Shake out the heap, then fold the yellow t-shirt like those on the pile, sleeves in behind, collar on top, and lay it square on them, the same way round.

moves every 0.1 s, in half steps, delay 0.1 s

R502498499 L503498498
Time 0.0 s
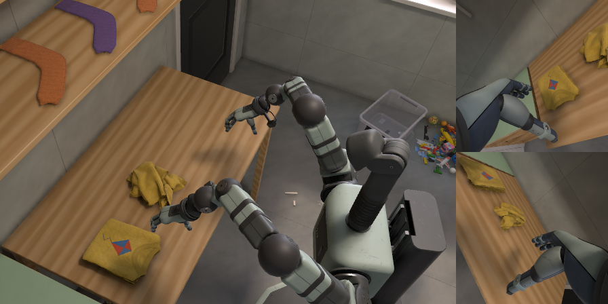C550 R533784517501600500401501512081t513490603i518589604m503590605r489590602e571704463 L481781416500600500599499489081t513510603i518411604m503411605r489410602e545715360

B502497498
R502498496 B506489492
L500500500 B511478484
B517467477
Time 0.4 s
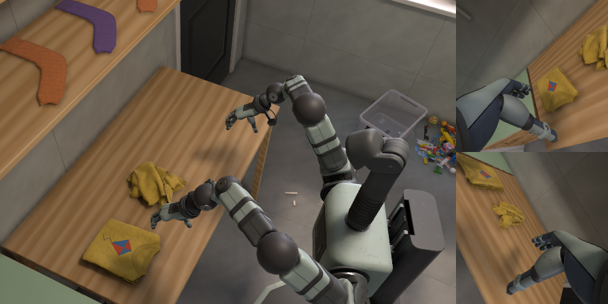C550 R534783522501600501401501514081t513490603i518589604m503590605r489590602e571704469 L480781423500600501599500486081t513510603i518411604m503411605r489410602e542715367

B521458471
R501504509 L501500509 B525451465
B527446461
B529443459
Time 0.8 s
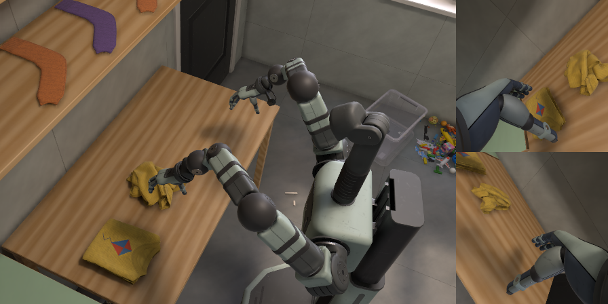C550 R539784554501600500403501524081t513490603i518589604m503590605r489590602e570704495 L474781460501600500597499477081t513510603i518411604m503411605r489410602e531715397

B528442459
B528443460
B526448463
B523455467
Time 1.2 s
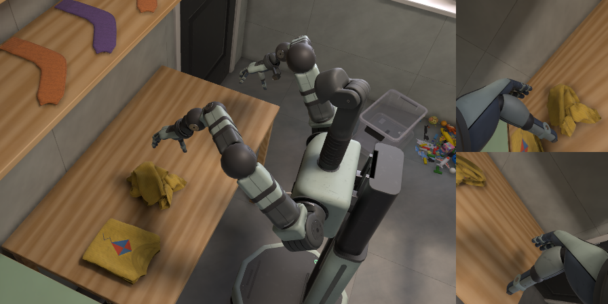C550 R549784589501600500407501536081t513490603i518589604m503590605r489590602e573703526 L474781503500600499594499465081t513510603i518411604m503411605r489410602e522715433

B519462472
B514471479
B509482487
hold
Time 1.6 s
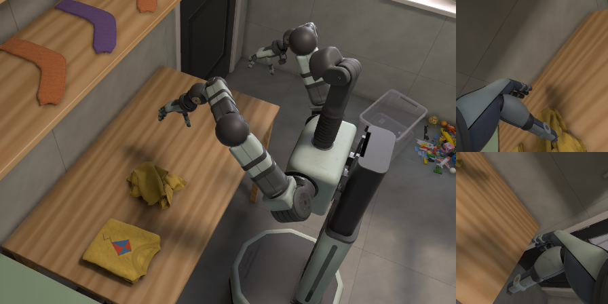C550 R557784607501600500409501542081t513490603i518589604m503590605r489590602e576703542 L476781527500600499591499459081t513510603i518411604m503411605r489410602e520715453

hold
hold
hold
hold
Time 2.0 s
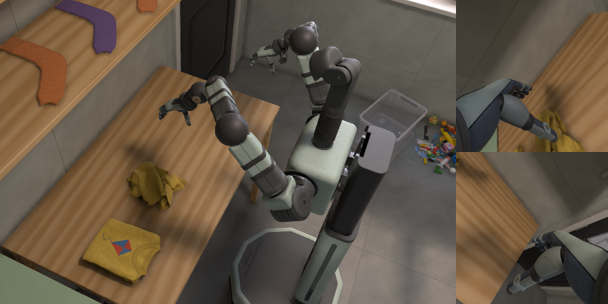C550 R556783605501600500409501542081t513490603i518589604m503590605r489590602e576703542 L476781525500600500591500459081t513510603i518411604m503411605r489410602e520715453

hold
hold
hold
hold
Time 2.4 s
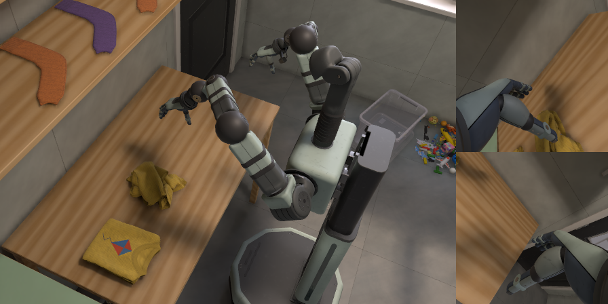C550 R557784606501600500409501542081t513490603i518589604m503590605r489590602e576704543 L476781526500600500591499459081t513510603i518411604m503411605r489410602e520715453

R494498487500498500500 L498506487t500498500i500501500m500501500r500501500
R487500480500494500500 L493512478t500491502i500505501m500503500r500503500
R480500473500492500500 L489520469t500498501i500502501
R474500464500490500500 L487524461t500499500i500501500m500503500r500503500
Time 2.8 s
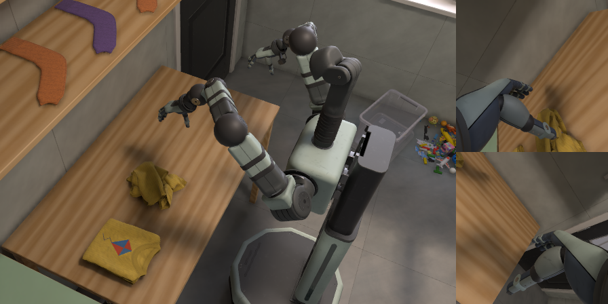C550 R553784602501600500407501538081t513490603i518589604m503590605r489590602e575704540 L474784521500600500591499459080t513506604i518414605m503413605r490413602e518715450

R470500457500488500500 L484528453t500502500
R467500452501488502500 L482532447t500499500i500502500
R463500450501486502500 L482534443m500502500r500502500
R462502449500486500500 L480536439t500497500i500503500
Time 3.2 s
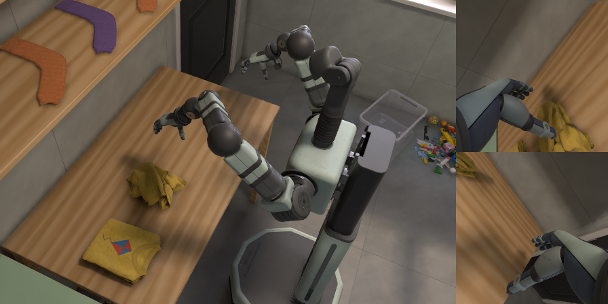C550 R546784593500600500404500529081t513490603i518589604m503590605r489590602e572704534 L470791512500600500591499459078t513506604i518416605m503415605r490414602e513717441

R460502445500486500500 L479538438t500497501i500503501m500501500r500502500
R462502446500486500500 L481538441t500490501i500506501m500503500
R477500465500490500500e502498482 L488522463t499500500i500500501m500502500r500501500
Re527484501 L497506488t500502499i500499499m500501500
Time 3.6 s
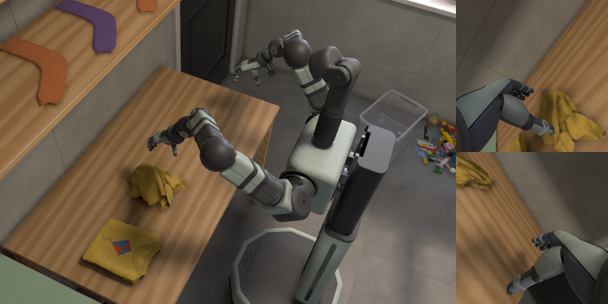C550 R538785583501600500402501520081t513490603i518589604m503590605r489590602e571705526 L466798500501600500591499459068t513499605i518420606m503417605r490416602e510720432

Re544476512
R503500501e545476514 L504500499t500501499i500498499m500501500r500502500
R487500480500494500500e527486501 L494514476t500499500i500499500
R467500457500488500500e507496486 L482530450i500502500
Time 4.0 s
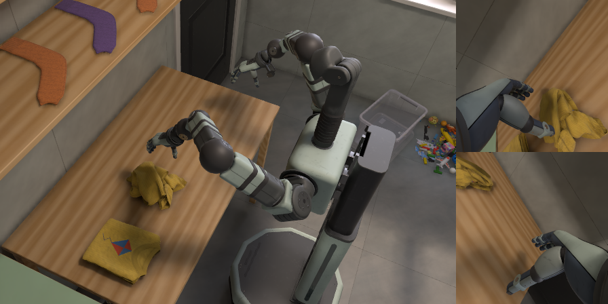C550 R537785581500600500401501517081t513490603i518589604m503590605r489590602e579700528 L465800497500600500591499459072t513503604i518417605m503418605r490418602e509720430

R457502445500484500500 L476540437t500496500m500501500r500502500
R459500443501484502500 L476540437t500490501i500506501m500503500r500503500
R465502449501486502500 L483534444501500502500t500498500i500502500e486528452
R469502456500488500500 L485530450t500493500i500505500m500503500r500503500
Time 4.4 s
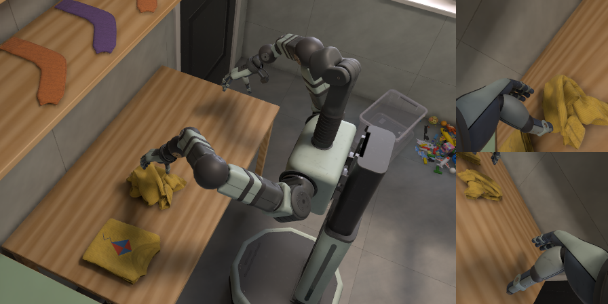C550 R528786570500600500400500507081t513490603i518589604m503590605r489590602e578701522 L460807486500600500591500459062t513496605i518422606m504420605r490421602e506725420

R472502461500488500500e494504487 L486526457t500502499i500499499m500501500r500501500
R475500466500490500500e506498498 L488524463t500501500i500501500m500503500r500503500
R482500476498492501500e509496503 L491518472t500502500
R489500483498494501500e506498506 L495512477
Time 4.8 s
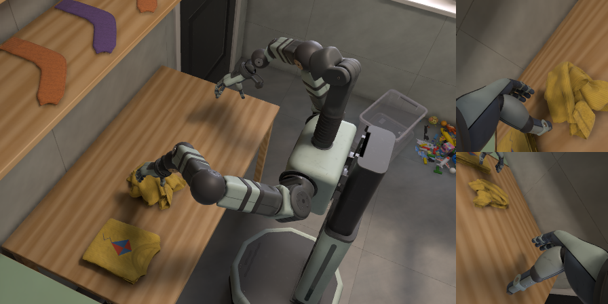C550 R523786563500600500400500500081t513490603i518589604m503590605r489590602e578701520 L457813478500600501591500459061t513497605i518423605m504423605r490423602e505729413

R493500490e502498503 L498506487i500501500
hold
hold
hold
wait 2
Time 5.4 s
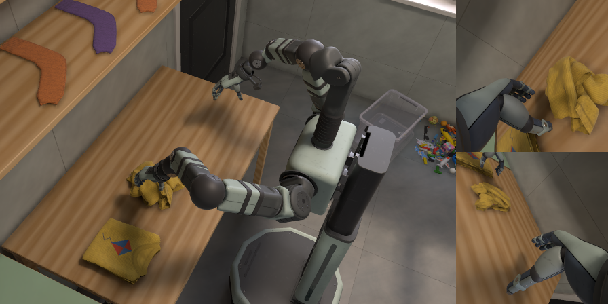C550 R521786562500600500400500498081t513490603i518589604m503590605r489590602e579701520 L457814476500600501591500459060t513497605i518424605m504424605r490424602e505730412

R506498501 L504496502
hold
hold
hold
L500508500
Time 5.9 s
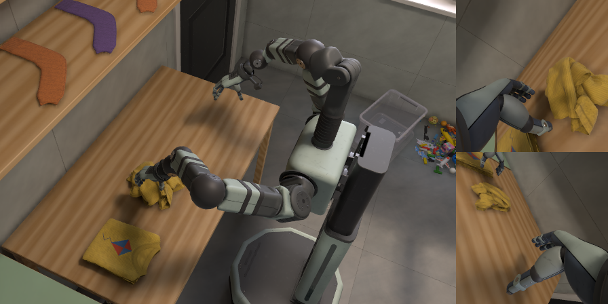C550 R522786562500600500400500498081t513490603i518589604m503590605r489590602e579701520 L457814476500600501591500459060t513497605i518424605m504424605r490424602e505730412

L498520501
L498534501
L498542501
L496548501
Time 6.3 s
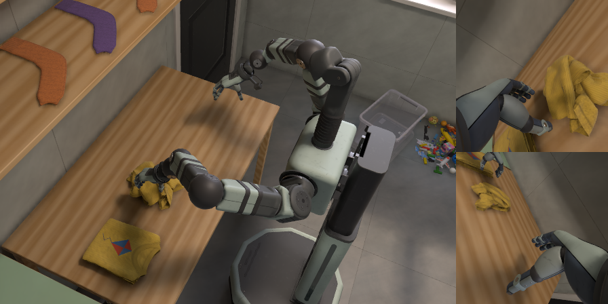C550 R522786562500600500400500498081t513490603i518589604m503590605r489590602e579701520 L457819477500600501591500459060t513497605i518424605m504424605r490424602e503733413

L494552502
L494554502
L494552502
L497548502
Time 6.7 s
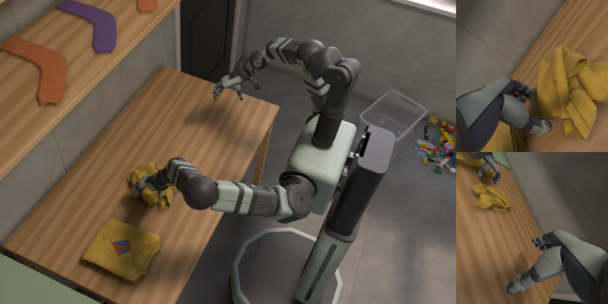C550 R522786562500600500400500498081t513490603i518589604m503590605r489590602e579701520 L455831477500600501591500459060t513497605i518424605m504424605r490424602e499740417

L497542502
L498534501
L500524500
L500510500498500501500
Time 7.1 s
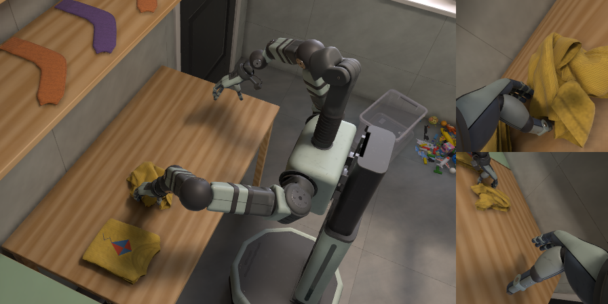C550 R522786562500600500400500498081t513490603i518589604m503590605r489590602e579700520 L454839478500600501591500459060t513497605i518424605m504424605r490424602e497744419

hold
L503498501
hold
hold
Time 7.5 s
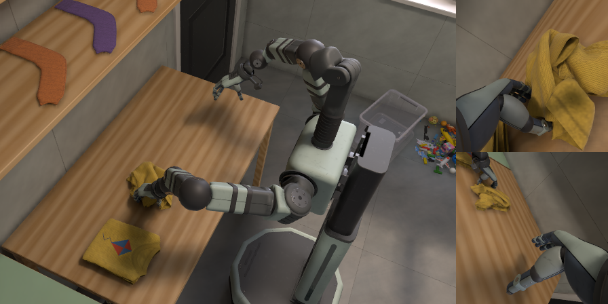C550 R522786562500600500400500498081t513490603i518589604m503590605r489590602e579700520 L454840478500600500591500459060t513497605i518424605m504424605r490424602e497745419

Lt500498500i500502500m500502500r500503500
Lt500496500i500505500m500505500r500505500
Lt500496500m500505500r500505500
Lt500496500i500505500m500505500r500505500
Lt500496500i500505500m500505500r500505500
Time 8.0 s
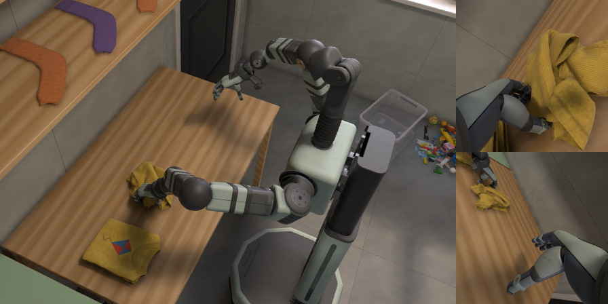C550 R522786562500600500400500498081t513490603i518589604m503590605r489590602e579701520 L454840478500600500591500459051t513493605i517429605m504429605r490429602e497745419

Lt500496500i500505500m500505500r500505500
Lt500496500i500505500m500505500r500505500
Lt500496500i500505500m500505500r500505500
Lt500496500i500505500m500505500r500505500
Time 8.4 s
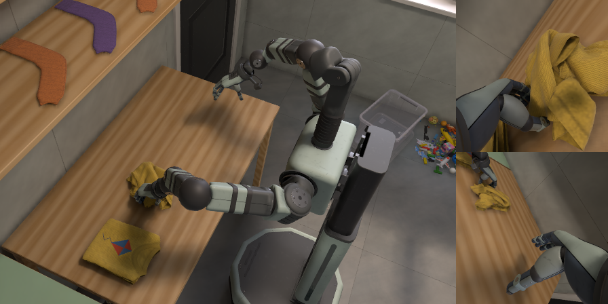C550 R522786562500600500400500498081t513490603i518589604m503590605r489590602e579701520 L454840478500600500591500459041t513489605i517435605m504435605r490436602e497745419

Lt500496500i500505500m500505500r500505500
Lt500496500i500505500m500505500r500505500
Lt500495500i500505500m500505500r500505500
Lt500495500i500505500m500505500r500505500
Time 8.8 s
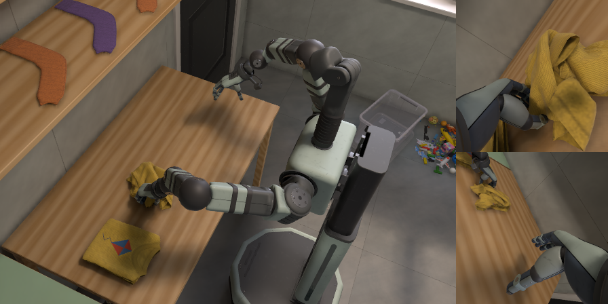C550 R522786562500600500400500498081t513490603i518589604m503590605r489590602e579701520 L454840478500600500591500459030t513484605i517441605m504441605r490442602e497745419

Lt500495500i500506500m500505500r500505500
Lt500495500i500506500m500505500r500505500
Lt500495500i500506500m500505500r500505500
Lt500495500i500506500m500505500r500505500
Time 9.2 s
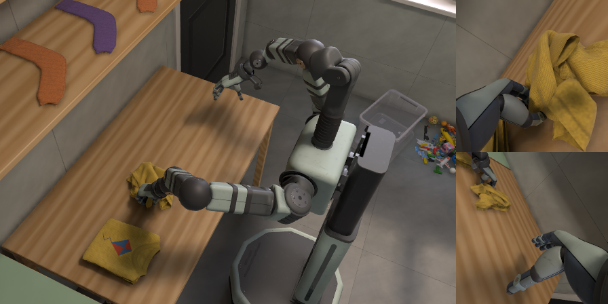C550 R522786562500600500400500498081t513490603i518589604m503590605r489590602e579701520 L454840478500600500591500459017t513478605i517448606m504448605r490449602e497745419

Lt500495500i500506500m500505500r500505500
Lt500494500i500507500m500505500r500505500
Lt500494500i500507500m500505500r500505500
Lt500494500i500508499m500505500r500505500
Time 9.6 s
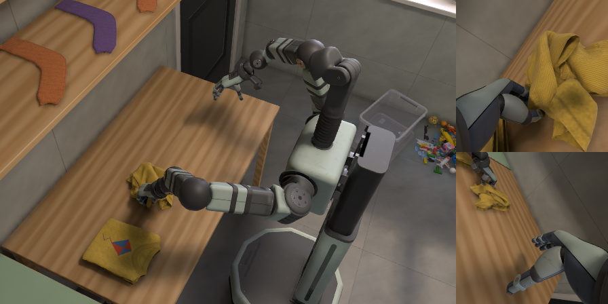C550 R522786562500600500400500498081t513490603i518589604m503590605r489590602e579701520 L454840478500600500591500459007t513473605i518453606m504453606r490454602e497745419

Lt500493500i500508498m500506500r500505500
Lt500492499m500506499r500505500
Lt500496499i500506498m500506499r500505500
Lt501483494i499510496m500505497
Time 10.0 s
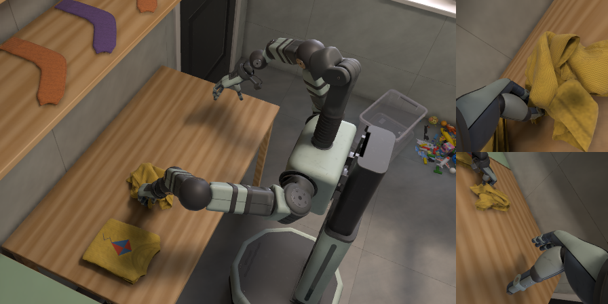C550 R522786562500600500400500498081t513490603i518589604m503590605r489590602e579701520 L454840478500600500591500459003t513473606i518456606m504457606r490460602e497745419

Lt503468486i497518492m501509495
Lt506456474i496525486m501512492
Lt506456473i496527485m501513492
hold
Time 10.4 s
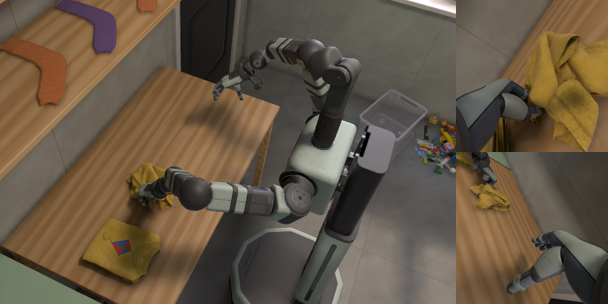C550 R522786562500600500400500498081t513490603i518589604m503590605r489590602e579701520 L454840478500600500591500459000t513470605i518457606m504458606r490462602e497745419

hold
Lm502513492
Li496527484
hold
Lm502514492
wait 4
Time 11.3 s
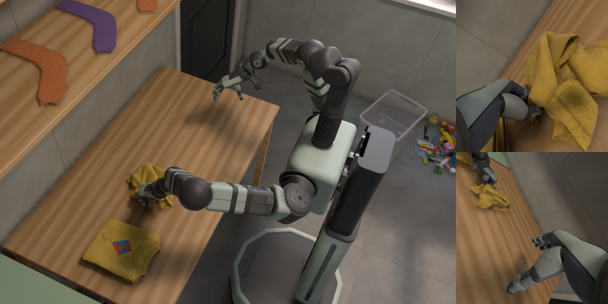C550 R522786562500600500400500498081t513490603i518589604m503590605r489590602e579701520 L454840478500600500591500459000t513470605i519456606m502457606r490462602e497745419

L503496501
R506498501501498502500 L503488501
R506498501499494503500 L504478502e503494493
R507498503499490506500 L505466504
R507500503499488506500 L505456504
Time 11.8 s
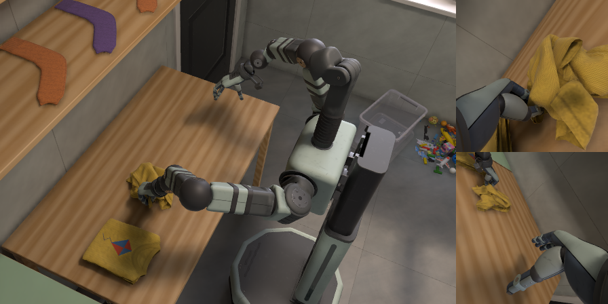C550 R522786562498600500400498494081t513490603i518589604m503590605r489590602e580700523 L454836478500600500591500459000t513470605i519456606m502458606r490462602e498743418

R508500502499486506500 L508448505
R511498502497486507500 L509446506
R511498502497484507500 L509444506
R509498503497482507500 L509444506
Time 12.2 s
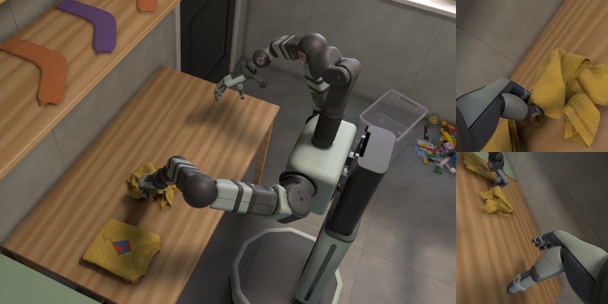C550 R524786563493600497402493482081t513490603i518589604m503590605r489590602e581699529 L455824479500600500591500459000t513470605i519456606m502458606r490462602e501736417

R510500505498480508500 L512442507501500502500
R509500503498480508500 L514440510502502503500
R511498502497480509500 L519434514503504505500
R511498502497480509500 L523430516504506507500
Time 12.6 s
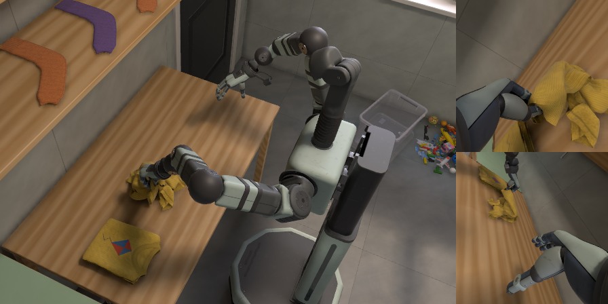C550 R525786563488599494406486468081t513490603i518589604m503590605r489590602e583699537 L458810482497600502590504457000t513470605i519456606m502458606r490462602e505729415

R512498504498480508500 L527428516505506508500e521474484
R510500505497482507500 L528426518505508508500
R508500502497482507500 L528424518507510510500
R508500502498482508500 L529426519506510513500
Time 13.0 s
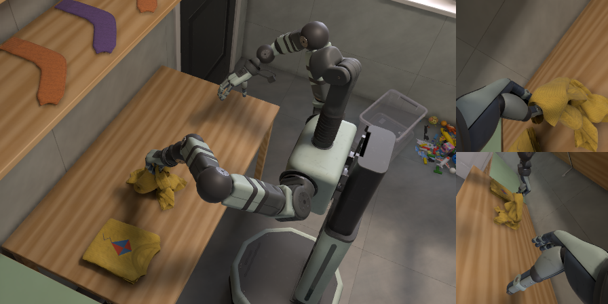C550 R527786564484598490412481456081t513490603i518589604m503590605r489590602e585700546 L463796485491599506587511452000t513470605i519456606m502458606r490462602e510722411

R509498503498484508500 L529430519506508513500
R509498503497486507500 L527434520508508512500
R508498502499488506500 L526442519507508510500
R506500501499488506500 L524448515505508508500
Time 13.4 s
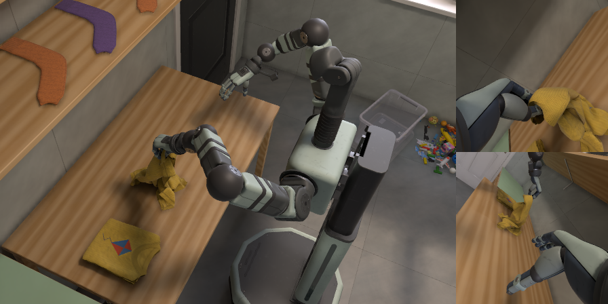C550 R528786565480597487418476447081t513490603i518589604m503590605r489590602e586702551 L468782490482598512583521448000t513470605i519456606m502458606r490462602e516717409

R504500499498490504500 L518460510504506507500
R504498499498494501500 L513468508504504507500
L508482505
hold
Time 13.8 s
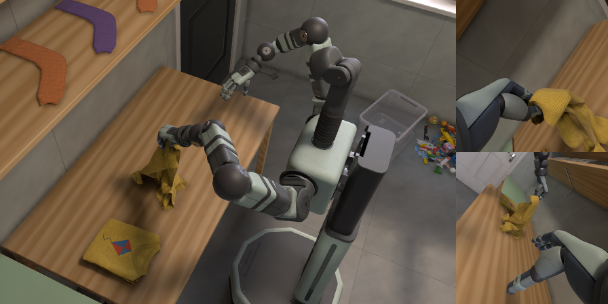C550 R529786565479597485421475444081t513490603i518589604m503590605r489590602e586703554 L471776492479597515580526446000t513470605i519456606m502458606r490462602e519714408

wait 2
R502500499
hold
R502500496 L502500496
hold
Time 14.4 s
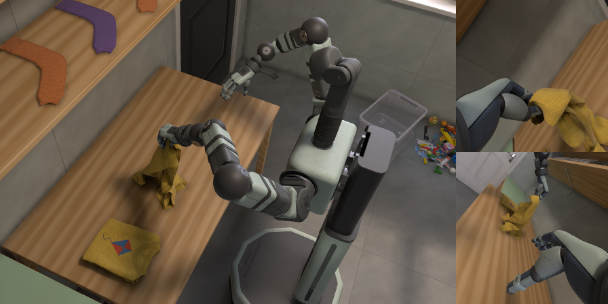C550 R529786565479597485421475444081t513490603i518589604m503590605r489590602e586703554 L471776492479597515580526446000t514470605i519456606m502458606r490462602e519715408

hold
hold
hold
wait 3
R502496499499498503500 L504490499502502503500
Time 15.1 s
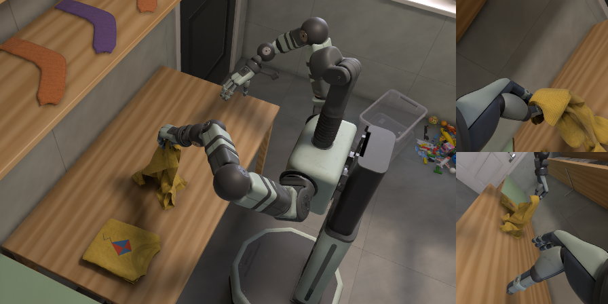C550 R529786564479597485421474444081t513490603i518589604m503590605r489590602e586703554 L471776491479597515580526446000t514470605i519456606m502458606r490462602e519715408

R502494499498498504500 L506478498503502505500
R503492501496496505500 L509468499506502506500
R503492501496496505500 L509464499507502507500
R503490501494496506500 L511458498507502507500
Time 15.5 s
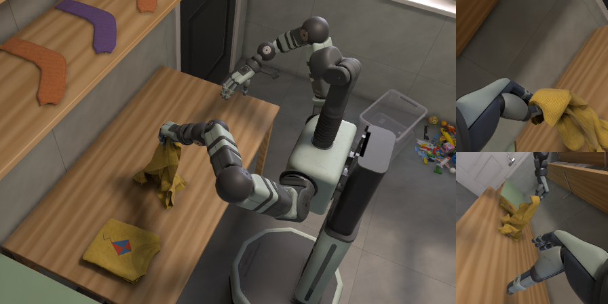C550 R529785565477596482424471442081t513490603i518589604m503590605r489590602e588703556 L472770491475595519578531446000t514470605i519456606m502458606r490462602e521714405

R502488499493496507500 L512452500507502510500e511500483
R503488501493496507500 L514446500508504512500e507504481
R503488501494494509500 L513444498509504511500e499512477
R504486499494494509500 L515440497510504512500e494518476
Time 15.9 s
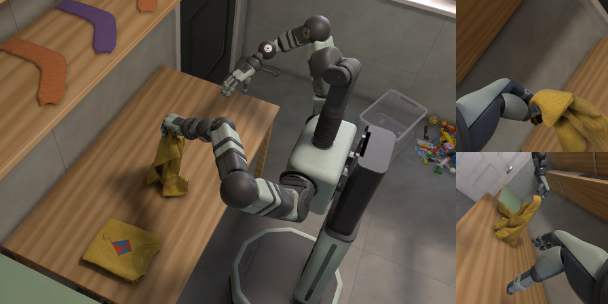C550 R529782565472593476428464442081t513490603i518589604m503590605r489590602e590704561 L474759492468592525574540446000t514469605i519456606m502458606r490462602e523715400

R503486498492494510500e520512527 L515438497510504512500e496518479
R502484499491494508500e526514533 L515434497510504512500e498514482
R503482501489494509500e526514533 L516432499511504514500e499512484
R503484501490494511500e525516534 L516430499511504514500e496512486
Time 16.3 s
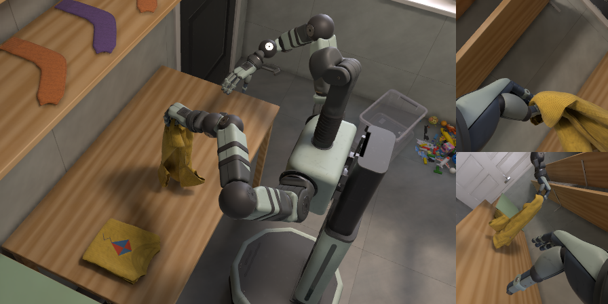C550 R529779564467589469433455441081t513490603i518589604m503590605r489590602e595707567 L477745492460586533568551447000t514469605i519456606m502458606r490462602e523718396

R503484501492494510500e523518532 L515430497511504514500e498508489
R503484501492492510500e523518532 L515430497513504513500e505502490
R503484501490492511500e523522532 L516432499513504513500e505502492
R503484501490494511500e522522531 L518432498511504514500e499506496
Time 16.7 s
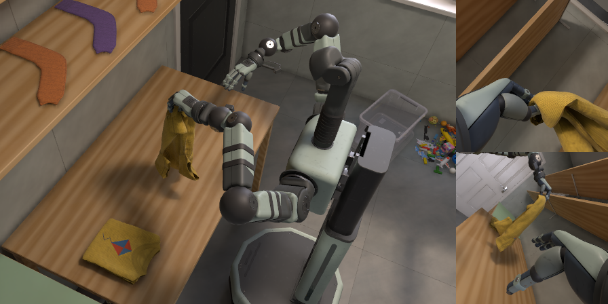C550 R529776565463584461440446441081t513490603i518589604m503590605r489590602e600711573 L480730492453578541560562450000t514469605i519456606m502458606r490462602e524719393

R503484501491494508500e521522529 L516434499511504514500e501502497
R503484498491494508500e520522527 L513436498511504514500e505498497
R502486499492494510500e519524526 L515438497511504514500e507496496
R503486501492494510500 L514442496510502512500e500500500
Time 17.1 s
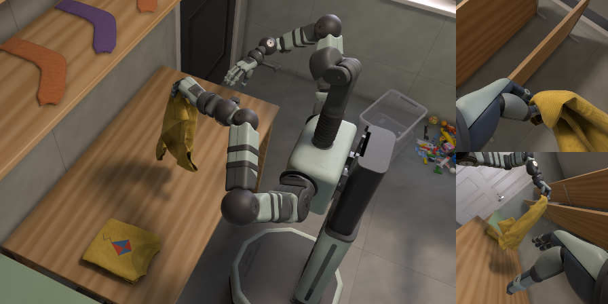C550 R529773565459579454447438442081t513490603i518589604m503590605r489590602e605715579 L482716493447569549552572454000t513469605i519456606m502458606r490462602e525719392

R503488501493496507500 L512444497509502511500e493502504
R503490501493496507500 L511450498509504511500e495502503
R502490499494496506500e512520518 L511456498508504509500e501500502
R503490498494496506500e516522518 L511460498508502509500
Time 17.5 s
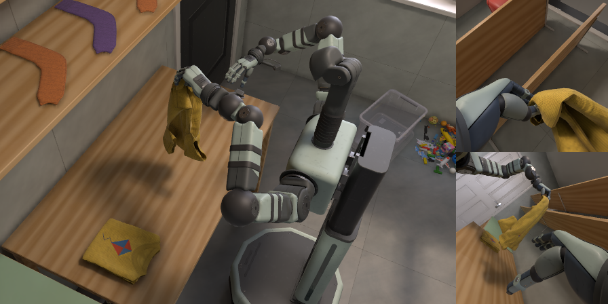C550 R529770565457574448452433444081t513490603i518589604m503590605r489590602e608719583 L484705493443562554545578458000t513469605i519456606m502458606r490462602e524719393

R503490498496496505500e514518515 L511466498507502507500
R502492499498498504500e508514512 L508472497504502507500
R502494499498498504500 L505480497
R501496497 L503488498502500503500
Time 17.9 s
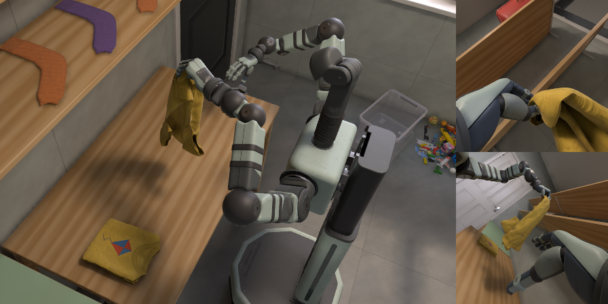C550 R529769565455571446455430445081t513490603i518589604m503590605r489590602e610722585 L486699493441558557541582460000t514469605i519456606m502458606r490462602e525718393

hold
hold
hold
hold
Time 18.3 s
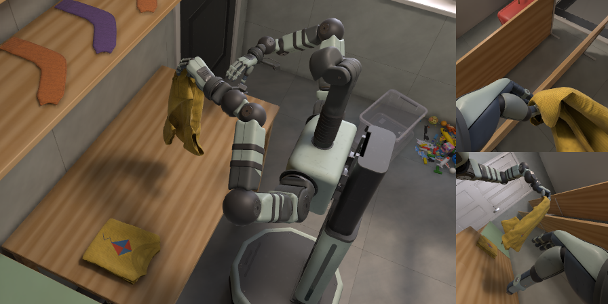C550 R529769565455571445456429445081t513490603i518589604m503590605r489590602e610722585 L486699493441557557541582460000t513469605i519456606m502458606r490462602e525718393

hold
R502498496
hold
hold
hold
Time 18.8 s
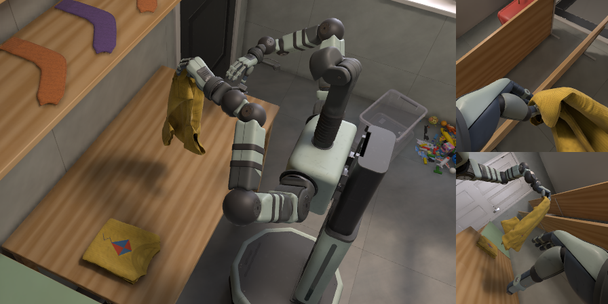C550 R529769565455571445456429445081t513490603i518589604m503590605r489590602e610722585 L486699493441557557541582460000t513469605i519456606m502458606r490462602e525718393

hold
hold
L502590499
L502674499
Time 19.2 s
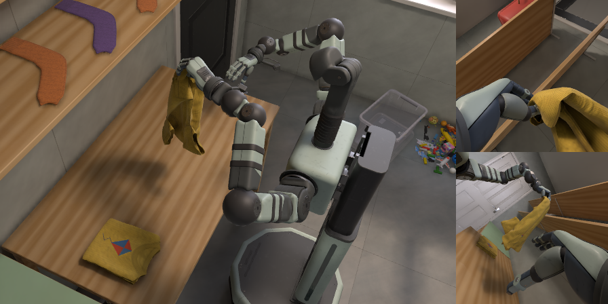C550 R529769565455571445456429445081t513490603i518589604m503590605r489590602e610722585 L486712493441557557540582460000t513469605i519456606m502458606r490462602e524721391

L499642496
L501540494
L503418498499500498500e510476515
L504330499e525444534
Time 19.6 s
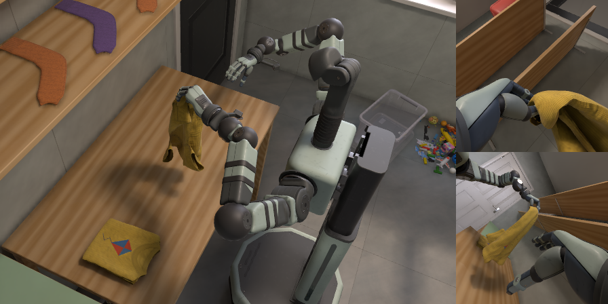C550 R528769564455571445455429445081t513490603i518589604m503590605r489590602e610722585 L485717493441557557541582460000t513469605i519456606m502458606r490462602e522724389

L509362499
L506454498
L498578497
L495668496
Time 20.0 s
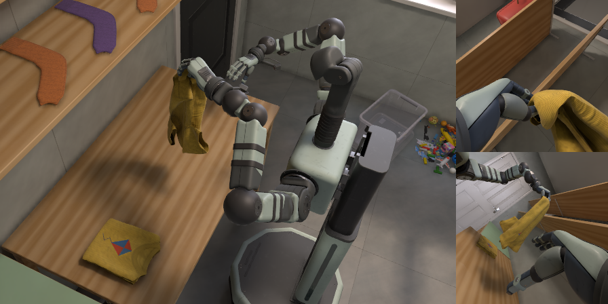C550 R529769565455571445456429445081t513490603i518589604m503590605r489590602e610722585 L486706493441558557541582460000t513469605i519456606m502458606r490462602e524720391

L499640496
L505546497
L506426498
L504346499e521452529
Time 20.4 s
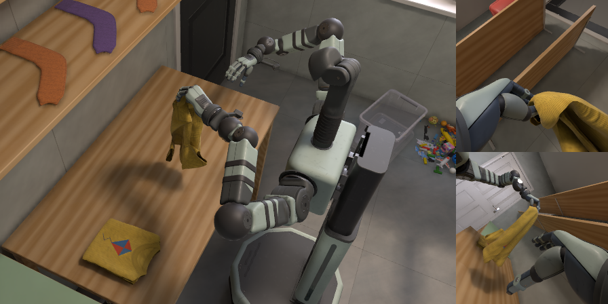C550 R528769564455571445455429445081t513490603i518589604m503590605r489590602e610722585 L485717493441557557541582460000t513469605i519456606m502458606r490462602e522724389

L506374498
L503450498
hold
hold
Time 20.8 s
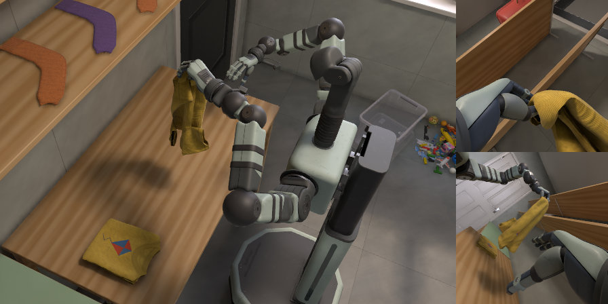C550 R529769565455571445456429445081t513490603i518589604m503590605r489590602e610722585 L486701493441558557541582460000t513469605i519456606m502458606r490462602e525719392

hold
hold
hold
hold
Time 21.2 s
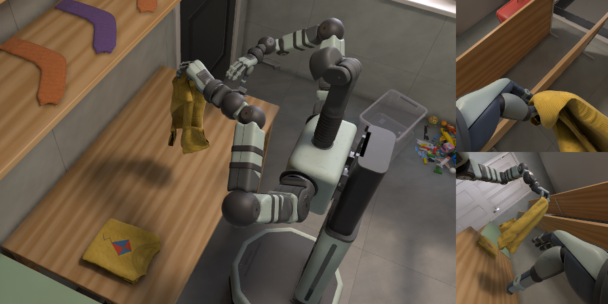C550 R529769565455571445456429445081t513490603i518589604m503590605r489590602e610722585 L486701493441557557541582460000t513469605i519456606m502458606r490462602e525719392

hold
R504500507502502499500 L494504499502506499500
R509500513502504496500 L486508497502510499500
R512500518504506495500 L478512495500514500500
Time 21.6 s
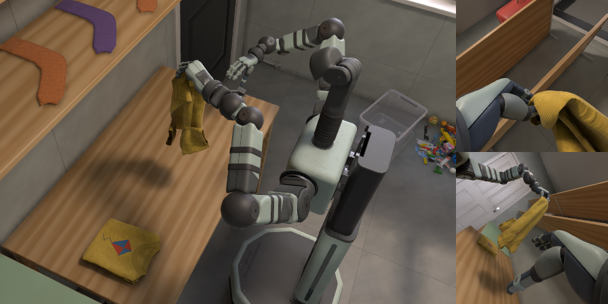C550 R529769566455572446454430445081t513490603i518589604m503590605r489590602e611722585 L484702493444558559540582459000t513469605i519456606m502458606r490462602e523721391

R514500522504506495500 L473516496500516500500
R515502526506508494500 L468520499499520498500
R515502531506508494500 L464524500499522498500
R516502532506508494500 L463526498499522498500
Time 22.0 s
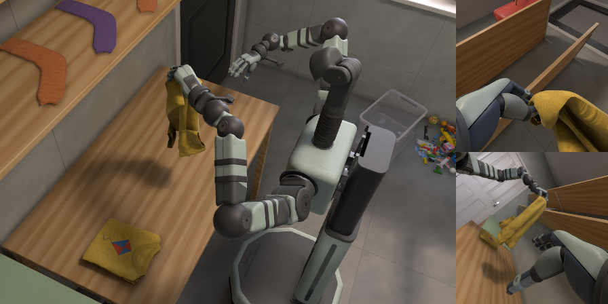C550 R532770573456576452448434445081t513490603i518589604m503590605r489590602e613721584 L478707493453559566534581452000t513469605i519456606m502458606r490462602e519729388

R517502534506508491500 L463528498499522498500
R521502536506510491500 L462530501500522500500
R522502538507510493500 L461534499498522501500
R520504537509510492500 L464534500497520499500
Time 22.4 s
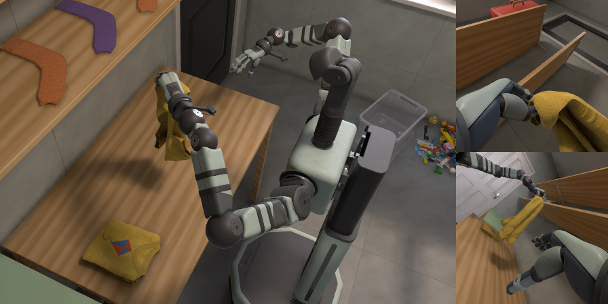C550 R536771581457580458441440446081t513490603i518589604m503590605r489590602e616720583 L470714494465560572526580446000t513469605i519456606m502458606r490462602e515736386

R518504538508510490500 L467532500497518499500
R521504539508510490500 L467534500497514499500
R521504539508510490500e495496496 L468536502494512499500
R520504537507510493500e487494494 L468538502494512499500
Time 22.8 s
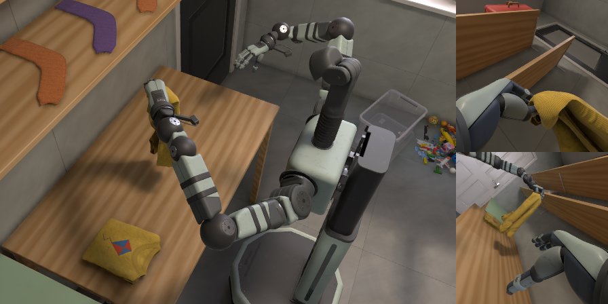C550 R540772590460585466432448448081t513490603i518589604m503590605r489590602e617718582 L462721494474562574520578441000t514469605i519456606m502458606r490462602e512740388

R518506536507510493500 L466542503493512497500
R517506534508508490500 L463544502492510498500
R516504532508508490500 L466546503492510498500
R514504529506508491500 L469548504491510497500
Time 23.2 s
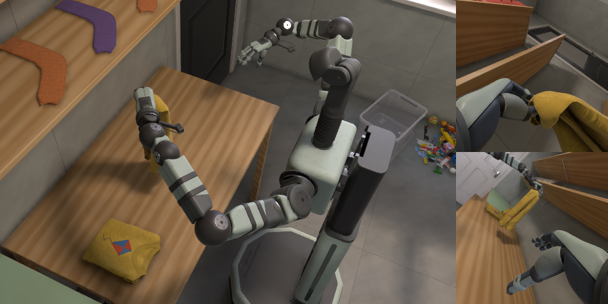C550 R544774599465590474425456450081t513490603i518589604m503590605r489590602e616718581 L454733495482567572516574434000t514469605i519456606m502458606r490462602e508741392

R514504525507508493500 L473548503491508497500
R512506523507506493500 L477552501489506498500
R512504518506504494500 L484552501489506498500
R509506513506504494500 L494552502489504498500
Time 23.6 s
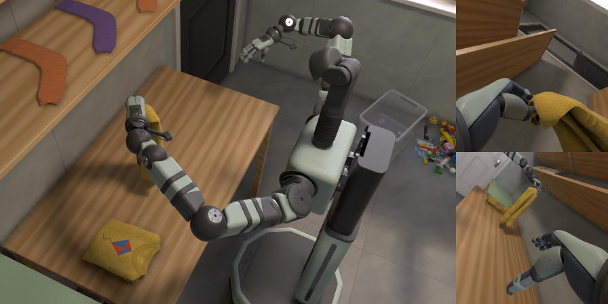C550 R546775604468592479421462451081t513490603i518589604m503590605r489590602e616717581 L449743496487573567514569429000t514469605i519456606m502458606r490462602e505743396

R507506510506504494500 L504552502490502499500e491516504
R505504504504502495500 L520556509489502498500
R502504499505500497500 L531558515489502498500
R499506498505500497500 L546560523489502498500
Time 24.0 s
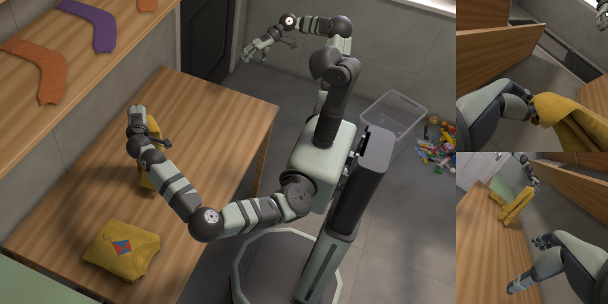C550 R547776605471594483419467451081t513490603i518589604m503590605r489590602e614715580 L452755498489578561514563423000t514469605i519456606m502458606r490462602e504745395

R499506498502500496500 L557562530488500496500
R499506498502500496500 L568562535486500497500
R496506498502498496500 L574564538487500499500
R496506498502498496500 L577562538487500499500
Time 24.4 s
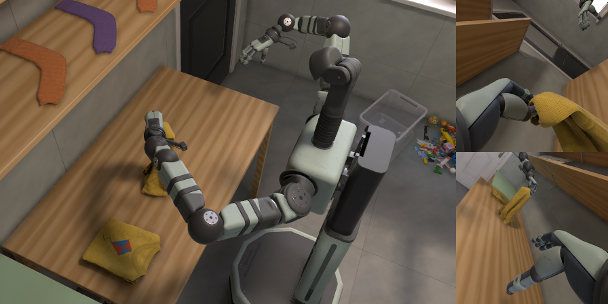C550 R546778605474595485419470450081t513490603i518589604m503590605r489590602e612715579 L466769505490584554515555418000t514469605i519456606m502458606r490462602e504746395

R494506499502498496500 L578564540486500497500
R492506498504498495500 L576562539486500497500
R492508498 L574560538486500497500
R491506497503498498500 L569556534489500498500
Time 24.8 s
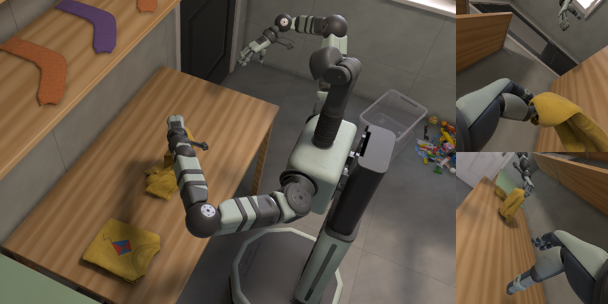C550 R544780606477596486418473449081t513490603i518589604m503590605r489590602e609715579 L482783514492589545516546412000t514469605i519456606m502458606r490462602e502745401

R492506495503498498500 L563554531489500498500e482504543
R491506497502498496500 L559556528489500498500
R491508497502498496500 L559558528487500499500
R492508498502498496500 L562560529486500497500
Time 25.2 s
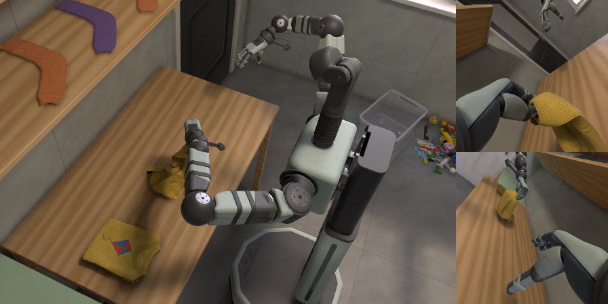C550 R542782605480597488419477447081t513490603i518589604m503590605r489590602e606715579 L497798521493593535517536408000t514469605i519456606m502458606r490462602e498745411

R492506498502498496500 L565560530486500497500
R491506497 L565560530486500497500
R491506497502498499500 L563560528486500497500
R491504497503498498500 L563558528487500499500
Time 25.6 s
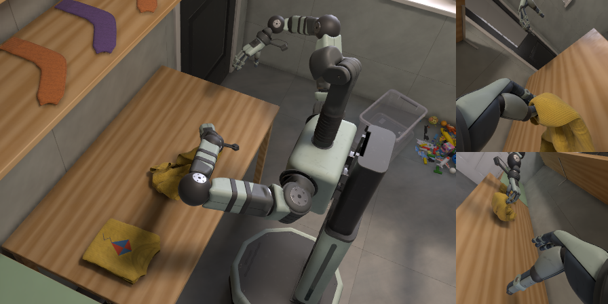C550 R540784606482598489419479445081t513490603i518589604m503590605r489590602e603716579 L510811528495597525518526405000t514469605i519456606m502458606r490462602e496745427

R491504497502498496500 L562558526487500499500e498516582
R490504495 L560554526489500498500
R492504495502498499500 L556552523488500496500
R493504497502498499500 L552548521489500498500
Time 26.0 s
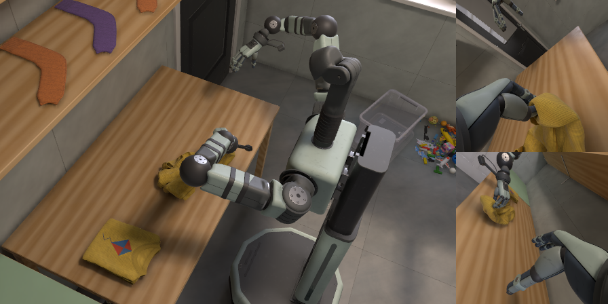C550 R538785605484598490419481444081t513490603i518589604m503590605r489590602e601716579 L523824533497599516518516403000t514469605i519456606m502458606r490462602e497748445

R493504497501498497500 L549544521490500499500
R494502494 L543538518492500498500
R495500496502498499500 L536532515493500497500
R495500496 L527524509494500499500
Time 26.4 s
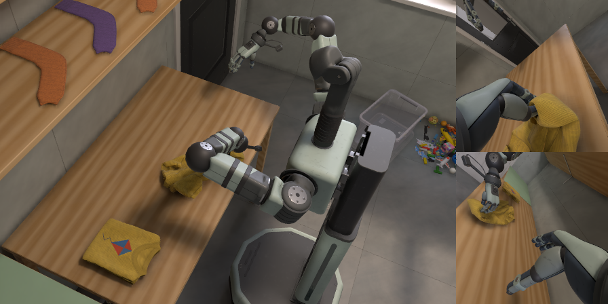C550 R536786605486598490420483443081t513490603i518589604m503590605r489590602e599717580 L531832537498599510519511402000t514469605i519456606m502458606r490462602e500751458

R497500495500498500500 L520518506
R499500496 L511508502497500499500
hold
hold
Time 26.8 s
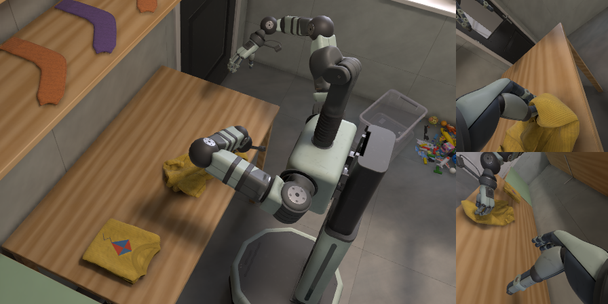C550 R536786605486598490420483442081t513490603i518589604m503590605r489590602e599717580 L533834538498600508519509402000t514469605i519456606m502458606r490462602e501752461

hold
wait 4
Lt504462478i496524488m502510494r499497500
Lt501483492i499506497m501496498r499490501
Lt499511499i499484500m500480500r499477501
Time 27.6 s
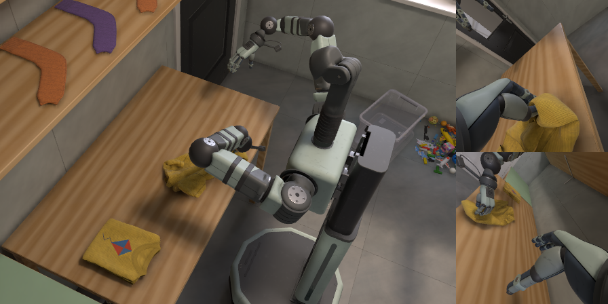C550 R536786605486598490420482442081t513490603i518589604m503590605r489590602e599717580 L533834538498600508519509402001t513469605i519456606m502456606r489459602e501752461

Lt499521499i500477500m501476500r500474500
Lt500524499i499476498m502480499
Lt500515500i499485498m501490499r501489499
Lt500505500i499495499
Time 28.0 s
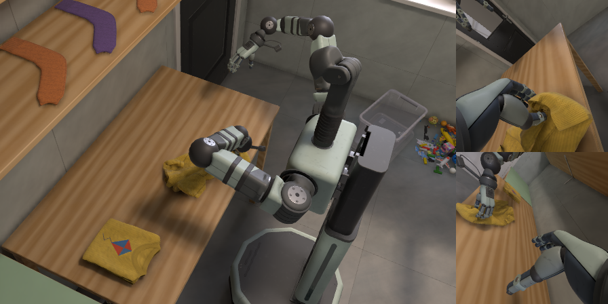C550 R536786605486598490420482442081t513490603i518589604m503590605r489590602e599717580 L533834538498600508519509402045t513490604i518432605m504433605r489433603e501752461

hold
Lt500499500
hold
hold
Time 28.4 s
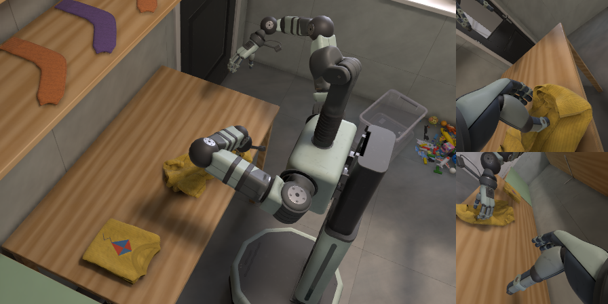C550 R536786605486598490420482442081t513490603i518589604m503590605r489590602e599717580 L533834538498600508519509402045t513490604i517432605m503432605r490431602e501752461

L499486496t500501500i500499500m500499500r500499500
L501470494m500498500
L501456494t500505500i500495500m500495500r500495500e501474487
L501450494t500501500i500499500m500499500r500499500e502472484
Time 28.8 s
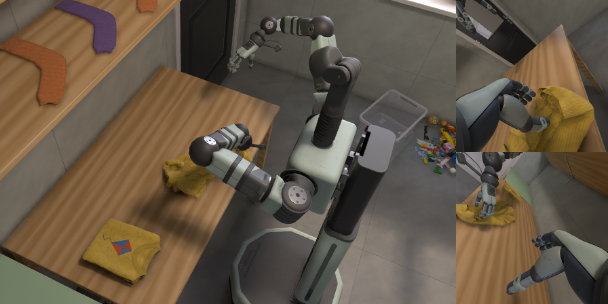C550 R536786605486598490420483442081t513490603i518589604m503590605r489590602e599717580 L533828537498600508519509402049t513491604i517430605m503430605r490430602e502748460

L497446492t500504500i500496500m500496500r500496500
L497442492t500501500i500499500m500499500r500499500
L499446491t500505500i500496500m500496500r500496500
L498452489t500501500i500499500m500499500r500499500
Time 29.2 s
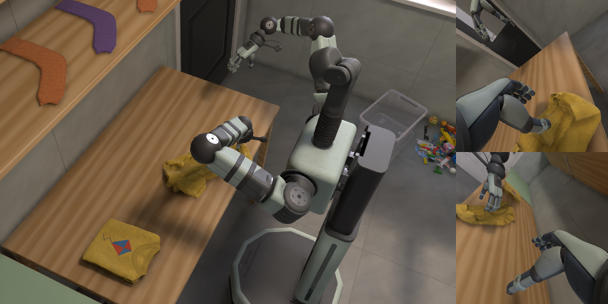C550 R536786605486598490420482442081t513490603i518589604m503590605r489590602e599717580 L532817536498600508519509402055t513494604i517427605m503427605r489426602e503740456

L492460484t500504500i500496500m500496500r500496500
L489464479500498500500t500501500i500499500m500499500r500499500
L480466470500496500500t500504500i500496500m500496500r500496500
L473466463500494500500t500501500i500499500m500499500r500499500
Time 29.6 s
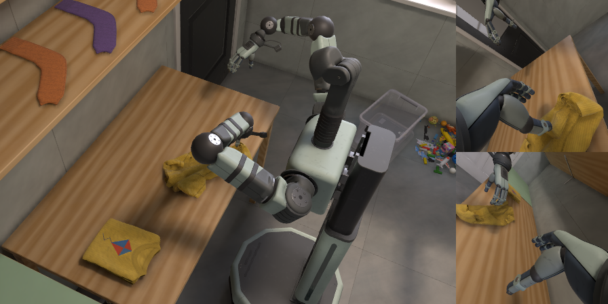C550 R536786605486598490420482442081t513490603i518589604m503590605r489590602e599718580 L529809532498600508520508402060t512497604i517424605m503424605r489423603e503734449

L468468454499492498500t500504500i500496500m500496500r500496500e489490443
L462468446499490498500t500501500i500499500m500499500r500499500
L455468438497490499500t500504500i500496500m500496500r500496500
L450468434497488499500t500501500i500499500m500499500r500499500
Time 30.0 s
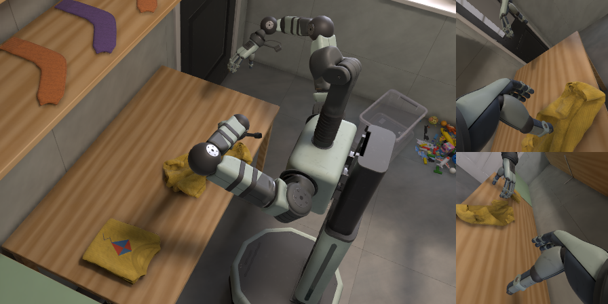C550 R536786605486598490420482442081t513490603i518589604m503590605r489590602e599717580 L521802521498600507527507404067t512500604i517421605m503421605r489420603e502731435

L448470431497486499500t500504500i500496500m500496500r500496500
L446470428497486499500t500501500i500499500m500499500r500499500e504504414
L442472426497486499500t500504500i500496500m500496500r500496500
L441474424496486498500t500501500i500499500m500499500r500499499
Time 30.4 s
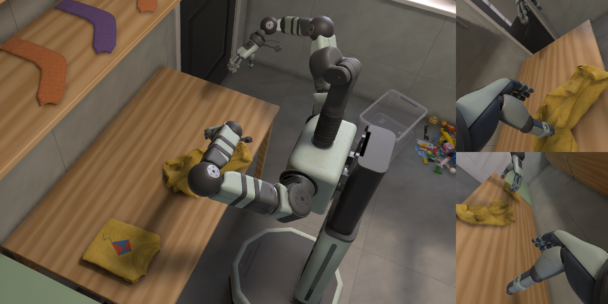C550 R536786605486598490420482442081t513490603i518589604m503590605r489590602e599718580 L509796506498600505537506407073t512503604i518417605m503418605r489417603e503731416

L441476424496486498500t500504500i500496500m500496500r500496499
L441474424497486499500t500501500i500499500m500499500r500499500
L443478427497486499500t500503499i500498499m500496500r500496500
L445480431497486499500t500501500m500498500r500498500
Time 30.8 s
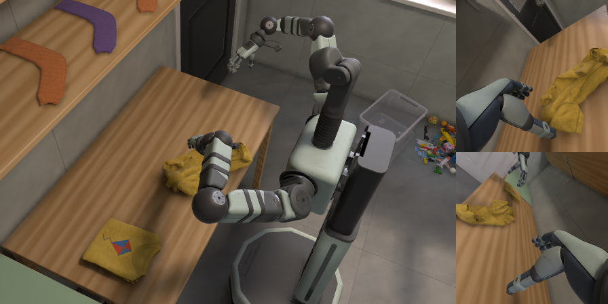C550 R536786605486598490420482442081t513490603i518589604m503590605r489590602e599718580 L496791490499600503546503411078t512506604i517416606m503415605r489414602e508734399

L449482433497486499500t500503499i500496499m500497500r500497500e516522454
L452484438497486499500t500501500i500496499m500499500r500499500
L458488446497488499500t501502499i500495498m500498500r500498500
L464488452497490499500t501500500i500499499m501500500r501500500
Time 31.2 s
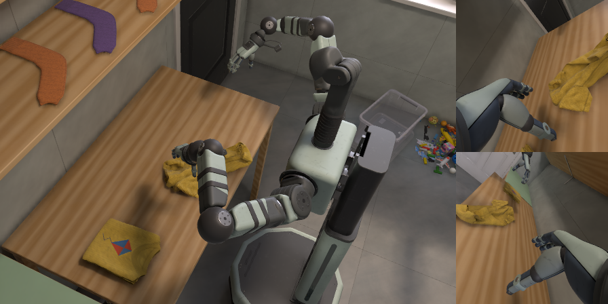C550 R536786605486598490420483442081t513490603i518589604m503590605r489590602e599718580 L486787477500600502555501416081t512509604i517413605m503412605r489411602e511738389

L472492461497494499500t500502499i500498499m500498500r500498500
L478494469498494501500t500502500m500498500r500499500
L488496482
hold
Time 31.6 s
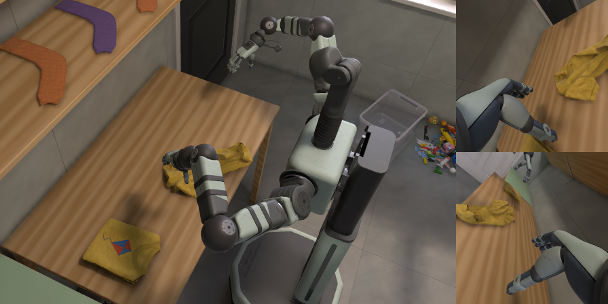C550 R536786605486598490420483442081t513490603i518589604m503590605r489590602e599718580 L481786470500600501558501419081t513511603i517415606m503410605r489410602e513740386

hold
hold
hold
L502500499
L503500501
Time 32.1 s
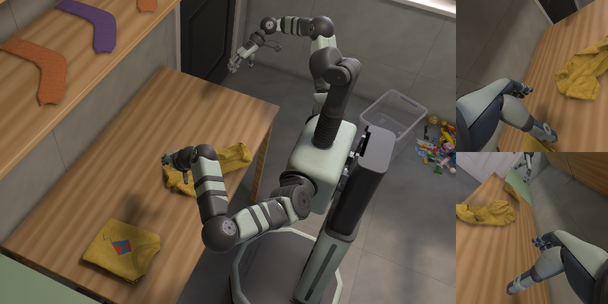C550 R536786605486598490420483442081t513490603i518589604m503590605r489590602e599718580 L481786470500600500558501419081t513511603i517415606m503410605r489410602e513740386

hold
hold
hold
R493500485t500502500i500499500m500499500r500498500
R484502472502502499500t500510503i500495502m500497501r500497500
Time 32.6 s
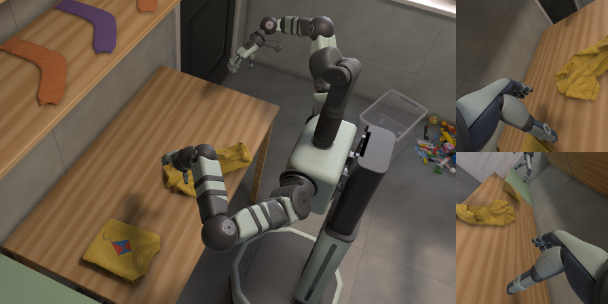C550 R536786605486598490420483442081t513490603i518589604m503590605r489590602e598717580 L481786471500600500558501419081t513511603i517415606m503410605r489410602e513740386

R477504460502504496500t500502501i500498501m500497500
R471504455t500509502i500494502m500498500r500497500
R465506446502504499500t500514502i500492502m500497500
R463508443502504499500t500501500i500499500m500499500r500498500
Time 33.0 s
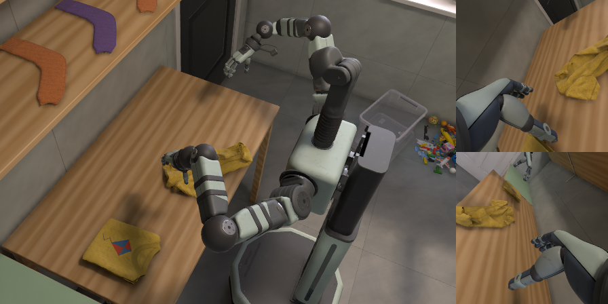C550 R529787595487599491418485444071t513500606i518582606m503586606r490586602e592712573 L481786471500600500558500419081t513511603i517415606m503410605r489410602e513740386

R459508436502504496500i500502499m500500499r500498500
R456510433502504496500t500503500i499500500m500497500r500496500
R453512431502506496500t500496499i500502499m500499500r500499500
R451512429502506496500t500500499i500498499m500496500r500497500
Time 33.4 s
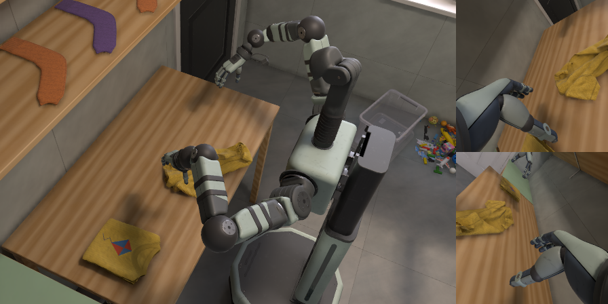C550 R520789583489599493417488446070t513501606i517582606m503584605r490583602e584708563 L481786471500600500558500419081t513511603i517415606m503410605r489410602e513740386

R451514429502506496500m500495500r500497500
R453514431501506497500t500502499i500497500r500495500
R454514432501506497500t500502500m500499500r500497500
R455514434503506498500t500515501i500490501m500496500r500497500
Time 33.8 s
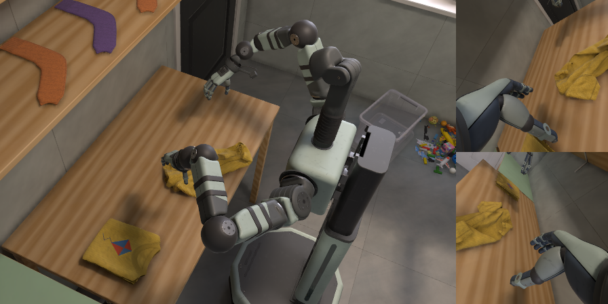C550 R509793568492600495414491450067t513500605i517580605m503580605r490579602e576707553 L481786470500600500558501419081t513511603i517415606m503410605r489410602e513740386

R455516438503506498500t500502500i500497500m500497500r500498500
R457516442501504497500t500503500m500499500r500497500
R460518445501504497500t501514498i500494500m500495500
R461520447502506499500t500500499i500499500m500497500r500497500
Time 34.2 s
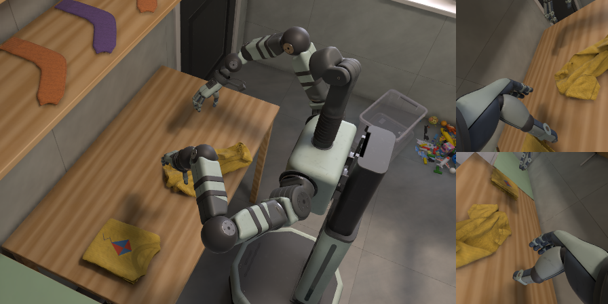C550 R499796555495600497412494453058t513506605i517576606m503577605r490576602e569708544 L481786470500600500558501419081t513511603i517415606m503410605r489410602e513740386

R460524445502506499500t500502500i500497500m500497500
R457528445501506497500t500493500m500498500r500498500
R454530444501508497500t500496500m500498500
R456534443502508499500t500498500i500501500r500498500e465526472
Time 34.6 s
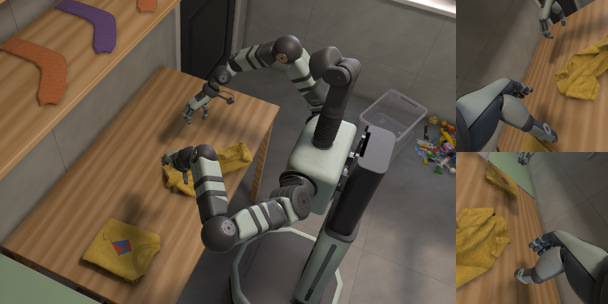C550 R490802543497600498410496457051t513509605i517572606m504573605r490573602e561712536 L481786470500600501558501419081t513511603i517415606m503410605r489410602e513740386

R456534443502508499500t500501500r500498500e469528489
R455534446502508499500t500508500i500498500m500498500r500497500e472530501
R457534449502506499500t500501500i500501500r500499500e470534505
R461534451500506500500t500501500i500497500m500496500r500497500e467536497
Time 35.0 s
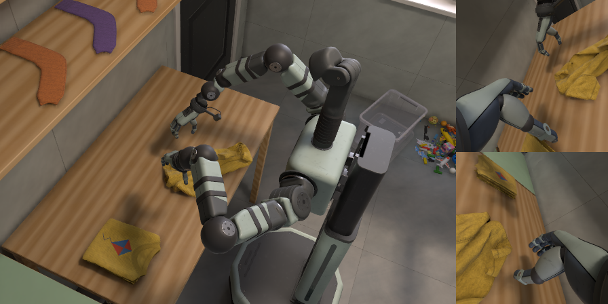C550 R479810530498600500407498463048t513511605i517572606m504571605r490571602e555718535 L481786470500600501558501419081t513511603i517415606m503410605r489410602e513740386

R463532455499506498500t500503500i500499500m500499500e467538497
R466530458502506499500t501512498i500494499m500497499r500497500e469538504
R470526465502506499500t500500499i500501500m500499500r500499500e473538506
R476524470t500498500i500498500m500497500r500498500e476536504
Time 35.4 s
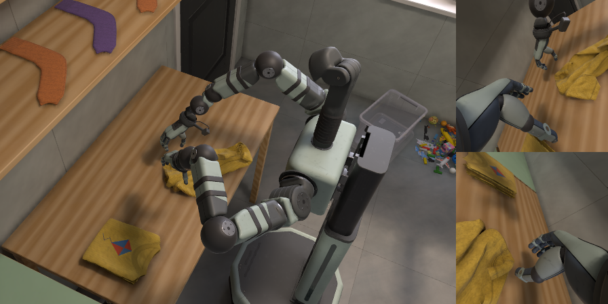C550 R471817520499600500406500467039t513517604i517568605m504569605r490568602e549726535 L481786470500600501558501419081t513511603i517415606m503410605r489410602e513739386

R483518478500504500500t500500501i500497500m500499500e481530496
R488512482t500509499i500493499m500498499
R493506490t500499500i500499500m500499500
Ri501500500
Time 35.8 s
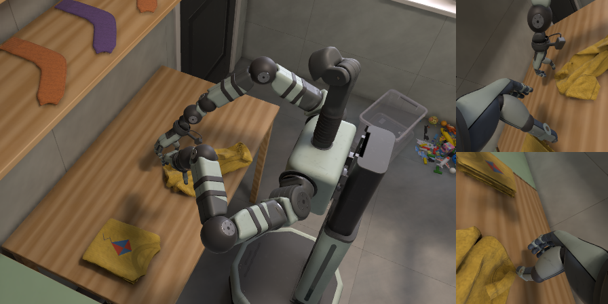C550 R467821516500600500405500469034t513519604i517565605m504566605r490567602e547730534 L481786470500600501558501419081t513511603i517415606m503410605r489410602e513740386

hold
hold
hold
Ri499500500
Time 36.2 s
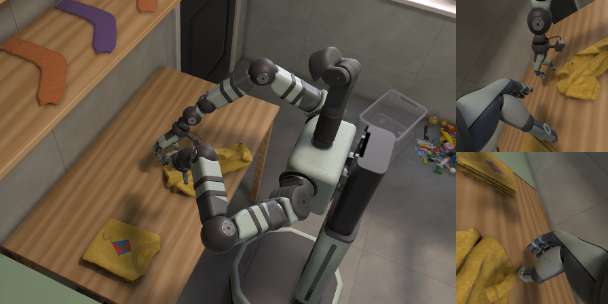C550 R467821516500600500405500469040t513514604i518566605m504566605r490567602e547730534 L481786470500600501558501419081t513511603i517415606m503410605r489410602e513740386

R504498502
R503498505
hold
hold
hold
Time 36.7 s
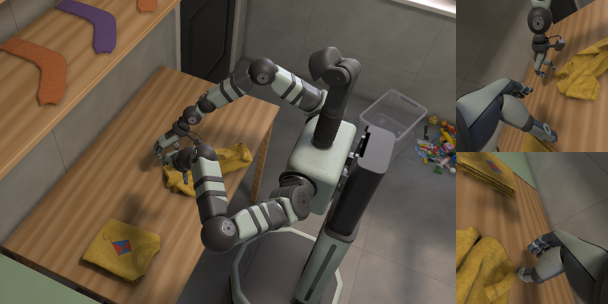C550 R467821516500600500405500469040t513513604i517566605m504566605r490567602e547730534 L481786470500600501558501419081t513511603i517415606m503410605r489410602e513740386

R503506501
R503516501
R501526502e488524510
R501532502e486530519
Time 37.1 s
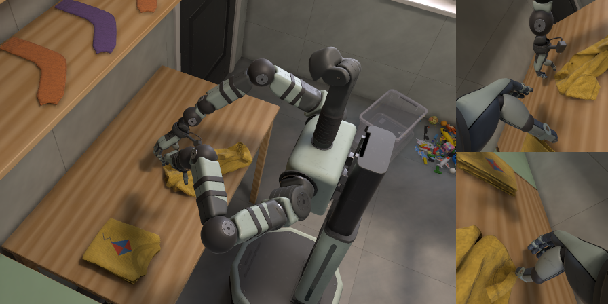C550 R467824516500600500405500469040t513513604i517566605m504566605r490567602e545732535 L481786470500600501558501419081t513511603i517415606m503410605r489410602e513740386

R501538502
R500540500
R502542499
R502540499
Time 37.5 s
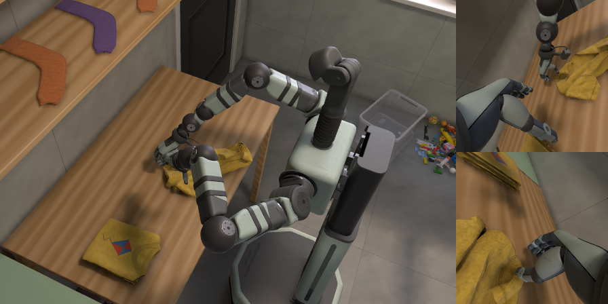C550 R466833516500600500405500469040t513513604i517566605m504566605r490567602e543739536 L481786470500600501558501419081t513511603i517415606m503410605r489410602e513739386

R500536500
R501532502
R503526501
R501518502
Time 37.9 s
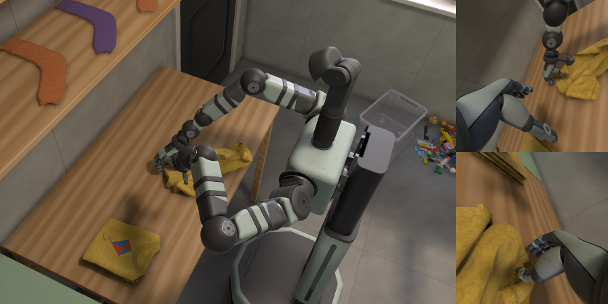C550 R466841516500600500405500469040t513513604i517566605m504566605r490567602e540744536 L481786470500600501558501419081t513511603i517415606m503410605r489410602e513739386

R501508502
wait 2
Rt500501500i500498500m500499500r500498500
Rt500505500i500495500m500495500r500495500
hold
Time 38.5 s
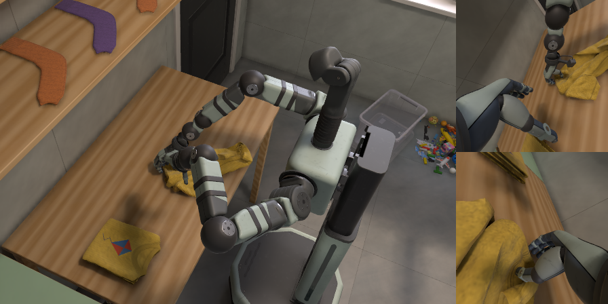C550 R466842516500600500405500469035t513516604i517563605m504563605r490564602e540745536 L481786470500600501558501419081t513511603i517415606m503410605r489410602e513739386

Ri500495500m500495500r500495500
Rt500503500i500495500m500495500r500495500
Rt500503500i500495500m500495500r500495500
Rt500503500i500495500m500495500r500495500
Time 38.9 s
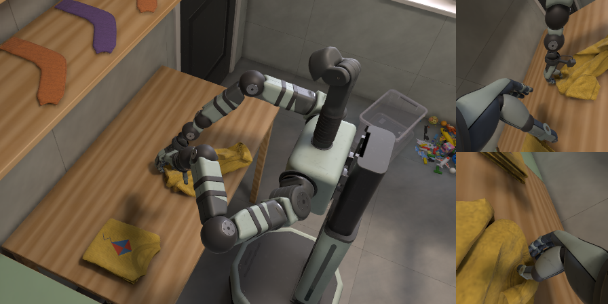C550 R466842516500600500405500469026t513519604i517557605m504558605r490558602e540745536 L481786470500600501558501419081t513511603i517415606m503410605r489410602e513739386

Rt500503500i500495500m500495500r500495500
Rt500504500i500495500m500495500r500495500
Ri500495500m500495500r500495500
Rt500504500i500495500m500495500r500495500
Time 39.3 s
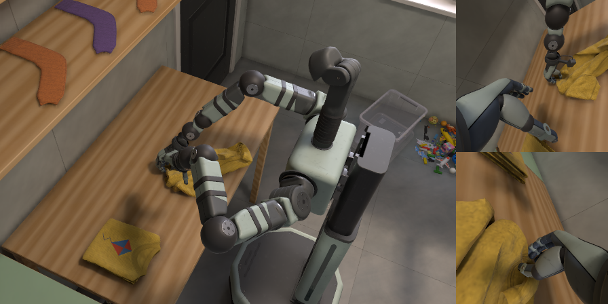C550 R466842516500600500405500469017t513523604i517552605m504552605r490552602e540745536 L481786470500600501558501419081t513511603i517415606m503410605r489410602e513739386

Rt500504500i500495500m500495500r500495500
Rt500504500i500495500m500495500r500495500
Rt500504500i500494500m500495500r500495500
Rt499504500i500494500m500495500r500495500
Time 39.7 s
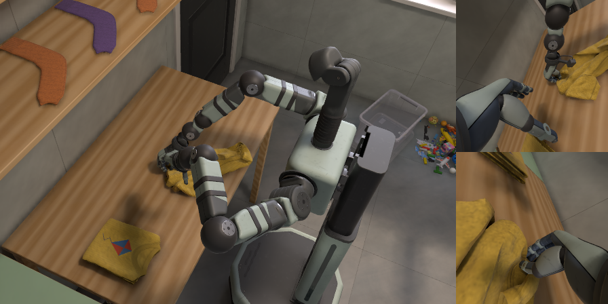C550 R466842516500600500405500469006t513527604i517546606m504546605r490546602e540745536 L481786470500600501558501419081t513511603i517415606m503410605r489410602e513739386

Rt499505500i501494499m500495500r500495500
Rt500505500i500494498m500495500r500495500
Rt500505500m500495500r500495500
Rt500507500
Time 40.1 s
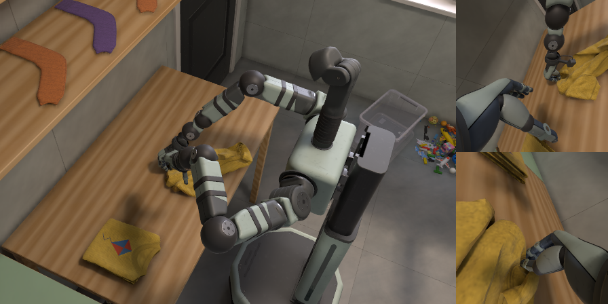C550 R466842516500600500405500469000t512529605i518541605m504542606r490540603e540745536 L481786470500600501558501419081t513511603i517415606m503410605r489410602e513739386

Rt501510497i499496498m500496498
Rt503526489i498486494m501492495
Rt505538477i497477487m501488492
Rt506540474i496474485m501488493
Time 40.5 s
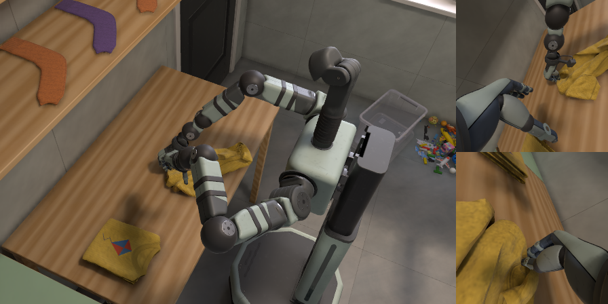C550 R466842516500600500405500469000t513535604i519542606m505537604r490538602e540745536 L481786470500600501558501419081t513511603i517415606m503410605r489410602e513739386

hold
hold
R504490502
R504482502
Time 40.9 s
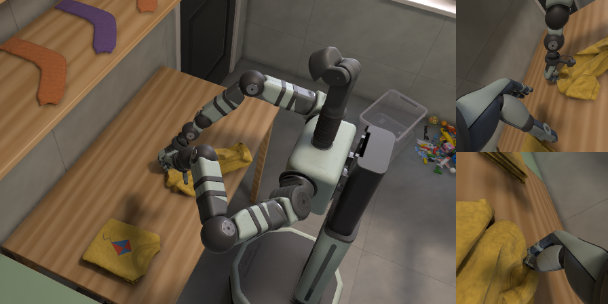C550 R466841516500600500405500469000t512537603i519542605m504535603r490538602e540745536 L481786470500600501558501419081t513511603i517415606m503410605r489410602e513739386

R503474505
R504468507
R505468508
R506470513
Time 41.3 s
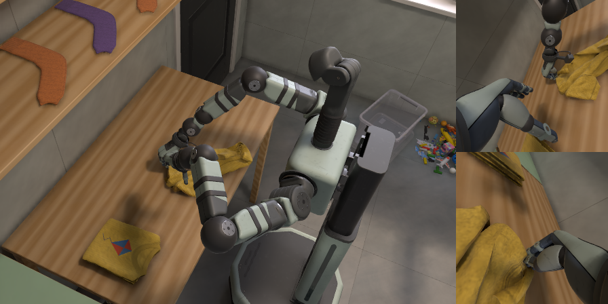C550 R467835518500600500405500469000t512538603i519542605m504535603r490538602e542740537 L481786470500600501558501419081t513511603i517415606m503410605r489410602e513739386

R508474516500502500500
R510476522500506500500
R512478530500510500500
R514478536500512500500
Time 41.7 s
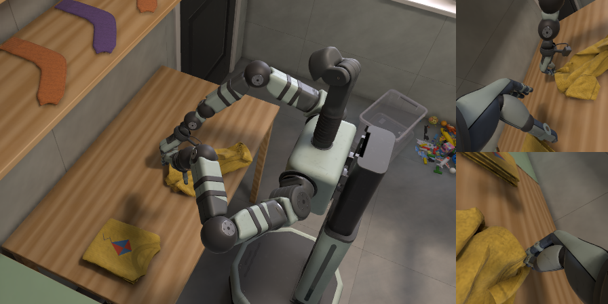C550 R468831522500600500404500473000t512538603i519542605m504535603r490538602e545735539 L481786470500600501558501419081t513511603i517415606m503410605r489410602e513739386

R517478544500514500500
R517480548500516500500
R519482547500518500500
R519482547500518500500
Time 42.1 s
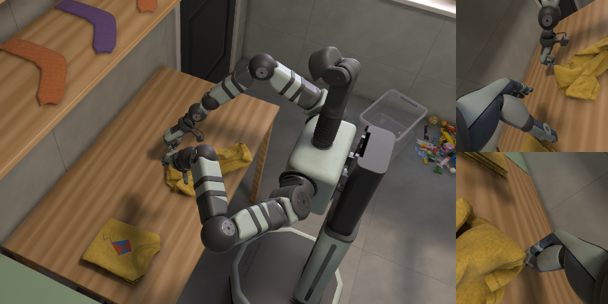C550 R471827532500600500401500484000t512538603i519542605m504535603r490538602e548730543 L481786470500600501558501419081t513511603i517415606m503410605r489410602e513740386

R518484546500518500500
R514486541500516500500
R512490533500512500500
R512492526500510500500
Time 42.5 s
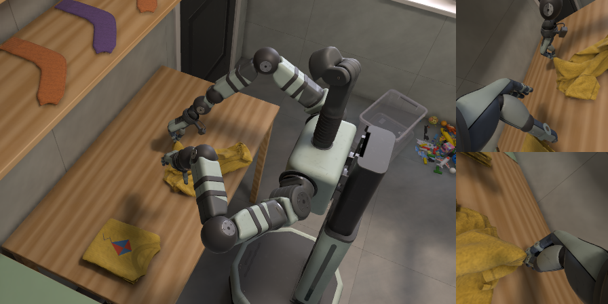C550 R474824541500600500400500497000t512538603i519542605m504535603r490538602e551727546 L481786470500600501558501419081t513511603i517415606m503410605r489410602e513740386

R507496515
hold
hold
hold
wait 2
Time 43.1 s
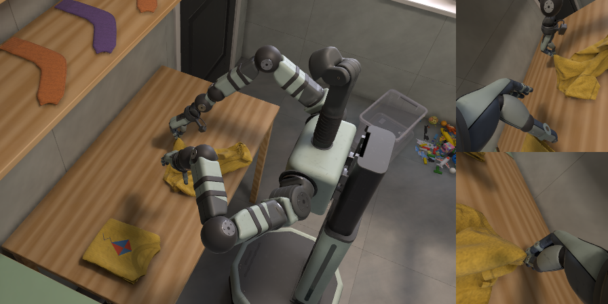C550 R474824542500600500400500498000t512538603i519542605m504535603r490538602e552727546 L481786470500600501558501419081t513511603i517415606m503410605r489410602e513740386

hold
L503506505500496500500t500498501i500498499m500502500r500502500
R503498501 L502512511500490500500t500495501i500499500
L503520515500486500500m500501500r500504500
L502524518500482500500t500487503i500502501m500502501r500505500
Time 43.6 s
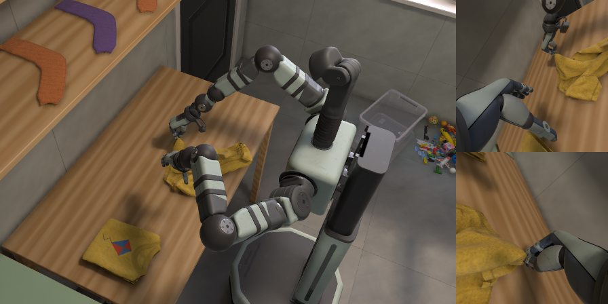C550 R475824542500600500400500498000t512538603i519542605m504535603r490538602e552727546 L480790473500600501565500424081t512507604i517415606m503412605r489413602e512739388

L501530521500480500500t500500501i500499499m500502500r500501500
L501534523500478500500t500499500i500502500m500505500r500503500
L503536527500474500500t500500499i500503500r500504500
L503538527500474500500t500498500i500505500m500505500r500505500
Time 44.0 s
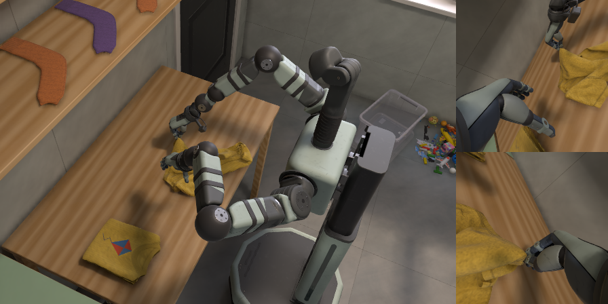C550 R474823542500600500400500498000t512538603i519542605m504535603r490538602e552727546 L480796477500600501576500435074t513504605i517417606m503416605r490417602e508737395

L501540528498474501500m500505500r500505500
L501540528498472501500t500499499i500503500m500505500r500505500e472498563
L501538528501472502500t500498499i500504500m500505500r500504500
L501538528501472502500t500497500m500505500r500505500
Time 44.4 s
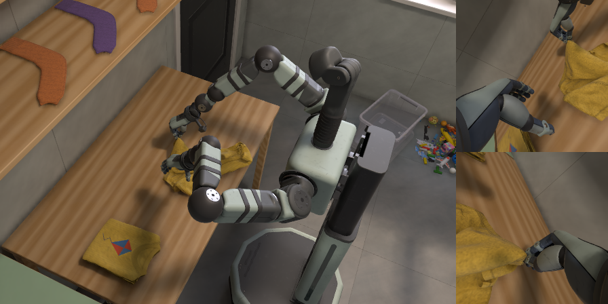C550 R474824542500600500400500498000t512538603i519542605m504535603r490538602e552727546 L480805483500600500587500451066t513501605i517423606m503422605r490423602e503736408

L502536525500474500500t500496500i500503500m500505500
L503534522500476500500t500495500i500503500m500505500r500504500
L501528521500480500500i500503500m500504500r500503500e493494559
L502524518500484500500t500496500i500503500m500505500r500504500e500488555
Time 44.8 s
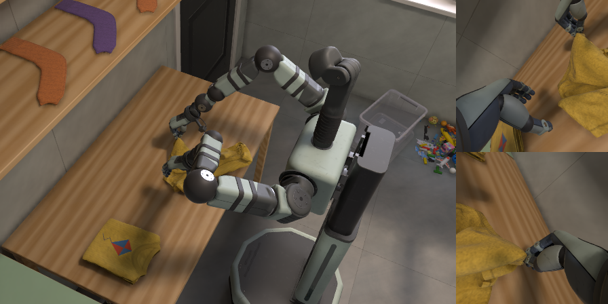C550 R474823542500600500400500498000t512538603i519542605m504535603r490538602e552726546 L480813488500600500595500468056t513496605i517427606m503428605r490428602e500735422

L502518513500486500500t500496500i500504500m500504500r500504500e502490544
L503514508500490500500t500496500e502494532
Lt500496500i501503500
L503500501t500489499i500505499m500504499
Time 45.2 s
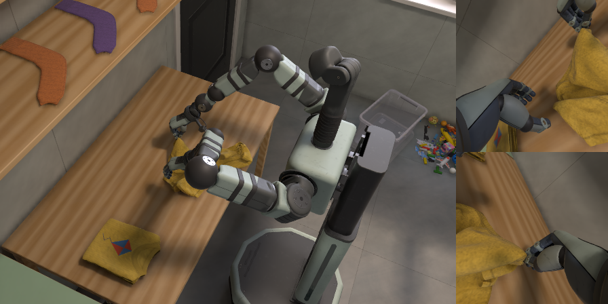C550 R475823542500600500400500498000t512538603i519542605m504535603r490538602e552726546 L479816490500600500597500475047t513491605i518431606m503432605r490431602e501733429

Lt500499500i500501500m500501500
Lt500501500m500499500
Li500499500
L503502501m500499500
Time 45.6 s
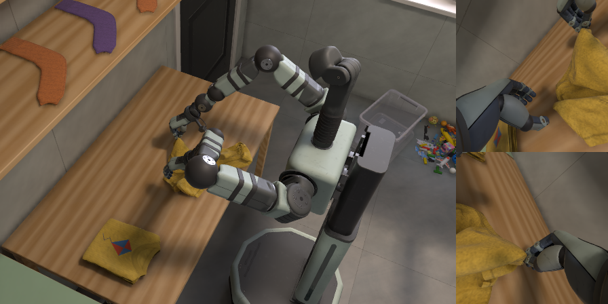C550 R475824542500600500400500498000t512538603i519542605m504535603r490538602e551726546 L479816490500600500597500475045t513489605i517432605m503432605r490431602e501733429

L501510502
L501520504
L501528504
L499536506
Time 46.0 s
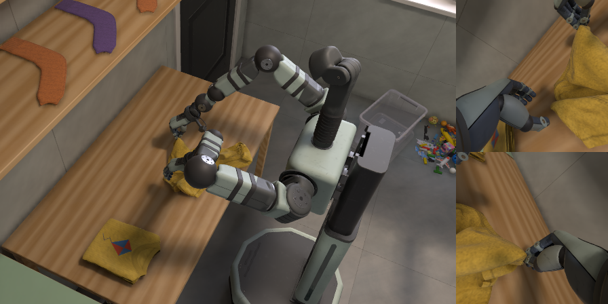C550 R475824542500600500400500498000t512538603i519542605m504535603r490538602e551726546 L479821491500600500597500475045t513490605i517432605m503432605r490431602e500735431

L499542506
L499544506
L500544507
L500544507501498502500
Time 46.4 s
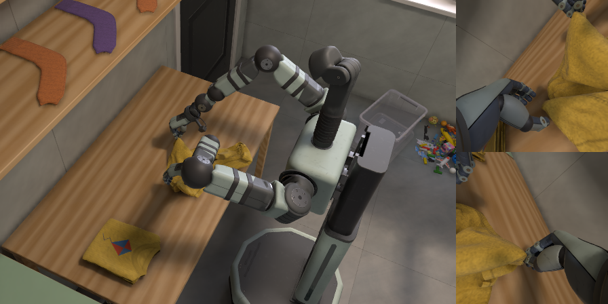C550 R475824542500600500400500498000t512538603i519542605m504535603r490538602e552726546 L478830492500600500597500475045t513490605i517432605m503432605r490431602e497741435

L499540506
L499534506500500500500
L499526503
L501518502
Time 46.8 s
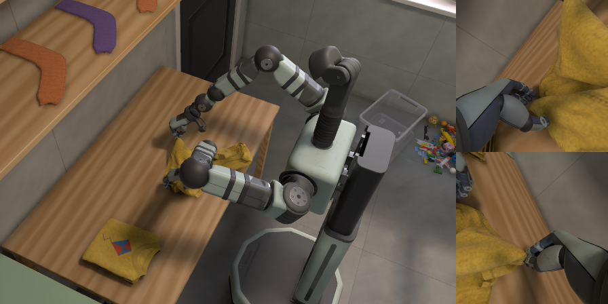C550 R475824542500600500400500498000t512538603i519542605m504535603r490538602e552726546 L478838493500600500597500475045t513490605i517432605m503432605r490431602e496746438

L503508501
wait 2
Lt500499500i500501500
Lt500496500i500504500m500504500r500504500
Lt500495500i500505500m500505500r500505500
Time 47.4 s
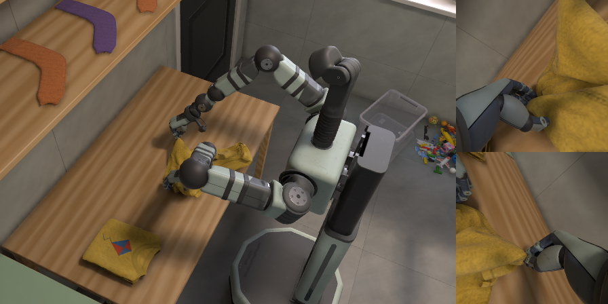C550 R475823542500600500400500498000t512538603i519542605m504535603r490538602e552726546 L478839493500600500597500475044t513489605i517433605m503432605r490431602e496747438

Lt500495500i500505500m500505500r500505500
Lt500496500i500505500m500505500r500505500
Lt500496500i500505500m500505500r500505500
Lt500496500i500505500m500505500r500505500
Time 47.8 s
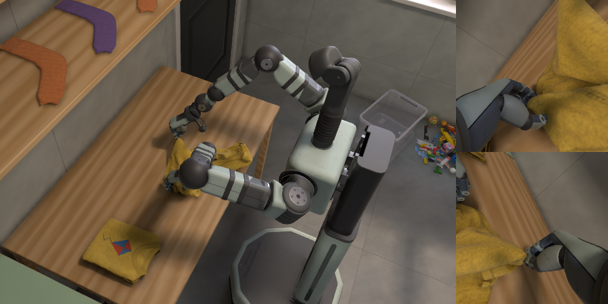C550 R475823542500600500400500498000t512538603i519542605m504535603r490538602e552726546 L478839493500600500597500475032t513484605i517439605m503438605r490438602e496747438

Lt500496500i500505500m500505500r500505500
Lt500495500i500505500m500505500r500505500
Lt500495500i500505500m500505500r500505500
Lt500495500i500505500m500505500r500505500
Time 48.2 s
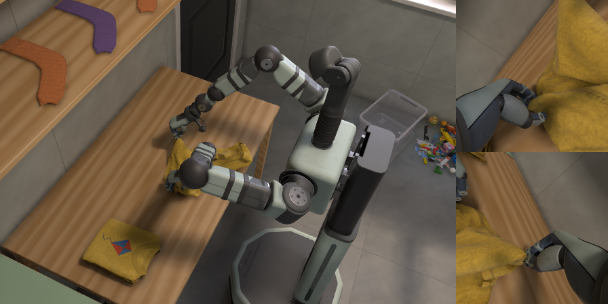C550 R475824542500600500400500498000t512538603i519542605m504535603r490538602e552726546 L478839493500600500597500475021t513479605i517445605m503445605r490444602e496747438

Lt500495500i500505500m500505500r500505500
Lt500495500i500505500m500505500r500505500
Lt500495500i500505500m500505500r500505500
Lt500495500i500505500m500505500r500505500
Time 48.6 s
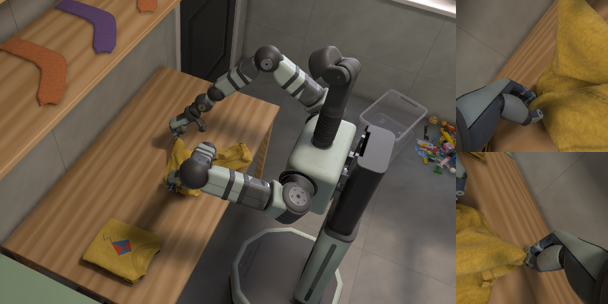C550 R475824542500600500400500498000t512538603i519542605m504535603r490538602e552726546 L478839493500600500597500475008t513473605i517452605m503451605r490451602e496747438

Lt499495500i500505500m500505500r500505500
Lt499494500i500506500m500505500r500505500
Lt500494500i500506499m500506500r500505500
Lt500492499i500507498m500506499r500505500
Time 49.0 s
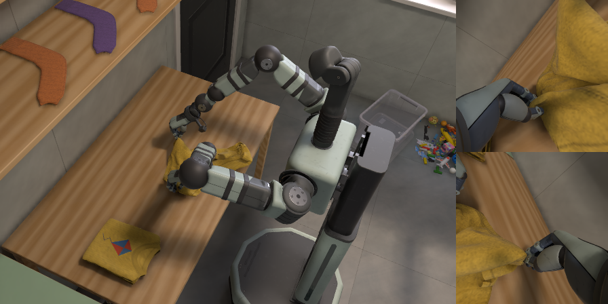C550 R475824542500600500400500498000t512538603i519542605m504535603r490538602e552726546 L478839493500600500597500475001t513470606i518456606m503456606r490457602e496747438

Lt500491498i500504499m500502499r500505500
Lt502475490i499514494m501507496
Lt505462480i497522489m501512493
Lt507456472i497527485m501515492
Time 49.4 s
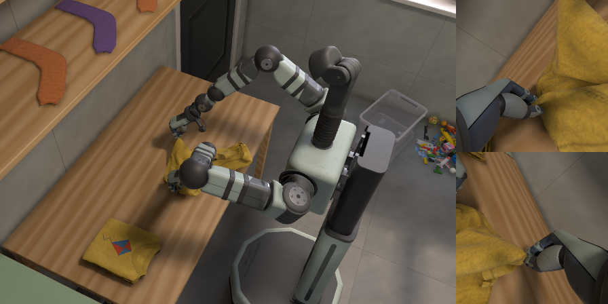C550 R475824542500600500400500498000t512538603i519542605m504535603r490538602e552726546 L478839493500600500597500475000t512468606i517456606m504457606r490461602e496747438

Lm501515491
Lm500515491
hold
hold
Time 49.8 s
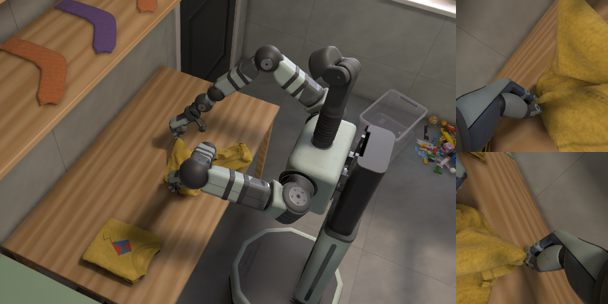C550 R475824542500600500400500498000t512538603i519542605m504535603r490538602e552726546 L478839493500600500597500475000t513467606i518456606m503457606r490462602e496747438

R506492501500502500500 L502488499
R507484503500504500500 L501478497500502500500
R510476505500504500500 L502468496500504500500e502488482
R513472506500506500500i495474485 L501460494500506500500
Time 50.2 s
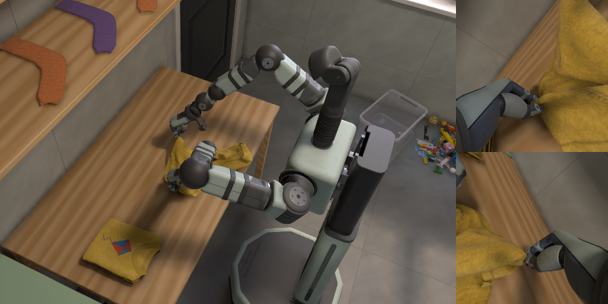C550 R476821543500600500400500500000t512538603i519542605m504535603r490538602e553724546 L478835493500600500597500474000t513467606i518456606m503457606r490462602e496744436

R517468508500506500500 L501454494500506500500
R519464507500506500500 L501450494501506502500
R518462510500508500500 L502448496500508500500
R520462509500508500500 L502448496500508500500
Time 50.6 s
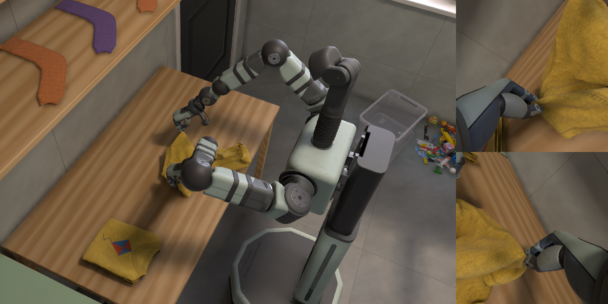C550 R479814545500600500400500505000t512538603i519542605m504535603r490538602e558719546 L478825492500600500595500469000t513467605i518456606m503457606r490462602e498738430

R522464507501508502500 L502448496501508502500
R523462509499508503500 L504448495501510502500
R528460510501508504500 L504444495502512503500e512484466
R534458512502508506500 L505442497502514506500
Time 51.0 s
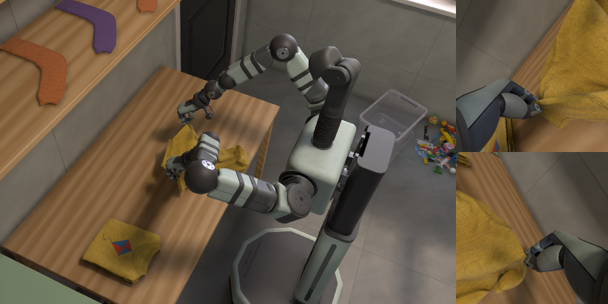C550 R483806547498600500401498511000t512538603i519542605m504535603r490538602e564712546 L478814491499600501592502462000t513467605i518456606m503457606r490462602e501733423

R538456511503510508500 L507440496503516508500
R539454513501510509500 L507438496505516508500
R540452510502510511500 L506438494507516510500
R540452510503510512500e553472504 L507436496507516510500
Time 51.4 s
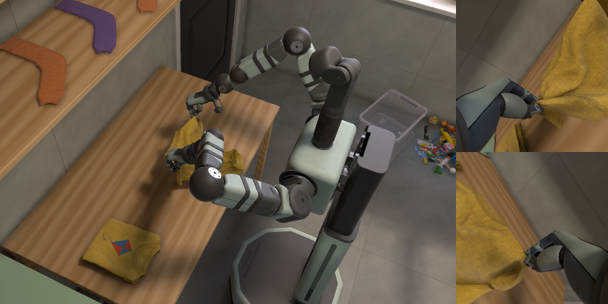C550 R491796549491600502402491518000t512538603i519541605m504535604r490538602e575705545 L479801490492600505587509451000t513467605i518456606m503457606r490462602e505728414

R541452509503508512500e554474503 L508436495507516510500
R540450510503508512500 L508436495507516510500
R538448507503508512500 L508436495508514512500
R534450504503508512500 L508438495508512512500
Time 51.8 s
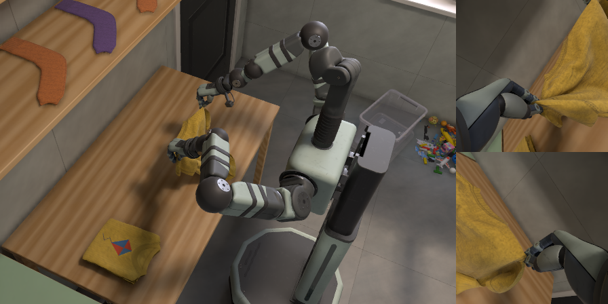C550 R500784551481598506405480525000t512539603i519541605m503535604r490538602e588699544 L480786489484598512579520442000t513467605i518456606m503457606r490462602e510726404

R530450502503506512500 L508438497507510510500
R525448498502504511500t507532478e552494521 L508438497507508510500e514498474
R522446497502504511500e550508563 L508438497507506510500
R519442497503502512500e545518576 L508436497507504510500
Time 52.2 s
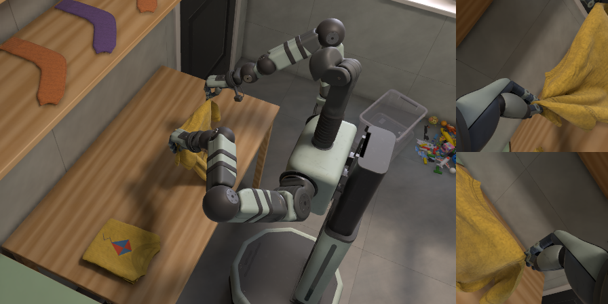C550 R504774551474596508408473527000t511543601i519540605m503536604r490538602e600697549 L481774488479596518574528439000t513467605i518456606m503457606r490462602e514725398

R519438497503502512500e539522568 L508432497508504509500
R521434496504502514500t507524482i496481488e534522556 L509430496509504511500
R520430494504502514500e528522546 L510430493509504511500
R519428492506502513500e522520538 L510428493509504511500
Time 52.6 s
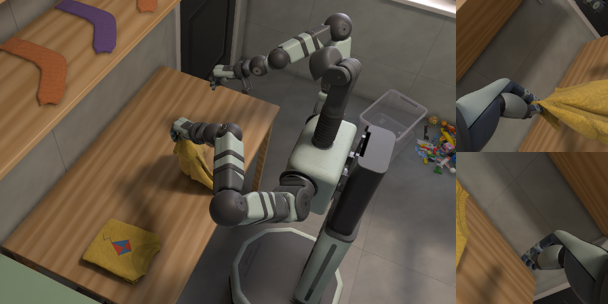C550 R508758550464592511412462527000t511549598i518536603m503536604r490538602e608702562 L482757487472592525569538439000t513467605i518456606m503457606r490462602e519723394

R517428494506502513500t502490505i500504501m500504500r500504500e517516527 L510428493509504511500
R516428495504504514500i500503501e516512521 L509428496509504511500
R516430495504502514500i499502501e513510516 L509430496509502511500
R516434495504502514500t504516490i498485493m501495496e510508512 L509432496511502510500
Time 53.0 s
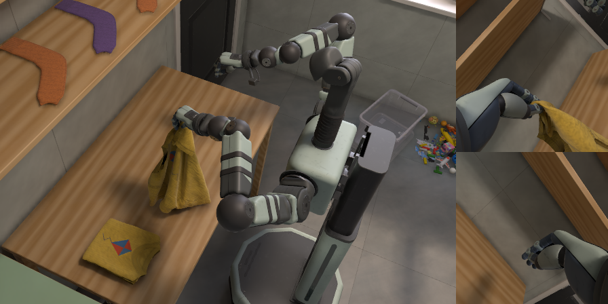C550 R510744549456589515416453528000t512546600i518540605m503539604r490542602e612705567 L484744487466589531565546440000t513467605i518456606m503457606r490462602e523722391

R514438496503502512500t503511493i499488495m501496498e507504507 L509438496509504511500e505502492
R511442495504502509500t501499500i500495498m500499500e503504508 L508444495508502509500e498506497
R511448495504502509500t501494503i502499499m500501500e497506509 L507452496507502507500e499502498
R509456496504500509500t501491505i503503500m500501500e495506510 L505458497506502506500
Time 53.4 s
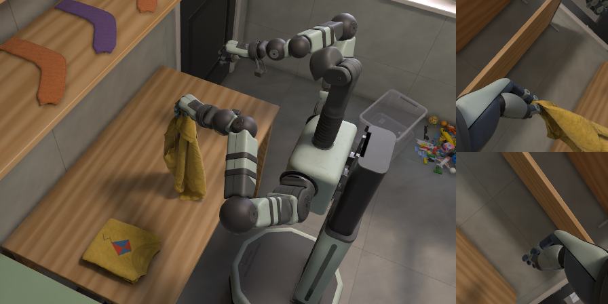C550 R513731548448584518421445527000t511546600i518539604m503539604r490542602e613706569 L485731486461584538560555442000t513467605i518456606m503457606r490462602e523722390

R508464497503500508500t500490505i502503499m500502501e495504508 L506466498506502506500
R506472498t499490505i501503498e495502503 L506474498505500504500
R504486499501500502500t498488505i501503499m500503502 L504486499
R502496499501500502500t498491504i501502500m500502501
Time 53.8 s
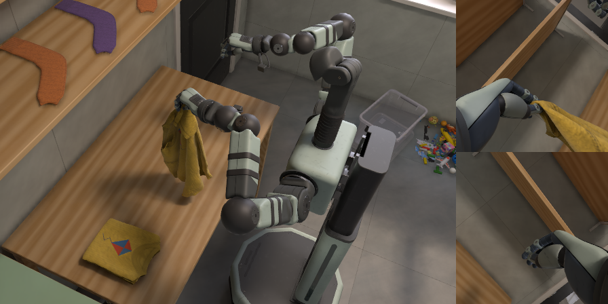C550 R513726548446582519422443527000t512546602i519540603m503540605r490542602e612707570 L485726486459582540559557443000t513467605i518456606m503457606r490462602e524722389

hold
Rt497487504i501502501m500502501
Ri501503501 L503498498
R504498499
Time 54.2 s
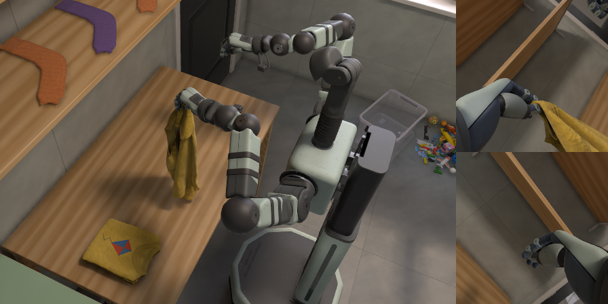C550 R513726548446582519423443526000t512546602i520541603m503540605r490542602e612707570 L485726486459582540559557443000t513467605i518456606m503457606r490462602e524721389

Rt496488503i502503501
R503498498
hold
Rt496491502i501500501m500501500
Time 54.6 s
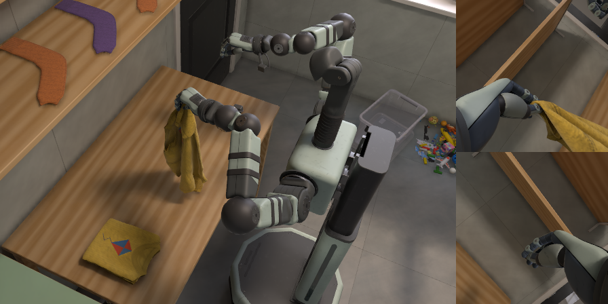C550 R513726548446582519423443526000t512545602i521541603m503540605r490542602e612707569 L485726486459582540559557443000t513467605i518456606m503457606r490462602e524722389

Rt496492502
R504500499
Rt496492502i501501500
hold
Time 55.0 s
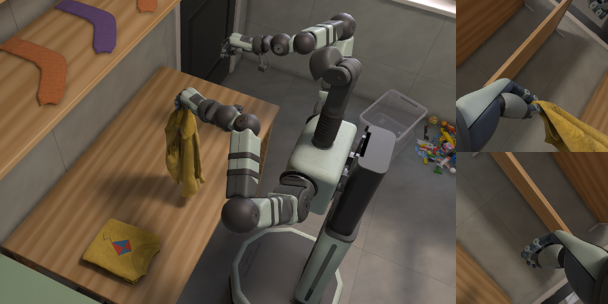C550 R513726548446582519422443526000t513545602i522541604m503539604r490542602e613707569 L485726486459582540559557443000t513467605i518456606m503457606r490462602e524722389

hold
Ri500501500
Rt496493502
hold
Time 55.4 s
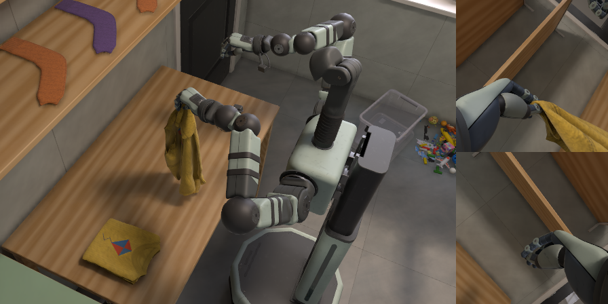C550 R513726548446582519423443526000t513544602i522541603m503539604r490542602e613707570 L485726486459582540559557443000t513467605i518456606m503457606r490462602e524722389

hold
hold
hold
hold
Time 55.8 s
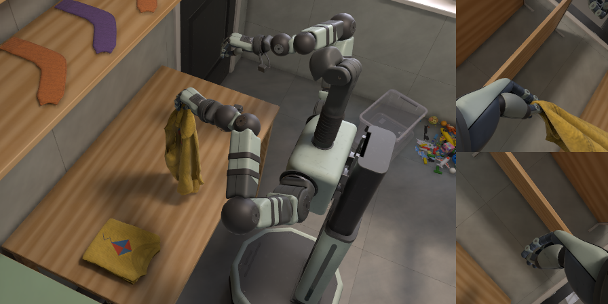C550 R513726548446582519423443526000t513544602i522541603m503539604r490542602e613707570 L485726486459582540559557443000t513467605i518456606m503457606r490462602e524722389

hold
hold
hold
hold
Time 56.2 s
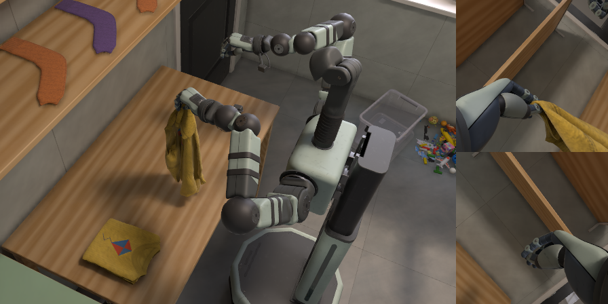C550 R513726548446582519423443526000t513544602i522541603m503539604r490542602e613707570 L485726486459582540559557443000t513467605i518456606m503457606r490462602e524722389

hold
hold
hold
hold
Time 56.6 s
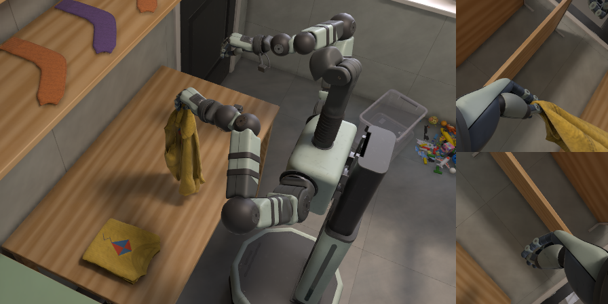C550 R513726548446582519423443526000t513544602i522541603m503539604r490542602e613707570 L485726486459582540559557443000t513467605i518456606m503457606r490462602e524722389

hold
hold
hold
hold
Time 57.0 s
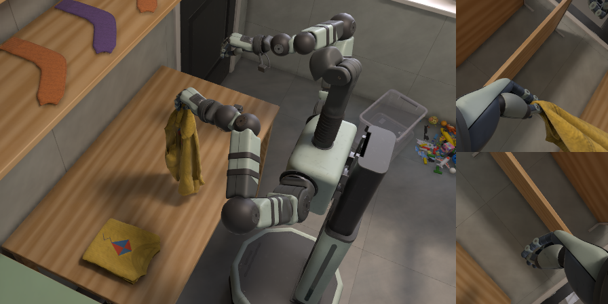C550 R513726548446582519423443526000t513544602i522541603m503539604r490542602e613707570 L485726486459582540559557443000t513467605i518456606m503457606r490462602e524722389

hold
hold
hold
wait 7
R506504506500496500500i501499500 L504498507498506501500
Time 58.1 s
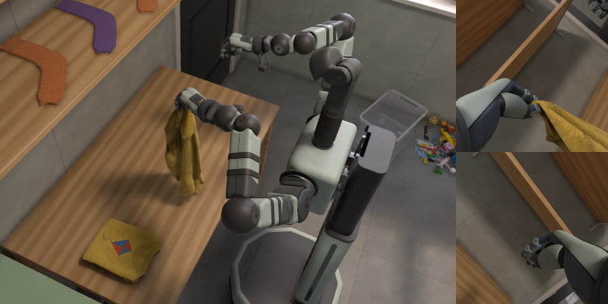C550 R513726548446582519423443526000t513544602i522541603m503539604r490542602e613707570 L485726486459582540559557443000t513467605i518456606m503457606r490462602e524722389

R511510514500492500500t495492503i501501501m500503501e503528534 L508496512498510501500
R517516522500488500500t495487503i501506501m499507501r500504500e503544553 L509496518497514499500
R519520526500486500500t495488503i501506501m500505501r500502500e507554558 L511494524497516499500
R521524529500482500500t495485503i501507501m500508502r500505500e513564561 L511494528496520501500
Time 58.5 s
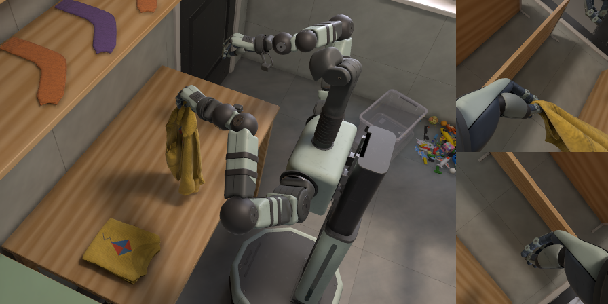C550 R516730552445582514420443520000t512541603i523544604m503541604r490545602e614715579 L487726490463583542553556437000t513467605i518456606m503457606r490462602e523722390

R523528532500480500500t496490503i500503501m500505502r500501500e521574562 L512494530496522501500
R527530537501478502500t496489501i499504500m500507501r500504500e531580556 L513494532496526501500
R528532539500478500500t499497500i498501500m500502500r500501500e539586549 L516492535494528499500
R529534541500476500500t501496500i498503500m500504500r500504500 L517492537494528499500
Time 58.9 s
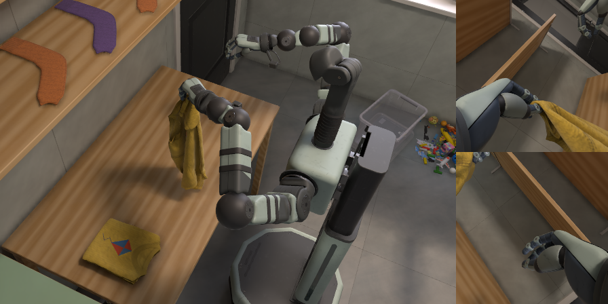C550 R521736559443582505418443507006t508530605i522549605m503548605r490548602e620732591 L490725497472585545540553425000t513467605i518456606m503457606r490462602e521722394

R530536543500474500500t502499500i498500501m500501500r500501500 L518490538494530499500
R532538546500472500500t502496500i498503501m500504500r500504500 L516492540494532499500
R532540546500472500500t502500500i498500500m500501500r500501500 L517492541493532500500
R530540547500472500500t502497500i499503500m500504500r500504500 L516492542493534500500
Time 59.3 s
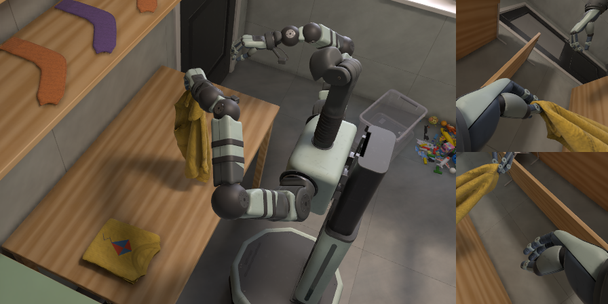C550 R527745569443582493419442491011t510527605i519551605m503551606r490551602e630751596 L493723506483587546522549415000t513466605i518456606m503457606r490462602e518720400

R532540549502470499500t501500500i499500500m500501500r500501500 L516492542494534499500
R530540547502470499500t501497500i499504500m500503500r500504500 L516492542494534499500
R530542547500470500500t501500500i499500500m501500500r500500499 L518492543494534499500
R529540545500472500500t501497500i499504500m500503500r500503500 L517492541493532500500
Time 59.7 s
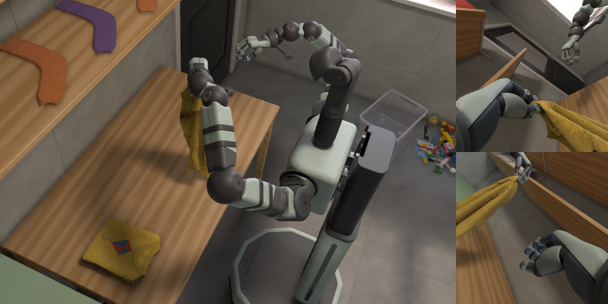C550 R535755580446582479424442471015t512526605i518553605m504553606r490553602e636764596 L497722517497590544497543410000t513466605i518456606m503457606r490462602e515718411

R531540544502472499500t501500499i499500500m500500499r499500500 L517492541493532500500
R530538543502472499500t501496500i500503500m500503500r500504500 L516492540494530499500
R526536540502474499500t500499500i500500499m500501500r500501500 L515494538494530499500
R524534537502476499500t500496500i500504500m500504500r500504500 L515492533494528499500
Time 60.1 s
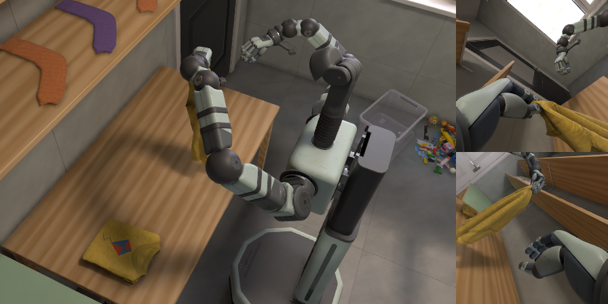C550 R540763589451582470430442458019t513523605i518555605m503555605r490556602e638767596 L501720525506592539479539410000t513466605i518456606m503457606r490462602e514716424

R523532535502476499500t500499500i500501500m500501500r500501500 L515492533496526501500
R523530532502478499500t500496500i500504501m500504500r500504500 L514494529496524501500
R520526527500480500500t500499500i500501500m500501500r500501500 L513496527496522501500
R517522522500484500500t500496500i500504500m500504500r500504500 L510494522496520498500
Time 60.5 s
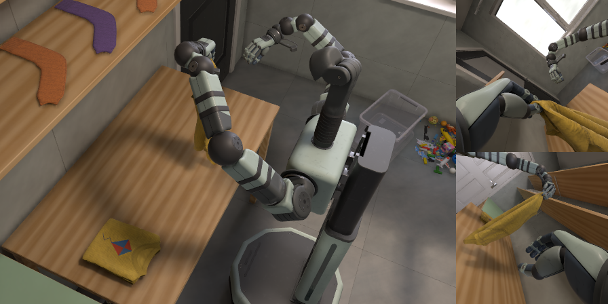C550 R545770597457582462439442446025t512521605i518558605m503558605r489559602e634763597 L504719533513593533461536415000t513466605i518456606m503457606r490462602e515714437

R513518520502486499500t500499500i500501500m500501500r500501500 L509494518497516499500
R513514516502488499500t500496500i500504500m500503500r500503500 L509496513497512499500
R509510511502492499500t500494500i500506500m500506500r500506500 L507498507498510501500
Rt500491500i500509500m500509500r500509500 L504498502
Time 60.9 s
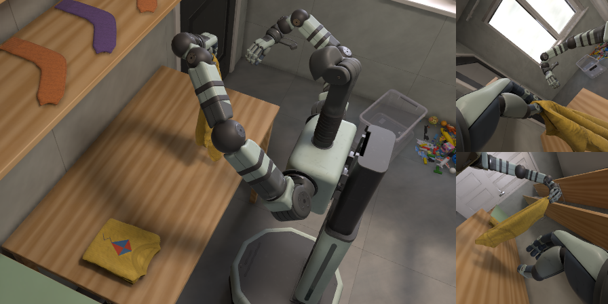C550 R547773600460582459443443441033t512517605i518562605m503562605r489562602e630759598 L505719536516594530454534418000t513466605i518456606m503457606r490462602e517715446

R502500496500498500500t500489500i500511500m500511500r500511500
Rt500489500i500511500m500511500r500510500
Rr500507500
R501498497
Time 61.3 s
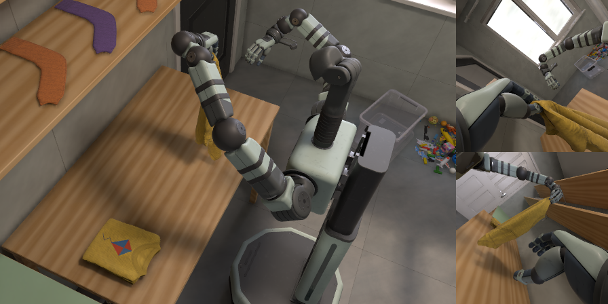C550 R548773600460582459443442441057t512505605i518575605m503575605r489575602e629759598 L505719536516594530454534418000t513466605i518456606m503457606r490462602e517715447

Ri500501500
hold
L501500494
hold
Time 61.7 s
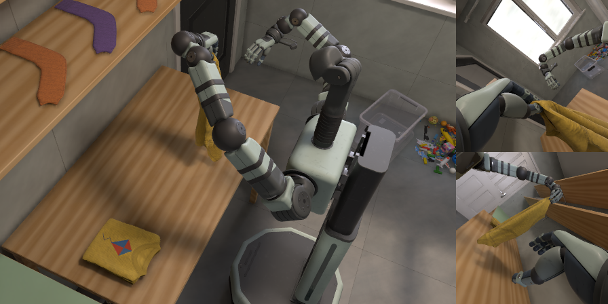C550 R548774600460582459443443441060t512503605i518576605m503576605r489576602e629759598 L505719536516594530454534418000t513466605i518456606m503457606r490462602e517715446

hold
L502498496
hold
hold
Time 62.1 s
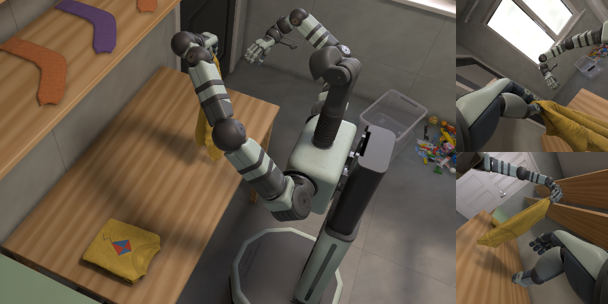C550 R548773600460582459443443441060t512503605i518576605m503576605r489576602e629759598 L505719536516594530454534418000t513466605i518456606m503457606r490462602e517715446

hold
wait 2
R498498497502504499500 L502508499497496499500
R494498499502506496500 L501518502497492499500
R491500497504508495500 L502528503497490502500
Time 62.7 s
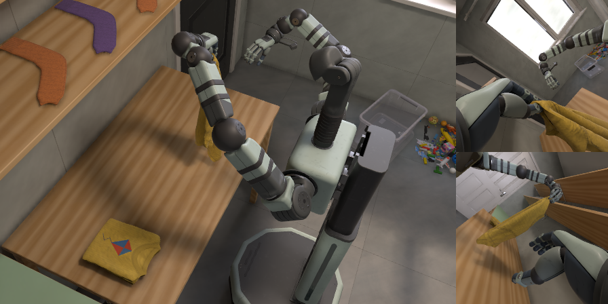C550 R547774601460583460441444442060t512503605i518576605m503576605r489576602e630759598 L505721537515594529456533416000t513466605i518456606m503457606r490462602e517715446

R486500497506510494500 L501536504495488503500
R485498495507512493500 L499542506495486503500
R482498495507514493500 L499546506495486503500
R480500494507514493500 L498548504494488502500
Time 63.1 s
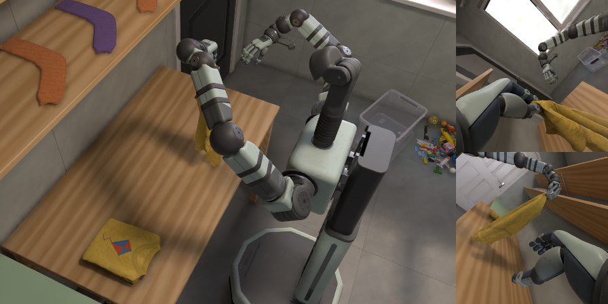C550 R543774601462587469432451445060t512503605i518576605m503576605r489576602e630759598 L504731539510596526465528411000t513466605i518456606m503457606r490462602e515715442

R478500493506514491500 L497548502494490502500e485514503
R477500494508516490500 L494550499494492502500
R476502492508518490500 L492550491495494503500
R477502491506516491500 L488552482495496503500
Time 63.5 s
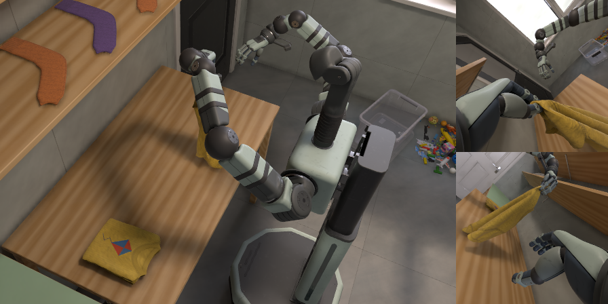C550 R538775600465591478423459452060t512503605i518576605m503576605r489576602e630758598 L502742539507597523470524408000t513466605i518456606m503457606r490462602e512718440

R479500490506516491500 L485554474496496501500
R479502490506516491500 L482558469496496501500
R478504488506514491500 L479560464496496501500
R479504485505514492500 L476562459497498502500
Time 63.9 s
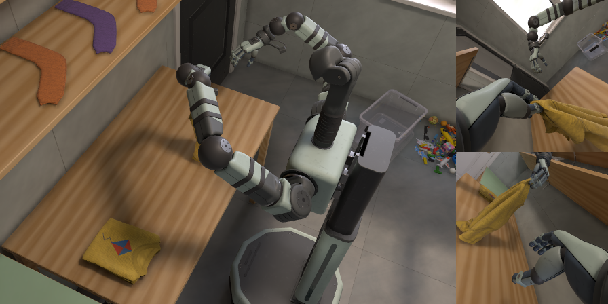C550 R533776599469594485416466458060t512503605i518576605m503576605r489576602e628757598 L499754533506598520472521406000t513466605i518456606m503457606r490462602e508722434

R479506483502516492500 L473562455497498502500
R476508478502516492500 L473562451496498501500
R473510472503516491500 L472562449494496502500
R470512469503516491500 L471562447
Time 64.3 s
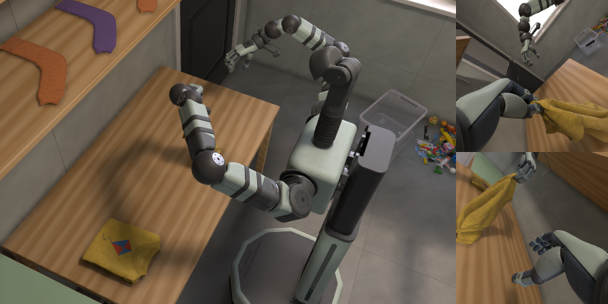C550 R527778594475596491409473469060t512503605i518576605m503576605r489576602e626754598 L491769522504599517474517405000t513466605i518456606m503457606r490462602e504727425

R468514466502518492500 L473560448496498501500
R468516461502518492500 L476556451494498502500e488528470
R467518460502518489500 L477554453494496502500e490526473
R467520460502518489500 L476554451494496502500
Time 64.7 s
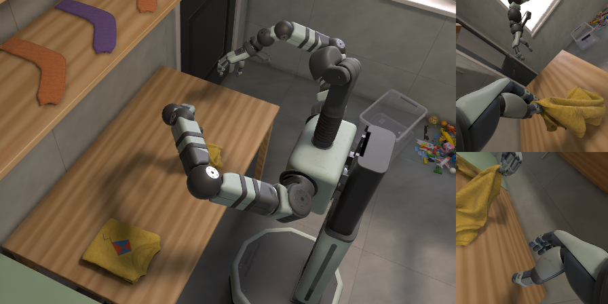C550 R521782588481598495404480480060t512503605i518576605m503576605r489576602e620750598 L486780513504599514476514404000t513466605i518456606m503457606r490462602e502733418

R464520456501518490500 L475554450
R463520455501518490500 L473556448494496502500
R465520454502518492500e442478495 L471558445494496502500
R466520455502516492500 L472556442494496502500
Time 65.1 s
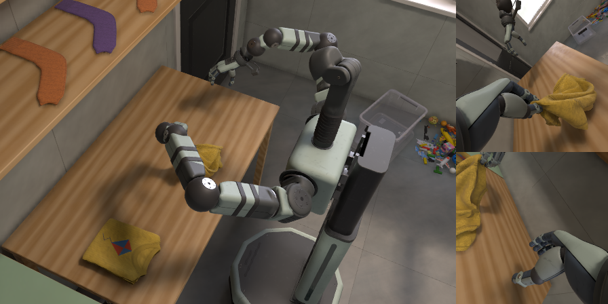C550 R512787577489599498401488495060t512503605i518576605m503576605r489576602e609744597 L479794500502600509478510403000t513466605i518456606m503457606r490462602e501737411

R467520457501516490500 L471556440494496502500
R468520459500516493500 L471556440492496503500
R471520459500516493500 L472554442492496503500
R475518461500514493500 L474548445494496502500
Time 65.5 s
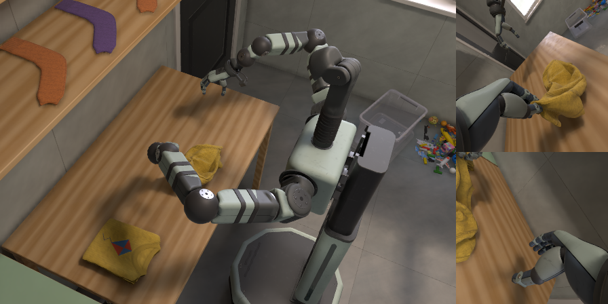C550 R506792570494600499400494505060t512503605i518576605m503576605r489576602e597739594 L473805489501600505481505402000t513466605i518456606m503457606r490462602e502741405

R475514466500512493500 L477544450494496502500
R478514469501510494500 L481540455494496502500
R483512473499508496500 L481534460e498520489
R487510480501508497500 L487524468496498501500e497518492
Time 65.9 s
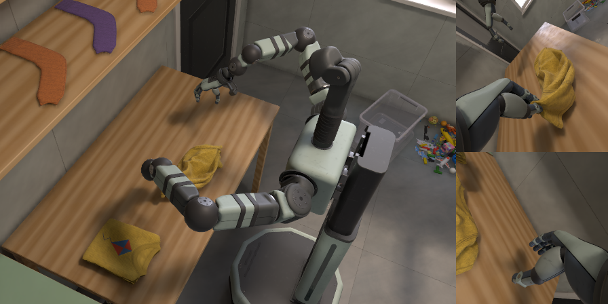C550 R501795563499600500401499514060t512503605i518576605m503576605r489576602e586735589 L468815479500600501483501401000t513466605i518456606m503457606r490462602e502745402

R491506482501506497500 L492516477e498510497
R496504491 L497508488
hold
hold
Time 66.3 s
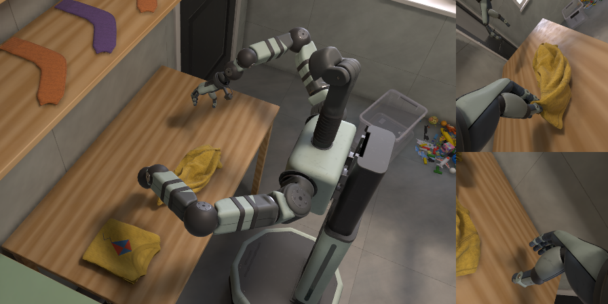C550 R500796561500600500401500516060t512503605i518576605m503576605r489576602e583735587 L467816476500600500484500401000t513466605i518456606m503457606r490462602e502746401

hold
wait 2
R502498499 L501498502
hold
hold
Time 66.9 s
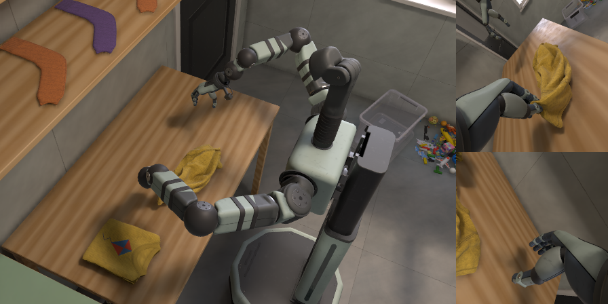C550 R500796561500600500401500516060t512503605i518576605m503576605r489576602e583735587 L467816477500600500484500401000t513466605i518456606m503457606r490462602e502746401

L503498501
R502498499
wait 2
R498508494500504500500m500499500
R495516484500506500500t501507500i500496500m500498500r500499500
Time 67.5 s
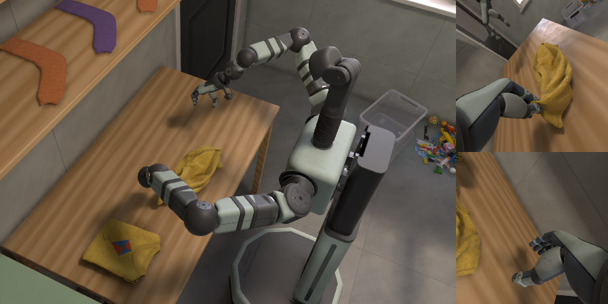C550 R499797560500600500402500517060t512503605i518576605m503575605r489576602e582735587 L467816477500600500484500401000t513466605i518456606m503457606r490462602e501746401

R492524477500508500500t500499500i499500500m500499500
R490530473500510500500t501508500i500495500m500497500r500498500
R487538468500512500500t500499500i500500499m500499500r500499500
R486540464500514500500i500499500m500499500r500499500
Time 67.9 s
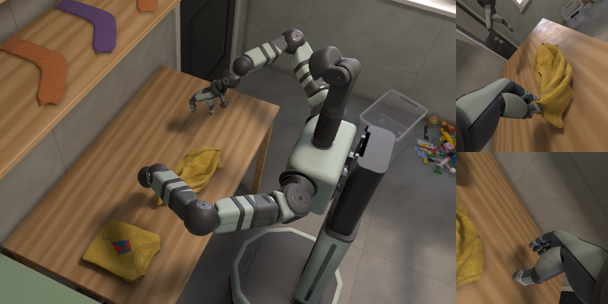C550 R497803555500600500403500524052t513508605i517572605m503573605r489574602e575735583 L467816477500600500484500401000t513466605i518456606m503457606r490462602e501746401

R485542462498516501500i500501500
R485544462498516501500t500499499m500499500r500499500e444520469
R484546460500516500500r500499500e442526466
R484546460500514500500i500499500r500499500e445522459
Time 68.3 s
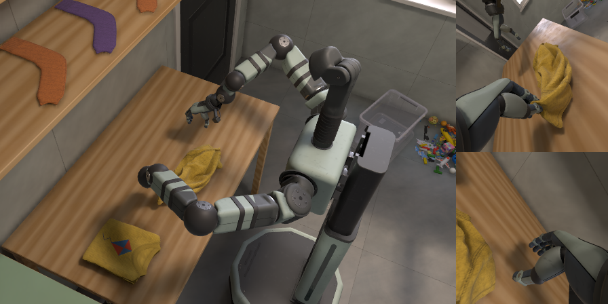C550 R493813547500600500406500535054t513506604i517573605m503573605r489574602e563738576 L467816477500600500484500401000t513466605i518456606m503457606r490462602e501746401

R485544462500514500500t500501500r500499500e449520459
R487540465501514502500i500498500m500499500r500498500
R489536469501512502500
R490532473500510500500t500501500m500498500
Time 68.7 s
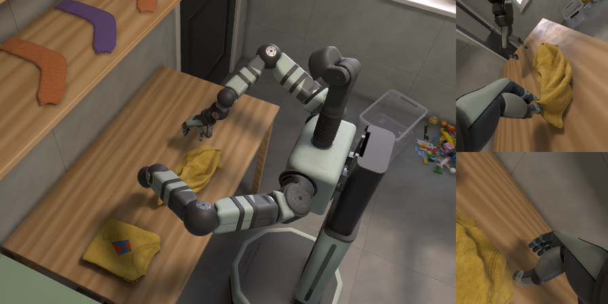C550 R489822539500600501410500544052t513507604i517571605m503572605r489572602e553742567 L467816477500600500484500401000t513466605i518456606m503457606r490462602e501746401

R491522479498508501500r500499500
R496516486498506501500m500499500
R498508494
hold
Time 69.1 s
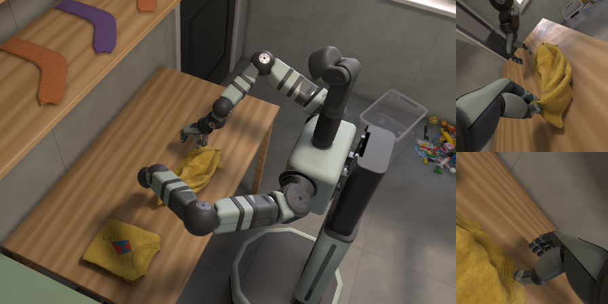C550 R487826535500600500412500548051t513507604i517571605m503571605r489571602e550745563 L467816477500600500484500401000t513466605i518456606m503457606r490462602e501746401

hold
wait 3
R504498502
hold
hold
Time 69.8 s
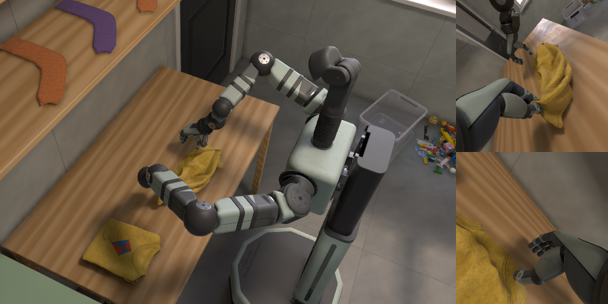C550 R488826536500600500412500548051t513507604i517571605m503571605r489571602e550745563 L467816477500600500484500401000t513466605i518456606m503457606r490462602e501746401

hold
R503508501
R504518502
R504528502
R502534503
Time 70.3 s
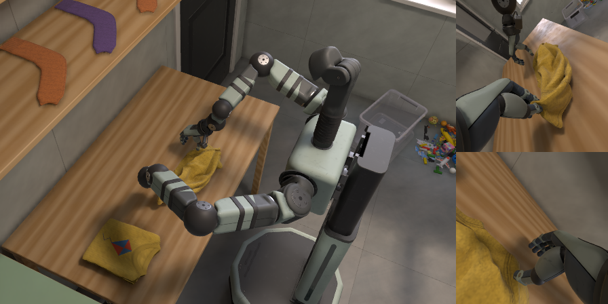C550 R488830536500600500412500548051t513507604i517571605m503571605r490571602e549747563 L467816477500600500484500401000t513466605i518456606m503457606r490462602e501746401

R504538502
R504540502
R504540502
R504536502
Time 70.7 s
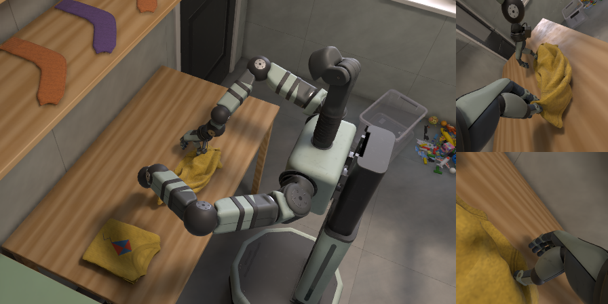C550 R488839536500600500412500548051t513507604i517571605m503571605r489571602e548752563 L467816477500600500484500401000t513466605i518456606m503457606r490462602e501746401

R504528502
R504520502
R504510502
L503498501
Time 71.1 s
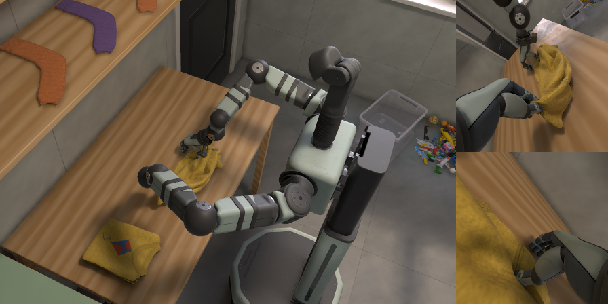C550 R488843537500600500412500548051t513507604i517571605m503571605r489571602e547754563 L467816477500600500484500401000t513466605i518456606m503457606r490462602e501746401

Rt500501501
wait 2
Rt500502500i500498500m500498500r500498500
R504506499t500504500i500495500m500495500r500495500
Ri500495500m500495500r500495500
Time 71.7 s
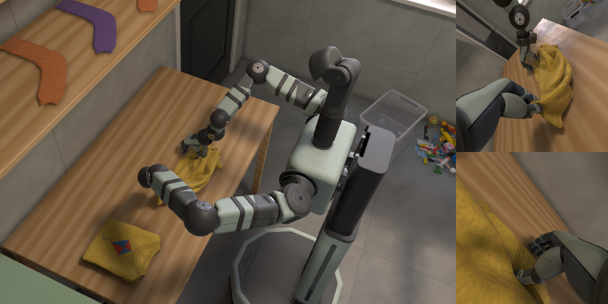C550 R488842537500600500412500548049t513508605i517570605m503570605r490570602e547754563 L467816477500600500484500401000t513466605i518456606m503457606r490462602e501746401

Rt500504500i500495500m500495500r500495500
Rt500504500i500495500m500495500r500495500
Rt500504500i500495500m500495500r500495500
Rt500505500i500495500m500495500r500495500
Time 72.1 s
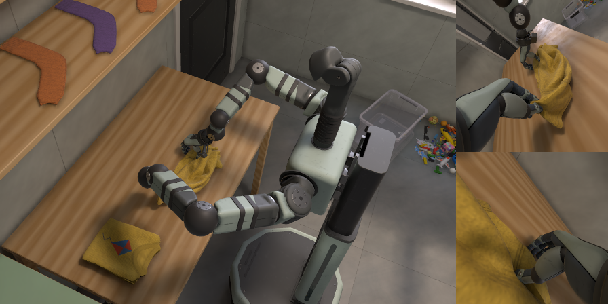C550 R488843536500600500412500548041t512510605i517564605m503563605r490564602e547754563 L467816477500600500484500401000t513466605i518456606m503457606r490462602e501746401

Ri500495500m500495500r500495500
Rt500505500i500495500m500495500r500495500
Rt500506500i500495500m500495500r500495500
Ri500495500m500495500r500495500
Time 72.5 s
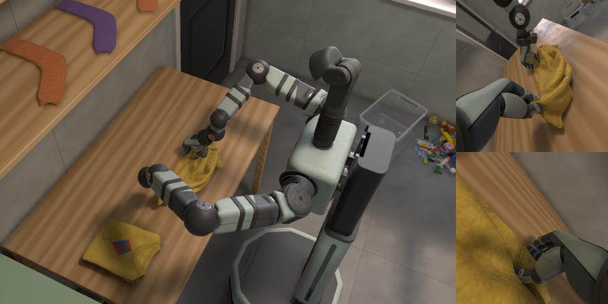C550 R488843536500600500412500548034t512510605i517557605m503557605r490558602e547754563 L467816477500600500484500401000t513466605i518456606m503457606r490462602e501746401

Rt500506500i500495500m500495500r500495500
Rt500507500i500495500m500495500r500494500
Ri500495500m500494500r500494500
Rt500508500i500495500m500494500r500494500
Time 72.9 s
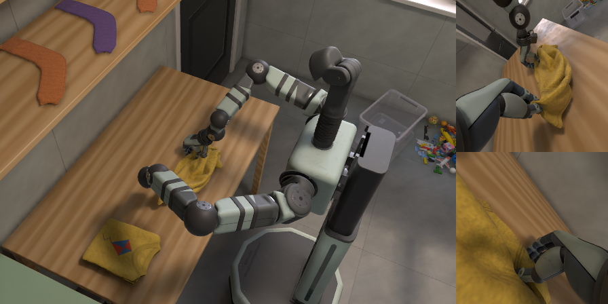C550 R488843536500600500412500548026t512513605i517551605m503551606r490551602e547754563 L467816477500600500484500401000t513466605i518456606m503457606r490462602e501746401

Rt501508500i500494500m500494500r500494500
Rt501509500i500494500m500494500r500494500
Rt501505500i500494500m500494500r500494500
Rt500504499i500494499m500494499r500494500
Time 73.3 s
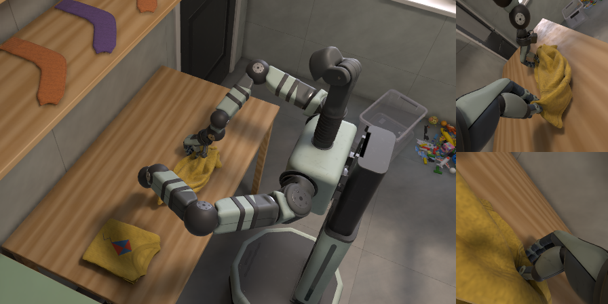C550 R488843536500600500412500548015t512516605i517544606m503543606r489543603e547754563 L467816477500600500484500401000t513466605i518456606m503457606r490462602e501746401

Ri500494498m500495499
Rt501512498i500497499m500498499r500497499
Rt501519497i500495498m500498498
Rt502525494i499493497m500496497
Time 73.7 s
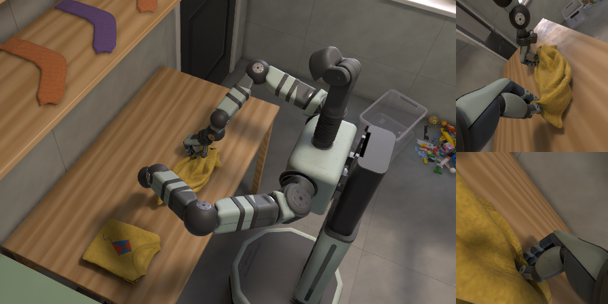C550 R488843536500600500412500548009t512518605i517540605m503540605r489539602e547754563 L467816477500600500484500401000t513466605i518456606m503457606r490462602e501746401

Ri499492496
Rt502519494m501495498
hold
Ri499491496
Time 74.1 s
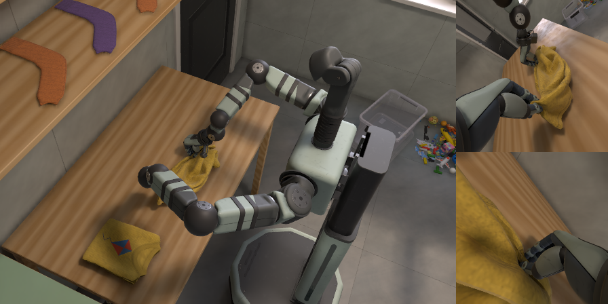C550 R488843536500600500412500548003t513525604i517540604m503540605r489538602e547755563 L467816477500600500484500401000t513466605i518456606m503457606r490462602e501746401

Rm501494497
hold
Rt502519494
hold
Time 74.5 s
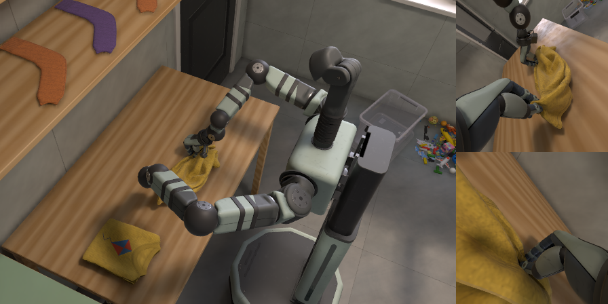C550 R488843536500600500412500548002t513525604i515539604m505539605r489538602e547755563 L467816477500600500484500401000t513465605i518456606m503457606r490462602e501746401

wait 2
R502502503
R502494503e502502503
R504482502e502498503 L502496503
R503470501 L505490504
R504458499 L506488506
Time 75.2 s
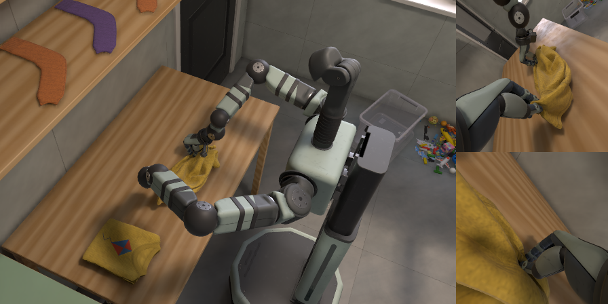C550 R488840537500600500412500548002t513525604i515540604m505539605r489538602e548753564 L467816477500600500484500401000t513465605i518456606m503457606r490462602e502746401

R506452501 L505488504
R506452501 L505486504
R507452503 L506484506500498500500
R508450505501500502500 L507482507501496502500
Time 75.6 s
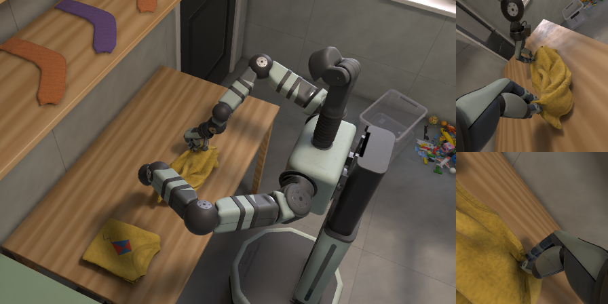C550 R489831537500600500412500548002t513525604i515540604m505539605r489538602e550746564 L467813478500600500484500401000t513465605i518456606m503457606r490462602e502744401

R512446504501498502500 L510476508503494501500
R516444506502496503500 L513470508504492499500
R520440509502496503500e526472519 L514464510506488501500
R524438511503496505500e531460515 L517462511506486501500
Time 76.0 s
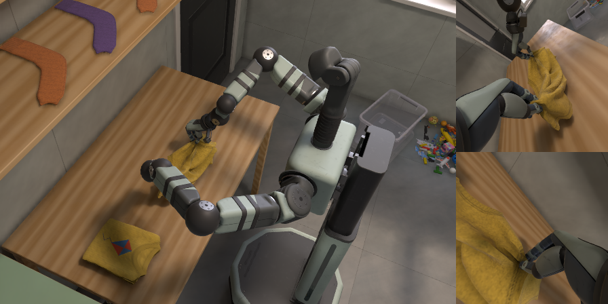C550 R491819538498600501412498547002t513525604i515540604m505539605r489538602e555739567 L469808480500600503489503401000t513465605i518456606m503457606r490462602e504743399

R526436511503494505500e537448509 L518458510506486501500
R526434511503494505500e542452513 L518456510507484500500
R526436511502492506500e545464518 L518456510507482500500
R528436513503492508500e547470522 L519454511507482500500
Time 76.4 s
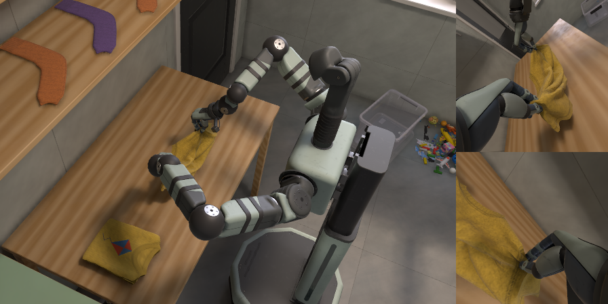C550 R496804541493600503409493542002t513525604i515540604m505539605r489538602e564729570 L473798482499600508503508400000t513465605i518456606m503457606r490462602e507742394

R529438515503494508500 L519454511507482500500
R528442513503494505500e548468514 L519456511507484500500
R526446511503492505500e549464506 L518458510507484500500
R526448511503494505500 L517460508507484500500
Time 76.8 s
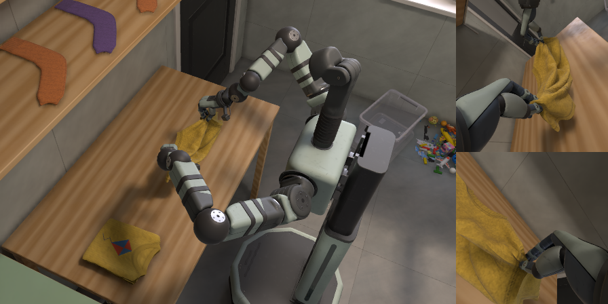C550 R501792543489599505408488537002t513526604i515540604m505539605r489538602e575722573 L476790484497599512514513402000t513465605i518456606m503458606r490462602e509740391

R525456510503494505500 L516464506504486499500
R520462509501494504500 L514468507504488499500
R515470509501496504500i502490496 L512476507504490499500
R513476506502498503500 L510482505503492501500
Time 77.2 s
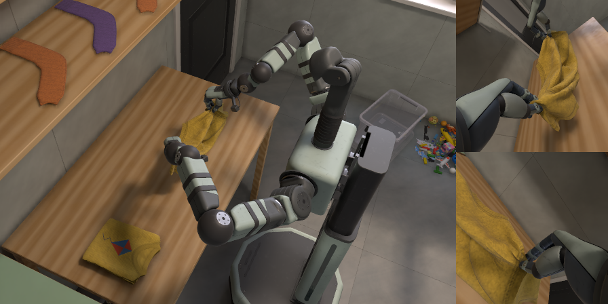C550 R505783545485599505407484533002t513526604i515540604m505539605r489538602e583719576 L479783486496599516524516404000t513465605i518456606m503458606r490462602e511738390

R508486502 L507488503
Rm499494497 L504494499501498502500
R503498501t501519494
Rm500493497
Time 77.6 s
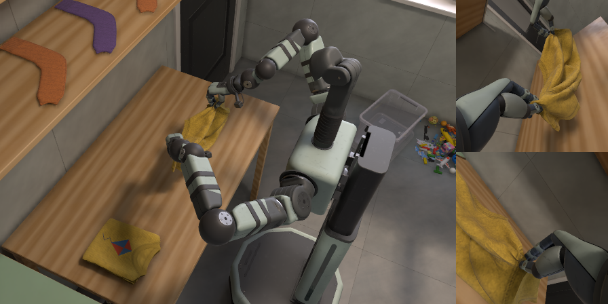C550 R506781546484598506407483532001t513526604i516540604m503539605r489538602e585718576 L480781486495598517527518405000t513465605i518456606m503458606r490462602e512738390

Ri500489495
Rt501520493m502494497
hold
hold
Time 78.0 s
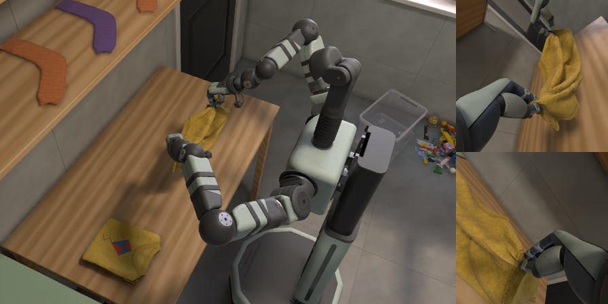C550 R506781546484598506407483532001t514525605i519538604m503539606r489538602e585718576 L480781486495598517527518405000t513465605i518456606m503458606r490462602e512738390

hold
hold
hold
hold
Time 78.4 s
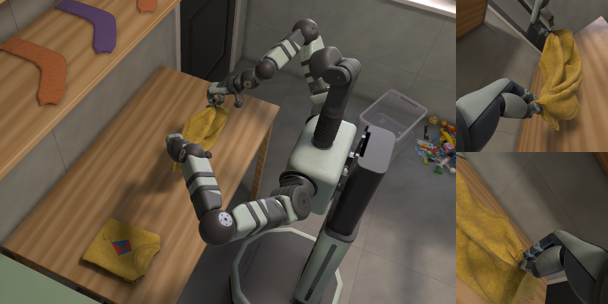C550 R506781546484598506407483532001t514525605i520538604m504540606r489538602e585718576 L480781486495598517527518405000t513465605i518456606m503458606r490462602e512738390

R504488499501498502500 L503488498
R506478498 L505478497503500501500
R511466498501498504500 L508466495504498502500
R513460498502498506500 L510460493506498501500
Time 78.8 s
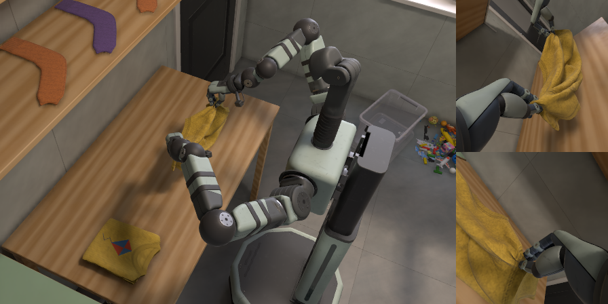C550 R507778545483598506407482531001t514525605i520538604m504540606r489538602e587717576 L480778486495598518527519406000t513465605i518456606m503458606r490462602e513737388

R515452497502498506500 L512452492506498501500
R515448497502498506500 L512446492506498501500
R515442497502498506500 L512440492507498503500
R515438497503498508500 L512438490507498503500
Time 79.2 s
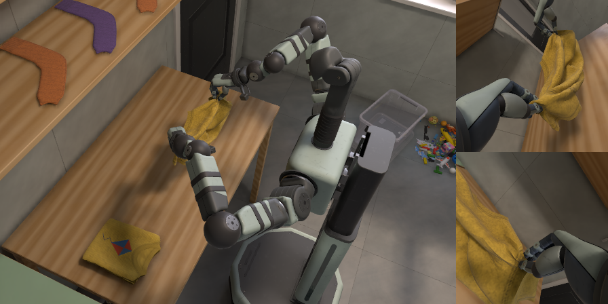C550 R509768545478597507407477530001t514525605i520538604m504540606r489538602e593714575 L482768484493597522528523407000t513465605i518456606m503458606r490462602e516735386

R517434496503498508500 L512434490508496502500
R518432495503498508500e525492498 L514432489508496502500
R518432495503498508500 L515432490509498503500
R518432498503496508500 L513430491508498505500e509492496
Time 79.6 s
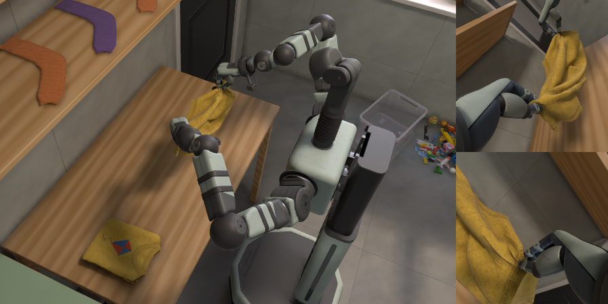C550 R513752544472596509409470528001t514525605i520538604m504540606r489538602e600711574 L484752482490595529530530409000t513465605i518456606m503458606r490462602e520732384

R518432498503496508500 L514430489507498503500
R518432498503498508500 L514434489508496502500
R517434496503498508500 L513436491508496502500
R516438495503498508500 L512438490507498503500
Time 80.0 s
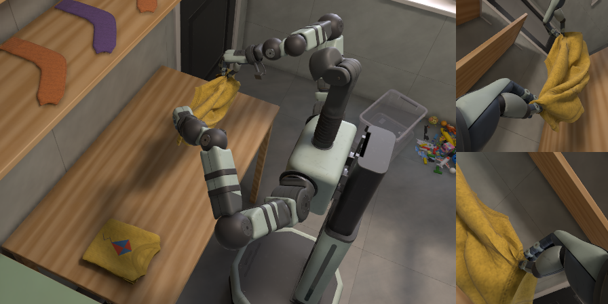C550 R516737544466594510410465525001t514525605i520538604m504540606r489538602e606709572 L487738480488593534531536412000t513465605i518456606m503458606r490462602e522730384

R514444496503498508500 L511440491507498503500t506460473
R515450497503498508500 L512448492507498503500
R513454498502498506500 L510456493506498501500
R512460500501498504500 L508460495504498502500e500492507
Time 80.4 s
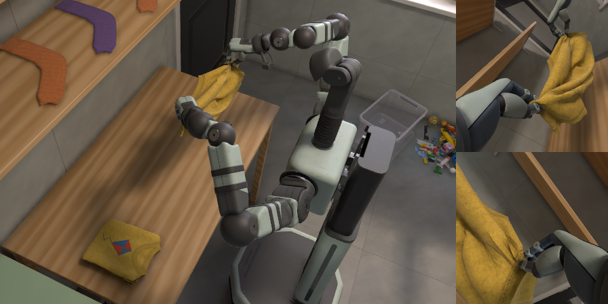C550 R518727543461592511411460523001t514525605i520538604m504540606r489538602e609707570 L488727478486592538532540414000t513465605i518456606m503458606r490462602e525726384

R509468499501498504500 L507468496504498502500e495496508
R506476498 L505478497e496498505
R506488498501500502500 L505488497
R504496499
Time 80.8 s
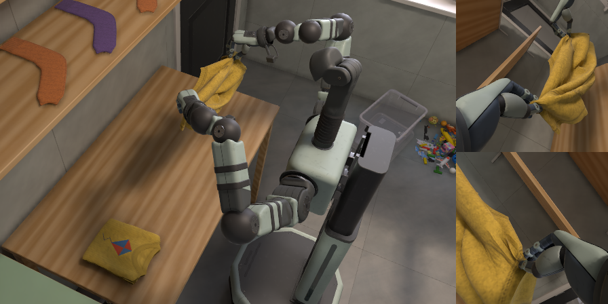C550 R519721543459591510412458522001t514525605i520538604m504540606r489538602e611706569 L489721477485591540532542415000t513465605i518456606m503458606r490462602e524726385

hold
L503498501
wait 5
R502498499 L504500502
hold
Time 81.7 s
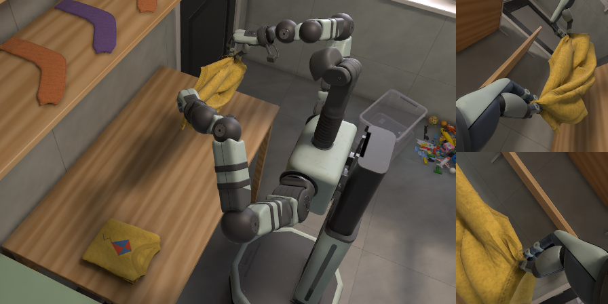C550 R519721543459591511412458522001t514525605i520538604m504540606r489538602e611706569 L490721478485591539532542415000t513465605i518456606m503458606r490462602e524725385

R502500496 L505498504
R501500494 L506498506
R501498494 L506498506
hold
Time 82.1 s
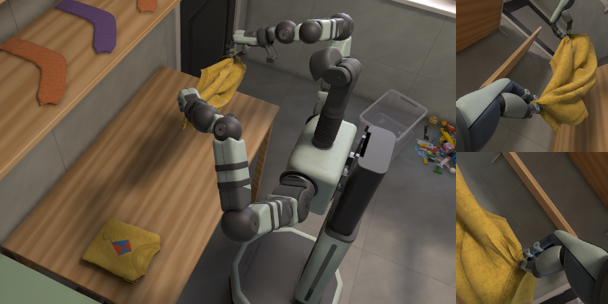C550 R518721542459591511412458522001t514525605i520538604m504540606r489538602e610706568 L490721478485591539532542415000t513465605i518456606m503458606r490462602e524725386

hold
hold
R515572493 L514572496
R527638490e499534546 L527638490
R521612491 L522612490
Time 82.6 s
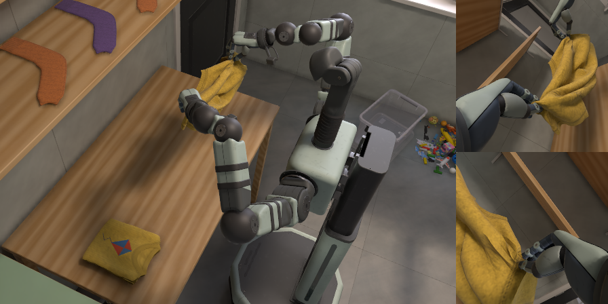C550 R520732541459591511412458522001t514525605i520538604m504540606r489538602e610709573 L492732478485591539532542415000t513465605i518456606m503458606r490462602e523734379

R508534497 L508532497
R488440508 L488438508
R469364515 L470364517
R472368516e498462449 L472368516
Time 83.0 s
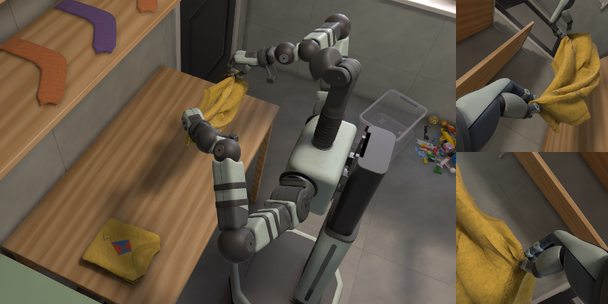C550 R518727541459591511412458522001t514525605i520538604m504540606r489538602e609707570 L490727479485591540532542415000t513465605i518456606m503458606r490462602e524728384

R488432508e505478468 L487434509
R509522496e502508511 L509524496e482526495
R527606487e504532543 L529608486e469586456
R536642486e507534548 L536642482e482602440
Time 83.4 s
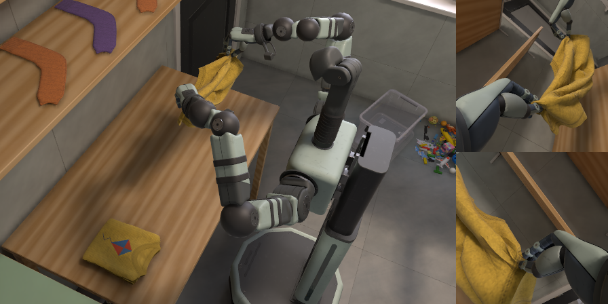C550 R518725542459591511412458522001t514525605i520538604m504540606r489538602e610708570 L490725479485591539532542415000t513465605i518455606m503458606r490462602e521731384

R527594490 L527592487
R509512496 L511510498
R492416505 L490416507
R482364512 L479364511
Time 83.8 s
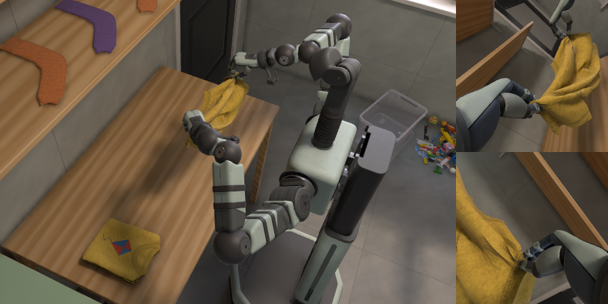C550 R521738540459591511412458522001t514525605i520538604m504540606r489538602e611708572 L493738477485591540532542415000t513465605i518456606m503458606r490462602e521735381

R488402510 L488402510
R498464504 L498464504
hold
hold
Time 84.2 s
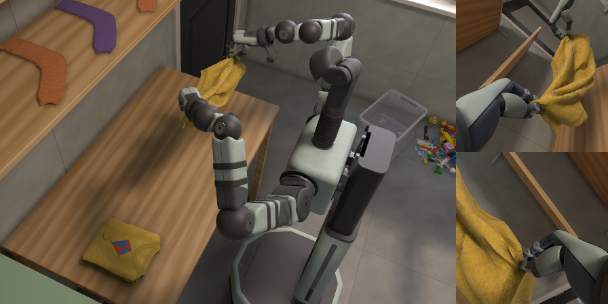C550 R518721542459591510412458522001t514525605i520538604m504540606r489538602e611705567 L490721479485591539532542415000t513465605i518455606m503458606r490462602e522726387

hold
hold
hold
R503502501 L504502499
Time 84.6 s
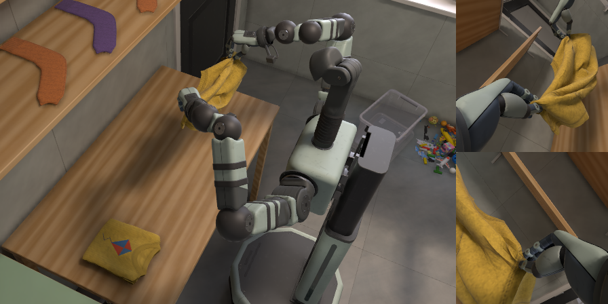C550 R518721542459591511412458522001t514525605i520538604m504540606r489538602e611705567 L490721479485591540532542415000t513465605i518455606m503458606r490462602e522726387

R502512499e495514503 L504510499e496516501
R502526499e495530503 L503526501e495530503
R503540501e497542502 L500540500e498542501
R503550501e498546504 L503550501e498548497
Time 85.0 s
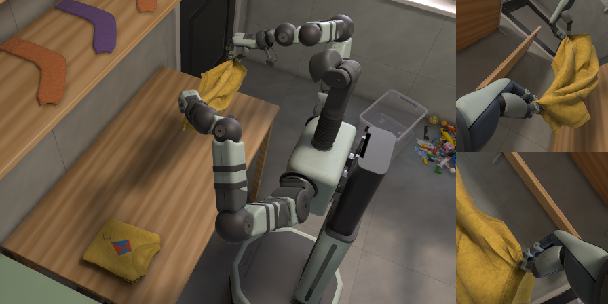C550 R518727542459591511412458522001t514525605i520538604m504540606r489538602e610711568 L490727479485591540532542415000t513465605i518455606m503458606r490462602e521732387

R504552499e499546506 L504550499e498550497
R504546499e499544503 L503544501e499546498
R503540501e500542500 L503540501e500542500
R503536501e499540498 L503538501e500540500
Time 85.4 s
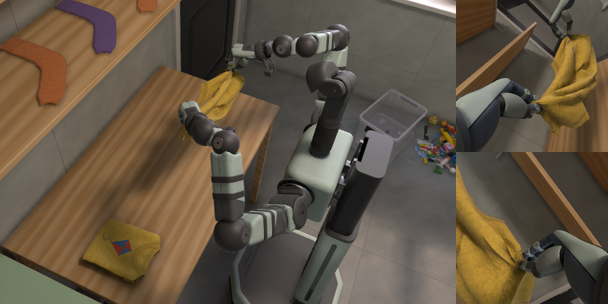C550 R518736542459591511412458522001t514525605i520538604m504540606r489538602e610720569 L490736479485591540532542415000t513465605i518455606m503458606r490462602e521742386

R503536501e499540498 L502538499e500540500
R502530499e498540497 L502530499e501536504
R502516499e499528496 L504516499e502524506
hold
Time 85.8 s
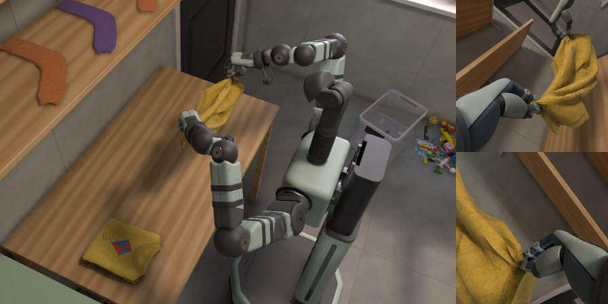C550 R518743542459591511412458522001t514525605i520538604m504540606r489538602e610728568 L490744479485591540532542415000t513465605i518455606m503458606r490462602e521749387

hold
R504500499
L500500500
hold
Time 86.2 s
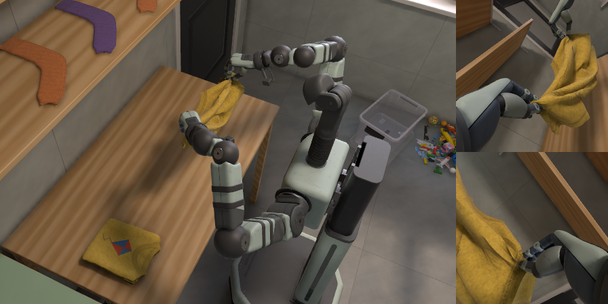C550 R519743541459591511412458522001t514525605i520538604m504540606r489538602e611728568 L490744479485591540532542415000t513465605i518455606m503458606r490462602e521749387

hold
hold
hold
hold
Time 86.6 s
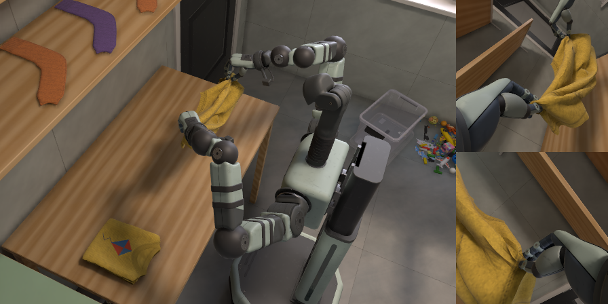C550 R518743541459591511412458522001t514525605i520538604m504540606r489538602e611728568 L490744479485591540532542415000t513465605i518455606m503458606r490462602e521749387

hold
hold
hold
hold
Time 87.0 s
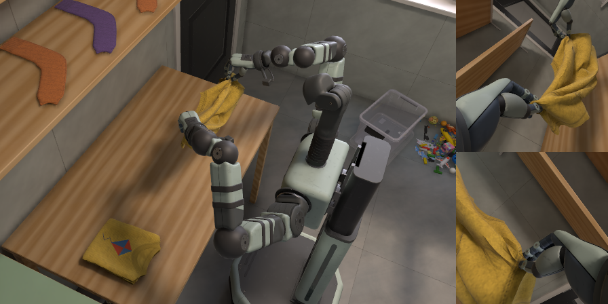C550 R518743541459591511412458522001t514525605i520538604m504540606r489538602e611728568 L490744479485591540532542415000t513465605i518455606m503458606r490462602e521749387

hold
hold
hold
hold
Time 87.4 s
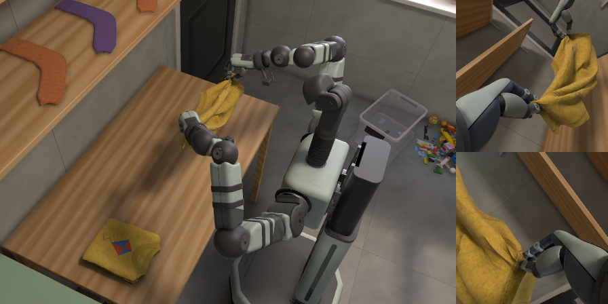C550 R518743541459591511412458522001t514525605i520538604m504540606r489538602e611728568 L490744479485591540532542415000t513465605i518455606m503458606r490462602e521749387

R515500497500496500500 L515500497
R527500494500492500500 L527500494500502500500
R538498492500488500500 L537498490500504500500
R543500489499486498500 L543498489
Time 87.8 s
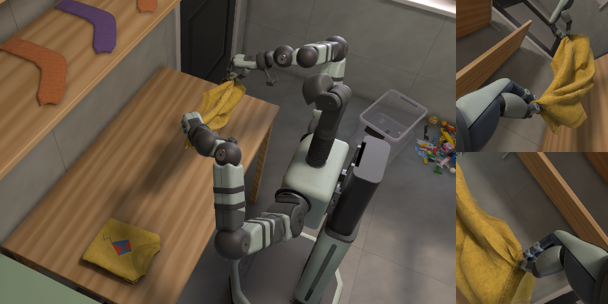C550 R523744540459591508411458518001t514525605i520538604m504540606r489538602e614730570 L494744478486591540531542415000t513465605i518455606m503458606r490462602e522750386

R547502488499486498500 L549500487498504501500
R550502489499486498500 L551502486497504499500
R553502487499484498500 L552502485497504499500
R555504486499482498500 L555502486497504499500
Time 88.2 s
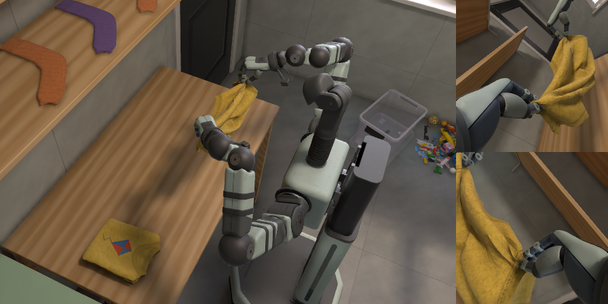C550 R533744537459591503409459508001t514525605i520538604m504540606r489538602e621734574 L505744475487591539529541414000t513465605i518455606m503458606r490462602e525751382

R555504486499482496500 L555502486497504499500
R555504486499482496500 L554502484496504498500
R551506486499482496500 L551504486496504498500
R548506486499482496500 L549506487496504498500
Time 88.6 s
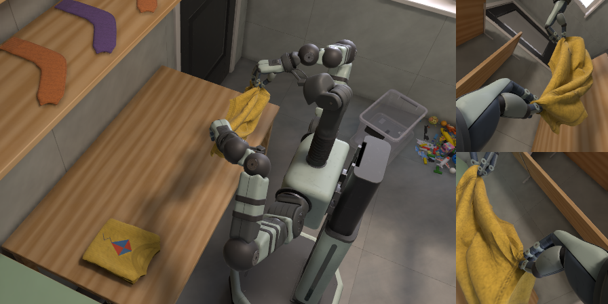C550 R544745534461592497408461496001t514525605i520538604m504540606r489538602e625740579 L516746471489592537527538412000t513465605i518456606m503458606r490462602e528751379

R545506488501484494500 L545506488
R540506488502486496500 L539506487496502498500
R531508489502488496500 L533506488494502499500
R523510492503488493500 L526508493494502499500
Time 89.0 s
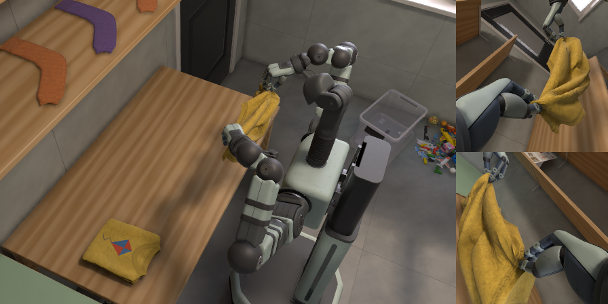C550 R553747532465593494408464485001t514525605i520538604m504540606r489538602e628744582 L524747469490593534526536410000t513465605i518456606m503458606r490462602e530752378

R517516494502490492500 L518514495493502497500
R515524493503492491500 L514522496491502497500
R512536492504492488500 L513536494488500496500
R510544493505492485500e489510512 L511546495486500497500e491506501
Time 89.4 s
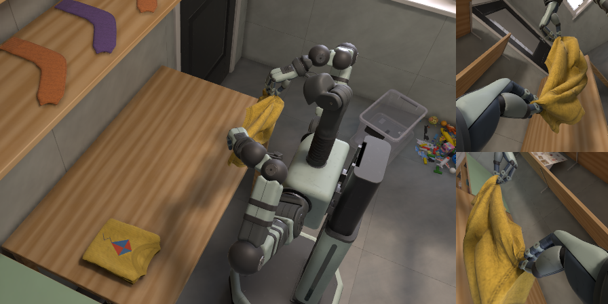C550 R556754530473596494407473477001t514525605i520538604m504539606r489538602e628746583 L528754467493596527526527408000t513465605i518455606m503458606r490462602e530752377

R508552497504494483500e478512517 L511554498483500496500
R505558497504494483500i496491496e478514517 L509558499483500496500
R503558498503496486500e487516513 L507558500485500495500
R503554498501498487500e492514510 L504556499488500496500
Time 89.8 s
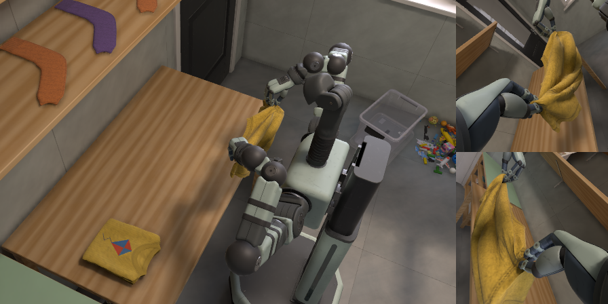C550 R557765530483599496405483473001t514525605i521537604m504539606r489538602e624748586 L529765467495599516527517405000t513465605i518455606m503458606r490462602e528753378

R498552501502500489500e492510510 L499552503491500497500
R492550503502502492500e488508508 L493550504492500498500
R481552508502506492500 L482552509492498498500
R473552510502510492500 L474552512492498498500
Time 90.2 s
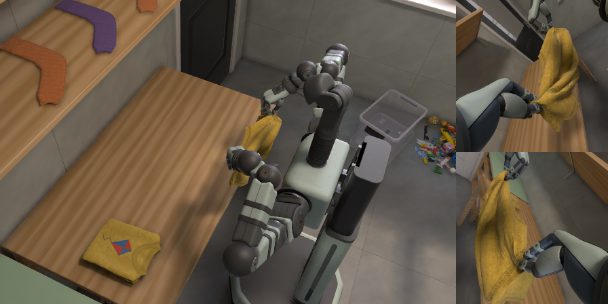C550 R555776531491600497404490475001t514525605i521537604m504539606r489538602e622750588 L527776468497599510528510405000t513465605i518455606m503458606r490462602e526755378

R467552515502512492500 L468552516491496497500
R460552516500512493500 L462552518492496498500
R457552518500514493500 L458554520494496499500
R455550519501516494500 L455552522494494499500
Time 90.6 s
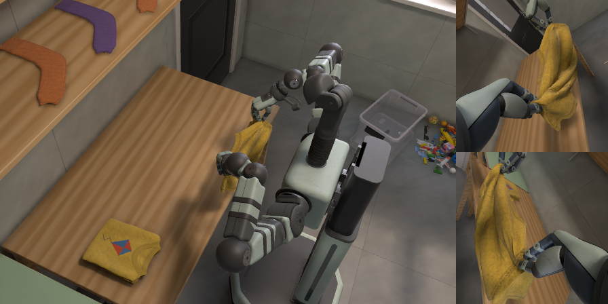C550 R546790535498600499401497486001t514525605i520537604m504539606r489538602e615750589 L517790472499600503531503405000t513465605i518455606m503458606r490462602e521756382

R454548521502516496500 L454550521494494499500
R454546521501514497500 L454546521496494501500
R455542519501512497500t501521493 L455544519497496499500
R458540520502512499500 L460542519497496499500
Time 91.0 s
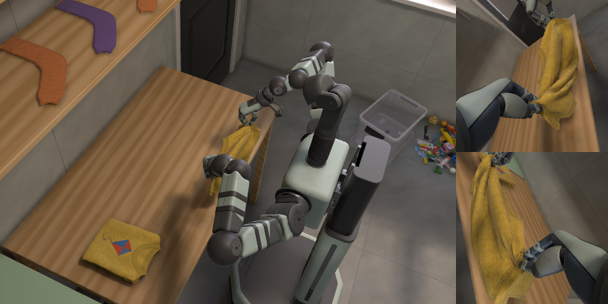C550 R537799539500600499400500495001t514525605i520537604m504539606r489538602e606749589 L508798476500600500534500406000t513465605i518455606m503458606r490462602e516757387

R462538518500512500500 L462538518500496500500
R463534517501510502500 L463536517501496502500
R465532516501510502500 L462534515501496502500e478518517
R465532516499510503500 L463534517501496502500e477520515
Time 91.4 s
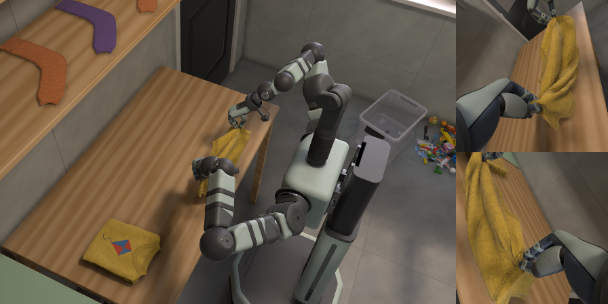C550 R528807543500600500400500503001t514525605i520537604m504539606r489538602e598751589 L500807480500600500537500407000t513465605i518455606m503458606r490462602e511760390

R463532517499510503500 L463534517501496502500
R463532517502508503500 L463532517501496502500
R463530517502508503500 L464530514503496501500
R463528517499508503500 L465528516504496502500
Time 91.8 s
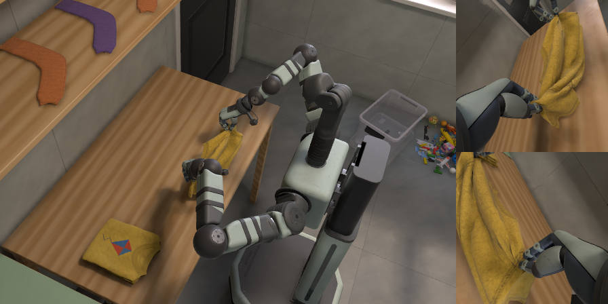C550 R520814547499600501401498510001t514525605i520537604m504539606r489538602e592753588 L491814484500600501539501408000t513465605i518455606m503458606r490462602e507763394

R463526517499508503500 L463526517
R463526517499510503500 L463526517503498501500
R463524517501508504500 L463526517503496501500
R463524517501508504500 L462524515
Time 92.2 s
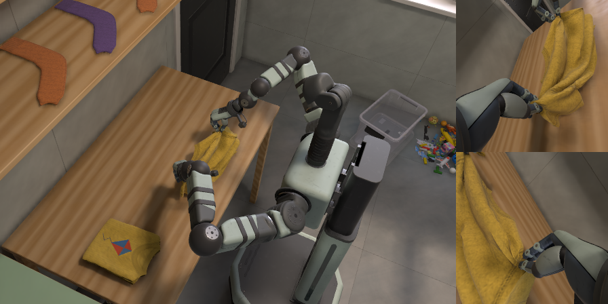C550 R511820550497600501401497516001t513525605i520537604m504539606r489538602e586756588 L483820488499600503541503409000t513465605i518455606m503458606r490462602e504766397

R463522517499508503500 L463522517502496503500
R463520517499508503500 L463520517
R462518518499506503500 L463520517503496501500
R462520518501506502500e472520497 L459518517503496501500e484518523
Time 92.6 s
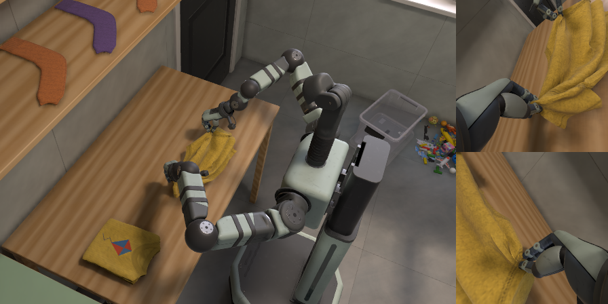C550 R502825554495600501403495522001t513525605i520537604m504539606r489538602e580759587 L474825492498600505544505410000t513465605i518455606m503458606r490462602e502768401

R458518520502506503500 L457520518501494502500
R455518519501508502500 L455520519501494502500
R454518521501508502500 L456518521501496502500
R455516519499506503500 L455516519504496502500
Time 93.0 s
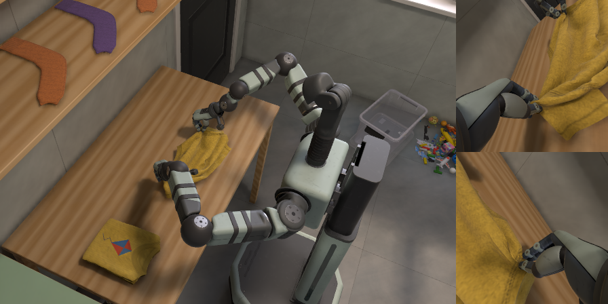C550 R492829559494600502404494527000t513525605i520537604m504540606r489538602e574762585 L464829496497600506547506412000t513465605i518455606m503458606r490462602e498770407

R456516521501506504500 L455516519504496502500
R460516519501506504500 L460516519501494502500
R463512517501504502500 L465512516
R469508515501504502500 L471510514501496502500
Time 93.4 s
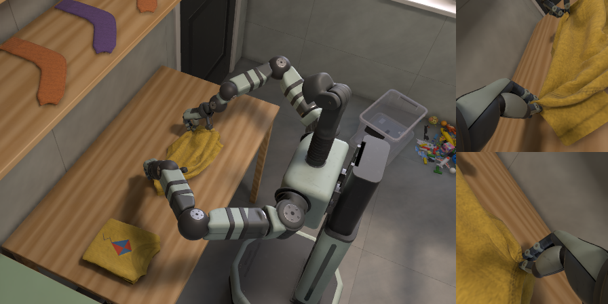C550 R483833563493600502405492531000t513525605i520537604m504539606r489538602e568765583 L455833500496600507549508413000t513465605i518455606m503458606r490462602e496772414

R478506510 L476506511
R485504507501504502500 L483504506501498502500
R492502503 L493502504
hold
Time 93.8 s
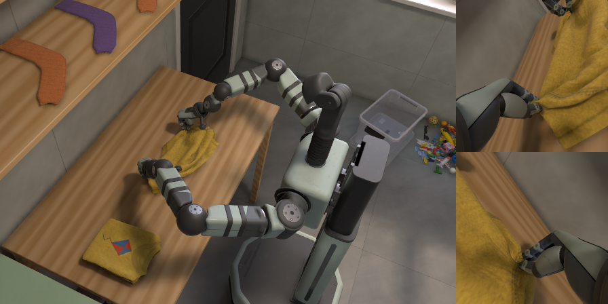C550 R479834565492600503406491533000t513525605i520537604m504539606r489538602e566766581 L451834502495600507551509414000t513465605i518455606m503458606r490462602e495773417

hold
L502496499
hold
hold
hold
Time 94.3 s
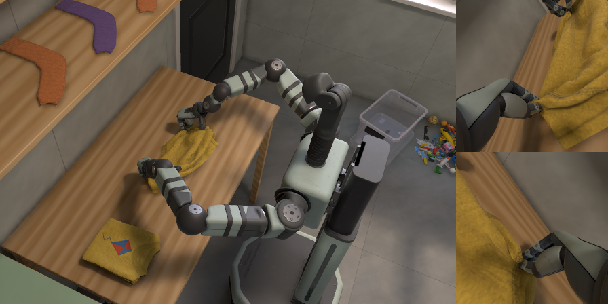C550 R479834565492600503406491533000t513525605i520537604m504539606r489538602e566766581 L450834502495600508551509414000t513465605i518455606m503458606r490462602e495773417

R502498499
hold
hold
R502498499
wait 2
Rt501519494i496494497m500495497r500502501
Rt500508497i498505501m499507499r499511502
Rt500494499i499520502m499522501r498522501
Rt500487500i500525502m499523501r499523501
Rt500484501i499521500m500515499r501514499
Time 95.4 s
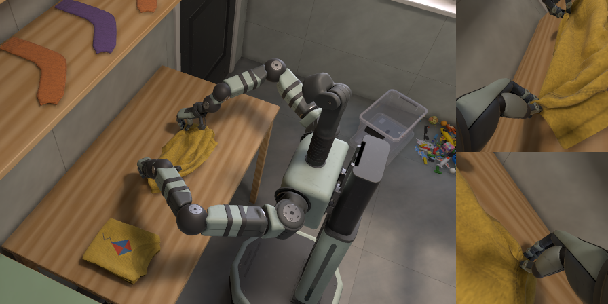C550 R479834565492600503406491533013t513525604i519548606m503553607r488553603e566766581 L450834502495600508551509414000t513465605i518455606m503458606r490462602e495773417

Rt500491500i499513499m500509498r502509499
Rt500497500
Rm500503500
hold
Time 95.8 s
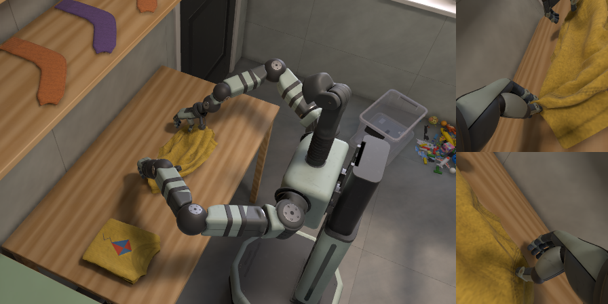C550 R479834565492600503406491533041t513513605i518566605m503566605r490566603e566766581 L450834502495600508551509414000t513465605i518455606m503458606r490462602e495773417

hold
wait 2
R503486501e501504502
R504472502t500499500i500501500m500501500r500502500
R505462504t500497500i500503500m500503500r500503500
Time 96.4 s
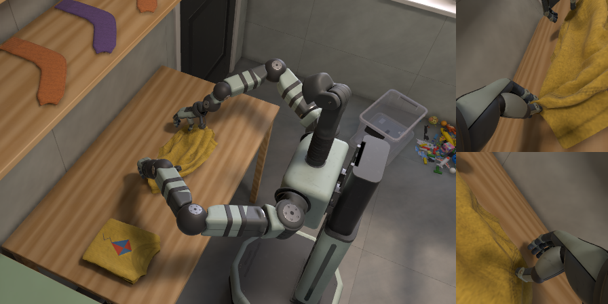C550 R479832565492600503406491533041t513513605i518566605m503566605r490566603e566766581 L450834502495600508551509414000t513465605i518455606m503458606r490462602e495773417

R505456504t500499500i500501500m500501500r500501500
R504456507t500496500i500504500m500504500r500504500
R505458508
R512462511499500498500
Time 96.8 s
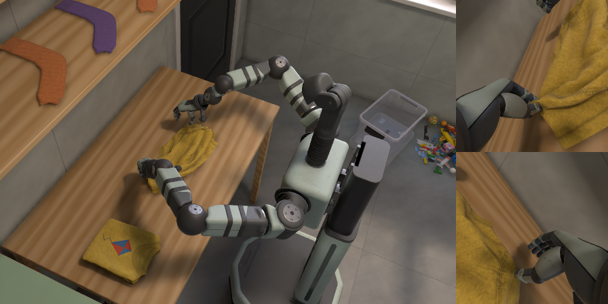C550 R479822566492600503406491533048t513509605i518570605m503570605r490570603e569761581 L450834502495600508551509414000t513465605i518455606m503458606r490462602e495773417

R519466519
R528468525499500498500
R537470531499500496500
R542470535498500494500
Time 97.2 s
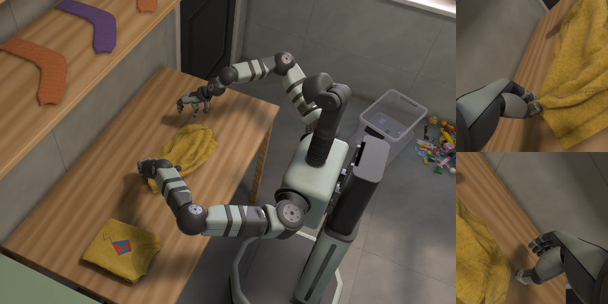C550 R485816571494600502406493533050t513508605i518571605m503570605r490571603e575758583 L450834502495600508551509414000t513465605i518455606m503458606r490462602e495773417

R545472535498500494500
R545476535498500494500
R541478530498500494500
R534484526498500494500e523504514
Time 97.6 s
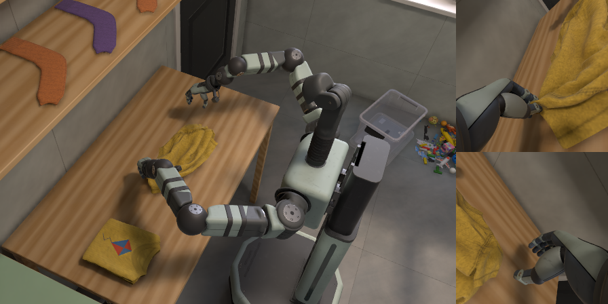C550 R494810579498600501406498533050t513508605i518571605m503570605r490571603e583756587 L450834502495600508551509414000t513465605i518455606m503458606r490462602e495773417

R526490519
R515494512499500498500
hold
hold
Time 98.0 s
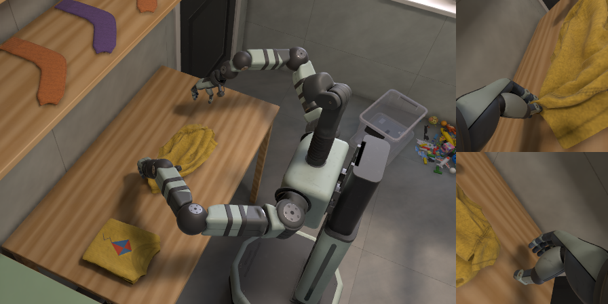C550 R497809582500600500406500533050t513508605i518571605m503570605r490571603e586757588 L450834502495600507551509414000t513465605i518455606m503458606r490462602e495773417

hold
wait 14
R495502492r500499500
R487508484500502500500i500499500m500499500
R480512477500504500500
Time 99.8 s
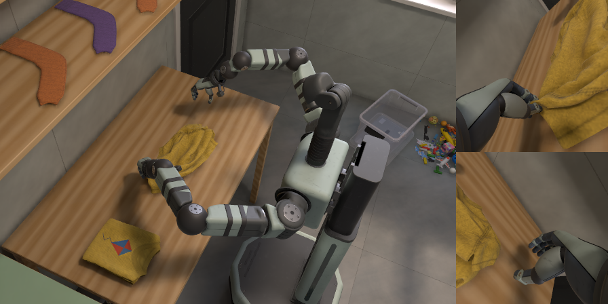C550 R496810580500600500406500533050t513508605i518571605m503570605r490571603e584757588 L451834503495600507551509414000t513465605i518455606m503458606r490462602e495773417

R474514471500506500500t500501500
R469516467500506500500
R464520464500506500500i500499500r500499500
R462522463500508500500t500501500
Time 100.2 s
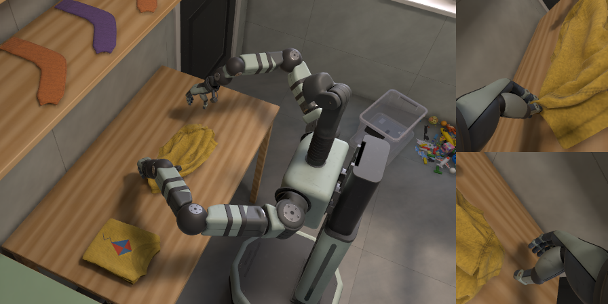C550 R490813575500600500407500537049t513509605i518570605m503570605r490570603e575756583 L450834502495600507551509414000t513465605i518455606m503458606r490462602e495773417

R461522461500508500500t500501500m500499500
R462522460501508502500t500504500i500498500m500498500
R461522458501508502500t500501500i500499500m500499500r500499500
R463520462500508500500
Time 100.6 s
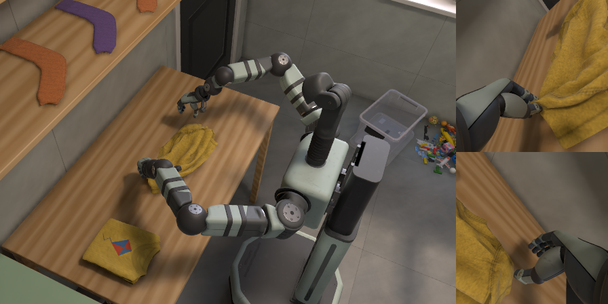C550 R481818566500600500410500543045t513511605i518568605m503569605r490570603e565757575 L450834502495600507551509414000t513465605i518455606m503458606r490462602e495773417

R465520465500506500500
R470518469498506501500
R475514473498506501500t500501500i500499500r500499500e464520471
R481510479m500499500
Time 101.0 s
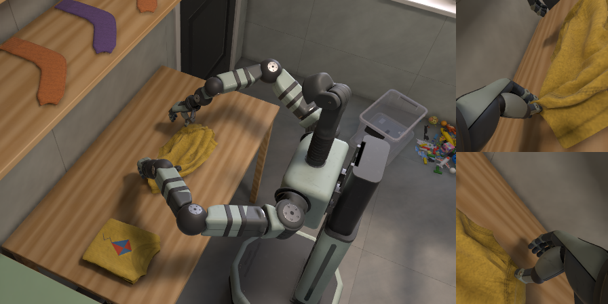C550 R473823559500600500412500548045t513510605i518568605m503568605r490569603e556760568 L450834502495600508551509414000t513465605i518455606m503458606r490462602e495773417

R486508485500502500500
R493502493
R501500497
hold
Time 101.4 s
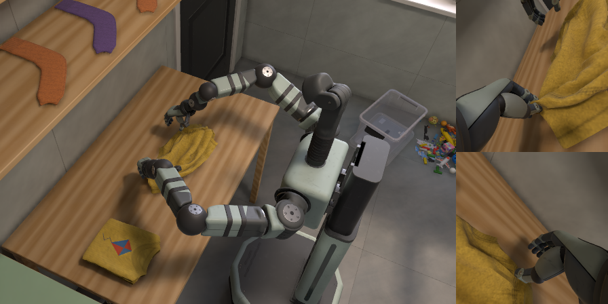C550 R471824556500600500413501549044t513511605i518567605m503568605r490568603e554761565 L450834502495600508551509414000t513465605i518455606m503458606r490462602e495773417

hold
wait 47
R502508499
R502518499
R499530498
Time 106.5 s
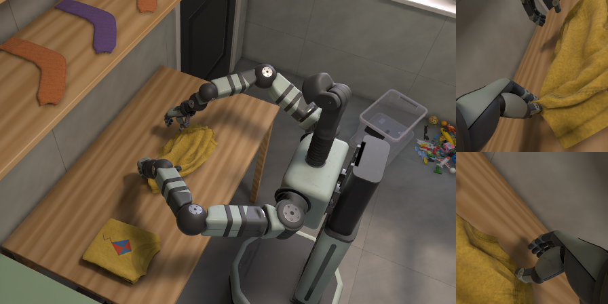C550 R471826556500600500413501548044t513511605i518567605m503568605r490568603e554762566 L450834502495600508551509414000t513465605i518455606m503458606r490462602e495773417

R499536498
R498540497
R498542497
R499540498
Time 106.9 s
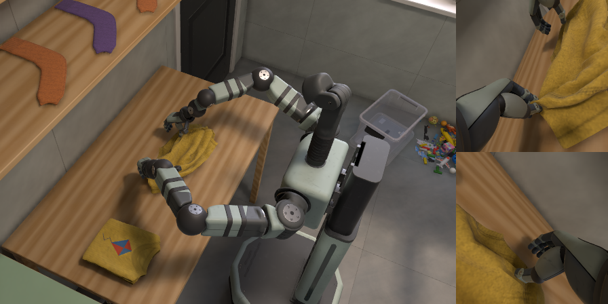C550 R470836556500600500413501549044t513511605i518567605m503568605r490568603e552766565 L450834502495600508551509414000t513465605i518455606m503458606r490462602e495773417

R501538497
R501530497
R501522497
R500510500
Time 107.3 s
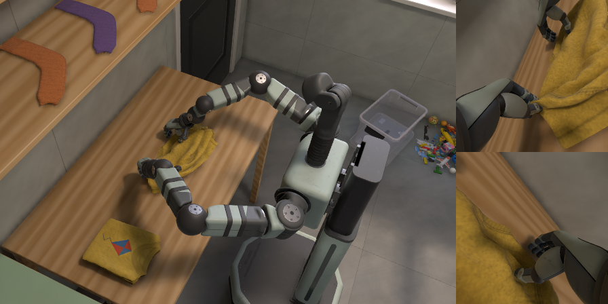C550 R469842555500600500413500548044t513511605i518567605m503568605r490568603e550769565 L450834502495600508551509414000t513465605i518455606m503458606r490462602e495773417

hold
R503498501
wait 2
Rt500501500i500498500m500498500r500498499
Rt500505500i500495500m500495500r500495499
Rm500495500r500495500
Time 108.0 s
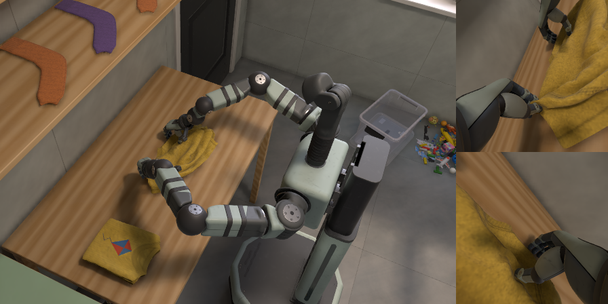C550 R469842555500600500413500548042t513512605i518566605m503567605r490567602e550770565 L450834502495600508551509414000t513465605i518455606m503458606r490462602e495773417

Rt500505500i500495500m500495500r500495500
Rt500504500i500496500m500495500r500495500
Rt500504500i500496500m500495500r500495500
Rt500504500i500496500m500495500r500495500
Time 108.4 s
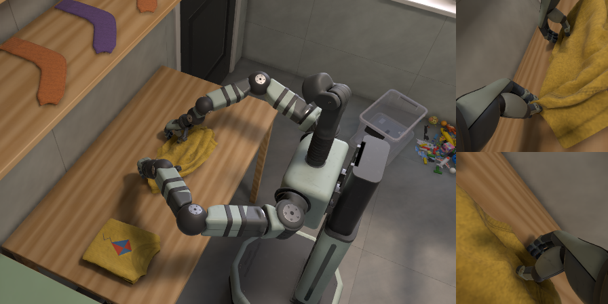C550 R469842555500600500413500548031t513517605i518560605m503560605r490561602e550770565 L450834502495600508551509414000t513465605i518455606m503458606r490462602e495773417

Rt500505500i500496500m500495500r500495500
Rt500505500i500496500m500495500r500495500
Rt500505500i500496500m500495500r500495500
Rt500505500i500496500m500495500r500495500
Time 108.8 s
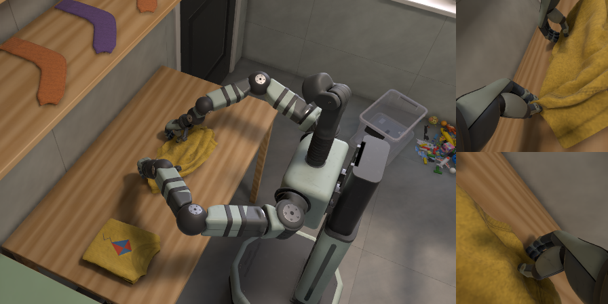C550 R469842555500600500413500548019t513523605i518555605m503553605r490554602e550770565 L450834502495600508551509414000t513465605i518455606m503458606r490462602e495773417

Rt500505500i500496500m500495500r500495500
Rt500505500i500496500m500494500r500495500
Rt499505500i500496500m500494500r500495500
Rt499505500i500495500m500494500r500495500
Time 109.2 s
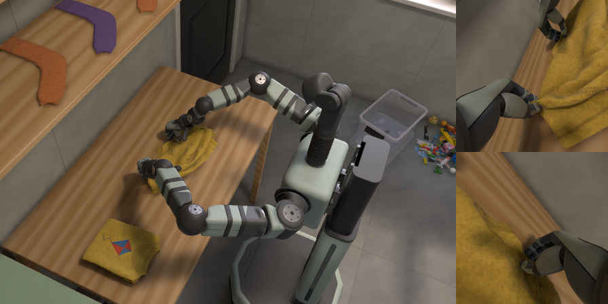C550 R469842555500600500413500548007t513529605i518550605m503547606r490548602e550770565 L450834502495600508551509414000t513465605i518455606m503458606r490462602e495773417

Rt500506500i500495500m500494500r500495500
Rt500506500i500495500m500494500r500495500
Rt500506500i500495500m500494499r500495500
Rt500508499i500494499r500495500
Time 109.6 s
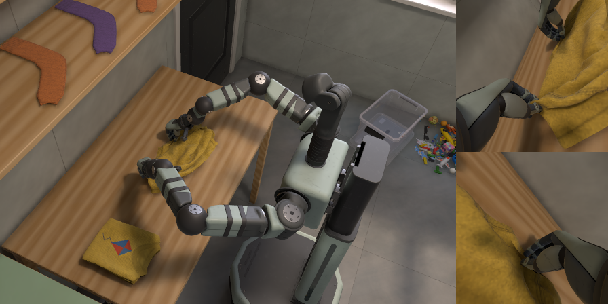C550 R469842555500600500413500548000t512532606i518546606m503542607r490542602e550770565 L450834502495600508551509414000t513465605i518455606m503458606r490462602e495773417

Rt500507499i500493499
Rt500505498i500493498
Rt501510497i499495498
Rt502518495i499493497m501494497
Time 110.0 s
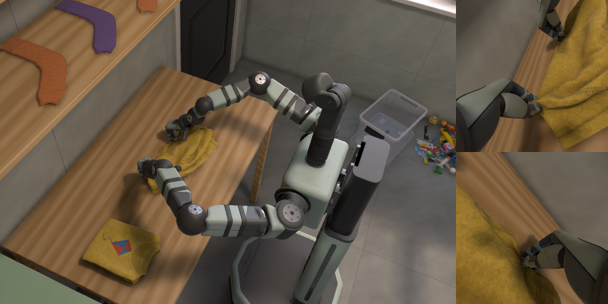C550 R469842555500600500413500548000t512531606i518542605m503541607r490538602e550770565 L450834502495600508551509414000t513465605i518455606m503458606r490462602e495773417

Rt503525492i498490496m501493496
Rt503527491i499489496m501492496
hold
Rt504525491
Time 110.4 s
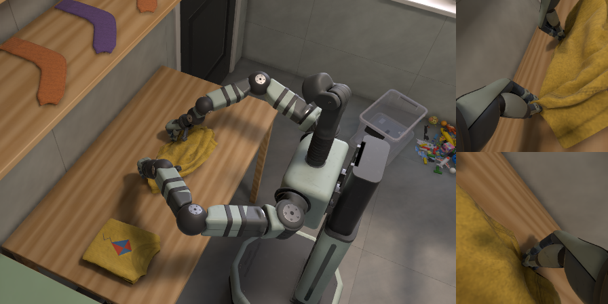C550 R469842555500600500413500548000t511534606i519540605m501541607r490538602e550770565 L450834502495600508551509414000t513465605i518455606m503458606r490462602e495773417

Rt504524491
hold
hold
R503490501 L503496501
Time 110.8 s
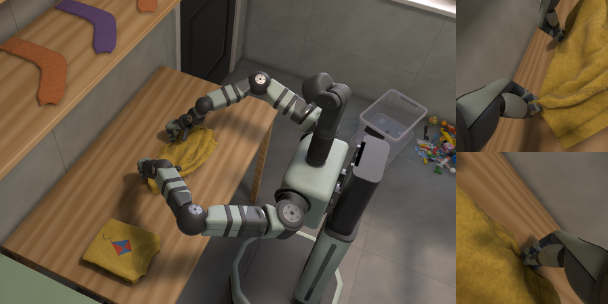C550 R469842555500600500413500548000t512536606i522539604m501541607r490538602e550770565 L450834502495600508551509414000t513465605i518455606m503458606r490462602e495773417

R504480499 L503492501
R507470500 L503486501
R507464500 L503482501
R507460500 L503480501
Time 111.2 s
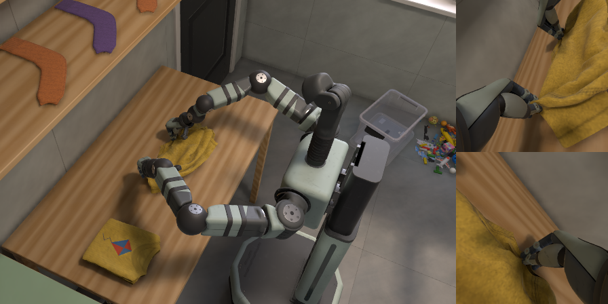C550 R470838555500600500413500548000t512536606i522539605m501541607r490538602e551767565 L450832502495600508551509414000t513465605i518455606m503458606r490462602e496772417

R509458499 L503476501
R512456500501500502500e508484502 L504472499
R515454497e510486505 L509468499
R521450496502496503500e517478508 L515460497502502499500e503492493
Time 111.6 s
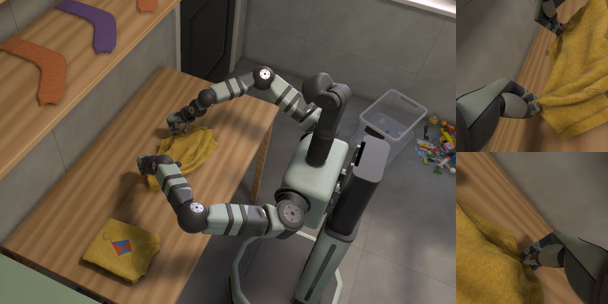C550 R471829555500600500413500549000t512536605i522539605m501541607r490538602e554762566 L451827502495600508551509414000t513465605i518455606m503458606r490462602e496769416

R527442494502494503500 L518450495503504501500
R532438494502494503500 L523446492503506501500
R536436493502494506500 L528440491504508502500
R538434492503494508500 L530438490504508502500
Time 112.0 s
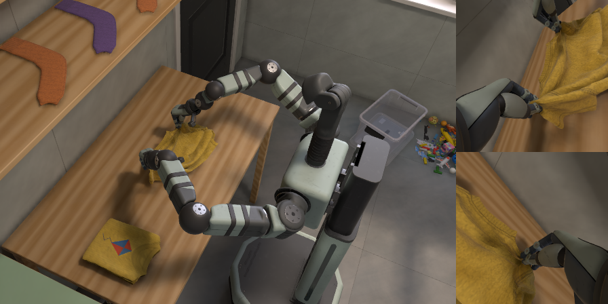C550 R477815554496600502411496544000t512536605i522539605m501541607r490538602e561755569 L455815501495599510547511412000t513465605i518455606m503458606r490462602e499765412

R539434491504492507500 L532436491503508501500
R538436489504492507500 L534434490503508501500
R539436491503492508500e542464506 L532434491504508502500
R538440492502492506500e543466503 L531440489504508502500
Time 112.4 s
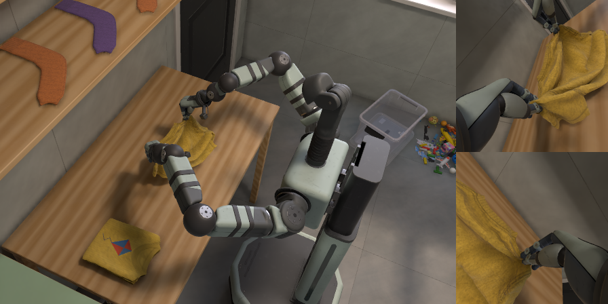C550 R484803552491600504409490540000t512536605i522539604m501541607r490538602e570747572 L461803499494599513542514410000t513465605i518455606m503458606r490462602e502760408

R538444492503492505500 L531442489503508501500
R532450491503494505500e537472502 L530446490503506501500
R529456493502494506500e537472498 L524454494503506501500
R524466494502494503500 L520462494501506502500
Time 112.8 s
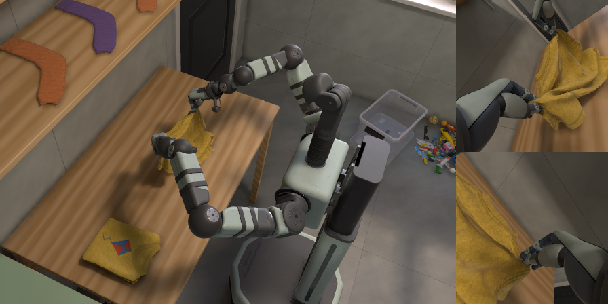C550 R491791550486599505407485535000t512536605i522539604m501541607r490538602e579740572 L467791497494599515537516409000t513465605i518455606m503458606r490462602e505756405

R519476497502496503500 L516472495501504502500
R511486498 L508484497
L504494499
hold
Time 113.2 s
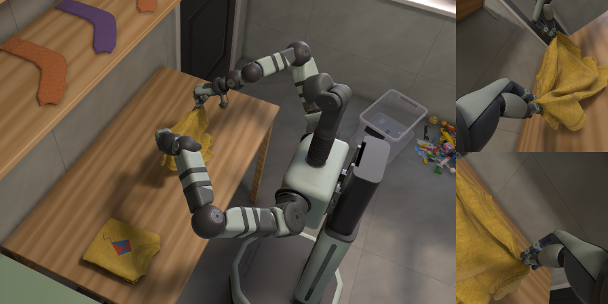C550 R494787550484599506407483532000t512536605i522539604m501541607r490538602e582739572 L470786496494598516535517408000t513465605i518455606m503458606r490462602e506755404

hold
hold
hold
hold
hold
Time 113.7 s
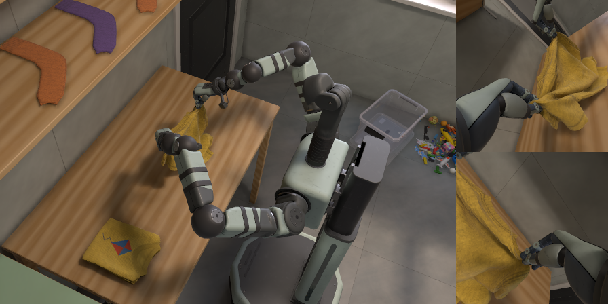C550 R494787550484599506407483532000t512536605i522539604m501541607r490538602e582739572 L470786496494599516535517408000t513465605i518455606m503458606r490462602e506755404

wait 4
R508490497501500502500 L505490497503500501500
R512482497501498504500 L511482495
R517472494 L516474492504502502500
R520466494501498504500 L519468492504502502500
R522464493502496506500 L520462490504502502500e505498492
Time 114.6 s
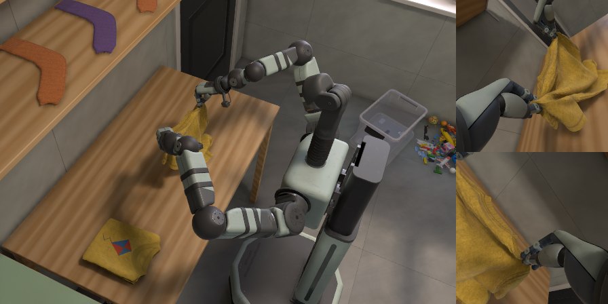C550 R496782549482598506407481531000t512536605i522539604m501541607r490538602e585737572 L472783495493598518534520408000t513465605i518455606m503458606r490462602e508754402

R523460492502496506500 L523458488506502501500
R527456490502496506500 L526454488506502501500
R528450489502496506500 L527450487507502503500
R531448489502494506500 L529448486507502503500
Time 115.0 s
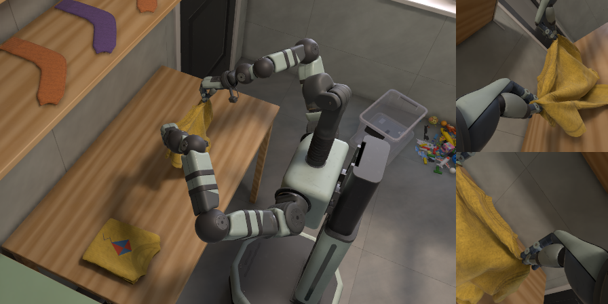C550 R501774547477597506407476528000t512536605i522539604m501541607r490538602e591734572 L476773493492597522533524408000t513465605i518455606m503458606r490462602e510752399

R531448489503494508500 L529446486508504502500
R533448488503496508500 L529446486508504502500
R533444488503496508500 L531444485507502503500
R532444487502494506500 L531444485507502503500
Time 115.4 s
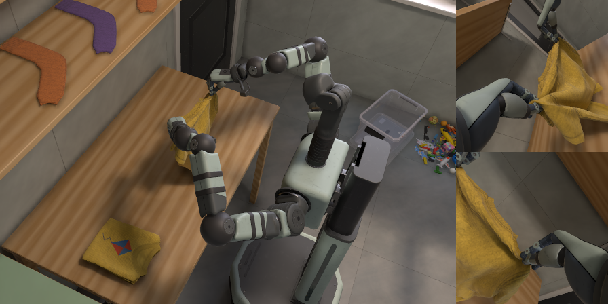C550 R508761544471595507408470524000t512536605i522539604m501541607r490538602e598732571 L483761490491595529530530409000t513465605i518455606m503458606r490462602e514750396

R533444488502494506500 L531444485508502502500
R531446489503496508500e521494496 L529446486508502502500
R531448489503496508500 L528446484507502503500
R528450489502494506500 L526448485507504503500
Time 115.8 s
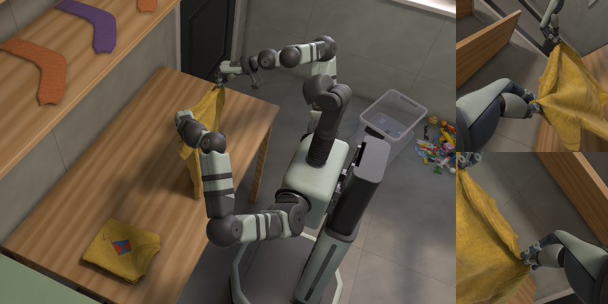C550 R513751542466594507408465520000t512536605i522539604m501541607r490538602e604730570 L488751487490594533528535411000t513465605i518455606m503458606r490462602e518747394

R528452489502496506500 L527452487507504503500
R527456490502496506500 L526456488506502501500
R525460491502496506500 L521458489506500501500
R522464493502496506500 L521464491504502502500e504492502
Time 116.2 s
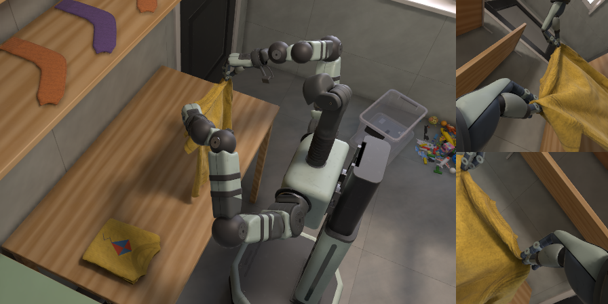C550 R519740539461592507410461516000t512536605i522539604m501541607r490538602e609728568 L494739484489592538526540412000t513465605i518455606m503458606r490462602e521745393

R517470494 L517470494504502502500
R514476496501498504500 L513478494
R509484496 L510484493503500501500
R509490499 L508490497
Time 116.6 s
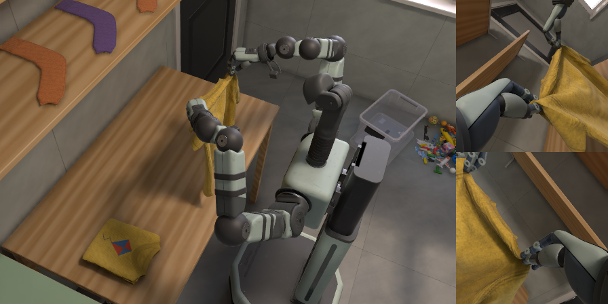C550 R522734538458591507411458515000t512536605i522539604m501541607r490538602e611728567 L496734483488591540525542413000t513465605i518455606m503458606r490462602e522743393

R504496499
hold
hold
hold
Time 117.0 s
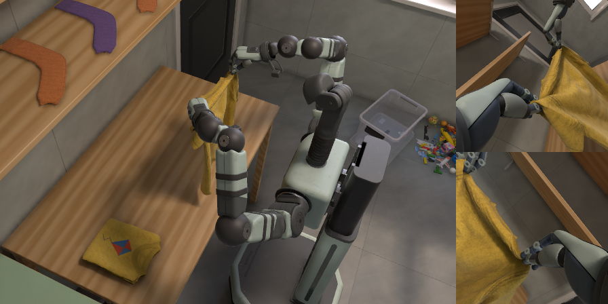C550 R522734538458591507411458515000t512536605i522539604m501541607r490538602e611727567 L497734483488591541525542413000t513465605i518455606m503458606r490462602e522743393

hold
hold
hold
hold
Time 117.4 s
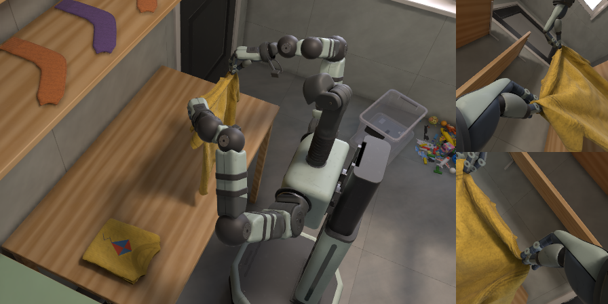C550 R522734538458591507411458515000t512536605i522539604m501541607r490538602e611727567 L497734483488591541525542413000t513465605i518455606m503458606r490462602e522743393

hold
hold
hold
hold
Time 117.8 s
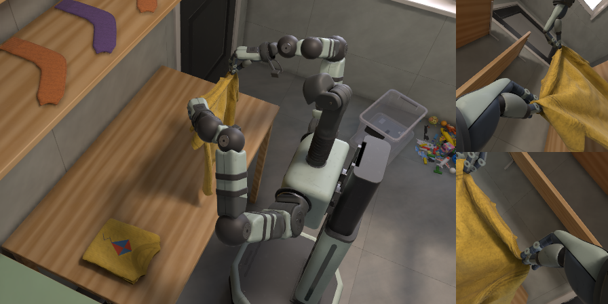C550 R522734538458591507411458515000t512536605i522539604m501541607r490538602e611727567 L497734483488591541525542413000t513465605i518455606m503458606r490462602e522743393

hold
hold
hold
hold
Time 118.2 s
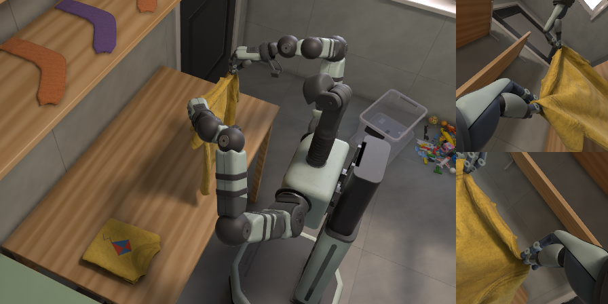C550 R522734538458591507411458515000t512536605i522539604m501541607r490538602e611727567 L497734483488591541525542413000t513465605i518455606m503458606r490462602e522743393

hold
hold
hold
hold
hold
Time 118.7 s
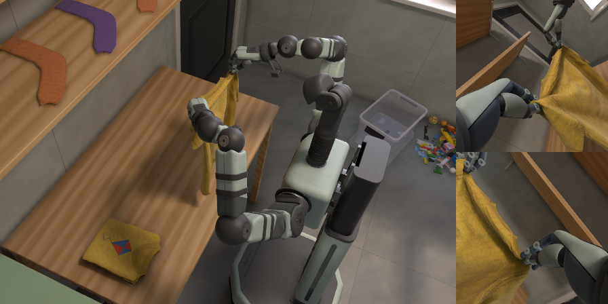C550 R522734538458591507411458515000t512536605i522539604m501541607r490538602e611727567 L497734483488591541525542413000t513465605i518455606m503458606r490462602e522743393

hold
R514500496500496500500 L513500494
R525502491500492500500 L524500489
R536502486500488500500 L535500484
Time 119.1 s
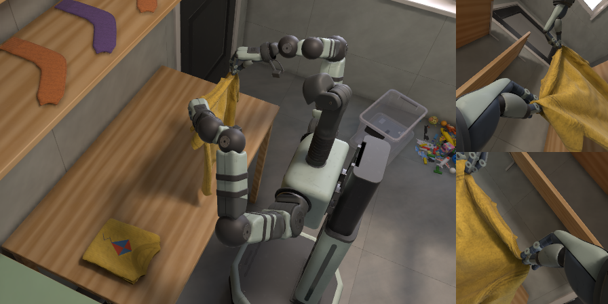C550 R524735537458591505410458512000t512536605i522539604m501541607r490538602e612728568 L499734482488591541525542413000t513465605i518455606m503458606r490462602e523744392

R541502483500486500500 L541502483
R544506483500484500500 L546506482497502499500
R546508482499484498500 L547508481
R549510480499484498500e517520522 L549510480
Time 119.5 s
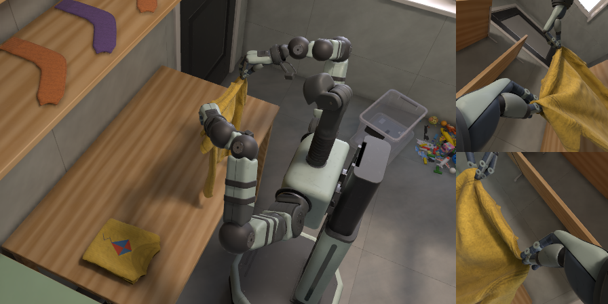C550 R533736534458591500409458502000t512536605i522539604m501542607r490538602e618732572 L508736478489591540524541412000t513465605i518455606m503458606r490462602e525745387

R551510479501482497500 L550510477
R549512480501482497500 L550512477497500499500
R548514478501482497500 L548512478
R543516482501484497500 L545514481497500499500
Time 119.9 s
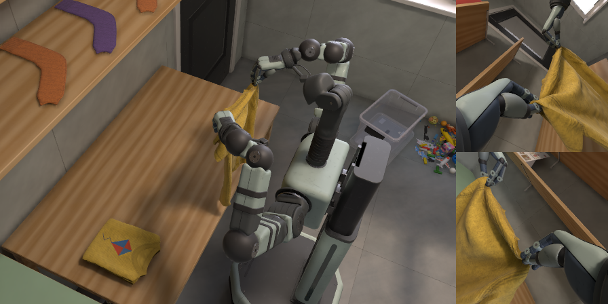C550 R544739528460592495409460489000t512537605i522539604m501542607r490538602e622736577 L519739473489592539525540412000t513465605i518455606m503458606r490462602e528748383

R540516484501486497500 L540516484496500498500
R532516487501488494500 L532516487
R524518489501490494500 L527516490497500499500
R519522492501492494500 L521522491494500499500
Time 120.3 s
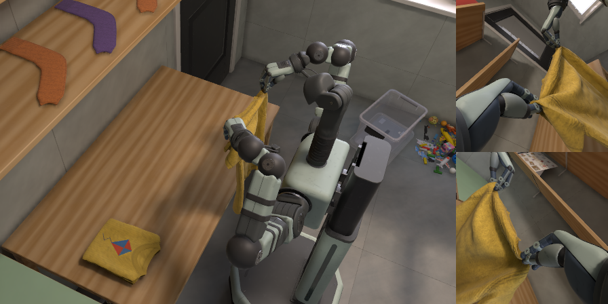C550 R550743526463593492409463482000t512537605i522539605m501542607r490538602e625740579 L525742470489592537525538411000t513465605i518455606m503458606r490462602e529749380

R517528494503494493500 L516528495492500498500
R513536494503494491500 L514534496491502497500
R513542494504494488500 L514542496488502496500e491508501
R510548493503496486500e483510511 L512548497485500495500
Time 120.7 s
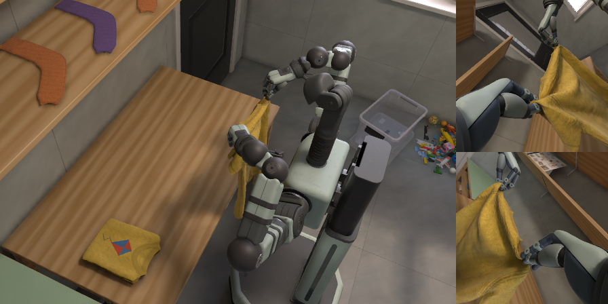C550 R553750525470595493408469477000t512537605i522539605m501542607r490538602e625742581 L528750469492595530526531408000t513465605i518455606m503458606r490462602e529751379

R508554495504496483500e475510514 L511554498483500496500
R508556497504496483500e480510513 L511554498485500495500
R506554498503498486500i495492496 L509554499485500495500
R505552497504498488500 L506552498486500497500
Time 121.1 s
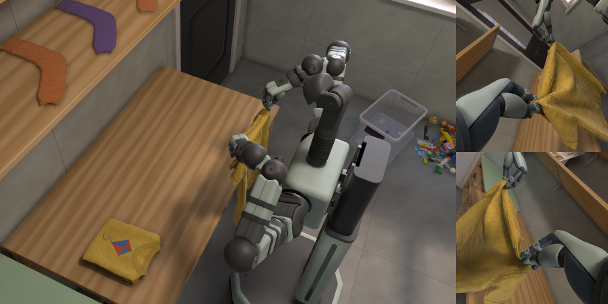C550 R554762524481598495405480474000t512537605i521539605m501542607r490538602e621744584 L529762468495598519527519406000t513465605i518455606m503458606r490462602e527752379

R503550498504498488500 L504550499489500498500
R498548501502502489500 L498548501491500497500
R491544504502504492500 L492544505491500497500
R483544506502506492500 L484544508492498498500
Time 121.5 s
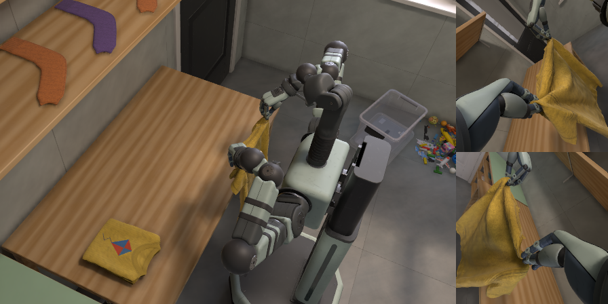C550 R554773524489599497404489474000t512537605i520540605m501542607r490538602e619745585 L529773468497599511527511404000t513465605i518455606m503458606r490462602e526754379

R476544511502508492500 L477544512492496498500
R467542515502512492500 L468542516492496498500
R460540516500514493500 L462542518492496498500
R457540518500514493500 L458542520493494497500
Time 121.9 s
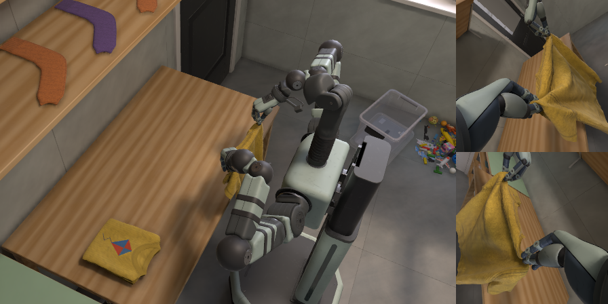C550 R547783527495600499402495482000t512538605i520540605m501542607r490538602e613744585 L522782472499600505530505405000t513465605i518455606m503458606r490462602e522754382

R455540519501514494500 L456542521494494499500
R454540521502514496500 L454540521496496501500
R455540522501514497500 L454538521497496499500e471510526
R456538521501514497500 L455538522497496499500e471512526
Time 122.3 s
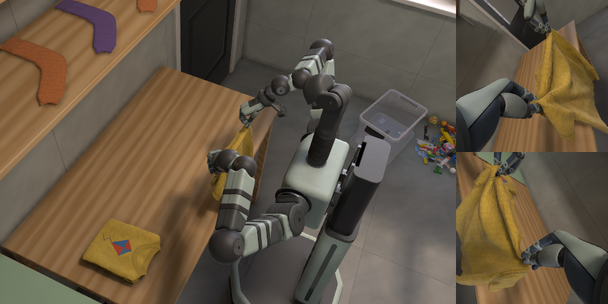C550 R537792532499600500400499493000t512538605i520541605m501542607r490538602e604744584 L511791476500600501534501406000t513465605i518455606m503458606r490462602e516755387

R458536520502512499500 L456538521497496499500e475512521
R460536519500512500500 L460538516498496501500
R462534518499510503500 L462536515501496502500
R460534516501510502500 L463536517
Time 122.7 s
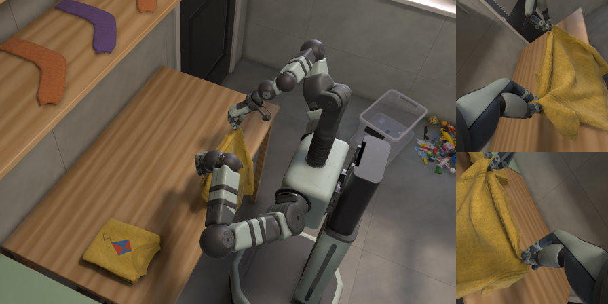C550 R527800536500600500400500501000t512538605i520541605m501542607r490538602e596745584 L502800480500600500536500407000t513465605i518455606m503458606r490462602e512758391

R462536518501510502500 L462534518501498502500
R460534519499510503500 L460534519501498502500
R460534519499508503500 L460534519503498501500
R460532519499508503500 L459534517503498501500
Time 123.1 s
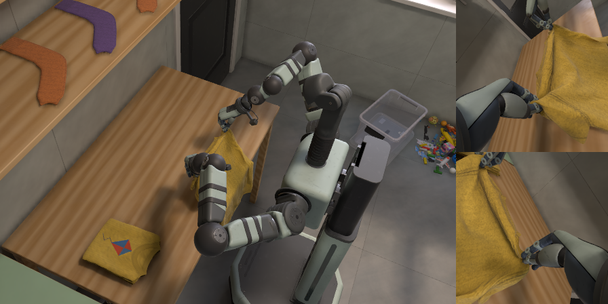C550 R518808540499600500400499508000t512538605i520541605m501542607r490538602e589748584 L493808485500600501537501407000t513465605i518455606m503458606r490462602e508761395

R460532519501510504500 L459534517502496503500
R460532519501510504500 L459532517
R460532519501508504500 L460530519503498501500
R460528519499508503500e467524500 L460530519503498501500e482524516
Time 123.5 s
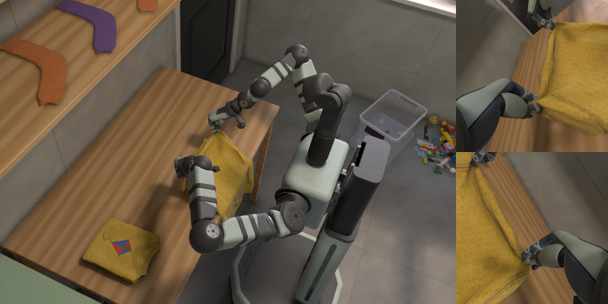C550 R509815544497600501401497515000t512537605i520541605m501542607r490538602e582751584 L484815489499600503539503408000t513465605i518455606m503458606r490462602e504764398

R462526518499508503500e468524499 L460530516504498502500
R460526516502506503500e470522498 L462526518
R462524518502506503500 L460524516501498502500
R460524519499508503500 L460524519501498502500
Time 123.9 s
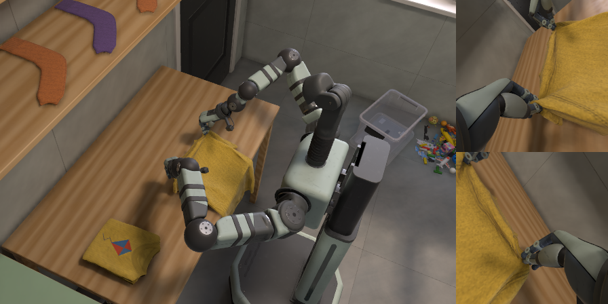C550 R500821548495600501402495520000t512537605i520541605m501542607r490538602e576756583 L474821493498600505540505408000t513465605i518455606m503458606r490462602e501768402

R458524520499508503500 L460524519
R456522521501506502500 L457524518503498501500
R454522521501506502500 L455524519
R454524521499508503500 L454524521501498502500
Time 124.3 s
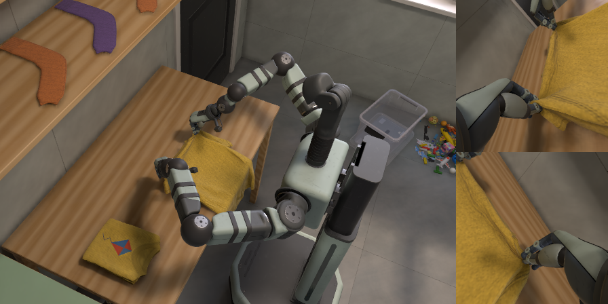C550 R490827553495600502403494525000t512537605i520541605m501541607r490538602e570759581 L465826497498600506541506409000t513465605i518455606m503458606r490462602e498771408

R456522521501508504500 L454522521501496502500
R458520520502506503500 L458520520
R460518519501506502500 L462518518502498503500
R465516516499504503500 L465516516
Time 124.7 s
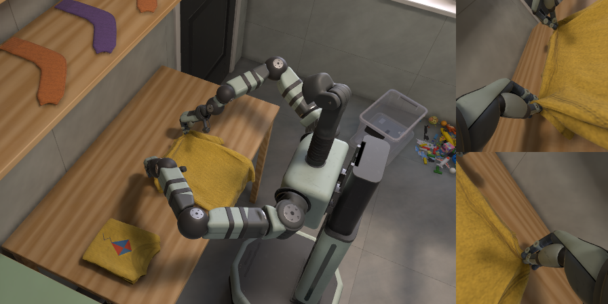C550 R479832558493600503405493531000t512538605i521541605m501541607r490538602e564763578 L454832502496600507543508410000t513465605i518455606m503458606r490462602e496773415

R471512514499504503500 L468514513
R476508511501504502500 L476508511
R484506508 L484506508501498502500
R493504504
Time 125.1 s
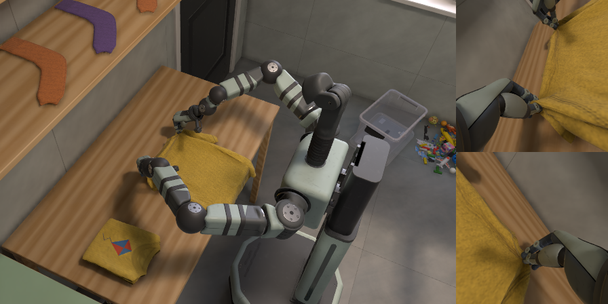C550 R474834560492600503406492532000t512538605i521541605m501541607r490538602e561765576 L449834504496600508543509410000t513465605i518455606m503458606r490462602e495774419

hold
L502496499
hold
R502498499
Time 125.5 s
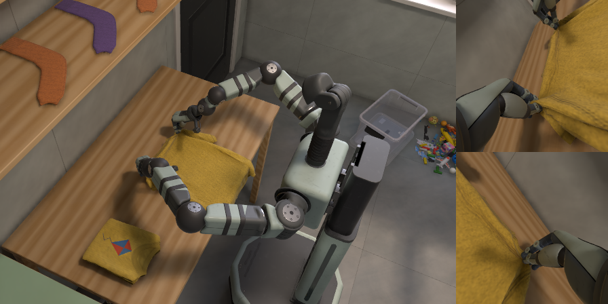C550 R474834560492600503406492532000t512538605i521541605m501541607r490538602e561765576 L449834505496600508543509410000t513465605i518455606m503458606r490462602e495775419

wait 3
R498498501 L498500501
R493500504e492512498 L492500503e496512512
R488502508500502500500 L486502504
R482502509 L484502505
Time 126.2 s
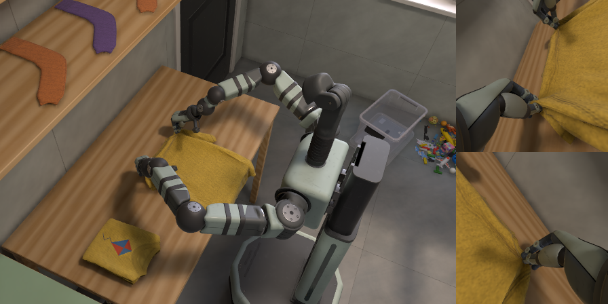C550 R473834560492600503406492533000t512538605i521541605m501541607r490538602e560766576 L447834505496600508543509410000t513465605i518455606m503458606r490462602e494776421

R479502509 L483502506
R478502510501502502500 L480502506
R477502512 L476502506
R476504511500502500500 L477502508
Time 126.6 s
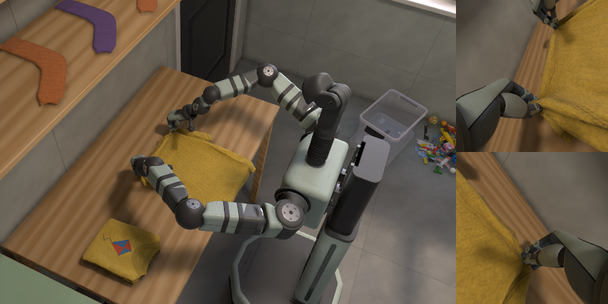C550 R467835563492600503406491534000t512538605i521541605m501541607r490538602e557768573 L442835506496600508543509410000t513465605i518455606m503458606r490462602e494776425

R477504512 L478504507500500500500
R479502511500502500500 L479504504
R480500510 L482502505
R483500506 L484502505
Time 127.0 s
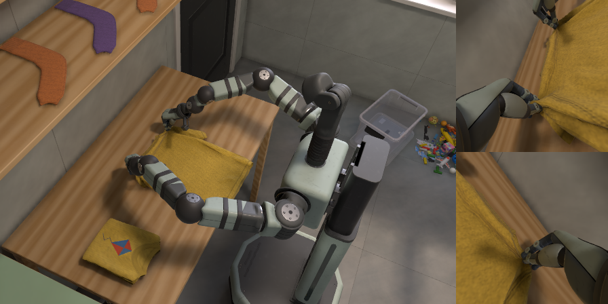C550 R462836565492600503407492535000t512538605i521541605m501541607r490538602e553770570 L437836508496600508543509410000t513465605i518455606m503458606r490462602e493777430

R487502506 L486502504
R492502505501502502500 L489500502
hold
hold
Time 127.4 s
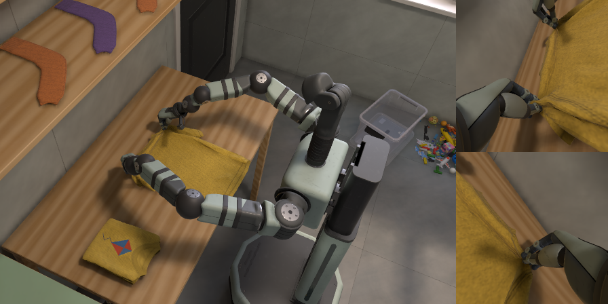C550 R459837566492600504407491536000t512538605i521541605m501541607r490538602e552771568 L434836509496600508543509410000t513465605i518455606m503458606r490462602e493778433

hold
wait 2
R501502502499502498500 L502502499500498500500
R499506503 L501506497499496498500
R497510502499502498500 L502508496497494499500
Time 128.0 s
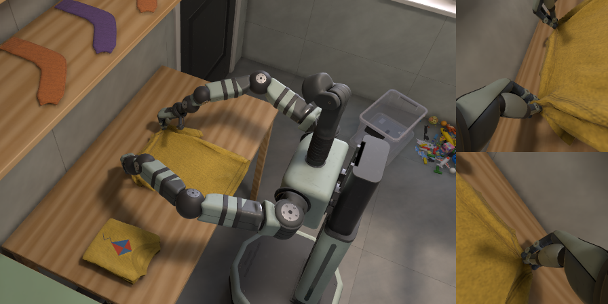C550 R459837567492600503407492537000t512538605i521541605m501541607r490538602e551771567 L434837509496600508544509411000t513465605i518455606m503458606r490462602e493778434

R495512503499504498500 L502510496497492499500
R496514505499506498500 L502512496497492499500
R498514504499504498500 L501512497497494499500
R498510504499502498500 L502510499497494499500
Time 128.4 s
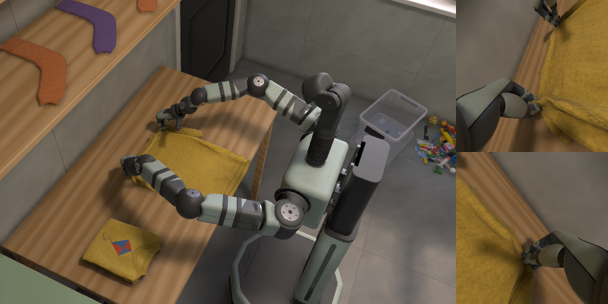C550 R457840567494600502408493540000t512538605i521541605m501541607r490538602e549774565 L434839508497600506549507413000t513465605i518455606m503458606r490462602e493779434

R498506501499502498500 L503506498
R500504500 L503502498499498498500
hold
hold
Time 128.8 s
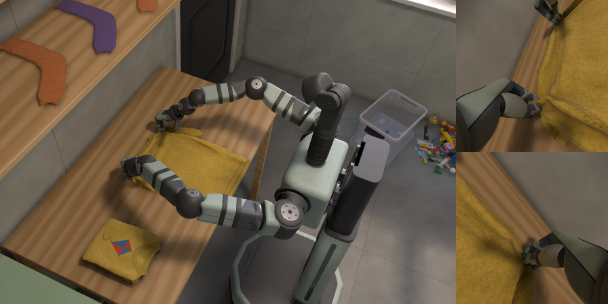C550 R457842567495600502409495540000t512538605i521541605m501541607r490538602e548775564 L434841508497600505551505414000t513465605i518455606m503458606r490462602e493779435

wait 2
Lt506461474i496527485
Rt502511496i497496498m502498497r499506501 Lt504472484i498518491m501506495r499494501
Rt501492500i498509501m502511499r499515501 Lt501498497i499498498m500490499r499485502
Rt501480500i498519501m500520500r499522500 Lt500518500i499484499m500483500r499477500
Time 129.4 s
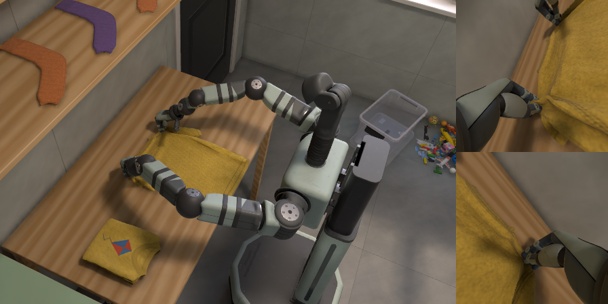C550 R457842568495600502409495540000t513538605i519544606m502545607r489544603e548775564 L434841508498600505551505414000t513464604i518453606m503455606r489456603e493779435

Rt500479500i499519500m501519499r500516500 Lt500522500i500482499m501486499r501483499
Rt499482499i499515499m501513499r501508499 Lt500522500i500483499m501486500r501491499
Rt499491499i499507499m501505499r501506499 Lt500510500i500493500m500493500r501494499
Lt500502500i500499500
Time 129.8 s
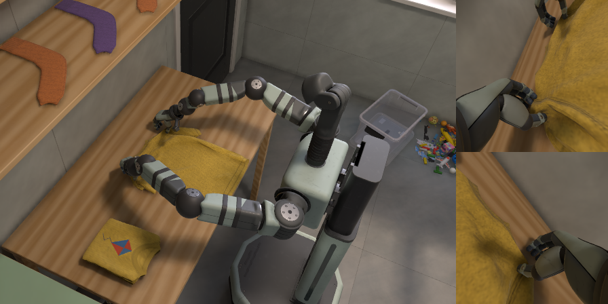C550 R457842568495600502409495541035t512516604i518563605m503563606r490561602e548775564 L434841508498600504551505414037t513486604i518435605m503437605r490438602e493779435

Rt500499500
Lr500499500
Ri500499500 Li500501500
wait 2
R504490499t500498500i500502500m500502500r500502500 L502490499t500501500i500498500m500498500r500498500
R506480501t500499500 L503480498t500502500
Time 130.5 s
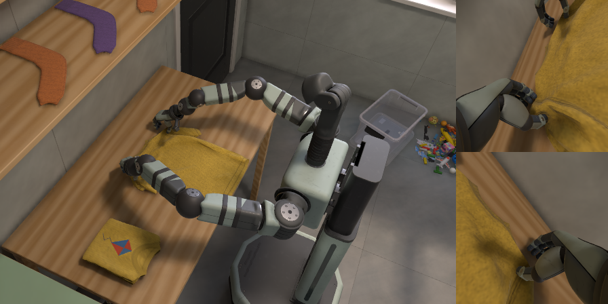C550 R457842568495600502409495540036t512515604i518563605m503563606r490563602e548774564 L434841508498600505551505414035t513485604i518437605m503437605r490436602e493779435

R506470501t500497500i500504500m500503500r500504500 L502472496t500503500i500497500m500497500r500497500
R507462503t500499500i500501500m500501500r500501500 L501466494t500502500m500499500r500499500
R507458503t500496500i500504500m500503500r500504500 L500460493t500504500i500496500m500497500r500497500
R508458502t500499500i500501500m500501500r500501500 L499458491t500502500i500499500m500499500r500499500
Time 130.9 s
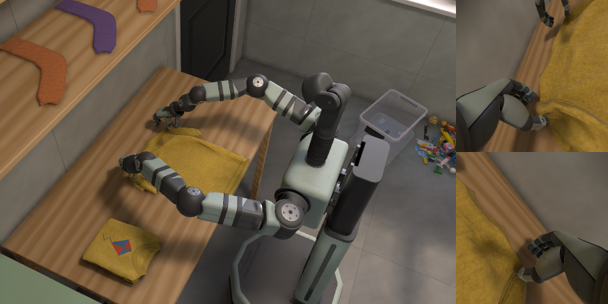C550 R457834568495600502409495541041t512513604i518566605m503566606r490567602e549770564 L433834507498600505551505414042t513488604i518433605m503434605r490433602e494775434

R509458503t500496500i500504500m500504500r500504500 L499458491t500504500i500496500m500496500r500496500
R509460503t500496500i500503500 L499462491
R515462505502498499500e508490505 L500462488500502500500r500497500
R520462509502494499500 L501464483500504500500
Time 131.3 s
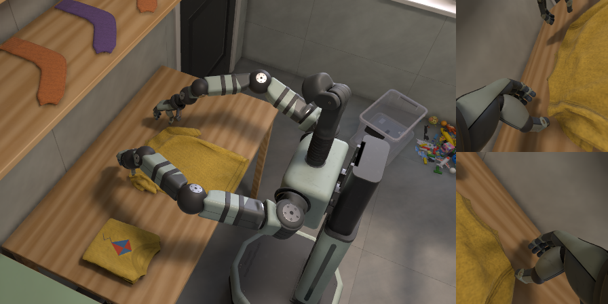C550 R459826569495600502409495540048t512509605i518570605m503570606r490570602e552766565 L432826505498600505551505414048t512491604i518430605m503430605r490430602e495771434

R528462513499490498500 L505462475500506500500
R536460515499484498500 L508462468498508501500
R543460518500480500500 L509460463498510501500
R549460523502476499500 L509460459499514498500
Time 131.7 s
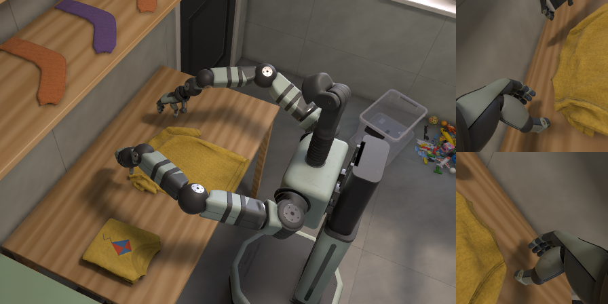C550 R466817572496600502405495530050t512508604i518570605m503570606r490571602e559761572 L433817499497600504546505411049t512491604i518430605m503430605r490429602e496766429

R554460525501472497500 L510460453499516498500e505488485
R557460525499470498500 L513460451497516499500
R560462526499470498500 L514460448497516499500
R561462527501468497500 L514462448497518499500
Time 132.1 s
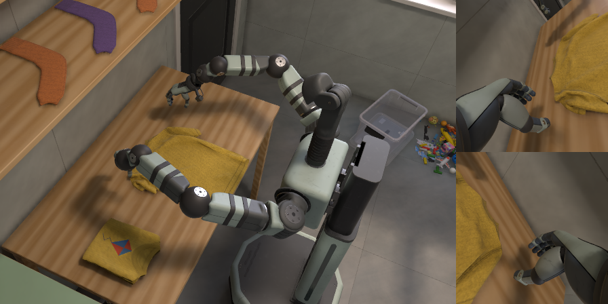C550 R476810577496600501401496511050t512508604i518570605m503570606r490571602e572757581 L435810490498600503536503407049t512492604i518430605m503430605r490429602e498762423

R560464526501468497500 L514464448497518499500
R558466527501468497500 L514466448497518499500
R557470525501470497500 L515470450497518499500
R553472523501472497500 L513472454499516498500
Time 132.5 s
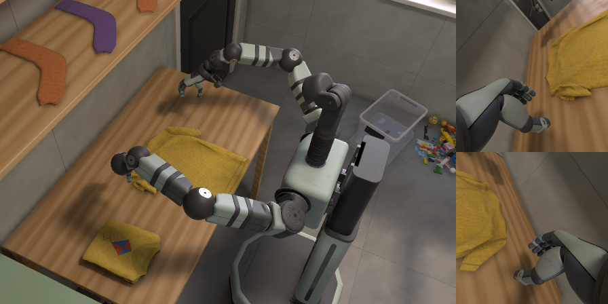C550 R488803583498600500401498487050t512508604i518570605m503570606r490571602e583755586 L437802478499600502523502403049t512492604i518430605m503430605r490429602e501757420

R547474522501474497500 L513474458499514498500
R541478519501476497500 L512478464497512499500
R535484513499480498500 L510484472497510499500
R528488510499486498500 L507488478500508500500
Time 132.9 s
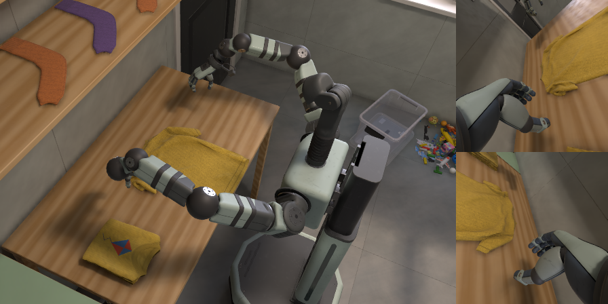C550 R498798587499600500405499469050t512508604i518570605m503570606r490571602e588753587 L440797470500600500513501401049t512492604i518430605m503430605r490429602e503754419

R516492506 L506492487500504500500
hold
R502500499500500500500
hold
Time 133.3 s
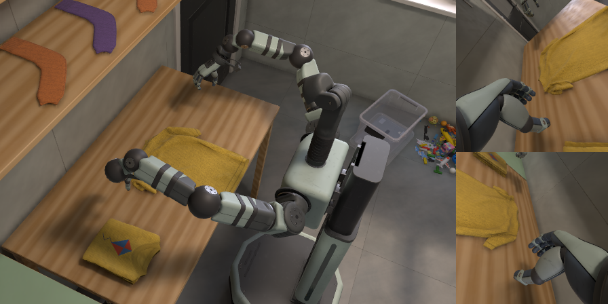C550 R500797589500600500407500464050t512508604i518570605m503570606r490571602e589753587 L440796468500600500510500401049t512492604i518430605m503430605r490429602e503753418

L503500501
hold
hold
L504502499
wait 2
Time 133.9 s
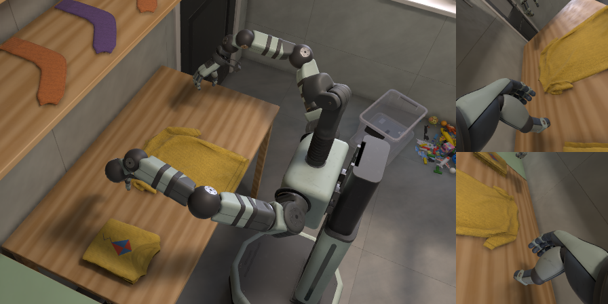C550 R500797589500600500407500464050t512508604i518570605m503570606r490571602e589753587 L440797468500600500511500401049t512492604i518430605m503430605r490429602e503753418

hold
R504498488500498500500 L503502501500502500500
R508500476500496500500 L503504505500504500500
R512502466500494500500 L503506508500504500500
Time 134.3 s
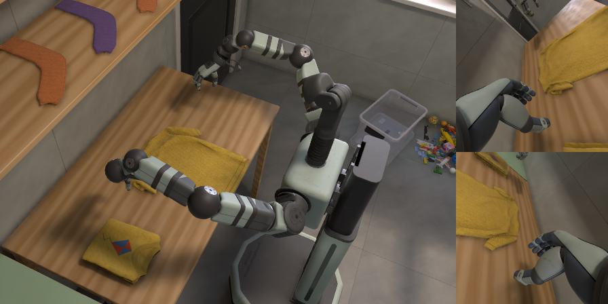C550 R501797585500600500407500463050t512508604i518570605m503570606r490571602e590753587 L440797469500600500509500400049t512492604i518430605m503430605r490429602e503753419

R514502460500492500500 L503506508500504500500
R516504451500490500500e505510508 L504508509500504500500
R516506447500490500500 L503510512500504500500
R517508441500488500500 L504512514500506500500
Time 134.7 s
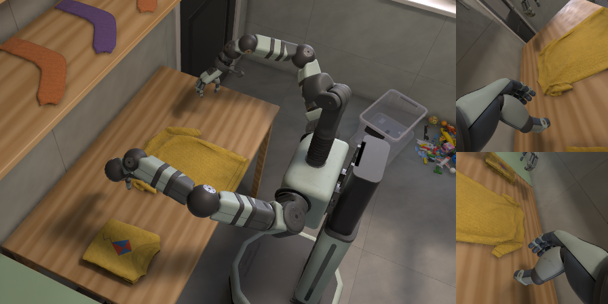C550 R504798577500600500410500457050t512508604i518570605m503570606r490571602e592754589 L441799471500600500506500400049t512492604i518430605m503430605r490429602e502754420

R515508435500488500500 L504512514501506502500
R517508431500488500500 L504514514501506502500
R518510429500486500500 L503514515500506500500i500501500r500501500
R516512425500486500500 L504514517500508500500
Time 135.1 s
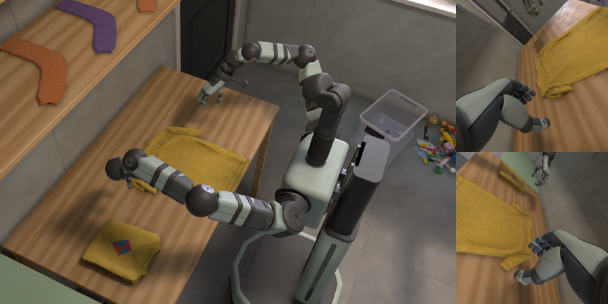C550 R507800562500600500414500448050t512508604i518570605m503570606r490571602e593754590 L441802474500600500501500400049t512492604i518430605m503430605r490429602e501756422

R516514425500486500500 L504516517500508500500
R515512424500484500500 L505518518500506500500
R515512424500484500500 L505516518500506500500t500499500m500501500
R514512422498486501500 L505516518500508500500
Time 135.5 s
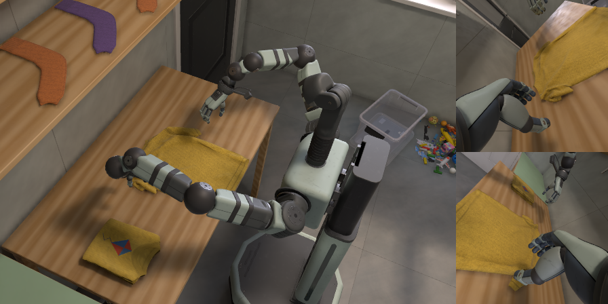C550 R510803546500600501421500439050t512508604i518570605m503570606r490571602e591754589 L441806478500600500496500400049t513492604i518430605m503430605r490430602e500758425

R512514423498486501500e471504492 L505516518500508500500
R510516427500486500500 L503516519500508500500
R509516430499486498500t501501500 L503516519500508500500
R505516427499486498500 L505518518500508500500
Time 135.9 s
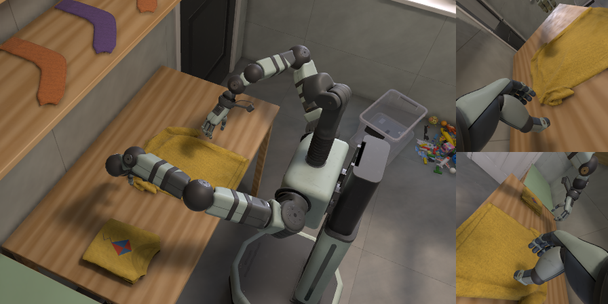C550 R512806530500600500427500431050t512508604i518570605m503570606r490571602e585753586 L441810483501600500490500401048t513491604i518430605m503431605r490430602e499760429

R504518426500486500500i500499500m500499500r500499500 L505516518501508502500
R503522420500486500500t500501500 L505516518501508502500
R499526415500484500500t500501500 L505514518500506500500e494518530
R499530410502484499500i500499500 L504514517500506500500
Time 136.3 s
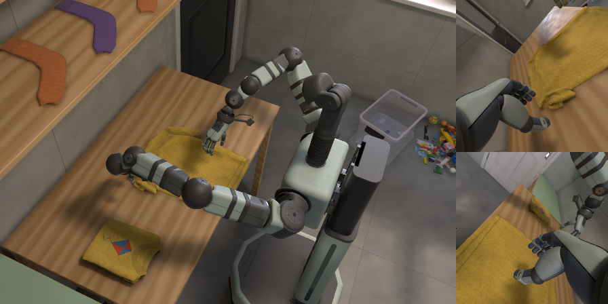C550 R512811513501600501436501424048t513509604i518570605m503569606r490570602e575752580 L442813487500600500484500401048t513491604i518430605m503431605r490430602e498762433

R499532410502484499500t500501500i500499500m500499500r500499500e433506453 L504514517500506500500
R496532410502484499500t500505500i500497500m500498499e433510448 L504512514500506500500
R496532412502484499500t500502500i500499500m500499500r500499500e437510443 L506512513500506500500t500499500r500501500
R498530416502484499500t500504500i500498500m500498500r500499500e443510442 L506510513501506502500i500501500
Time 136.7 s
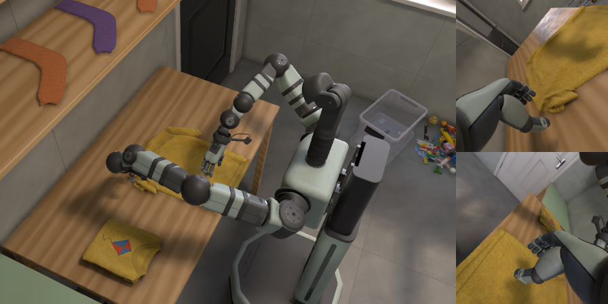C550 R511819493502600503445503416044t513512605i518568605m503568605r490569602e561753568 L442817490500600500480500402048t513491604i518430605m503431605r490430602e497765437

R498528423502486499500t499500500i500499500m501500500r500499500 L505508511501506502500
R497526433502488499500t500499500m500499500r500499500 L504508509500504500500
R497524440502490499500t500499500r500499500 L504506509
R498520453500492500500r500499500 L504504509500502500500
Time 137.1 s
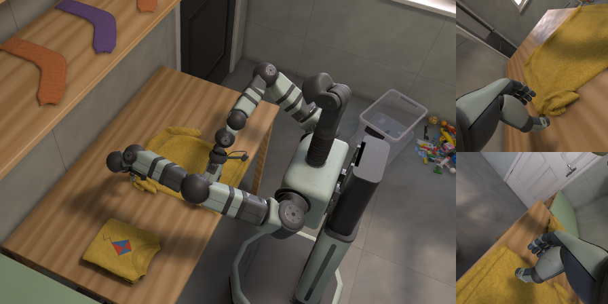C550 R510825478503600504453505412043t513512605i518567605m503567605r490568602e552754556 L442819492500600500477500403047t513490604i518431605m503431605r490431602e497766439

R498514468501494502500 L506502506
R499506484 L505502504498502501500
hold
L504498499
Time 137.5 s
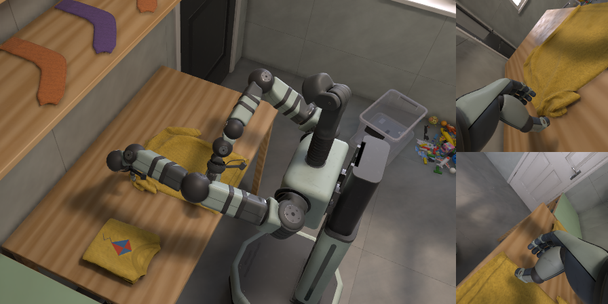C550 R509827473502600505456506410043t513512605i518567605m503567605r490568602e549755551 L442819493500600500475500403047t513490604i518431605m503431605r490431602e497767441

hold
hold
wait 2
L504496499
hold
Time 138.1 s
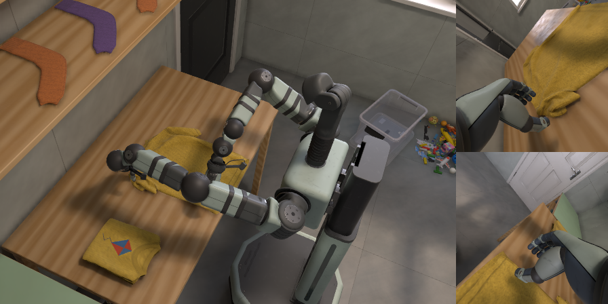C550 R509827474502600505456505410043t513512605i518567605m503567605r490568602e549755551 L442819493500600500475500403047t513490604i518431605m503431605r490431602e497767441

hold
hold
R503506501 L506508501
R502514499 L508518502
R503522498 L508528502
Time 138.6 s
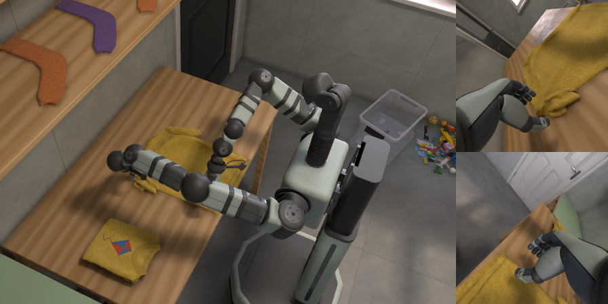C550 R509828473502600505456505410043t513512605i518567605m503567605r490568602e549756551 L442821493500600500475500403047t513490604i518431605m503431605r490431602e497767440

R502528499 L509536503
R502532499 L510540505
R502534499 L509542503
R501534497e487530502 L509544503
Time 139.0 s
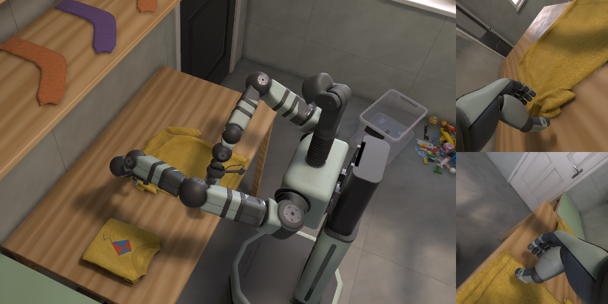C550 R509835473502600505456505410043t513512605i518567605m503567605r490568602e547760551 L443829494500600500475500403047t513490604i518431605m503431605r490431602e495771437

R502536499 L511544502
R502532499 L511542502
R502528499 L509536503
R502522499 L507526503
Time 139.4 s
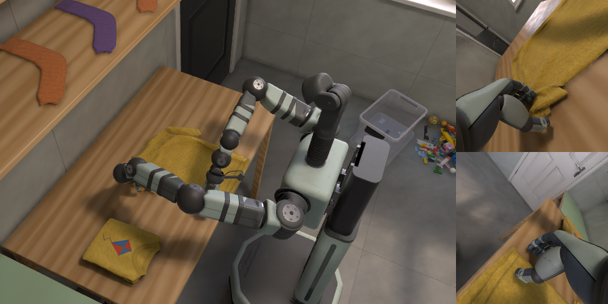C550 R509842472502600505456505410043t513512605i518567605m503567605r490568602e545765550 L445839494500600500475500403047t513490604i518431605m503431605r490431602e494775435

R503516501 L506518501
R501506502 L506510501
hold
R501502502
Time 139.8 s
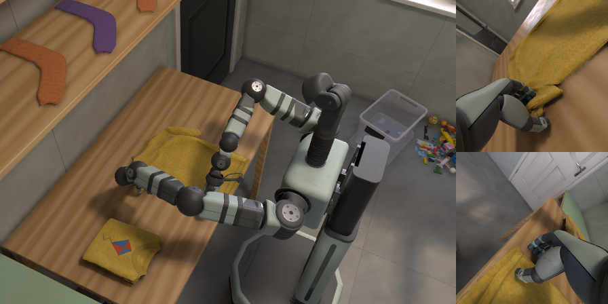C550 R509844472502600505456505410042t513512605i518566605m503566605r490568602e544766550 L445841495500600500475500403047t513490604i518431605m503431605r490431602e494776435

hold
Rt500502500i500499500m500498500r500498500 Lt500498500i500502500m500502500r500502500
R502502503m500499500r500495500 Li500501500m500501500r500505500
R503502505t500507499i500496500m500498500r500494500 Lt500493500i500504500m500502500r500506500
R505502508t501511498i500493499m500497499r500495500 Lt500497500i500503500m500503500r500502500
R505502508t500507499i500494500m500497500r500496500 Lt500496500i500505500m500505500r500503500
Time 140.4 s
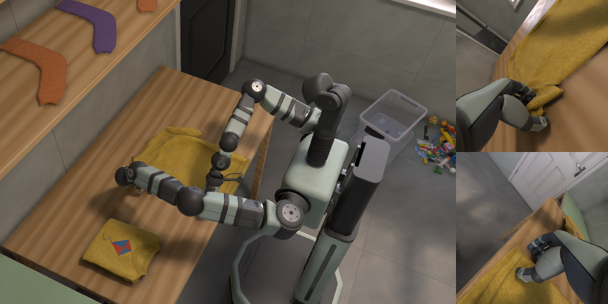C550 R509844473502600505456505410034t513518604i518564605m503564605r490562602e544766551 L445842495500600500475500403039t513486604i518434605m503433605r490436602e494776435

R505502508t500508499i500493499m500496499r500496500 Lt500497500i500505500m500505500r500503500
R506500506t500503500i500496500m500497500r500496500 Lt500496500i500505500m500505500r500505500
R506500506t500506499i499495499m500496499r500497500 Lt500496500i500505500m500505500r500504500
R504500507t500502500i500497500m500498500r500497500 Lt500496500i500505500m500505500r500504500
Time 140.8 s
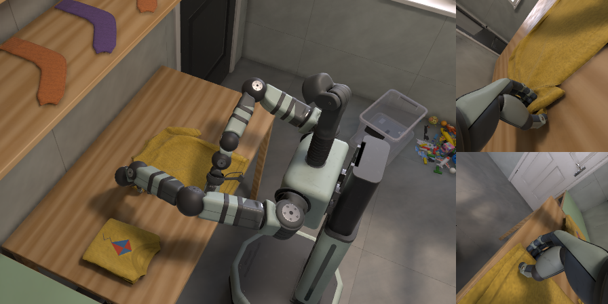C550 R509844474502600505456505410023t513524603i518558605m503560604r490557602e545766551 L445842495500600500475500403030t513482604i517440605m503439605r490440602e494776435

R504500507t500506499i500495499m500497500r500497500 Lt500496500i500504500m500505500r500504500
R504500507m500497500 Lt500496500i500504500m500505500r500504500
R504500507t500505499i500496500m500497500r500498500 Lt500496500i500504500m500504500r500504500
Ri500497500m500497500r500498500 Lt500496500i500505500m500505500r500504500
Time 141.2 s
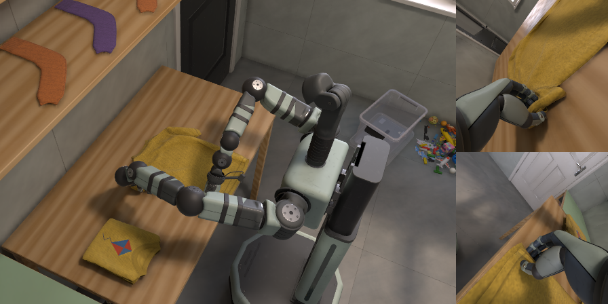C550 R510845475502600505456505410014t513529602i518554604m503557604r490555602e545766552 L445841495500600500475500403021t513478604i517444605m503444605r490444602e494776435

R505498504t500503500i500497500m500497500r500497500 Lt500496500i500504500m500504500r500504500
R506500506t500503500i500497500m500497500r500497500 Lt500496500i500505500m500505500r500505500
R504500507i500497500r500497500 Lt499496500m500504500r500504500
R504498507t500503500i500497500m500497500r500497500 Lt499495500i500505500m500505500r500505500
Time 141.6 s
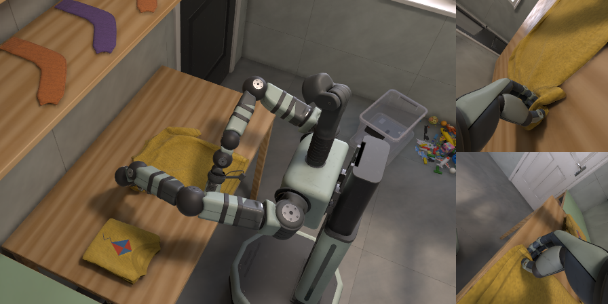C550 R510845476502600505456505410008t513532602i518551604m503554604r490551602e546766553 L445841495500600500475500403012t513474605i517450606m503450606r490449602e494776435

Rt500503499i500497499r500497500 Lt500495500i500506500m500506500r500505500
R503500505t500503499i500497499m500497499 Lt500495500i500506500m500506500r500505500
Rt500503499m500497499r500498500 Lt500494500i500507499m500507499r500505500
Rm500498500 Lt500493499i500508498m500507499r500505500
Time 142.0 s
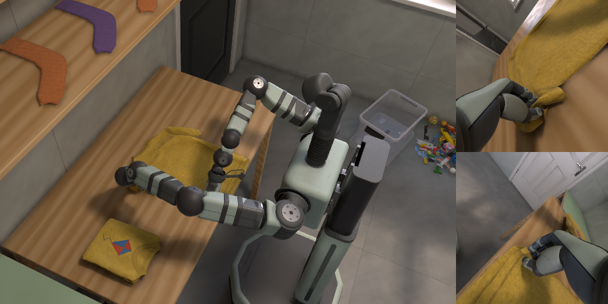C550 R510845477502600505456505410002t513535602i518548604m503551604r490548602e546765554 L445841495500600500475500403004t513471606i518454606m503455606r490456602e494776435

R503498501 Lt500495499i500505499m500503499r500506500
Ri500498500m500499500r500499500 Lt501489497i499507498m501505498
Rt500503500i499497500 Lt501484495i499510497m501506497
Rm500499500r500499500 Lt501482494i499510496m501507497
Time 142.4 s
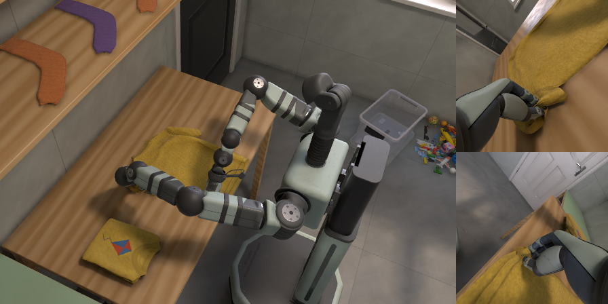C550 R511844477502600505456505410002t513535602i518548604m503550604r490547602e546765554 L445841495500600500475500403003t513472606i518456606m503457607r489461603e494776435

Rt500503499m500498500r500499500
Rt500504499i500496499m500497500r500498500
hold
Rt501505499i500495499r500498500
Rt501505498m500498499
Rt501506498r500498500
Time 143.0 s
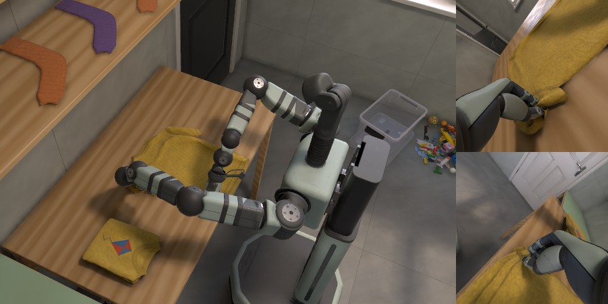C550 R511844477502600505456505410000t513535603i517547605m503548604r490544602e546765554 L445841495500600500475500403002t513472606i518458606m503457607r489461603e494776435

Ri500495498m500497499
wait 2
R503500501
L502496499
R503496501 L501490497
R503490501 L501482494
R503484501 L500476493
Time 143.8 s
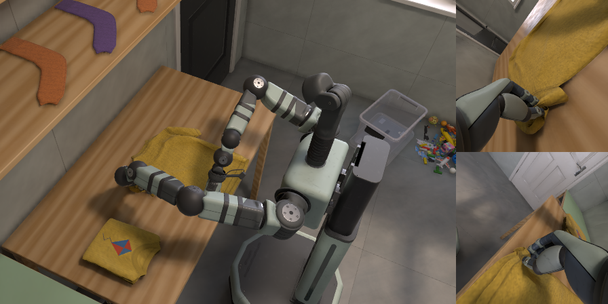C550 R511844477502600505456506410000t513535603i518547605m503547604r490543602e546765554 L445840494500600500475500403002t513472606i518458606m503457607r489461603e494775435

R503482501 L498472494
R503482501 L499468496
R503480501 L499468496
R503480501 L501468497
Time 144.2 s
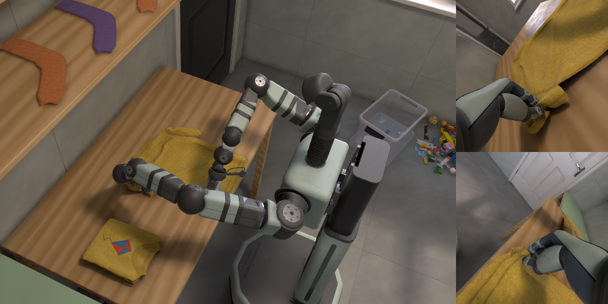C550 R511840477502600505456505410000t513535603i518547605m503546604r490543602e547762554 L444835493500600500475500403002t513472606i518458606m503457607r489461603e495772435

R501482502 L503468501e503494515
R502482503 L505470504
R504480507 L508470512
R507480510 L509468518
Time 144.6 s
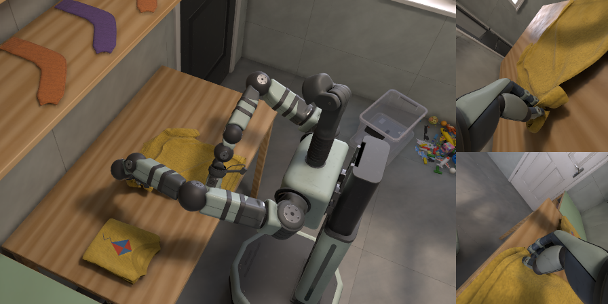C550 R511837477502600505456505410000t513535603i518547605m503546604r490543602e549760555 L444828493500600500475500403002t513472606i518457606m503457607r490461603e496769436

R509480513 L512468523
R511482517 L513470527
R511484517 L515476531
R509488518 L518482531
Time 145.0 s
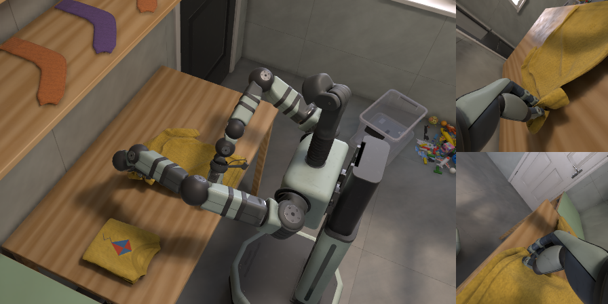C550 R512833480502600505456505410000t513535603i518547605m503546604r490543602e551758558 L446822498500600500475500403002t513472606i518457606m503457607r490461603e497767440

R509494518 L518488531
R511498517 L517494530
R509498518e506508520 L516498532
R509498518 L518502536
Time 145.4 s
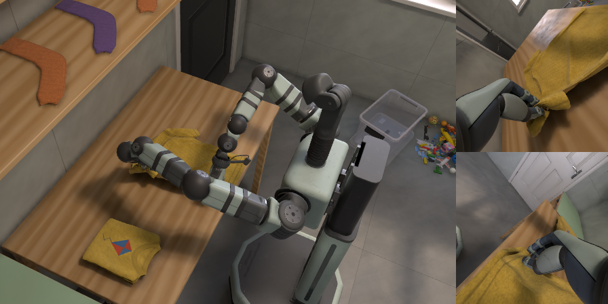C550 R514832484502600505456505410000t513535603i518547605m503546604r490543602e554758562 L449820505500600500475500403002t513472606i518457606m503457607r490461603e498766443

R510500520 L520502537
R511502517 L521502536502500499500
R511500517 L520502535
R509500518 L519504533
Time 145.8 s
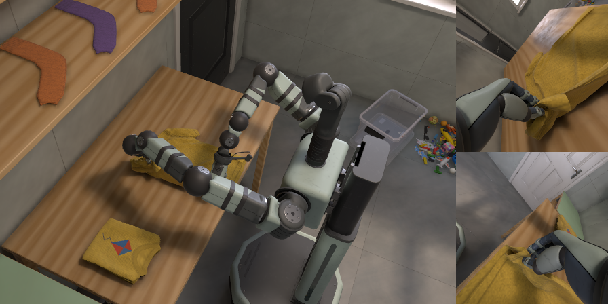C550 R516832488502600505456505410000t513535603i518547605m503546604r490543602e556758565 L452821513500600500475500403002t513472606i518457606m503457607r490461603e498767447

R508502516 L518504531
R509504513 L516506528e504514528
R509506513 L516512525
R507508515 L515520523
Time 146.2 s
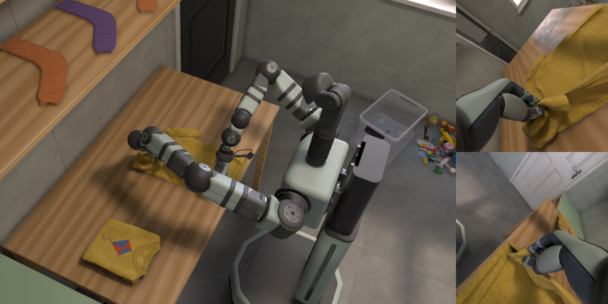C550 R517833491502600505456505410000t513535603i518547605m503546604r490543602e558758568 L456822520500600500475500403002t513472606i518457606m503457607r490461603e499769451

R509510513 L514522525
R508510512 L514524525
R508512512 L514528522
R507512510 L512526518
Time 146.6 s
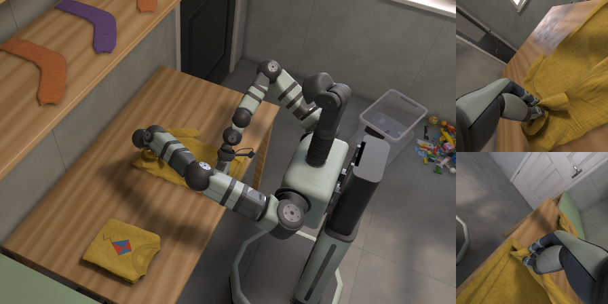C550 R519835495502600505456505410000t513535603i518547605m503546604r490543602e559760571 L458828526500600500475500403002t513472606i518457606m503457607r490461603e499772454

R504510507 L510524515
R503508505 L509518511
R505506504 L508514505
L506506501
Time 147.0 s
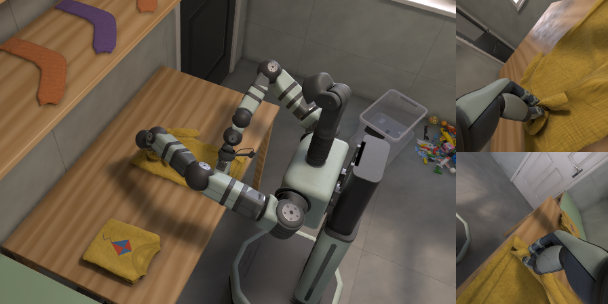C550 R519837496502600505456505410000t513535603i518547605m503546604r490543602e559761572 L459832529500600500475500403002t513472606i518457606m503457607r490461603e499774456

hold
hold
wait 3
L501500497
hold
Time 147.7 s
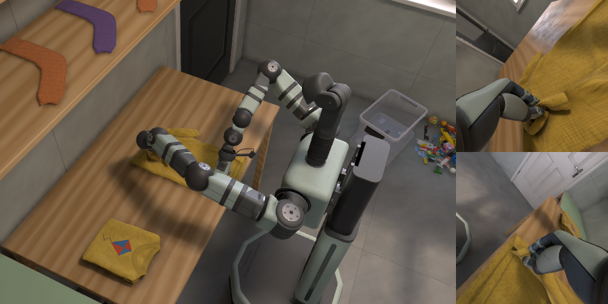C550 R519837496502600505456505410000t513535603i518547605m503546604r490543602e559761572 L459833529500600500475500403002t513472606i518457606m503457607r490461603e499774456

hold
L503498498
hold
L502496496
L500494493500498500500
L497490488500496500500
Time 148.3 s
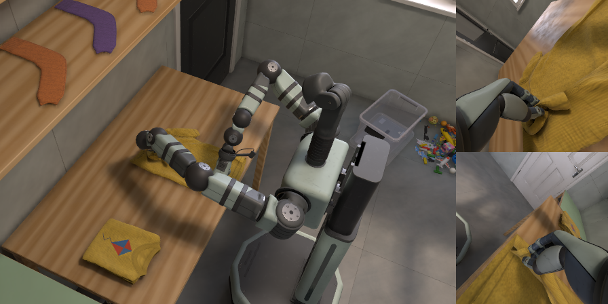C550 R519837496502600505456505410000t513535603i518547605m503546604r490543602e559761572 L459833528500600500476500403002t513472606i518457606m503457607r490461603e499774456

L495488484500494500500
L492486481500492500500
L491484479500492500500
R503500501 L491484479500492500500
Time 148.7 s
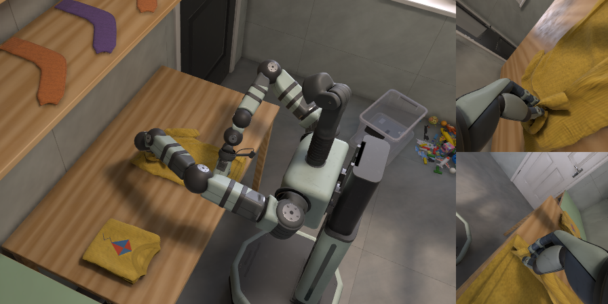C550 R519837496502600505456505410000t513535603i518547605m503546604r490543602e559761572 L457830524500600500481500402002t513472606i518457606m503457607r490461603e498772452

L492486481500492500500
L492490484500490500500
R501498502 L493492485500490500500
L494494487500492500500
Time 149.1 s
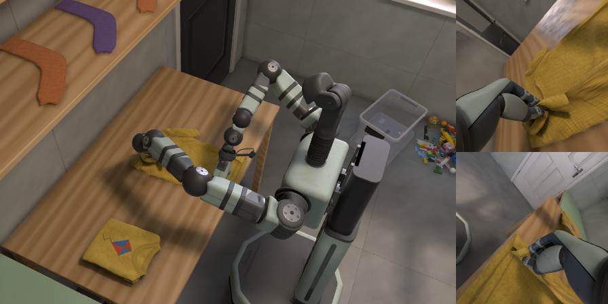C550 R519838496502600505456505410000t513535603i518547605m503546604r490543602e559761572 L455828521500600500488500401002t512472606i518457606m503457607r490461603e497771448

L496498491500492500500
R503500501 L497504492501492502500
R504502502 L497508492500492500500
L496510493500492500500
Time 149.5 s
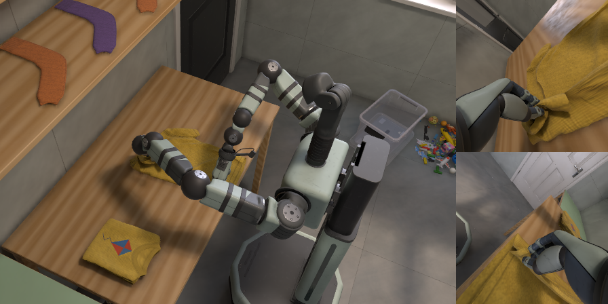C550 R519838497502600505456505410000t513535603i518547605m503546604r490543602e560761573 L453829519500600500494500400002t512472606i518457606m503457607r490461603e496771445

R504502502 L498514497500492500500
R504502502 L499514496500492500500
R504502502 L501512497500494500500
R503502501 L502512499
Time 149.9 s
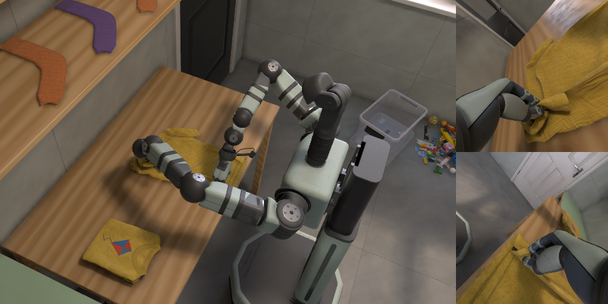C550 R520838497502600505456505410000t513535603i518547605m503546604r490543602e560761573 L452832519500600500499500400002t512472606i518457606m503457607r490461603e496773444

R501502502 L503512501
R502502503 L503512501
R502502503 L505512504
R504502502 L508512505
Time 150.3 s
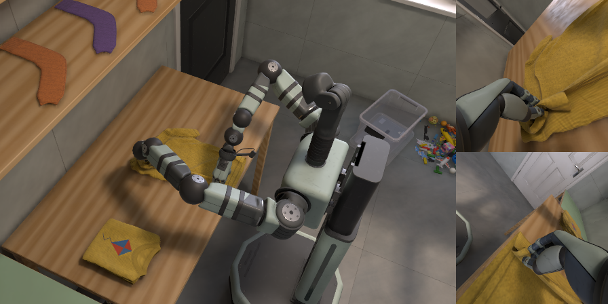C550 R520839498502600505456505410000t513535603i518547605m503546604r490543602e560762573 L452835519500600500499500400002t512472606i518457606m503457607r490461603e495775444

R503502501 L505510504
L504506502
hold
hold
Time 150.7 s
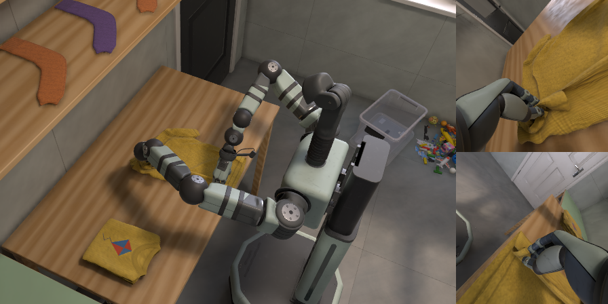C550 R520840498502600505456505410000t513535603i518547605m503546604r490543602e560762574 L453836520500600500499500400002t512472606i518457606m503457607r490461603e495775444

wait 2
Lt501484495i499507497m501505497r500499500
Lt501490497i499502499m500500498r500495500
R503500501 Lt500496498i499496500m500496498r500490501
Lt500497499i500492501m500496499r500491500
Rt500505498 Lt501497499i500491501m500497499r500495499
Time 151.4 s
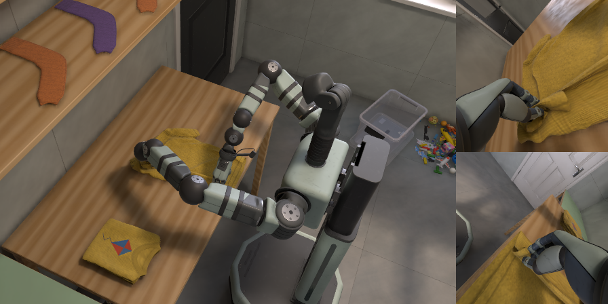C550 R520840498502600505456505410000t513535603i518547605m503546604r490543602e560762574 L453836520500600500499500400005t512472605i517455606m503453606r489453603e495775444

Li500492499m500498499
Lt501497498i500493498
Lt501496499i500500497m500502500r500501500
R503498501t500504499i500496499m500499500r500501500 L503498501t501500499i500500499m500499500r500498500
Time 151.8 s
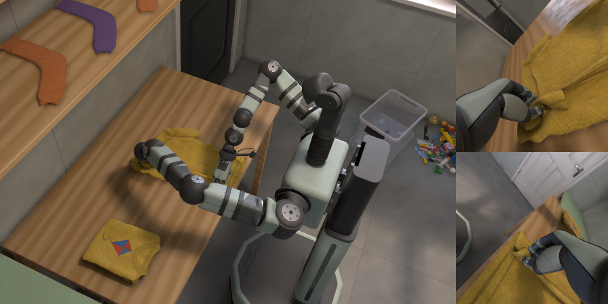C550 R520840498502600505456505410000t513535603i518547605m503546604r490543602e560762574 L453836520500600500499500400006t513469604i518449605m503451605r489452602e495775444

Rt500499500i500499499m500501500r500504500 Lt500502499m500498500r500497500
R502498503t499493502i500504501m500505501r500508500 L502498503t500504500i500499501m500495500r500495500
Rt499495502i500502501m500502501r500505500 L502500503m500498500r500498500
R505500504t499492502i500505501m500505501r500506500 L503500505t500505501i500497500m500496500r500496500
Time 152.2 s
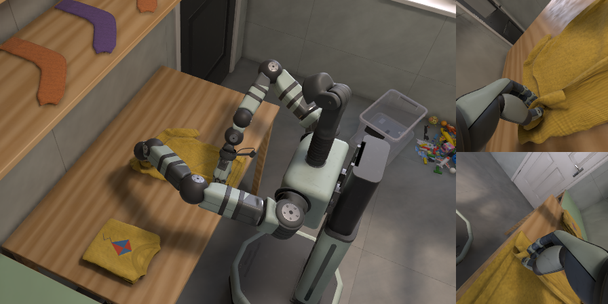C550 R520839499502600505456505410008t512530605i518550606m503550605r490549602e560762574 L453836521500600500499500400011t513472604i518448606m503448605r489448602e495776445

R505500504t500498500i500501500m501500500r500501500 Lt500502501i500499500m500499500r500499500
R505498504t500496500i500503500m500503500r500504500 L503498505t500505500i500496500m500496500r500496500
R503498505t500499500i500501500m500501500r500501500 L503498505t500501500i500499500m501500500r500499500
R504500507t500497500i500502500m500503500r500503500 L503498505t500504500i500496500m500497500r500496500
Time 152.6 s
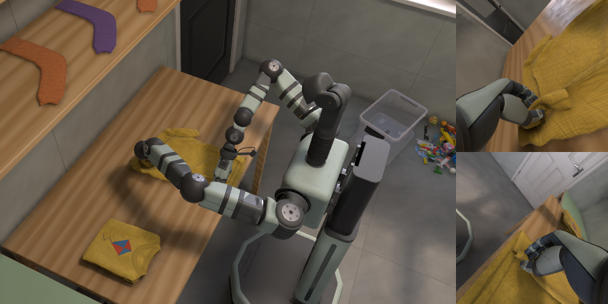C550 R521839500502600505456505410013t512526605i518552606m503552605r490553602e561762575 L453836522500600500499500400018t513476604i518445605m503445605r489445602e496776446

R504500507t501500500i500500499m500500499r500499500 L502498506t500501500i500499500m500499500r500499500
R504498507t500497500i500503500m500503500r500503500 L503500508t500504500i500496500m500496500r500496500
R504498507t500500499i500501500m500501500r500501500 L504500507t500501500i500499500m500499500r500500501
R506500506t500497499i500503500m500503500r500504500 L504498509t500504500i500497500m500497500r500497500
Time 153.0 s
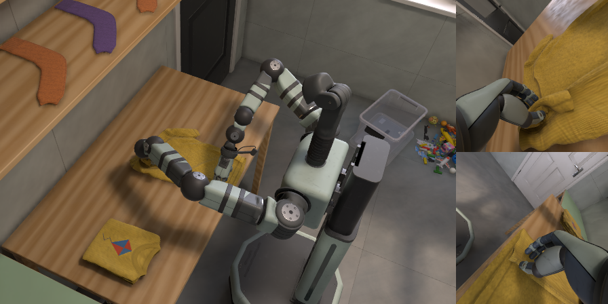C550 R521839501502600505456505410017t512525605i518554605m503554605r490554602e563762576 L453836524500600500499500400023t513478604i518442605m503443605r489442602e496776448

R507498507t500499500i500501500m500501500r500501500 L503496512t500501500i500499500m500499500r500499500
R508498512t500496500i500503500m500503500r500503500 L504494514t500504500i500497500m500496500r500496500
R509498513t500499500i500501500m500501500r500501500 L505492518t500501500i500499500m500499500r500499500
R509496513t500496500i500504500m500504500r500504500 L506490520t500504500i500497500m500497500r500497500
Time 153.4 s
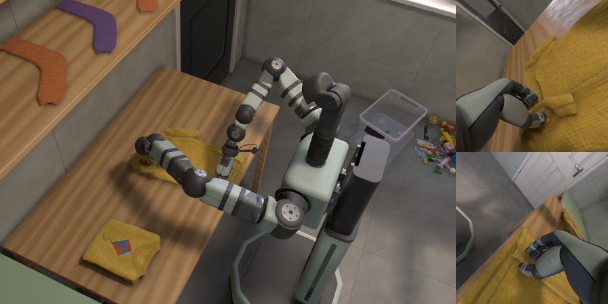C550 R523839504502600505456505410022t512522604i518556605m503556605r490557602e565762578 L453836527500600500499500400028t513481604i518440605m503440605r489440602e497776452

R508494516t500499500i500501500m500501500r500501500 L505488518t500501500i500499500m500499500r500499500
R508494516t500496500i500504500m500504500r500504500e514508515 L504486514t500504500i500497500m500497500r500496500e510506530
R510494515t500499500i500501500m500501500r500501500 L505486511t500501500i500499500m500499500r500499500
R508490516t500496500i500504500m500504500r500504500 L505482504t500503500i500497500m500497500r500497500
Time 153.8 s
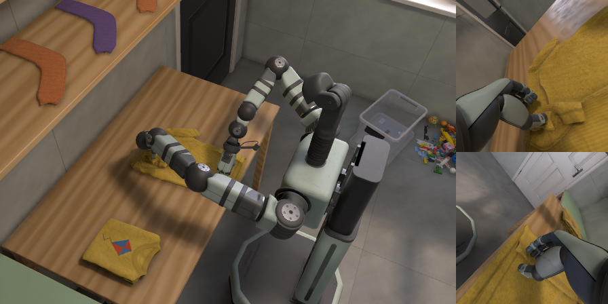C550 R524838507502600505456505410028t512520604i518559605m503560605r490560602e568763581 L454833531500600500499500400034t512484604i518438605m503438605r489437602e499776457

R508482516t500499500i500501500m500501500r500501500 L504476499t501500500i500499500m500499500r501500500
R507470515t500496500i500504500m500504500r500504500 L506468494t500502500i500497500m500498500r500498500
R505462516t500499500i500501500m500501500r500501500 L508460495t500501500i500499500m500499500r500499500
R505456518t500496500i500504500m500504500r500503500 L512456492t500503500i500498500m500498500r500498500
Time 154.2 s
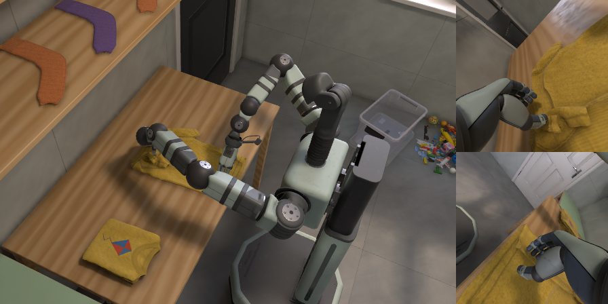C550 R525833511502600505456505410033t512517604i518562605m503563605r490563602e573760583 L454827531500600500499500400037t513485604i518435606m503436605r490435602e500772457

R503450519t501499500i500501500m500501500r500501500 L512454492t500501500i500500499m500499500r500499500
R503452522t501496500i500503500m500503500r500503500 L512458490t500502500i500498500m500498500r500498500
R504458524i500503500m500503500r500503500 L512460490
R501464531 L512462485
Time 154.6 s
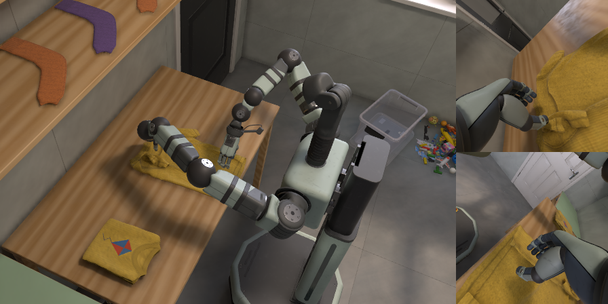C550 R526822517502600505456505410040t513513604i518566605m503566605r490566602e580756585 L457817529500600500499500400041t513487604i518434605m503434605r490434602e500767454

R498468537m500501500 L513466480t500501500
R494472547500502500500 L514468470
R491472556500504500500 L514470460
R488472565498504501500 L512468449500502500500
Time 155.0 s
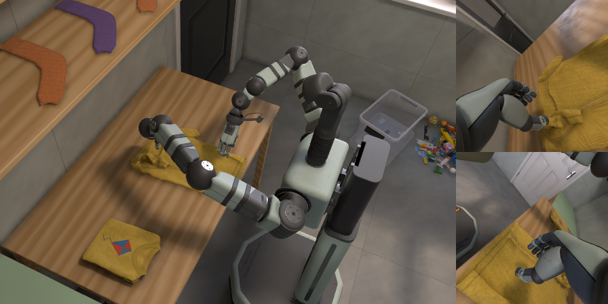C550 R524817526502600504454505411042t513513604i518567605m503567605r490567602e587755588 L459811523500600500499500400042t512488604i518433605m503433605r490433602e500762446

R483472573498504501500e525508513 L512468442
R479472578500506500500e518508510 L514470436500504500500e496490443
R477474582500506500500 L511472433
R475476583498506501500 L511474429500504500500
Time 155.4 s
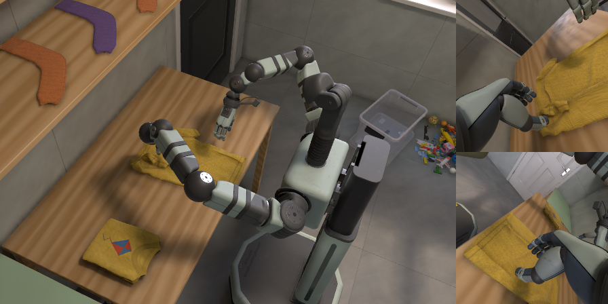C550 R520811543502600502451503413042t513513604i518567605m503567605r490567602e592756590 L461805510500600500497500400042t512488604i518433605m503433605r490433602e499759432

R475476583499506503500 L510472427
R476478580499506503500 L511476429499504498500
R476480577498506501500 L511478433
R478484569500506500500 L508480440500502500500
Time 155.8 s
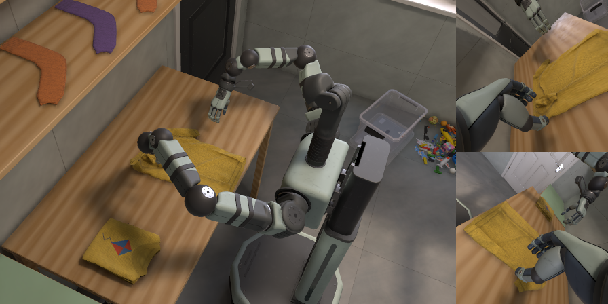C550 R514806561501600500447501415042t513513604i518567605m503567605r490567602e593755590 L463799495500600500494500400042t512488604i518433605m503433605r490433602e501756419

R482486560500506500500 L507482445500502500500
R484490549 L507488452
R489492538499504503500 L506490465500502500500
R494494523 L505494478
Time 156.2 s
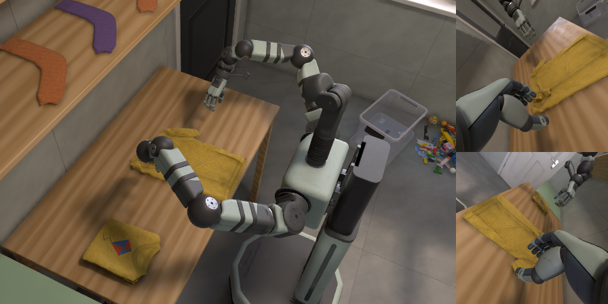C550 R510804572500600500444500417042t513513604i518567605m503567605r490567602e590753588 L464797485500600500493500400042t512488604i518433605m503433605r490433602e504755411

hold
hold
hold
R502500499
hold
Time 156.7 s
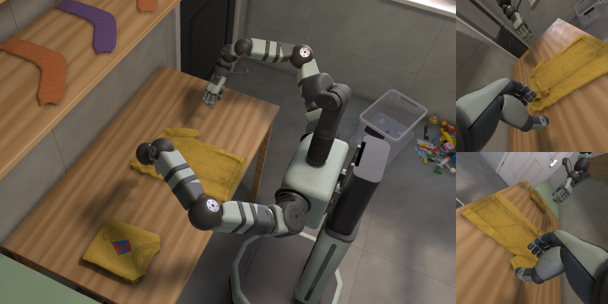C550 R510804573500600500444500417042t513513604i518567605m503567605r490567602e590753588 L464796484500600500493500400042t512488604i518433605m503433605r490433602e504755410

R502500499
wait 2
R497504499 L498504508
R490508499 L494510520r500499500
R484510501 L490516533
R482512502500502500500 L487520539
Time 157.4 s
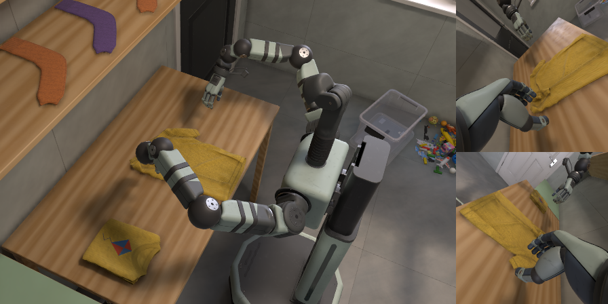C550 R508805573500600500444500417042t513513604i518567605m503567605r490567602e587754587 L463798487500600500493500400042t512488604i518433605m503433605r490433602e503755414

R479514504 L486524545
R476516504500502500500 L487526549t500501500e480518558
R473516503 L484530553
R472518504 L481530555
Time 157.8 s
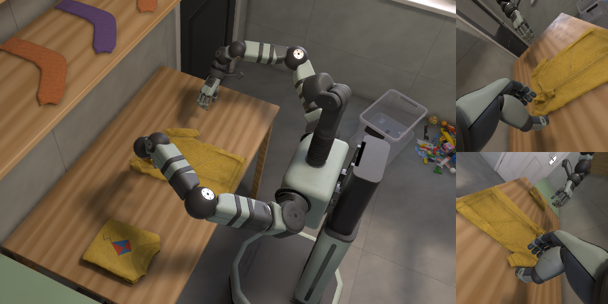C550 R503809574500600500443500418042t513513604i518567605m503567605r490567602e582755586 L460803498500600500493500400042t512488604i518433605m503433605r490433602e499759425

R473518503500502500500 L480530558
R473518503 L482530557i500499500m500499500
R473516503 L484528553
R475516502500502500500 L484526549
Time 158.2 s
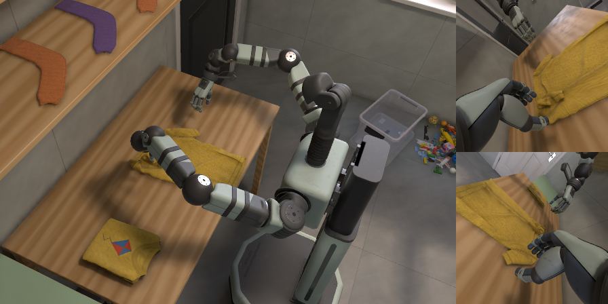C550 R497813576500600500442500418042t513513604i518567605m503567605r490567602e576757583 L455810510500600500493500400043t512489604i518433605m503433605r490433602e498762439

R479514501 L486522545
R482512502 L489518538
R486508500 L492514529
R490506499 L496512519
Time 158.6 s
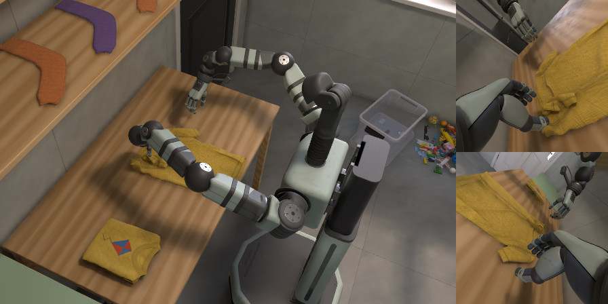C550 R492816577500600500441500419042t513513604i518567605m503567605r490567602e571759582 L452815520500600500493500400043t512489604i518433605m503432605r490433602e500766452

R496502498 L498506508
hold
hold
hold
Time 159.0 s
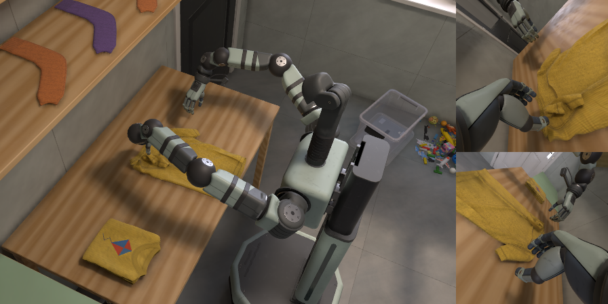C550 R491817576500600500441500419042t513513604i518567605m503567605r490567602e570760581 L451816522500600500493500400043t512489604i518433605m503432605r490433602e500767454

hold
hold
L505500497
hold
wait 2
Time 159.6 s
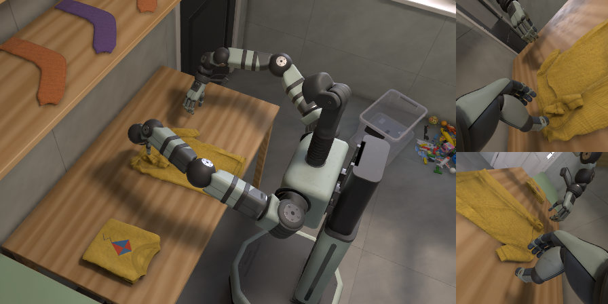C550 R491817576500600500441500419042t513513604i518567605m503567605r490567602e570760581 L451816522500600500493500400043t512489604i518433605m503432605r490433602e500767454

L503508498500502500500t500499500i500501500m500501500
L503518498i500502500m500502500r500501500
L504528499500504500500t500496500m500501500
L504534499500504500500t500499500m500501500
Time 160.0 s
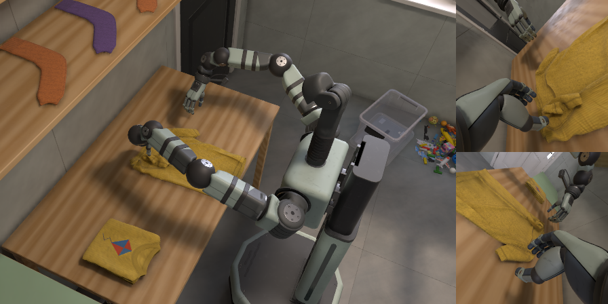C550 R491817577500600500441500419042t513513604i518567605m503567605r490567602e570760581 L451820522500600500491500400041t512487604i518434605m503434605r490433602e500769454

L504540499500504500500t500497500i500502500m500501500r500502500
L504544499500504500500t501493499i500505499m500503499r500503500
L506544501500506500500t500501500i500501500m500501500
L504542499500506500500t500496500i500503500m500502500r500502500
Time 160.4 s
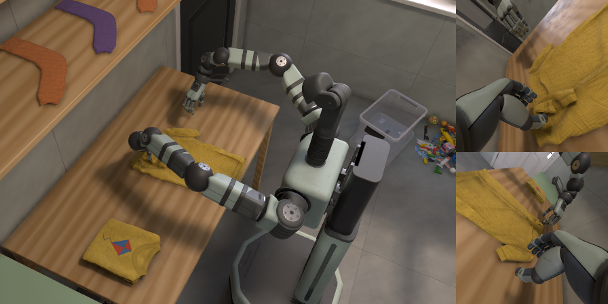C550 R491817576500600500441500419042t513513604i518567605m503567605r490567602e570760581 L451829523500600500488500401034t513483604i518437605m503436605r490436602e498773454

L504538499t500501500i500500501m500501500
L504536499500504500500t500498500i500501500r500502500
L504526499t500494499i500504499m500502500r500506500e501524516
L504520499501502502500t500501500i500502499m500500501r500502500e502522513
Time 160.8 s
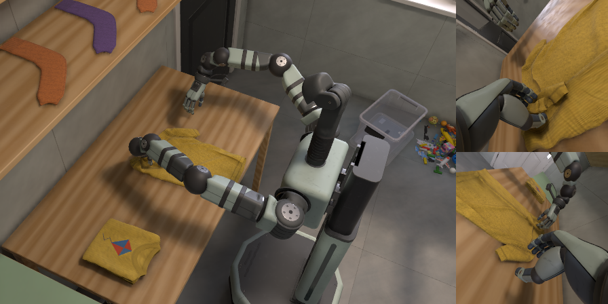C550 R491817576500600500441500419042t513513604i518567605m503567605r490567602e570760581 L452837523501600500484500401031t513482604i518439605m503437605r490438602e498778455

R503498498 Lt500501500i500499500m500501500r500499500e501514509
Lm500501500r500498500
L505498497500500500500
hold
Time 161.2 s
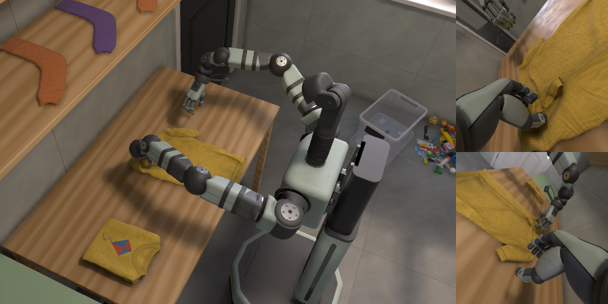C550 R491817576500600500441500419042t513513604i518567605m503567605r490567602e570759581 L452838524500600500484500401032t513482604i518438605m503438605r490438602e498779456

R501498497
L502498496t500498500i500502500m500502500r500502500
Lt500497500m500501500r500505500
Lt500501500i500501500r500503500
Lt500500501
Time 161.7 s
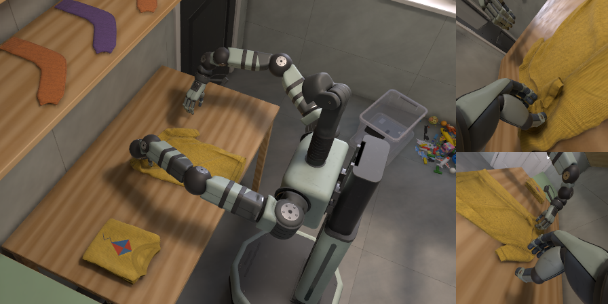C550 R491817576500600500441500419042t513513604i518567605m503567605r490567602e570759581 L452838523500600500484500401030t513482604i518440605m503439605r490442602e498779456

Lt500496500i500503500m500502500r500503500
Lt501491498i500505499m500503499
Li500505499m500504499r500504500
Lt500491498i500506499m500504499r500503500
Lt500494499
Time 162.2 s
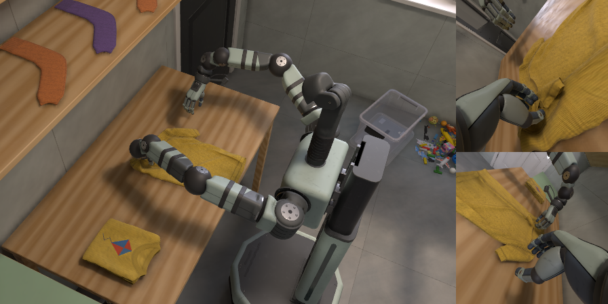C550 R491817576500600500441500419042t513513604i518567605m503567605r490567602e570759581 L452838524500600500484500401018t514474603i518444604m503443604r490445602e498779456

Lt500495499m500502500r500502500
Lt500496499i500502499m500503500r500502500
Li500502500r500503500
Lt500498500i500502500
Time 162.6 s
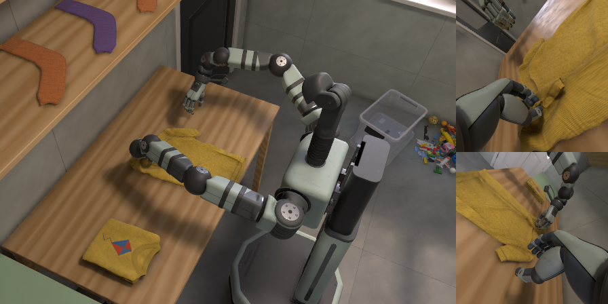C550 R491817576500600500441500419042t513513604i518567605m503567605r490567602e570759581 L452838524500600500484500401007t514467602i518449604m503446604r490448602e498779456

Lt500498500i500502500m500502500r500502500
Lt500498500i500502500r500502500
Lt500498500i500502500m500502500r500502500
Lt500498500i500502500m500502500r500502500
Lt500498500i500503500m500502500r500502500
Lt500497499i500503499m500502499r500502500
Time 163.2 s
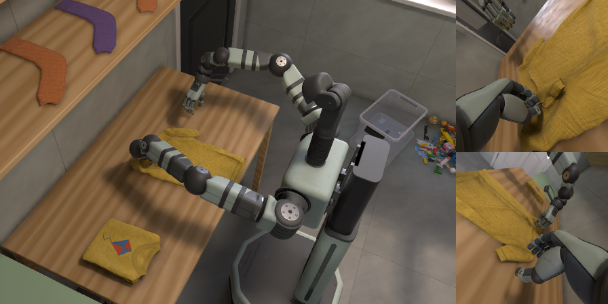C550 R491817576500600500441500419042t513513604i518567605m503567605r490567602e570759581 L452838523500600500484500401002t514465602i518452604m503450604r490452602e498779456

Lm500502500r500502500
Lt500496499i500503499m500502500
Lt500497499
Lr500501500
Lt500496499i499504499m500502500
hold
L503496498r500501500
L504490499t500495499i500505499m500502499
L504482499r500501500
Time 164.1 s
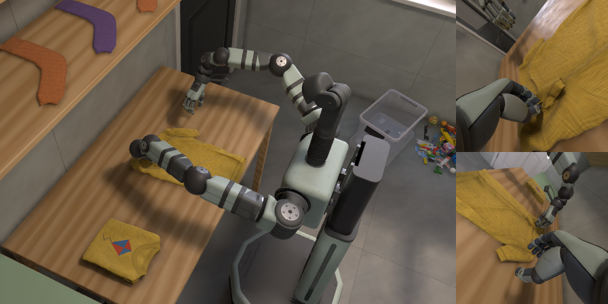C550 R491817576500600500441500419042t513513604i518567605m503567605r490567602e570759581 L452838524500600500484500401000t513465602i517452605m503452605r490455602e498779456

L506476501r500501500
L507472503t501494498i500505498m500503499r500502500
L508472505i500506498
L508476505
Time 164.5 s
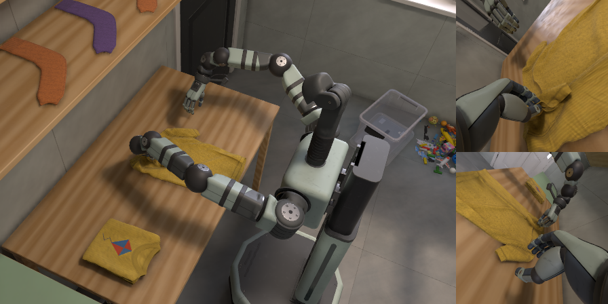C550 R491817576500600500441500419042t513513604i518567605m503567605r490567602e570759581 L452832525500600500484500401000t513465603i518452605m503453604r490457602e499776457

L507482507
L507488507
L508496509500498500500
L512500511t500493498
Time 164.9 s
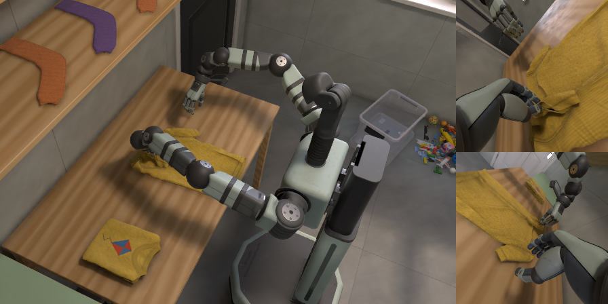C550 R491817576500600500441500419042t513513604i518567605m503567605r490567602e570759581 L453830527500600500484500401000t513465603i518453605m503453604r490457602e500775459

L514504515500496500500
L515508516500492500500
L515510516500490500500i499506498m500503499r500501500
L515510516500492500500
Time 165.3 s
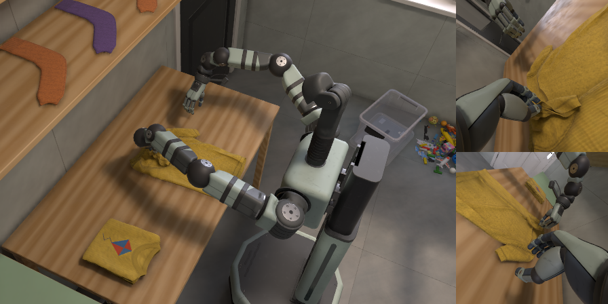C550 R491817576500600500441500419042t513513604i518567605m503567605r490567602e570759581 L455831531500600500489500401000t513464603i518452605m503453604r490457602e500775459

L515510516500492500500t501493497
L514510515501492502500i499507498
L512508511503494501500
L509506506502496499500
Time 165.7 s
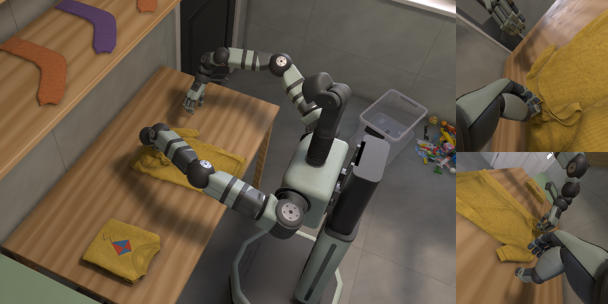C550 R491817576500600500441500419042t513513604i518567605m503567605r490567602e570759581 L458833535500600500494500400000t513465603i517453605m503454604r490458602e500776459

hold
L503498498500498500500
hold
hold
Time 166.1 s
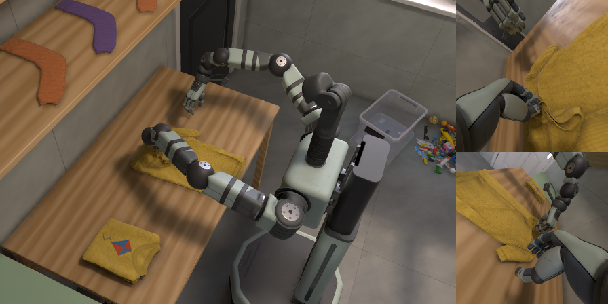C550 R491817576500600500441500419042t513513604i518567605m503567605r490567602e570759581 L458834536500600500496500400000t513465603i517453605m503454604r490458602e500777459

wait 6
L504500499
L505502504500502500500
L505504508
L507504510
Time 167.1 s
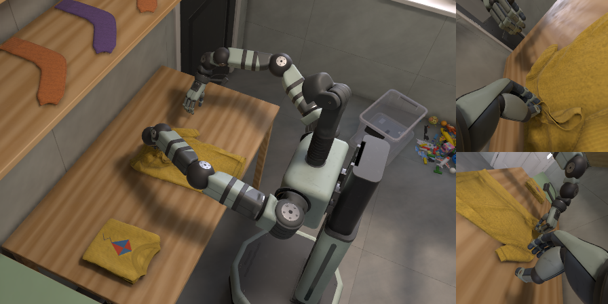C550 R491817576500600500441500419042t513513604i518567605m503567605r490567602e570759581 L459834537500600500495500400000t513465603i517453605m503454604r490458602e500777461

L505506511500502500500
L506506513
L506506513501502502500
L508506512501502502500
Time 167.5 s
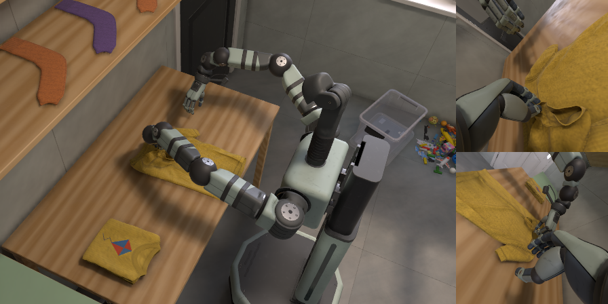C550 R491817576500600500441500419042t513513604i518567605m503567605r490567602e570759581 L459836540500600500494500400000t513465603i517453605m503454604r490458602e502779465

L507506510500502500500
L507504510
L504502507
L505502504
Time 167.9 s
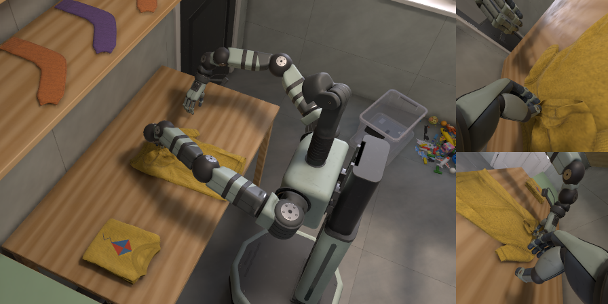C550 R491817577500600500441500419042t513513604i518567605m503567605r490567602e570759581 L460837543500600500493500400000t513465603i517453605m503454604r490458602e505780469

hold
hold
hold
hold
L504498495500502500500
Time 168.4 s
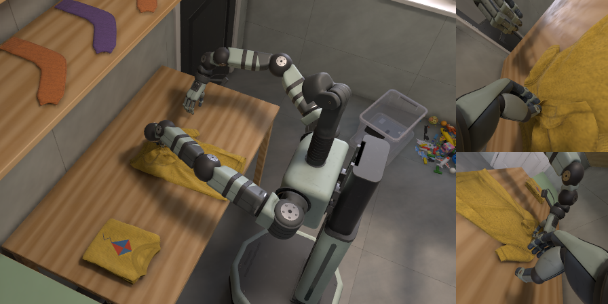C550 R491817576500600500441500419042t513513604i518567605m503567605r490567602e570759581 L460837544500600500493500400000t513465603i517453605m503454604r490458602e505781470

Lt501495498i500504498m501501500r500499500
L504498495t500501500i500500499m500499500r500495500
Lt500506501i500496500m500496501r500493500
L501498494t500507501m500495500r500492500
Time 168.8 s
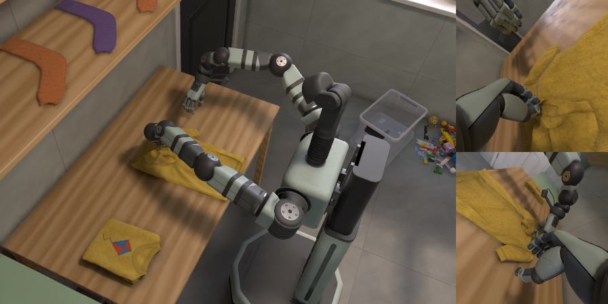C550 R491817576500600500441500419042t513513604i518567605m503567605r490567602e570759581 L460837543500600500492500400004t513468604i517451605m503452605r490453602e505781470

Lt500506501
L504500495m500498500
Lt500503500i500497500m500497500r500497500
L503498493
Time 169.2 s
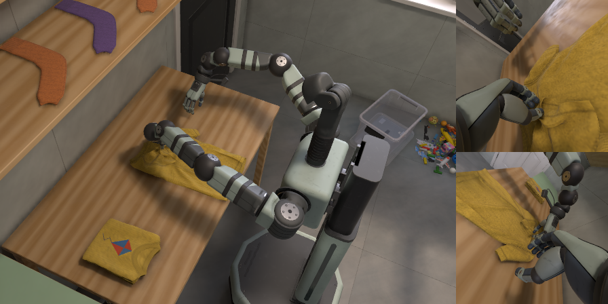C550 R491817577500600500441500419042t513513604i518567605m503567605r490567602e570759581 L460837543500600500492500400011t512473604i517449605m503448605r490448602e505781470

Lt500502500
Lt500502500i500498500m500498500r500498500
Lt500503500i500497500m500498500r500497500
Li500498500
L504496495t500504500i500496500m500496500r500496500
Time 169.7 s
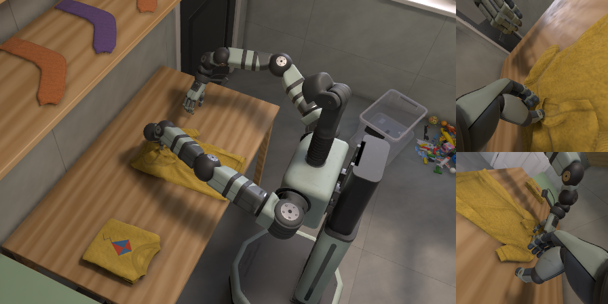C550 R491817576500600500441500419042t513513604i518567605m503567605r490567602e570759581 L460837543500600500492500400018t512476604i517445605m503445605r490445602e505781470

hold
hold
L504496495t500502500r500498500
L505490497i500499500m500499500
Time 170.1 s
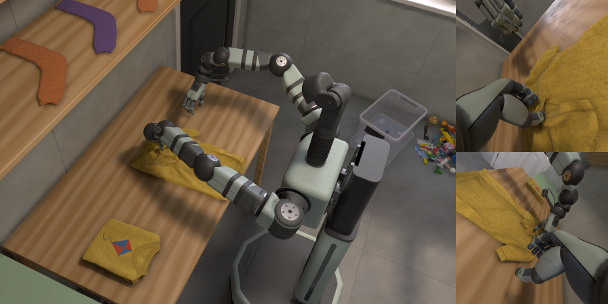C550 R491817576500600500441500419042t513513604i518567605m503567605r490567602e570759581 L460837543500600500492500400024t512479604i517442605m503442605r490442602e505780470

L506480498t500502500i500498500m500498500r500498500
L509466499t500502500i500498500r500498500
L511456498t500502500i500498500m500498500e507482507
L512452500t501503500i500498500m500498500r500498500e510480508
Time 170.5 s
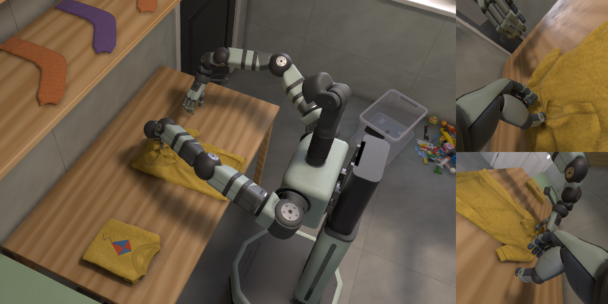C550 R491817576500600500441500419042t513513604i518567605m503567605r490567602e570759581 L461832543500600500492500400028t512481604i517440605m503440605r490439602e506777470

L512452500e512482511
L509460499t500503500i500498500m500498500r500498500
L509470499
L508482497
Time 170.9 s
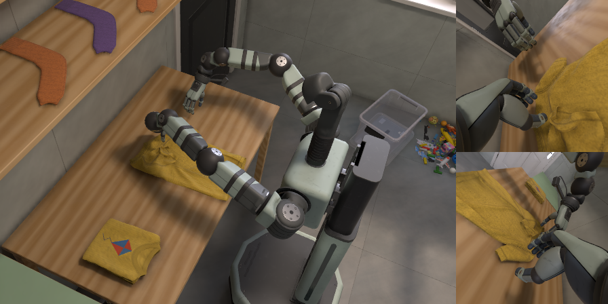C550 R491817577500600500441500419042t513513604i518567605m503567605r490567602e570760581 L462822544500600500492500400034t513484604i517438605m503438605r490437602e508773471

hold
hold
hold
R502500496 L512496492i500499500m500499500r500499500
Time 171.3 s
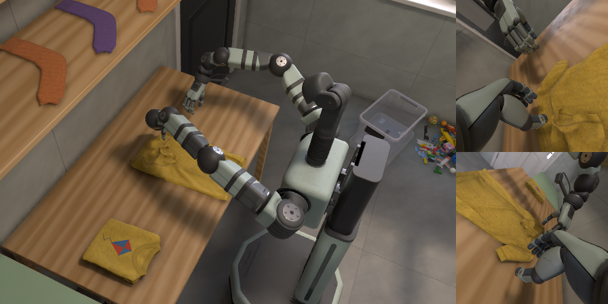C550 R491817576500600500441500419042t513513604i518567605m503567605r490567602e570760581 L462821544500600500492500400035t512485604i517437605m503437605r490437602e508772471

R502500496500502500500 L521492489t500501500
R502502496 L530486483500502500500i500499500
R502504496 L537482480500504500500t500501500i500499500m500499500r500499500
R501504494503500501500 L545482481500506500500
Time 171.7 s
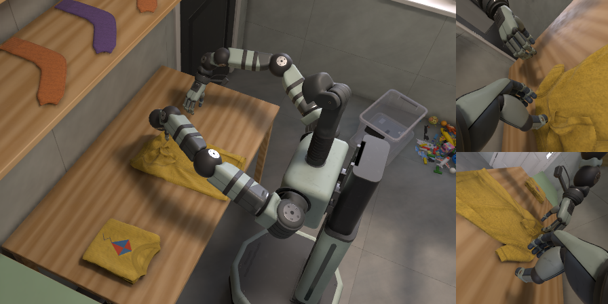C550 R491817576500600499441500419042t513513604i518567605m503567605r490567602e571760582 L468819542500600500491500400036t512485604i518436605m503436605r490436602e504768463

R501504494 L549482480502506499500t500501500i500499500m500499500r500499500
R503504493502502499500 L552480481502506499500i500499500r500499500e483496459
R503506493 L554480480500506500500t500502500i500499500m500499500r500499500
R501506494 L556482480500506500500t500501500i500499500r500499500
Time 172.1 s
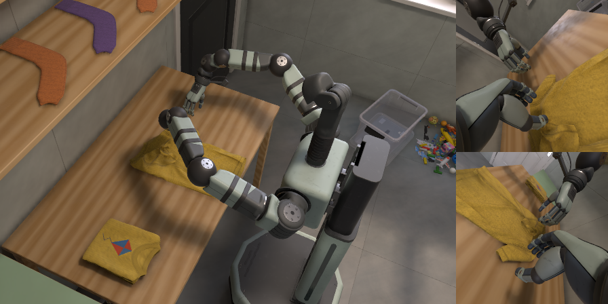C550 R491819575501600501440501420042t513513604i518567605m503567605r490567602e571760582 L479815538500600500486500401038t512486604i518435605m503435605r489435602e500766452

R502506496 L558482479500506500500t500501500i500499500m500499500r500499500
R503506493502502499500 L558486479500506500500r500499500
R503508493 L556488480500506500500t500501500i500499500m500499500r500499500
R503508493502502499500 L553492482499508498500r500499500
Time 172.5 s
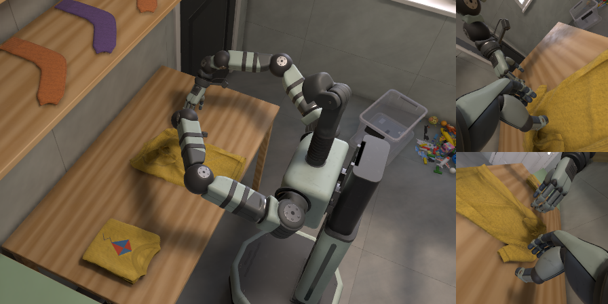C550 R491821575501600501439502420042t513513604i518567605m503567605r490567602e571761582 L491812534499600500482500402040t512487604i518434605m503434605r489434602e498764445

R501508494 L552494485501508497500e496506486
R501506494 L552498488500506500500e495510489
R501506494502502499500 L554504491500506500500
R503506493 L557510496500508500500
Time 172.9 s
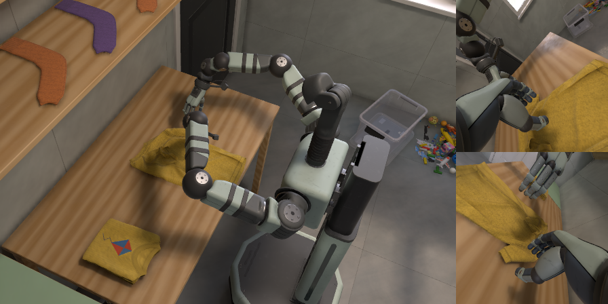C550 R491822574502600502439503421042t513513604i518567605m503567605r490567602e571761583 L502812532499600500477500403041t512487604i518434605m503434605r489433602e498765442

R503508493 L562516500497508499500
R503508493 L565518505497508499500
R502508496502502499500 L566522507498508501500
R502506496 L568524509498508501500
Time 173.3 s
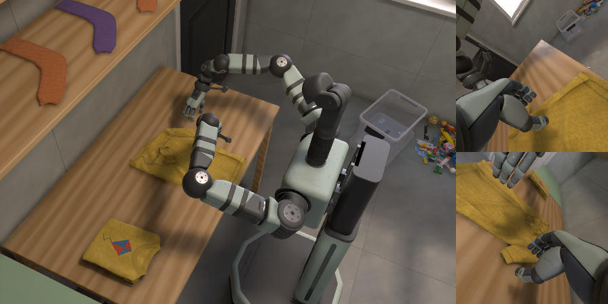C550 R491825573503600503438504422042t513513604i518567605m503567605r490567602e571762583 L517817533499600498471498404041t512487604i518434605m503434605r489433602e498766444

R501504494 L566526510498508501500
R501504494 L561526510497508499500e503518534
R501504494e494512502 L557526511497508499500
R501504494502502499500 L550524511498506501500
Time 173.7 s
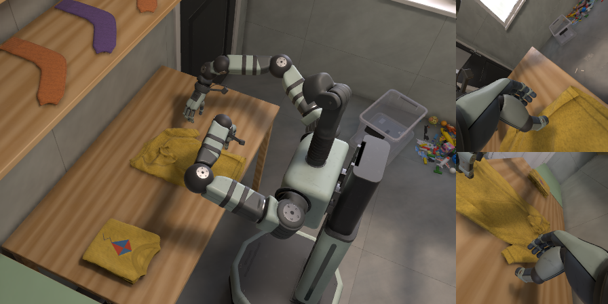C550 R491826573503600503438504422042t513513604i518567605m503567605r490567602e571763583 L528822536499600496466496406041t512487604i518434605m503434605r489433602e499769451

R502504496 L546522508498506501500
L535516506
R502500496 L525512505500504500500
L516506502
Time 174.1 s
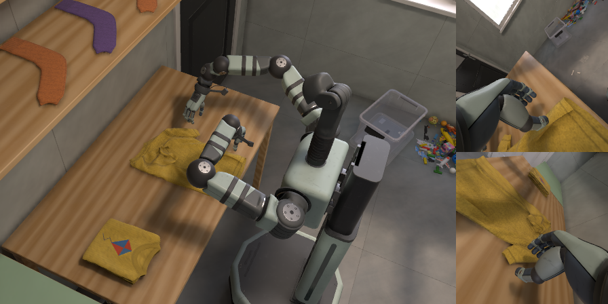C550 R492826572504600504437505422042t513513604i518567605m503567605r490567602e570763583 L536826538498600495462495407041t512487604i518434605m503434605r489433602e500770456

hold
hold
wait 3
L499498498
hold
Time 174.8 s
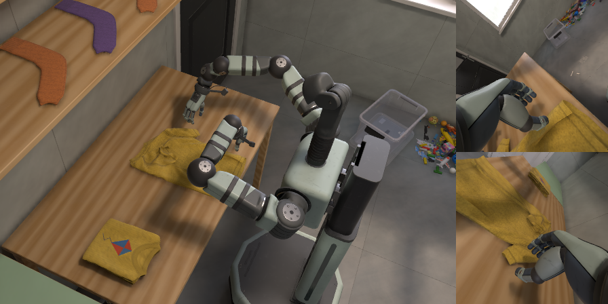C550 R492827572504600504437505422042t513513604i518567605m503567605r490567602e571764583 L536827538498600495462495408041t512487604i518434605m503434605r489433602e500770457

L499498498
hold
hold
R501508497499500503500 L501508497
R501518497498500504500 L501520497
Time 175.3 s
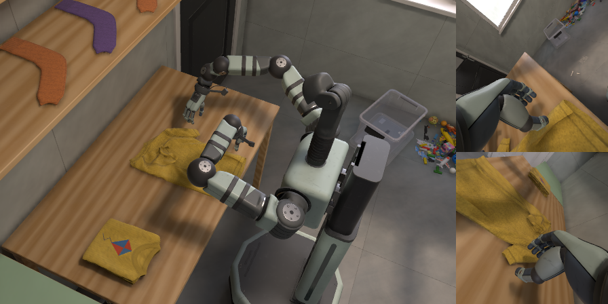C550 R491827572503600504437505422042t513513604i518567605m503567605r490567602e571764584 L536827538498600495462495408041t512487604i518434605m503434605r489433602e500770457

R501528497495500503500 L502530499
R501534497495500503500 L503536501
R502540496494500506500 L503540501
R501540494493500507500 L502542499
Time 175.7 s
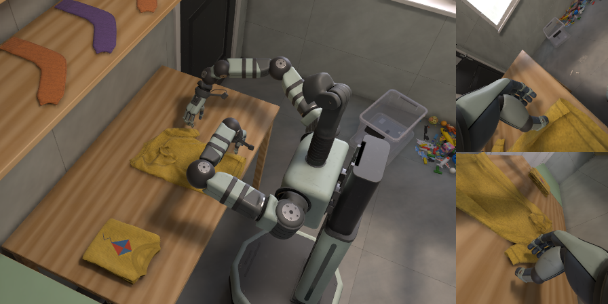C550 R491834572501600500437501422042t513513604i518567605m503567605r490567602e572769587 L536833538498600495462495408041t512487604i518434605m503434605r489433602e500774458

R499538496494500506500 L503542498
R501536497496500505500 L503538498e497532507
R501530497495500503500 L502530499
R501520497495500503500 L502520499
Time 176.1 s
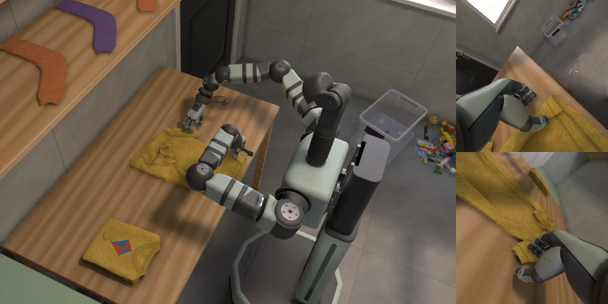C550 R491842572497600496437495422042t513513604i518567605m503567605r490567602e573775589 L537842539498600495462495408041t512488604i518434605m503434605r489433602e499780458

R501510497 L502510499
hold
Rt500499500 Li500498500
R502500499 Li500497501m500499501
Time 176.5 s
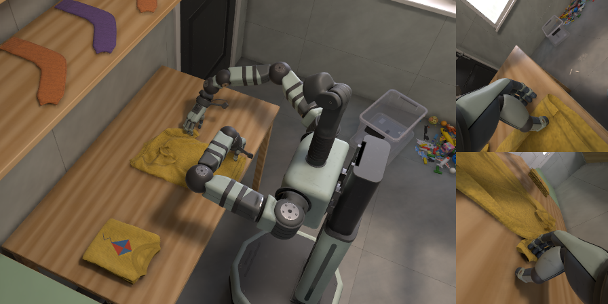C550 R491844571496600494437493423042t513512604i518567605m503567605r490567602e573776589 L537843539498600496462496408041t512488604i517435605m503434605r489433602e499780459

Rt500502500i500498500m500498500r500498500 L499506496t501498501i500500501m500501501r500502500
R501500497t500503500m500499500r500495500 L498506494t501496500i500501500m500500501r500504500
R498500494t500508500i500496500m500498500r500494500 L497508492t501492500i500504500m500502500r500506500
R497500492t501512498i500494499m500497499 L496508491t501488498i500506499m500503499r500505500
R496500493t500508499i500496499r500497500 Lt501492499i500505500r500504500
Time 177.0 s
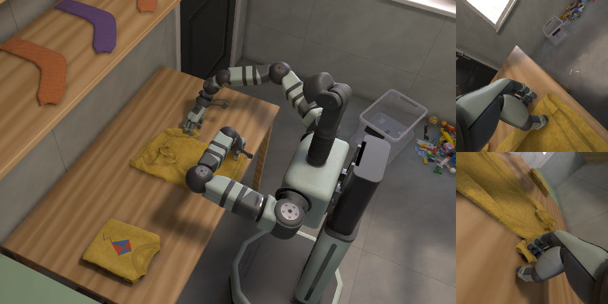C550 R491844571496600494437493423032t513519604i518563605m503564605r490561602e572776589 L537843539498600497462496408034t513482604i517437605m503435605r489439602e498780458

R497500495t500508499i500494500m500496500r500497500 L498508489t501491498i500507499m500504499r500503500
R498498494t500502500i500497500r500497500 L497506488t500497500i500505500m500503500r500503500
R498498494t499495502i500501501m500501501r500499500 L497506488t500495499i500507499m500503500r500503500
R498498494t499497501i500499500m500498500r500497500 L497506488t500495499i500507499m500503500r500503500
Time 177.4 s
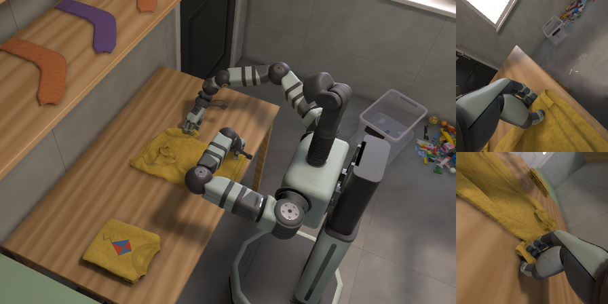C550 R490844570496600494437493423024t513524603i518559605m503561605r490558602e572776589 L536843538499600497462496408023t513475603i517440605m503439604r489442602e498780457

R498498494t500500501i500496500m500496500r500497500 Lt500495499m500503500
R497500492t500504500r500496500 L496506491i500505500m500503500r500502500
R496500493i500496500m500496500r500496500 L498504489t500497500i500504500m500503500r500503500
R497500495t500504500i500496500m500496500r500496500 L498504489t500497500i500504500m500503500
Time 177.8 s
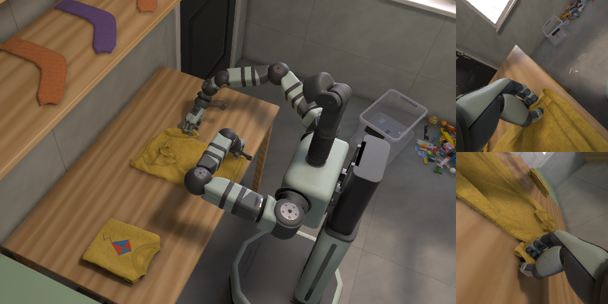C550 R489844569496600494437493423019t513524604i518555605m503556605r490554602e571776588 L536843537498600496462496408014t513471602i517445605m503443604r489445602e498780456

R498500494t500503500i500496500m500496500r500496500 L498506489t500497500i500504499m500503500r500503500
R498498494t500504500i500496500m500496500r500496500 L498506489t500497499i500504499m500503500r500503500
R498500494t500504500i500496500m500496500 L498504489t500497499i500504499
R497500495t500504500i500496500m500496500r500496500 L496504491m500502500r500502500
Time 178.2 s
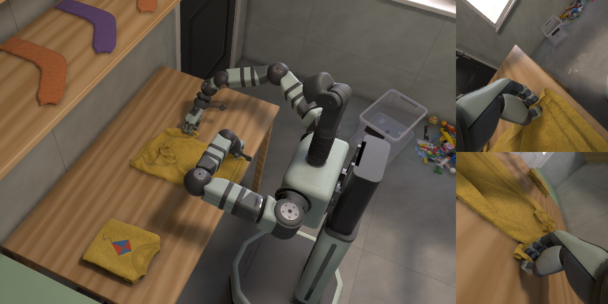C550 R489844568496600494437493423010t513529604i518551605m503552605r490550602e571776588 L535844535498600496462496408007t513467602i518449604m503446604r489449602e497780455

R498500494t500504500i500496500m500496500r500495500 L496504491i500503500m500502500
R498500494t500504500i500496500m500496501r500495500 L496504491r500501500
Rt500504500i500495500m500496501r500495500 Lt500498500r500501500
Rt500504500i500495500m500496500r500494500 Li500503500m500502500r500502500
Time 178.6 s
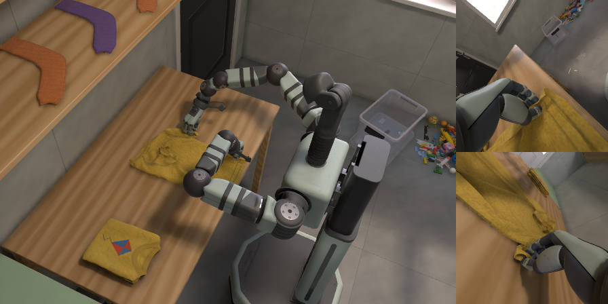C550 R488844567495600494437493423002t513532605i518546605m503547605r490544602e570776587 L535844535498600496462496408005t513467602i518450604m503447604r490450602e497780454

Rt500505500i500495500m500495500r500494500 Lt500497500
Rt500506500i500494499m500494500
Rt500508499i500493498m500495500 Lt500497499i500504499m500502500r500502500
Ri499495499 Lt500496499m500502500
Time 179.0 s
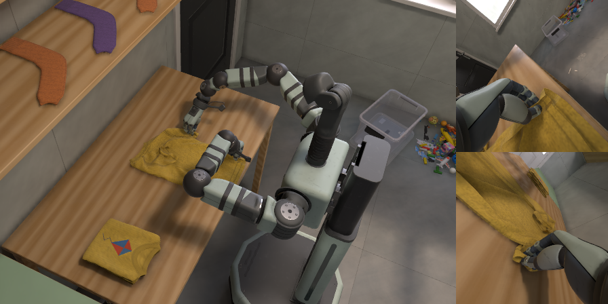C550 R488844567495600494437492423000t513533606i519543606m503542606r490539603e570776587 L535844535498600496462496408003t514466602i518451604m503449604r489452602e497780454

Rt500510497i499494498m501498499 Lm500502500r500502500
Rt501516495i498490496m501495498 Li500504499
Rt501519494i498489496 Lt500496499i500505499m500502500
R502500499 L498502494r500501500
R502496499m500495497
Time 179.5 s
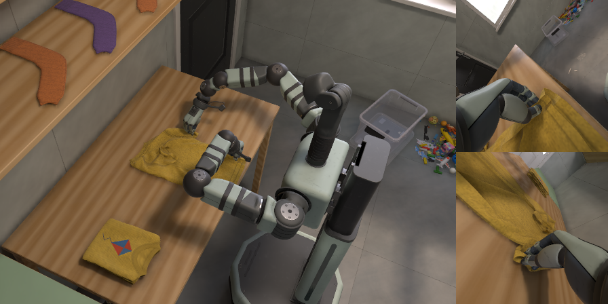C550 R488844568495600494437493423000t512534606i517544606m503542606r490538602e570776587 L535843535498600496462496408002t514466602i518452605m503450605r489454603e497780454

R502492499 L499498496t500495498i499505498m500503499r500502500
R501488497 L499494496
R501486497 L502492496
R499482496 L502490496
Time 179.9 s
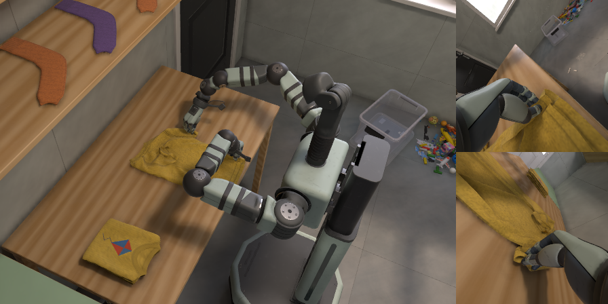C550 R488842568496600494437493423000t512535606i517544606m503542606r490538602e570775587 L535843534498600496462495408001t513465602i517452604m503451605r489455603e497779454

R499478496 L501488497
R500474493 L498488497
R498472489 L499486496
R497470488 L500486493
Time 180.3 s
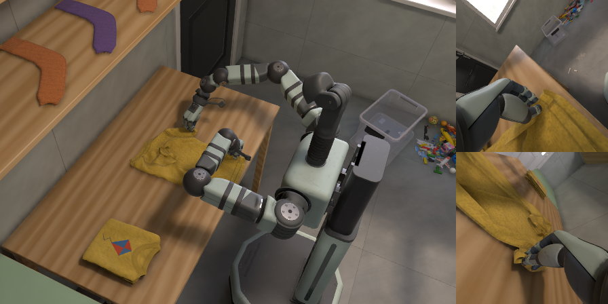C550 R487836566496600494437493423000t512535606i517544606m503542606r490538602e570772587 L534840534498600496462495408001t513465602i517452604m503452605r489455603e497778453

R494468487 L500486493
R495470484502500499500e489494490 L498486494
R494470483 L497484492
R491470479503500498500 L496484491
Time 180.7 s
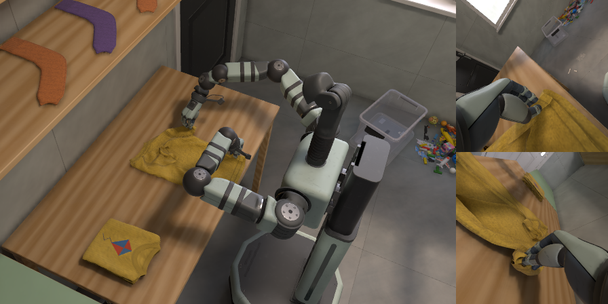C550 R486830564496600495437494423000t512535606i517544606m503542606r490538602e569770585 L534837533498600496462495408001t513465602i517452604m503452605r489455603e497776452

R488468474507500496500 L497484488
R487470468507500493500 L496484486e497498488
R485472467509500492500 L495486484e497500488
R484478468510500493500 L495488484e496500486
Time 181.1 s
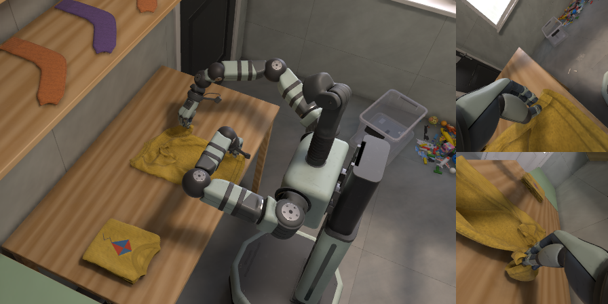C550 R483825558501600500437500422000t512535606i517544606m503542606r490538602e564764579 L533834530498600496462495408001t513465602i517452604m503452605r489455603e497775449

R484484468510500493500 L495490484
R484490465508500495500 L495494484
R484494465507500493500 L495498484
R484498465507500493500 L496500483
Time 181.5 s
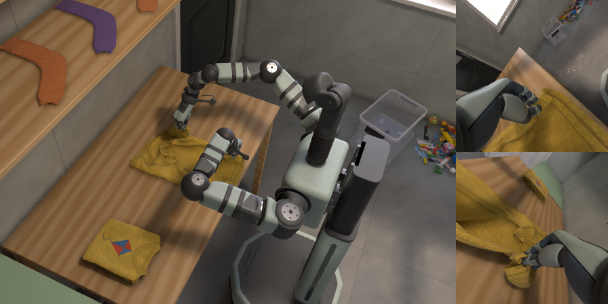C550 R479822552506600506437508423000t512535606i517544606m503542606r490538602e558761571 L531833527498600496462495408001t513465602i517452604m503452605r489455603e496774446

R483498463508500495500 L496500483
R485498462508500495500 L495500484
R485498462508500495500 L495500484
R486500464508500495500 L495502484
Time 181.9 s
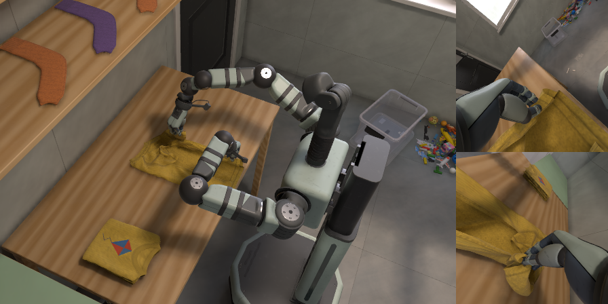C550 R475822544510599512438516423000t512535606i517544606m503542606r490538602e552760562 L530833524498600496462495408001t513465602i517452604m503452605r489455603e495774442

R485500467507500496500 L495502484
R487502468507500496500 L496502486
R489506472506500494500 L497504488
R490508473504500495500 L498506489
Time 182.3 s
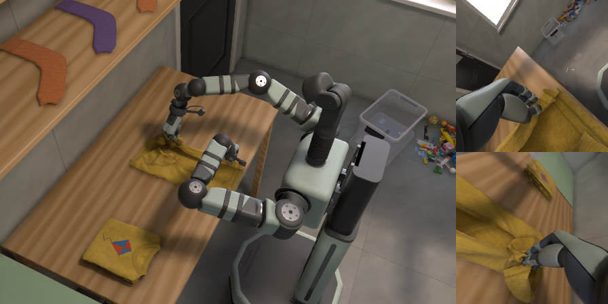C550 R472823537515597518439523424000t512535606i517544606m503542606r490538602e547760552 L529834521498600496462495408001t513465602i517452604m503452605r489455603e494775439

R489514476505500497500 L498506489
R489518476507500496500 L498506489
R491522475507500496500 L498508489
R491524475505500497500 L496510491
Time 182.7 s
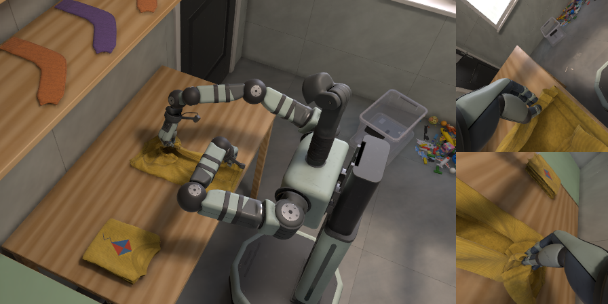C550 R469826532517596521439528425000t512535606i517544606m503542606r490538602e543764543 L528836519498600496462495408001t513465602i517452604m503452605r489455603e494776437

R492524481503500498500 L497508492
R496522486503500498500 L498506494
R498516489 L499506496
R499510491502500499500 L502504496
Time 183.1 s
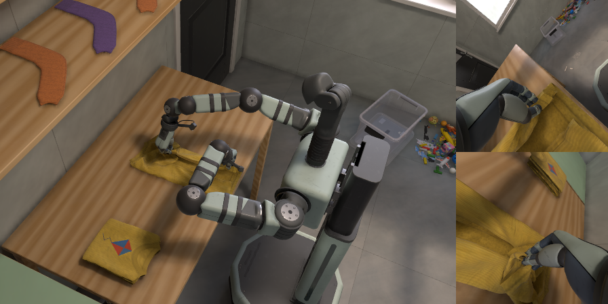C550 R467831529519595524440530426000t512535606i517544606m503542606r490538602e540768538 L527838517498600496462495408001t513465602i517452604m503452605r489455603e494777436

hold
hold
hold
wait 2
R506498501 L503500501
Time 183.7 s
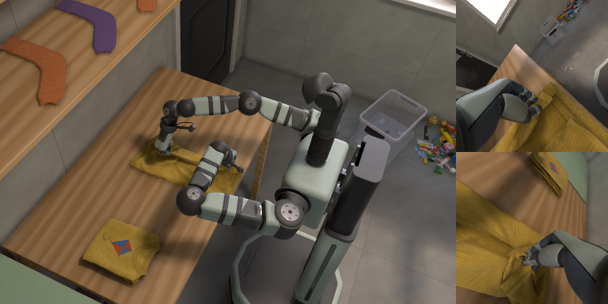C550 R467832528520595524440531426000t512535606i517544606m503542606r490538602e540769537 L527838517498600496462495408001t513465602i517452604m503452605r489455603e494777435

L504500502
hold
R506500501
hold
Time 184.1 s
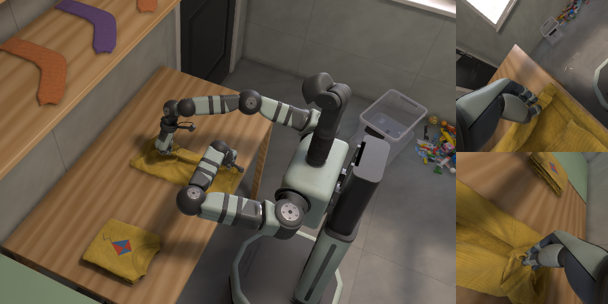C550 R467832529520595524440531426000t512535606i517544606m503542606r490538602e540768538 L527838518498600496462495408001t513465602i517452604m503452605r489455603e494777436

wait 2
R503498498
R502500496500498500500
R501502494498494501500e494518487 L501500502
R500502493498494501500e495516489
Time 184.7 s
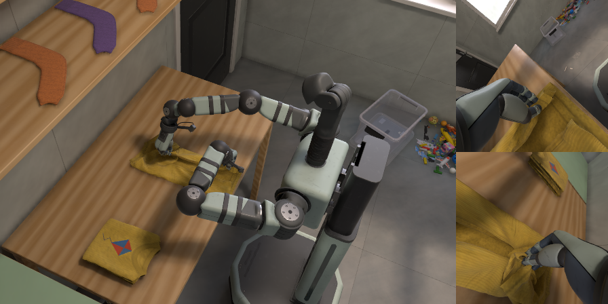C550 R467832528519595524442531425000t512535606i517544606m503542606r490538602e540769537 L527838518498600496462495408001t513465602i517452604m503452605r489455603e494777436

R501502490498494501500e496512491 L503500501
R501502490498492501500 L503500501
R501502487498492501500 L504502502
R500502488498492501500
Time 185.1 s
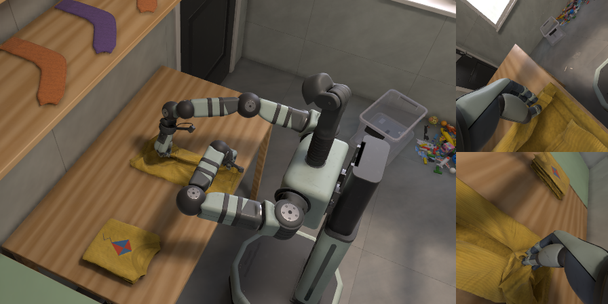C550 R466832526517596524445529422000t512535606i517544606m503542606r490538602e539771535 L527838518498600496462495408001t513465602i517452604m503452605r489455603e494778436

R500502488497492502500 L503502501
R501504490497492502500 L503502501
R501502490499492503500
R501502490499492503500 L502500503
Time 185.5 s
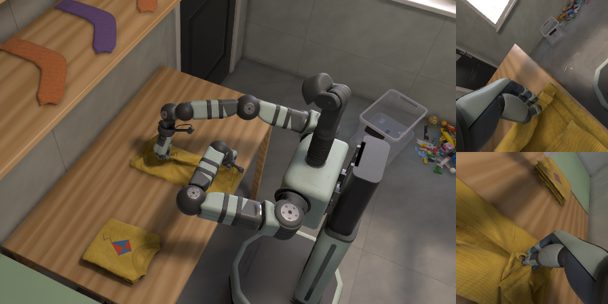C550 R465833524515596523449527418000t512535606i517544606m503542606r490538602e539772534 L527839518498600496462495408001t513465602i517452604m503452605r489455603e494778436

R501502490498492501500
R500502493498494501500 L503502501
R501502494498496501500
R502500496498496501500
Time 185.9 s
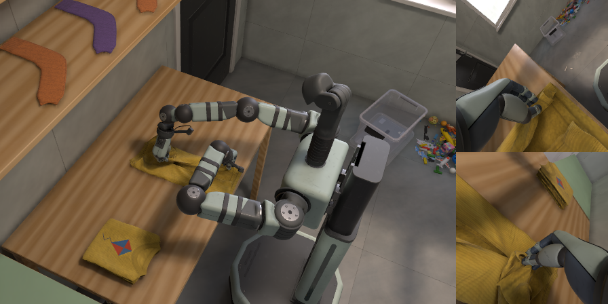C550 R464834522513597523454526415000t512535606i517544606m503542606r490538602e538774533 L527839518498600496462495408001t513465602i517452604m503452605r489455603e494778437

hold
hold
R504500502
R505500504
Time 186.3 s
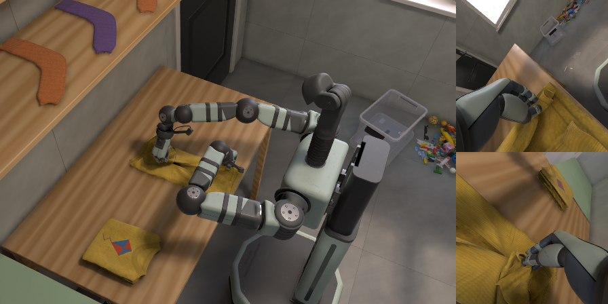C550 R464834522512597523455526415000t512535606i517544606m503542606r490538602e538774532 L527839518498600496462495408001t513465602i517452604m503452605r489455603e494778437

R506502506
R505502508 L502500499
R504504509
R504504509 L502502499
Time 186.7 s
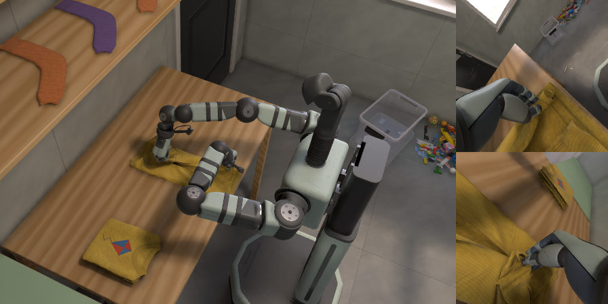C550 R464835523512597523455526415000t512535606i517544606m503542606r490538602e538774533 L527840518498600496462495408001t513465602i517452604m503452605r489455603e494778437

R505504508
R507504510
R505502508
R504502509 L502500499
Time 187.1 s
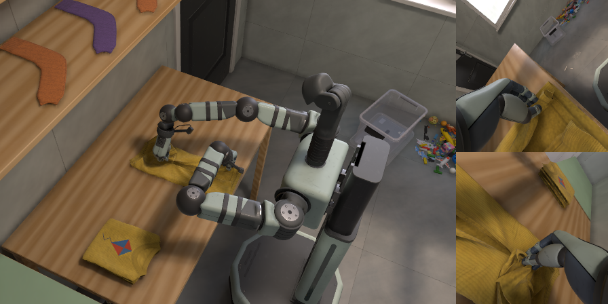C550 R464836525512597523455526415000t512535606i517544606m503542606r490538602e538775535 L527840518498600496462495408001t513465602i517452604m503452605r489455603e494778436

R504502507
R505502504
hold
hold
hold
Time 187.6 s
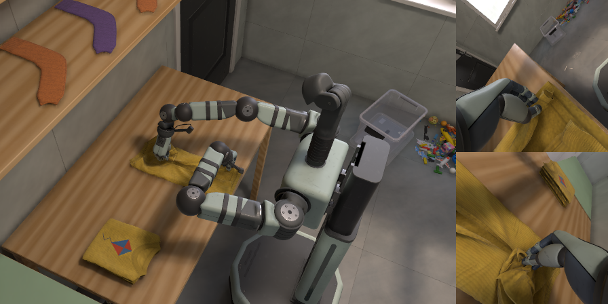C550 R464837526512597523455526415000t512535606i517544606m503542606r490538602e538775535 L527840518498600496462495408001t513465602i517452604m503452605r489455603e494778436

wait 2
Rt502513496i500492497m501497498r500502500
Rt501504498i501498499m501502499r500506500
Rt501497498i501503499m500506499r500507500
Rt501497499i501505500m500506500r500507500
Rt501497498i500506499m500505500r500505500
Rm500502500
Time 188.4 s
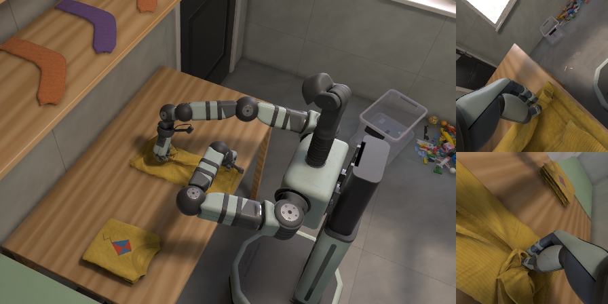C550 R464837526512597523455526415003t512532604i518547605m503548605r490547602e538775535 L527840518498600496462495408001t513465602i517452604m503452605r489455603e494778436

Rt500499500i500501500
Rt500498500i500501500m500502500r500503500 Lt500495499
R504498499 L502498499t500497500i500503500m500501500r500499500
R503498498t500498500i500502500r500503500 L501498497t500503501i500499500m500498500r500495500
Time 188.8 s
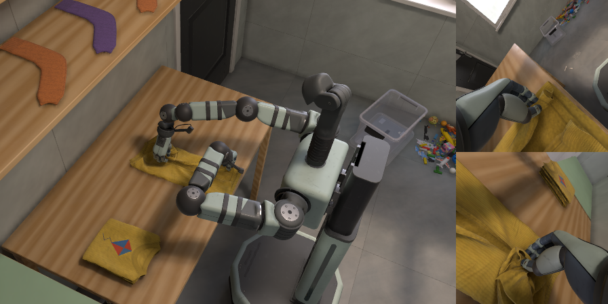C550 R464837526512597523455526415008t512530604i518549605m503550605r490550602e538775535 L527840518498600496462495408001t513465603i517452605m503452605r489455603e494778436

Rt500497500i500503500m500503500r500503500 L501500497t499508502i500497501m500497501r500493500
R503498498m500502500 L501500497t499507501i500498500m500498500r500495500
R503498498t500496500i500504500m500504500r500504500 L499498496t500508501i500495500m500496500r500494500
R502498496i500502500m500502500r500502500 L499498496t500502500i500499500m500499500r500498500
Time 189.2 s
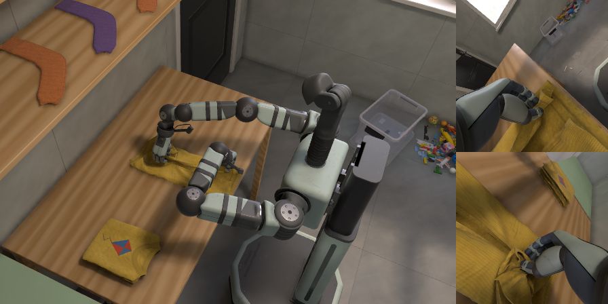C550 R464836526512597523455526415013t512527604i518552605m503552605r490553602e538775535 L527840517498600496462495408011t512472604i517449605m503449605r489449602e493778435

Rt500496500i500504500m500504500r500504500 L501498494t500504500i500496500m500496500r500496500
R503498498i500502500m500502500r500502500 L501500494t500502500i500498500m500498500r500498500e499510498
R503498498t500496500i500504500m500504500r500504500 L499498496t500505500i500495500m500495500r500495500
R502498496t500498500i500502500m500502500r500502500 L498498494t500502500i500498500m500498500r500499500
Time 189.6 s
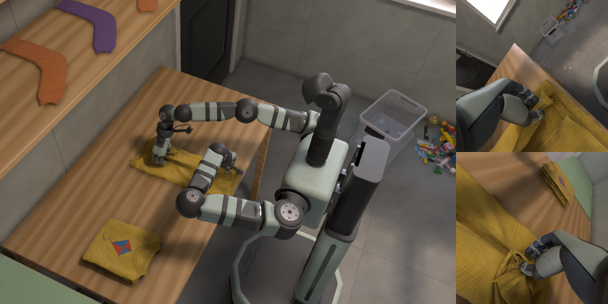C550 R464836525512597523455526415022t512522604i518557605m503557605r490557602e538776534 L526840516498600496462495408020t513477604i517445605m503444605r489444603e493779434

Rt500495500i500505500m500505500r500505500 L498498494t500504500i500496500m500496500r500496500
R503496498t501498500i500502500m500502500r500502500 L498498494t500502500i500498500m500499500r500499500
R503494498t501496500i500503500m500503500r500503500 L499498491t500505500i500495500m500496500r500495500
R502492499 L498498489t500502500i500499500m500499500r500499500
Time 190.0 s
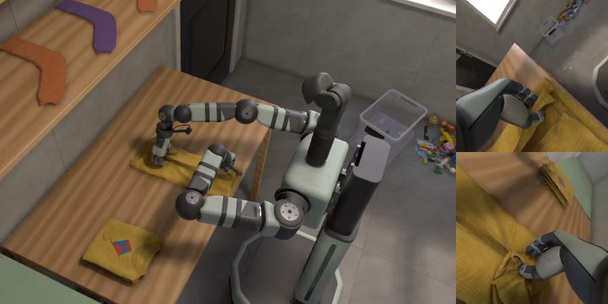C550 R463836524512597523455526415028t513519604i518560605m503560605r490560602e538776533 L526840515498600496462495408025t512480604i517441605m503442605r489441603e493779432

R503488501498502501500i500503500m500502500r500502500 L497498488t500504500i500496500m500496500r500496500
R504486499497502502500t500498500m500502500r500502500 L496498486t500502500i500499500m500498500r500498500
R503482501497502502500m500502500r500502500 L495496484t500503500i500497500m500497500r500497500
R503478501497504502500t500498500i500501500m500502500r500502500 L494496483
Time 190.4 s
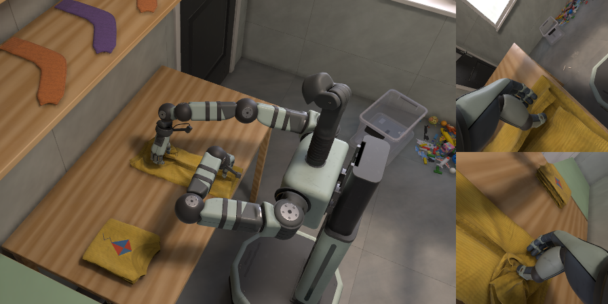C550 R463833524512597521453524415033t513517604i518562605m503562605r489563602e538775533 L524839512498600496462495408031t512483604i517439605m503439605r489438603e493779429

R504478499497504502500i500501500 L494496483t500502500i500498500m500498500r500498500
R504476499495504503500t500498500i500502500m500502500r500502500 L496494483
R507474503495504503500r500501500 L495488484t500502500i500498500m500498500r500498500
R508470509495506503500t500498500r500501500 L493480485
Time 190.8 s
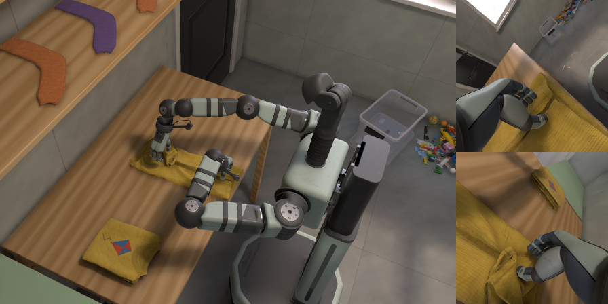C550 R463828524510598517450520416037t513515604i518564605m503565605r489565602e539771536 L522837507498600496462495408036t512485604i517436605m503436605r489436603e493778424

R510464512495508503500i500501500r500501500 L491468487t500502500
R514460517493510504500t500498500i500502500m500501500r500502500 L491458487i500499500m501499500r500499500
R516460521493512504500i500501500 L491452487t501502500i500499500m501499500e507482486
R516460525493512504500i500502500m500502500 L490450488i500499500m500498500r500498500
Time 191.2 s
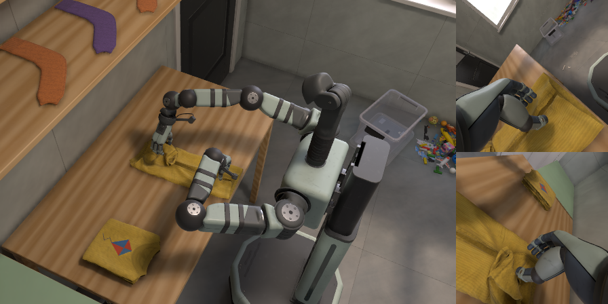C550 R464820527509599512444515419040t513513604i518566605m503565605r489566602e542764543 L520830505498600496462495408039t512486604i518435605m504435605r489435603e495774420

R517462527493512504500i500501500r500501500 L486452485i500498500
R519466529494512506500 L484456482
R520472530495512503500 L480462480498498501500i500499500
R521474532497510502500 L470466476500496500500
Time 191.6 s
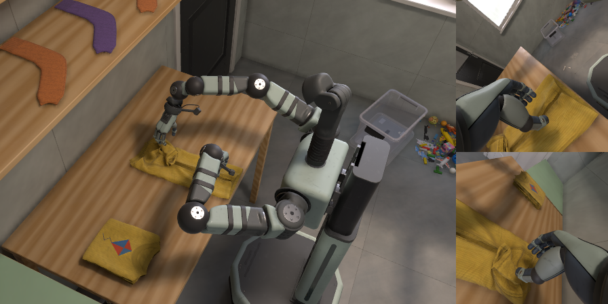C550 R468813534506600507435509424041t513513604i518566605m503567605r489567602e548759552 L515820500498600495463495407041t513487604i518433605m503433605r489433603e497769415

R524476537497512502500 L457468471500494500500
R524476541498512504500 L447470466500490500500
R527478549498512504500 L437470462500488500500
R530478554497512502500 L429468460500486500500e510500467
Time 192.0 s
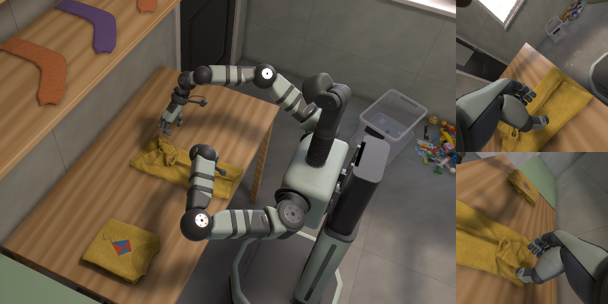C550 R472809542505600505430507429041t513513604i518566605m503567605r489567602e555755562 L505814494499600496469496405041t513487604i518433605m503433605r489433603e499768407

R531478556497514502500 L422470457503484501500
R533480558498514504500 L417472456503482501500
R534480559498512504500e535500539 L414472456500480500500
R534480559497512502500e532504534 L414472456500480500500
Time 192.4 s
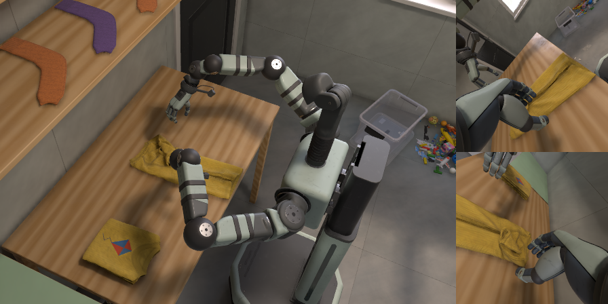C550 R479804556502600502422503437041t513513604i518566605m503567605r489567602e564754572 L484807483500600498484497401041t513487604i518433605m503433605r489433603e502767401

R533482558497512502500 L413474458501480502500e508482497
R530484554499510503500 L413476458501480502500e508476502
R531486551499510503500 L420478461501480502500e505476508
R529488548498510501500 L426480462503482501500e504476514
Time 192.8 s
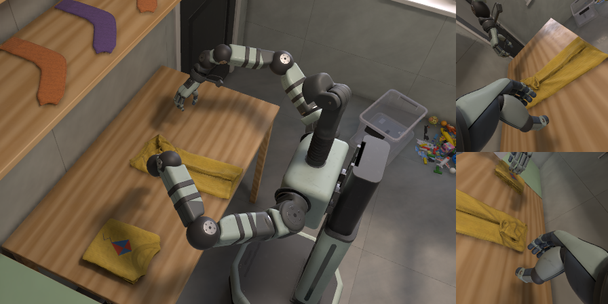C550 R485801567501600501418501443041t513513604i518566605m503567605r489567602e572754579 L468803476500600499497499400041t513487604i518433605m503433605r489433603e504763401

R525488546498508501500 L431482466503484501500
R521490539498506501500 L438486471500484500500
R518494531500506500500 L451490477500488500500
R515496523 L465492482501492502500
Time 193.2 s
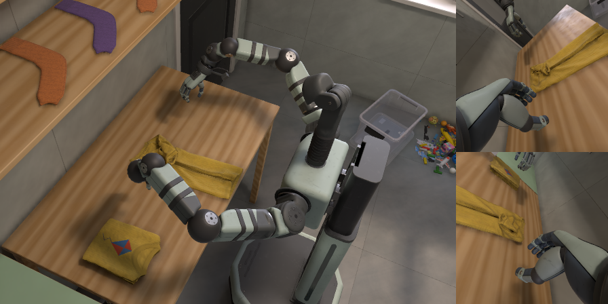C550 R489799576500600500415500448041t513513604i518566605m503567605r489567602e576753581 L453799469500600500508500400041t513487604i518433605m503433605r489433603e504759405

R510496512500502500500 L481494489499494503500
hold
hold
L503500501
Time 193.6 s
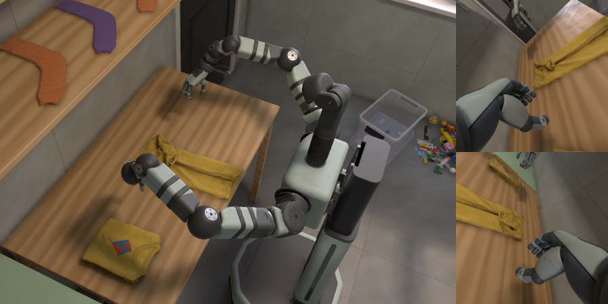C550 R490799577500600500414500448041t513513604i518566605m503567605r489567602e577753582 L451799468499600500510500401041t513487604i518433605m503433605r489433603e504758406

hold
hold
R502500499
R501500497
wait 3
R498502497500504500500t500499500 L500502507502496499500t500501500
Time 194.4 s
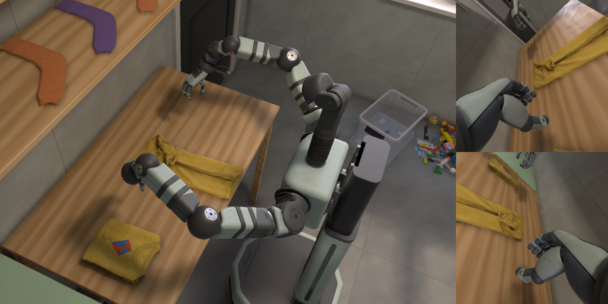C550 R490799577500600500414500449041t513513604i518566605m503567605r489567602e577753582 L451799468500600500510500401041t513487604i518433605m503433605r489433603e504759406

R491504494498506501500 L497504514502494499500
R486508490498508501500 L496508519502492499500
R483510489498510501500i500501500r500501500 L494510523501488497500i500499500m500499500r500499500
R482512488497514499500 L491512527501486497500
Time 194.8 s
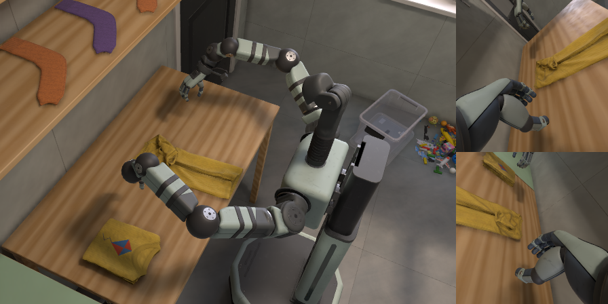C550 R486801575500600499411499455042t512512604i518567605m503567605r489567602e575754581 L450801473502600501518500402042t513488604i518433605m503433605r489433603e502760407

R479514485497514499500t500499500m500501500 L489514531502484499500
R475516483497516499500 L490516535502482499500
R472518482497518499500 L489516538502480499500t500501500
R472518482498518501500 L487518539502480499500
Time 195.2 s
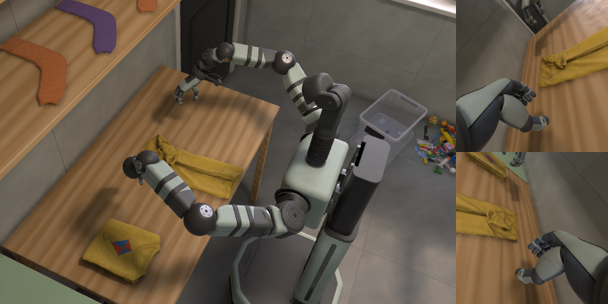C550 R480805571501600497406499467044t512511604i518567605m503568605r489568602e571756580 L447805481503600502531501405043t513488604i518433605m503433605r489432603e500762411

R471518481497518502500 L487518542503480498500
R468520480496520501500 L486520545502478496500
R465520480496520501500i500501500r500501500 L484520546502476496500m500499500r500499500
R467520479497520499500 L484522546502476499500
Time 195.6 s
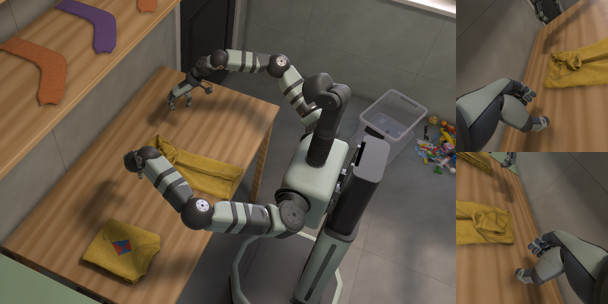C550 R473809567500600494402499479044t512511604i518567605m503568605r489568602e566759577 L443809490505600504545501411044t513489604i518433605m503432605r489432603e498764418

R467520479497522499500t500499500m500501500 L484520546502478499500t500501500i500499500
R467520479496522501500 L486520548503478498500
R467522479496520501500 L486520548503476498500
R468522480497520499500 L486520545501476497500
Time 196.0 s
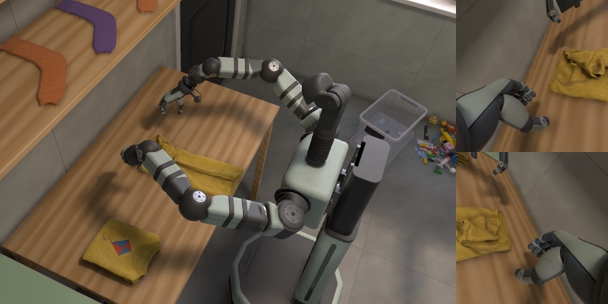C550 R466814563499600491400499495045t512511604i518568605m503568605r489569602e559762572 L440814500506600507560502420045t513489604i518432605m503432605r489431603e496766427

R467520479497520499500i500501500r500501500 L486520545501478497500
R468520480496520501500 L487520542503478498500
R471518481496520501500t500499500 L487520539503480498500i500499500m500499500r500499500
R474518481497518499500 L487518539502480499500
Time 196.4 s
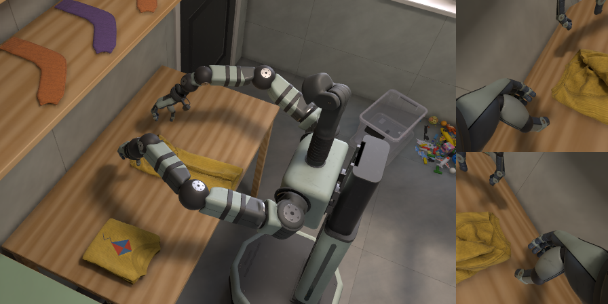C550 R458819559498599489400499510046t512511604i518569605m503568605r489569602e552765565 L436818509507599509572501431045t513490604i518432605m503432605r489431603e496769437

R475516483498516501500m500501500 L489516538502482499500t500501500
R476516485498516501500 L491514534502484499500
R480514487497514499500 L492512529502484499500
R484512486497512499500 L492512524502486499500
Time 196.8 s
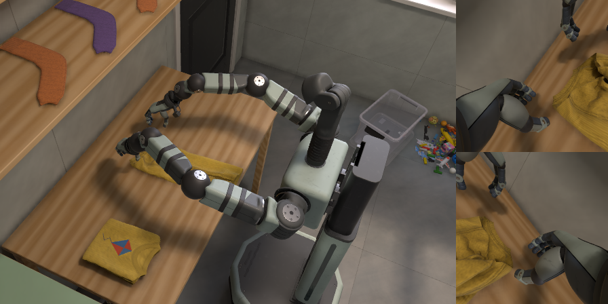C550 R452823555497599487403500522047t512510604i518569605m503569605r489569602e547768558 L433822518507599511581501442047t513490604i518431605m503431605r489431603e497771448

R487510487498510501500 L494510520500488500500
R489506490500508500500 L498506518500492500500
R494504494500506500500 L500504512500494500500
R499502496 L503502505
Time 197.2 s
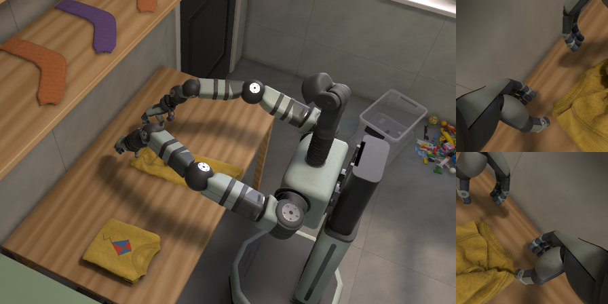C550 R449824553497599487404500527047t512510604i518569605m503569605r489569602e544770552 L431824522507599512584500446047t513490604i518431605m503431605r489431603e499773457

L504500499500498500500
hold
hold
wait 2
L505500497
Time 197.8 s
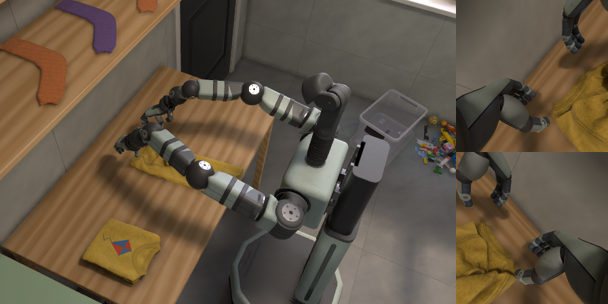C550 R449824553496599487404500528047t512510604i518569605m503569605r489569602e543770552 L431824522507599512585500447047t513490604i518431605m503431605r489431603e500773457

hold
L505500497
hold
L505498497
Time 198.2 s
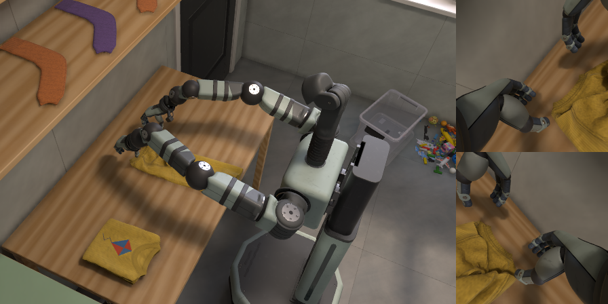C550 R449824553496599487404500528047t512510604i518569605m503569605r489569602e543770552 L431824522507599512585500447047t513490604i518431605m503431605r489431603e499773457

R506500498 L505500497
R506506498 L504506499
R504514499499500498500 L504516499499500498500
R504526502498500497500 L503524501498500497500
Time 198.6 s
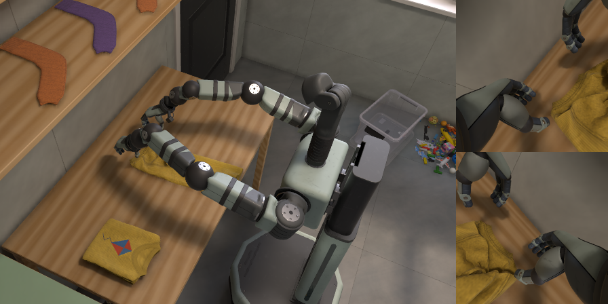C550 R449826553497599486404501528047t512510604i518569605m503569605r489569602e543771552 L431826522508599512585500447047t513490604i518431605m503431605r489431603e499774457

R503532501499500496500 L504530502498500497500
R503536501499500496500 L504536502498500497500e513536542
R504538499499500496500 L504538502498500497500e519540552
R506538501498500497500 L504540502497500495500e524540551
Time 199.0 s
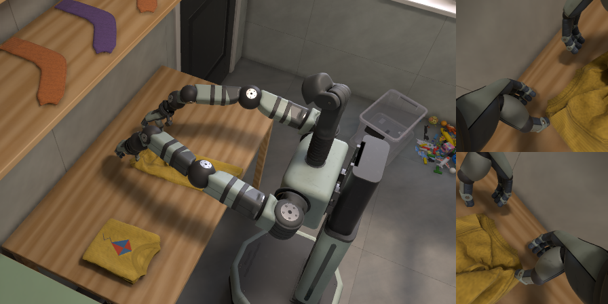C550 R449833554500599486404504528047t512510604i518569605m503569605r489569602e541776550 L431833523511599510585496447047t513490604i518431605m503431605r489431603e502780465

R506538501498500497500 L505536504e517536537
R506536501499500496500e487540468 L505532504498500497500
R504530499499500496500e486538464 L504532499
R505526497 L506524498499500498500
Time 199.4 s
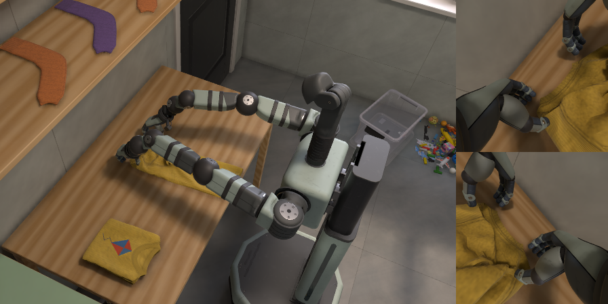C550 R449842554504599484404508527047t512510604i518569605m503569605r489569602e539782546 L431842524514599508584492447047t513490604i518431605m503431605r489431603e504787470

R506516498499500498500 L503516498499500498500
L507508500
R506502498 L508508497
L508508497m501498501
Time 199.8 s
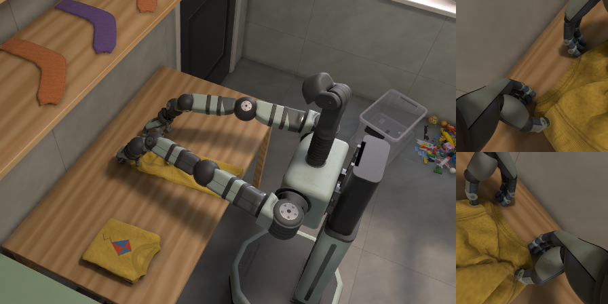C550 R449843554504599484404509527047t512510604i518569605m503569605r489569602e539784545 L430843524514599508584492447046t513490604i518431605m503432604r489431602e505788470

Lr500499500
hold
Lt500501501m500497502
R506502498m501500500 Lr500498499
R506504498 Lm500496502
Lr500499500
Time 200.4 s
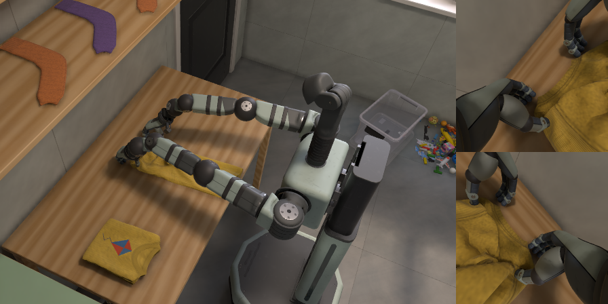C550 R449844554504599484404508527047t512510604i518569605m503569605r489569602e539784545 L430842524514599508584492447047t513491605i518431605m503432605r489430602e505788471

Rt500499501m500500501 Lm500495502r500501500
hold
Lm500494502r500501500
Rt500501500i500499500r500499500 Lt500502499i500501500m500497501
R507504500t500502500m500499500r500497500 L509510496t500498499i500502500m500500501r500502500
R509504499t501509499i500495500m500498500r500494500 L511510495m500501500r500505500e493494490
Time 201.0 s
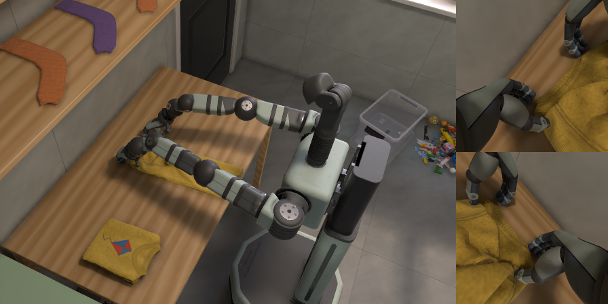C550 R449843554504599484404508527046t512510605i518568605m504569605r489568602e539784546 L430842524513599508584493447046t513491604i518432605m503432605r489431602e505788470

R511504498t501515498i499491499m500495499 L513508494t500492500i500505500m500504500r500508500
R511502498t501517497i499490499m500493499r500496500 L515508493t501488499i500508499m500506499r500507500
R512502497t501514497i500491499m500492499r500495500 L515508493t501487498i500508499m500507499r500505500
R511500498t501511498i500492499m500493500r500494500 L515506493t501485497i500509498m500508499r500504500
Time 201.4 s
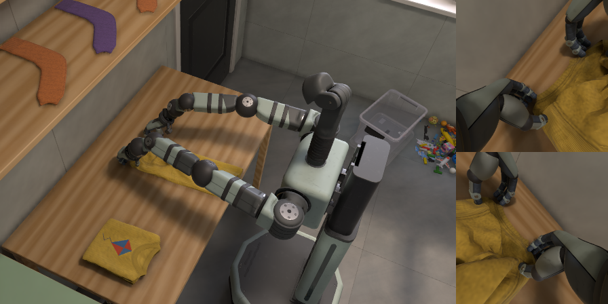C550 R450844553504599484404508527022t514526602i517558604m504563604r489563602e540782549 L431843524514599508584492447031t513481604i518439604m503436604r489439602e503785468

R511498498i500493499m500494500r500493500 L513506491t500488498i500508499m500507500r500505500
R511498498t500506499i500494499m500494500r500494500 L512504492t500490498i500507499m500507500r500505500
Rt500506498i500494499m500494499r500495500 L512504492i500506499m500506500r500506500
R508498497t499502500i500497500m500496500r500495500 L512504492t500494499i500506499m500505500r500506500
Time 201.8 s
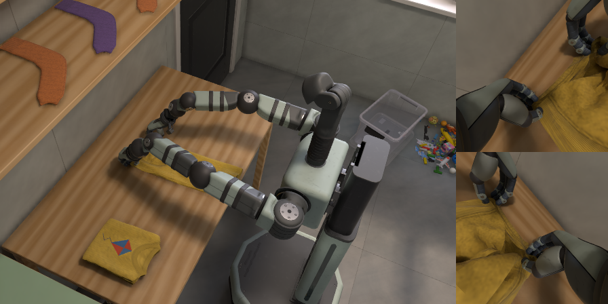C550 R452844553504599484404509527007t514533601i517550603m504555604r489554602e541781552 L433843523514599507584492447010t514469601i518447603m503446603r489445602e501783464

R509498496t499497502i500500501r500496500 L512502492t500495499i500506499m500504500r500505501
R511498498i500501501r500497500 L512502492t500495499m500504500r500504501
R509500499t499498501i500499500m500498500r500497500 L512502492t500495499i499506499m500504500r500504500
R509500499t500501500m500498500r500497500 L512502492t500495499
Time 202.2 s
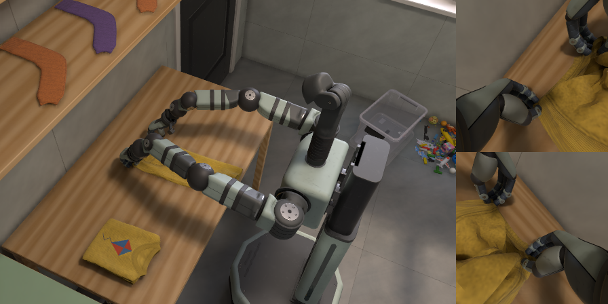C550 R453844553504599484404509527010t513530603i517551604m504554604r489551602e542780554 L434843522514599507584492447003t514466601i518451603m503450604r490450602e500782461

R509500496i500498500m500498500 L510502493t500495499i500505499m500503500r500503500
R509498496m500498500 L510502493t500495499i500506499m500503500r500503500
R508498497t500501500i500498500r500499500 L510502493t500494498m500503499r500503500
R508498497t500502500m500498500r500499500 L510502493i500507498m500504499r500503500
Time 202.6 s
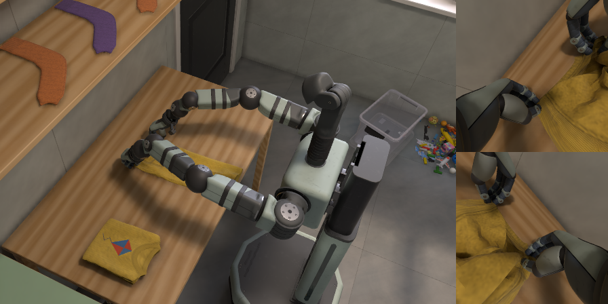C550 R454844552504599484404509527008t514531603i517550604m504553605r489548602e543780556 L435843522514599508584492447001t514465602i517452604m503452604r489454602e499781458

R508500497i500498500 L508502495t500493497i500508498
R509500499m500498500r500498500 L508502495m500504499r500502500
Rt500503499i500498499m500497499 L508502495t500492497
Ri500497499 Li499508497m501504499
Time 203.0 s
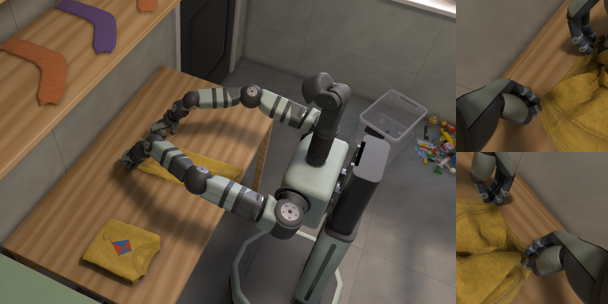C550 R455844552504599484404509527005t514532603i517548604m504551605r489546602e544779558 L436843521514599508584492447000t514466602i518453605m503453604r489456602e498780456

R503498498r500499500 Lt500491497r500501500
Lr500501500
Lt500490497m500504499
Ri500499500 Li500509497r500501500
R503500501
Lt500490496m500505498r500501500
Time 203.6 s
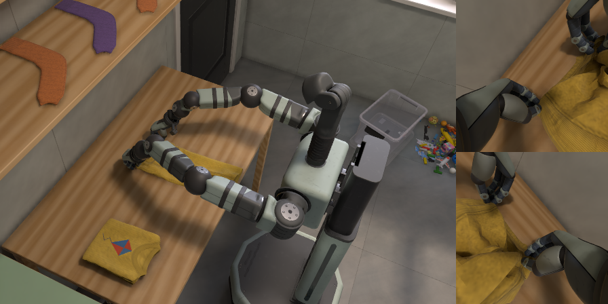C550 R455844552504599484404509527004t514533603i518547604m504551605r489546602e544779558 L436843521514599508584492447000t514466603i518453605m504454605r489458602e498780456

Lt500489496i499510497r500501500
R500498500
Lr500501500
Lt500488495i499510496m500505498r500501500
Lm500506498
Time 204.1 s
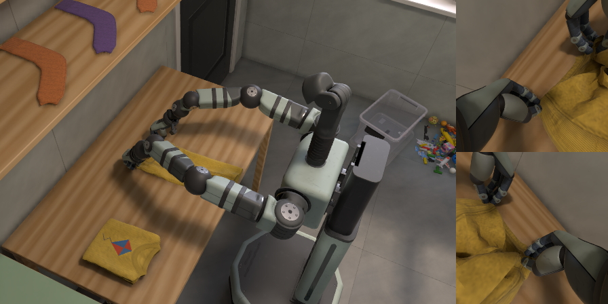C550 R455844552504599484404509527004t514533603i518547604m504551605r489546602e543779557 L436843521514599508584492447000t514466603i517453605m503455605r489459602e498780456

Lr500501500
L502502496i500510496m501505498
L502500496t500492498i500507498m501503499r500498500
R503496501 L501498497t499501500i501500499m500498499r500493500
R503494501 L500494500t499505501i501497500m500496500r500493500
R503494501 L500490500r500493500
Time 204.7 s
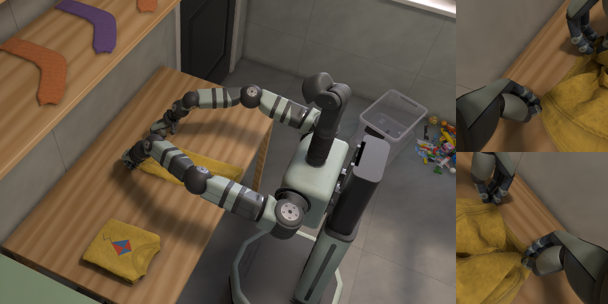C550 R454843552505599484404509527004t514533603i518547604m504551605r489546602e543779557 L435842521515599507584491447001t514467603i517453605m503453605r489456602e498780457

R502494499 L500484500t499507501i500495500m500495500r500494500
R502494499 L500482500t499504501i500497500m500497500
R502494499m500498500 L502484499t500504500i500496500m500496500r500495500
R503494501 L503484498t500502500i500498500r500497500
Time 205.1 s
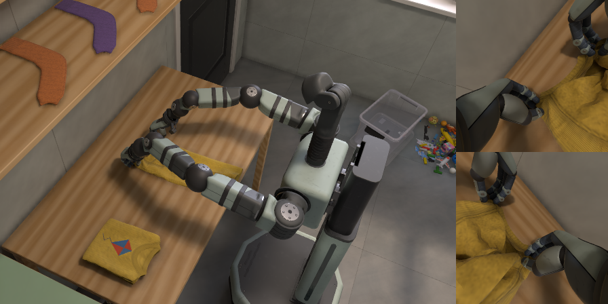C550 R454842552505599484404509527004t514533603i518547604m504551605r489546602e543779556 L434840522515599507584492447012t512473605i518448605m503449605r489449602e499779459

R501494502 L502482496t500504500i500496500m500496500r500495500
R499494503501500502500r500499500 L504482495501502502500t500502500i500498500m500498500r500498500
R497496502502500503500m500498499 L504480495502504503500t500505500i500496500m500495500r500495500
R497496502502502503500 L505478492503504505500t500502500i500498500m500498500r500498500
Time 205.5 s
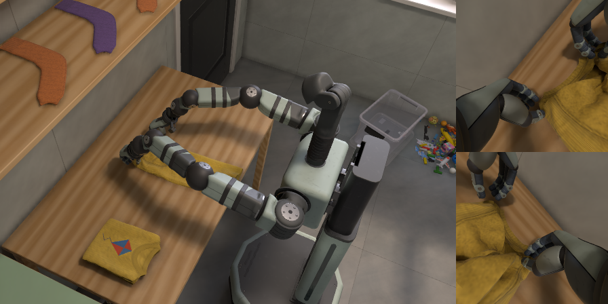C550 R453841553504599484404508527004t514533603i518547604m503551605r489545602e543778556 L434836521514599508584492446019t512476604i518445605m503445605r489444602e499776457

R495496503501502504500 L503476491504506507500t500505500i500496500m500495500r500495500
R494494506502500506500i500498500 L503476491505508508500t500502500i500498500m500498500r500499500
R494496506502500506500 L503476491507508507500t500505500i500496500m500496500r500496500
R496496505502500506500 L505478492506508506500t500502500i500498500m500499500r500499500
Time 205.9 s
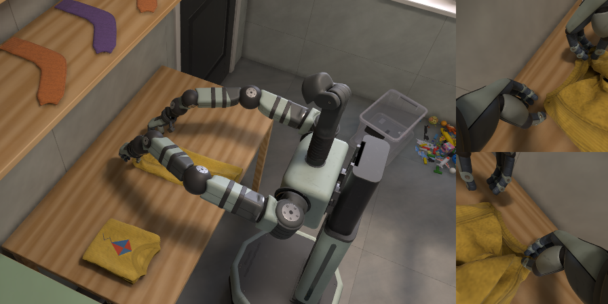C550 R451840554500599486404504528003t514533603i518546605m503550605r489545602e543779556 L434831520509599511581499441028t512481604i518441605m503440605r489440602e497773449

R496496505t499503499 L505478492504506507500t500505500i500496500m500496500r500496500
R496496505501500504500 L505480492504506507500t500502500i500498500m500498500r500498500
R498496501 L503486493t500505500i500495500m500495500r500495500
R500496500502500503500 L502490496502504503500t500505500i500495500m500495500r500495500
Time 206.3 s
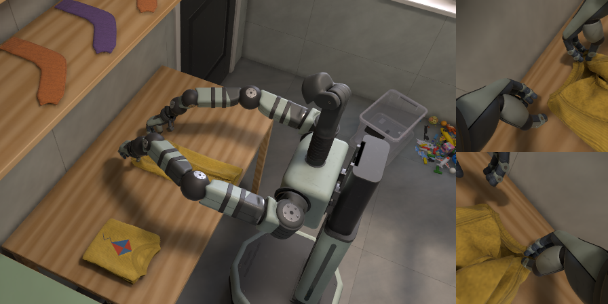C550 R449840555497599486404501528003t514533603i518546605m503550605r489545602e543779556 L434827518505599514578504438035t512485604i518437605m503437605r489436602e496771444

R501498502 L503494498
hold
hold
hold
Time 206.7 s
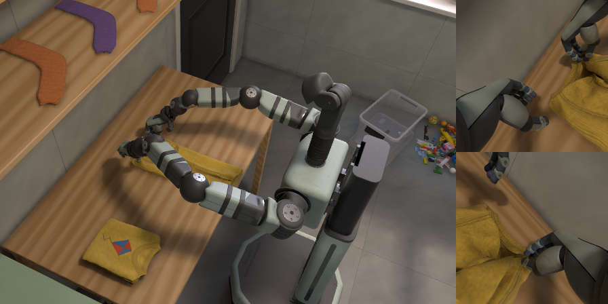C550 R449840555496599487404500528003t513533603i518546605m503550605r489545602e543779556 L434827518505599514577506437043t512489604i518433605m503433605r489432602e496771443

hold
hold
R506496498 L503498501
hold
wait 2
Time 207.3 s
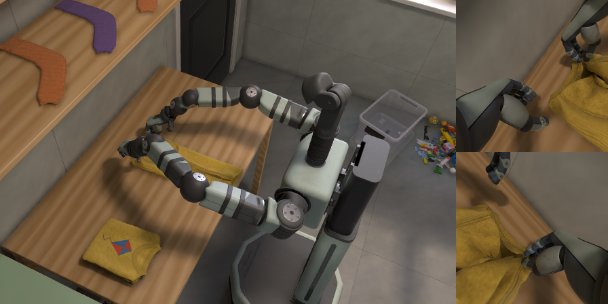C550 R449840555496599487404500528003t513533603i518546605m503550605r489545602e543779556 L434826518505599514577505437043t512489604i518433605m503433605r489432602e496771443

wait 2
L502506503500498500500
L502514506m500499500r500499500
L501522509500496500500
L499526510499496498500
L499532513499496498500
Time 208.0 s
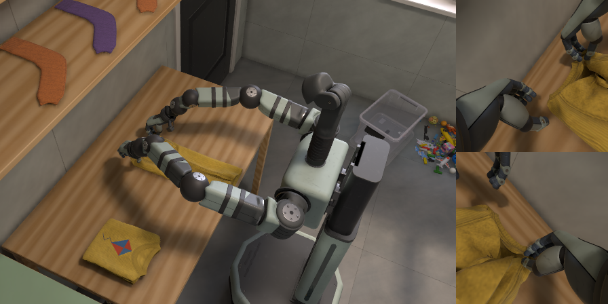C550 R449840555496599487404500528003t513533603i518546605m503550605r489545602e543779556 L434831520505599514579505439044t512489604i518433605m503432605r489432602e496773446

L498534516500496500500t501501500i500499500
L498536516500494500500
L500532514500494500500
L500530514500496500500
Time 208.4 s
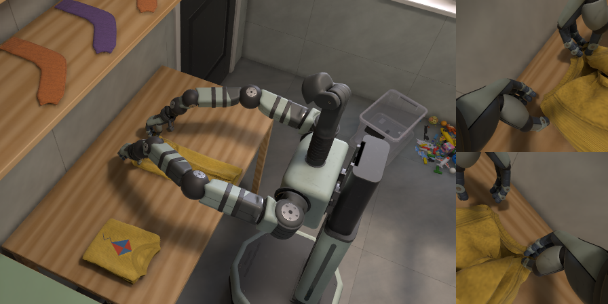C550 R449840555496599487404500528003t513533603i518546605m503550605r489545602e543779556 L433838523505599514581504441045t513490604i518432605m503432605r489432602e497778452

L500528512500496500500r500499500
L501522509
L501514504498498501500
L504514502t500499500
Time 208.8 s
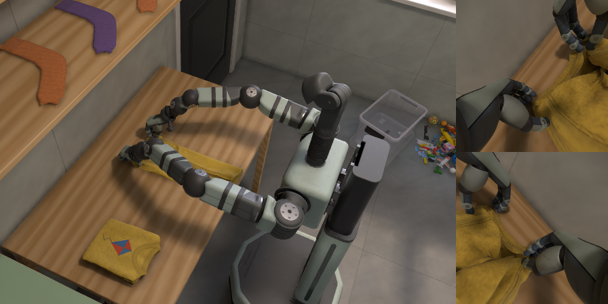C550 R449839555496599487404500528003t513533603i518546605m503550605r489545602e543779556 L432842526505599514582504444047t512492604i518432605m503432605r489431602e498781456

Lt500498500
Lt501497501
Rm500498499 L503512501500500500500
R502500499 Lt501496501
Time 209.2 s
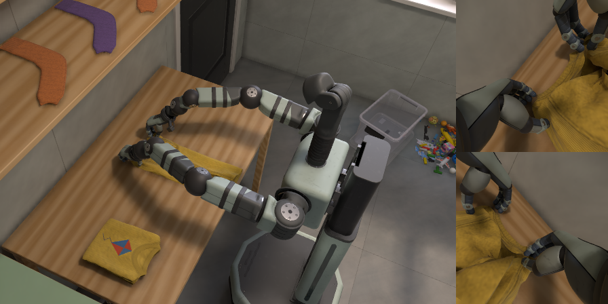C550 R449839555496599487404500528003t513533603i518546605m503550605r489545602e543779556 L432842526505599513583503444048t512492604i518432605m503432605r489431602e498782457

L504514499t502496500
Lt502495500
Lt502495500
Lt502497500i500502500m500502500r500502500
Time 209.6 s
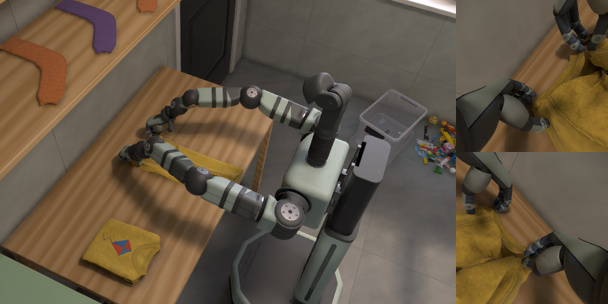C550 R449839555496599487404500528003t513533603i518546605m503550605r489545602e543779556 L432842526505599513583503444047t512492604i518432605m503432605r489431602e498782457

L504514499t501498500i500501500m500501500r500503500
L506514498t501493500i499503500m500502500r500507500
Lt501498500i500501500r500501500
L508512497t501495500i500504500m500505500r500503500
Lt501495500i500504500r500502500
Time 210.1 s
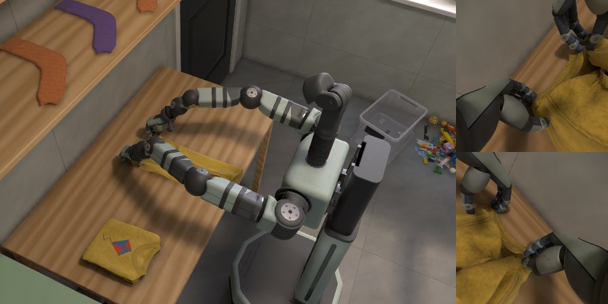C550 R449840555496599487404500528003t513533603i518546605m503550605r489545602e543779556 L433842526505599513582503444042t511490604i518435605m503435605r489435602e498781456

L507512496t501495500i500505500m500505500r500505500e496516493
L507512496t501495501i500504500m500504500e496516493
L507512496t501495501i500504500m500504500r500504500
L508512497t501495500i500504500m500504500r500503500
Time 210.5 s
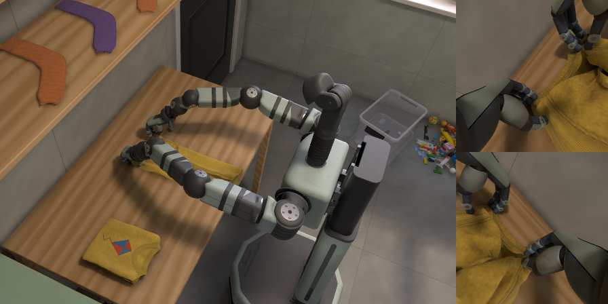C550 R449839555496599487404500528003t513533603i518546605m503550605r489545602e543779556 L433842525505599513582503444032t512486605i518441605m503441605r489441602e497782454

Lt501494500i500504500m500504500r500504500
L506514498i500504500m500504500r500504500
L507514496t501494500i500504500m500504500r500504500
Lt501494500i500504500m500503500r500503500
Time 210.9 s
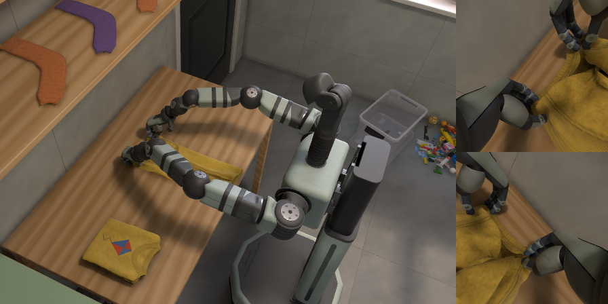C550 R449839555496599487404500528003t513533603i518546605m503550605r489545602e543779556 L434842525505599513583503444024t512482604i518445606m503446605r489445602e497781453

L506514498t501494500i500505500m500504500r500504500
L506512498t501494500
L508514497t501493499i500504499m500502499r500506500
Lt502486497i500508497m500504498r500506500
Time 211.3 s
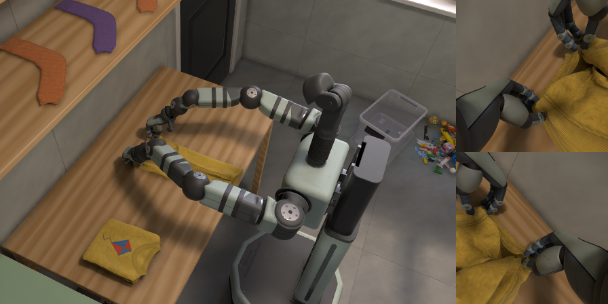C550 R449840555496599487404500528003t513533603i518546605m503550605r489545602e543779556 L435842524505599513582504444017t512478604i518449605m503449605r489450602e496781452

L505512497t502482495i499510496m500505498r500506500
L507512496
Lt501489497i499507498m500503499
L505508497
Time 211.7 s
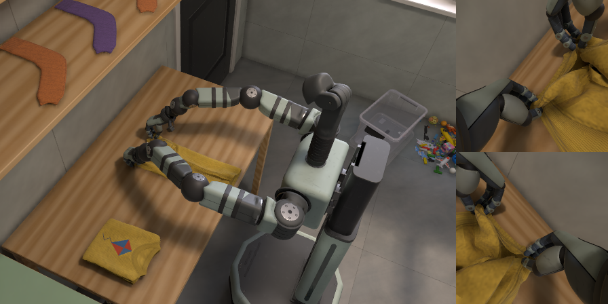C550 R449840555496599487404500528003t513533603i518546605m503550605r489545602e543779556 L435843524505599514582504444003t513469602i517453604m503452604r489455602e496781450

Lm500503499r500501500
Lt501491497i500508497m500504499r500502500
hold
Lt501490497r500502500
Lm501504500
L505508497i500509498
R504498499 L505504497r500501500
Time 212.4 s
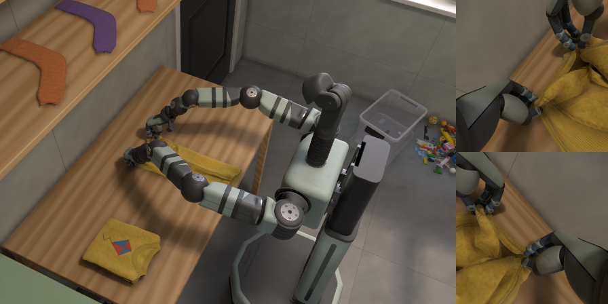C550 R449839555496599487404500528003t513533603i518546605m503550605r489545602e543779556 L435843524504599514582504444002t514468602i517453604m503454604r489458602e496781450

R504494499 L505498497t501489496i499510497m500504498r500502500
R506490498 L505488497t501488496i499511496m500505498
R508488497 L505480497r500502500
R509484496 L505472497
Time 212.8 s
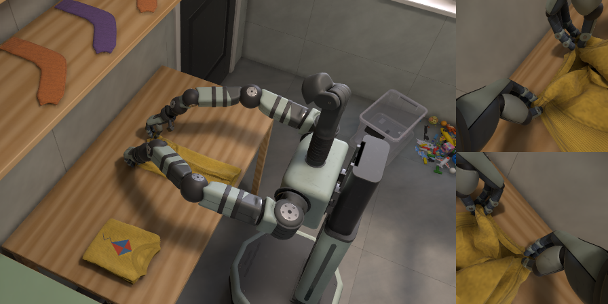C550 R450838555496599487404500528003t513533603i518546605m503550605r489545602e544778557 L436841524505599513582504444001t514469603i518454605m504456604r489460602e496779449

R511482495 L505468497i499511496
R511482495 L506468498t501487496m500504499r500501500
R511482495 L506470498
R514480496 L508470497t501486495i498511495m500504498r500501500
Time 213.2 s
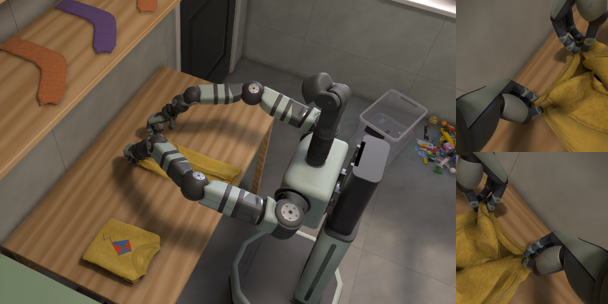C550 R451835554496599487404500528003t513533603i518546605m503550605r489545602e545775559 L436835524505599513582504444001t514469603i519455606m503457605r489461602e496775449

R516474495501500504500 L509470496501500502500t500485495i498512496m500505498r500501500
R519470492502500506500 L516468495503500505500
R522468493501500509500 L519466492504500507500
R523466492502500511500 L521466491506500506500t501485494i497513495m501505498
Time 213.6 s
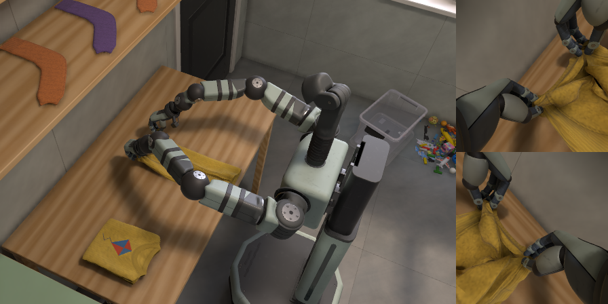C550 R454829553492599488404496528003t513533603i518546605m503550605r489545602e549771564 L439828523502599515582507444000t513467604i520455606m503458604r489462602e496771444

R524466494503500512500e523492532 L522468490506500506500
R526468493503500512500 L525472491504500507500i497513495
R528472491504500509500 L525474491504500507500
R528474489504500509500 L527474490505500508500i497514495
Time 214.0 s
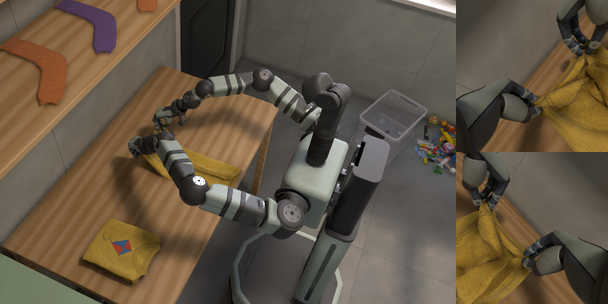C550 R459823552484598490405488528003t513533603i518546605m503550605r489545602e555768571 L443823521498598518582512444000t513468604i520455606m503459605r489462602e496768436

R530476488502500511500 L529476486505500508500
R535478487502500511500 L533478485505500508500t501484494i497514494m501506498
R536478486502500511500 L536478486505500508500e500500467
R538478485504500509500 L538480485505500508500
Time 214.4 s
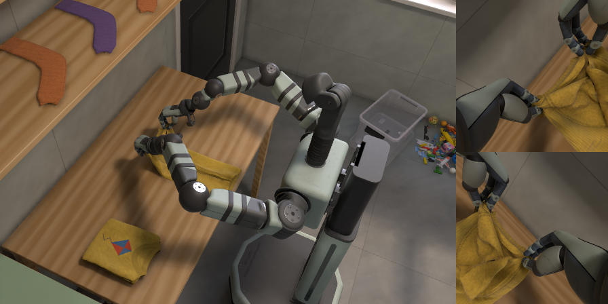C550 R465818549477597492406480527003t513533603i518546605m503550605r489545602e561765577 L449818519491597522581520445000t513469604i517456606m504460605r489462602e496766428

R538482485504500509500 L536480486507500507500
R536484486504500509500 L535482487507500507500t502482493
R533486488503500508500 L532484487505500508500
R527488490502500506500 L527490490504500507500
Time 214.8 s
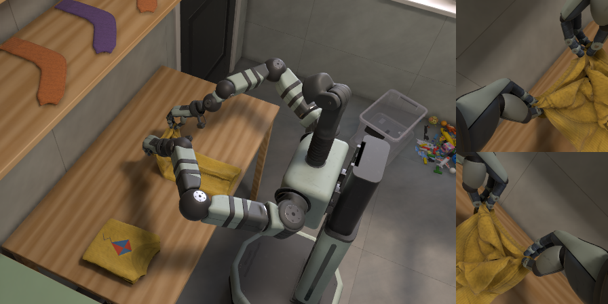C550 R472814546470595495408472527003t513533603i518546605m503550605r489545602e566763580 L456814516485595527580528446000t513470604i515456606m504461605r489462602e497765422

R522492493502500506500 L519492492503500505500
hold
L503498498
R502498499
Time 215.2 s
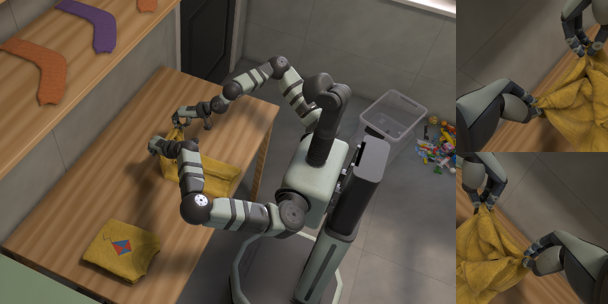C550 R475813545467594495409469527003t513533603i518546605m503550605r489545602e568763581 L459813515482594529579531447000t513470604i515456606m504461605r489462602e498764420

hold
hold
hold
hold
B492500500
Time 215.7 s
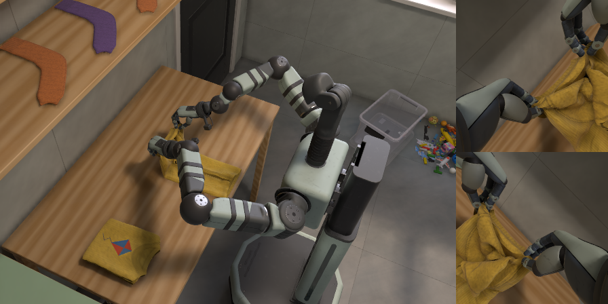C550 R475813545467594495409469527003t513533603i518546605m503550605r489545602e568762581 L459813515483594529579531447000t513470604i515456606m504461605r489462602e498764420

B478500500
L508494497 B463500500
B451500500
B446500500
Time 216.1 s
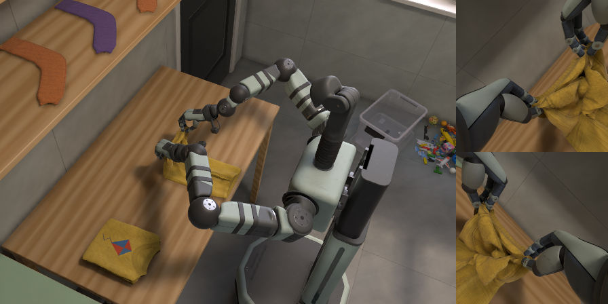C550 R488813539467594495409469526003t513533603i518546605m503550605r489545602e581762575 L472813509483594529579531447000t513470604i515456606m504461605r489462602e510764414

B447500500
B455500500
B467500500
B482500500
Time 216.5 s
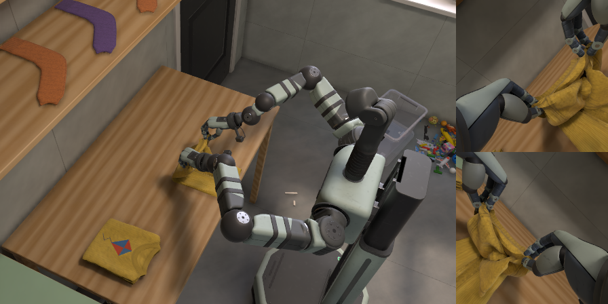C550 R507812531467594496409469526003t513533603i518546605m503550605r489545602e599763567 L490812501482594529579531447000t513470604i515456606m504461605r489462602e528764406

hold
hold
hold
hold
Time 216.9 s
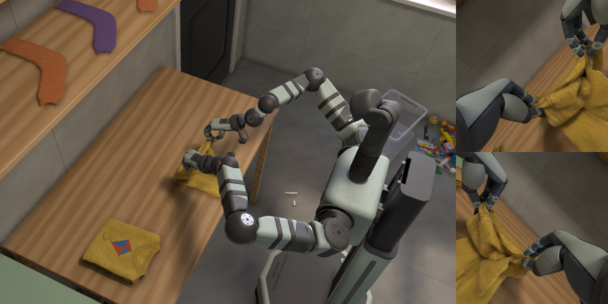C550 R506814531467594495408470527003t513533603i518546605m503550605r489545602e600763567 L490814501483594529579530446000t513470604i515456606m504461605r489462602e529764406

hold
hold
hold
hold
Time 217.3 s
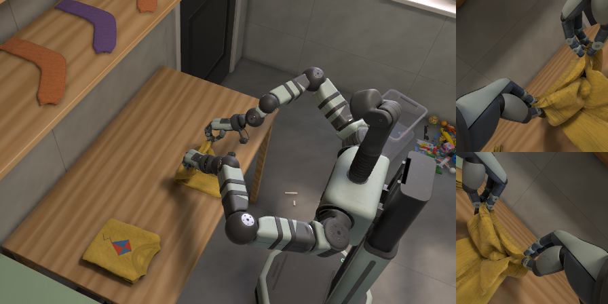C550 R507813531467594495409469527003t513533603i518546605m503550605r489545602e600762567 L491813500482594529579531447000t513470604i515456606m504461605r489462602e529764406

hold
hold
hold
hold
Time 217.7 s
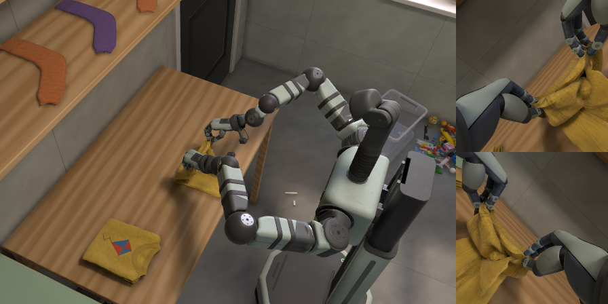C550 R507813531467594495409469527003t513533603i518546605m503550605r489545602e600763567 L491813500483594529579531447000t513470604i515456606m504461605r489462602e530764406

R508502497501500502500 L509502496501500502500
R514506496501500504500 L517506494503500505500
R522510493503500508500 L523510492504500507500
R525512491503500508500 L528512489504500507500
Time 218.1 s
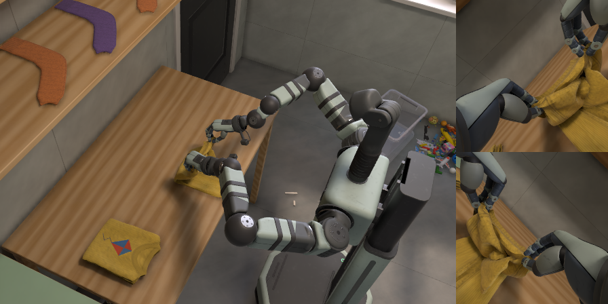C550 R509814530464593496410466526003t513533603i518546605m503550605r489545602e601763568 L494814499480593530578534447000t513470604i515456606m504461605r489462602e530765404

R527516490502500511500 L532514487505500508500
R530516490502500511500 L535516487505500508500
R531518489502500511500 L535520487505500508500
R531518489502500511500 L535518487507500510500
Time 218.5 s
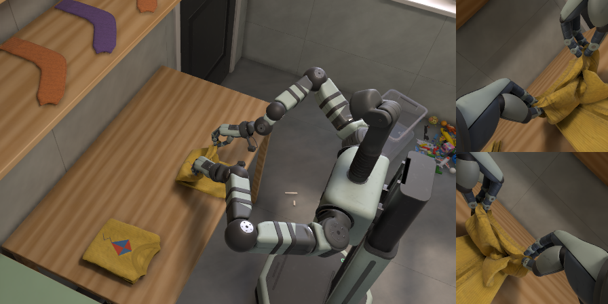C550 R515818528457590498412459525003t513533603i518546605m503550605r489545602e603765570 L500818497474590534575541449000t513470604i515456606m504461605r489462602e530767400

R527518490504500509500 L533518488505500508500
R525518491504500509500 L530518488505500508500
R525518491504500509500 L526518488505500508500
R524516489503500508500 L524516489504500507500
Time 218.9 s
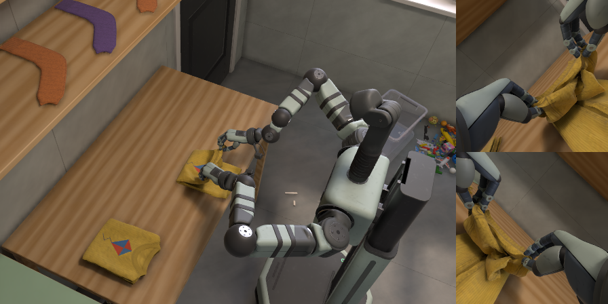C550 R520822526451587500416452524003t513533603i518546605m503550605r489545602e604768572 L506822494468587538572548451000t513470604i515456606m504461605r489462602e529770398

R524516489501500509500 L526518488504500507500e497526488
R524518489502500511500 L526518488505500508500
R525518491504500509500 L525518491505500508500
R524518489503500508500 L526518493505500508500
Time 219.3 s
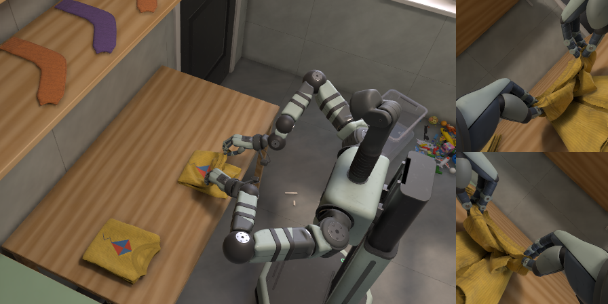C550 R525826524445583502419446523003t513533603i518546605m503550605r489545602e604771573 L511826492464583541569554452000t513470604i515456606m504461605r489462602e528775395

R521518489503500508500 L526518493505502508500
R518516488501500509500 L523518492504500507500
R517516486500500507500 L521514496505500504500
R516512492502500506500 L517510496505500504500
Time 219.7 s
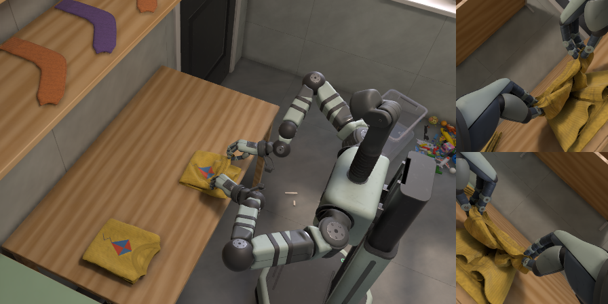C550 R529830522440580503423441523003t513533603i518546605m503550605r489545602e604773573 L516830491460580545567559454000t513470604i515456606m504461605r489462602e528780393

R513508494 L512506492503500505500e493512522
R509504496501500504500m500498500e474430453 L506504491503500505500e487520532
R507504500e475430450 L503504493e491514530
Re488462474 Le495502518
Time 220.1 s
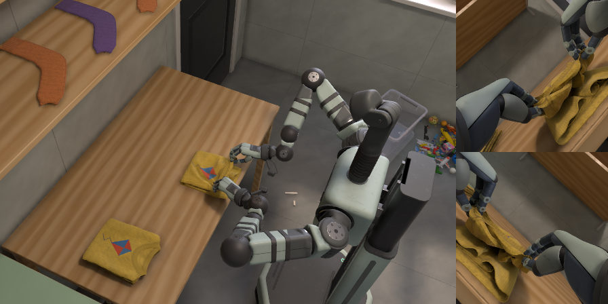C550 R530831521438578503424439522003t513533603i518546605m503550605r489545602e600760565 L517832489458578546565561455000t513470604i515456606m504461605r489462602e527781398

Rr500499500
hold
hold
hold
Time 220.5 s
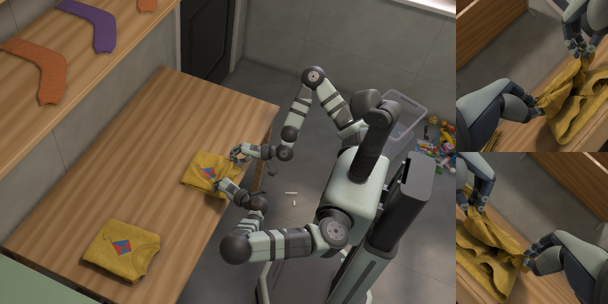C550 R530831522438578503424439522003t513533603i518546605m503550605r489544602e599760565 L517831490458578546565561456000t513470604i515456606m504461605r489462602e527781399

Re498500501
R500498500501500502500e499506506
R498498501e499506506
Re499502503
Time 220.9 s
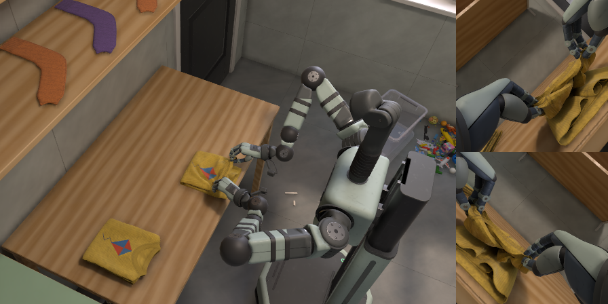C550 R530831522437578504425438522003t513533603i518546605m503550605r489544602e600761565 L517831490458578546565561456000t513470604i515456606m504461605r489462602e527781397

Re498500501 Le496502512
Re497500499 Le496502512
Re497500499 Le497502514
Re498500501 Le497502514
hold
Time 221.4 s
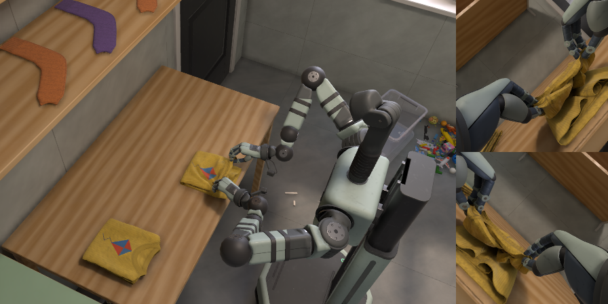C550 R530831522437578504425438522003t513533603i518546605m503550605r489544602e600760565 L517831490458578546565561455000t513470604i515456606m504461605r489462602e527781397

R502500499 L502502499
R501502497 L501504497
R501504497 L501506497
R501506497 L499508498
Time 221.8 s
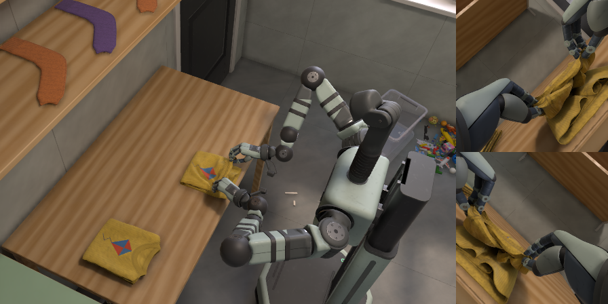C550 R530832521437578504425438522003t513533603i518546605m503550605r489544602e598759563 L516832490458578546565561455000t513470604i515456606m504461605r489462602e527782397

R501506497 L498508497
R501508497 L498508497
R499508496 L499508498
R501508494 L499510498
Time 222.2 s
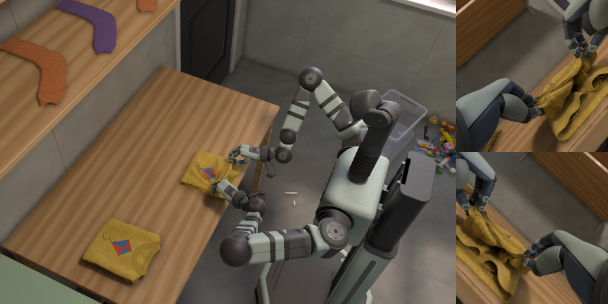C550 R529834521437578504425438522003t513533603i518546605m503550605r489544602e596757559 L515834489458578546565561455000t513470604i515456606m504461605r489462602e527783398

R502508496 L498510497
R501506497 L498508497
R501506497 L498506497
R501506497 L501506497
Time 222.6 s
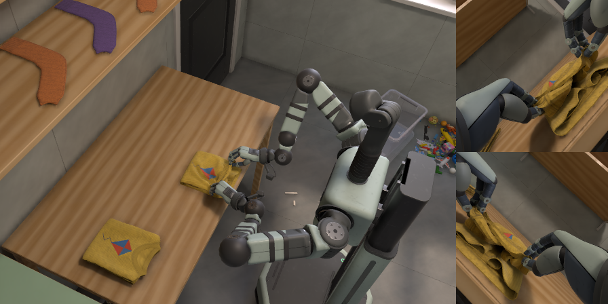C550 R529836520437578504425438522003t513533603i518546605m503550605r489544602e593757557 L514836489458578546565561456000t513470604i515456606m504461605r489462602e527784398

R501504497 L501504497
L502504499
hold
hold
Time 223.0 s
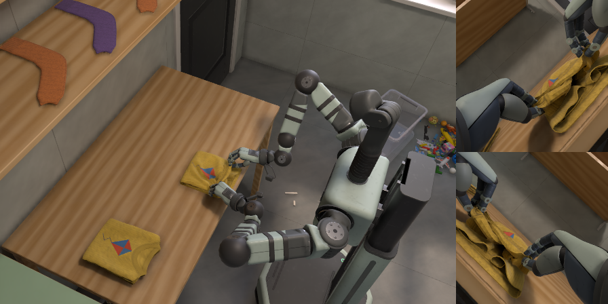C550 R529836520437578504425438522003t513533603i518546605m503550605r489544602e592757556 L514837489458578546565561456000t513470604i515456606m504461605r489462602e526784398

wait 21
R500500500 L500500500
R498500501 L498500501 B498500500
R495498503 L497498502 B496500500
R492498503 L495498503 B494500500
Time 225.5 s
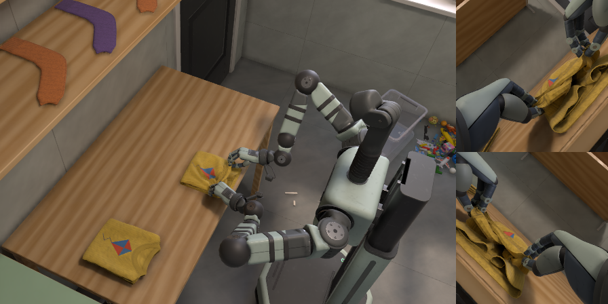C550 R529837520437578504425438522003t513533603i518546605m503550605r489544602e593757555 L513837489458578546565561455000t513470604i515456606m504461605r489462602e527784398

R489498505 L492498505 B493500500
R485498507 L485498507 B491500500
R482498509 L484500508 B490500500
R480498510 L482500509 B488500500
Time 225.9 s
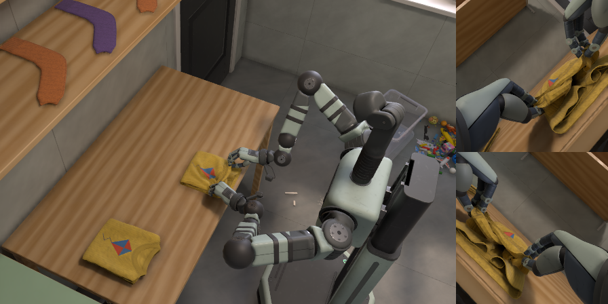C550 R529836520437578504425438522003t513533603i518546605m503550605r489544602e596757553 L514837489458578546565561456000t513470604i515456606m504461605r489462602e531782395

R478498510 L479498509 B487500500
R478498510 L478498510 B486500500
R474498512 L474498512 B485500500
R473498513 L473500513 B484500500
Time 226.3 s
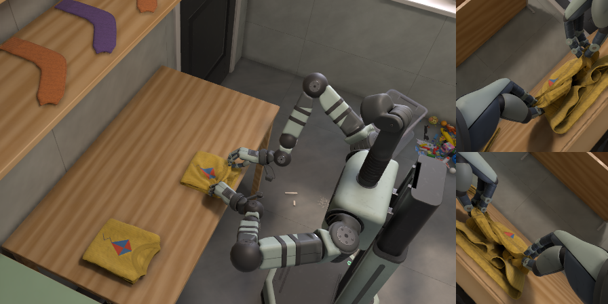C550 R529836520437578504425438522003t513533603i518546605m503550605r489544602e601756550 L514837489458578546565561455000t513470604i515456606m504461605r489462602e537781393

R474498512e499508506 L474500512 B484500500
R473500513e497512507 L474498512 B484500500
R474500515e496508501 L473498513501500502500 B484500500
R473498513e495502496 L473500513 B484500500
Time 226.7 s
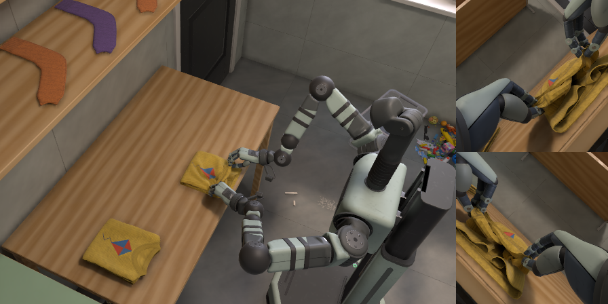C550 R529836520437578504425438522003t513533603i518546605m503550605r489544602e607758547 L514836489458578546565561455000t513470604i515456606m504461605r489462602e543781392

R474498512 L474500512 B484500500
R476498511 L476496511 B485500500
R477500512 L476498511 B486500500
R479498511 L479498511 B487500500
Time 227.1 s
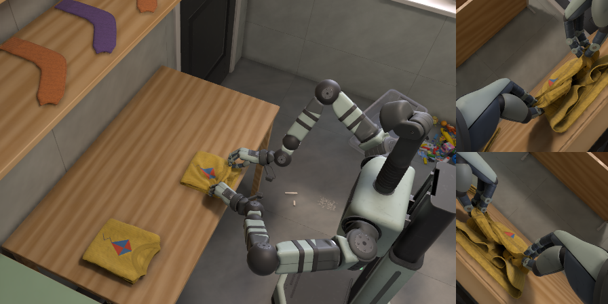C550 R529836520437578504425438522003t513533603i518546605m503550605r489544602e611758544 L514837489457578546565562456000t513470604i515456606m504461605r489462602e548781391

R480498510 L480500510 B488500500
R484498508 L484498508 B490500500
R487500506 L487498506 B491500500
R489500505 L489500505 B493500500
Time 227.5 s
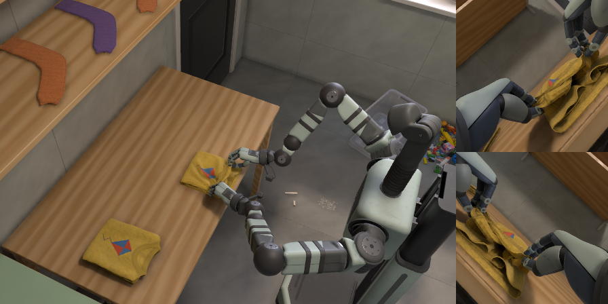C550 R529836520437578504425438522003t513533603i518546605m503550605r489544602e615759541 L514836489457578546565562456000t513470604i515456606m504461605r489462602e552781391

R492498503 L491500504 B495500500
R495496503 L497498502 B497500500
hold
hold
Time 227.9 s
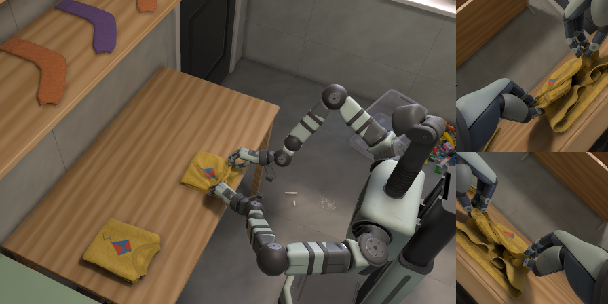C550 R529836520437578504425438522003t513533603i518546605m503550605r489544602e616760540 L514837489458578546565562456000t513470604i515456606m504461605r489462602e553781391

hold
R503498501499500498500 L502498499499500498500t501483494m500503498
Lt501487496i502509497m500500499r500497500
R504498499499500496500t500501500i500500499r500502500 L504498499498500497500t500497499i503499499m499493500r499490501
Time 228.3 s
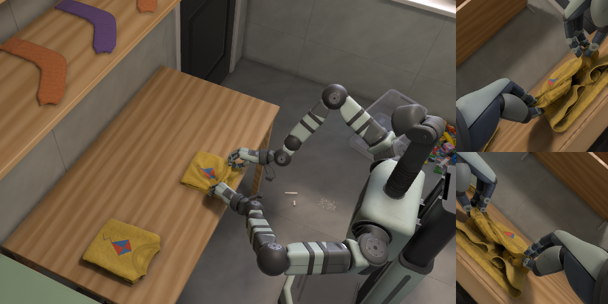C550 R529836520438578503424439522003t513533603i518546605m503550605r489544602e616760541 L514837488458579546566561455000t513470604i515456606m504460605r489461602e553781391

R504500499498500494500t499497501i500503500m500501499r500506500 L504500499497500495500t499497500i502499499m499494500r500493500
R504500499498500494500t499494502i500506501m500502500r500508500 L503500498497500495500t499502500i501495499m500491500r500493500
R506500498498500494500t499494501r500507500 L503500498496500493500t499500500i500498498r501497499
R506500498497500492500t500493501i500506501m500504500r500506500 L506498498496500493500t500504500i500495499m500492501r501495500
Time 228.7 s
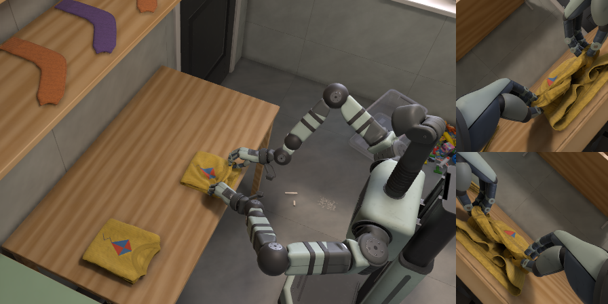C550 R530837520442581502421443523011t512528604i518551605m503552605r489551602e617759542 L515837488462582543568557454006t512470604i518451605m504452605r489452602e554780391

R508500497497500492500t500498500i500502500m500501500r500502500 L506498498494500494500t500502500i500497499r500497500
R508500497497500492500t500496500i500504500m500504500r500504500 L506500498494500494500t500505500i500495499m500492500r500495500
R508500497498500494500t500499500i500501500m500501500r500502500 L507500500497500495500t500503500m500495500r500497500
R507500496498500494500t500496500i500504500m500504500r500505500 L507500500497500495500t500505500i499494500m500492500r500494500
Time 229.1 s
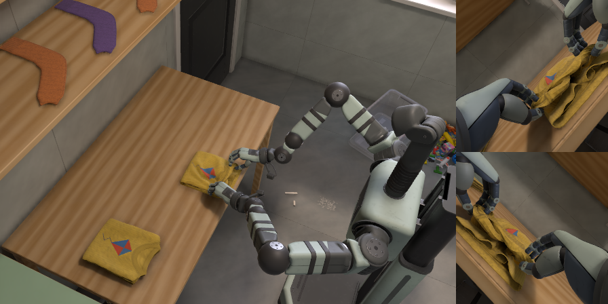C550 R532837519447585501418448524019t512524604i518555605m503555605r489555602e618758542 L516838488466585540571552452017t512474604i518445604m503444605r490447602e554778391

R508500497499500496500t500499500i500501500m500501500r500501500 L508500497497500495500r500496500
R509500496499500496500t500496500i500504500m500504500r500503500 L509500496498500497500t500506500i499493501m500493500r500494500
R513500494499500496500t500499500i500501500m500501500r500501500 L513500494498500497500t500504500i500496500r500497500
R516500492498500497500t500497500i500503500m500502500r500502500 L517500494t500504500i500497500r500497500
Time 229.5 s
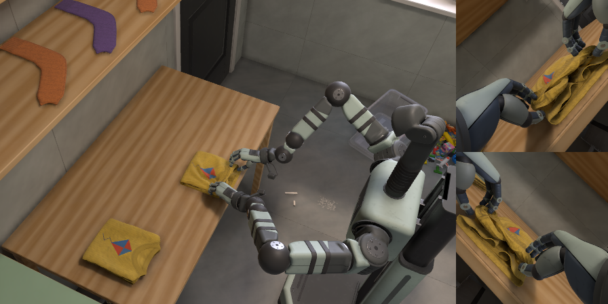C550 R533838518450586500416451524025t512521604i518558605m503558605r489558602e619757542 L517838487468586539572549451029t512479604i517438605m503437605r490442602e554777391

R519502492498500497500t500499500i500501500 L519500492499500498500i500499500
R521502491t500498500i500502500m500502500r500502500 L523500492498500497500
R521502489501500497500 L523500492t501494499r500501500
R523500488 L525502491499500498500t501487497i500505499m500503499
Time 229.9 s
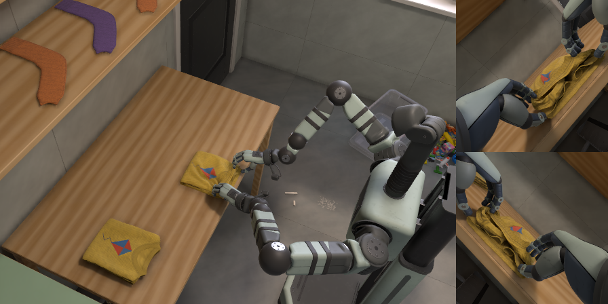C550 R537838516451587500415453525028t512519604i518560605m503560605r489560602e619756542 L522838485469587538573547450031t512480604i517437605m503436605r489440602e554777390

R523500488499500498500 L522502490498500497500t502481495i500509499m500505499
R519500492498500497500 L521500491t501486496
R517502494t500499500i500501500m500501500r500501500 L520498494499500498500t499513502i500499501m500501501r500498500
R513500494501500497500 L516500495497500499500
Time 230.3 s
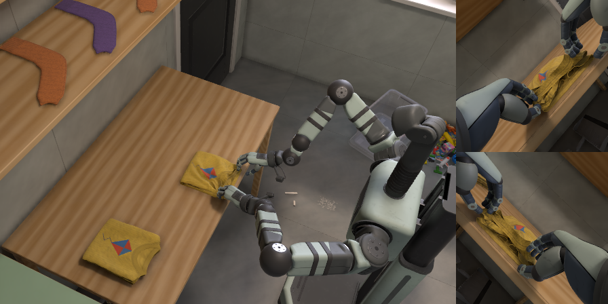C550 R541839515453588499414455525029t512519604i518560605m503560605r489561602e620755542 L526839483471588537574545450011t513466601i517444604m503440604r489441602e555776388

R508500495501498497500t500498500i500501500m500501500r500501500 L509498496498500497500t499515503m500500501
R506496498498498497500i500501500m500501500r500501500 L505494497t500508501i500497500m500499500r500498500
R504490502498500497500i500501500m500501500r500501500 L501490497499500498500i500498500
R504480507501498497500t501498500i500502500m500502500r500502500 L499482496496502498500t500503500i500498500m500497500r500497500
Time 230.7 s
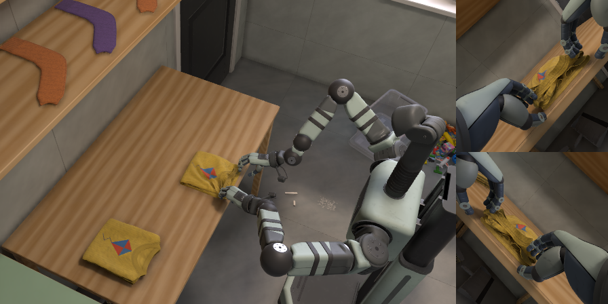C550 R542838514456590498413458525032t512517604i518562605m503562605r489562602e621754542 L527838483473589535575543449031t513483604i517439605m503439605r489438602e555775388

R504472509501498497500 L498472494m500498500r500499500
R505466511498498497500t500498500i500502500m500502500r500502500 L497464492499502498500t500502500i500498500m500498500r500498500
R506462513498496497500 L496462491498502497500e508486483
R507460515501496497500t500498500i500502500m500502500r500502500 L496460486t500502500i500497500m500498500r500498500
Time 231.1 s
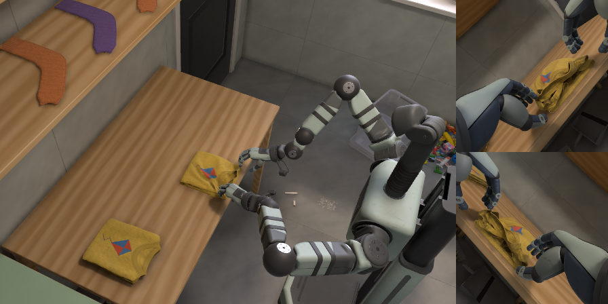C550 R543831517458590496412459523036t513515604i518563605m503564605r489564602e627749544 L526832481475591534575541447035t512484604i517437605m503437605r489436602e557771385

R507458515501496497500 L496458486499500498500t500502500i500498500r500498500
R507458515t500498500i500502500m500502500r500502500 L497456488499502498500t500503500i500498500m500498500r500498500
R505458516499496498500 L496458491498502497500
R505462516499496498500t500497500i500502500m500502500r500502500 L496462491t500502500i500498500m500498500r500498500
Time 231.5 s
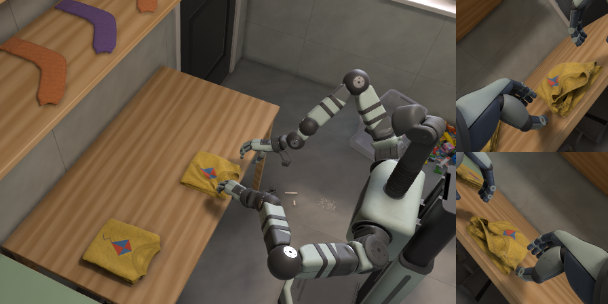C550 R544823520459591495410461521040t512514604i518565605m503566605r489566602e634745546 L525823478477591534575539446040t512487604i518435605m503435605r489434602e559766382

R506466513499498498500t500498500 L496466491499502498500
R507472510501498497500t500497500i500502500m500502500r500502500 L496472491t500502500i500498500m500498500r500497500
R504478507 L497478492r500498500
R502488503 L501488497
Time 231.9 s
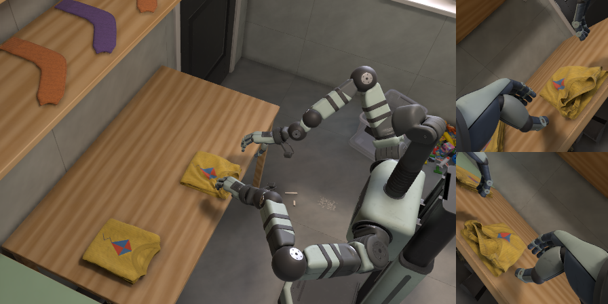C550 R545816522461592494409462519045t512511604i518568605m503568605r489568602e639742547 L524817476478592533575538445044t512489604i518433605m503433605r489432602e561764379

R501496502 L502494499
hold
hold
hold
R499502498t500499500i500502500m501501500r500502500 L502502503t501502500i500498500m500498500r500499500
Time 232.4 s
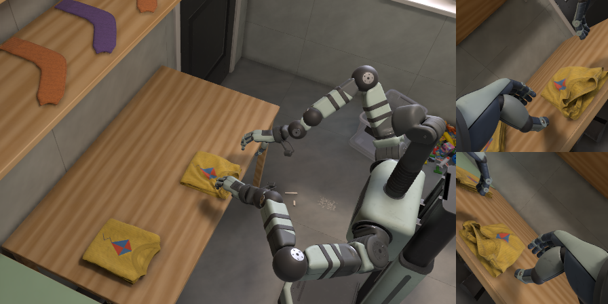C550 R545816522461592494409462520045t512510604i518568605m503568605r489568602e639742547 L524816476478592533575538445044t512489604i518432605m503432605r489431602e561763379

R497506495499500503500 L503506508501500502500
R494512494501500504500t500496500i500505500m500505500r500505500e484516505 L500510512502498503500t500505500i500495500m500495500r500496500
R494514494502502506500t500499500i500501500m500501500r500501500 L500514512503498505500t500501500i500499500m500499500r500499500
R492516495502502506500t500496500i500503500m500504500r500503500 L500516512503498505500t500504500i500497500m500497500r500496500
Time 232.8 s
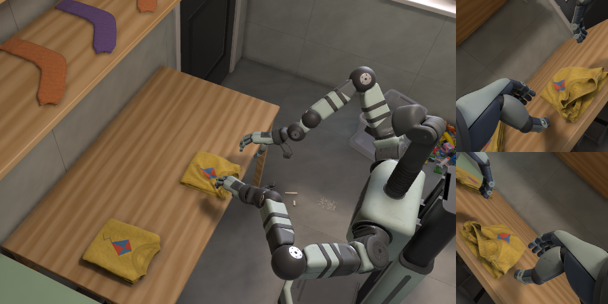C550 R543819522458591495411460520051t512508604i518571605m503571605r489572602e637744547 L524819479476591534574540447051t513492604i518429605m503429605r489429602e560764381

R492516491502502506500t500498500i500501500m500501500r500501500 L502518513503498505500t500501500i500499500m500499500r500499500
R490520492502502506500t500495500i500504500m500505500r500504500 L502520513503498505500t500504500i500496500m500496500r500495500
R490522492502502506500t501499500i500501500m500501500r500501500 L502522513503500505500t500501500i500499500m500499500r500499500
R490524492502502506500t501496500i500504500m500504500r500504500 L500522514503500505500t500504500i500496500m500496500r500496500
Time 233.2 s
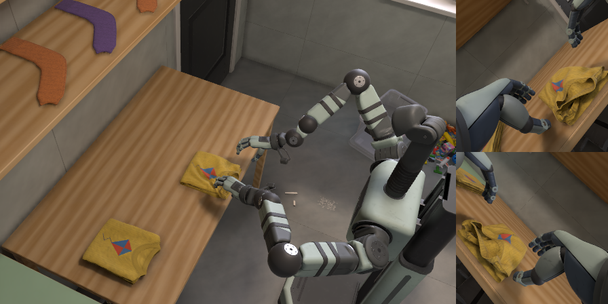C550 R541823520454589497413456521057t512505604i518574605m503574605r489574602e632747546 L524823482472589536573544448056t512495604i518426605m503426605r489426602e558767384

R490522492502500506500t500498500i500502500m500501500r500502500 L501524516503498505500t500501500i500499500m500499500r500499500
R491524494502500506500t500495500i500505500m500505500r500505500 L500524514503498505500t500504500i500496500m500496500r500496500
R492526495500502507500t500499500i500501500m500501500r501501500 L500524512503498505500t500501500i500499500m500499500r500499500e489528512
R494524494t500496500i500504500m500504500r501504500 L501524509503498505500t500504500i500496500m500496500r500496500
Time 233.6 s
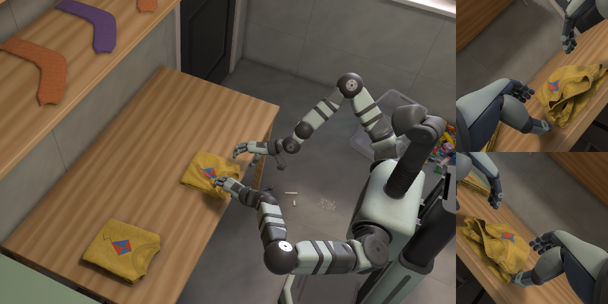C550 R538829519450587498415451521064t513501604i518577606m503577605r489578602e627752546 L523829485468587538572548451062t512498604i518423605m503423605r489423602e556771388

R494524494501502504500t500498500i500502500m500502500r500502500 L501524509t500501500i500499500m500499500r500499500
R497524495t500495500i500505500m500505500r500505500 L502524506501500502500t500504500i500496500m500496500r500496500
R499524498t500493500i500507500m500507500r500507500 L502522503501500502500t500507500i500494500m501494500r500494500
R500524500t500491499i499508499m500510500r500508500 L501524502t500509499i500493500m501491500r500492500
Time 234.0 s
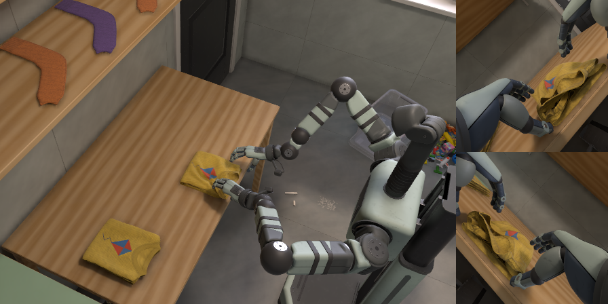C550 R537835518449586499416450521078t512494604i518585605m503584606r490585603e623755545 L523834486467586539572550451074t512504604i518417605m503418605r489417602e555775389

R500524500i499506499r500507500 L501524502t500508499i500493499m500491500r500493500
R500528500 L500526500i500495499m500494500r500494500
R502530499i500501500 L502530499
R502530499e488526503 L503530501
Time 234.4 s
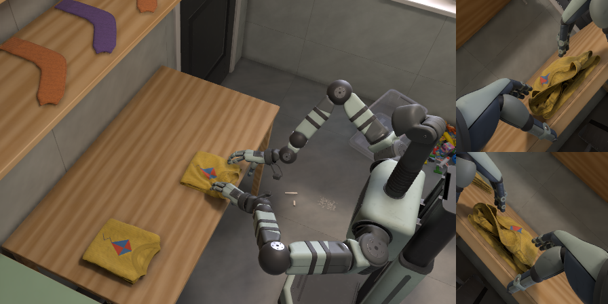C550 R537840518449586498416450521081t512490603i517588605m503590606r490590603e620759545 L523840487467586539572550451081t512510603i518411604m503411605r489410602e554778391

R501530502 L503530501
R501526502 L502528499
R502522499 L501522497
R502516499 L502516499
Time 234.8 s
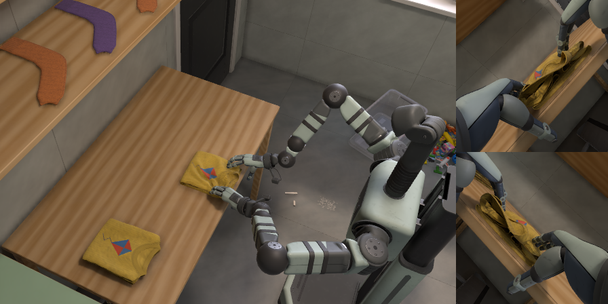C550 R537847518449586498416450521081t512490603i517589604m503590605r490590603e618764545 L522846487467586539572550451081t512510603i518411604m503410605r489410602e553781392

R502510499 L503510501
R503504501 L503506501
L502502499
hold
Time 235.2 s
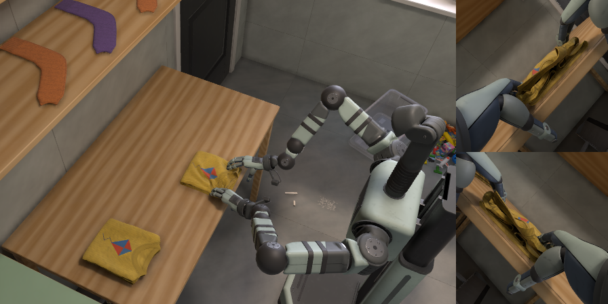C550 R537848518449586499416450521081t512490603i517589604m503590605r490590603e617765545 L523848487467586539572550451081t512510603i518410604m503410605r489410602e553782393

R503500498
L504498499
R505500497 L508498497
R509498496 L509500496e499508496
R511498495 L511500495i500501500
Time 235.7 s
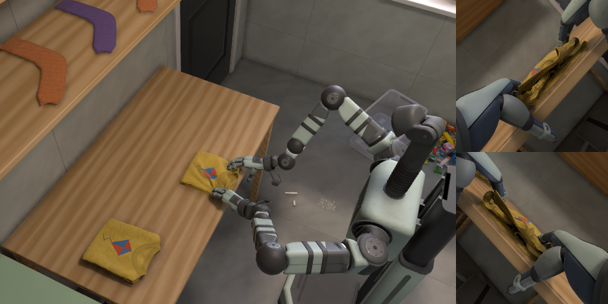C550 R538848517449586498416450521081t512490603i517589604m503590605r490590603e617765545 L524848486467586539572550451081t512510603i518410604m503410605r489410602e553783392

R513498494 L513500494
R516498495 L515500493
R517498494 L516498492
R517500494 L517498494
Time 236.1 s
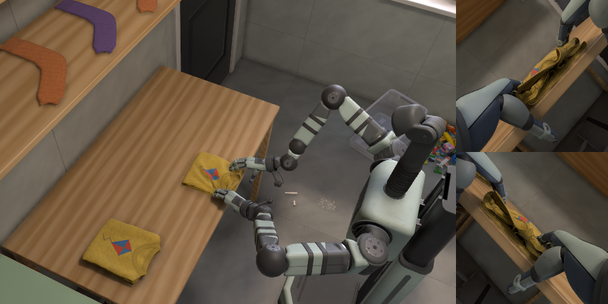C550 R540848517449586499416450521081t512490603i517589604m503590605r490590603e618764545 L526848485467586539572550451081t512510603i518410604m503410605r489410602e553783391

R517500494 L517500494
R519500492 L519500492i499502501
R519498492 L518498491
R519498492 L518498491
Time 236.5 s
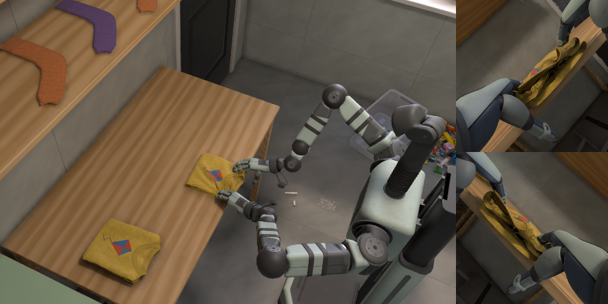C550 R544848515449586499416450521081t512490603i517589604m503590605r490590603e618763546 L529848484467586539572550451081t512510603i518410604m503410605r489410602e553782390

R517500494 L516500492
R515500493 L517500494
R515500493 L516498495i500501500
R513498494 L513498494
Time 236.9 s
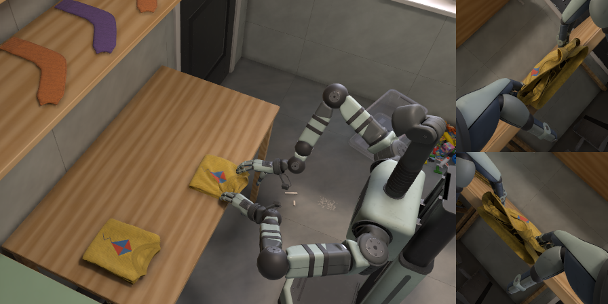C550 R547848513449586498416450521081t512490603i517589604m503590605r490590603e618763546 L533848482467586539572550451081t512510603i517411604m503410605r489410602e553782389

R511498495 L511500495
R509498496 L509500496i501501500
hold
hold
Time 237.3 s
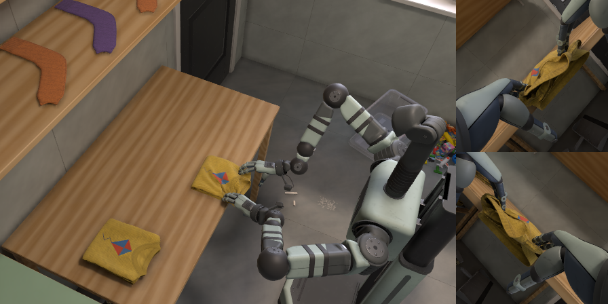C550 R549848513449586498416450521081t512490603i517589604m503590605r490590603e619763546 L535848481467586539572550451081t512510603i518411604m503410605r489410602e554782389

Li500503501
Li500504501
Li500505501
Li499506502
Li499506502
Li499506502
Li500506501
Li500506501
hold
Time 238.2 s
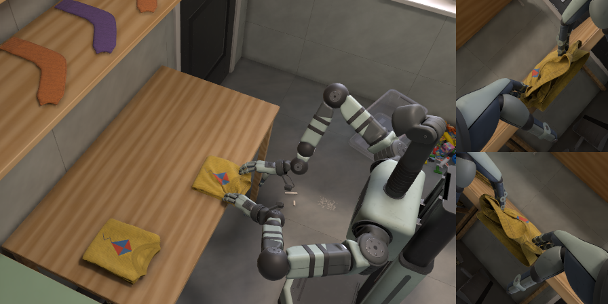C550 R549848513449586498416450521081t512490603i517589604m503590605r490590603e619763546 L535847481467586540572550451081t512510603i518417606m503410605r489410602e554782389

hold
Li499505501
hold
Li499506501
Rm500499500 Lr500501500
R502498499501500502500 L503500501501500502500i500506501
R502494499501500504500i500499500r500499500 L504498502i500507501m500501500
R500492500502500506500 L503498505502500503500
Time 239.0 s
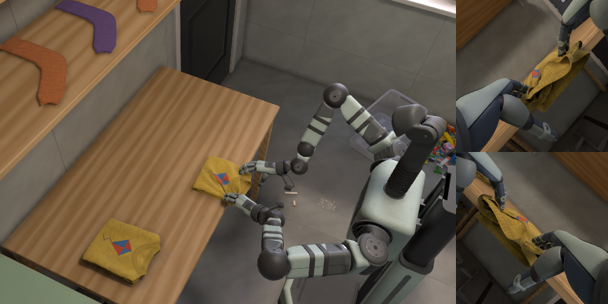C550 R549848512448585499416449521081t512490603i517589604m503590605r490590603e618762545 L535847482466585540571551452081t512510603i517419606m503410605r489411603e553782389

R499492498502500506500t500501500m500499500 L504496507503500505500t500499500i500506501e498510508
R499494498503500508500 L503496505504500507500i500505501
R501494497501500509500m500499500r500499500e486502483 L503496505505500508500m500501500r500501500
R500496500501500509500 L502498506505500508500
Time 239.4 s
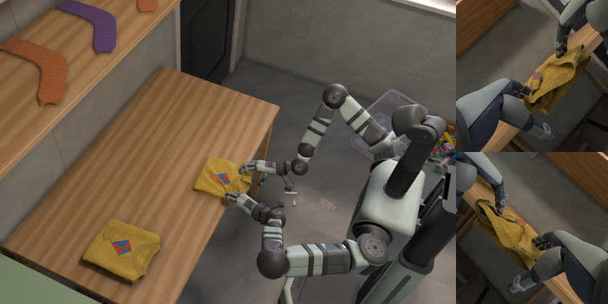C550 R548846512443582500419445520081t513491603i517588604m503589605r490589603e616762542 L535846483463583542569555453079t512509603i517424607m503411605r489411603e553783392

R500500500503500508500t500501501i500499501m500498500 L501498504505500508500t500499501m500502500r500501500
R500500500504500509500 L499500503505500508500m500501500
R500504500503500512500t500502501i500498501m500498500r500499499 L499502503507500510500t500498501m500502500r500502500e497516535
R498504501504500514500e453512423 L501504502508500512500i501499500m500501500
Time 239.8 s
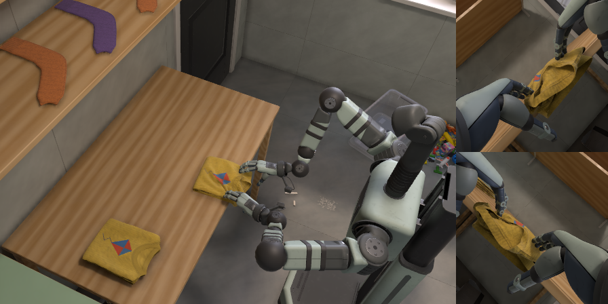C550 R548846512438578501423439519081t512491604i517588605m503587605r490588603e610761532 L534846484458578546565561456077t512509604i517425607m503413605r489412603e552784398

R499506503504502514500r500499500 L500504500508500512500m500502500
R499506503503502515500t500506501i500497501m500498500r500496500 L498502501509500513500t500499500i501498500
R500502500503500515500t500501500i500499500m500499500r500499500 L500502500508500512500i500497500
R501498497e485510443 L502502499504500507500i500494499
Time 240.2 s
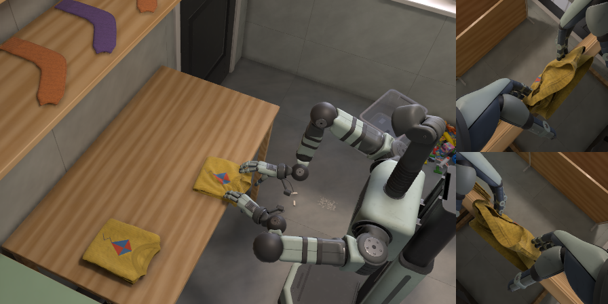C550 R546847513429570504431430517077t513496605i517585606m503585605r490585602e601766512 L534847484450571550559570459075t513507604i518423607m503414605r489414603e552790407

Re502490489 Li500493499
Re507482500 Li500494498
Rt500499500e507484500 Li500496499
Re508480497
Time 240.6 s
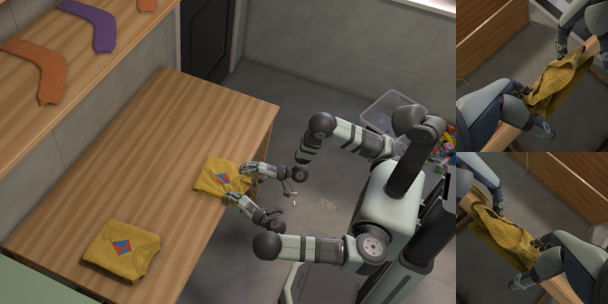C550 R546847513428570504432429517078t513494604i517582606m503585605r490586602e601764509 L533847484450570551558571460078t513507604i518417606m503415605r489414603e552791408

R502500499e509476496
Re510472493 Le500506493
Re508480497
R503498501500500500500e506490501
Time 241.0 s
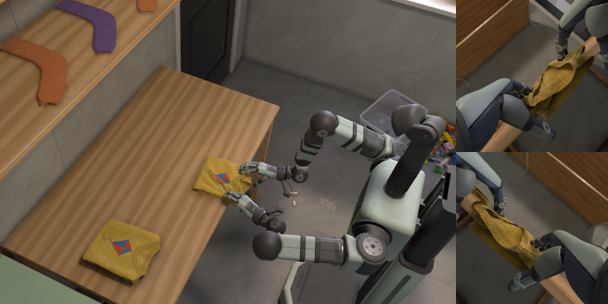C550 R546847512428570504432429517078t513493604i517582606m503585605r490586602e602761508 L533847484450570551558571460078t513507604i518417606m503415605r489414603e552792407

hold
hold
hold
R503500501t500501500i500505499m500499500r500499500 Lt500499500i500496499m500501500
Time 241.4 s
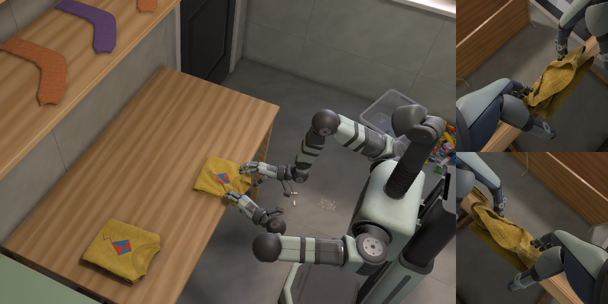C550 R546847513428570503432429517078t513493604i517582606m503585605r490586602e603760508 L533847484450570551558571460078t513507604i518417606m503415605r489414603e552792407

R500502500501500504500i500504499m500499500r500498500e494516509 L504502502505502504500i500498499r500501500e501528490
R498502501503500512500t500506501i500501500m500498500r500495500e490530521 L502504503508500509500t500498500i500497499r500499500e504564476
R497504502505500516500t500501500i501500500r500499500 L498504501509498513500t500499500i500502500m500501500r500502500e507576467
R497498499505498518500t500501500r500499500 L497504499509500513500t500499500i500501500r500499500e512570471
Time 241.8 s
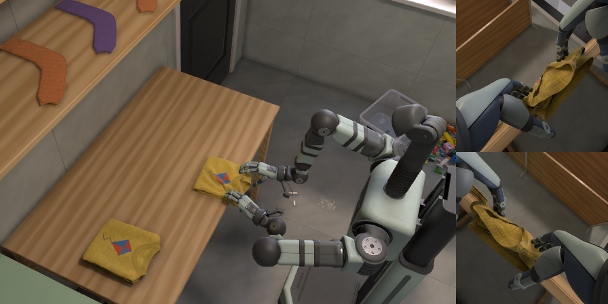C550 R546848513425566505435426517076t513496605i517585606m503584605r490583602e601764512 L533847485447566553555575463077t513505604i518414605m504415605r489414603e553802403

R498500501504500517500t500505501i500498500m500498500r500498500 L496504501509500513500m500501500r500502500e512556478
R498502504504500514500t500501500i499500500r500499500 L497502502508500512500t500498500r500499500e513546487
R497500502503500512500i500497500m500498500 L499500503507500510500i500501500r500503500e511536491
R497500499502500511500t500501500i500499500r500497500 L498500504507500510500t500493501i500503501m500502500r500506500e511534495
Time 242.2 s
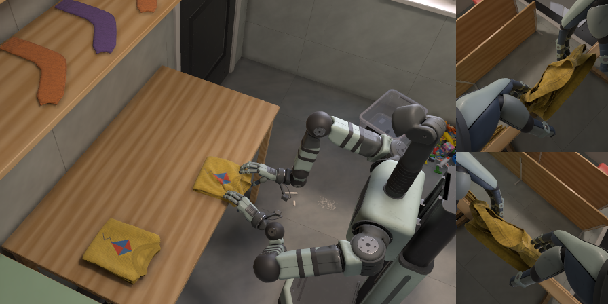C550 R544848513418556506445418514072t513498605i517584606m503582605r490582602e600770514 L532848486441557557547582468074t513503604i518416605m504416605r489415603e555813399

R496500501502500511500t500498499i500501499r500499500 L499500506507500510500t500498500i500502500r500501500
R494500502504500509500t500501499i500500499m500498500r500498500 L499500506505500508500t500499500i500501500m500501500r500502500e510526501
R493498500504500509500t500502500i500496500m500497500 L497498507505500508500t500495500i500502500m500501500r500504500e511524498
R494498499502500511500i500498500m500499500r500497500 L496498505505500508500t500499500i500500499m500502500r500501499e509522499
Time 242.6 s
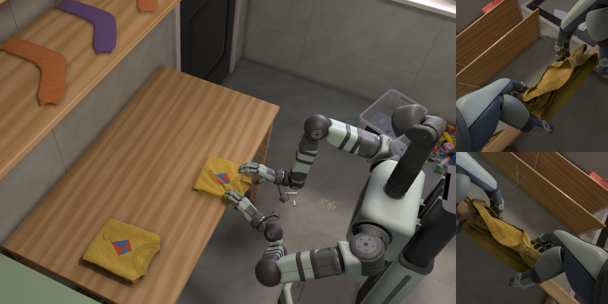C550 R543848513414551507450414512071t513498604i518583605m503580605r490580602e599774515 L531848487437551559543586471070t513500605i518418606m504418605r489418603e557819398

R494498499501500509500t500508501i500495501m500497500r500495500 L499498506505500508500t500499500i500503500m500505500r500503500e507518503
R496500498502500506500t500501500i500498500m500498500r500498500 L500500507504500507500t499500500i500504500m500505500r500503500e507516503
R497498499502500506500i500498500m499500500r500498500 L501498504503500505500t500498500i500501500m500501500r500505500e506512501
R499498498502500506500t500503500i500498500m500498500r500497500 L502498503502500503500t500491500i500504500m500501500r500504500e506512498
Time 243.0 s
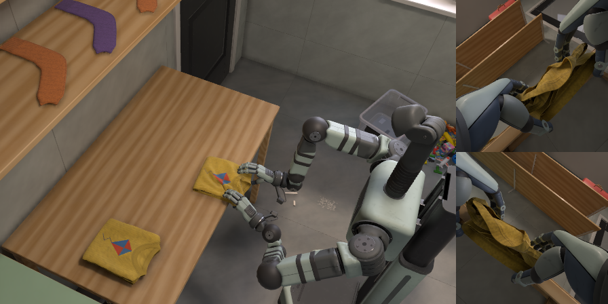C550 R541847513411545508456411511063t513502605i517578606m503578605r490576602e598776515 L530847488435545561537589475063t512498605i518422606m504422605r489423602e559822399

R500496500t500511500i500494500m500496500 L501496502502500503500t501484500i500507501m500503500r500503500e507512496
R502494499502500503500t501518500i500491501m500494500 L501494502502500503500t501482499i500510501m500505500r500503500e506510494
R503490501t501516499i500491500m500494500r500497500 L502490499t501484498i500510500m500507500r500504500e505508492
R504488499499500503500t500513497i500490499m500492499r500494500 L504488499501500502500t500491498i500508499m500507500r500506500e503506491
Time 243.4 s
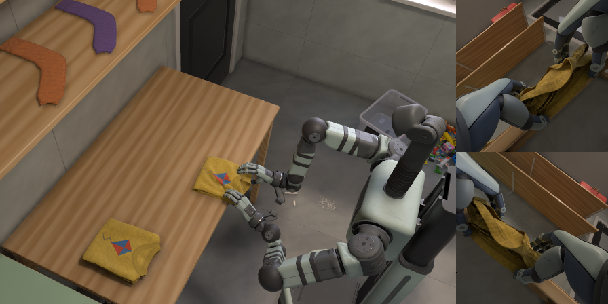C550 R541847513410543508458410510045t513515605i517571606m503573605r490573602e598777515 L530847488434543562536590476042t513482604i518430606m504426605r489427602e560824397

R504484499i500491498m500491499r500491500 L504484499t500498499i500503499m500504500r500504500e502504492
R504484499499500503500t500504499i500493499m500491500r500490500 L504484499501500502500t499505501m500504500r500504500e502502492
R504482499t500499500i500498500m500496500r500495500 L503482498t499513502i500496500m500501500r500499500e503502491
R504482499501500502500t500495501 L503482498501500502500t499509501i500500499m500504500r500503500e502502489
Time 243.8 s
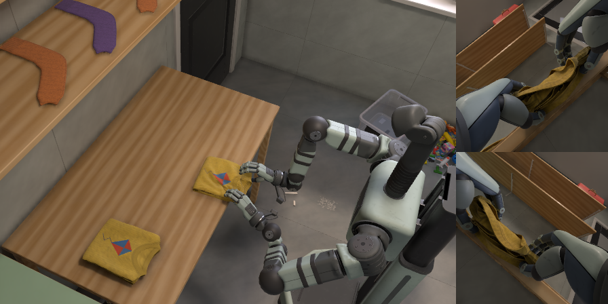C550 R541844513409541508459409510026t513524603i517561605m503563605r490563602e599774515 L530844488433542562535591477034t513480604i518435605m504432605r489432602e561825395

R504482499t499489502i500506501m500504501r500504500 L504484499t500508500i500497500m500499500r500499500e502502492
R504484499t499493501i500502500m500500501r500501500 L504484499501500502500t500502500i500501500m500501500r500501500e502502492
R503486501t499493500i500504500m500503500r500504500 L504486499t500502500i500499500m500499500r500499500e503504491
R503490501501500502500t500495500i500503500m500503500r500503500 L504488499e503504491
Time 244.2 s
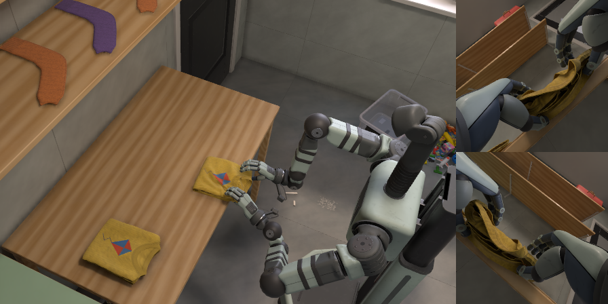C550 R542840513409541508460409510037t513515604i517564605m503564606r490565602e600771516 L530840488433541562534591477043t513488604i518433605m504432605r489432602e561826393

Le503504493
R503496501
hold
hold
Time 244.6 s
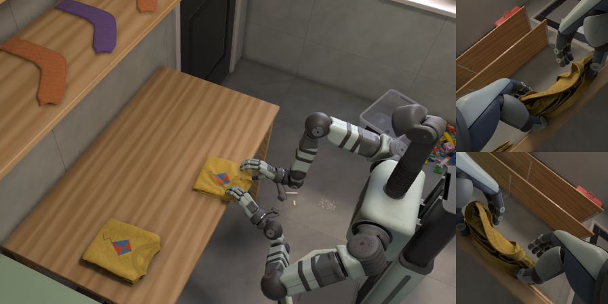C550 R542839513409540508460409509044t513511604i517567605m503568605r490568602e600771516 L531839488433541562534591477044t513489604i518433605m504432605r489432602e562826392

hold
hold
hold
R503500501
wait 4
R503496501 L502496499
R503494501499500498500 L502494499e503502493
R502492499 L501490502499500498500e503504491
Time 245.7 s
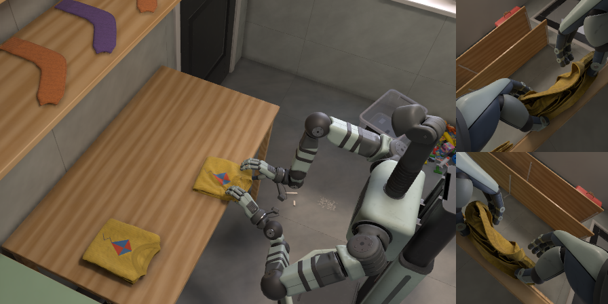C550 R542839513409541508460409509044t513511604i517567605m503568605r490568602e600770516 L531839488433541562534591477044t513489604i518433605m504432605r489432602e562827392

R500490500499500498500 L501490502e502502492
R501490502 L500490500497500499500e500498493
R501490502499500498500 L500492500497500499500
R500492500 L500492500499500498500
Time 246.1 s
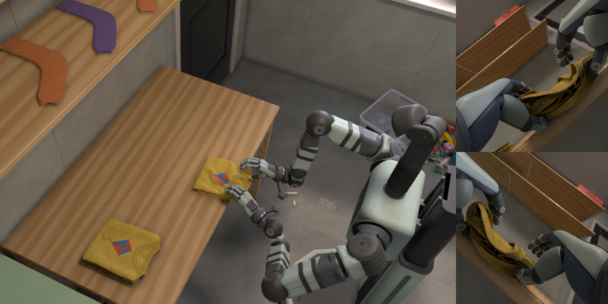C550 R542837513410542508459409510044t513511604i517567605m503568605r490568602e601768516 L530837488433542562535591476044t513489604i518433605m504432605r489432602e562826390

R498494501501500497500m500499500 L499494503499500498500t500499500m500501500r500501500
R498496501499500496500 L499496503498500497500
R497498502t500501500i500499500r500499500 L497498502m499500500
R497498502499500498500 L496498501499500498500i500501500m500501500
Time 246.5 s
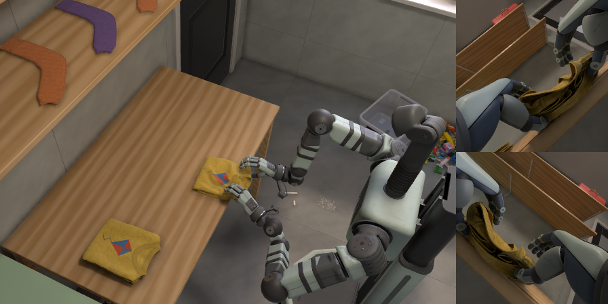C550 R541837513411544508457411511044t513511604i517567605m503567605r490568602e601766515 L530837488434544561537590475043t513489604i518433605m504433605r489432602e562825390

R495498503499500498500m500499500 L495498503499500498500t500499500m500501500r500501500
R495498503499500498500t500501500 L495498503499500498500t500495500i500502500r500504500
R495498503501500497500t500502500i500499500r500499500 L495498503499500498500t500499500i500501500m500501500r500501500
Rt500505500i500497500m500499500r500496500 L497498502499500498500t500496500i500502500m500501500r500503500
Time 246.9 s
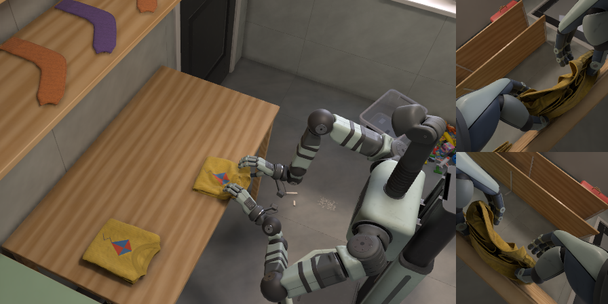C550 R539836514411546508455411511042t513512604i517566605m503566605r490567602e601766514 L528837489435546561538589474039t513486605i518434605m503434605r489435602e561824390

R499500503499500498500t500501500i500499500r500499500 L501498502499500498500t500501500i500500501r500499500
hold
hold
R502498499
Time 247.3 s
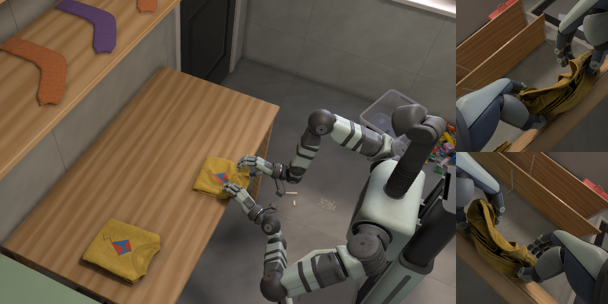C550 R539837514412547507454412511040t513513604i517565605m503565605r490566602e601765514 L528837489435546560539588474040t513487605i518434606m503435605r489434602e561824390

Rt500502500i500499500m500499500r500497500 Lt500498500i500503499r500503500
Rt500509499i500495499m500497499r500494500 Lt500491499i500506499m500503500r500507500
R503500501t500503500i500497500m500497500r500498500 L503500501t500497500i500504500r500503500
R504500499t500502500r500497500 L503502501t500497500i500502500m500502500r500503500
R504502499t500507499i500496500m500497500r500496500 L504502499t501492498i500505499m500503499r500504500
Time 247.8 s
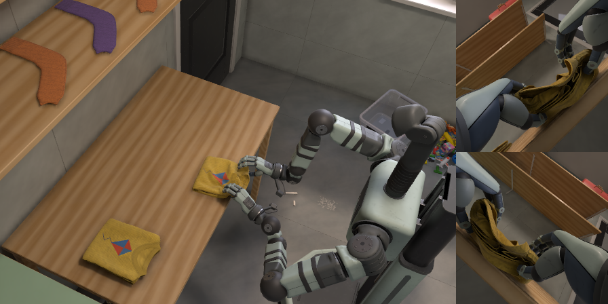C550 R539837514412547507454412511033t513517604i517562605m503563605r490562602e601765514 L528837489435546560539588474032t513482604i518439605m503437605r489439602e561824390

R504502499t500502500i500498500r500498500 L503502498t500499500i500502500m500503500r500501500
R504502499t500499500i500499500m500499500r500497500 L503502498i500500501m499500500r500503500
R504504499t500504500i500497500m500498500r500496500 L503502498t500494500i500504500m500502500r500503500
R504504499t500500501i500499500m500499500r500499500 L506504498t501484496i500510498m500504499r500504500
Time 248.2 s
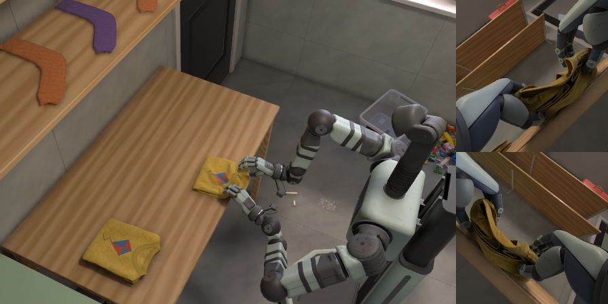C550 R540838514412547507454412511028t513520604i517559605m503560605r490557602e601766514 L528838489435546561539588474027t513479604i518441606m503439605r489442602e561824390

R504504499t500503500i500496500m500496500r500499500 L506504498t502479493i500513496m501507498r500504500
R506504498t500503500i500496500m500495500r500498500 L504504499t501484494i500510497m500507498r500504500
Ri500496500 L504502499m500505499r500504500
R504502499t500504500i500495500m500495500r500496500 L506502498t501491497i499507498m500503500
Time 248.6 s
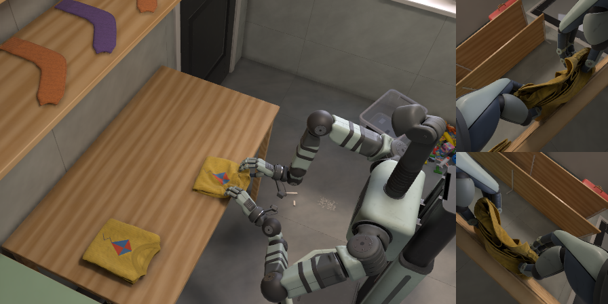C550 R540839514412547507454412511019t513523604i517555605m503556605r490555602e601767514 L529839488435547560539588474006t514466601i518449604m503446603r489447602e562825390

R504504499t500501500i500499500m500499500r500496500 L506502498t501490497i499508498m500503500r500502500
R504504499t500507498i500496499m500498499r500495500 L504502499i499509498m500503500r500502500
R504502499t501515495i500492497m500496498r500495500 L504502499t501489496m500504499r500502500
R504502499t502520493i500489496m500494498 L503502498t501488495i500510497m500504499r500503500
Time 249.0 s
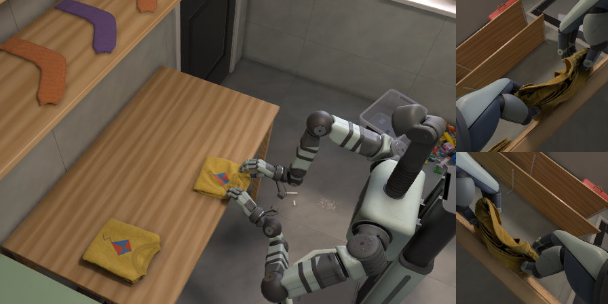C550 R541840513412546507454412511008t513530603i517550604m503552604r490550602e601768515 L529840488435546561539588474005t514466602i517449605m503448604r489450603e562826390

R504502499 L503502498t501487495i500511497m500504499
Lr500502500
Ri499491497m500496499r500498500 L503500501i499511496m500504499r500502500
Rt501514494 Lt501486494
R503500501r500497500 Li499512496m500504499r500502499
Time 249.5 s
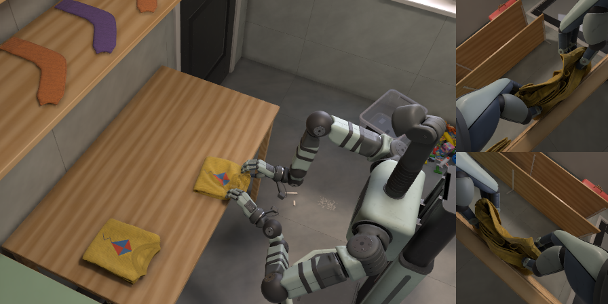C550 R541840513412547507454412511004t513533603i517549604m503549604r490548603e600768515 L529840488435546561539588474004t514466602i517450605m503450604r489452603e562826390

Rt502515494i500490497m501496499 Lt501485494
hold
Rm500495499r500498499 Lm501504499r500501500
Rt501516493i499489496m500495498r500497499 Li500513495m501505498
Rm500495498 Lt501484493r500502500
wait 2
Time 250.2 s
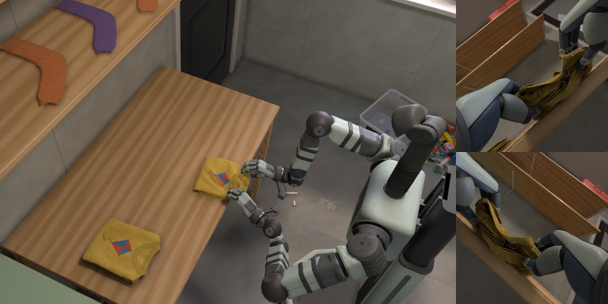C550 R541840513412547507454412511003t513533603i517549605m503548604r489546603e600769515 L529840488435546561539588474004t514466603i517450605m504450605r489455602e562826390

Ri500489496m500495498
Rt502517493
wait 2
R503492501499502498500i500488496r500498500 L502494499499500498500
R503486501499502496500 L502488499498502497500
R501480502498502494500r500497499 L500480500497502495500
R500478500497500492500t502518493m501495498 L497476502496502493500
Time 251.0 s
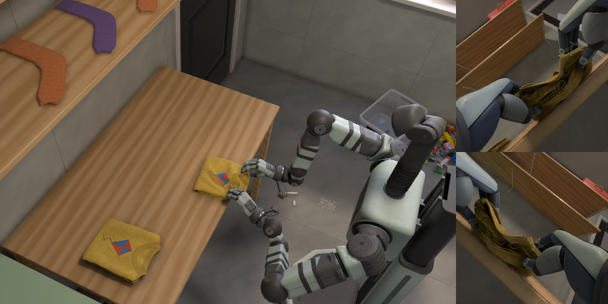C550 R541838514413549508452413513003t513532603i517548605m503548604r489546603e602765515 L529838488437549560541587472004t514466603i517450605m504450605r489455602e561824389

R498474501497502492500 L497472502495502492500
R498470501498502489500m500495498 L496468501493502493500
R497466502498502489500t502519492i499488495m500494498 L494466502493502493500
R498466501498502489500r501497500 L494466502493502490500
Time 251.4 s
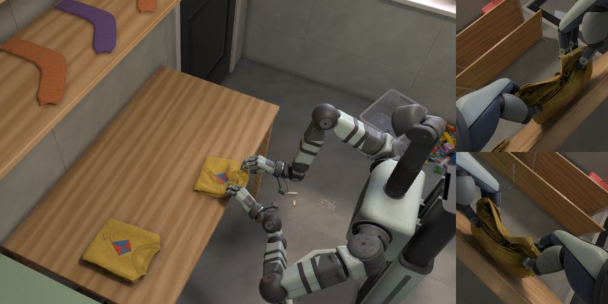C550 R541833514417555508447417515003t513533604i517548605m503548605r489545603e606756515 L528833488440554559545584468004t514466603i517450605m504450604r489455602e559817386

R498466504498502489500i500487495 L494466502493502490500
R496466505498502489500 L492464503495502492500
R495466503496502491500 L491466504495502492500e495466482
R492466503496502491500m500494497 L491466504495502492500
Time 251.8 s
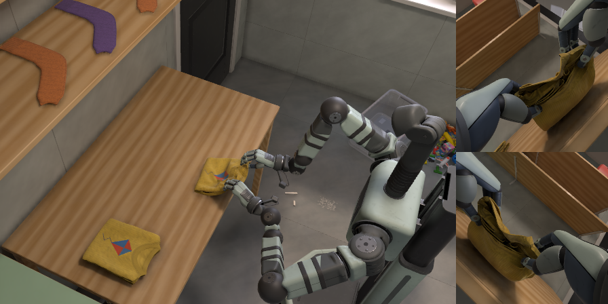C550 R539826515421561508441421517003t514532604i518548605m504547605r490544603e611747512 L526826489445561557550579464004t514466603i517450605m504450604r489455602e557808382

R491466504496502491500 L488466503493502493500
R489464505499502491500 L484462505494502494500
R486464504497502492500e523470485 L483462506495504492500
R483462506496504491500e525474505 L481462508495504492500
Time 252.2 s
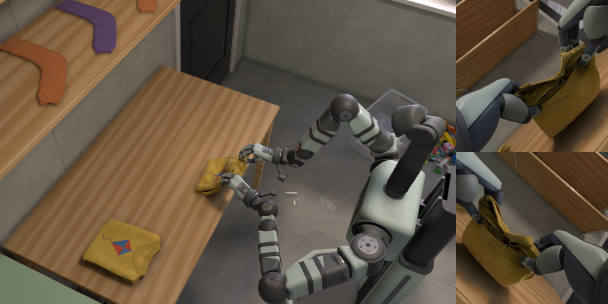C550 R537819515426567508436426519003t514532604i519547605m503547605r490544603e616740507 L523819490450566555553574460004t514466603i517450605m504450604r489455602e556800379

R481462508496504491500e526476507 L479464509493502493500
R481462508497502492500e523478499 L479464509493502493500
R481460508497502492500 L478462507495502492500
R481460508497502492500 L478460507495502492500
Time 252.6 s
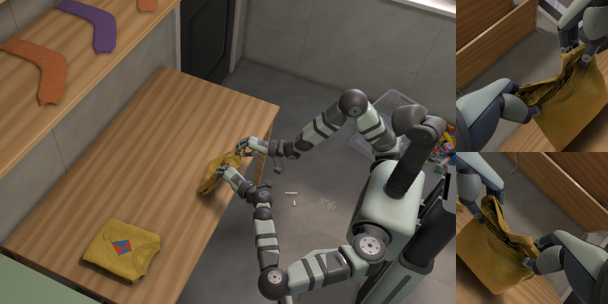C550 R532812517431572508431431523003t514532604i519547605m503547605r490544603e622735508 L518811491455571553557569455004t514466603i517450605m504450604r489455602e555793381

R483462506497502492500 L481462508494502494500
R484462508497502492500 L482462509494502494500
R483460506497502492500 L481462508494502494500
R483458506498502494500 L481458508494502494500
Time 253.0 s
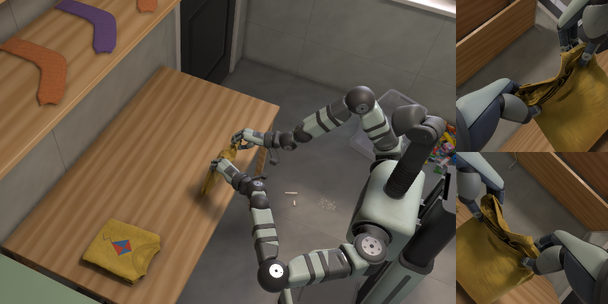C550 R528804518436576507427436525003t514532604i519547605m503547605r490544603e626731508 L513804492459576551560564452004t514466603i517450605m504450604r489455602e554787385

R483458506498502494500 L479458509496502493500
R481456508497502492500 L479454509496502493500
R479454509497502492500 L478454510494502494500
R479454509497502492500 L479454511494502494500e500478529
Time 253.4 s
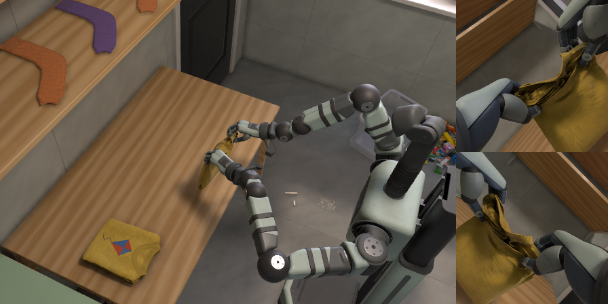C550 R523794520441580507424441528003t514532604i519547605m503547605r490544603e629729508 L508794494465580548562559448004t514466603i517450605m504450604r489455602e554780389

R481458508498502494500 L479456509495502496500
R483460506497502495500 L481460508495502496500
R484464505498500497500 L483462506497502495500
R487466506498500497500 L487468506
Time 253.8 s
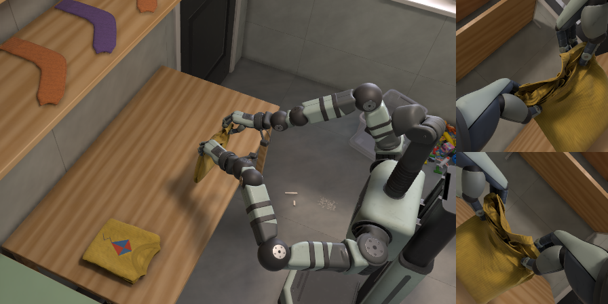C550 R519786521444583506422445530003t514532604i519547605m503547605r490544603e629729508 L504786496468583546563555445004t514466603i517450605m504450604r489455602e554775395

R492474505 L491474504497500499500
R495482503501502497500 L493482504497500499500
R498490501 L497488502
R500494500500500500500
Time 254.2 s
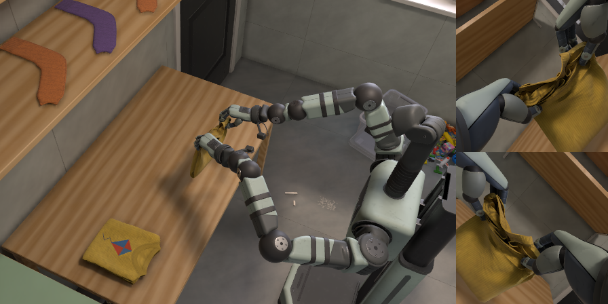C550 R517782522446584506421447531003t514532604i519547605m503547605r490544603e629729507 L501782497469584545564553444004t514466603i517450605m504450604r489455602e554772398

hold
hold
hold
hold
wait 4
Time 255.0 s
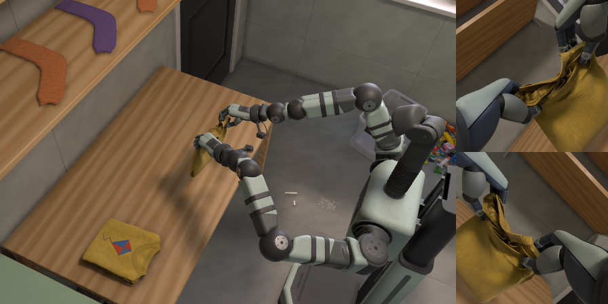C550 R517781522446584506421447530003t514532604i519547605m503547605r490544603e629729508 L501781497469584545564553444004t513466603i517450605m504450604r489455602e554772398

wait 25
B500502500
B502508500
B506516500
R499500496 L499500496 B509526500
B511534500
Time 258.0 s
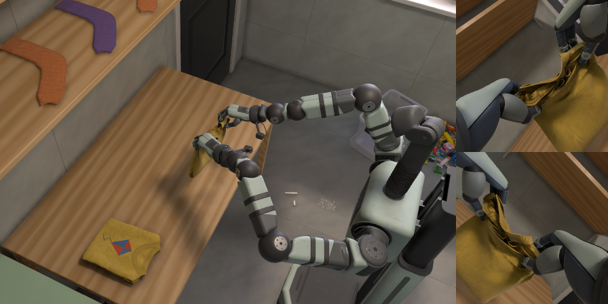C550 R513781518446584506421447531003t514532604i519547605m503547605r490544603e625729503 L497781493469584545564553444004t513466603i517450605m504450604r489455602e550772393

B513542500
B516548500
B518554500
B519558500
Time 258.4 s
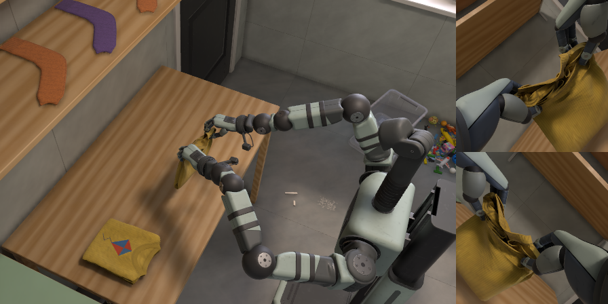C550 R500781504446584506421447530003t514532604i519547605m503547605r490544603e610729487 L485781479469584545564553444004t513466603i517450605m504450604r489455602e535772377

B520562500
B522564500
B522566500
B522566500
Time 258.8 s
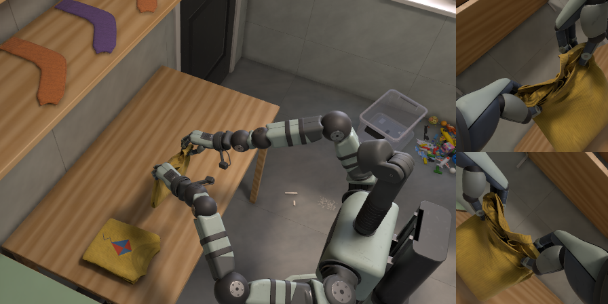C550 R481781483446584506421447530003t514532604i519547605m503547605r490544603e591729466 L465781457469584545564553444004t513466603i517450605m504450604r489455602e516772356

B521565500
B521562500
B520559500
B518555500
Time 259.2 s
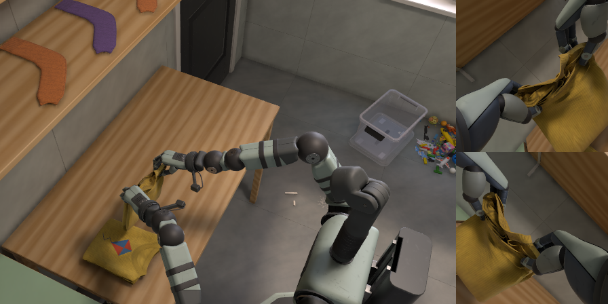C550 R461781461446584506421447530003t514532604i519547605m503547605r490544603e571729444 L445781436469584545564553444004t513466603i517450605m504450604r489455602e496772335

B516549500
B514543500
B512536500
B509528500
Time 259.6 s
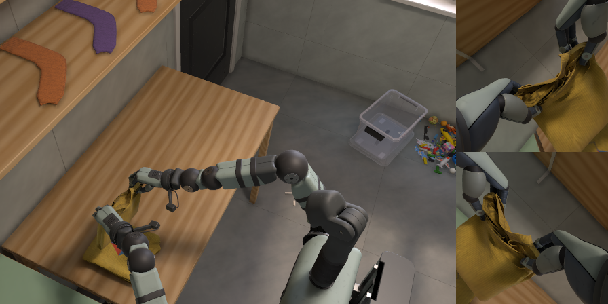C550 R445781444446584506421447530003t514532604i519547605m503547605r490544603e558729430 L429782418469584545564553444004t513466603i517450605m504450604r489455602e482772320

B506519500
B504510500
hold
hold
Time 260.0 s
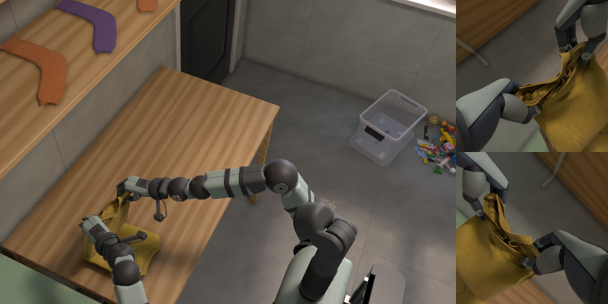C550 R441781439446584506421447530003t514532604i519547605m503547605r490544603e554729426 L425781414469584545564553444004t513466603i517450605m504450604r489455602e478772316

hold
hold
hold
hold
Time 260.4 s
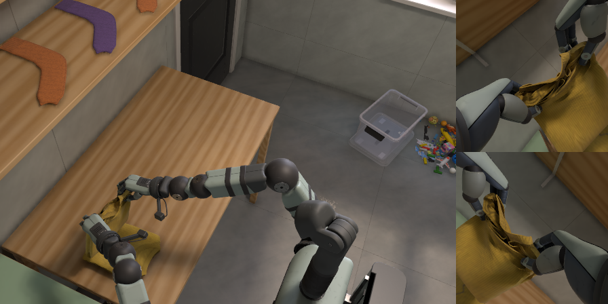C550 R441781440446584506421447530003t514532604i519547605m503547605r490544603e554729426 L426781415469584545564553444004t513466603i517450605m504450604r489455602e478772316

hold
hold
hold
R497498502 L498500504
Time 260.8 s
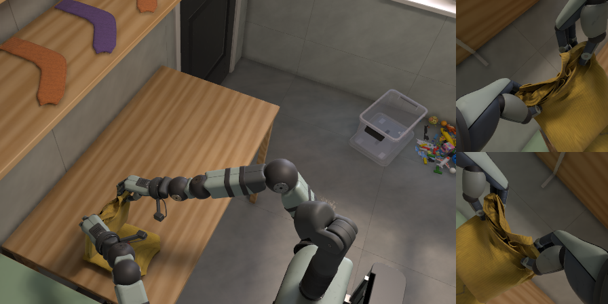C550 R441781440446584506421447530003t514532604i519547605m503547605r490544603e553729426 L425781414469584545564553444004t513466603i517450605m504450604r489455602e478772316

R490500507501498502500 L492502505501498502500
R484504513 L487504509
R483504514501498504500 L486506511502498503500
R482504512501498504500 L484508513503498505500
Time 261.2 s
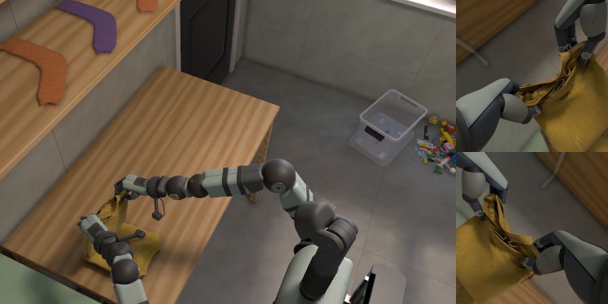C550 R438782442445583506421446529003t514532604i519547605m503547605r490544603e551731427 L423782416468583545564554445004t513466603i517450605m504450604r489455602e478773318

R480504513501498504500 L483510511502498503500
R478504514502496506500 L480510510502496503500
R478508514502496506500 L482512512503496505500
R478510514502498506500 L483514514503498505500
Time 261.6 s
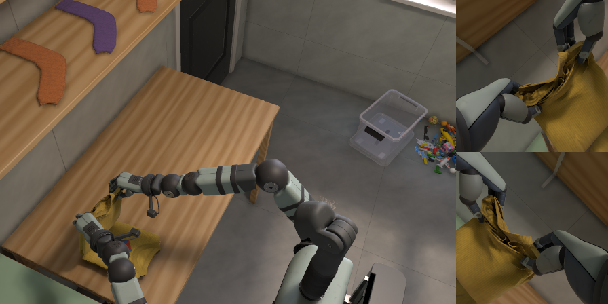C550 R432784445442581505423443527003t514532604i519547605m503547605r490544603e546735430 L418785419464581547563558448004t513466603i517450605m504450604r489455602e478775320

R478510514502498506500 L482516512503498505500
R482510512502498506500 L483514511503496505500
R484510513502498506500 L487516509503496505500
R488510510502498506500 L491518508503498505500
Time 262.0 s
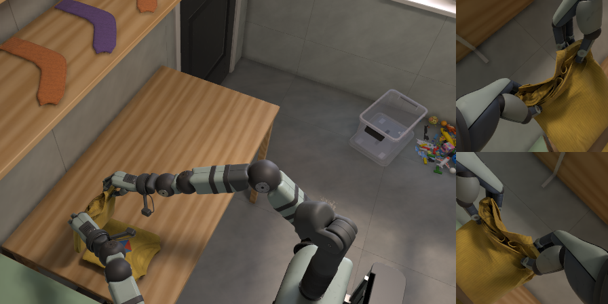C550 R428786447439579505424440525003t514532604i519547605m503547605r490544603e542739432 L414788421461579548563560451004t513466603i517450605m504450604r489455602e477777322

R489512509502498506500 L492516505505498504500
R493514504502498506500 L493516504505498504500
R497514502 L497518502
R503516501501500504500 L503520501502500503500e497524499
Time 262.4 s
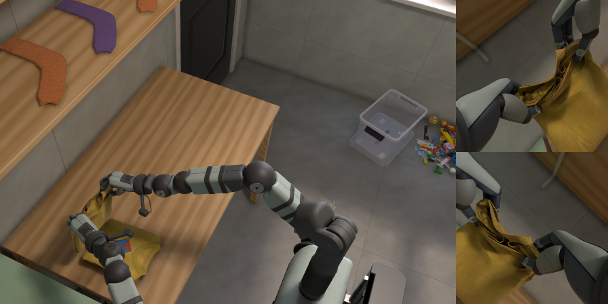C550 R425789449436576505426436523003t514532604i519547605m503547605r490544603e540742434 L411792423458576549562564453004t513466603i517450605m504450604r489455602e477781323

R506518498502500506500 L508522497503500505500
R509522496 L509526496503500505500
R511526495502500503500 L511524495503500505500
R514528496502500506500 L513524494
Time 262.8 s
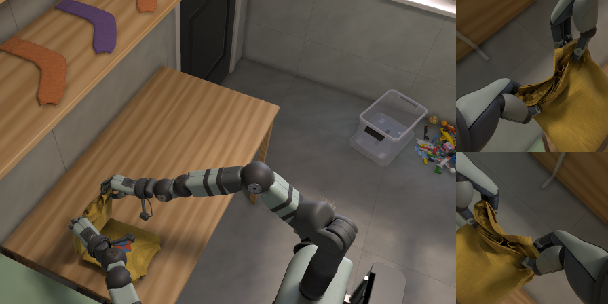C550 R426794448433574506428434523003t514532604i519547605m503547605r490544603e539743434 L412797422456574551560566455004t513466603i517450605m504450604r489455602e476785320

R516528495 L516526495502500503500
R517524494501500504500 L517524494502500503500
R521522491501500504500 L521522491502502503500
R524520489501502504500 L524520489502502503500
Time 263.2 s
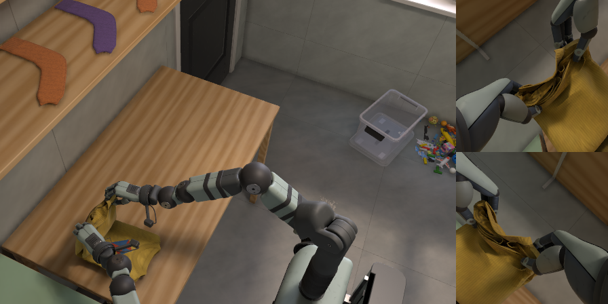C550 R429800447431572507431431522003t514532604i519547605m503547605r490544603e539744434 L415803421454572552558569456004t513466603i517450605m504450604r489455602e476789316

R527520487502502503500 L526520488502502503500
R531520485502502503500 L527518487502502503500
R533520485501502504500 L529518486502502503500e502522477
R532520484501502504500 L532518487502502503500
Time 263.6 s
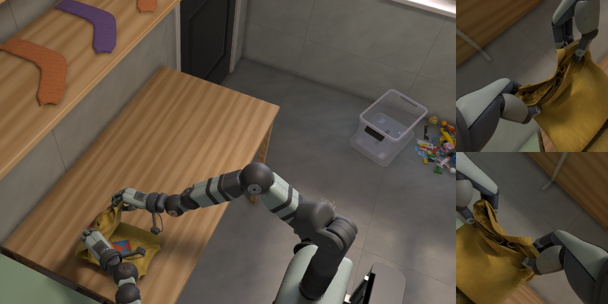C550 R434804444429570509433429522003t514532604i519547605m503547605r490544603e540743433 L420807418453570554556571456004t513466603i517450605m504450604r489455602e477792311

R532520487502502503500 L529518486502502503500
R529520486502502503500 L527518487502502503500
R527522487 L526520488502502503500
R526524488499502503500 L524518489502502503500
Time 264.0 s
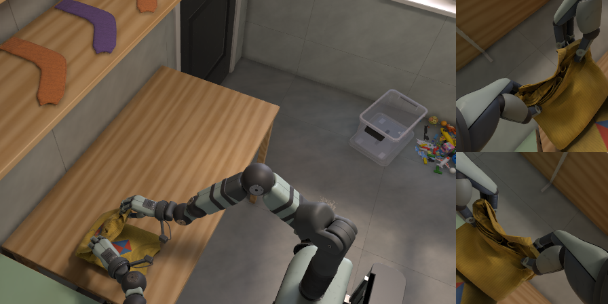C550 R440809441427568510435427522003t514532604i519547605m503547605r490544603e540743432 L426812416453568556553573457004t513466603i517450605m504450604r489455602e477795306

R524524489501502504500 L522520490501502502500
R524524489502502503500 L522520490502502503500
R524524489502502503500 L522522490502502503500
R522524490501502504500 L520522490502502503500
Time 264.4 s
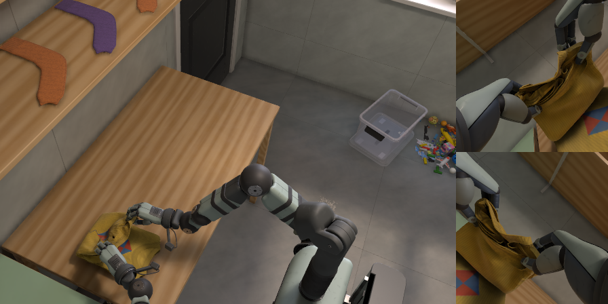C550 R445814439426566512437426522003t514532604i519547605m503547605r490544603e538745433 L430816413452566558551575457003t513466603i517450605m504450604r489455602e478798303

R520524490 L519522492
R521524491501502502500 L519520492501502502500
R519522492501502502500 L519520492503502501500e506522491
R517520494 L516518492
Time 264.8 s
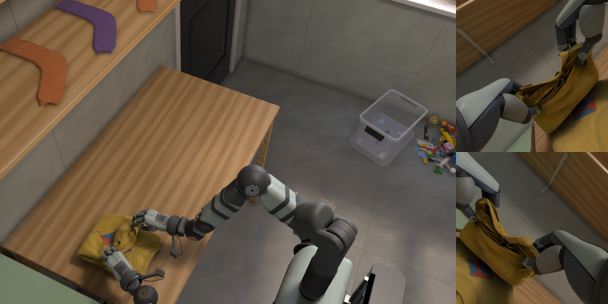C550 R449820437425565513439424523003t514532604i519547605m503547605r490544603e536748435 L434821411452565559550576457003t513466603i517450605m504450604r489455602e479801301

R516518492499500503500 L516516495501500502500
R515516493 L514514496
R514516496501502502500 L512514497
R514516496 L511514495500502500500
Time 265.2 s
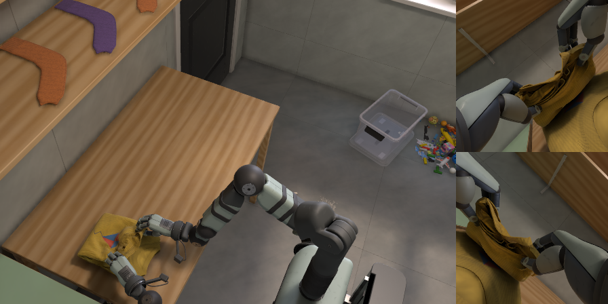C550 R452824435424564513440423523003t514532604i519547605m503547605r490544603e534751438 L437825410452564560549576458003t513466603i517450605m504450604r489455602e480803300

R512516497 L512514497
R511514495 L512512497
R511514495 L511510495
R509512496 L509508496
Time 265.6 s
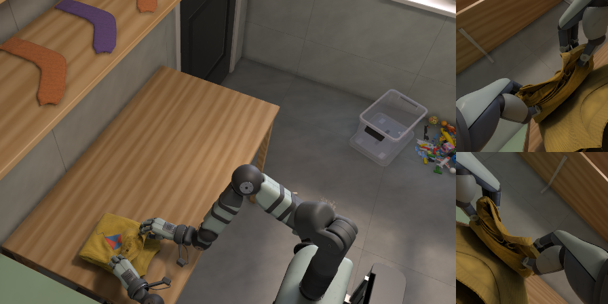C550 R454828434424564514440423523003t514532604i519547605m503547605r490544603e533754440 L439828409452564560549576458003t513466603i517450605m504450604r489455602e480805299

R509510499 L508508497
R506506498 L506506498
R506504498 L506504498
R504500499500502500500
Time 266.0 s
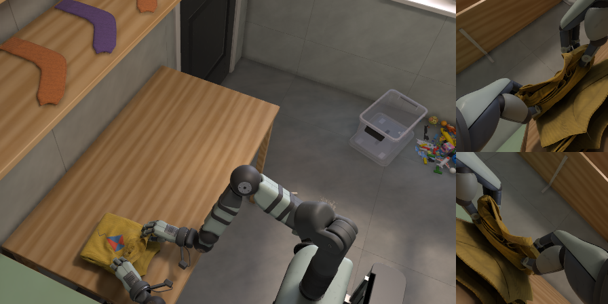C550 R455830434424563514440423523003t514532604i519547605m503547605r490544603e533756441 L440830409452564560549576458004t513466603i517450605m504450604r489455602e481806299

L503500501
hold
hold
hold
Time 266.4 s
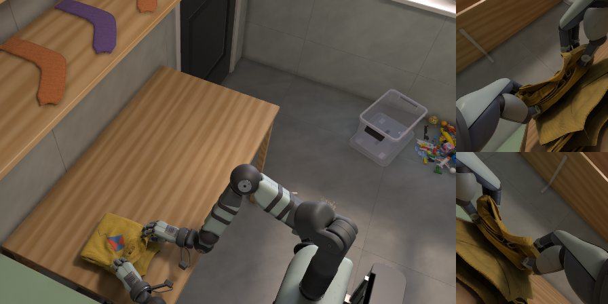C550 R455830434424564515440423523003t514532604i519547605m503547605r490544603e533756442 L440830409452564560549576458004t513466603i517450605m504450604r489455602e481806299

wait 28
R503500498 L504500499
R505502497
R506502498 L506502498
R506502498 L507504496
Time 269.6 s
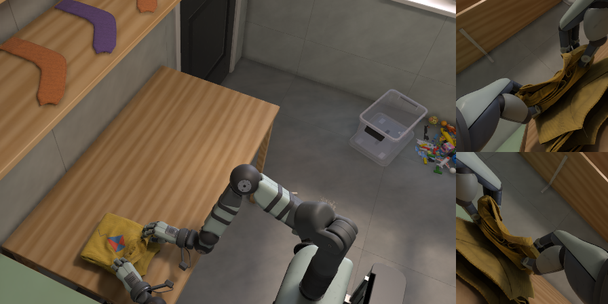C550 R456830434424564515440423523003t514532604i519547605m503547605r490544603e533757442 L440830408452564560549576458004t513466603i517450605m504450604r489455602e481806299

R508504497 L507504496
R508504495 L508504497
R507504496 L508504497
R508504497 L508504497
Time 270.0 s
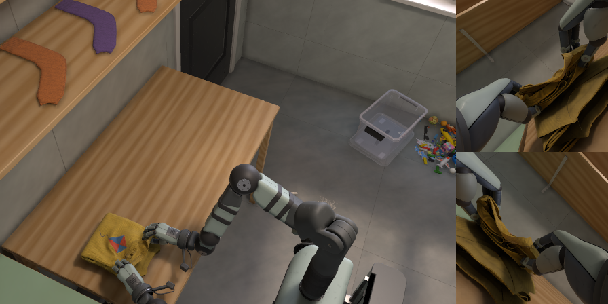C550 R457831433424564515440423523003t514532604i519547605m503547605r490544603e533758444 L442831408452564560549576458004t513466603i517450605m504450604r489455602e481806298

L506502498
R505500497 L506502498
R503500498
hold
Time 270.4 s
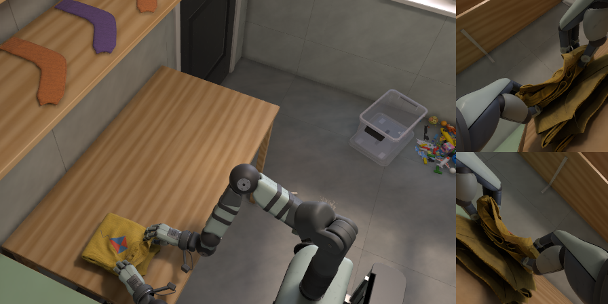C550 R457832432424564515440423523003t514532604i519547605m503547605r490544603e532759444 L442832407452564561549577458004t513467603i517450605m504450604r489455602e481807298

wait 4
Rt501517493i498489496m501495498r500498499 L501498502
R501498502t500509497i499495498m500498499r500501499 Lt502484493
R498496501t499499500i499501499m500503500r500506499 L499496503t501489496i500510497m500503499r500498500
R498494501t499497501i500502500r500505499 L499496503t500499500i500503499m499500500r500495500
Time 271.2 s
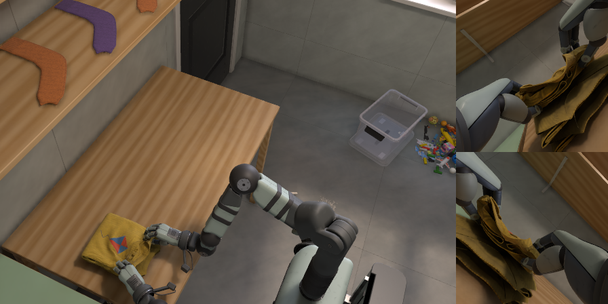C550 R457832433424564515440423523004t514531604i518548605m503548605r489546603e532759444 L442832408452564560549576458004t513467603i517450605m504450604r489455602e481807298

R498496501t499493500i500505500m500506500r500508499 L499494503t499507502i500498500m500497501r500492500
R498496501t499496500i500503500m500502500r500503500 L497494502i500499500m500498501r500494500
R498494501t499494500i500505500m500504501r500505500 L497494502t499509501i500495500m500495501r500493500
R498494501t500498500i500502500m500501500r500501500 L499494503t499506500i500499500m500499500r500499500
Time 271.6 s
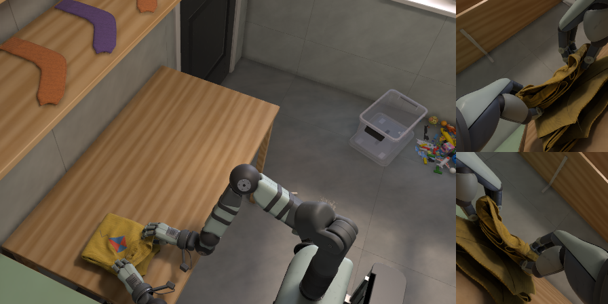C550 R456831433424564515440423523014t513526604i518552605m503553605r489553602e533758443 L441831408452564560549576458012t513472604i518447606m503447606r489447602e481806298

R498494501t500496500i500504500m500504500r500504500 L499494503t499509500i500496500m500497500r500497500
Rt500499500i500501500m500502500r500502500 L499496503t500506500i500500499m500500499r500499500
R501494502t500496500i500504500m500505500r500505500 L499496503t500509500i500497500m500496500r500496500
R499494503t500499500i500502500m500502500r500502500 L499496503t500507500i500498500m500498500r500498500
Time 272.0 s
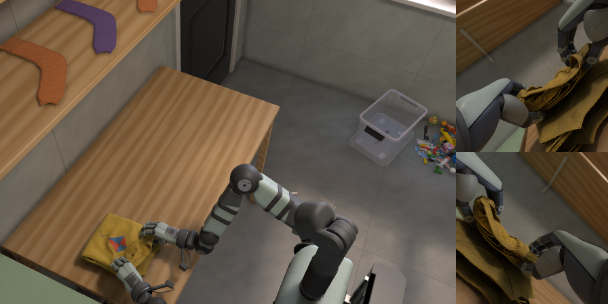C550 R456830433424564515440423523021t512523604i518556605m503556605r489556602e533757443 L441830408452564560549576458021t513478604i518445605m503445605r489444602e481805299

Rt500496500i500505500m500504500r500504500 L501494502t500510500i500495500m500495500r500495500
R500496500t500499500i500501500m500501500r500501500 L501496502t500507500i500497500m500497500r500497500
R500494500t500495500i500504500m500504500r500504500 L501496502t500510500i500495500m500495500r500494500
R501494502t500498500i500501500m500501500r500501500 Lt499508500i500497500m500497500r500497500
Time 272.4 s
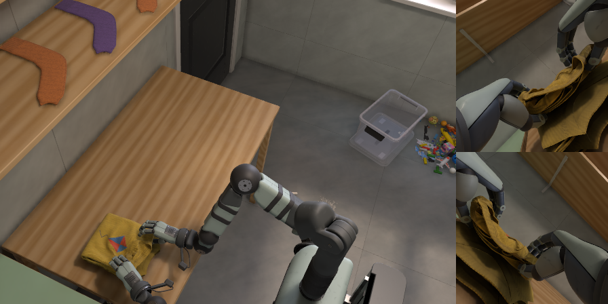C550 R455829433424564515440423523027t512520604i518559605m503559605r489560602e533756442 L440829409452564560549576458031t513484604i518440605m503440605r489439602e481805299

R504496502t500495500i500504500m500504500r500504500 L502496499t500511500i500494500m500494500r500494500
R507496503t500499500i500501500m500501500r500501500 L502498496t499508501i500497500m500497500r500498500
R508496505t500496500i500504500m500504500r500504500 L503498493t499510500i500496500m500496500r500496500
R510498505t500499500i500501500m500501500r500501500 L503500491t499509500i500497500m500497500r500497500
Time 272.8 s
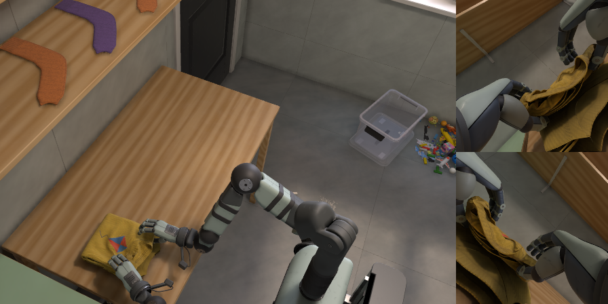C550 R456829434424564515440423523035t512516604i518563605m503563605r489564602e534755442 L440828408452564561549576458042t513489604i518435605m503434605r489434602e481804298

R513498508t500496500i500504500m500504500r500504500 L504500488t499509500i500497500
R514496510t500499500i500501500m500501500r500501500 L505500485t499509500i500498500m500498500r500498500
R517496511t500496500i500504500m500504500r500504500 L504500483
R519498511t500499500i500501500m500501500r500501500 L504500481t498508500i500498500m500498500r500498500e508506483
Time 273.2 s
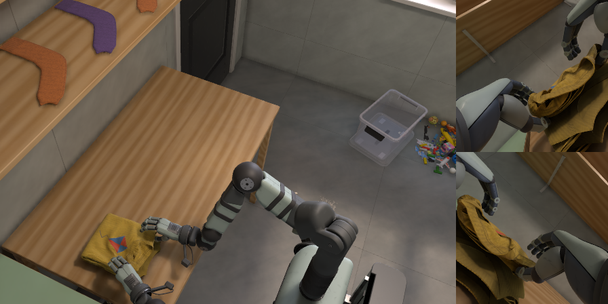C550 R459828436424564515440423523041t512513604i518566605m503566605r489566602e535754442 L441828405452564561549577458047t514492604i518432605m503432605r489432602e482804296

R520498513t500496500i500504500m500504500r500504500 L504500481
R520498513t500499500i500501500m500501500r500501500 L505500478i500498500m500498500r500498500
R520498513t500497500i500503500m500503500r500503500 L506500480t497506500
R519498511t500497500 L506500480
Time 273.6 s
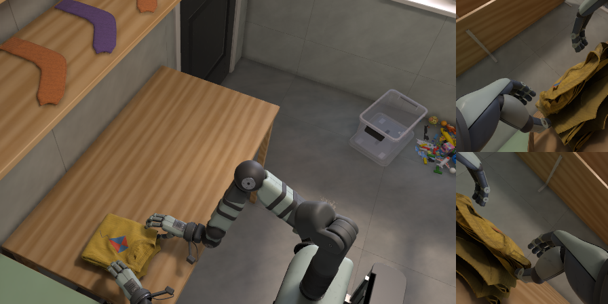C550 R463828439424564515440423523046t513511604i518569605m503569605r489569602e536751442 L441828400452564560549576458053t512496605i518430605m503430605r489430602e483804291

R513498506e507492500 L506500487
R507498503e509498513 Lt500496500
Re510502522 Lt501494500
Re508504523
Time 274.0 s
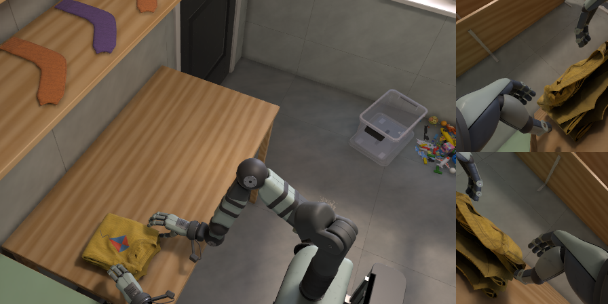C550 R464828440424564515440423523049t512509605i518570605m503570605r489570602e538750445 L442828399452564560549576458052t511495605i518430605m503430605r489430602e484804290

R502498499e507506522 Lt501497500
Re504508521 Lt501498500
Re501512521
Re501514521
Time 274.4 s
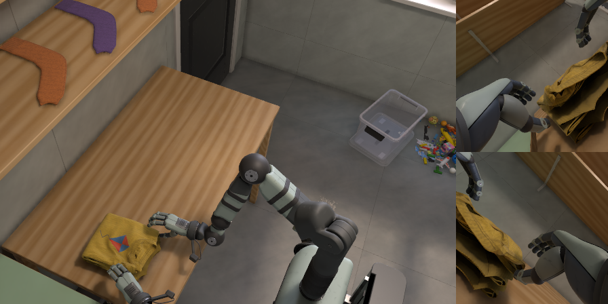C550 R464828440424564515440423523049t512508604i518570605m503570605r489570602e539752450 L442828399452564560549576458049t512492605i518430605m503430605r489430602e484804290

Re503518522
Re502522525
R507496503i500501500m500501500r500501500 L504496495t500501500
R514496507 L506496487
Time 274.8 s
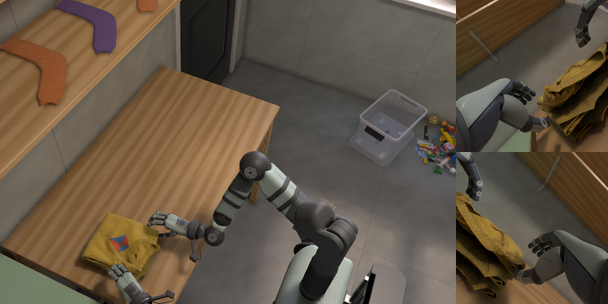C550 R464828440424564515440424523049t512508604i518570605m503570605r489570602e540755454 L442828399452564560549576458049t512491605i518430605m503430605r489430602e484804289

R523494506 L509494480
R529492508 L513492475
R533490507 L516490473
R535488506 L518486472
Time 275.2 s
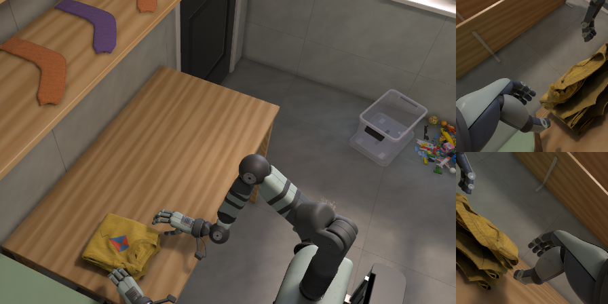C550 R469826442424564514440423523050t512508604i518570605m503571605r489571602e538749444 L444826394452564560549576458049t512492605i518430605m503430605r489430602e486803284

R532484505 L518482476
R527482504 L519482481
R518482502499500498500 L514480489
R511482502 L511478495497502499500
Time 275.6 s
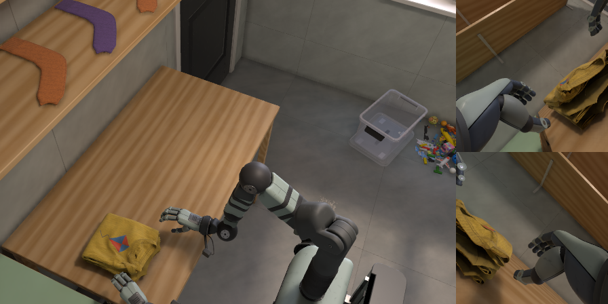C550 R475822442425564514440424523050t512508604i518570605m503571605r489571602e539744436 L447822389452564560549576458049t512492605i518430605m503430605r489430602e489800280

R507482500498498494500 L510474501495502496500
R505476497498496489500 L510472501493502493500
R502468496498492489500 L509470503490500492500
R502464499498490487500e597532623 L510468505490500492500
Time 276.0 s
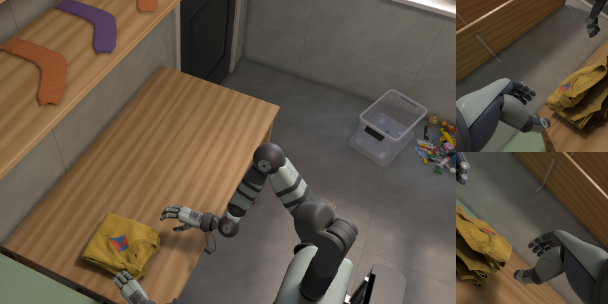C550 R475818441428569511434428523050t512508604i518570605m503571605r489571602e554744459 L449817390456569557552572453049t512492605i518430605m503430605r489430602e489795278

R501464497499492484500e579522582 L508468502489502490500
R501464502498492482500e557498532 L507466503487502487500
R500462500499492479500e539472498 L508464505483502485500
R499462498498490475500e534470490 L508462505483502485500
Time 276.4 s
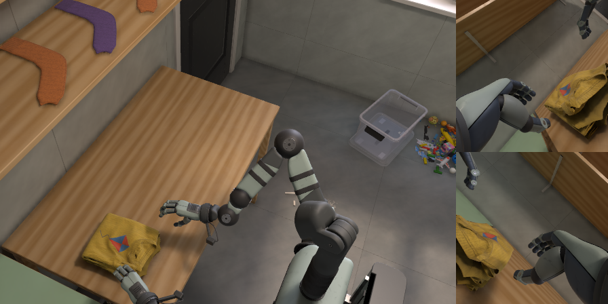C550 R475811441438578506424438519050t512508604i518570605m503571605r489571602e568744469 L451811390463578551557562446049t512492605i518430605m503430605r489430602e488785280

R499464498498490475500e532478494 L508462505482502483500
R499464498496490476500 L507464507481502481500
R499466498496490476500 L505464508482502483500
R499466496498488475500 L506466506482502483500
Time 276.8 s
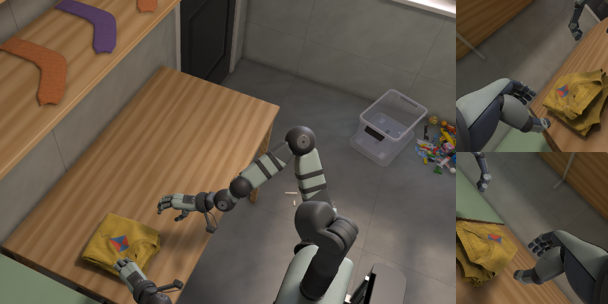C550 R475803440455589499412455513050t512508604i518570605m503571605r489571602e574739467 L452803391476589539563545437049t512492605i518430605m503430605r489430602e486775287

R499468496498488475500 L506466506482502483500
R499470496497490478500 L506468506483502485500
R498474497497492481500 L505474508484502486500
R498476497497492481500 L504476507485502488500
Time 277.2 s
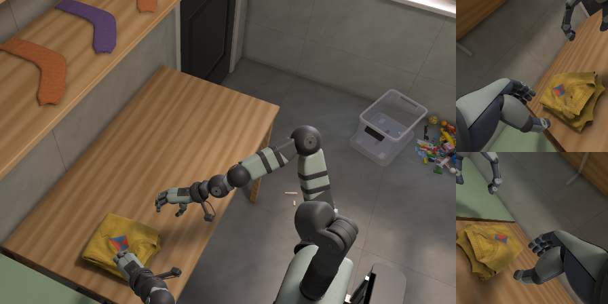C550 R475797439470595494405471508050t512508604i518570605m503571605r489571602e576736464 L453797392487595527567529431049t512492605i518430605m503430605r489430602e485766295

R499478496499492484500 L503478505487502492500
R501482497498494487500 L503482505490500492500
R501486497499496491500 L505488504494500494500
hold
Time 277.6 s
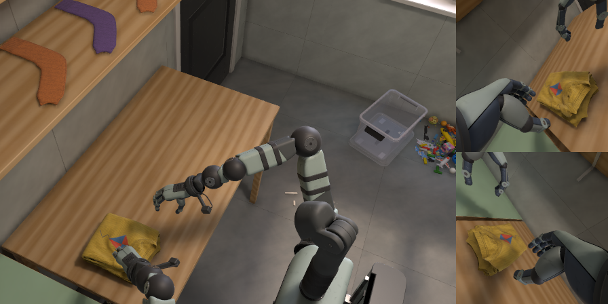C550 R475794439479597492402479504050t512508604i518570605m503571605r489571602e575734462 L454794393492597522568521430049t512492605i518430605m503430605r489430602e486761300

hold
L502498499500500500500
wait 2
Lt502499500i500498500m500499500
L502500499t521488500i501487499m500492501r500497500
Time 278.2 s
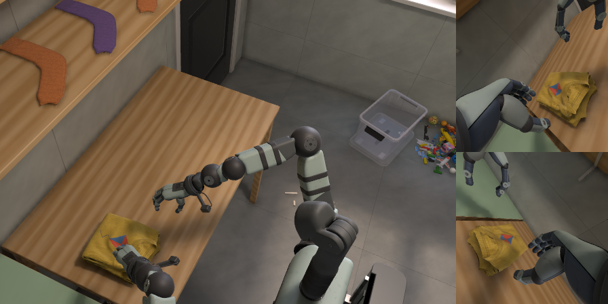C550 R475794439479597492402479504050t512508604i518570605m503571605r489571602e575734462 L454794393492597521568521429050t513492605i518430605m503430605r489430602e486760300

Lt541468491i502470492m500475500r500487500
Lt544450477i503462484m500456491r498468494
Lt523440464i504466480m501454482r497462488
Lt494446464i503478484m501468481r497465482
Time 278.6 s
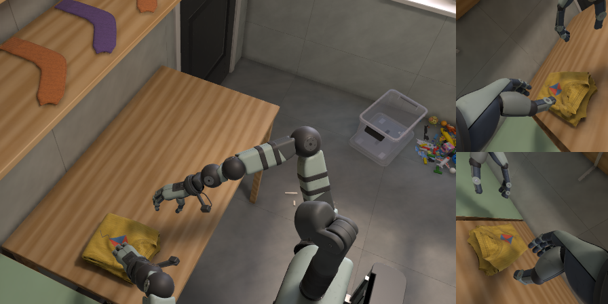C550 R475794439479597492402479504050t512508604i518570605m503571605r489571602e575734462 L454794393492597521568521429048t559456592i520396595m503395603r488407600e486760300

Lt485467477r498480485
Lt487487492i501495495m500494494r499489490
Lt493496499i500498498
Rt502501500i500502500
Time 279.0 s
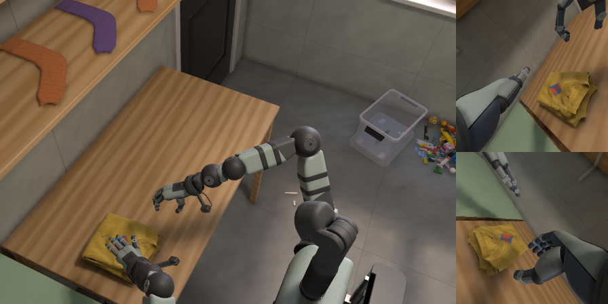C550 R475794439479597492402479504050t512508604i518570605m503571605r489571602e575734462 L454794393492597521568521429025t549414563i523380582m504372586r485379583e486760300

Rt521512500i500513499m500507501r500502500
Rt541531491i502530492m500522501r500512500
Rt544550477i503538484m500541493r498531494 Li500500499
Rt523560464i504533480m501544484r497538488 Lt501500500i500501500
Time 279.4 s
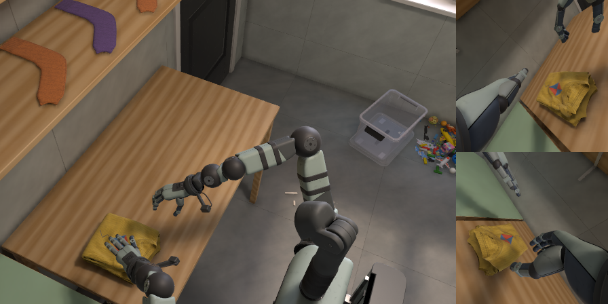C550 R475794439479597492402479504050t543526602i519591602m503585607r489578603e575734462 L454794393492597521568521429025t547413562i522379581m504371586r485378582e486760300

Rt494554464i503521484r497535482
Rt484533478m501514490r498521485
Rt487513493i500505495m500507494r499511491 Lt498499500i500499500
Rt493504499m500505496r499505495 Lt497499500
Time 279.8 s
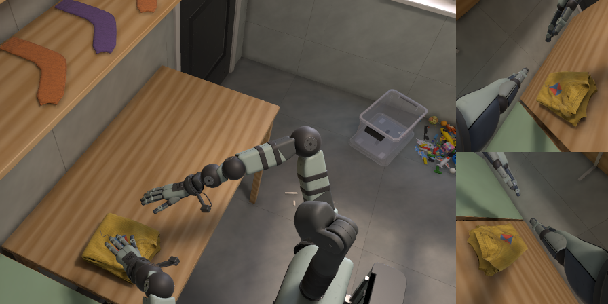C550 R475794439479597492402479504023t551585563i522619583m504623591r486619585e575734462 L454794393492597521568521429025t548413562i522380581m504371586r485378582e486760300

R499502498m500504496 L502500499500502500500
R488510500499500503500i500501499m500503497r500501498 L501502497498506501500t499500500i500500499e494512502
R477518501502502506500t501500500r500501498 L499504496498508501500t501501500i500501500
R468524499503504508500 L498508497498512501500
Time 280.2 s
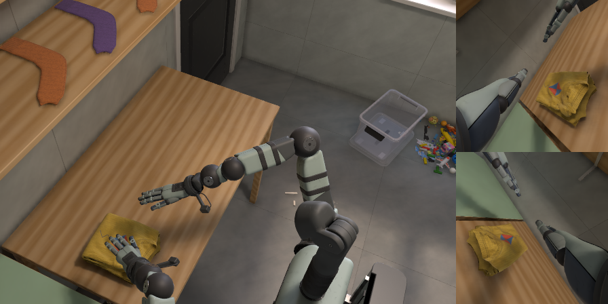C550 R473795439477597492403478504025t547587563i522621581m504628586r485620584e572735462 L454794393492598521565521427024t545412562i522380582m504371586r485378582e485762300

R466526498503504508500 L497510495498514501500t501500500i500501500
R461532499504504509500t499500500 L498510494498516501500i500501500
R457534499505502511500 L500512493497516502500i500497497
R454538499505504511500 L498514494497518502500
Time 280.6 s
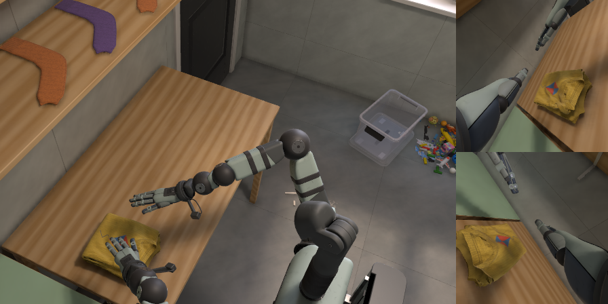C550 R464802439471596496404472506026t549586563i522621581m504629586r485620585e564738460 L453796392494598520557520420023t547413562i522383586m504371586r485378582e485764297

R452540500503504512500 L498516494498520501500
R452542500503504512500t498501500 L498516494498520501500i500500499
R452542500503504512500 L498516494496520501500t501500500i500500499
R454542499505504511500t501500500 L498518494496520501500
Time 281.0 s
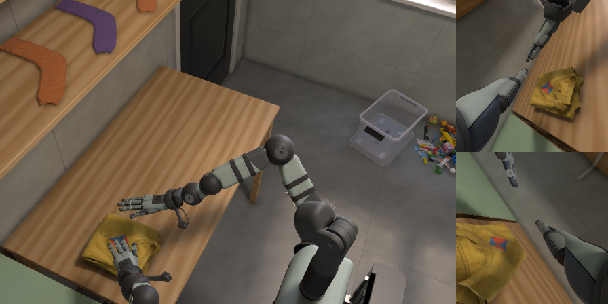C550 R453811439463593499407464508025t547587563i522621581m504629586r485620585e553744458 L452800390495598519545519413024t547413562i522381584m504371586r485378582e484767296

R457542499504504509500t501500500 L497520492497520502500i500501500
R460540500502504511500 L497520492497520502500t498499500i501497496
R465538501504504509500t499500500 L498520494498520501500
R472538501503502508500 L501522494498520501500t499500500
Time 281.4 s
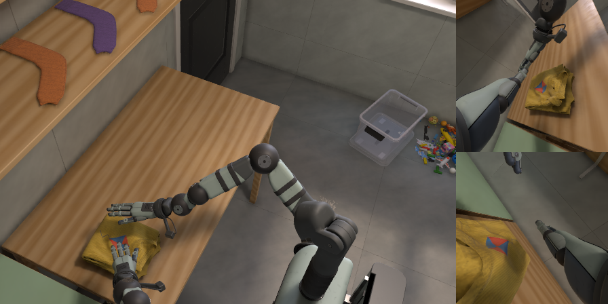C550 R442821439456590504411456509025t547587563i522621581m504629586r485620585e543752455 L451805389497599517529517406023t546412562i522382585m504371586r485378582e484769295

R478534500502502506500 L499522496497518502500
R487532502e478534500 L499520496497518502500i500501500
R493528500 L499520496498516501500
R498526501499500503500 L499522496498514501500i500497497
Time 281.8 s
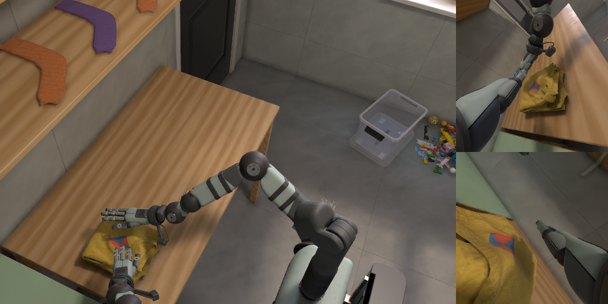C550 R438828439454589505412454510025t546587563i522621581m504629586r485620585e539758455 L451810388498599515517515403023t546413562i522383586m504371586r485378582e483771295

R502524499 L501522497498512501500
R503526501 L501522497498510501500
R503526501 L501520497498508501500i500500499
R503526501 L502520499498506501500i500500499
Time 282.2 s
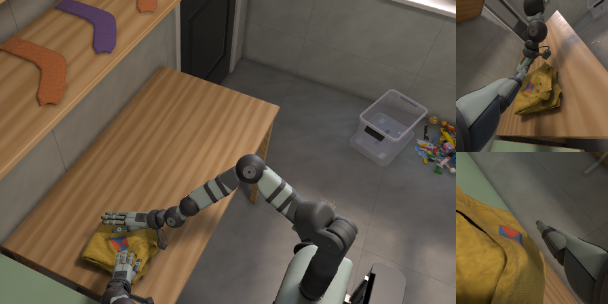C550 R438834439453588505412453510026t546587563i522621581m504629586r485620584e537762455 L450815387499599514509514401024t546413562i522380583m504371586r485378582e483773296

R503522501 L503520501
R503522501 L503522501i500501500
R503522501 L504522499i500497496
R502520499 L504524499e495518503
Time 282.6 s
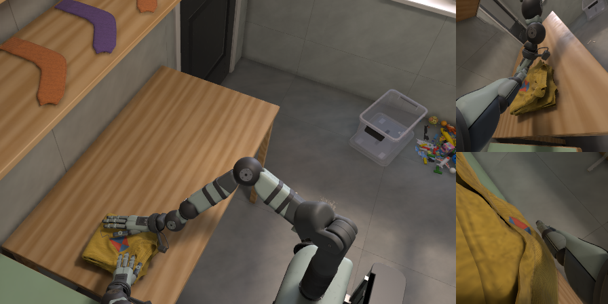C550 R438839439453588505412453510026t546587563i522621581m504629586r485620584e535765455 L450819387499599514507514401023t546413562i522383586m504371586r485378582e482775295

R502518499 L503528501e494518506
R501514502 L502528503e495518503
R503510501 L504528502
R503506501 L504528502i500501500
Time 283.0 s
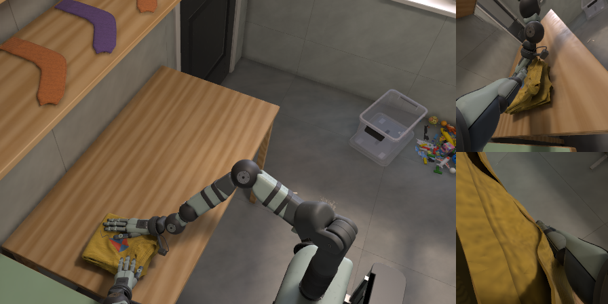C550 R438843439453588505412453510026t546587563i522621581m504629586r485620584e534767455 L450826387499599514507514401023t546413562i522382584m504371586r485378582e481779295

R503504501 L504526502
L504524502i500497497
L504524502
L504520502
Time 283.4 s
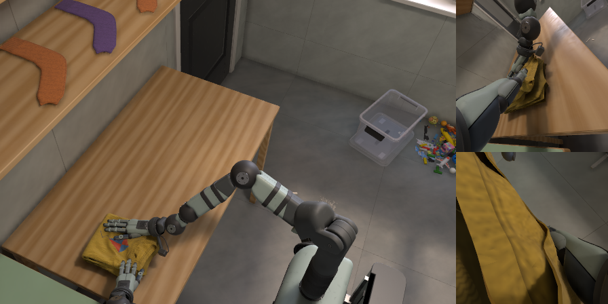C550 R438844439453588505412453510026t546587563i522621581m504629586r485620584e534768455 L451832388499599514507514401024t546413562i522381584m504371586r485378582e481781295

L503516501i500500499
L503512501i500500499
L501508502
L502504499i500501500
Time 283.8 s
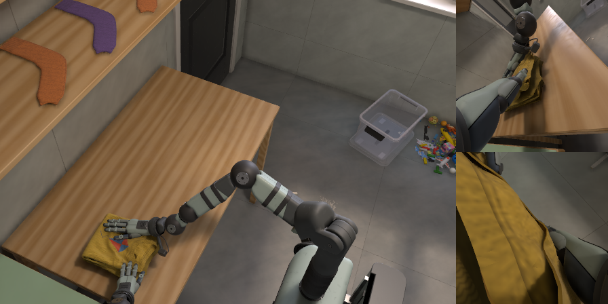C550 R438844439453588505412453510026t546587563i522621581m504629586r485620584e534767455 L451835388499599514507514401023t546413562i522382585m504371586r485378582e481782295

L502502496i501497497
Rt500500499 L501502494
L500502493i501496495
Rr500502497 L500502488i500500499
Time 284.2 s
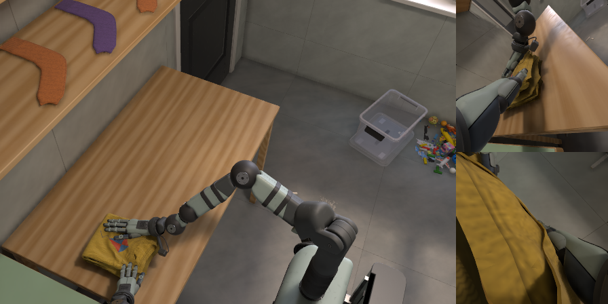C550 R438844439453588505412453510025t546587562i522621581m504629586r485621584e534767455 L450836387499599514507514401024t546413562i523380583m504371585r485378582e481783294

Rt500501500 L501502487
L501500487
Rt500500501r500502498 L500500486i500497496
Rt499500500 L499500484i500496495
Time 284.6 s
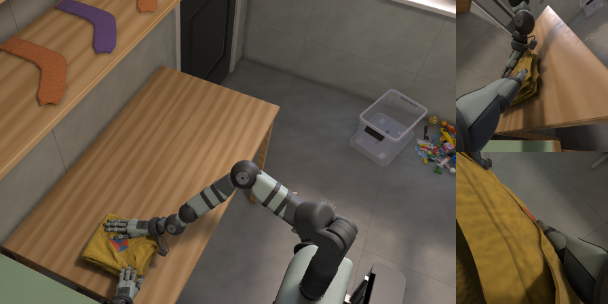C550 R438844439453588505412453510025t547588562i522621581m504629586r486620584e534767455 L450836384499599514507514401023t546413562i522383585m504371585r485378582e482783292

L498500487i500496494
Rr500502498 L498500487i500500499
Rt500499500 L498500487
L500500488
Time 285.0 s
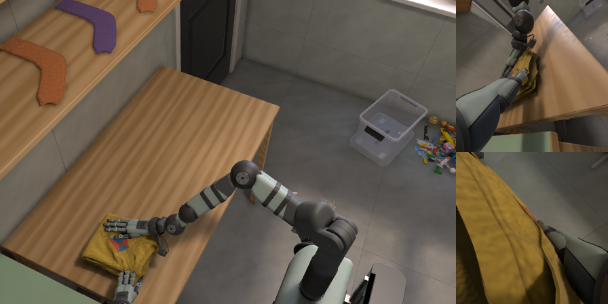C550 R438844439453588505412453510025t546588562i522621581m504629586r485622582e534768455 L449837381499599514507514401023t546413562i522382584m504371585r485378582e483783290

L499496491i501497496
Rt497501501 L498488494
Rt496501501 L497476495
Rt495502501 L494466494
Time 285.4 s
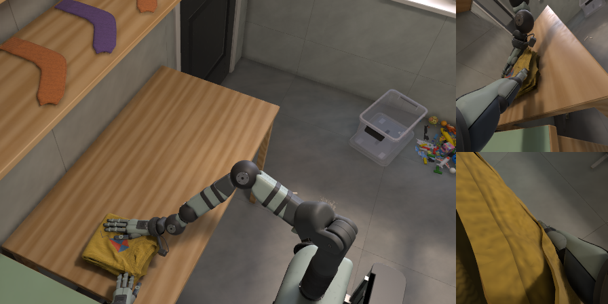C550 R438844439453588505412453510025t544587562i522621581m504629586r486622581e534768455 L449836379499599514507514401023t546413562i522382585m504371585r485378582e483782289

Rt497501500 L492458495
Rt499500500 L495454496e498488508
Rt501499500 L496456498i500501500
Rt501500500 L497466499i500498497
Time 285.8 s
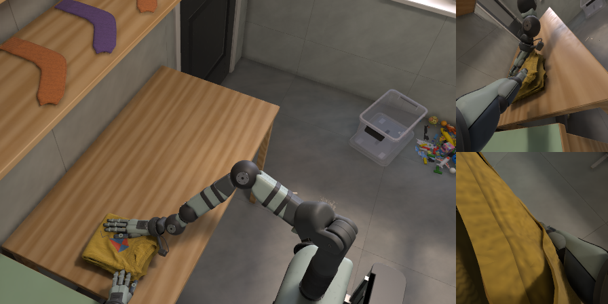C550 R438844439453588505412453510024t541589563i522621581m504629586r486622581e534767455 L447827378499599514507514401023t546413562i523382584m504371585r485378582e484779289

Rt499500500 L497474499
L500486500
Rt500500499
Rt502500499
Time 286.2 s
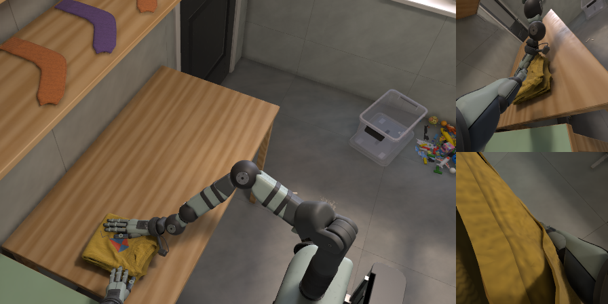C550 R438844439453588505412453510024t541588562i522621581m504629586r486622581e534767455 L446823378499599514507514401023t546413562i522382585m504371585r485378582e484777290

hold
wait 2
L499498510503496501500
L496500519504490502500
L493500526507484503500
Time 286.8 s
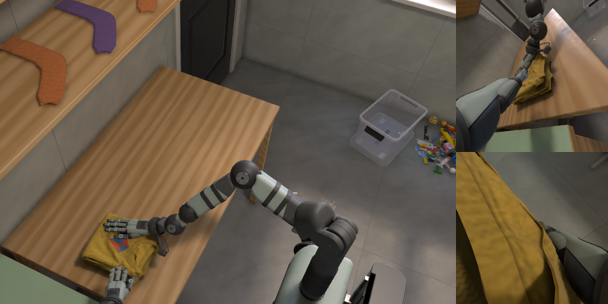C550 R438844439453588505412453510024t543588562i522621581m504629586r486622581e534767455 L445823379498599515510516402023t546413562i522382585m504371585r485378582e484778290

Rt500500501 L492500532508482505500
L490502535510480505500i500501500
Rt499500501 L489502538510478505500i500498497
L488502541510478505500
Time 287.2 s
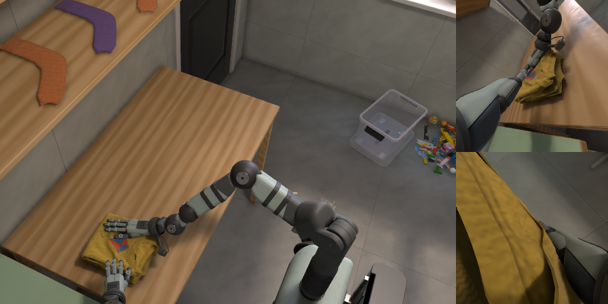C550 R438844439453588505412453510024t543588563i522621581m504629586r486622581e534767455 L442823387492597522524523406023t546413562i522383586m504371585r485378582e482780292

L487502542510476505500
L485502543512474507500
L487504546513474506500
L487504546513476506500
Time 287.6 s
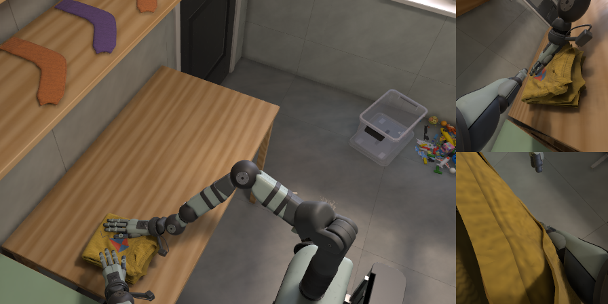C550 R438844439453588505412453510024t542588563i522621581m504629586r486622581e534767455 L438824397484595528540532414023t546413562i522382585m504371585r485378582e480782297

L486506545512476507500
Rt501500499 L486506540512476507500e486522538
L487506539510478505500
L491506537509480506500
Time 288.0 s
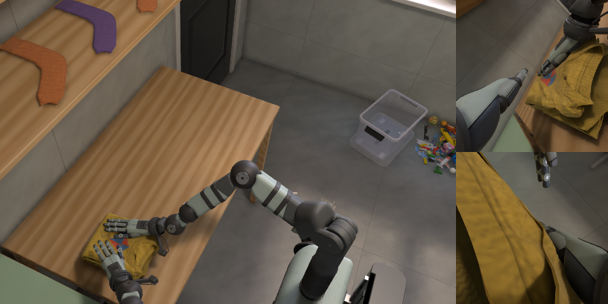C550 R438844439453588505412453510024t542589562i522621581m504629586r486622581e534767455 L435826406475591532553540425023t546413562i522382585m504371585r485378582e478786304

Rt499500500 L491506534508482505500
L493506526507484503500
L494508520507488503500
Rt499500500 L498508516505492504500
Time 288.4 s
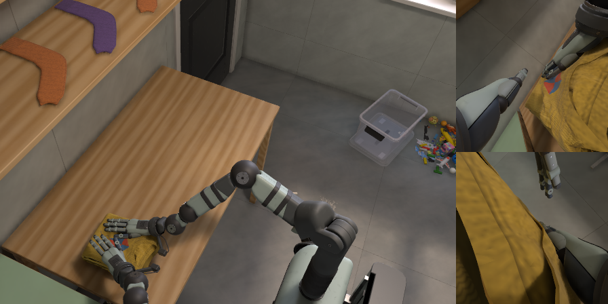C550 R438844439453588505412453510024t542589562i522621581m504629586r486622581e534767455 L432827412469589534560546434023t546413562i522382585m504371585r485378582e477788310

L499508510502494503500i500501500
L500510507i500498497
L502514503
Rt500500501 L503518501
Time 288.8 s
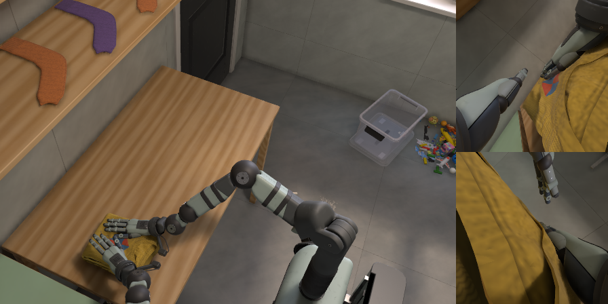C550 R438844439453588505412453510024t541589562i522621581m504629586r486622581e534767455 L432830414467588534561547436023t546413562i522383585m504371585r485378582e476789312

L503522501
R502500499 L503526501
L503528501
R502502499t501500500 L503530501
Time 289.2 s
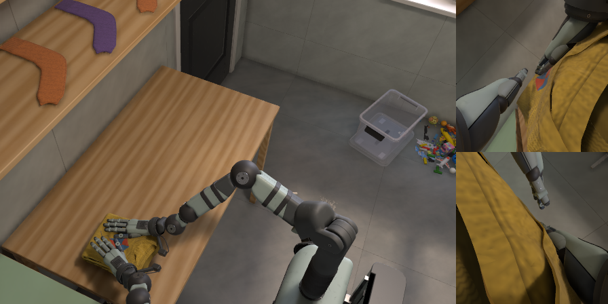C550 R438844439453588505412453510024t541589563i522621581m504629586r486622581e534768455 L432835414467588534561547436023t546413562i522382585m504371585r485378582e476792312

R503502501 L503530501e499522503
R503504501 L503528501e501522504
R503504501 L502526499e502522506
L502522499
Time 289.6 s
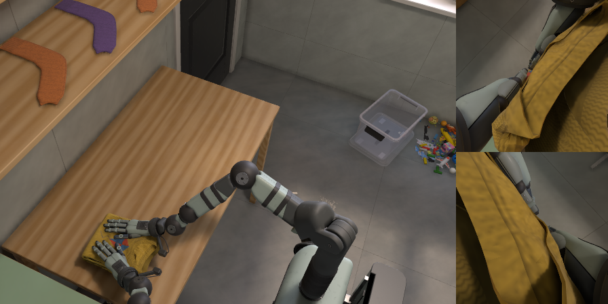C550 R438845439453588505412453510024t542589563i522621581m504629586r486622581e534768455 L432843414467588534561547436023t546413562i522382585m504371585r485378582e477796312

R503502501t501499499 L503520501
R503504501 L503514501
L502510499i500500499
R502502499 Lt501500500i500500499
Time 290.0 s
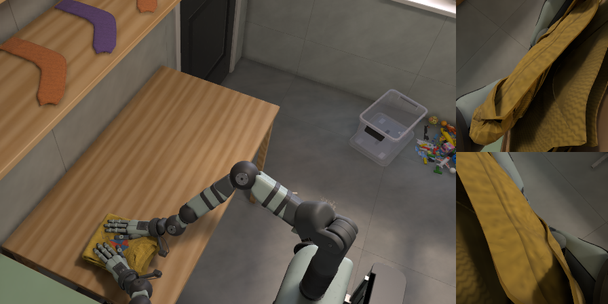C550 R438845439453588505412453510025t542588562i522621581m504629586r486622581e534768455 L432845414467588534561548436024t546413562i522381584m504371585r485378582e477798313

Li500500498
Li501497494
Li500499497
Rt500500501 Li500499496
L502504499i500499496
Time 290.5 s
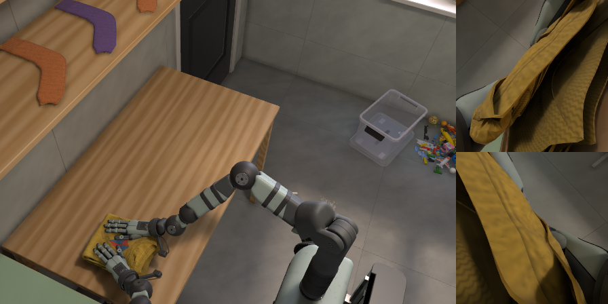C550 R438845439453588504412453510025t542588562i522621581m504629586r486622581e534769455 L432845414467588534561548436024t547413562i522380582m504371585r485378581e477798313

Lt499500501i501498494
hold
Li500499500
Lt501501500i500500503
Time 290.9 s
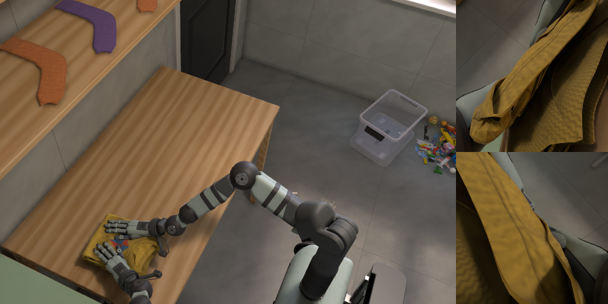C550 R438845439453588504412453510024t542588562i522621581m504629586r486622581e534769455 L432845414467588534561547436026t547413563i523378577m504371585r485378581e477798313

Li500502504r500501501
Lt500501500i500502503
Lt500500501
R500498500 L503502501
R500490500 L503494501
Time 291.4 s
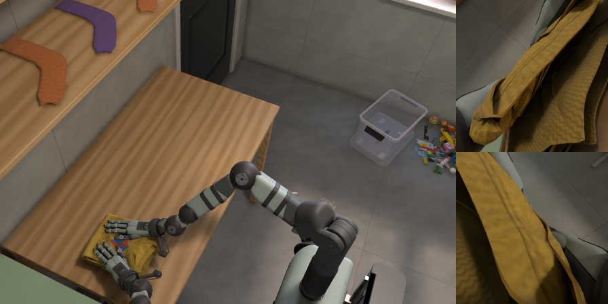C550 R438845439453588505412453510024t542588562i522621581m504629586r486622581e534769455 L432845414467588534561547436025t547413563i523379581m504371585r485378582e477798313

R502482499 L502486499
R503476501t500500499 L502478499t500500499
R503468501 L502468499500500500500
R502462499t503500500 L503462501
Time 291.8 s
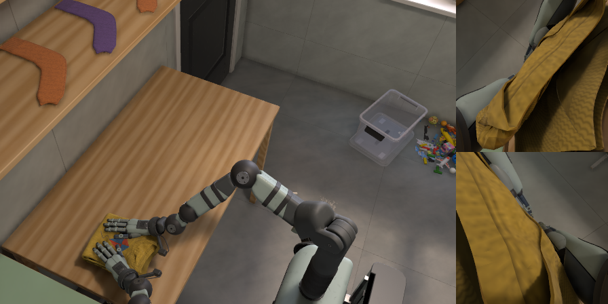C550 R438842439453588505412453510024t542588562i522621581m504629586r486622581e535765455 L432842414467588534561547436025t547413563i523380581m504371585r485379582e476795312

R502458499t504499501 L503458501
R502458499t504499501 L502458499
R503458501 L502456499
R503458501t501500500e511484502 L503456501
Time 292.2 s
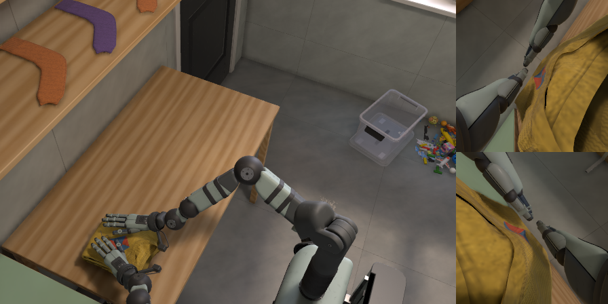C550 R438833439453588505412453510025t546587563i522621581m504629586r486622581e537760455 L432833414467588534561547436025t547413562i523380581m504371585r485379582e476790312

R503456501e511484502 L503456501
R503458501e509484499 L501458502
R504460499t501500500e508482497 L502460499
R507460500e512482500 L505460497
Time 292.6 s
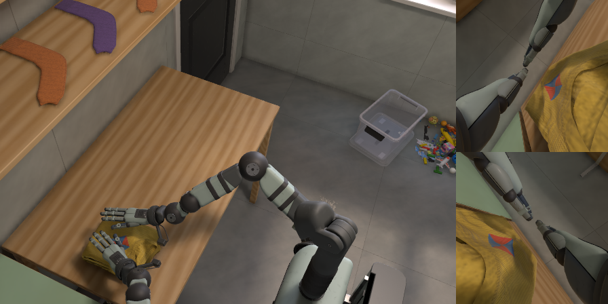C550 R438823439453588505412453510025t547587563i522621581m504629586r486622581e540755455 L432823414467588534561547436025t547413562i523380581m504371585r485379582e477786312

R514460500501500497500t499500500e516480502 L509460492499500498500
R523458499499498496500t498501500 L515458486497500495500
R533456500498498494500t497501500 L521456481497500495500
R542456499497496492500t496502500 L525454476497502492500e504478488
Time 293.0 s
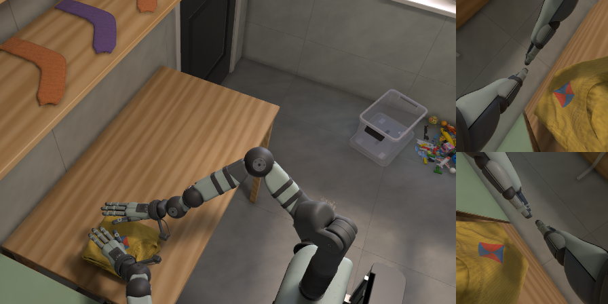C550 R441816439455589504411455509025t547587563i522621581m504629586r486622581e546749456 L434816412469589532562545436025t547413562i523380581m504371585r485379582e477780310

R548454500496496491500t499500500 L529452472496502491500e506476484
R552454500496496491500t501500500 L533454469495502492500e507472486
R558456501496496491500t499500500 L534454468495500492500
R560456501495496489500t499500500 L538454466493500490500
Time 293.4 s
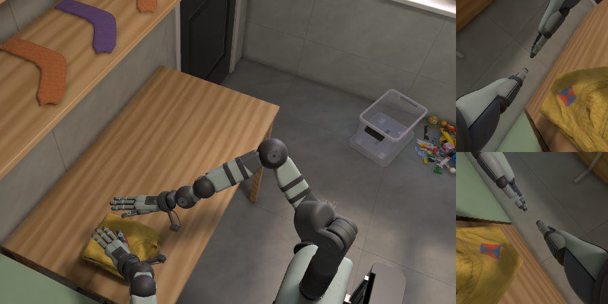C550 R452806439461592500408461508025t546587563i522621581m504629586r486622581e557742459 L440807406475592530564539434025t547413562i523380581m504371585r485379582e479775306

R562456500497496488500 L536454464493502490500
R562458500497496488500t501500500 L535456463495502489500
R559462500495496489500t500501500 L536460464495502489500
R557464499495496489500 L535464465493502490500
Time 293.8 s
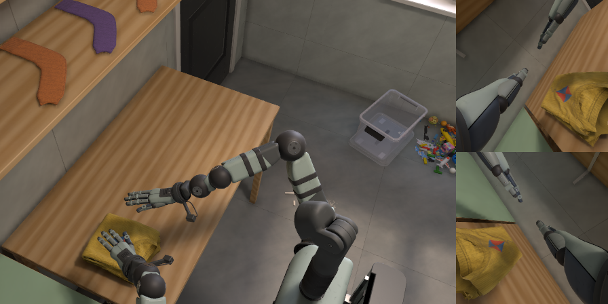C550 R467797439470595496405470506025t546588563i522621581m504629586r486622581e569736461 L449796397484595526566530431025t547413562i523380581m504371585r485379582e482768302

R553468501498496489500t501500500 L533466469493502490500
R548472500498498489500 L530470473495500492500
R540476500497498492500 L525474476496500493500
R533480500497498495500 L520480480497500495500
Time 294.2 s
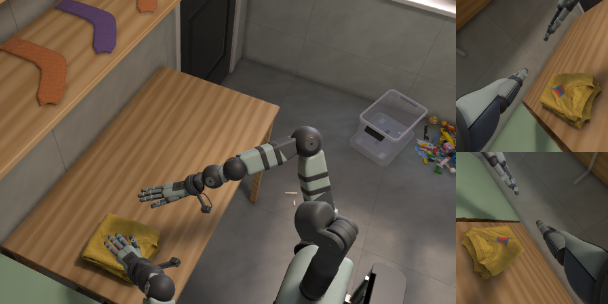C550 R477790439477597493403477505025t547587562i522621581m504629586r486622581e578733462 L456790391490597522567523430025t547413562i523380581m504371585r485379582e485763299

R526486500498498497500t499500500 L515486486497500495500e509484492
hold
R504498499501500497500t500500501 L503498498
Rt499501500
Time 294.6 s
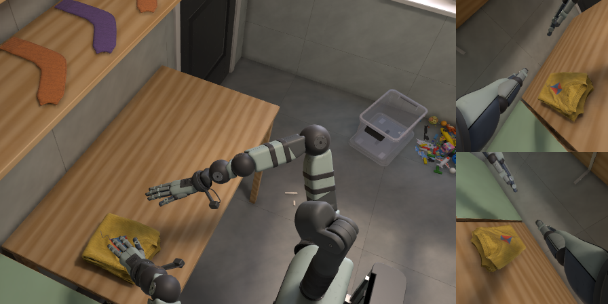C550 R480789439478597492402479504026t547587562i522621581m504629586r486622581e581733462 L458788389492597521568521430025t547413562i523380581m504371585r485379582e486761298

hold
Rt501500500
hold
Lt504503502i499502503m500501501
Lt517520513i498510511m500507507r500502503
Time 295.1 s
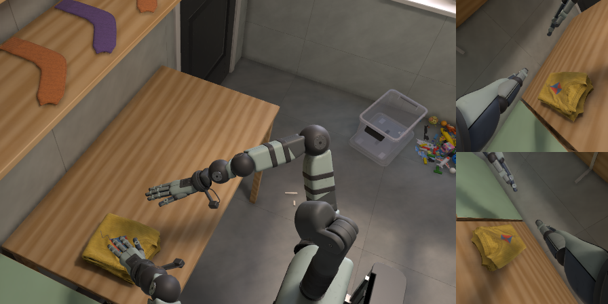C550 R480789439479597492402479504026t548587562i522621581m504629586r486622581e581733462 L457789389492598521568520430026t549415563i522380583m504372586r485379582e486761298

Rt499500500 Lt516545529i496519517m500517514r502511510
Lt494567538i496526518m500530517r503518513
Lt456577531i497518512m500530513r504525515
Lt454554516i498514507r502515509
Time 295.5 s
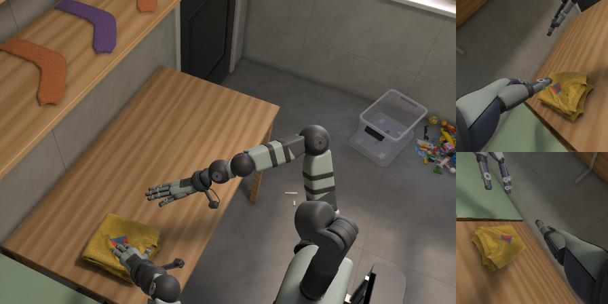C550 R480789439479597492402479504026t548587562i522621581m504629586r486622581e581733462 L457789389492598521568520430062t550477602i518404601m504400604r488397596e486761298

Rt498501500 Lt468534502m500510502r501513506
Lt488515497i500504502
Rt501500500 Lt492507498
Rt506497502i500497503m500499501
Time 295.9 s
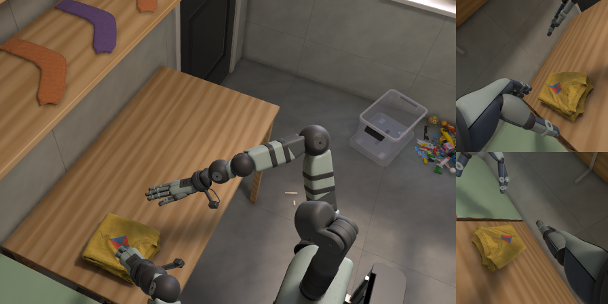C550 R480789439479597492402479504025t546588563i522621581m504629586r486622581e581733462 L457789389492598521568520430081t517510604i518411604m504410606r489409602e486761298

Rt519479513i498490511m500493507r500499501
Rt516454528i497483516m500480515r501492508
Rt494432538i496477517m499473516r503479516
Rt456423530i497477514m500472512r503475516
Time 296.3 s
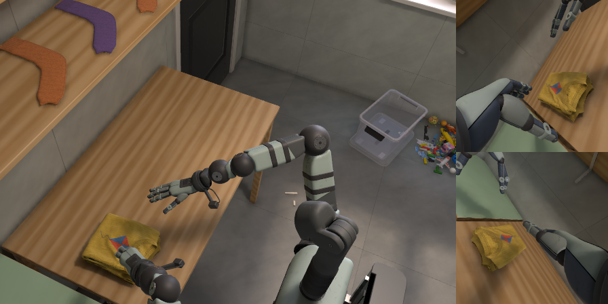C550 R480789439479597492402479504056t559535596i519600599m503606602r488608595e581733462 L457789389492598521568520430081t513510603i518411604m504410606r489409602e486761298

Rt451443515m500482506r503480510
Rt467467501m500488502
Rt488486497r501494502
Rt493495498r500496501
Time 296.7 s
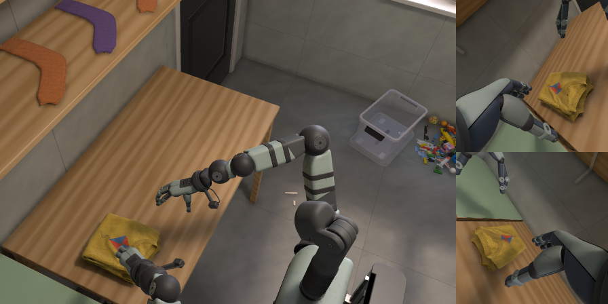C550 R480789439479597492402479504081t517491604i518589604m503590605r490593602e581733462 L457789389492598521568520430081t513510603i518411604m504410606r489409602e486761298

hold
hold
hold
hold
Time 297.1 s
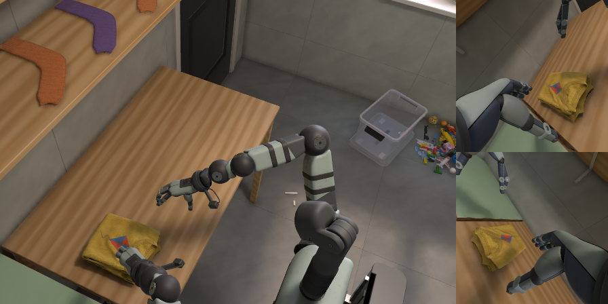C550 R480789439479597492402479504081t513490603i518589604m503590605r490590602e581733462 L457789389492598521568520430081t513510603i518411604m504410606r489409602e486761298

hold
hold
hold
hold
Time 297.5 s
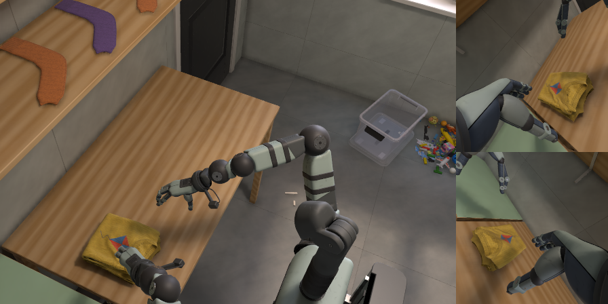C550 R480789439479597492402479504081t512490603i518589604m503590605r490590602e581733462 L457789389492598521568520430081t513510603i518411604m504410606r489409602e486761298

hold
hold
hold
hold
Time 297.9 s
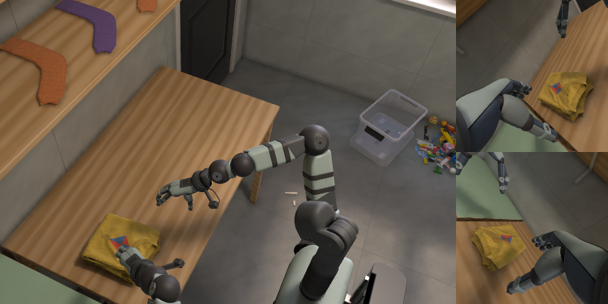C550 R480789439479597492402479504081t512490603i518589604m503590605r490590602e581733462 L457789389492598521568520430081t513510603i518411604m504410606r489409602e486761298

done
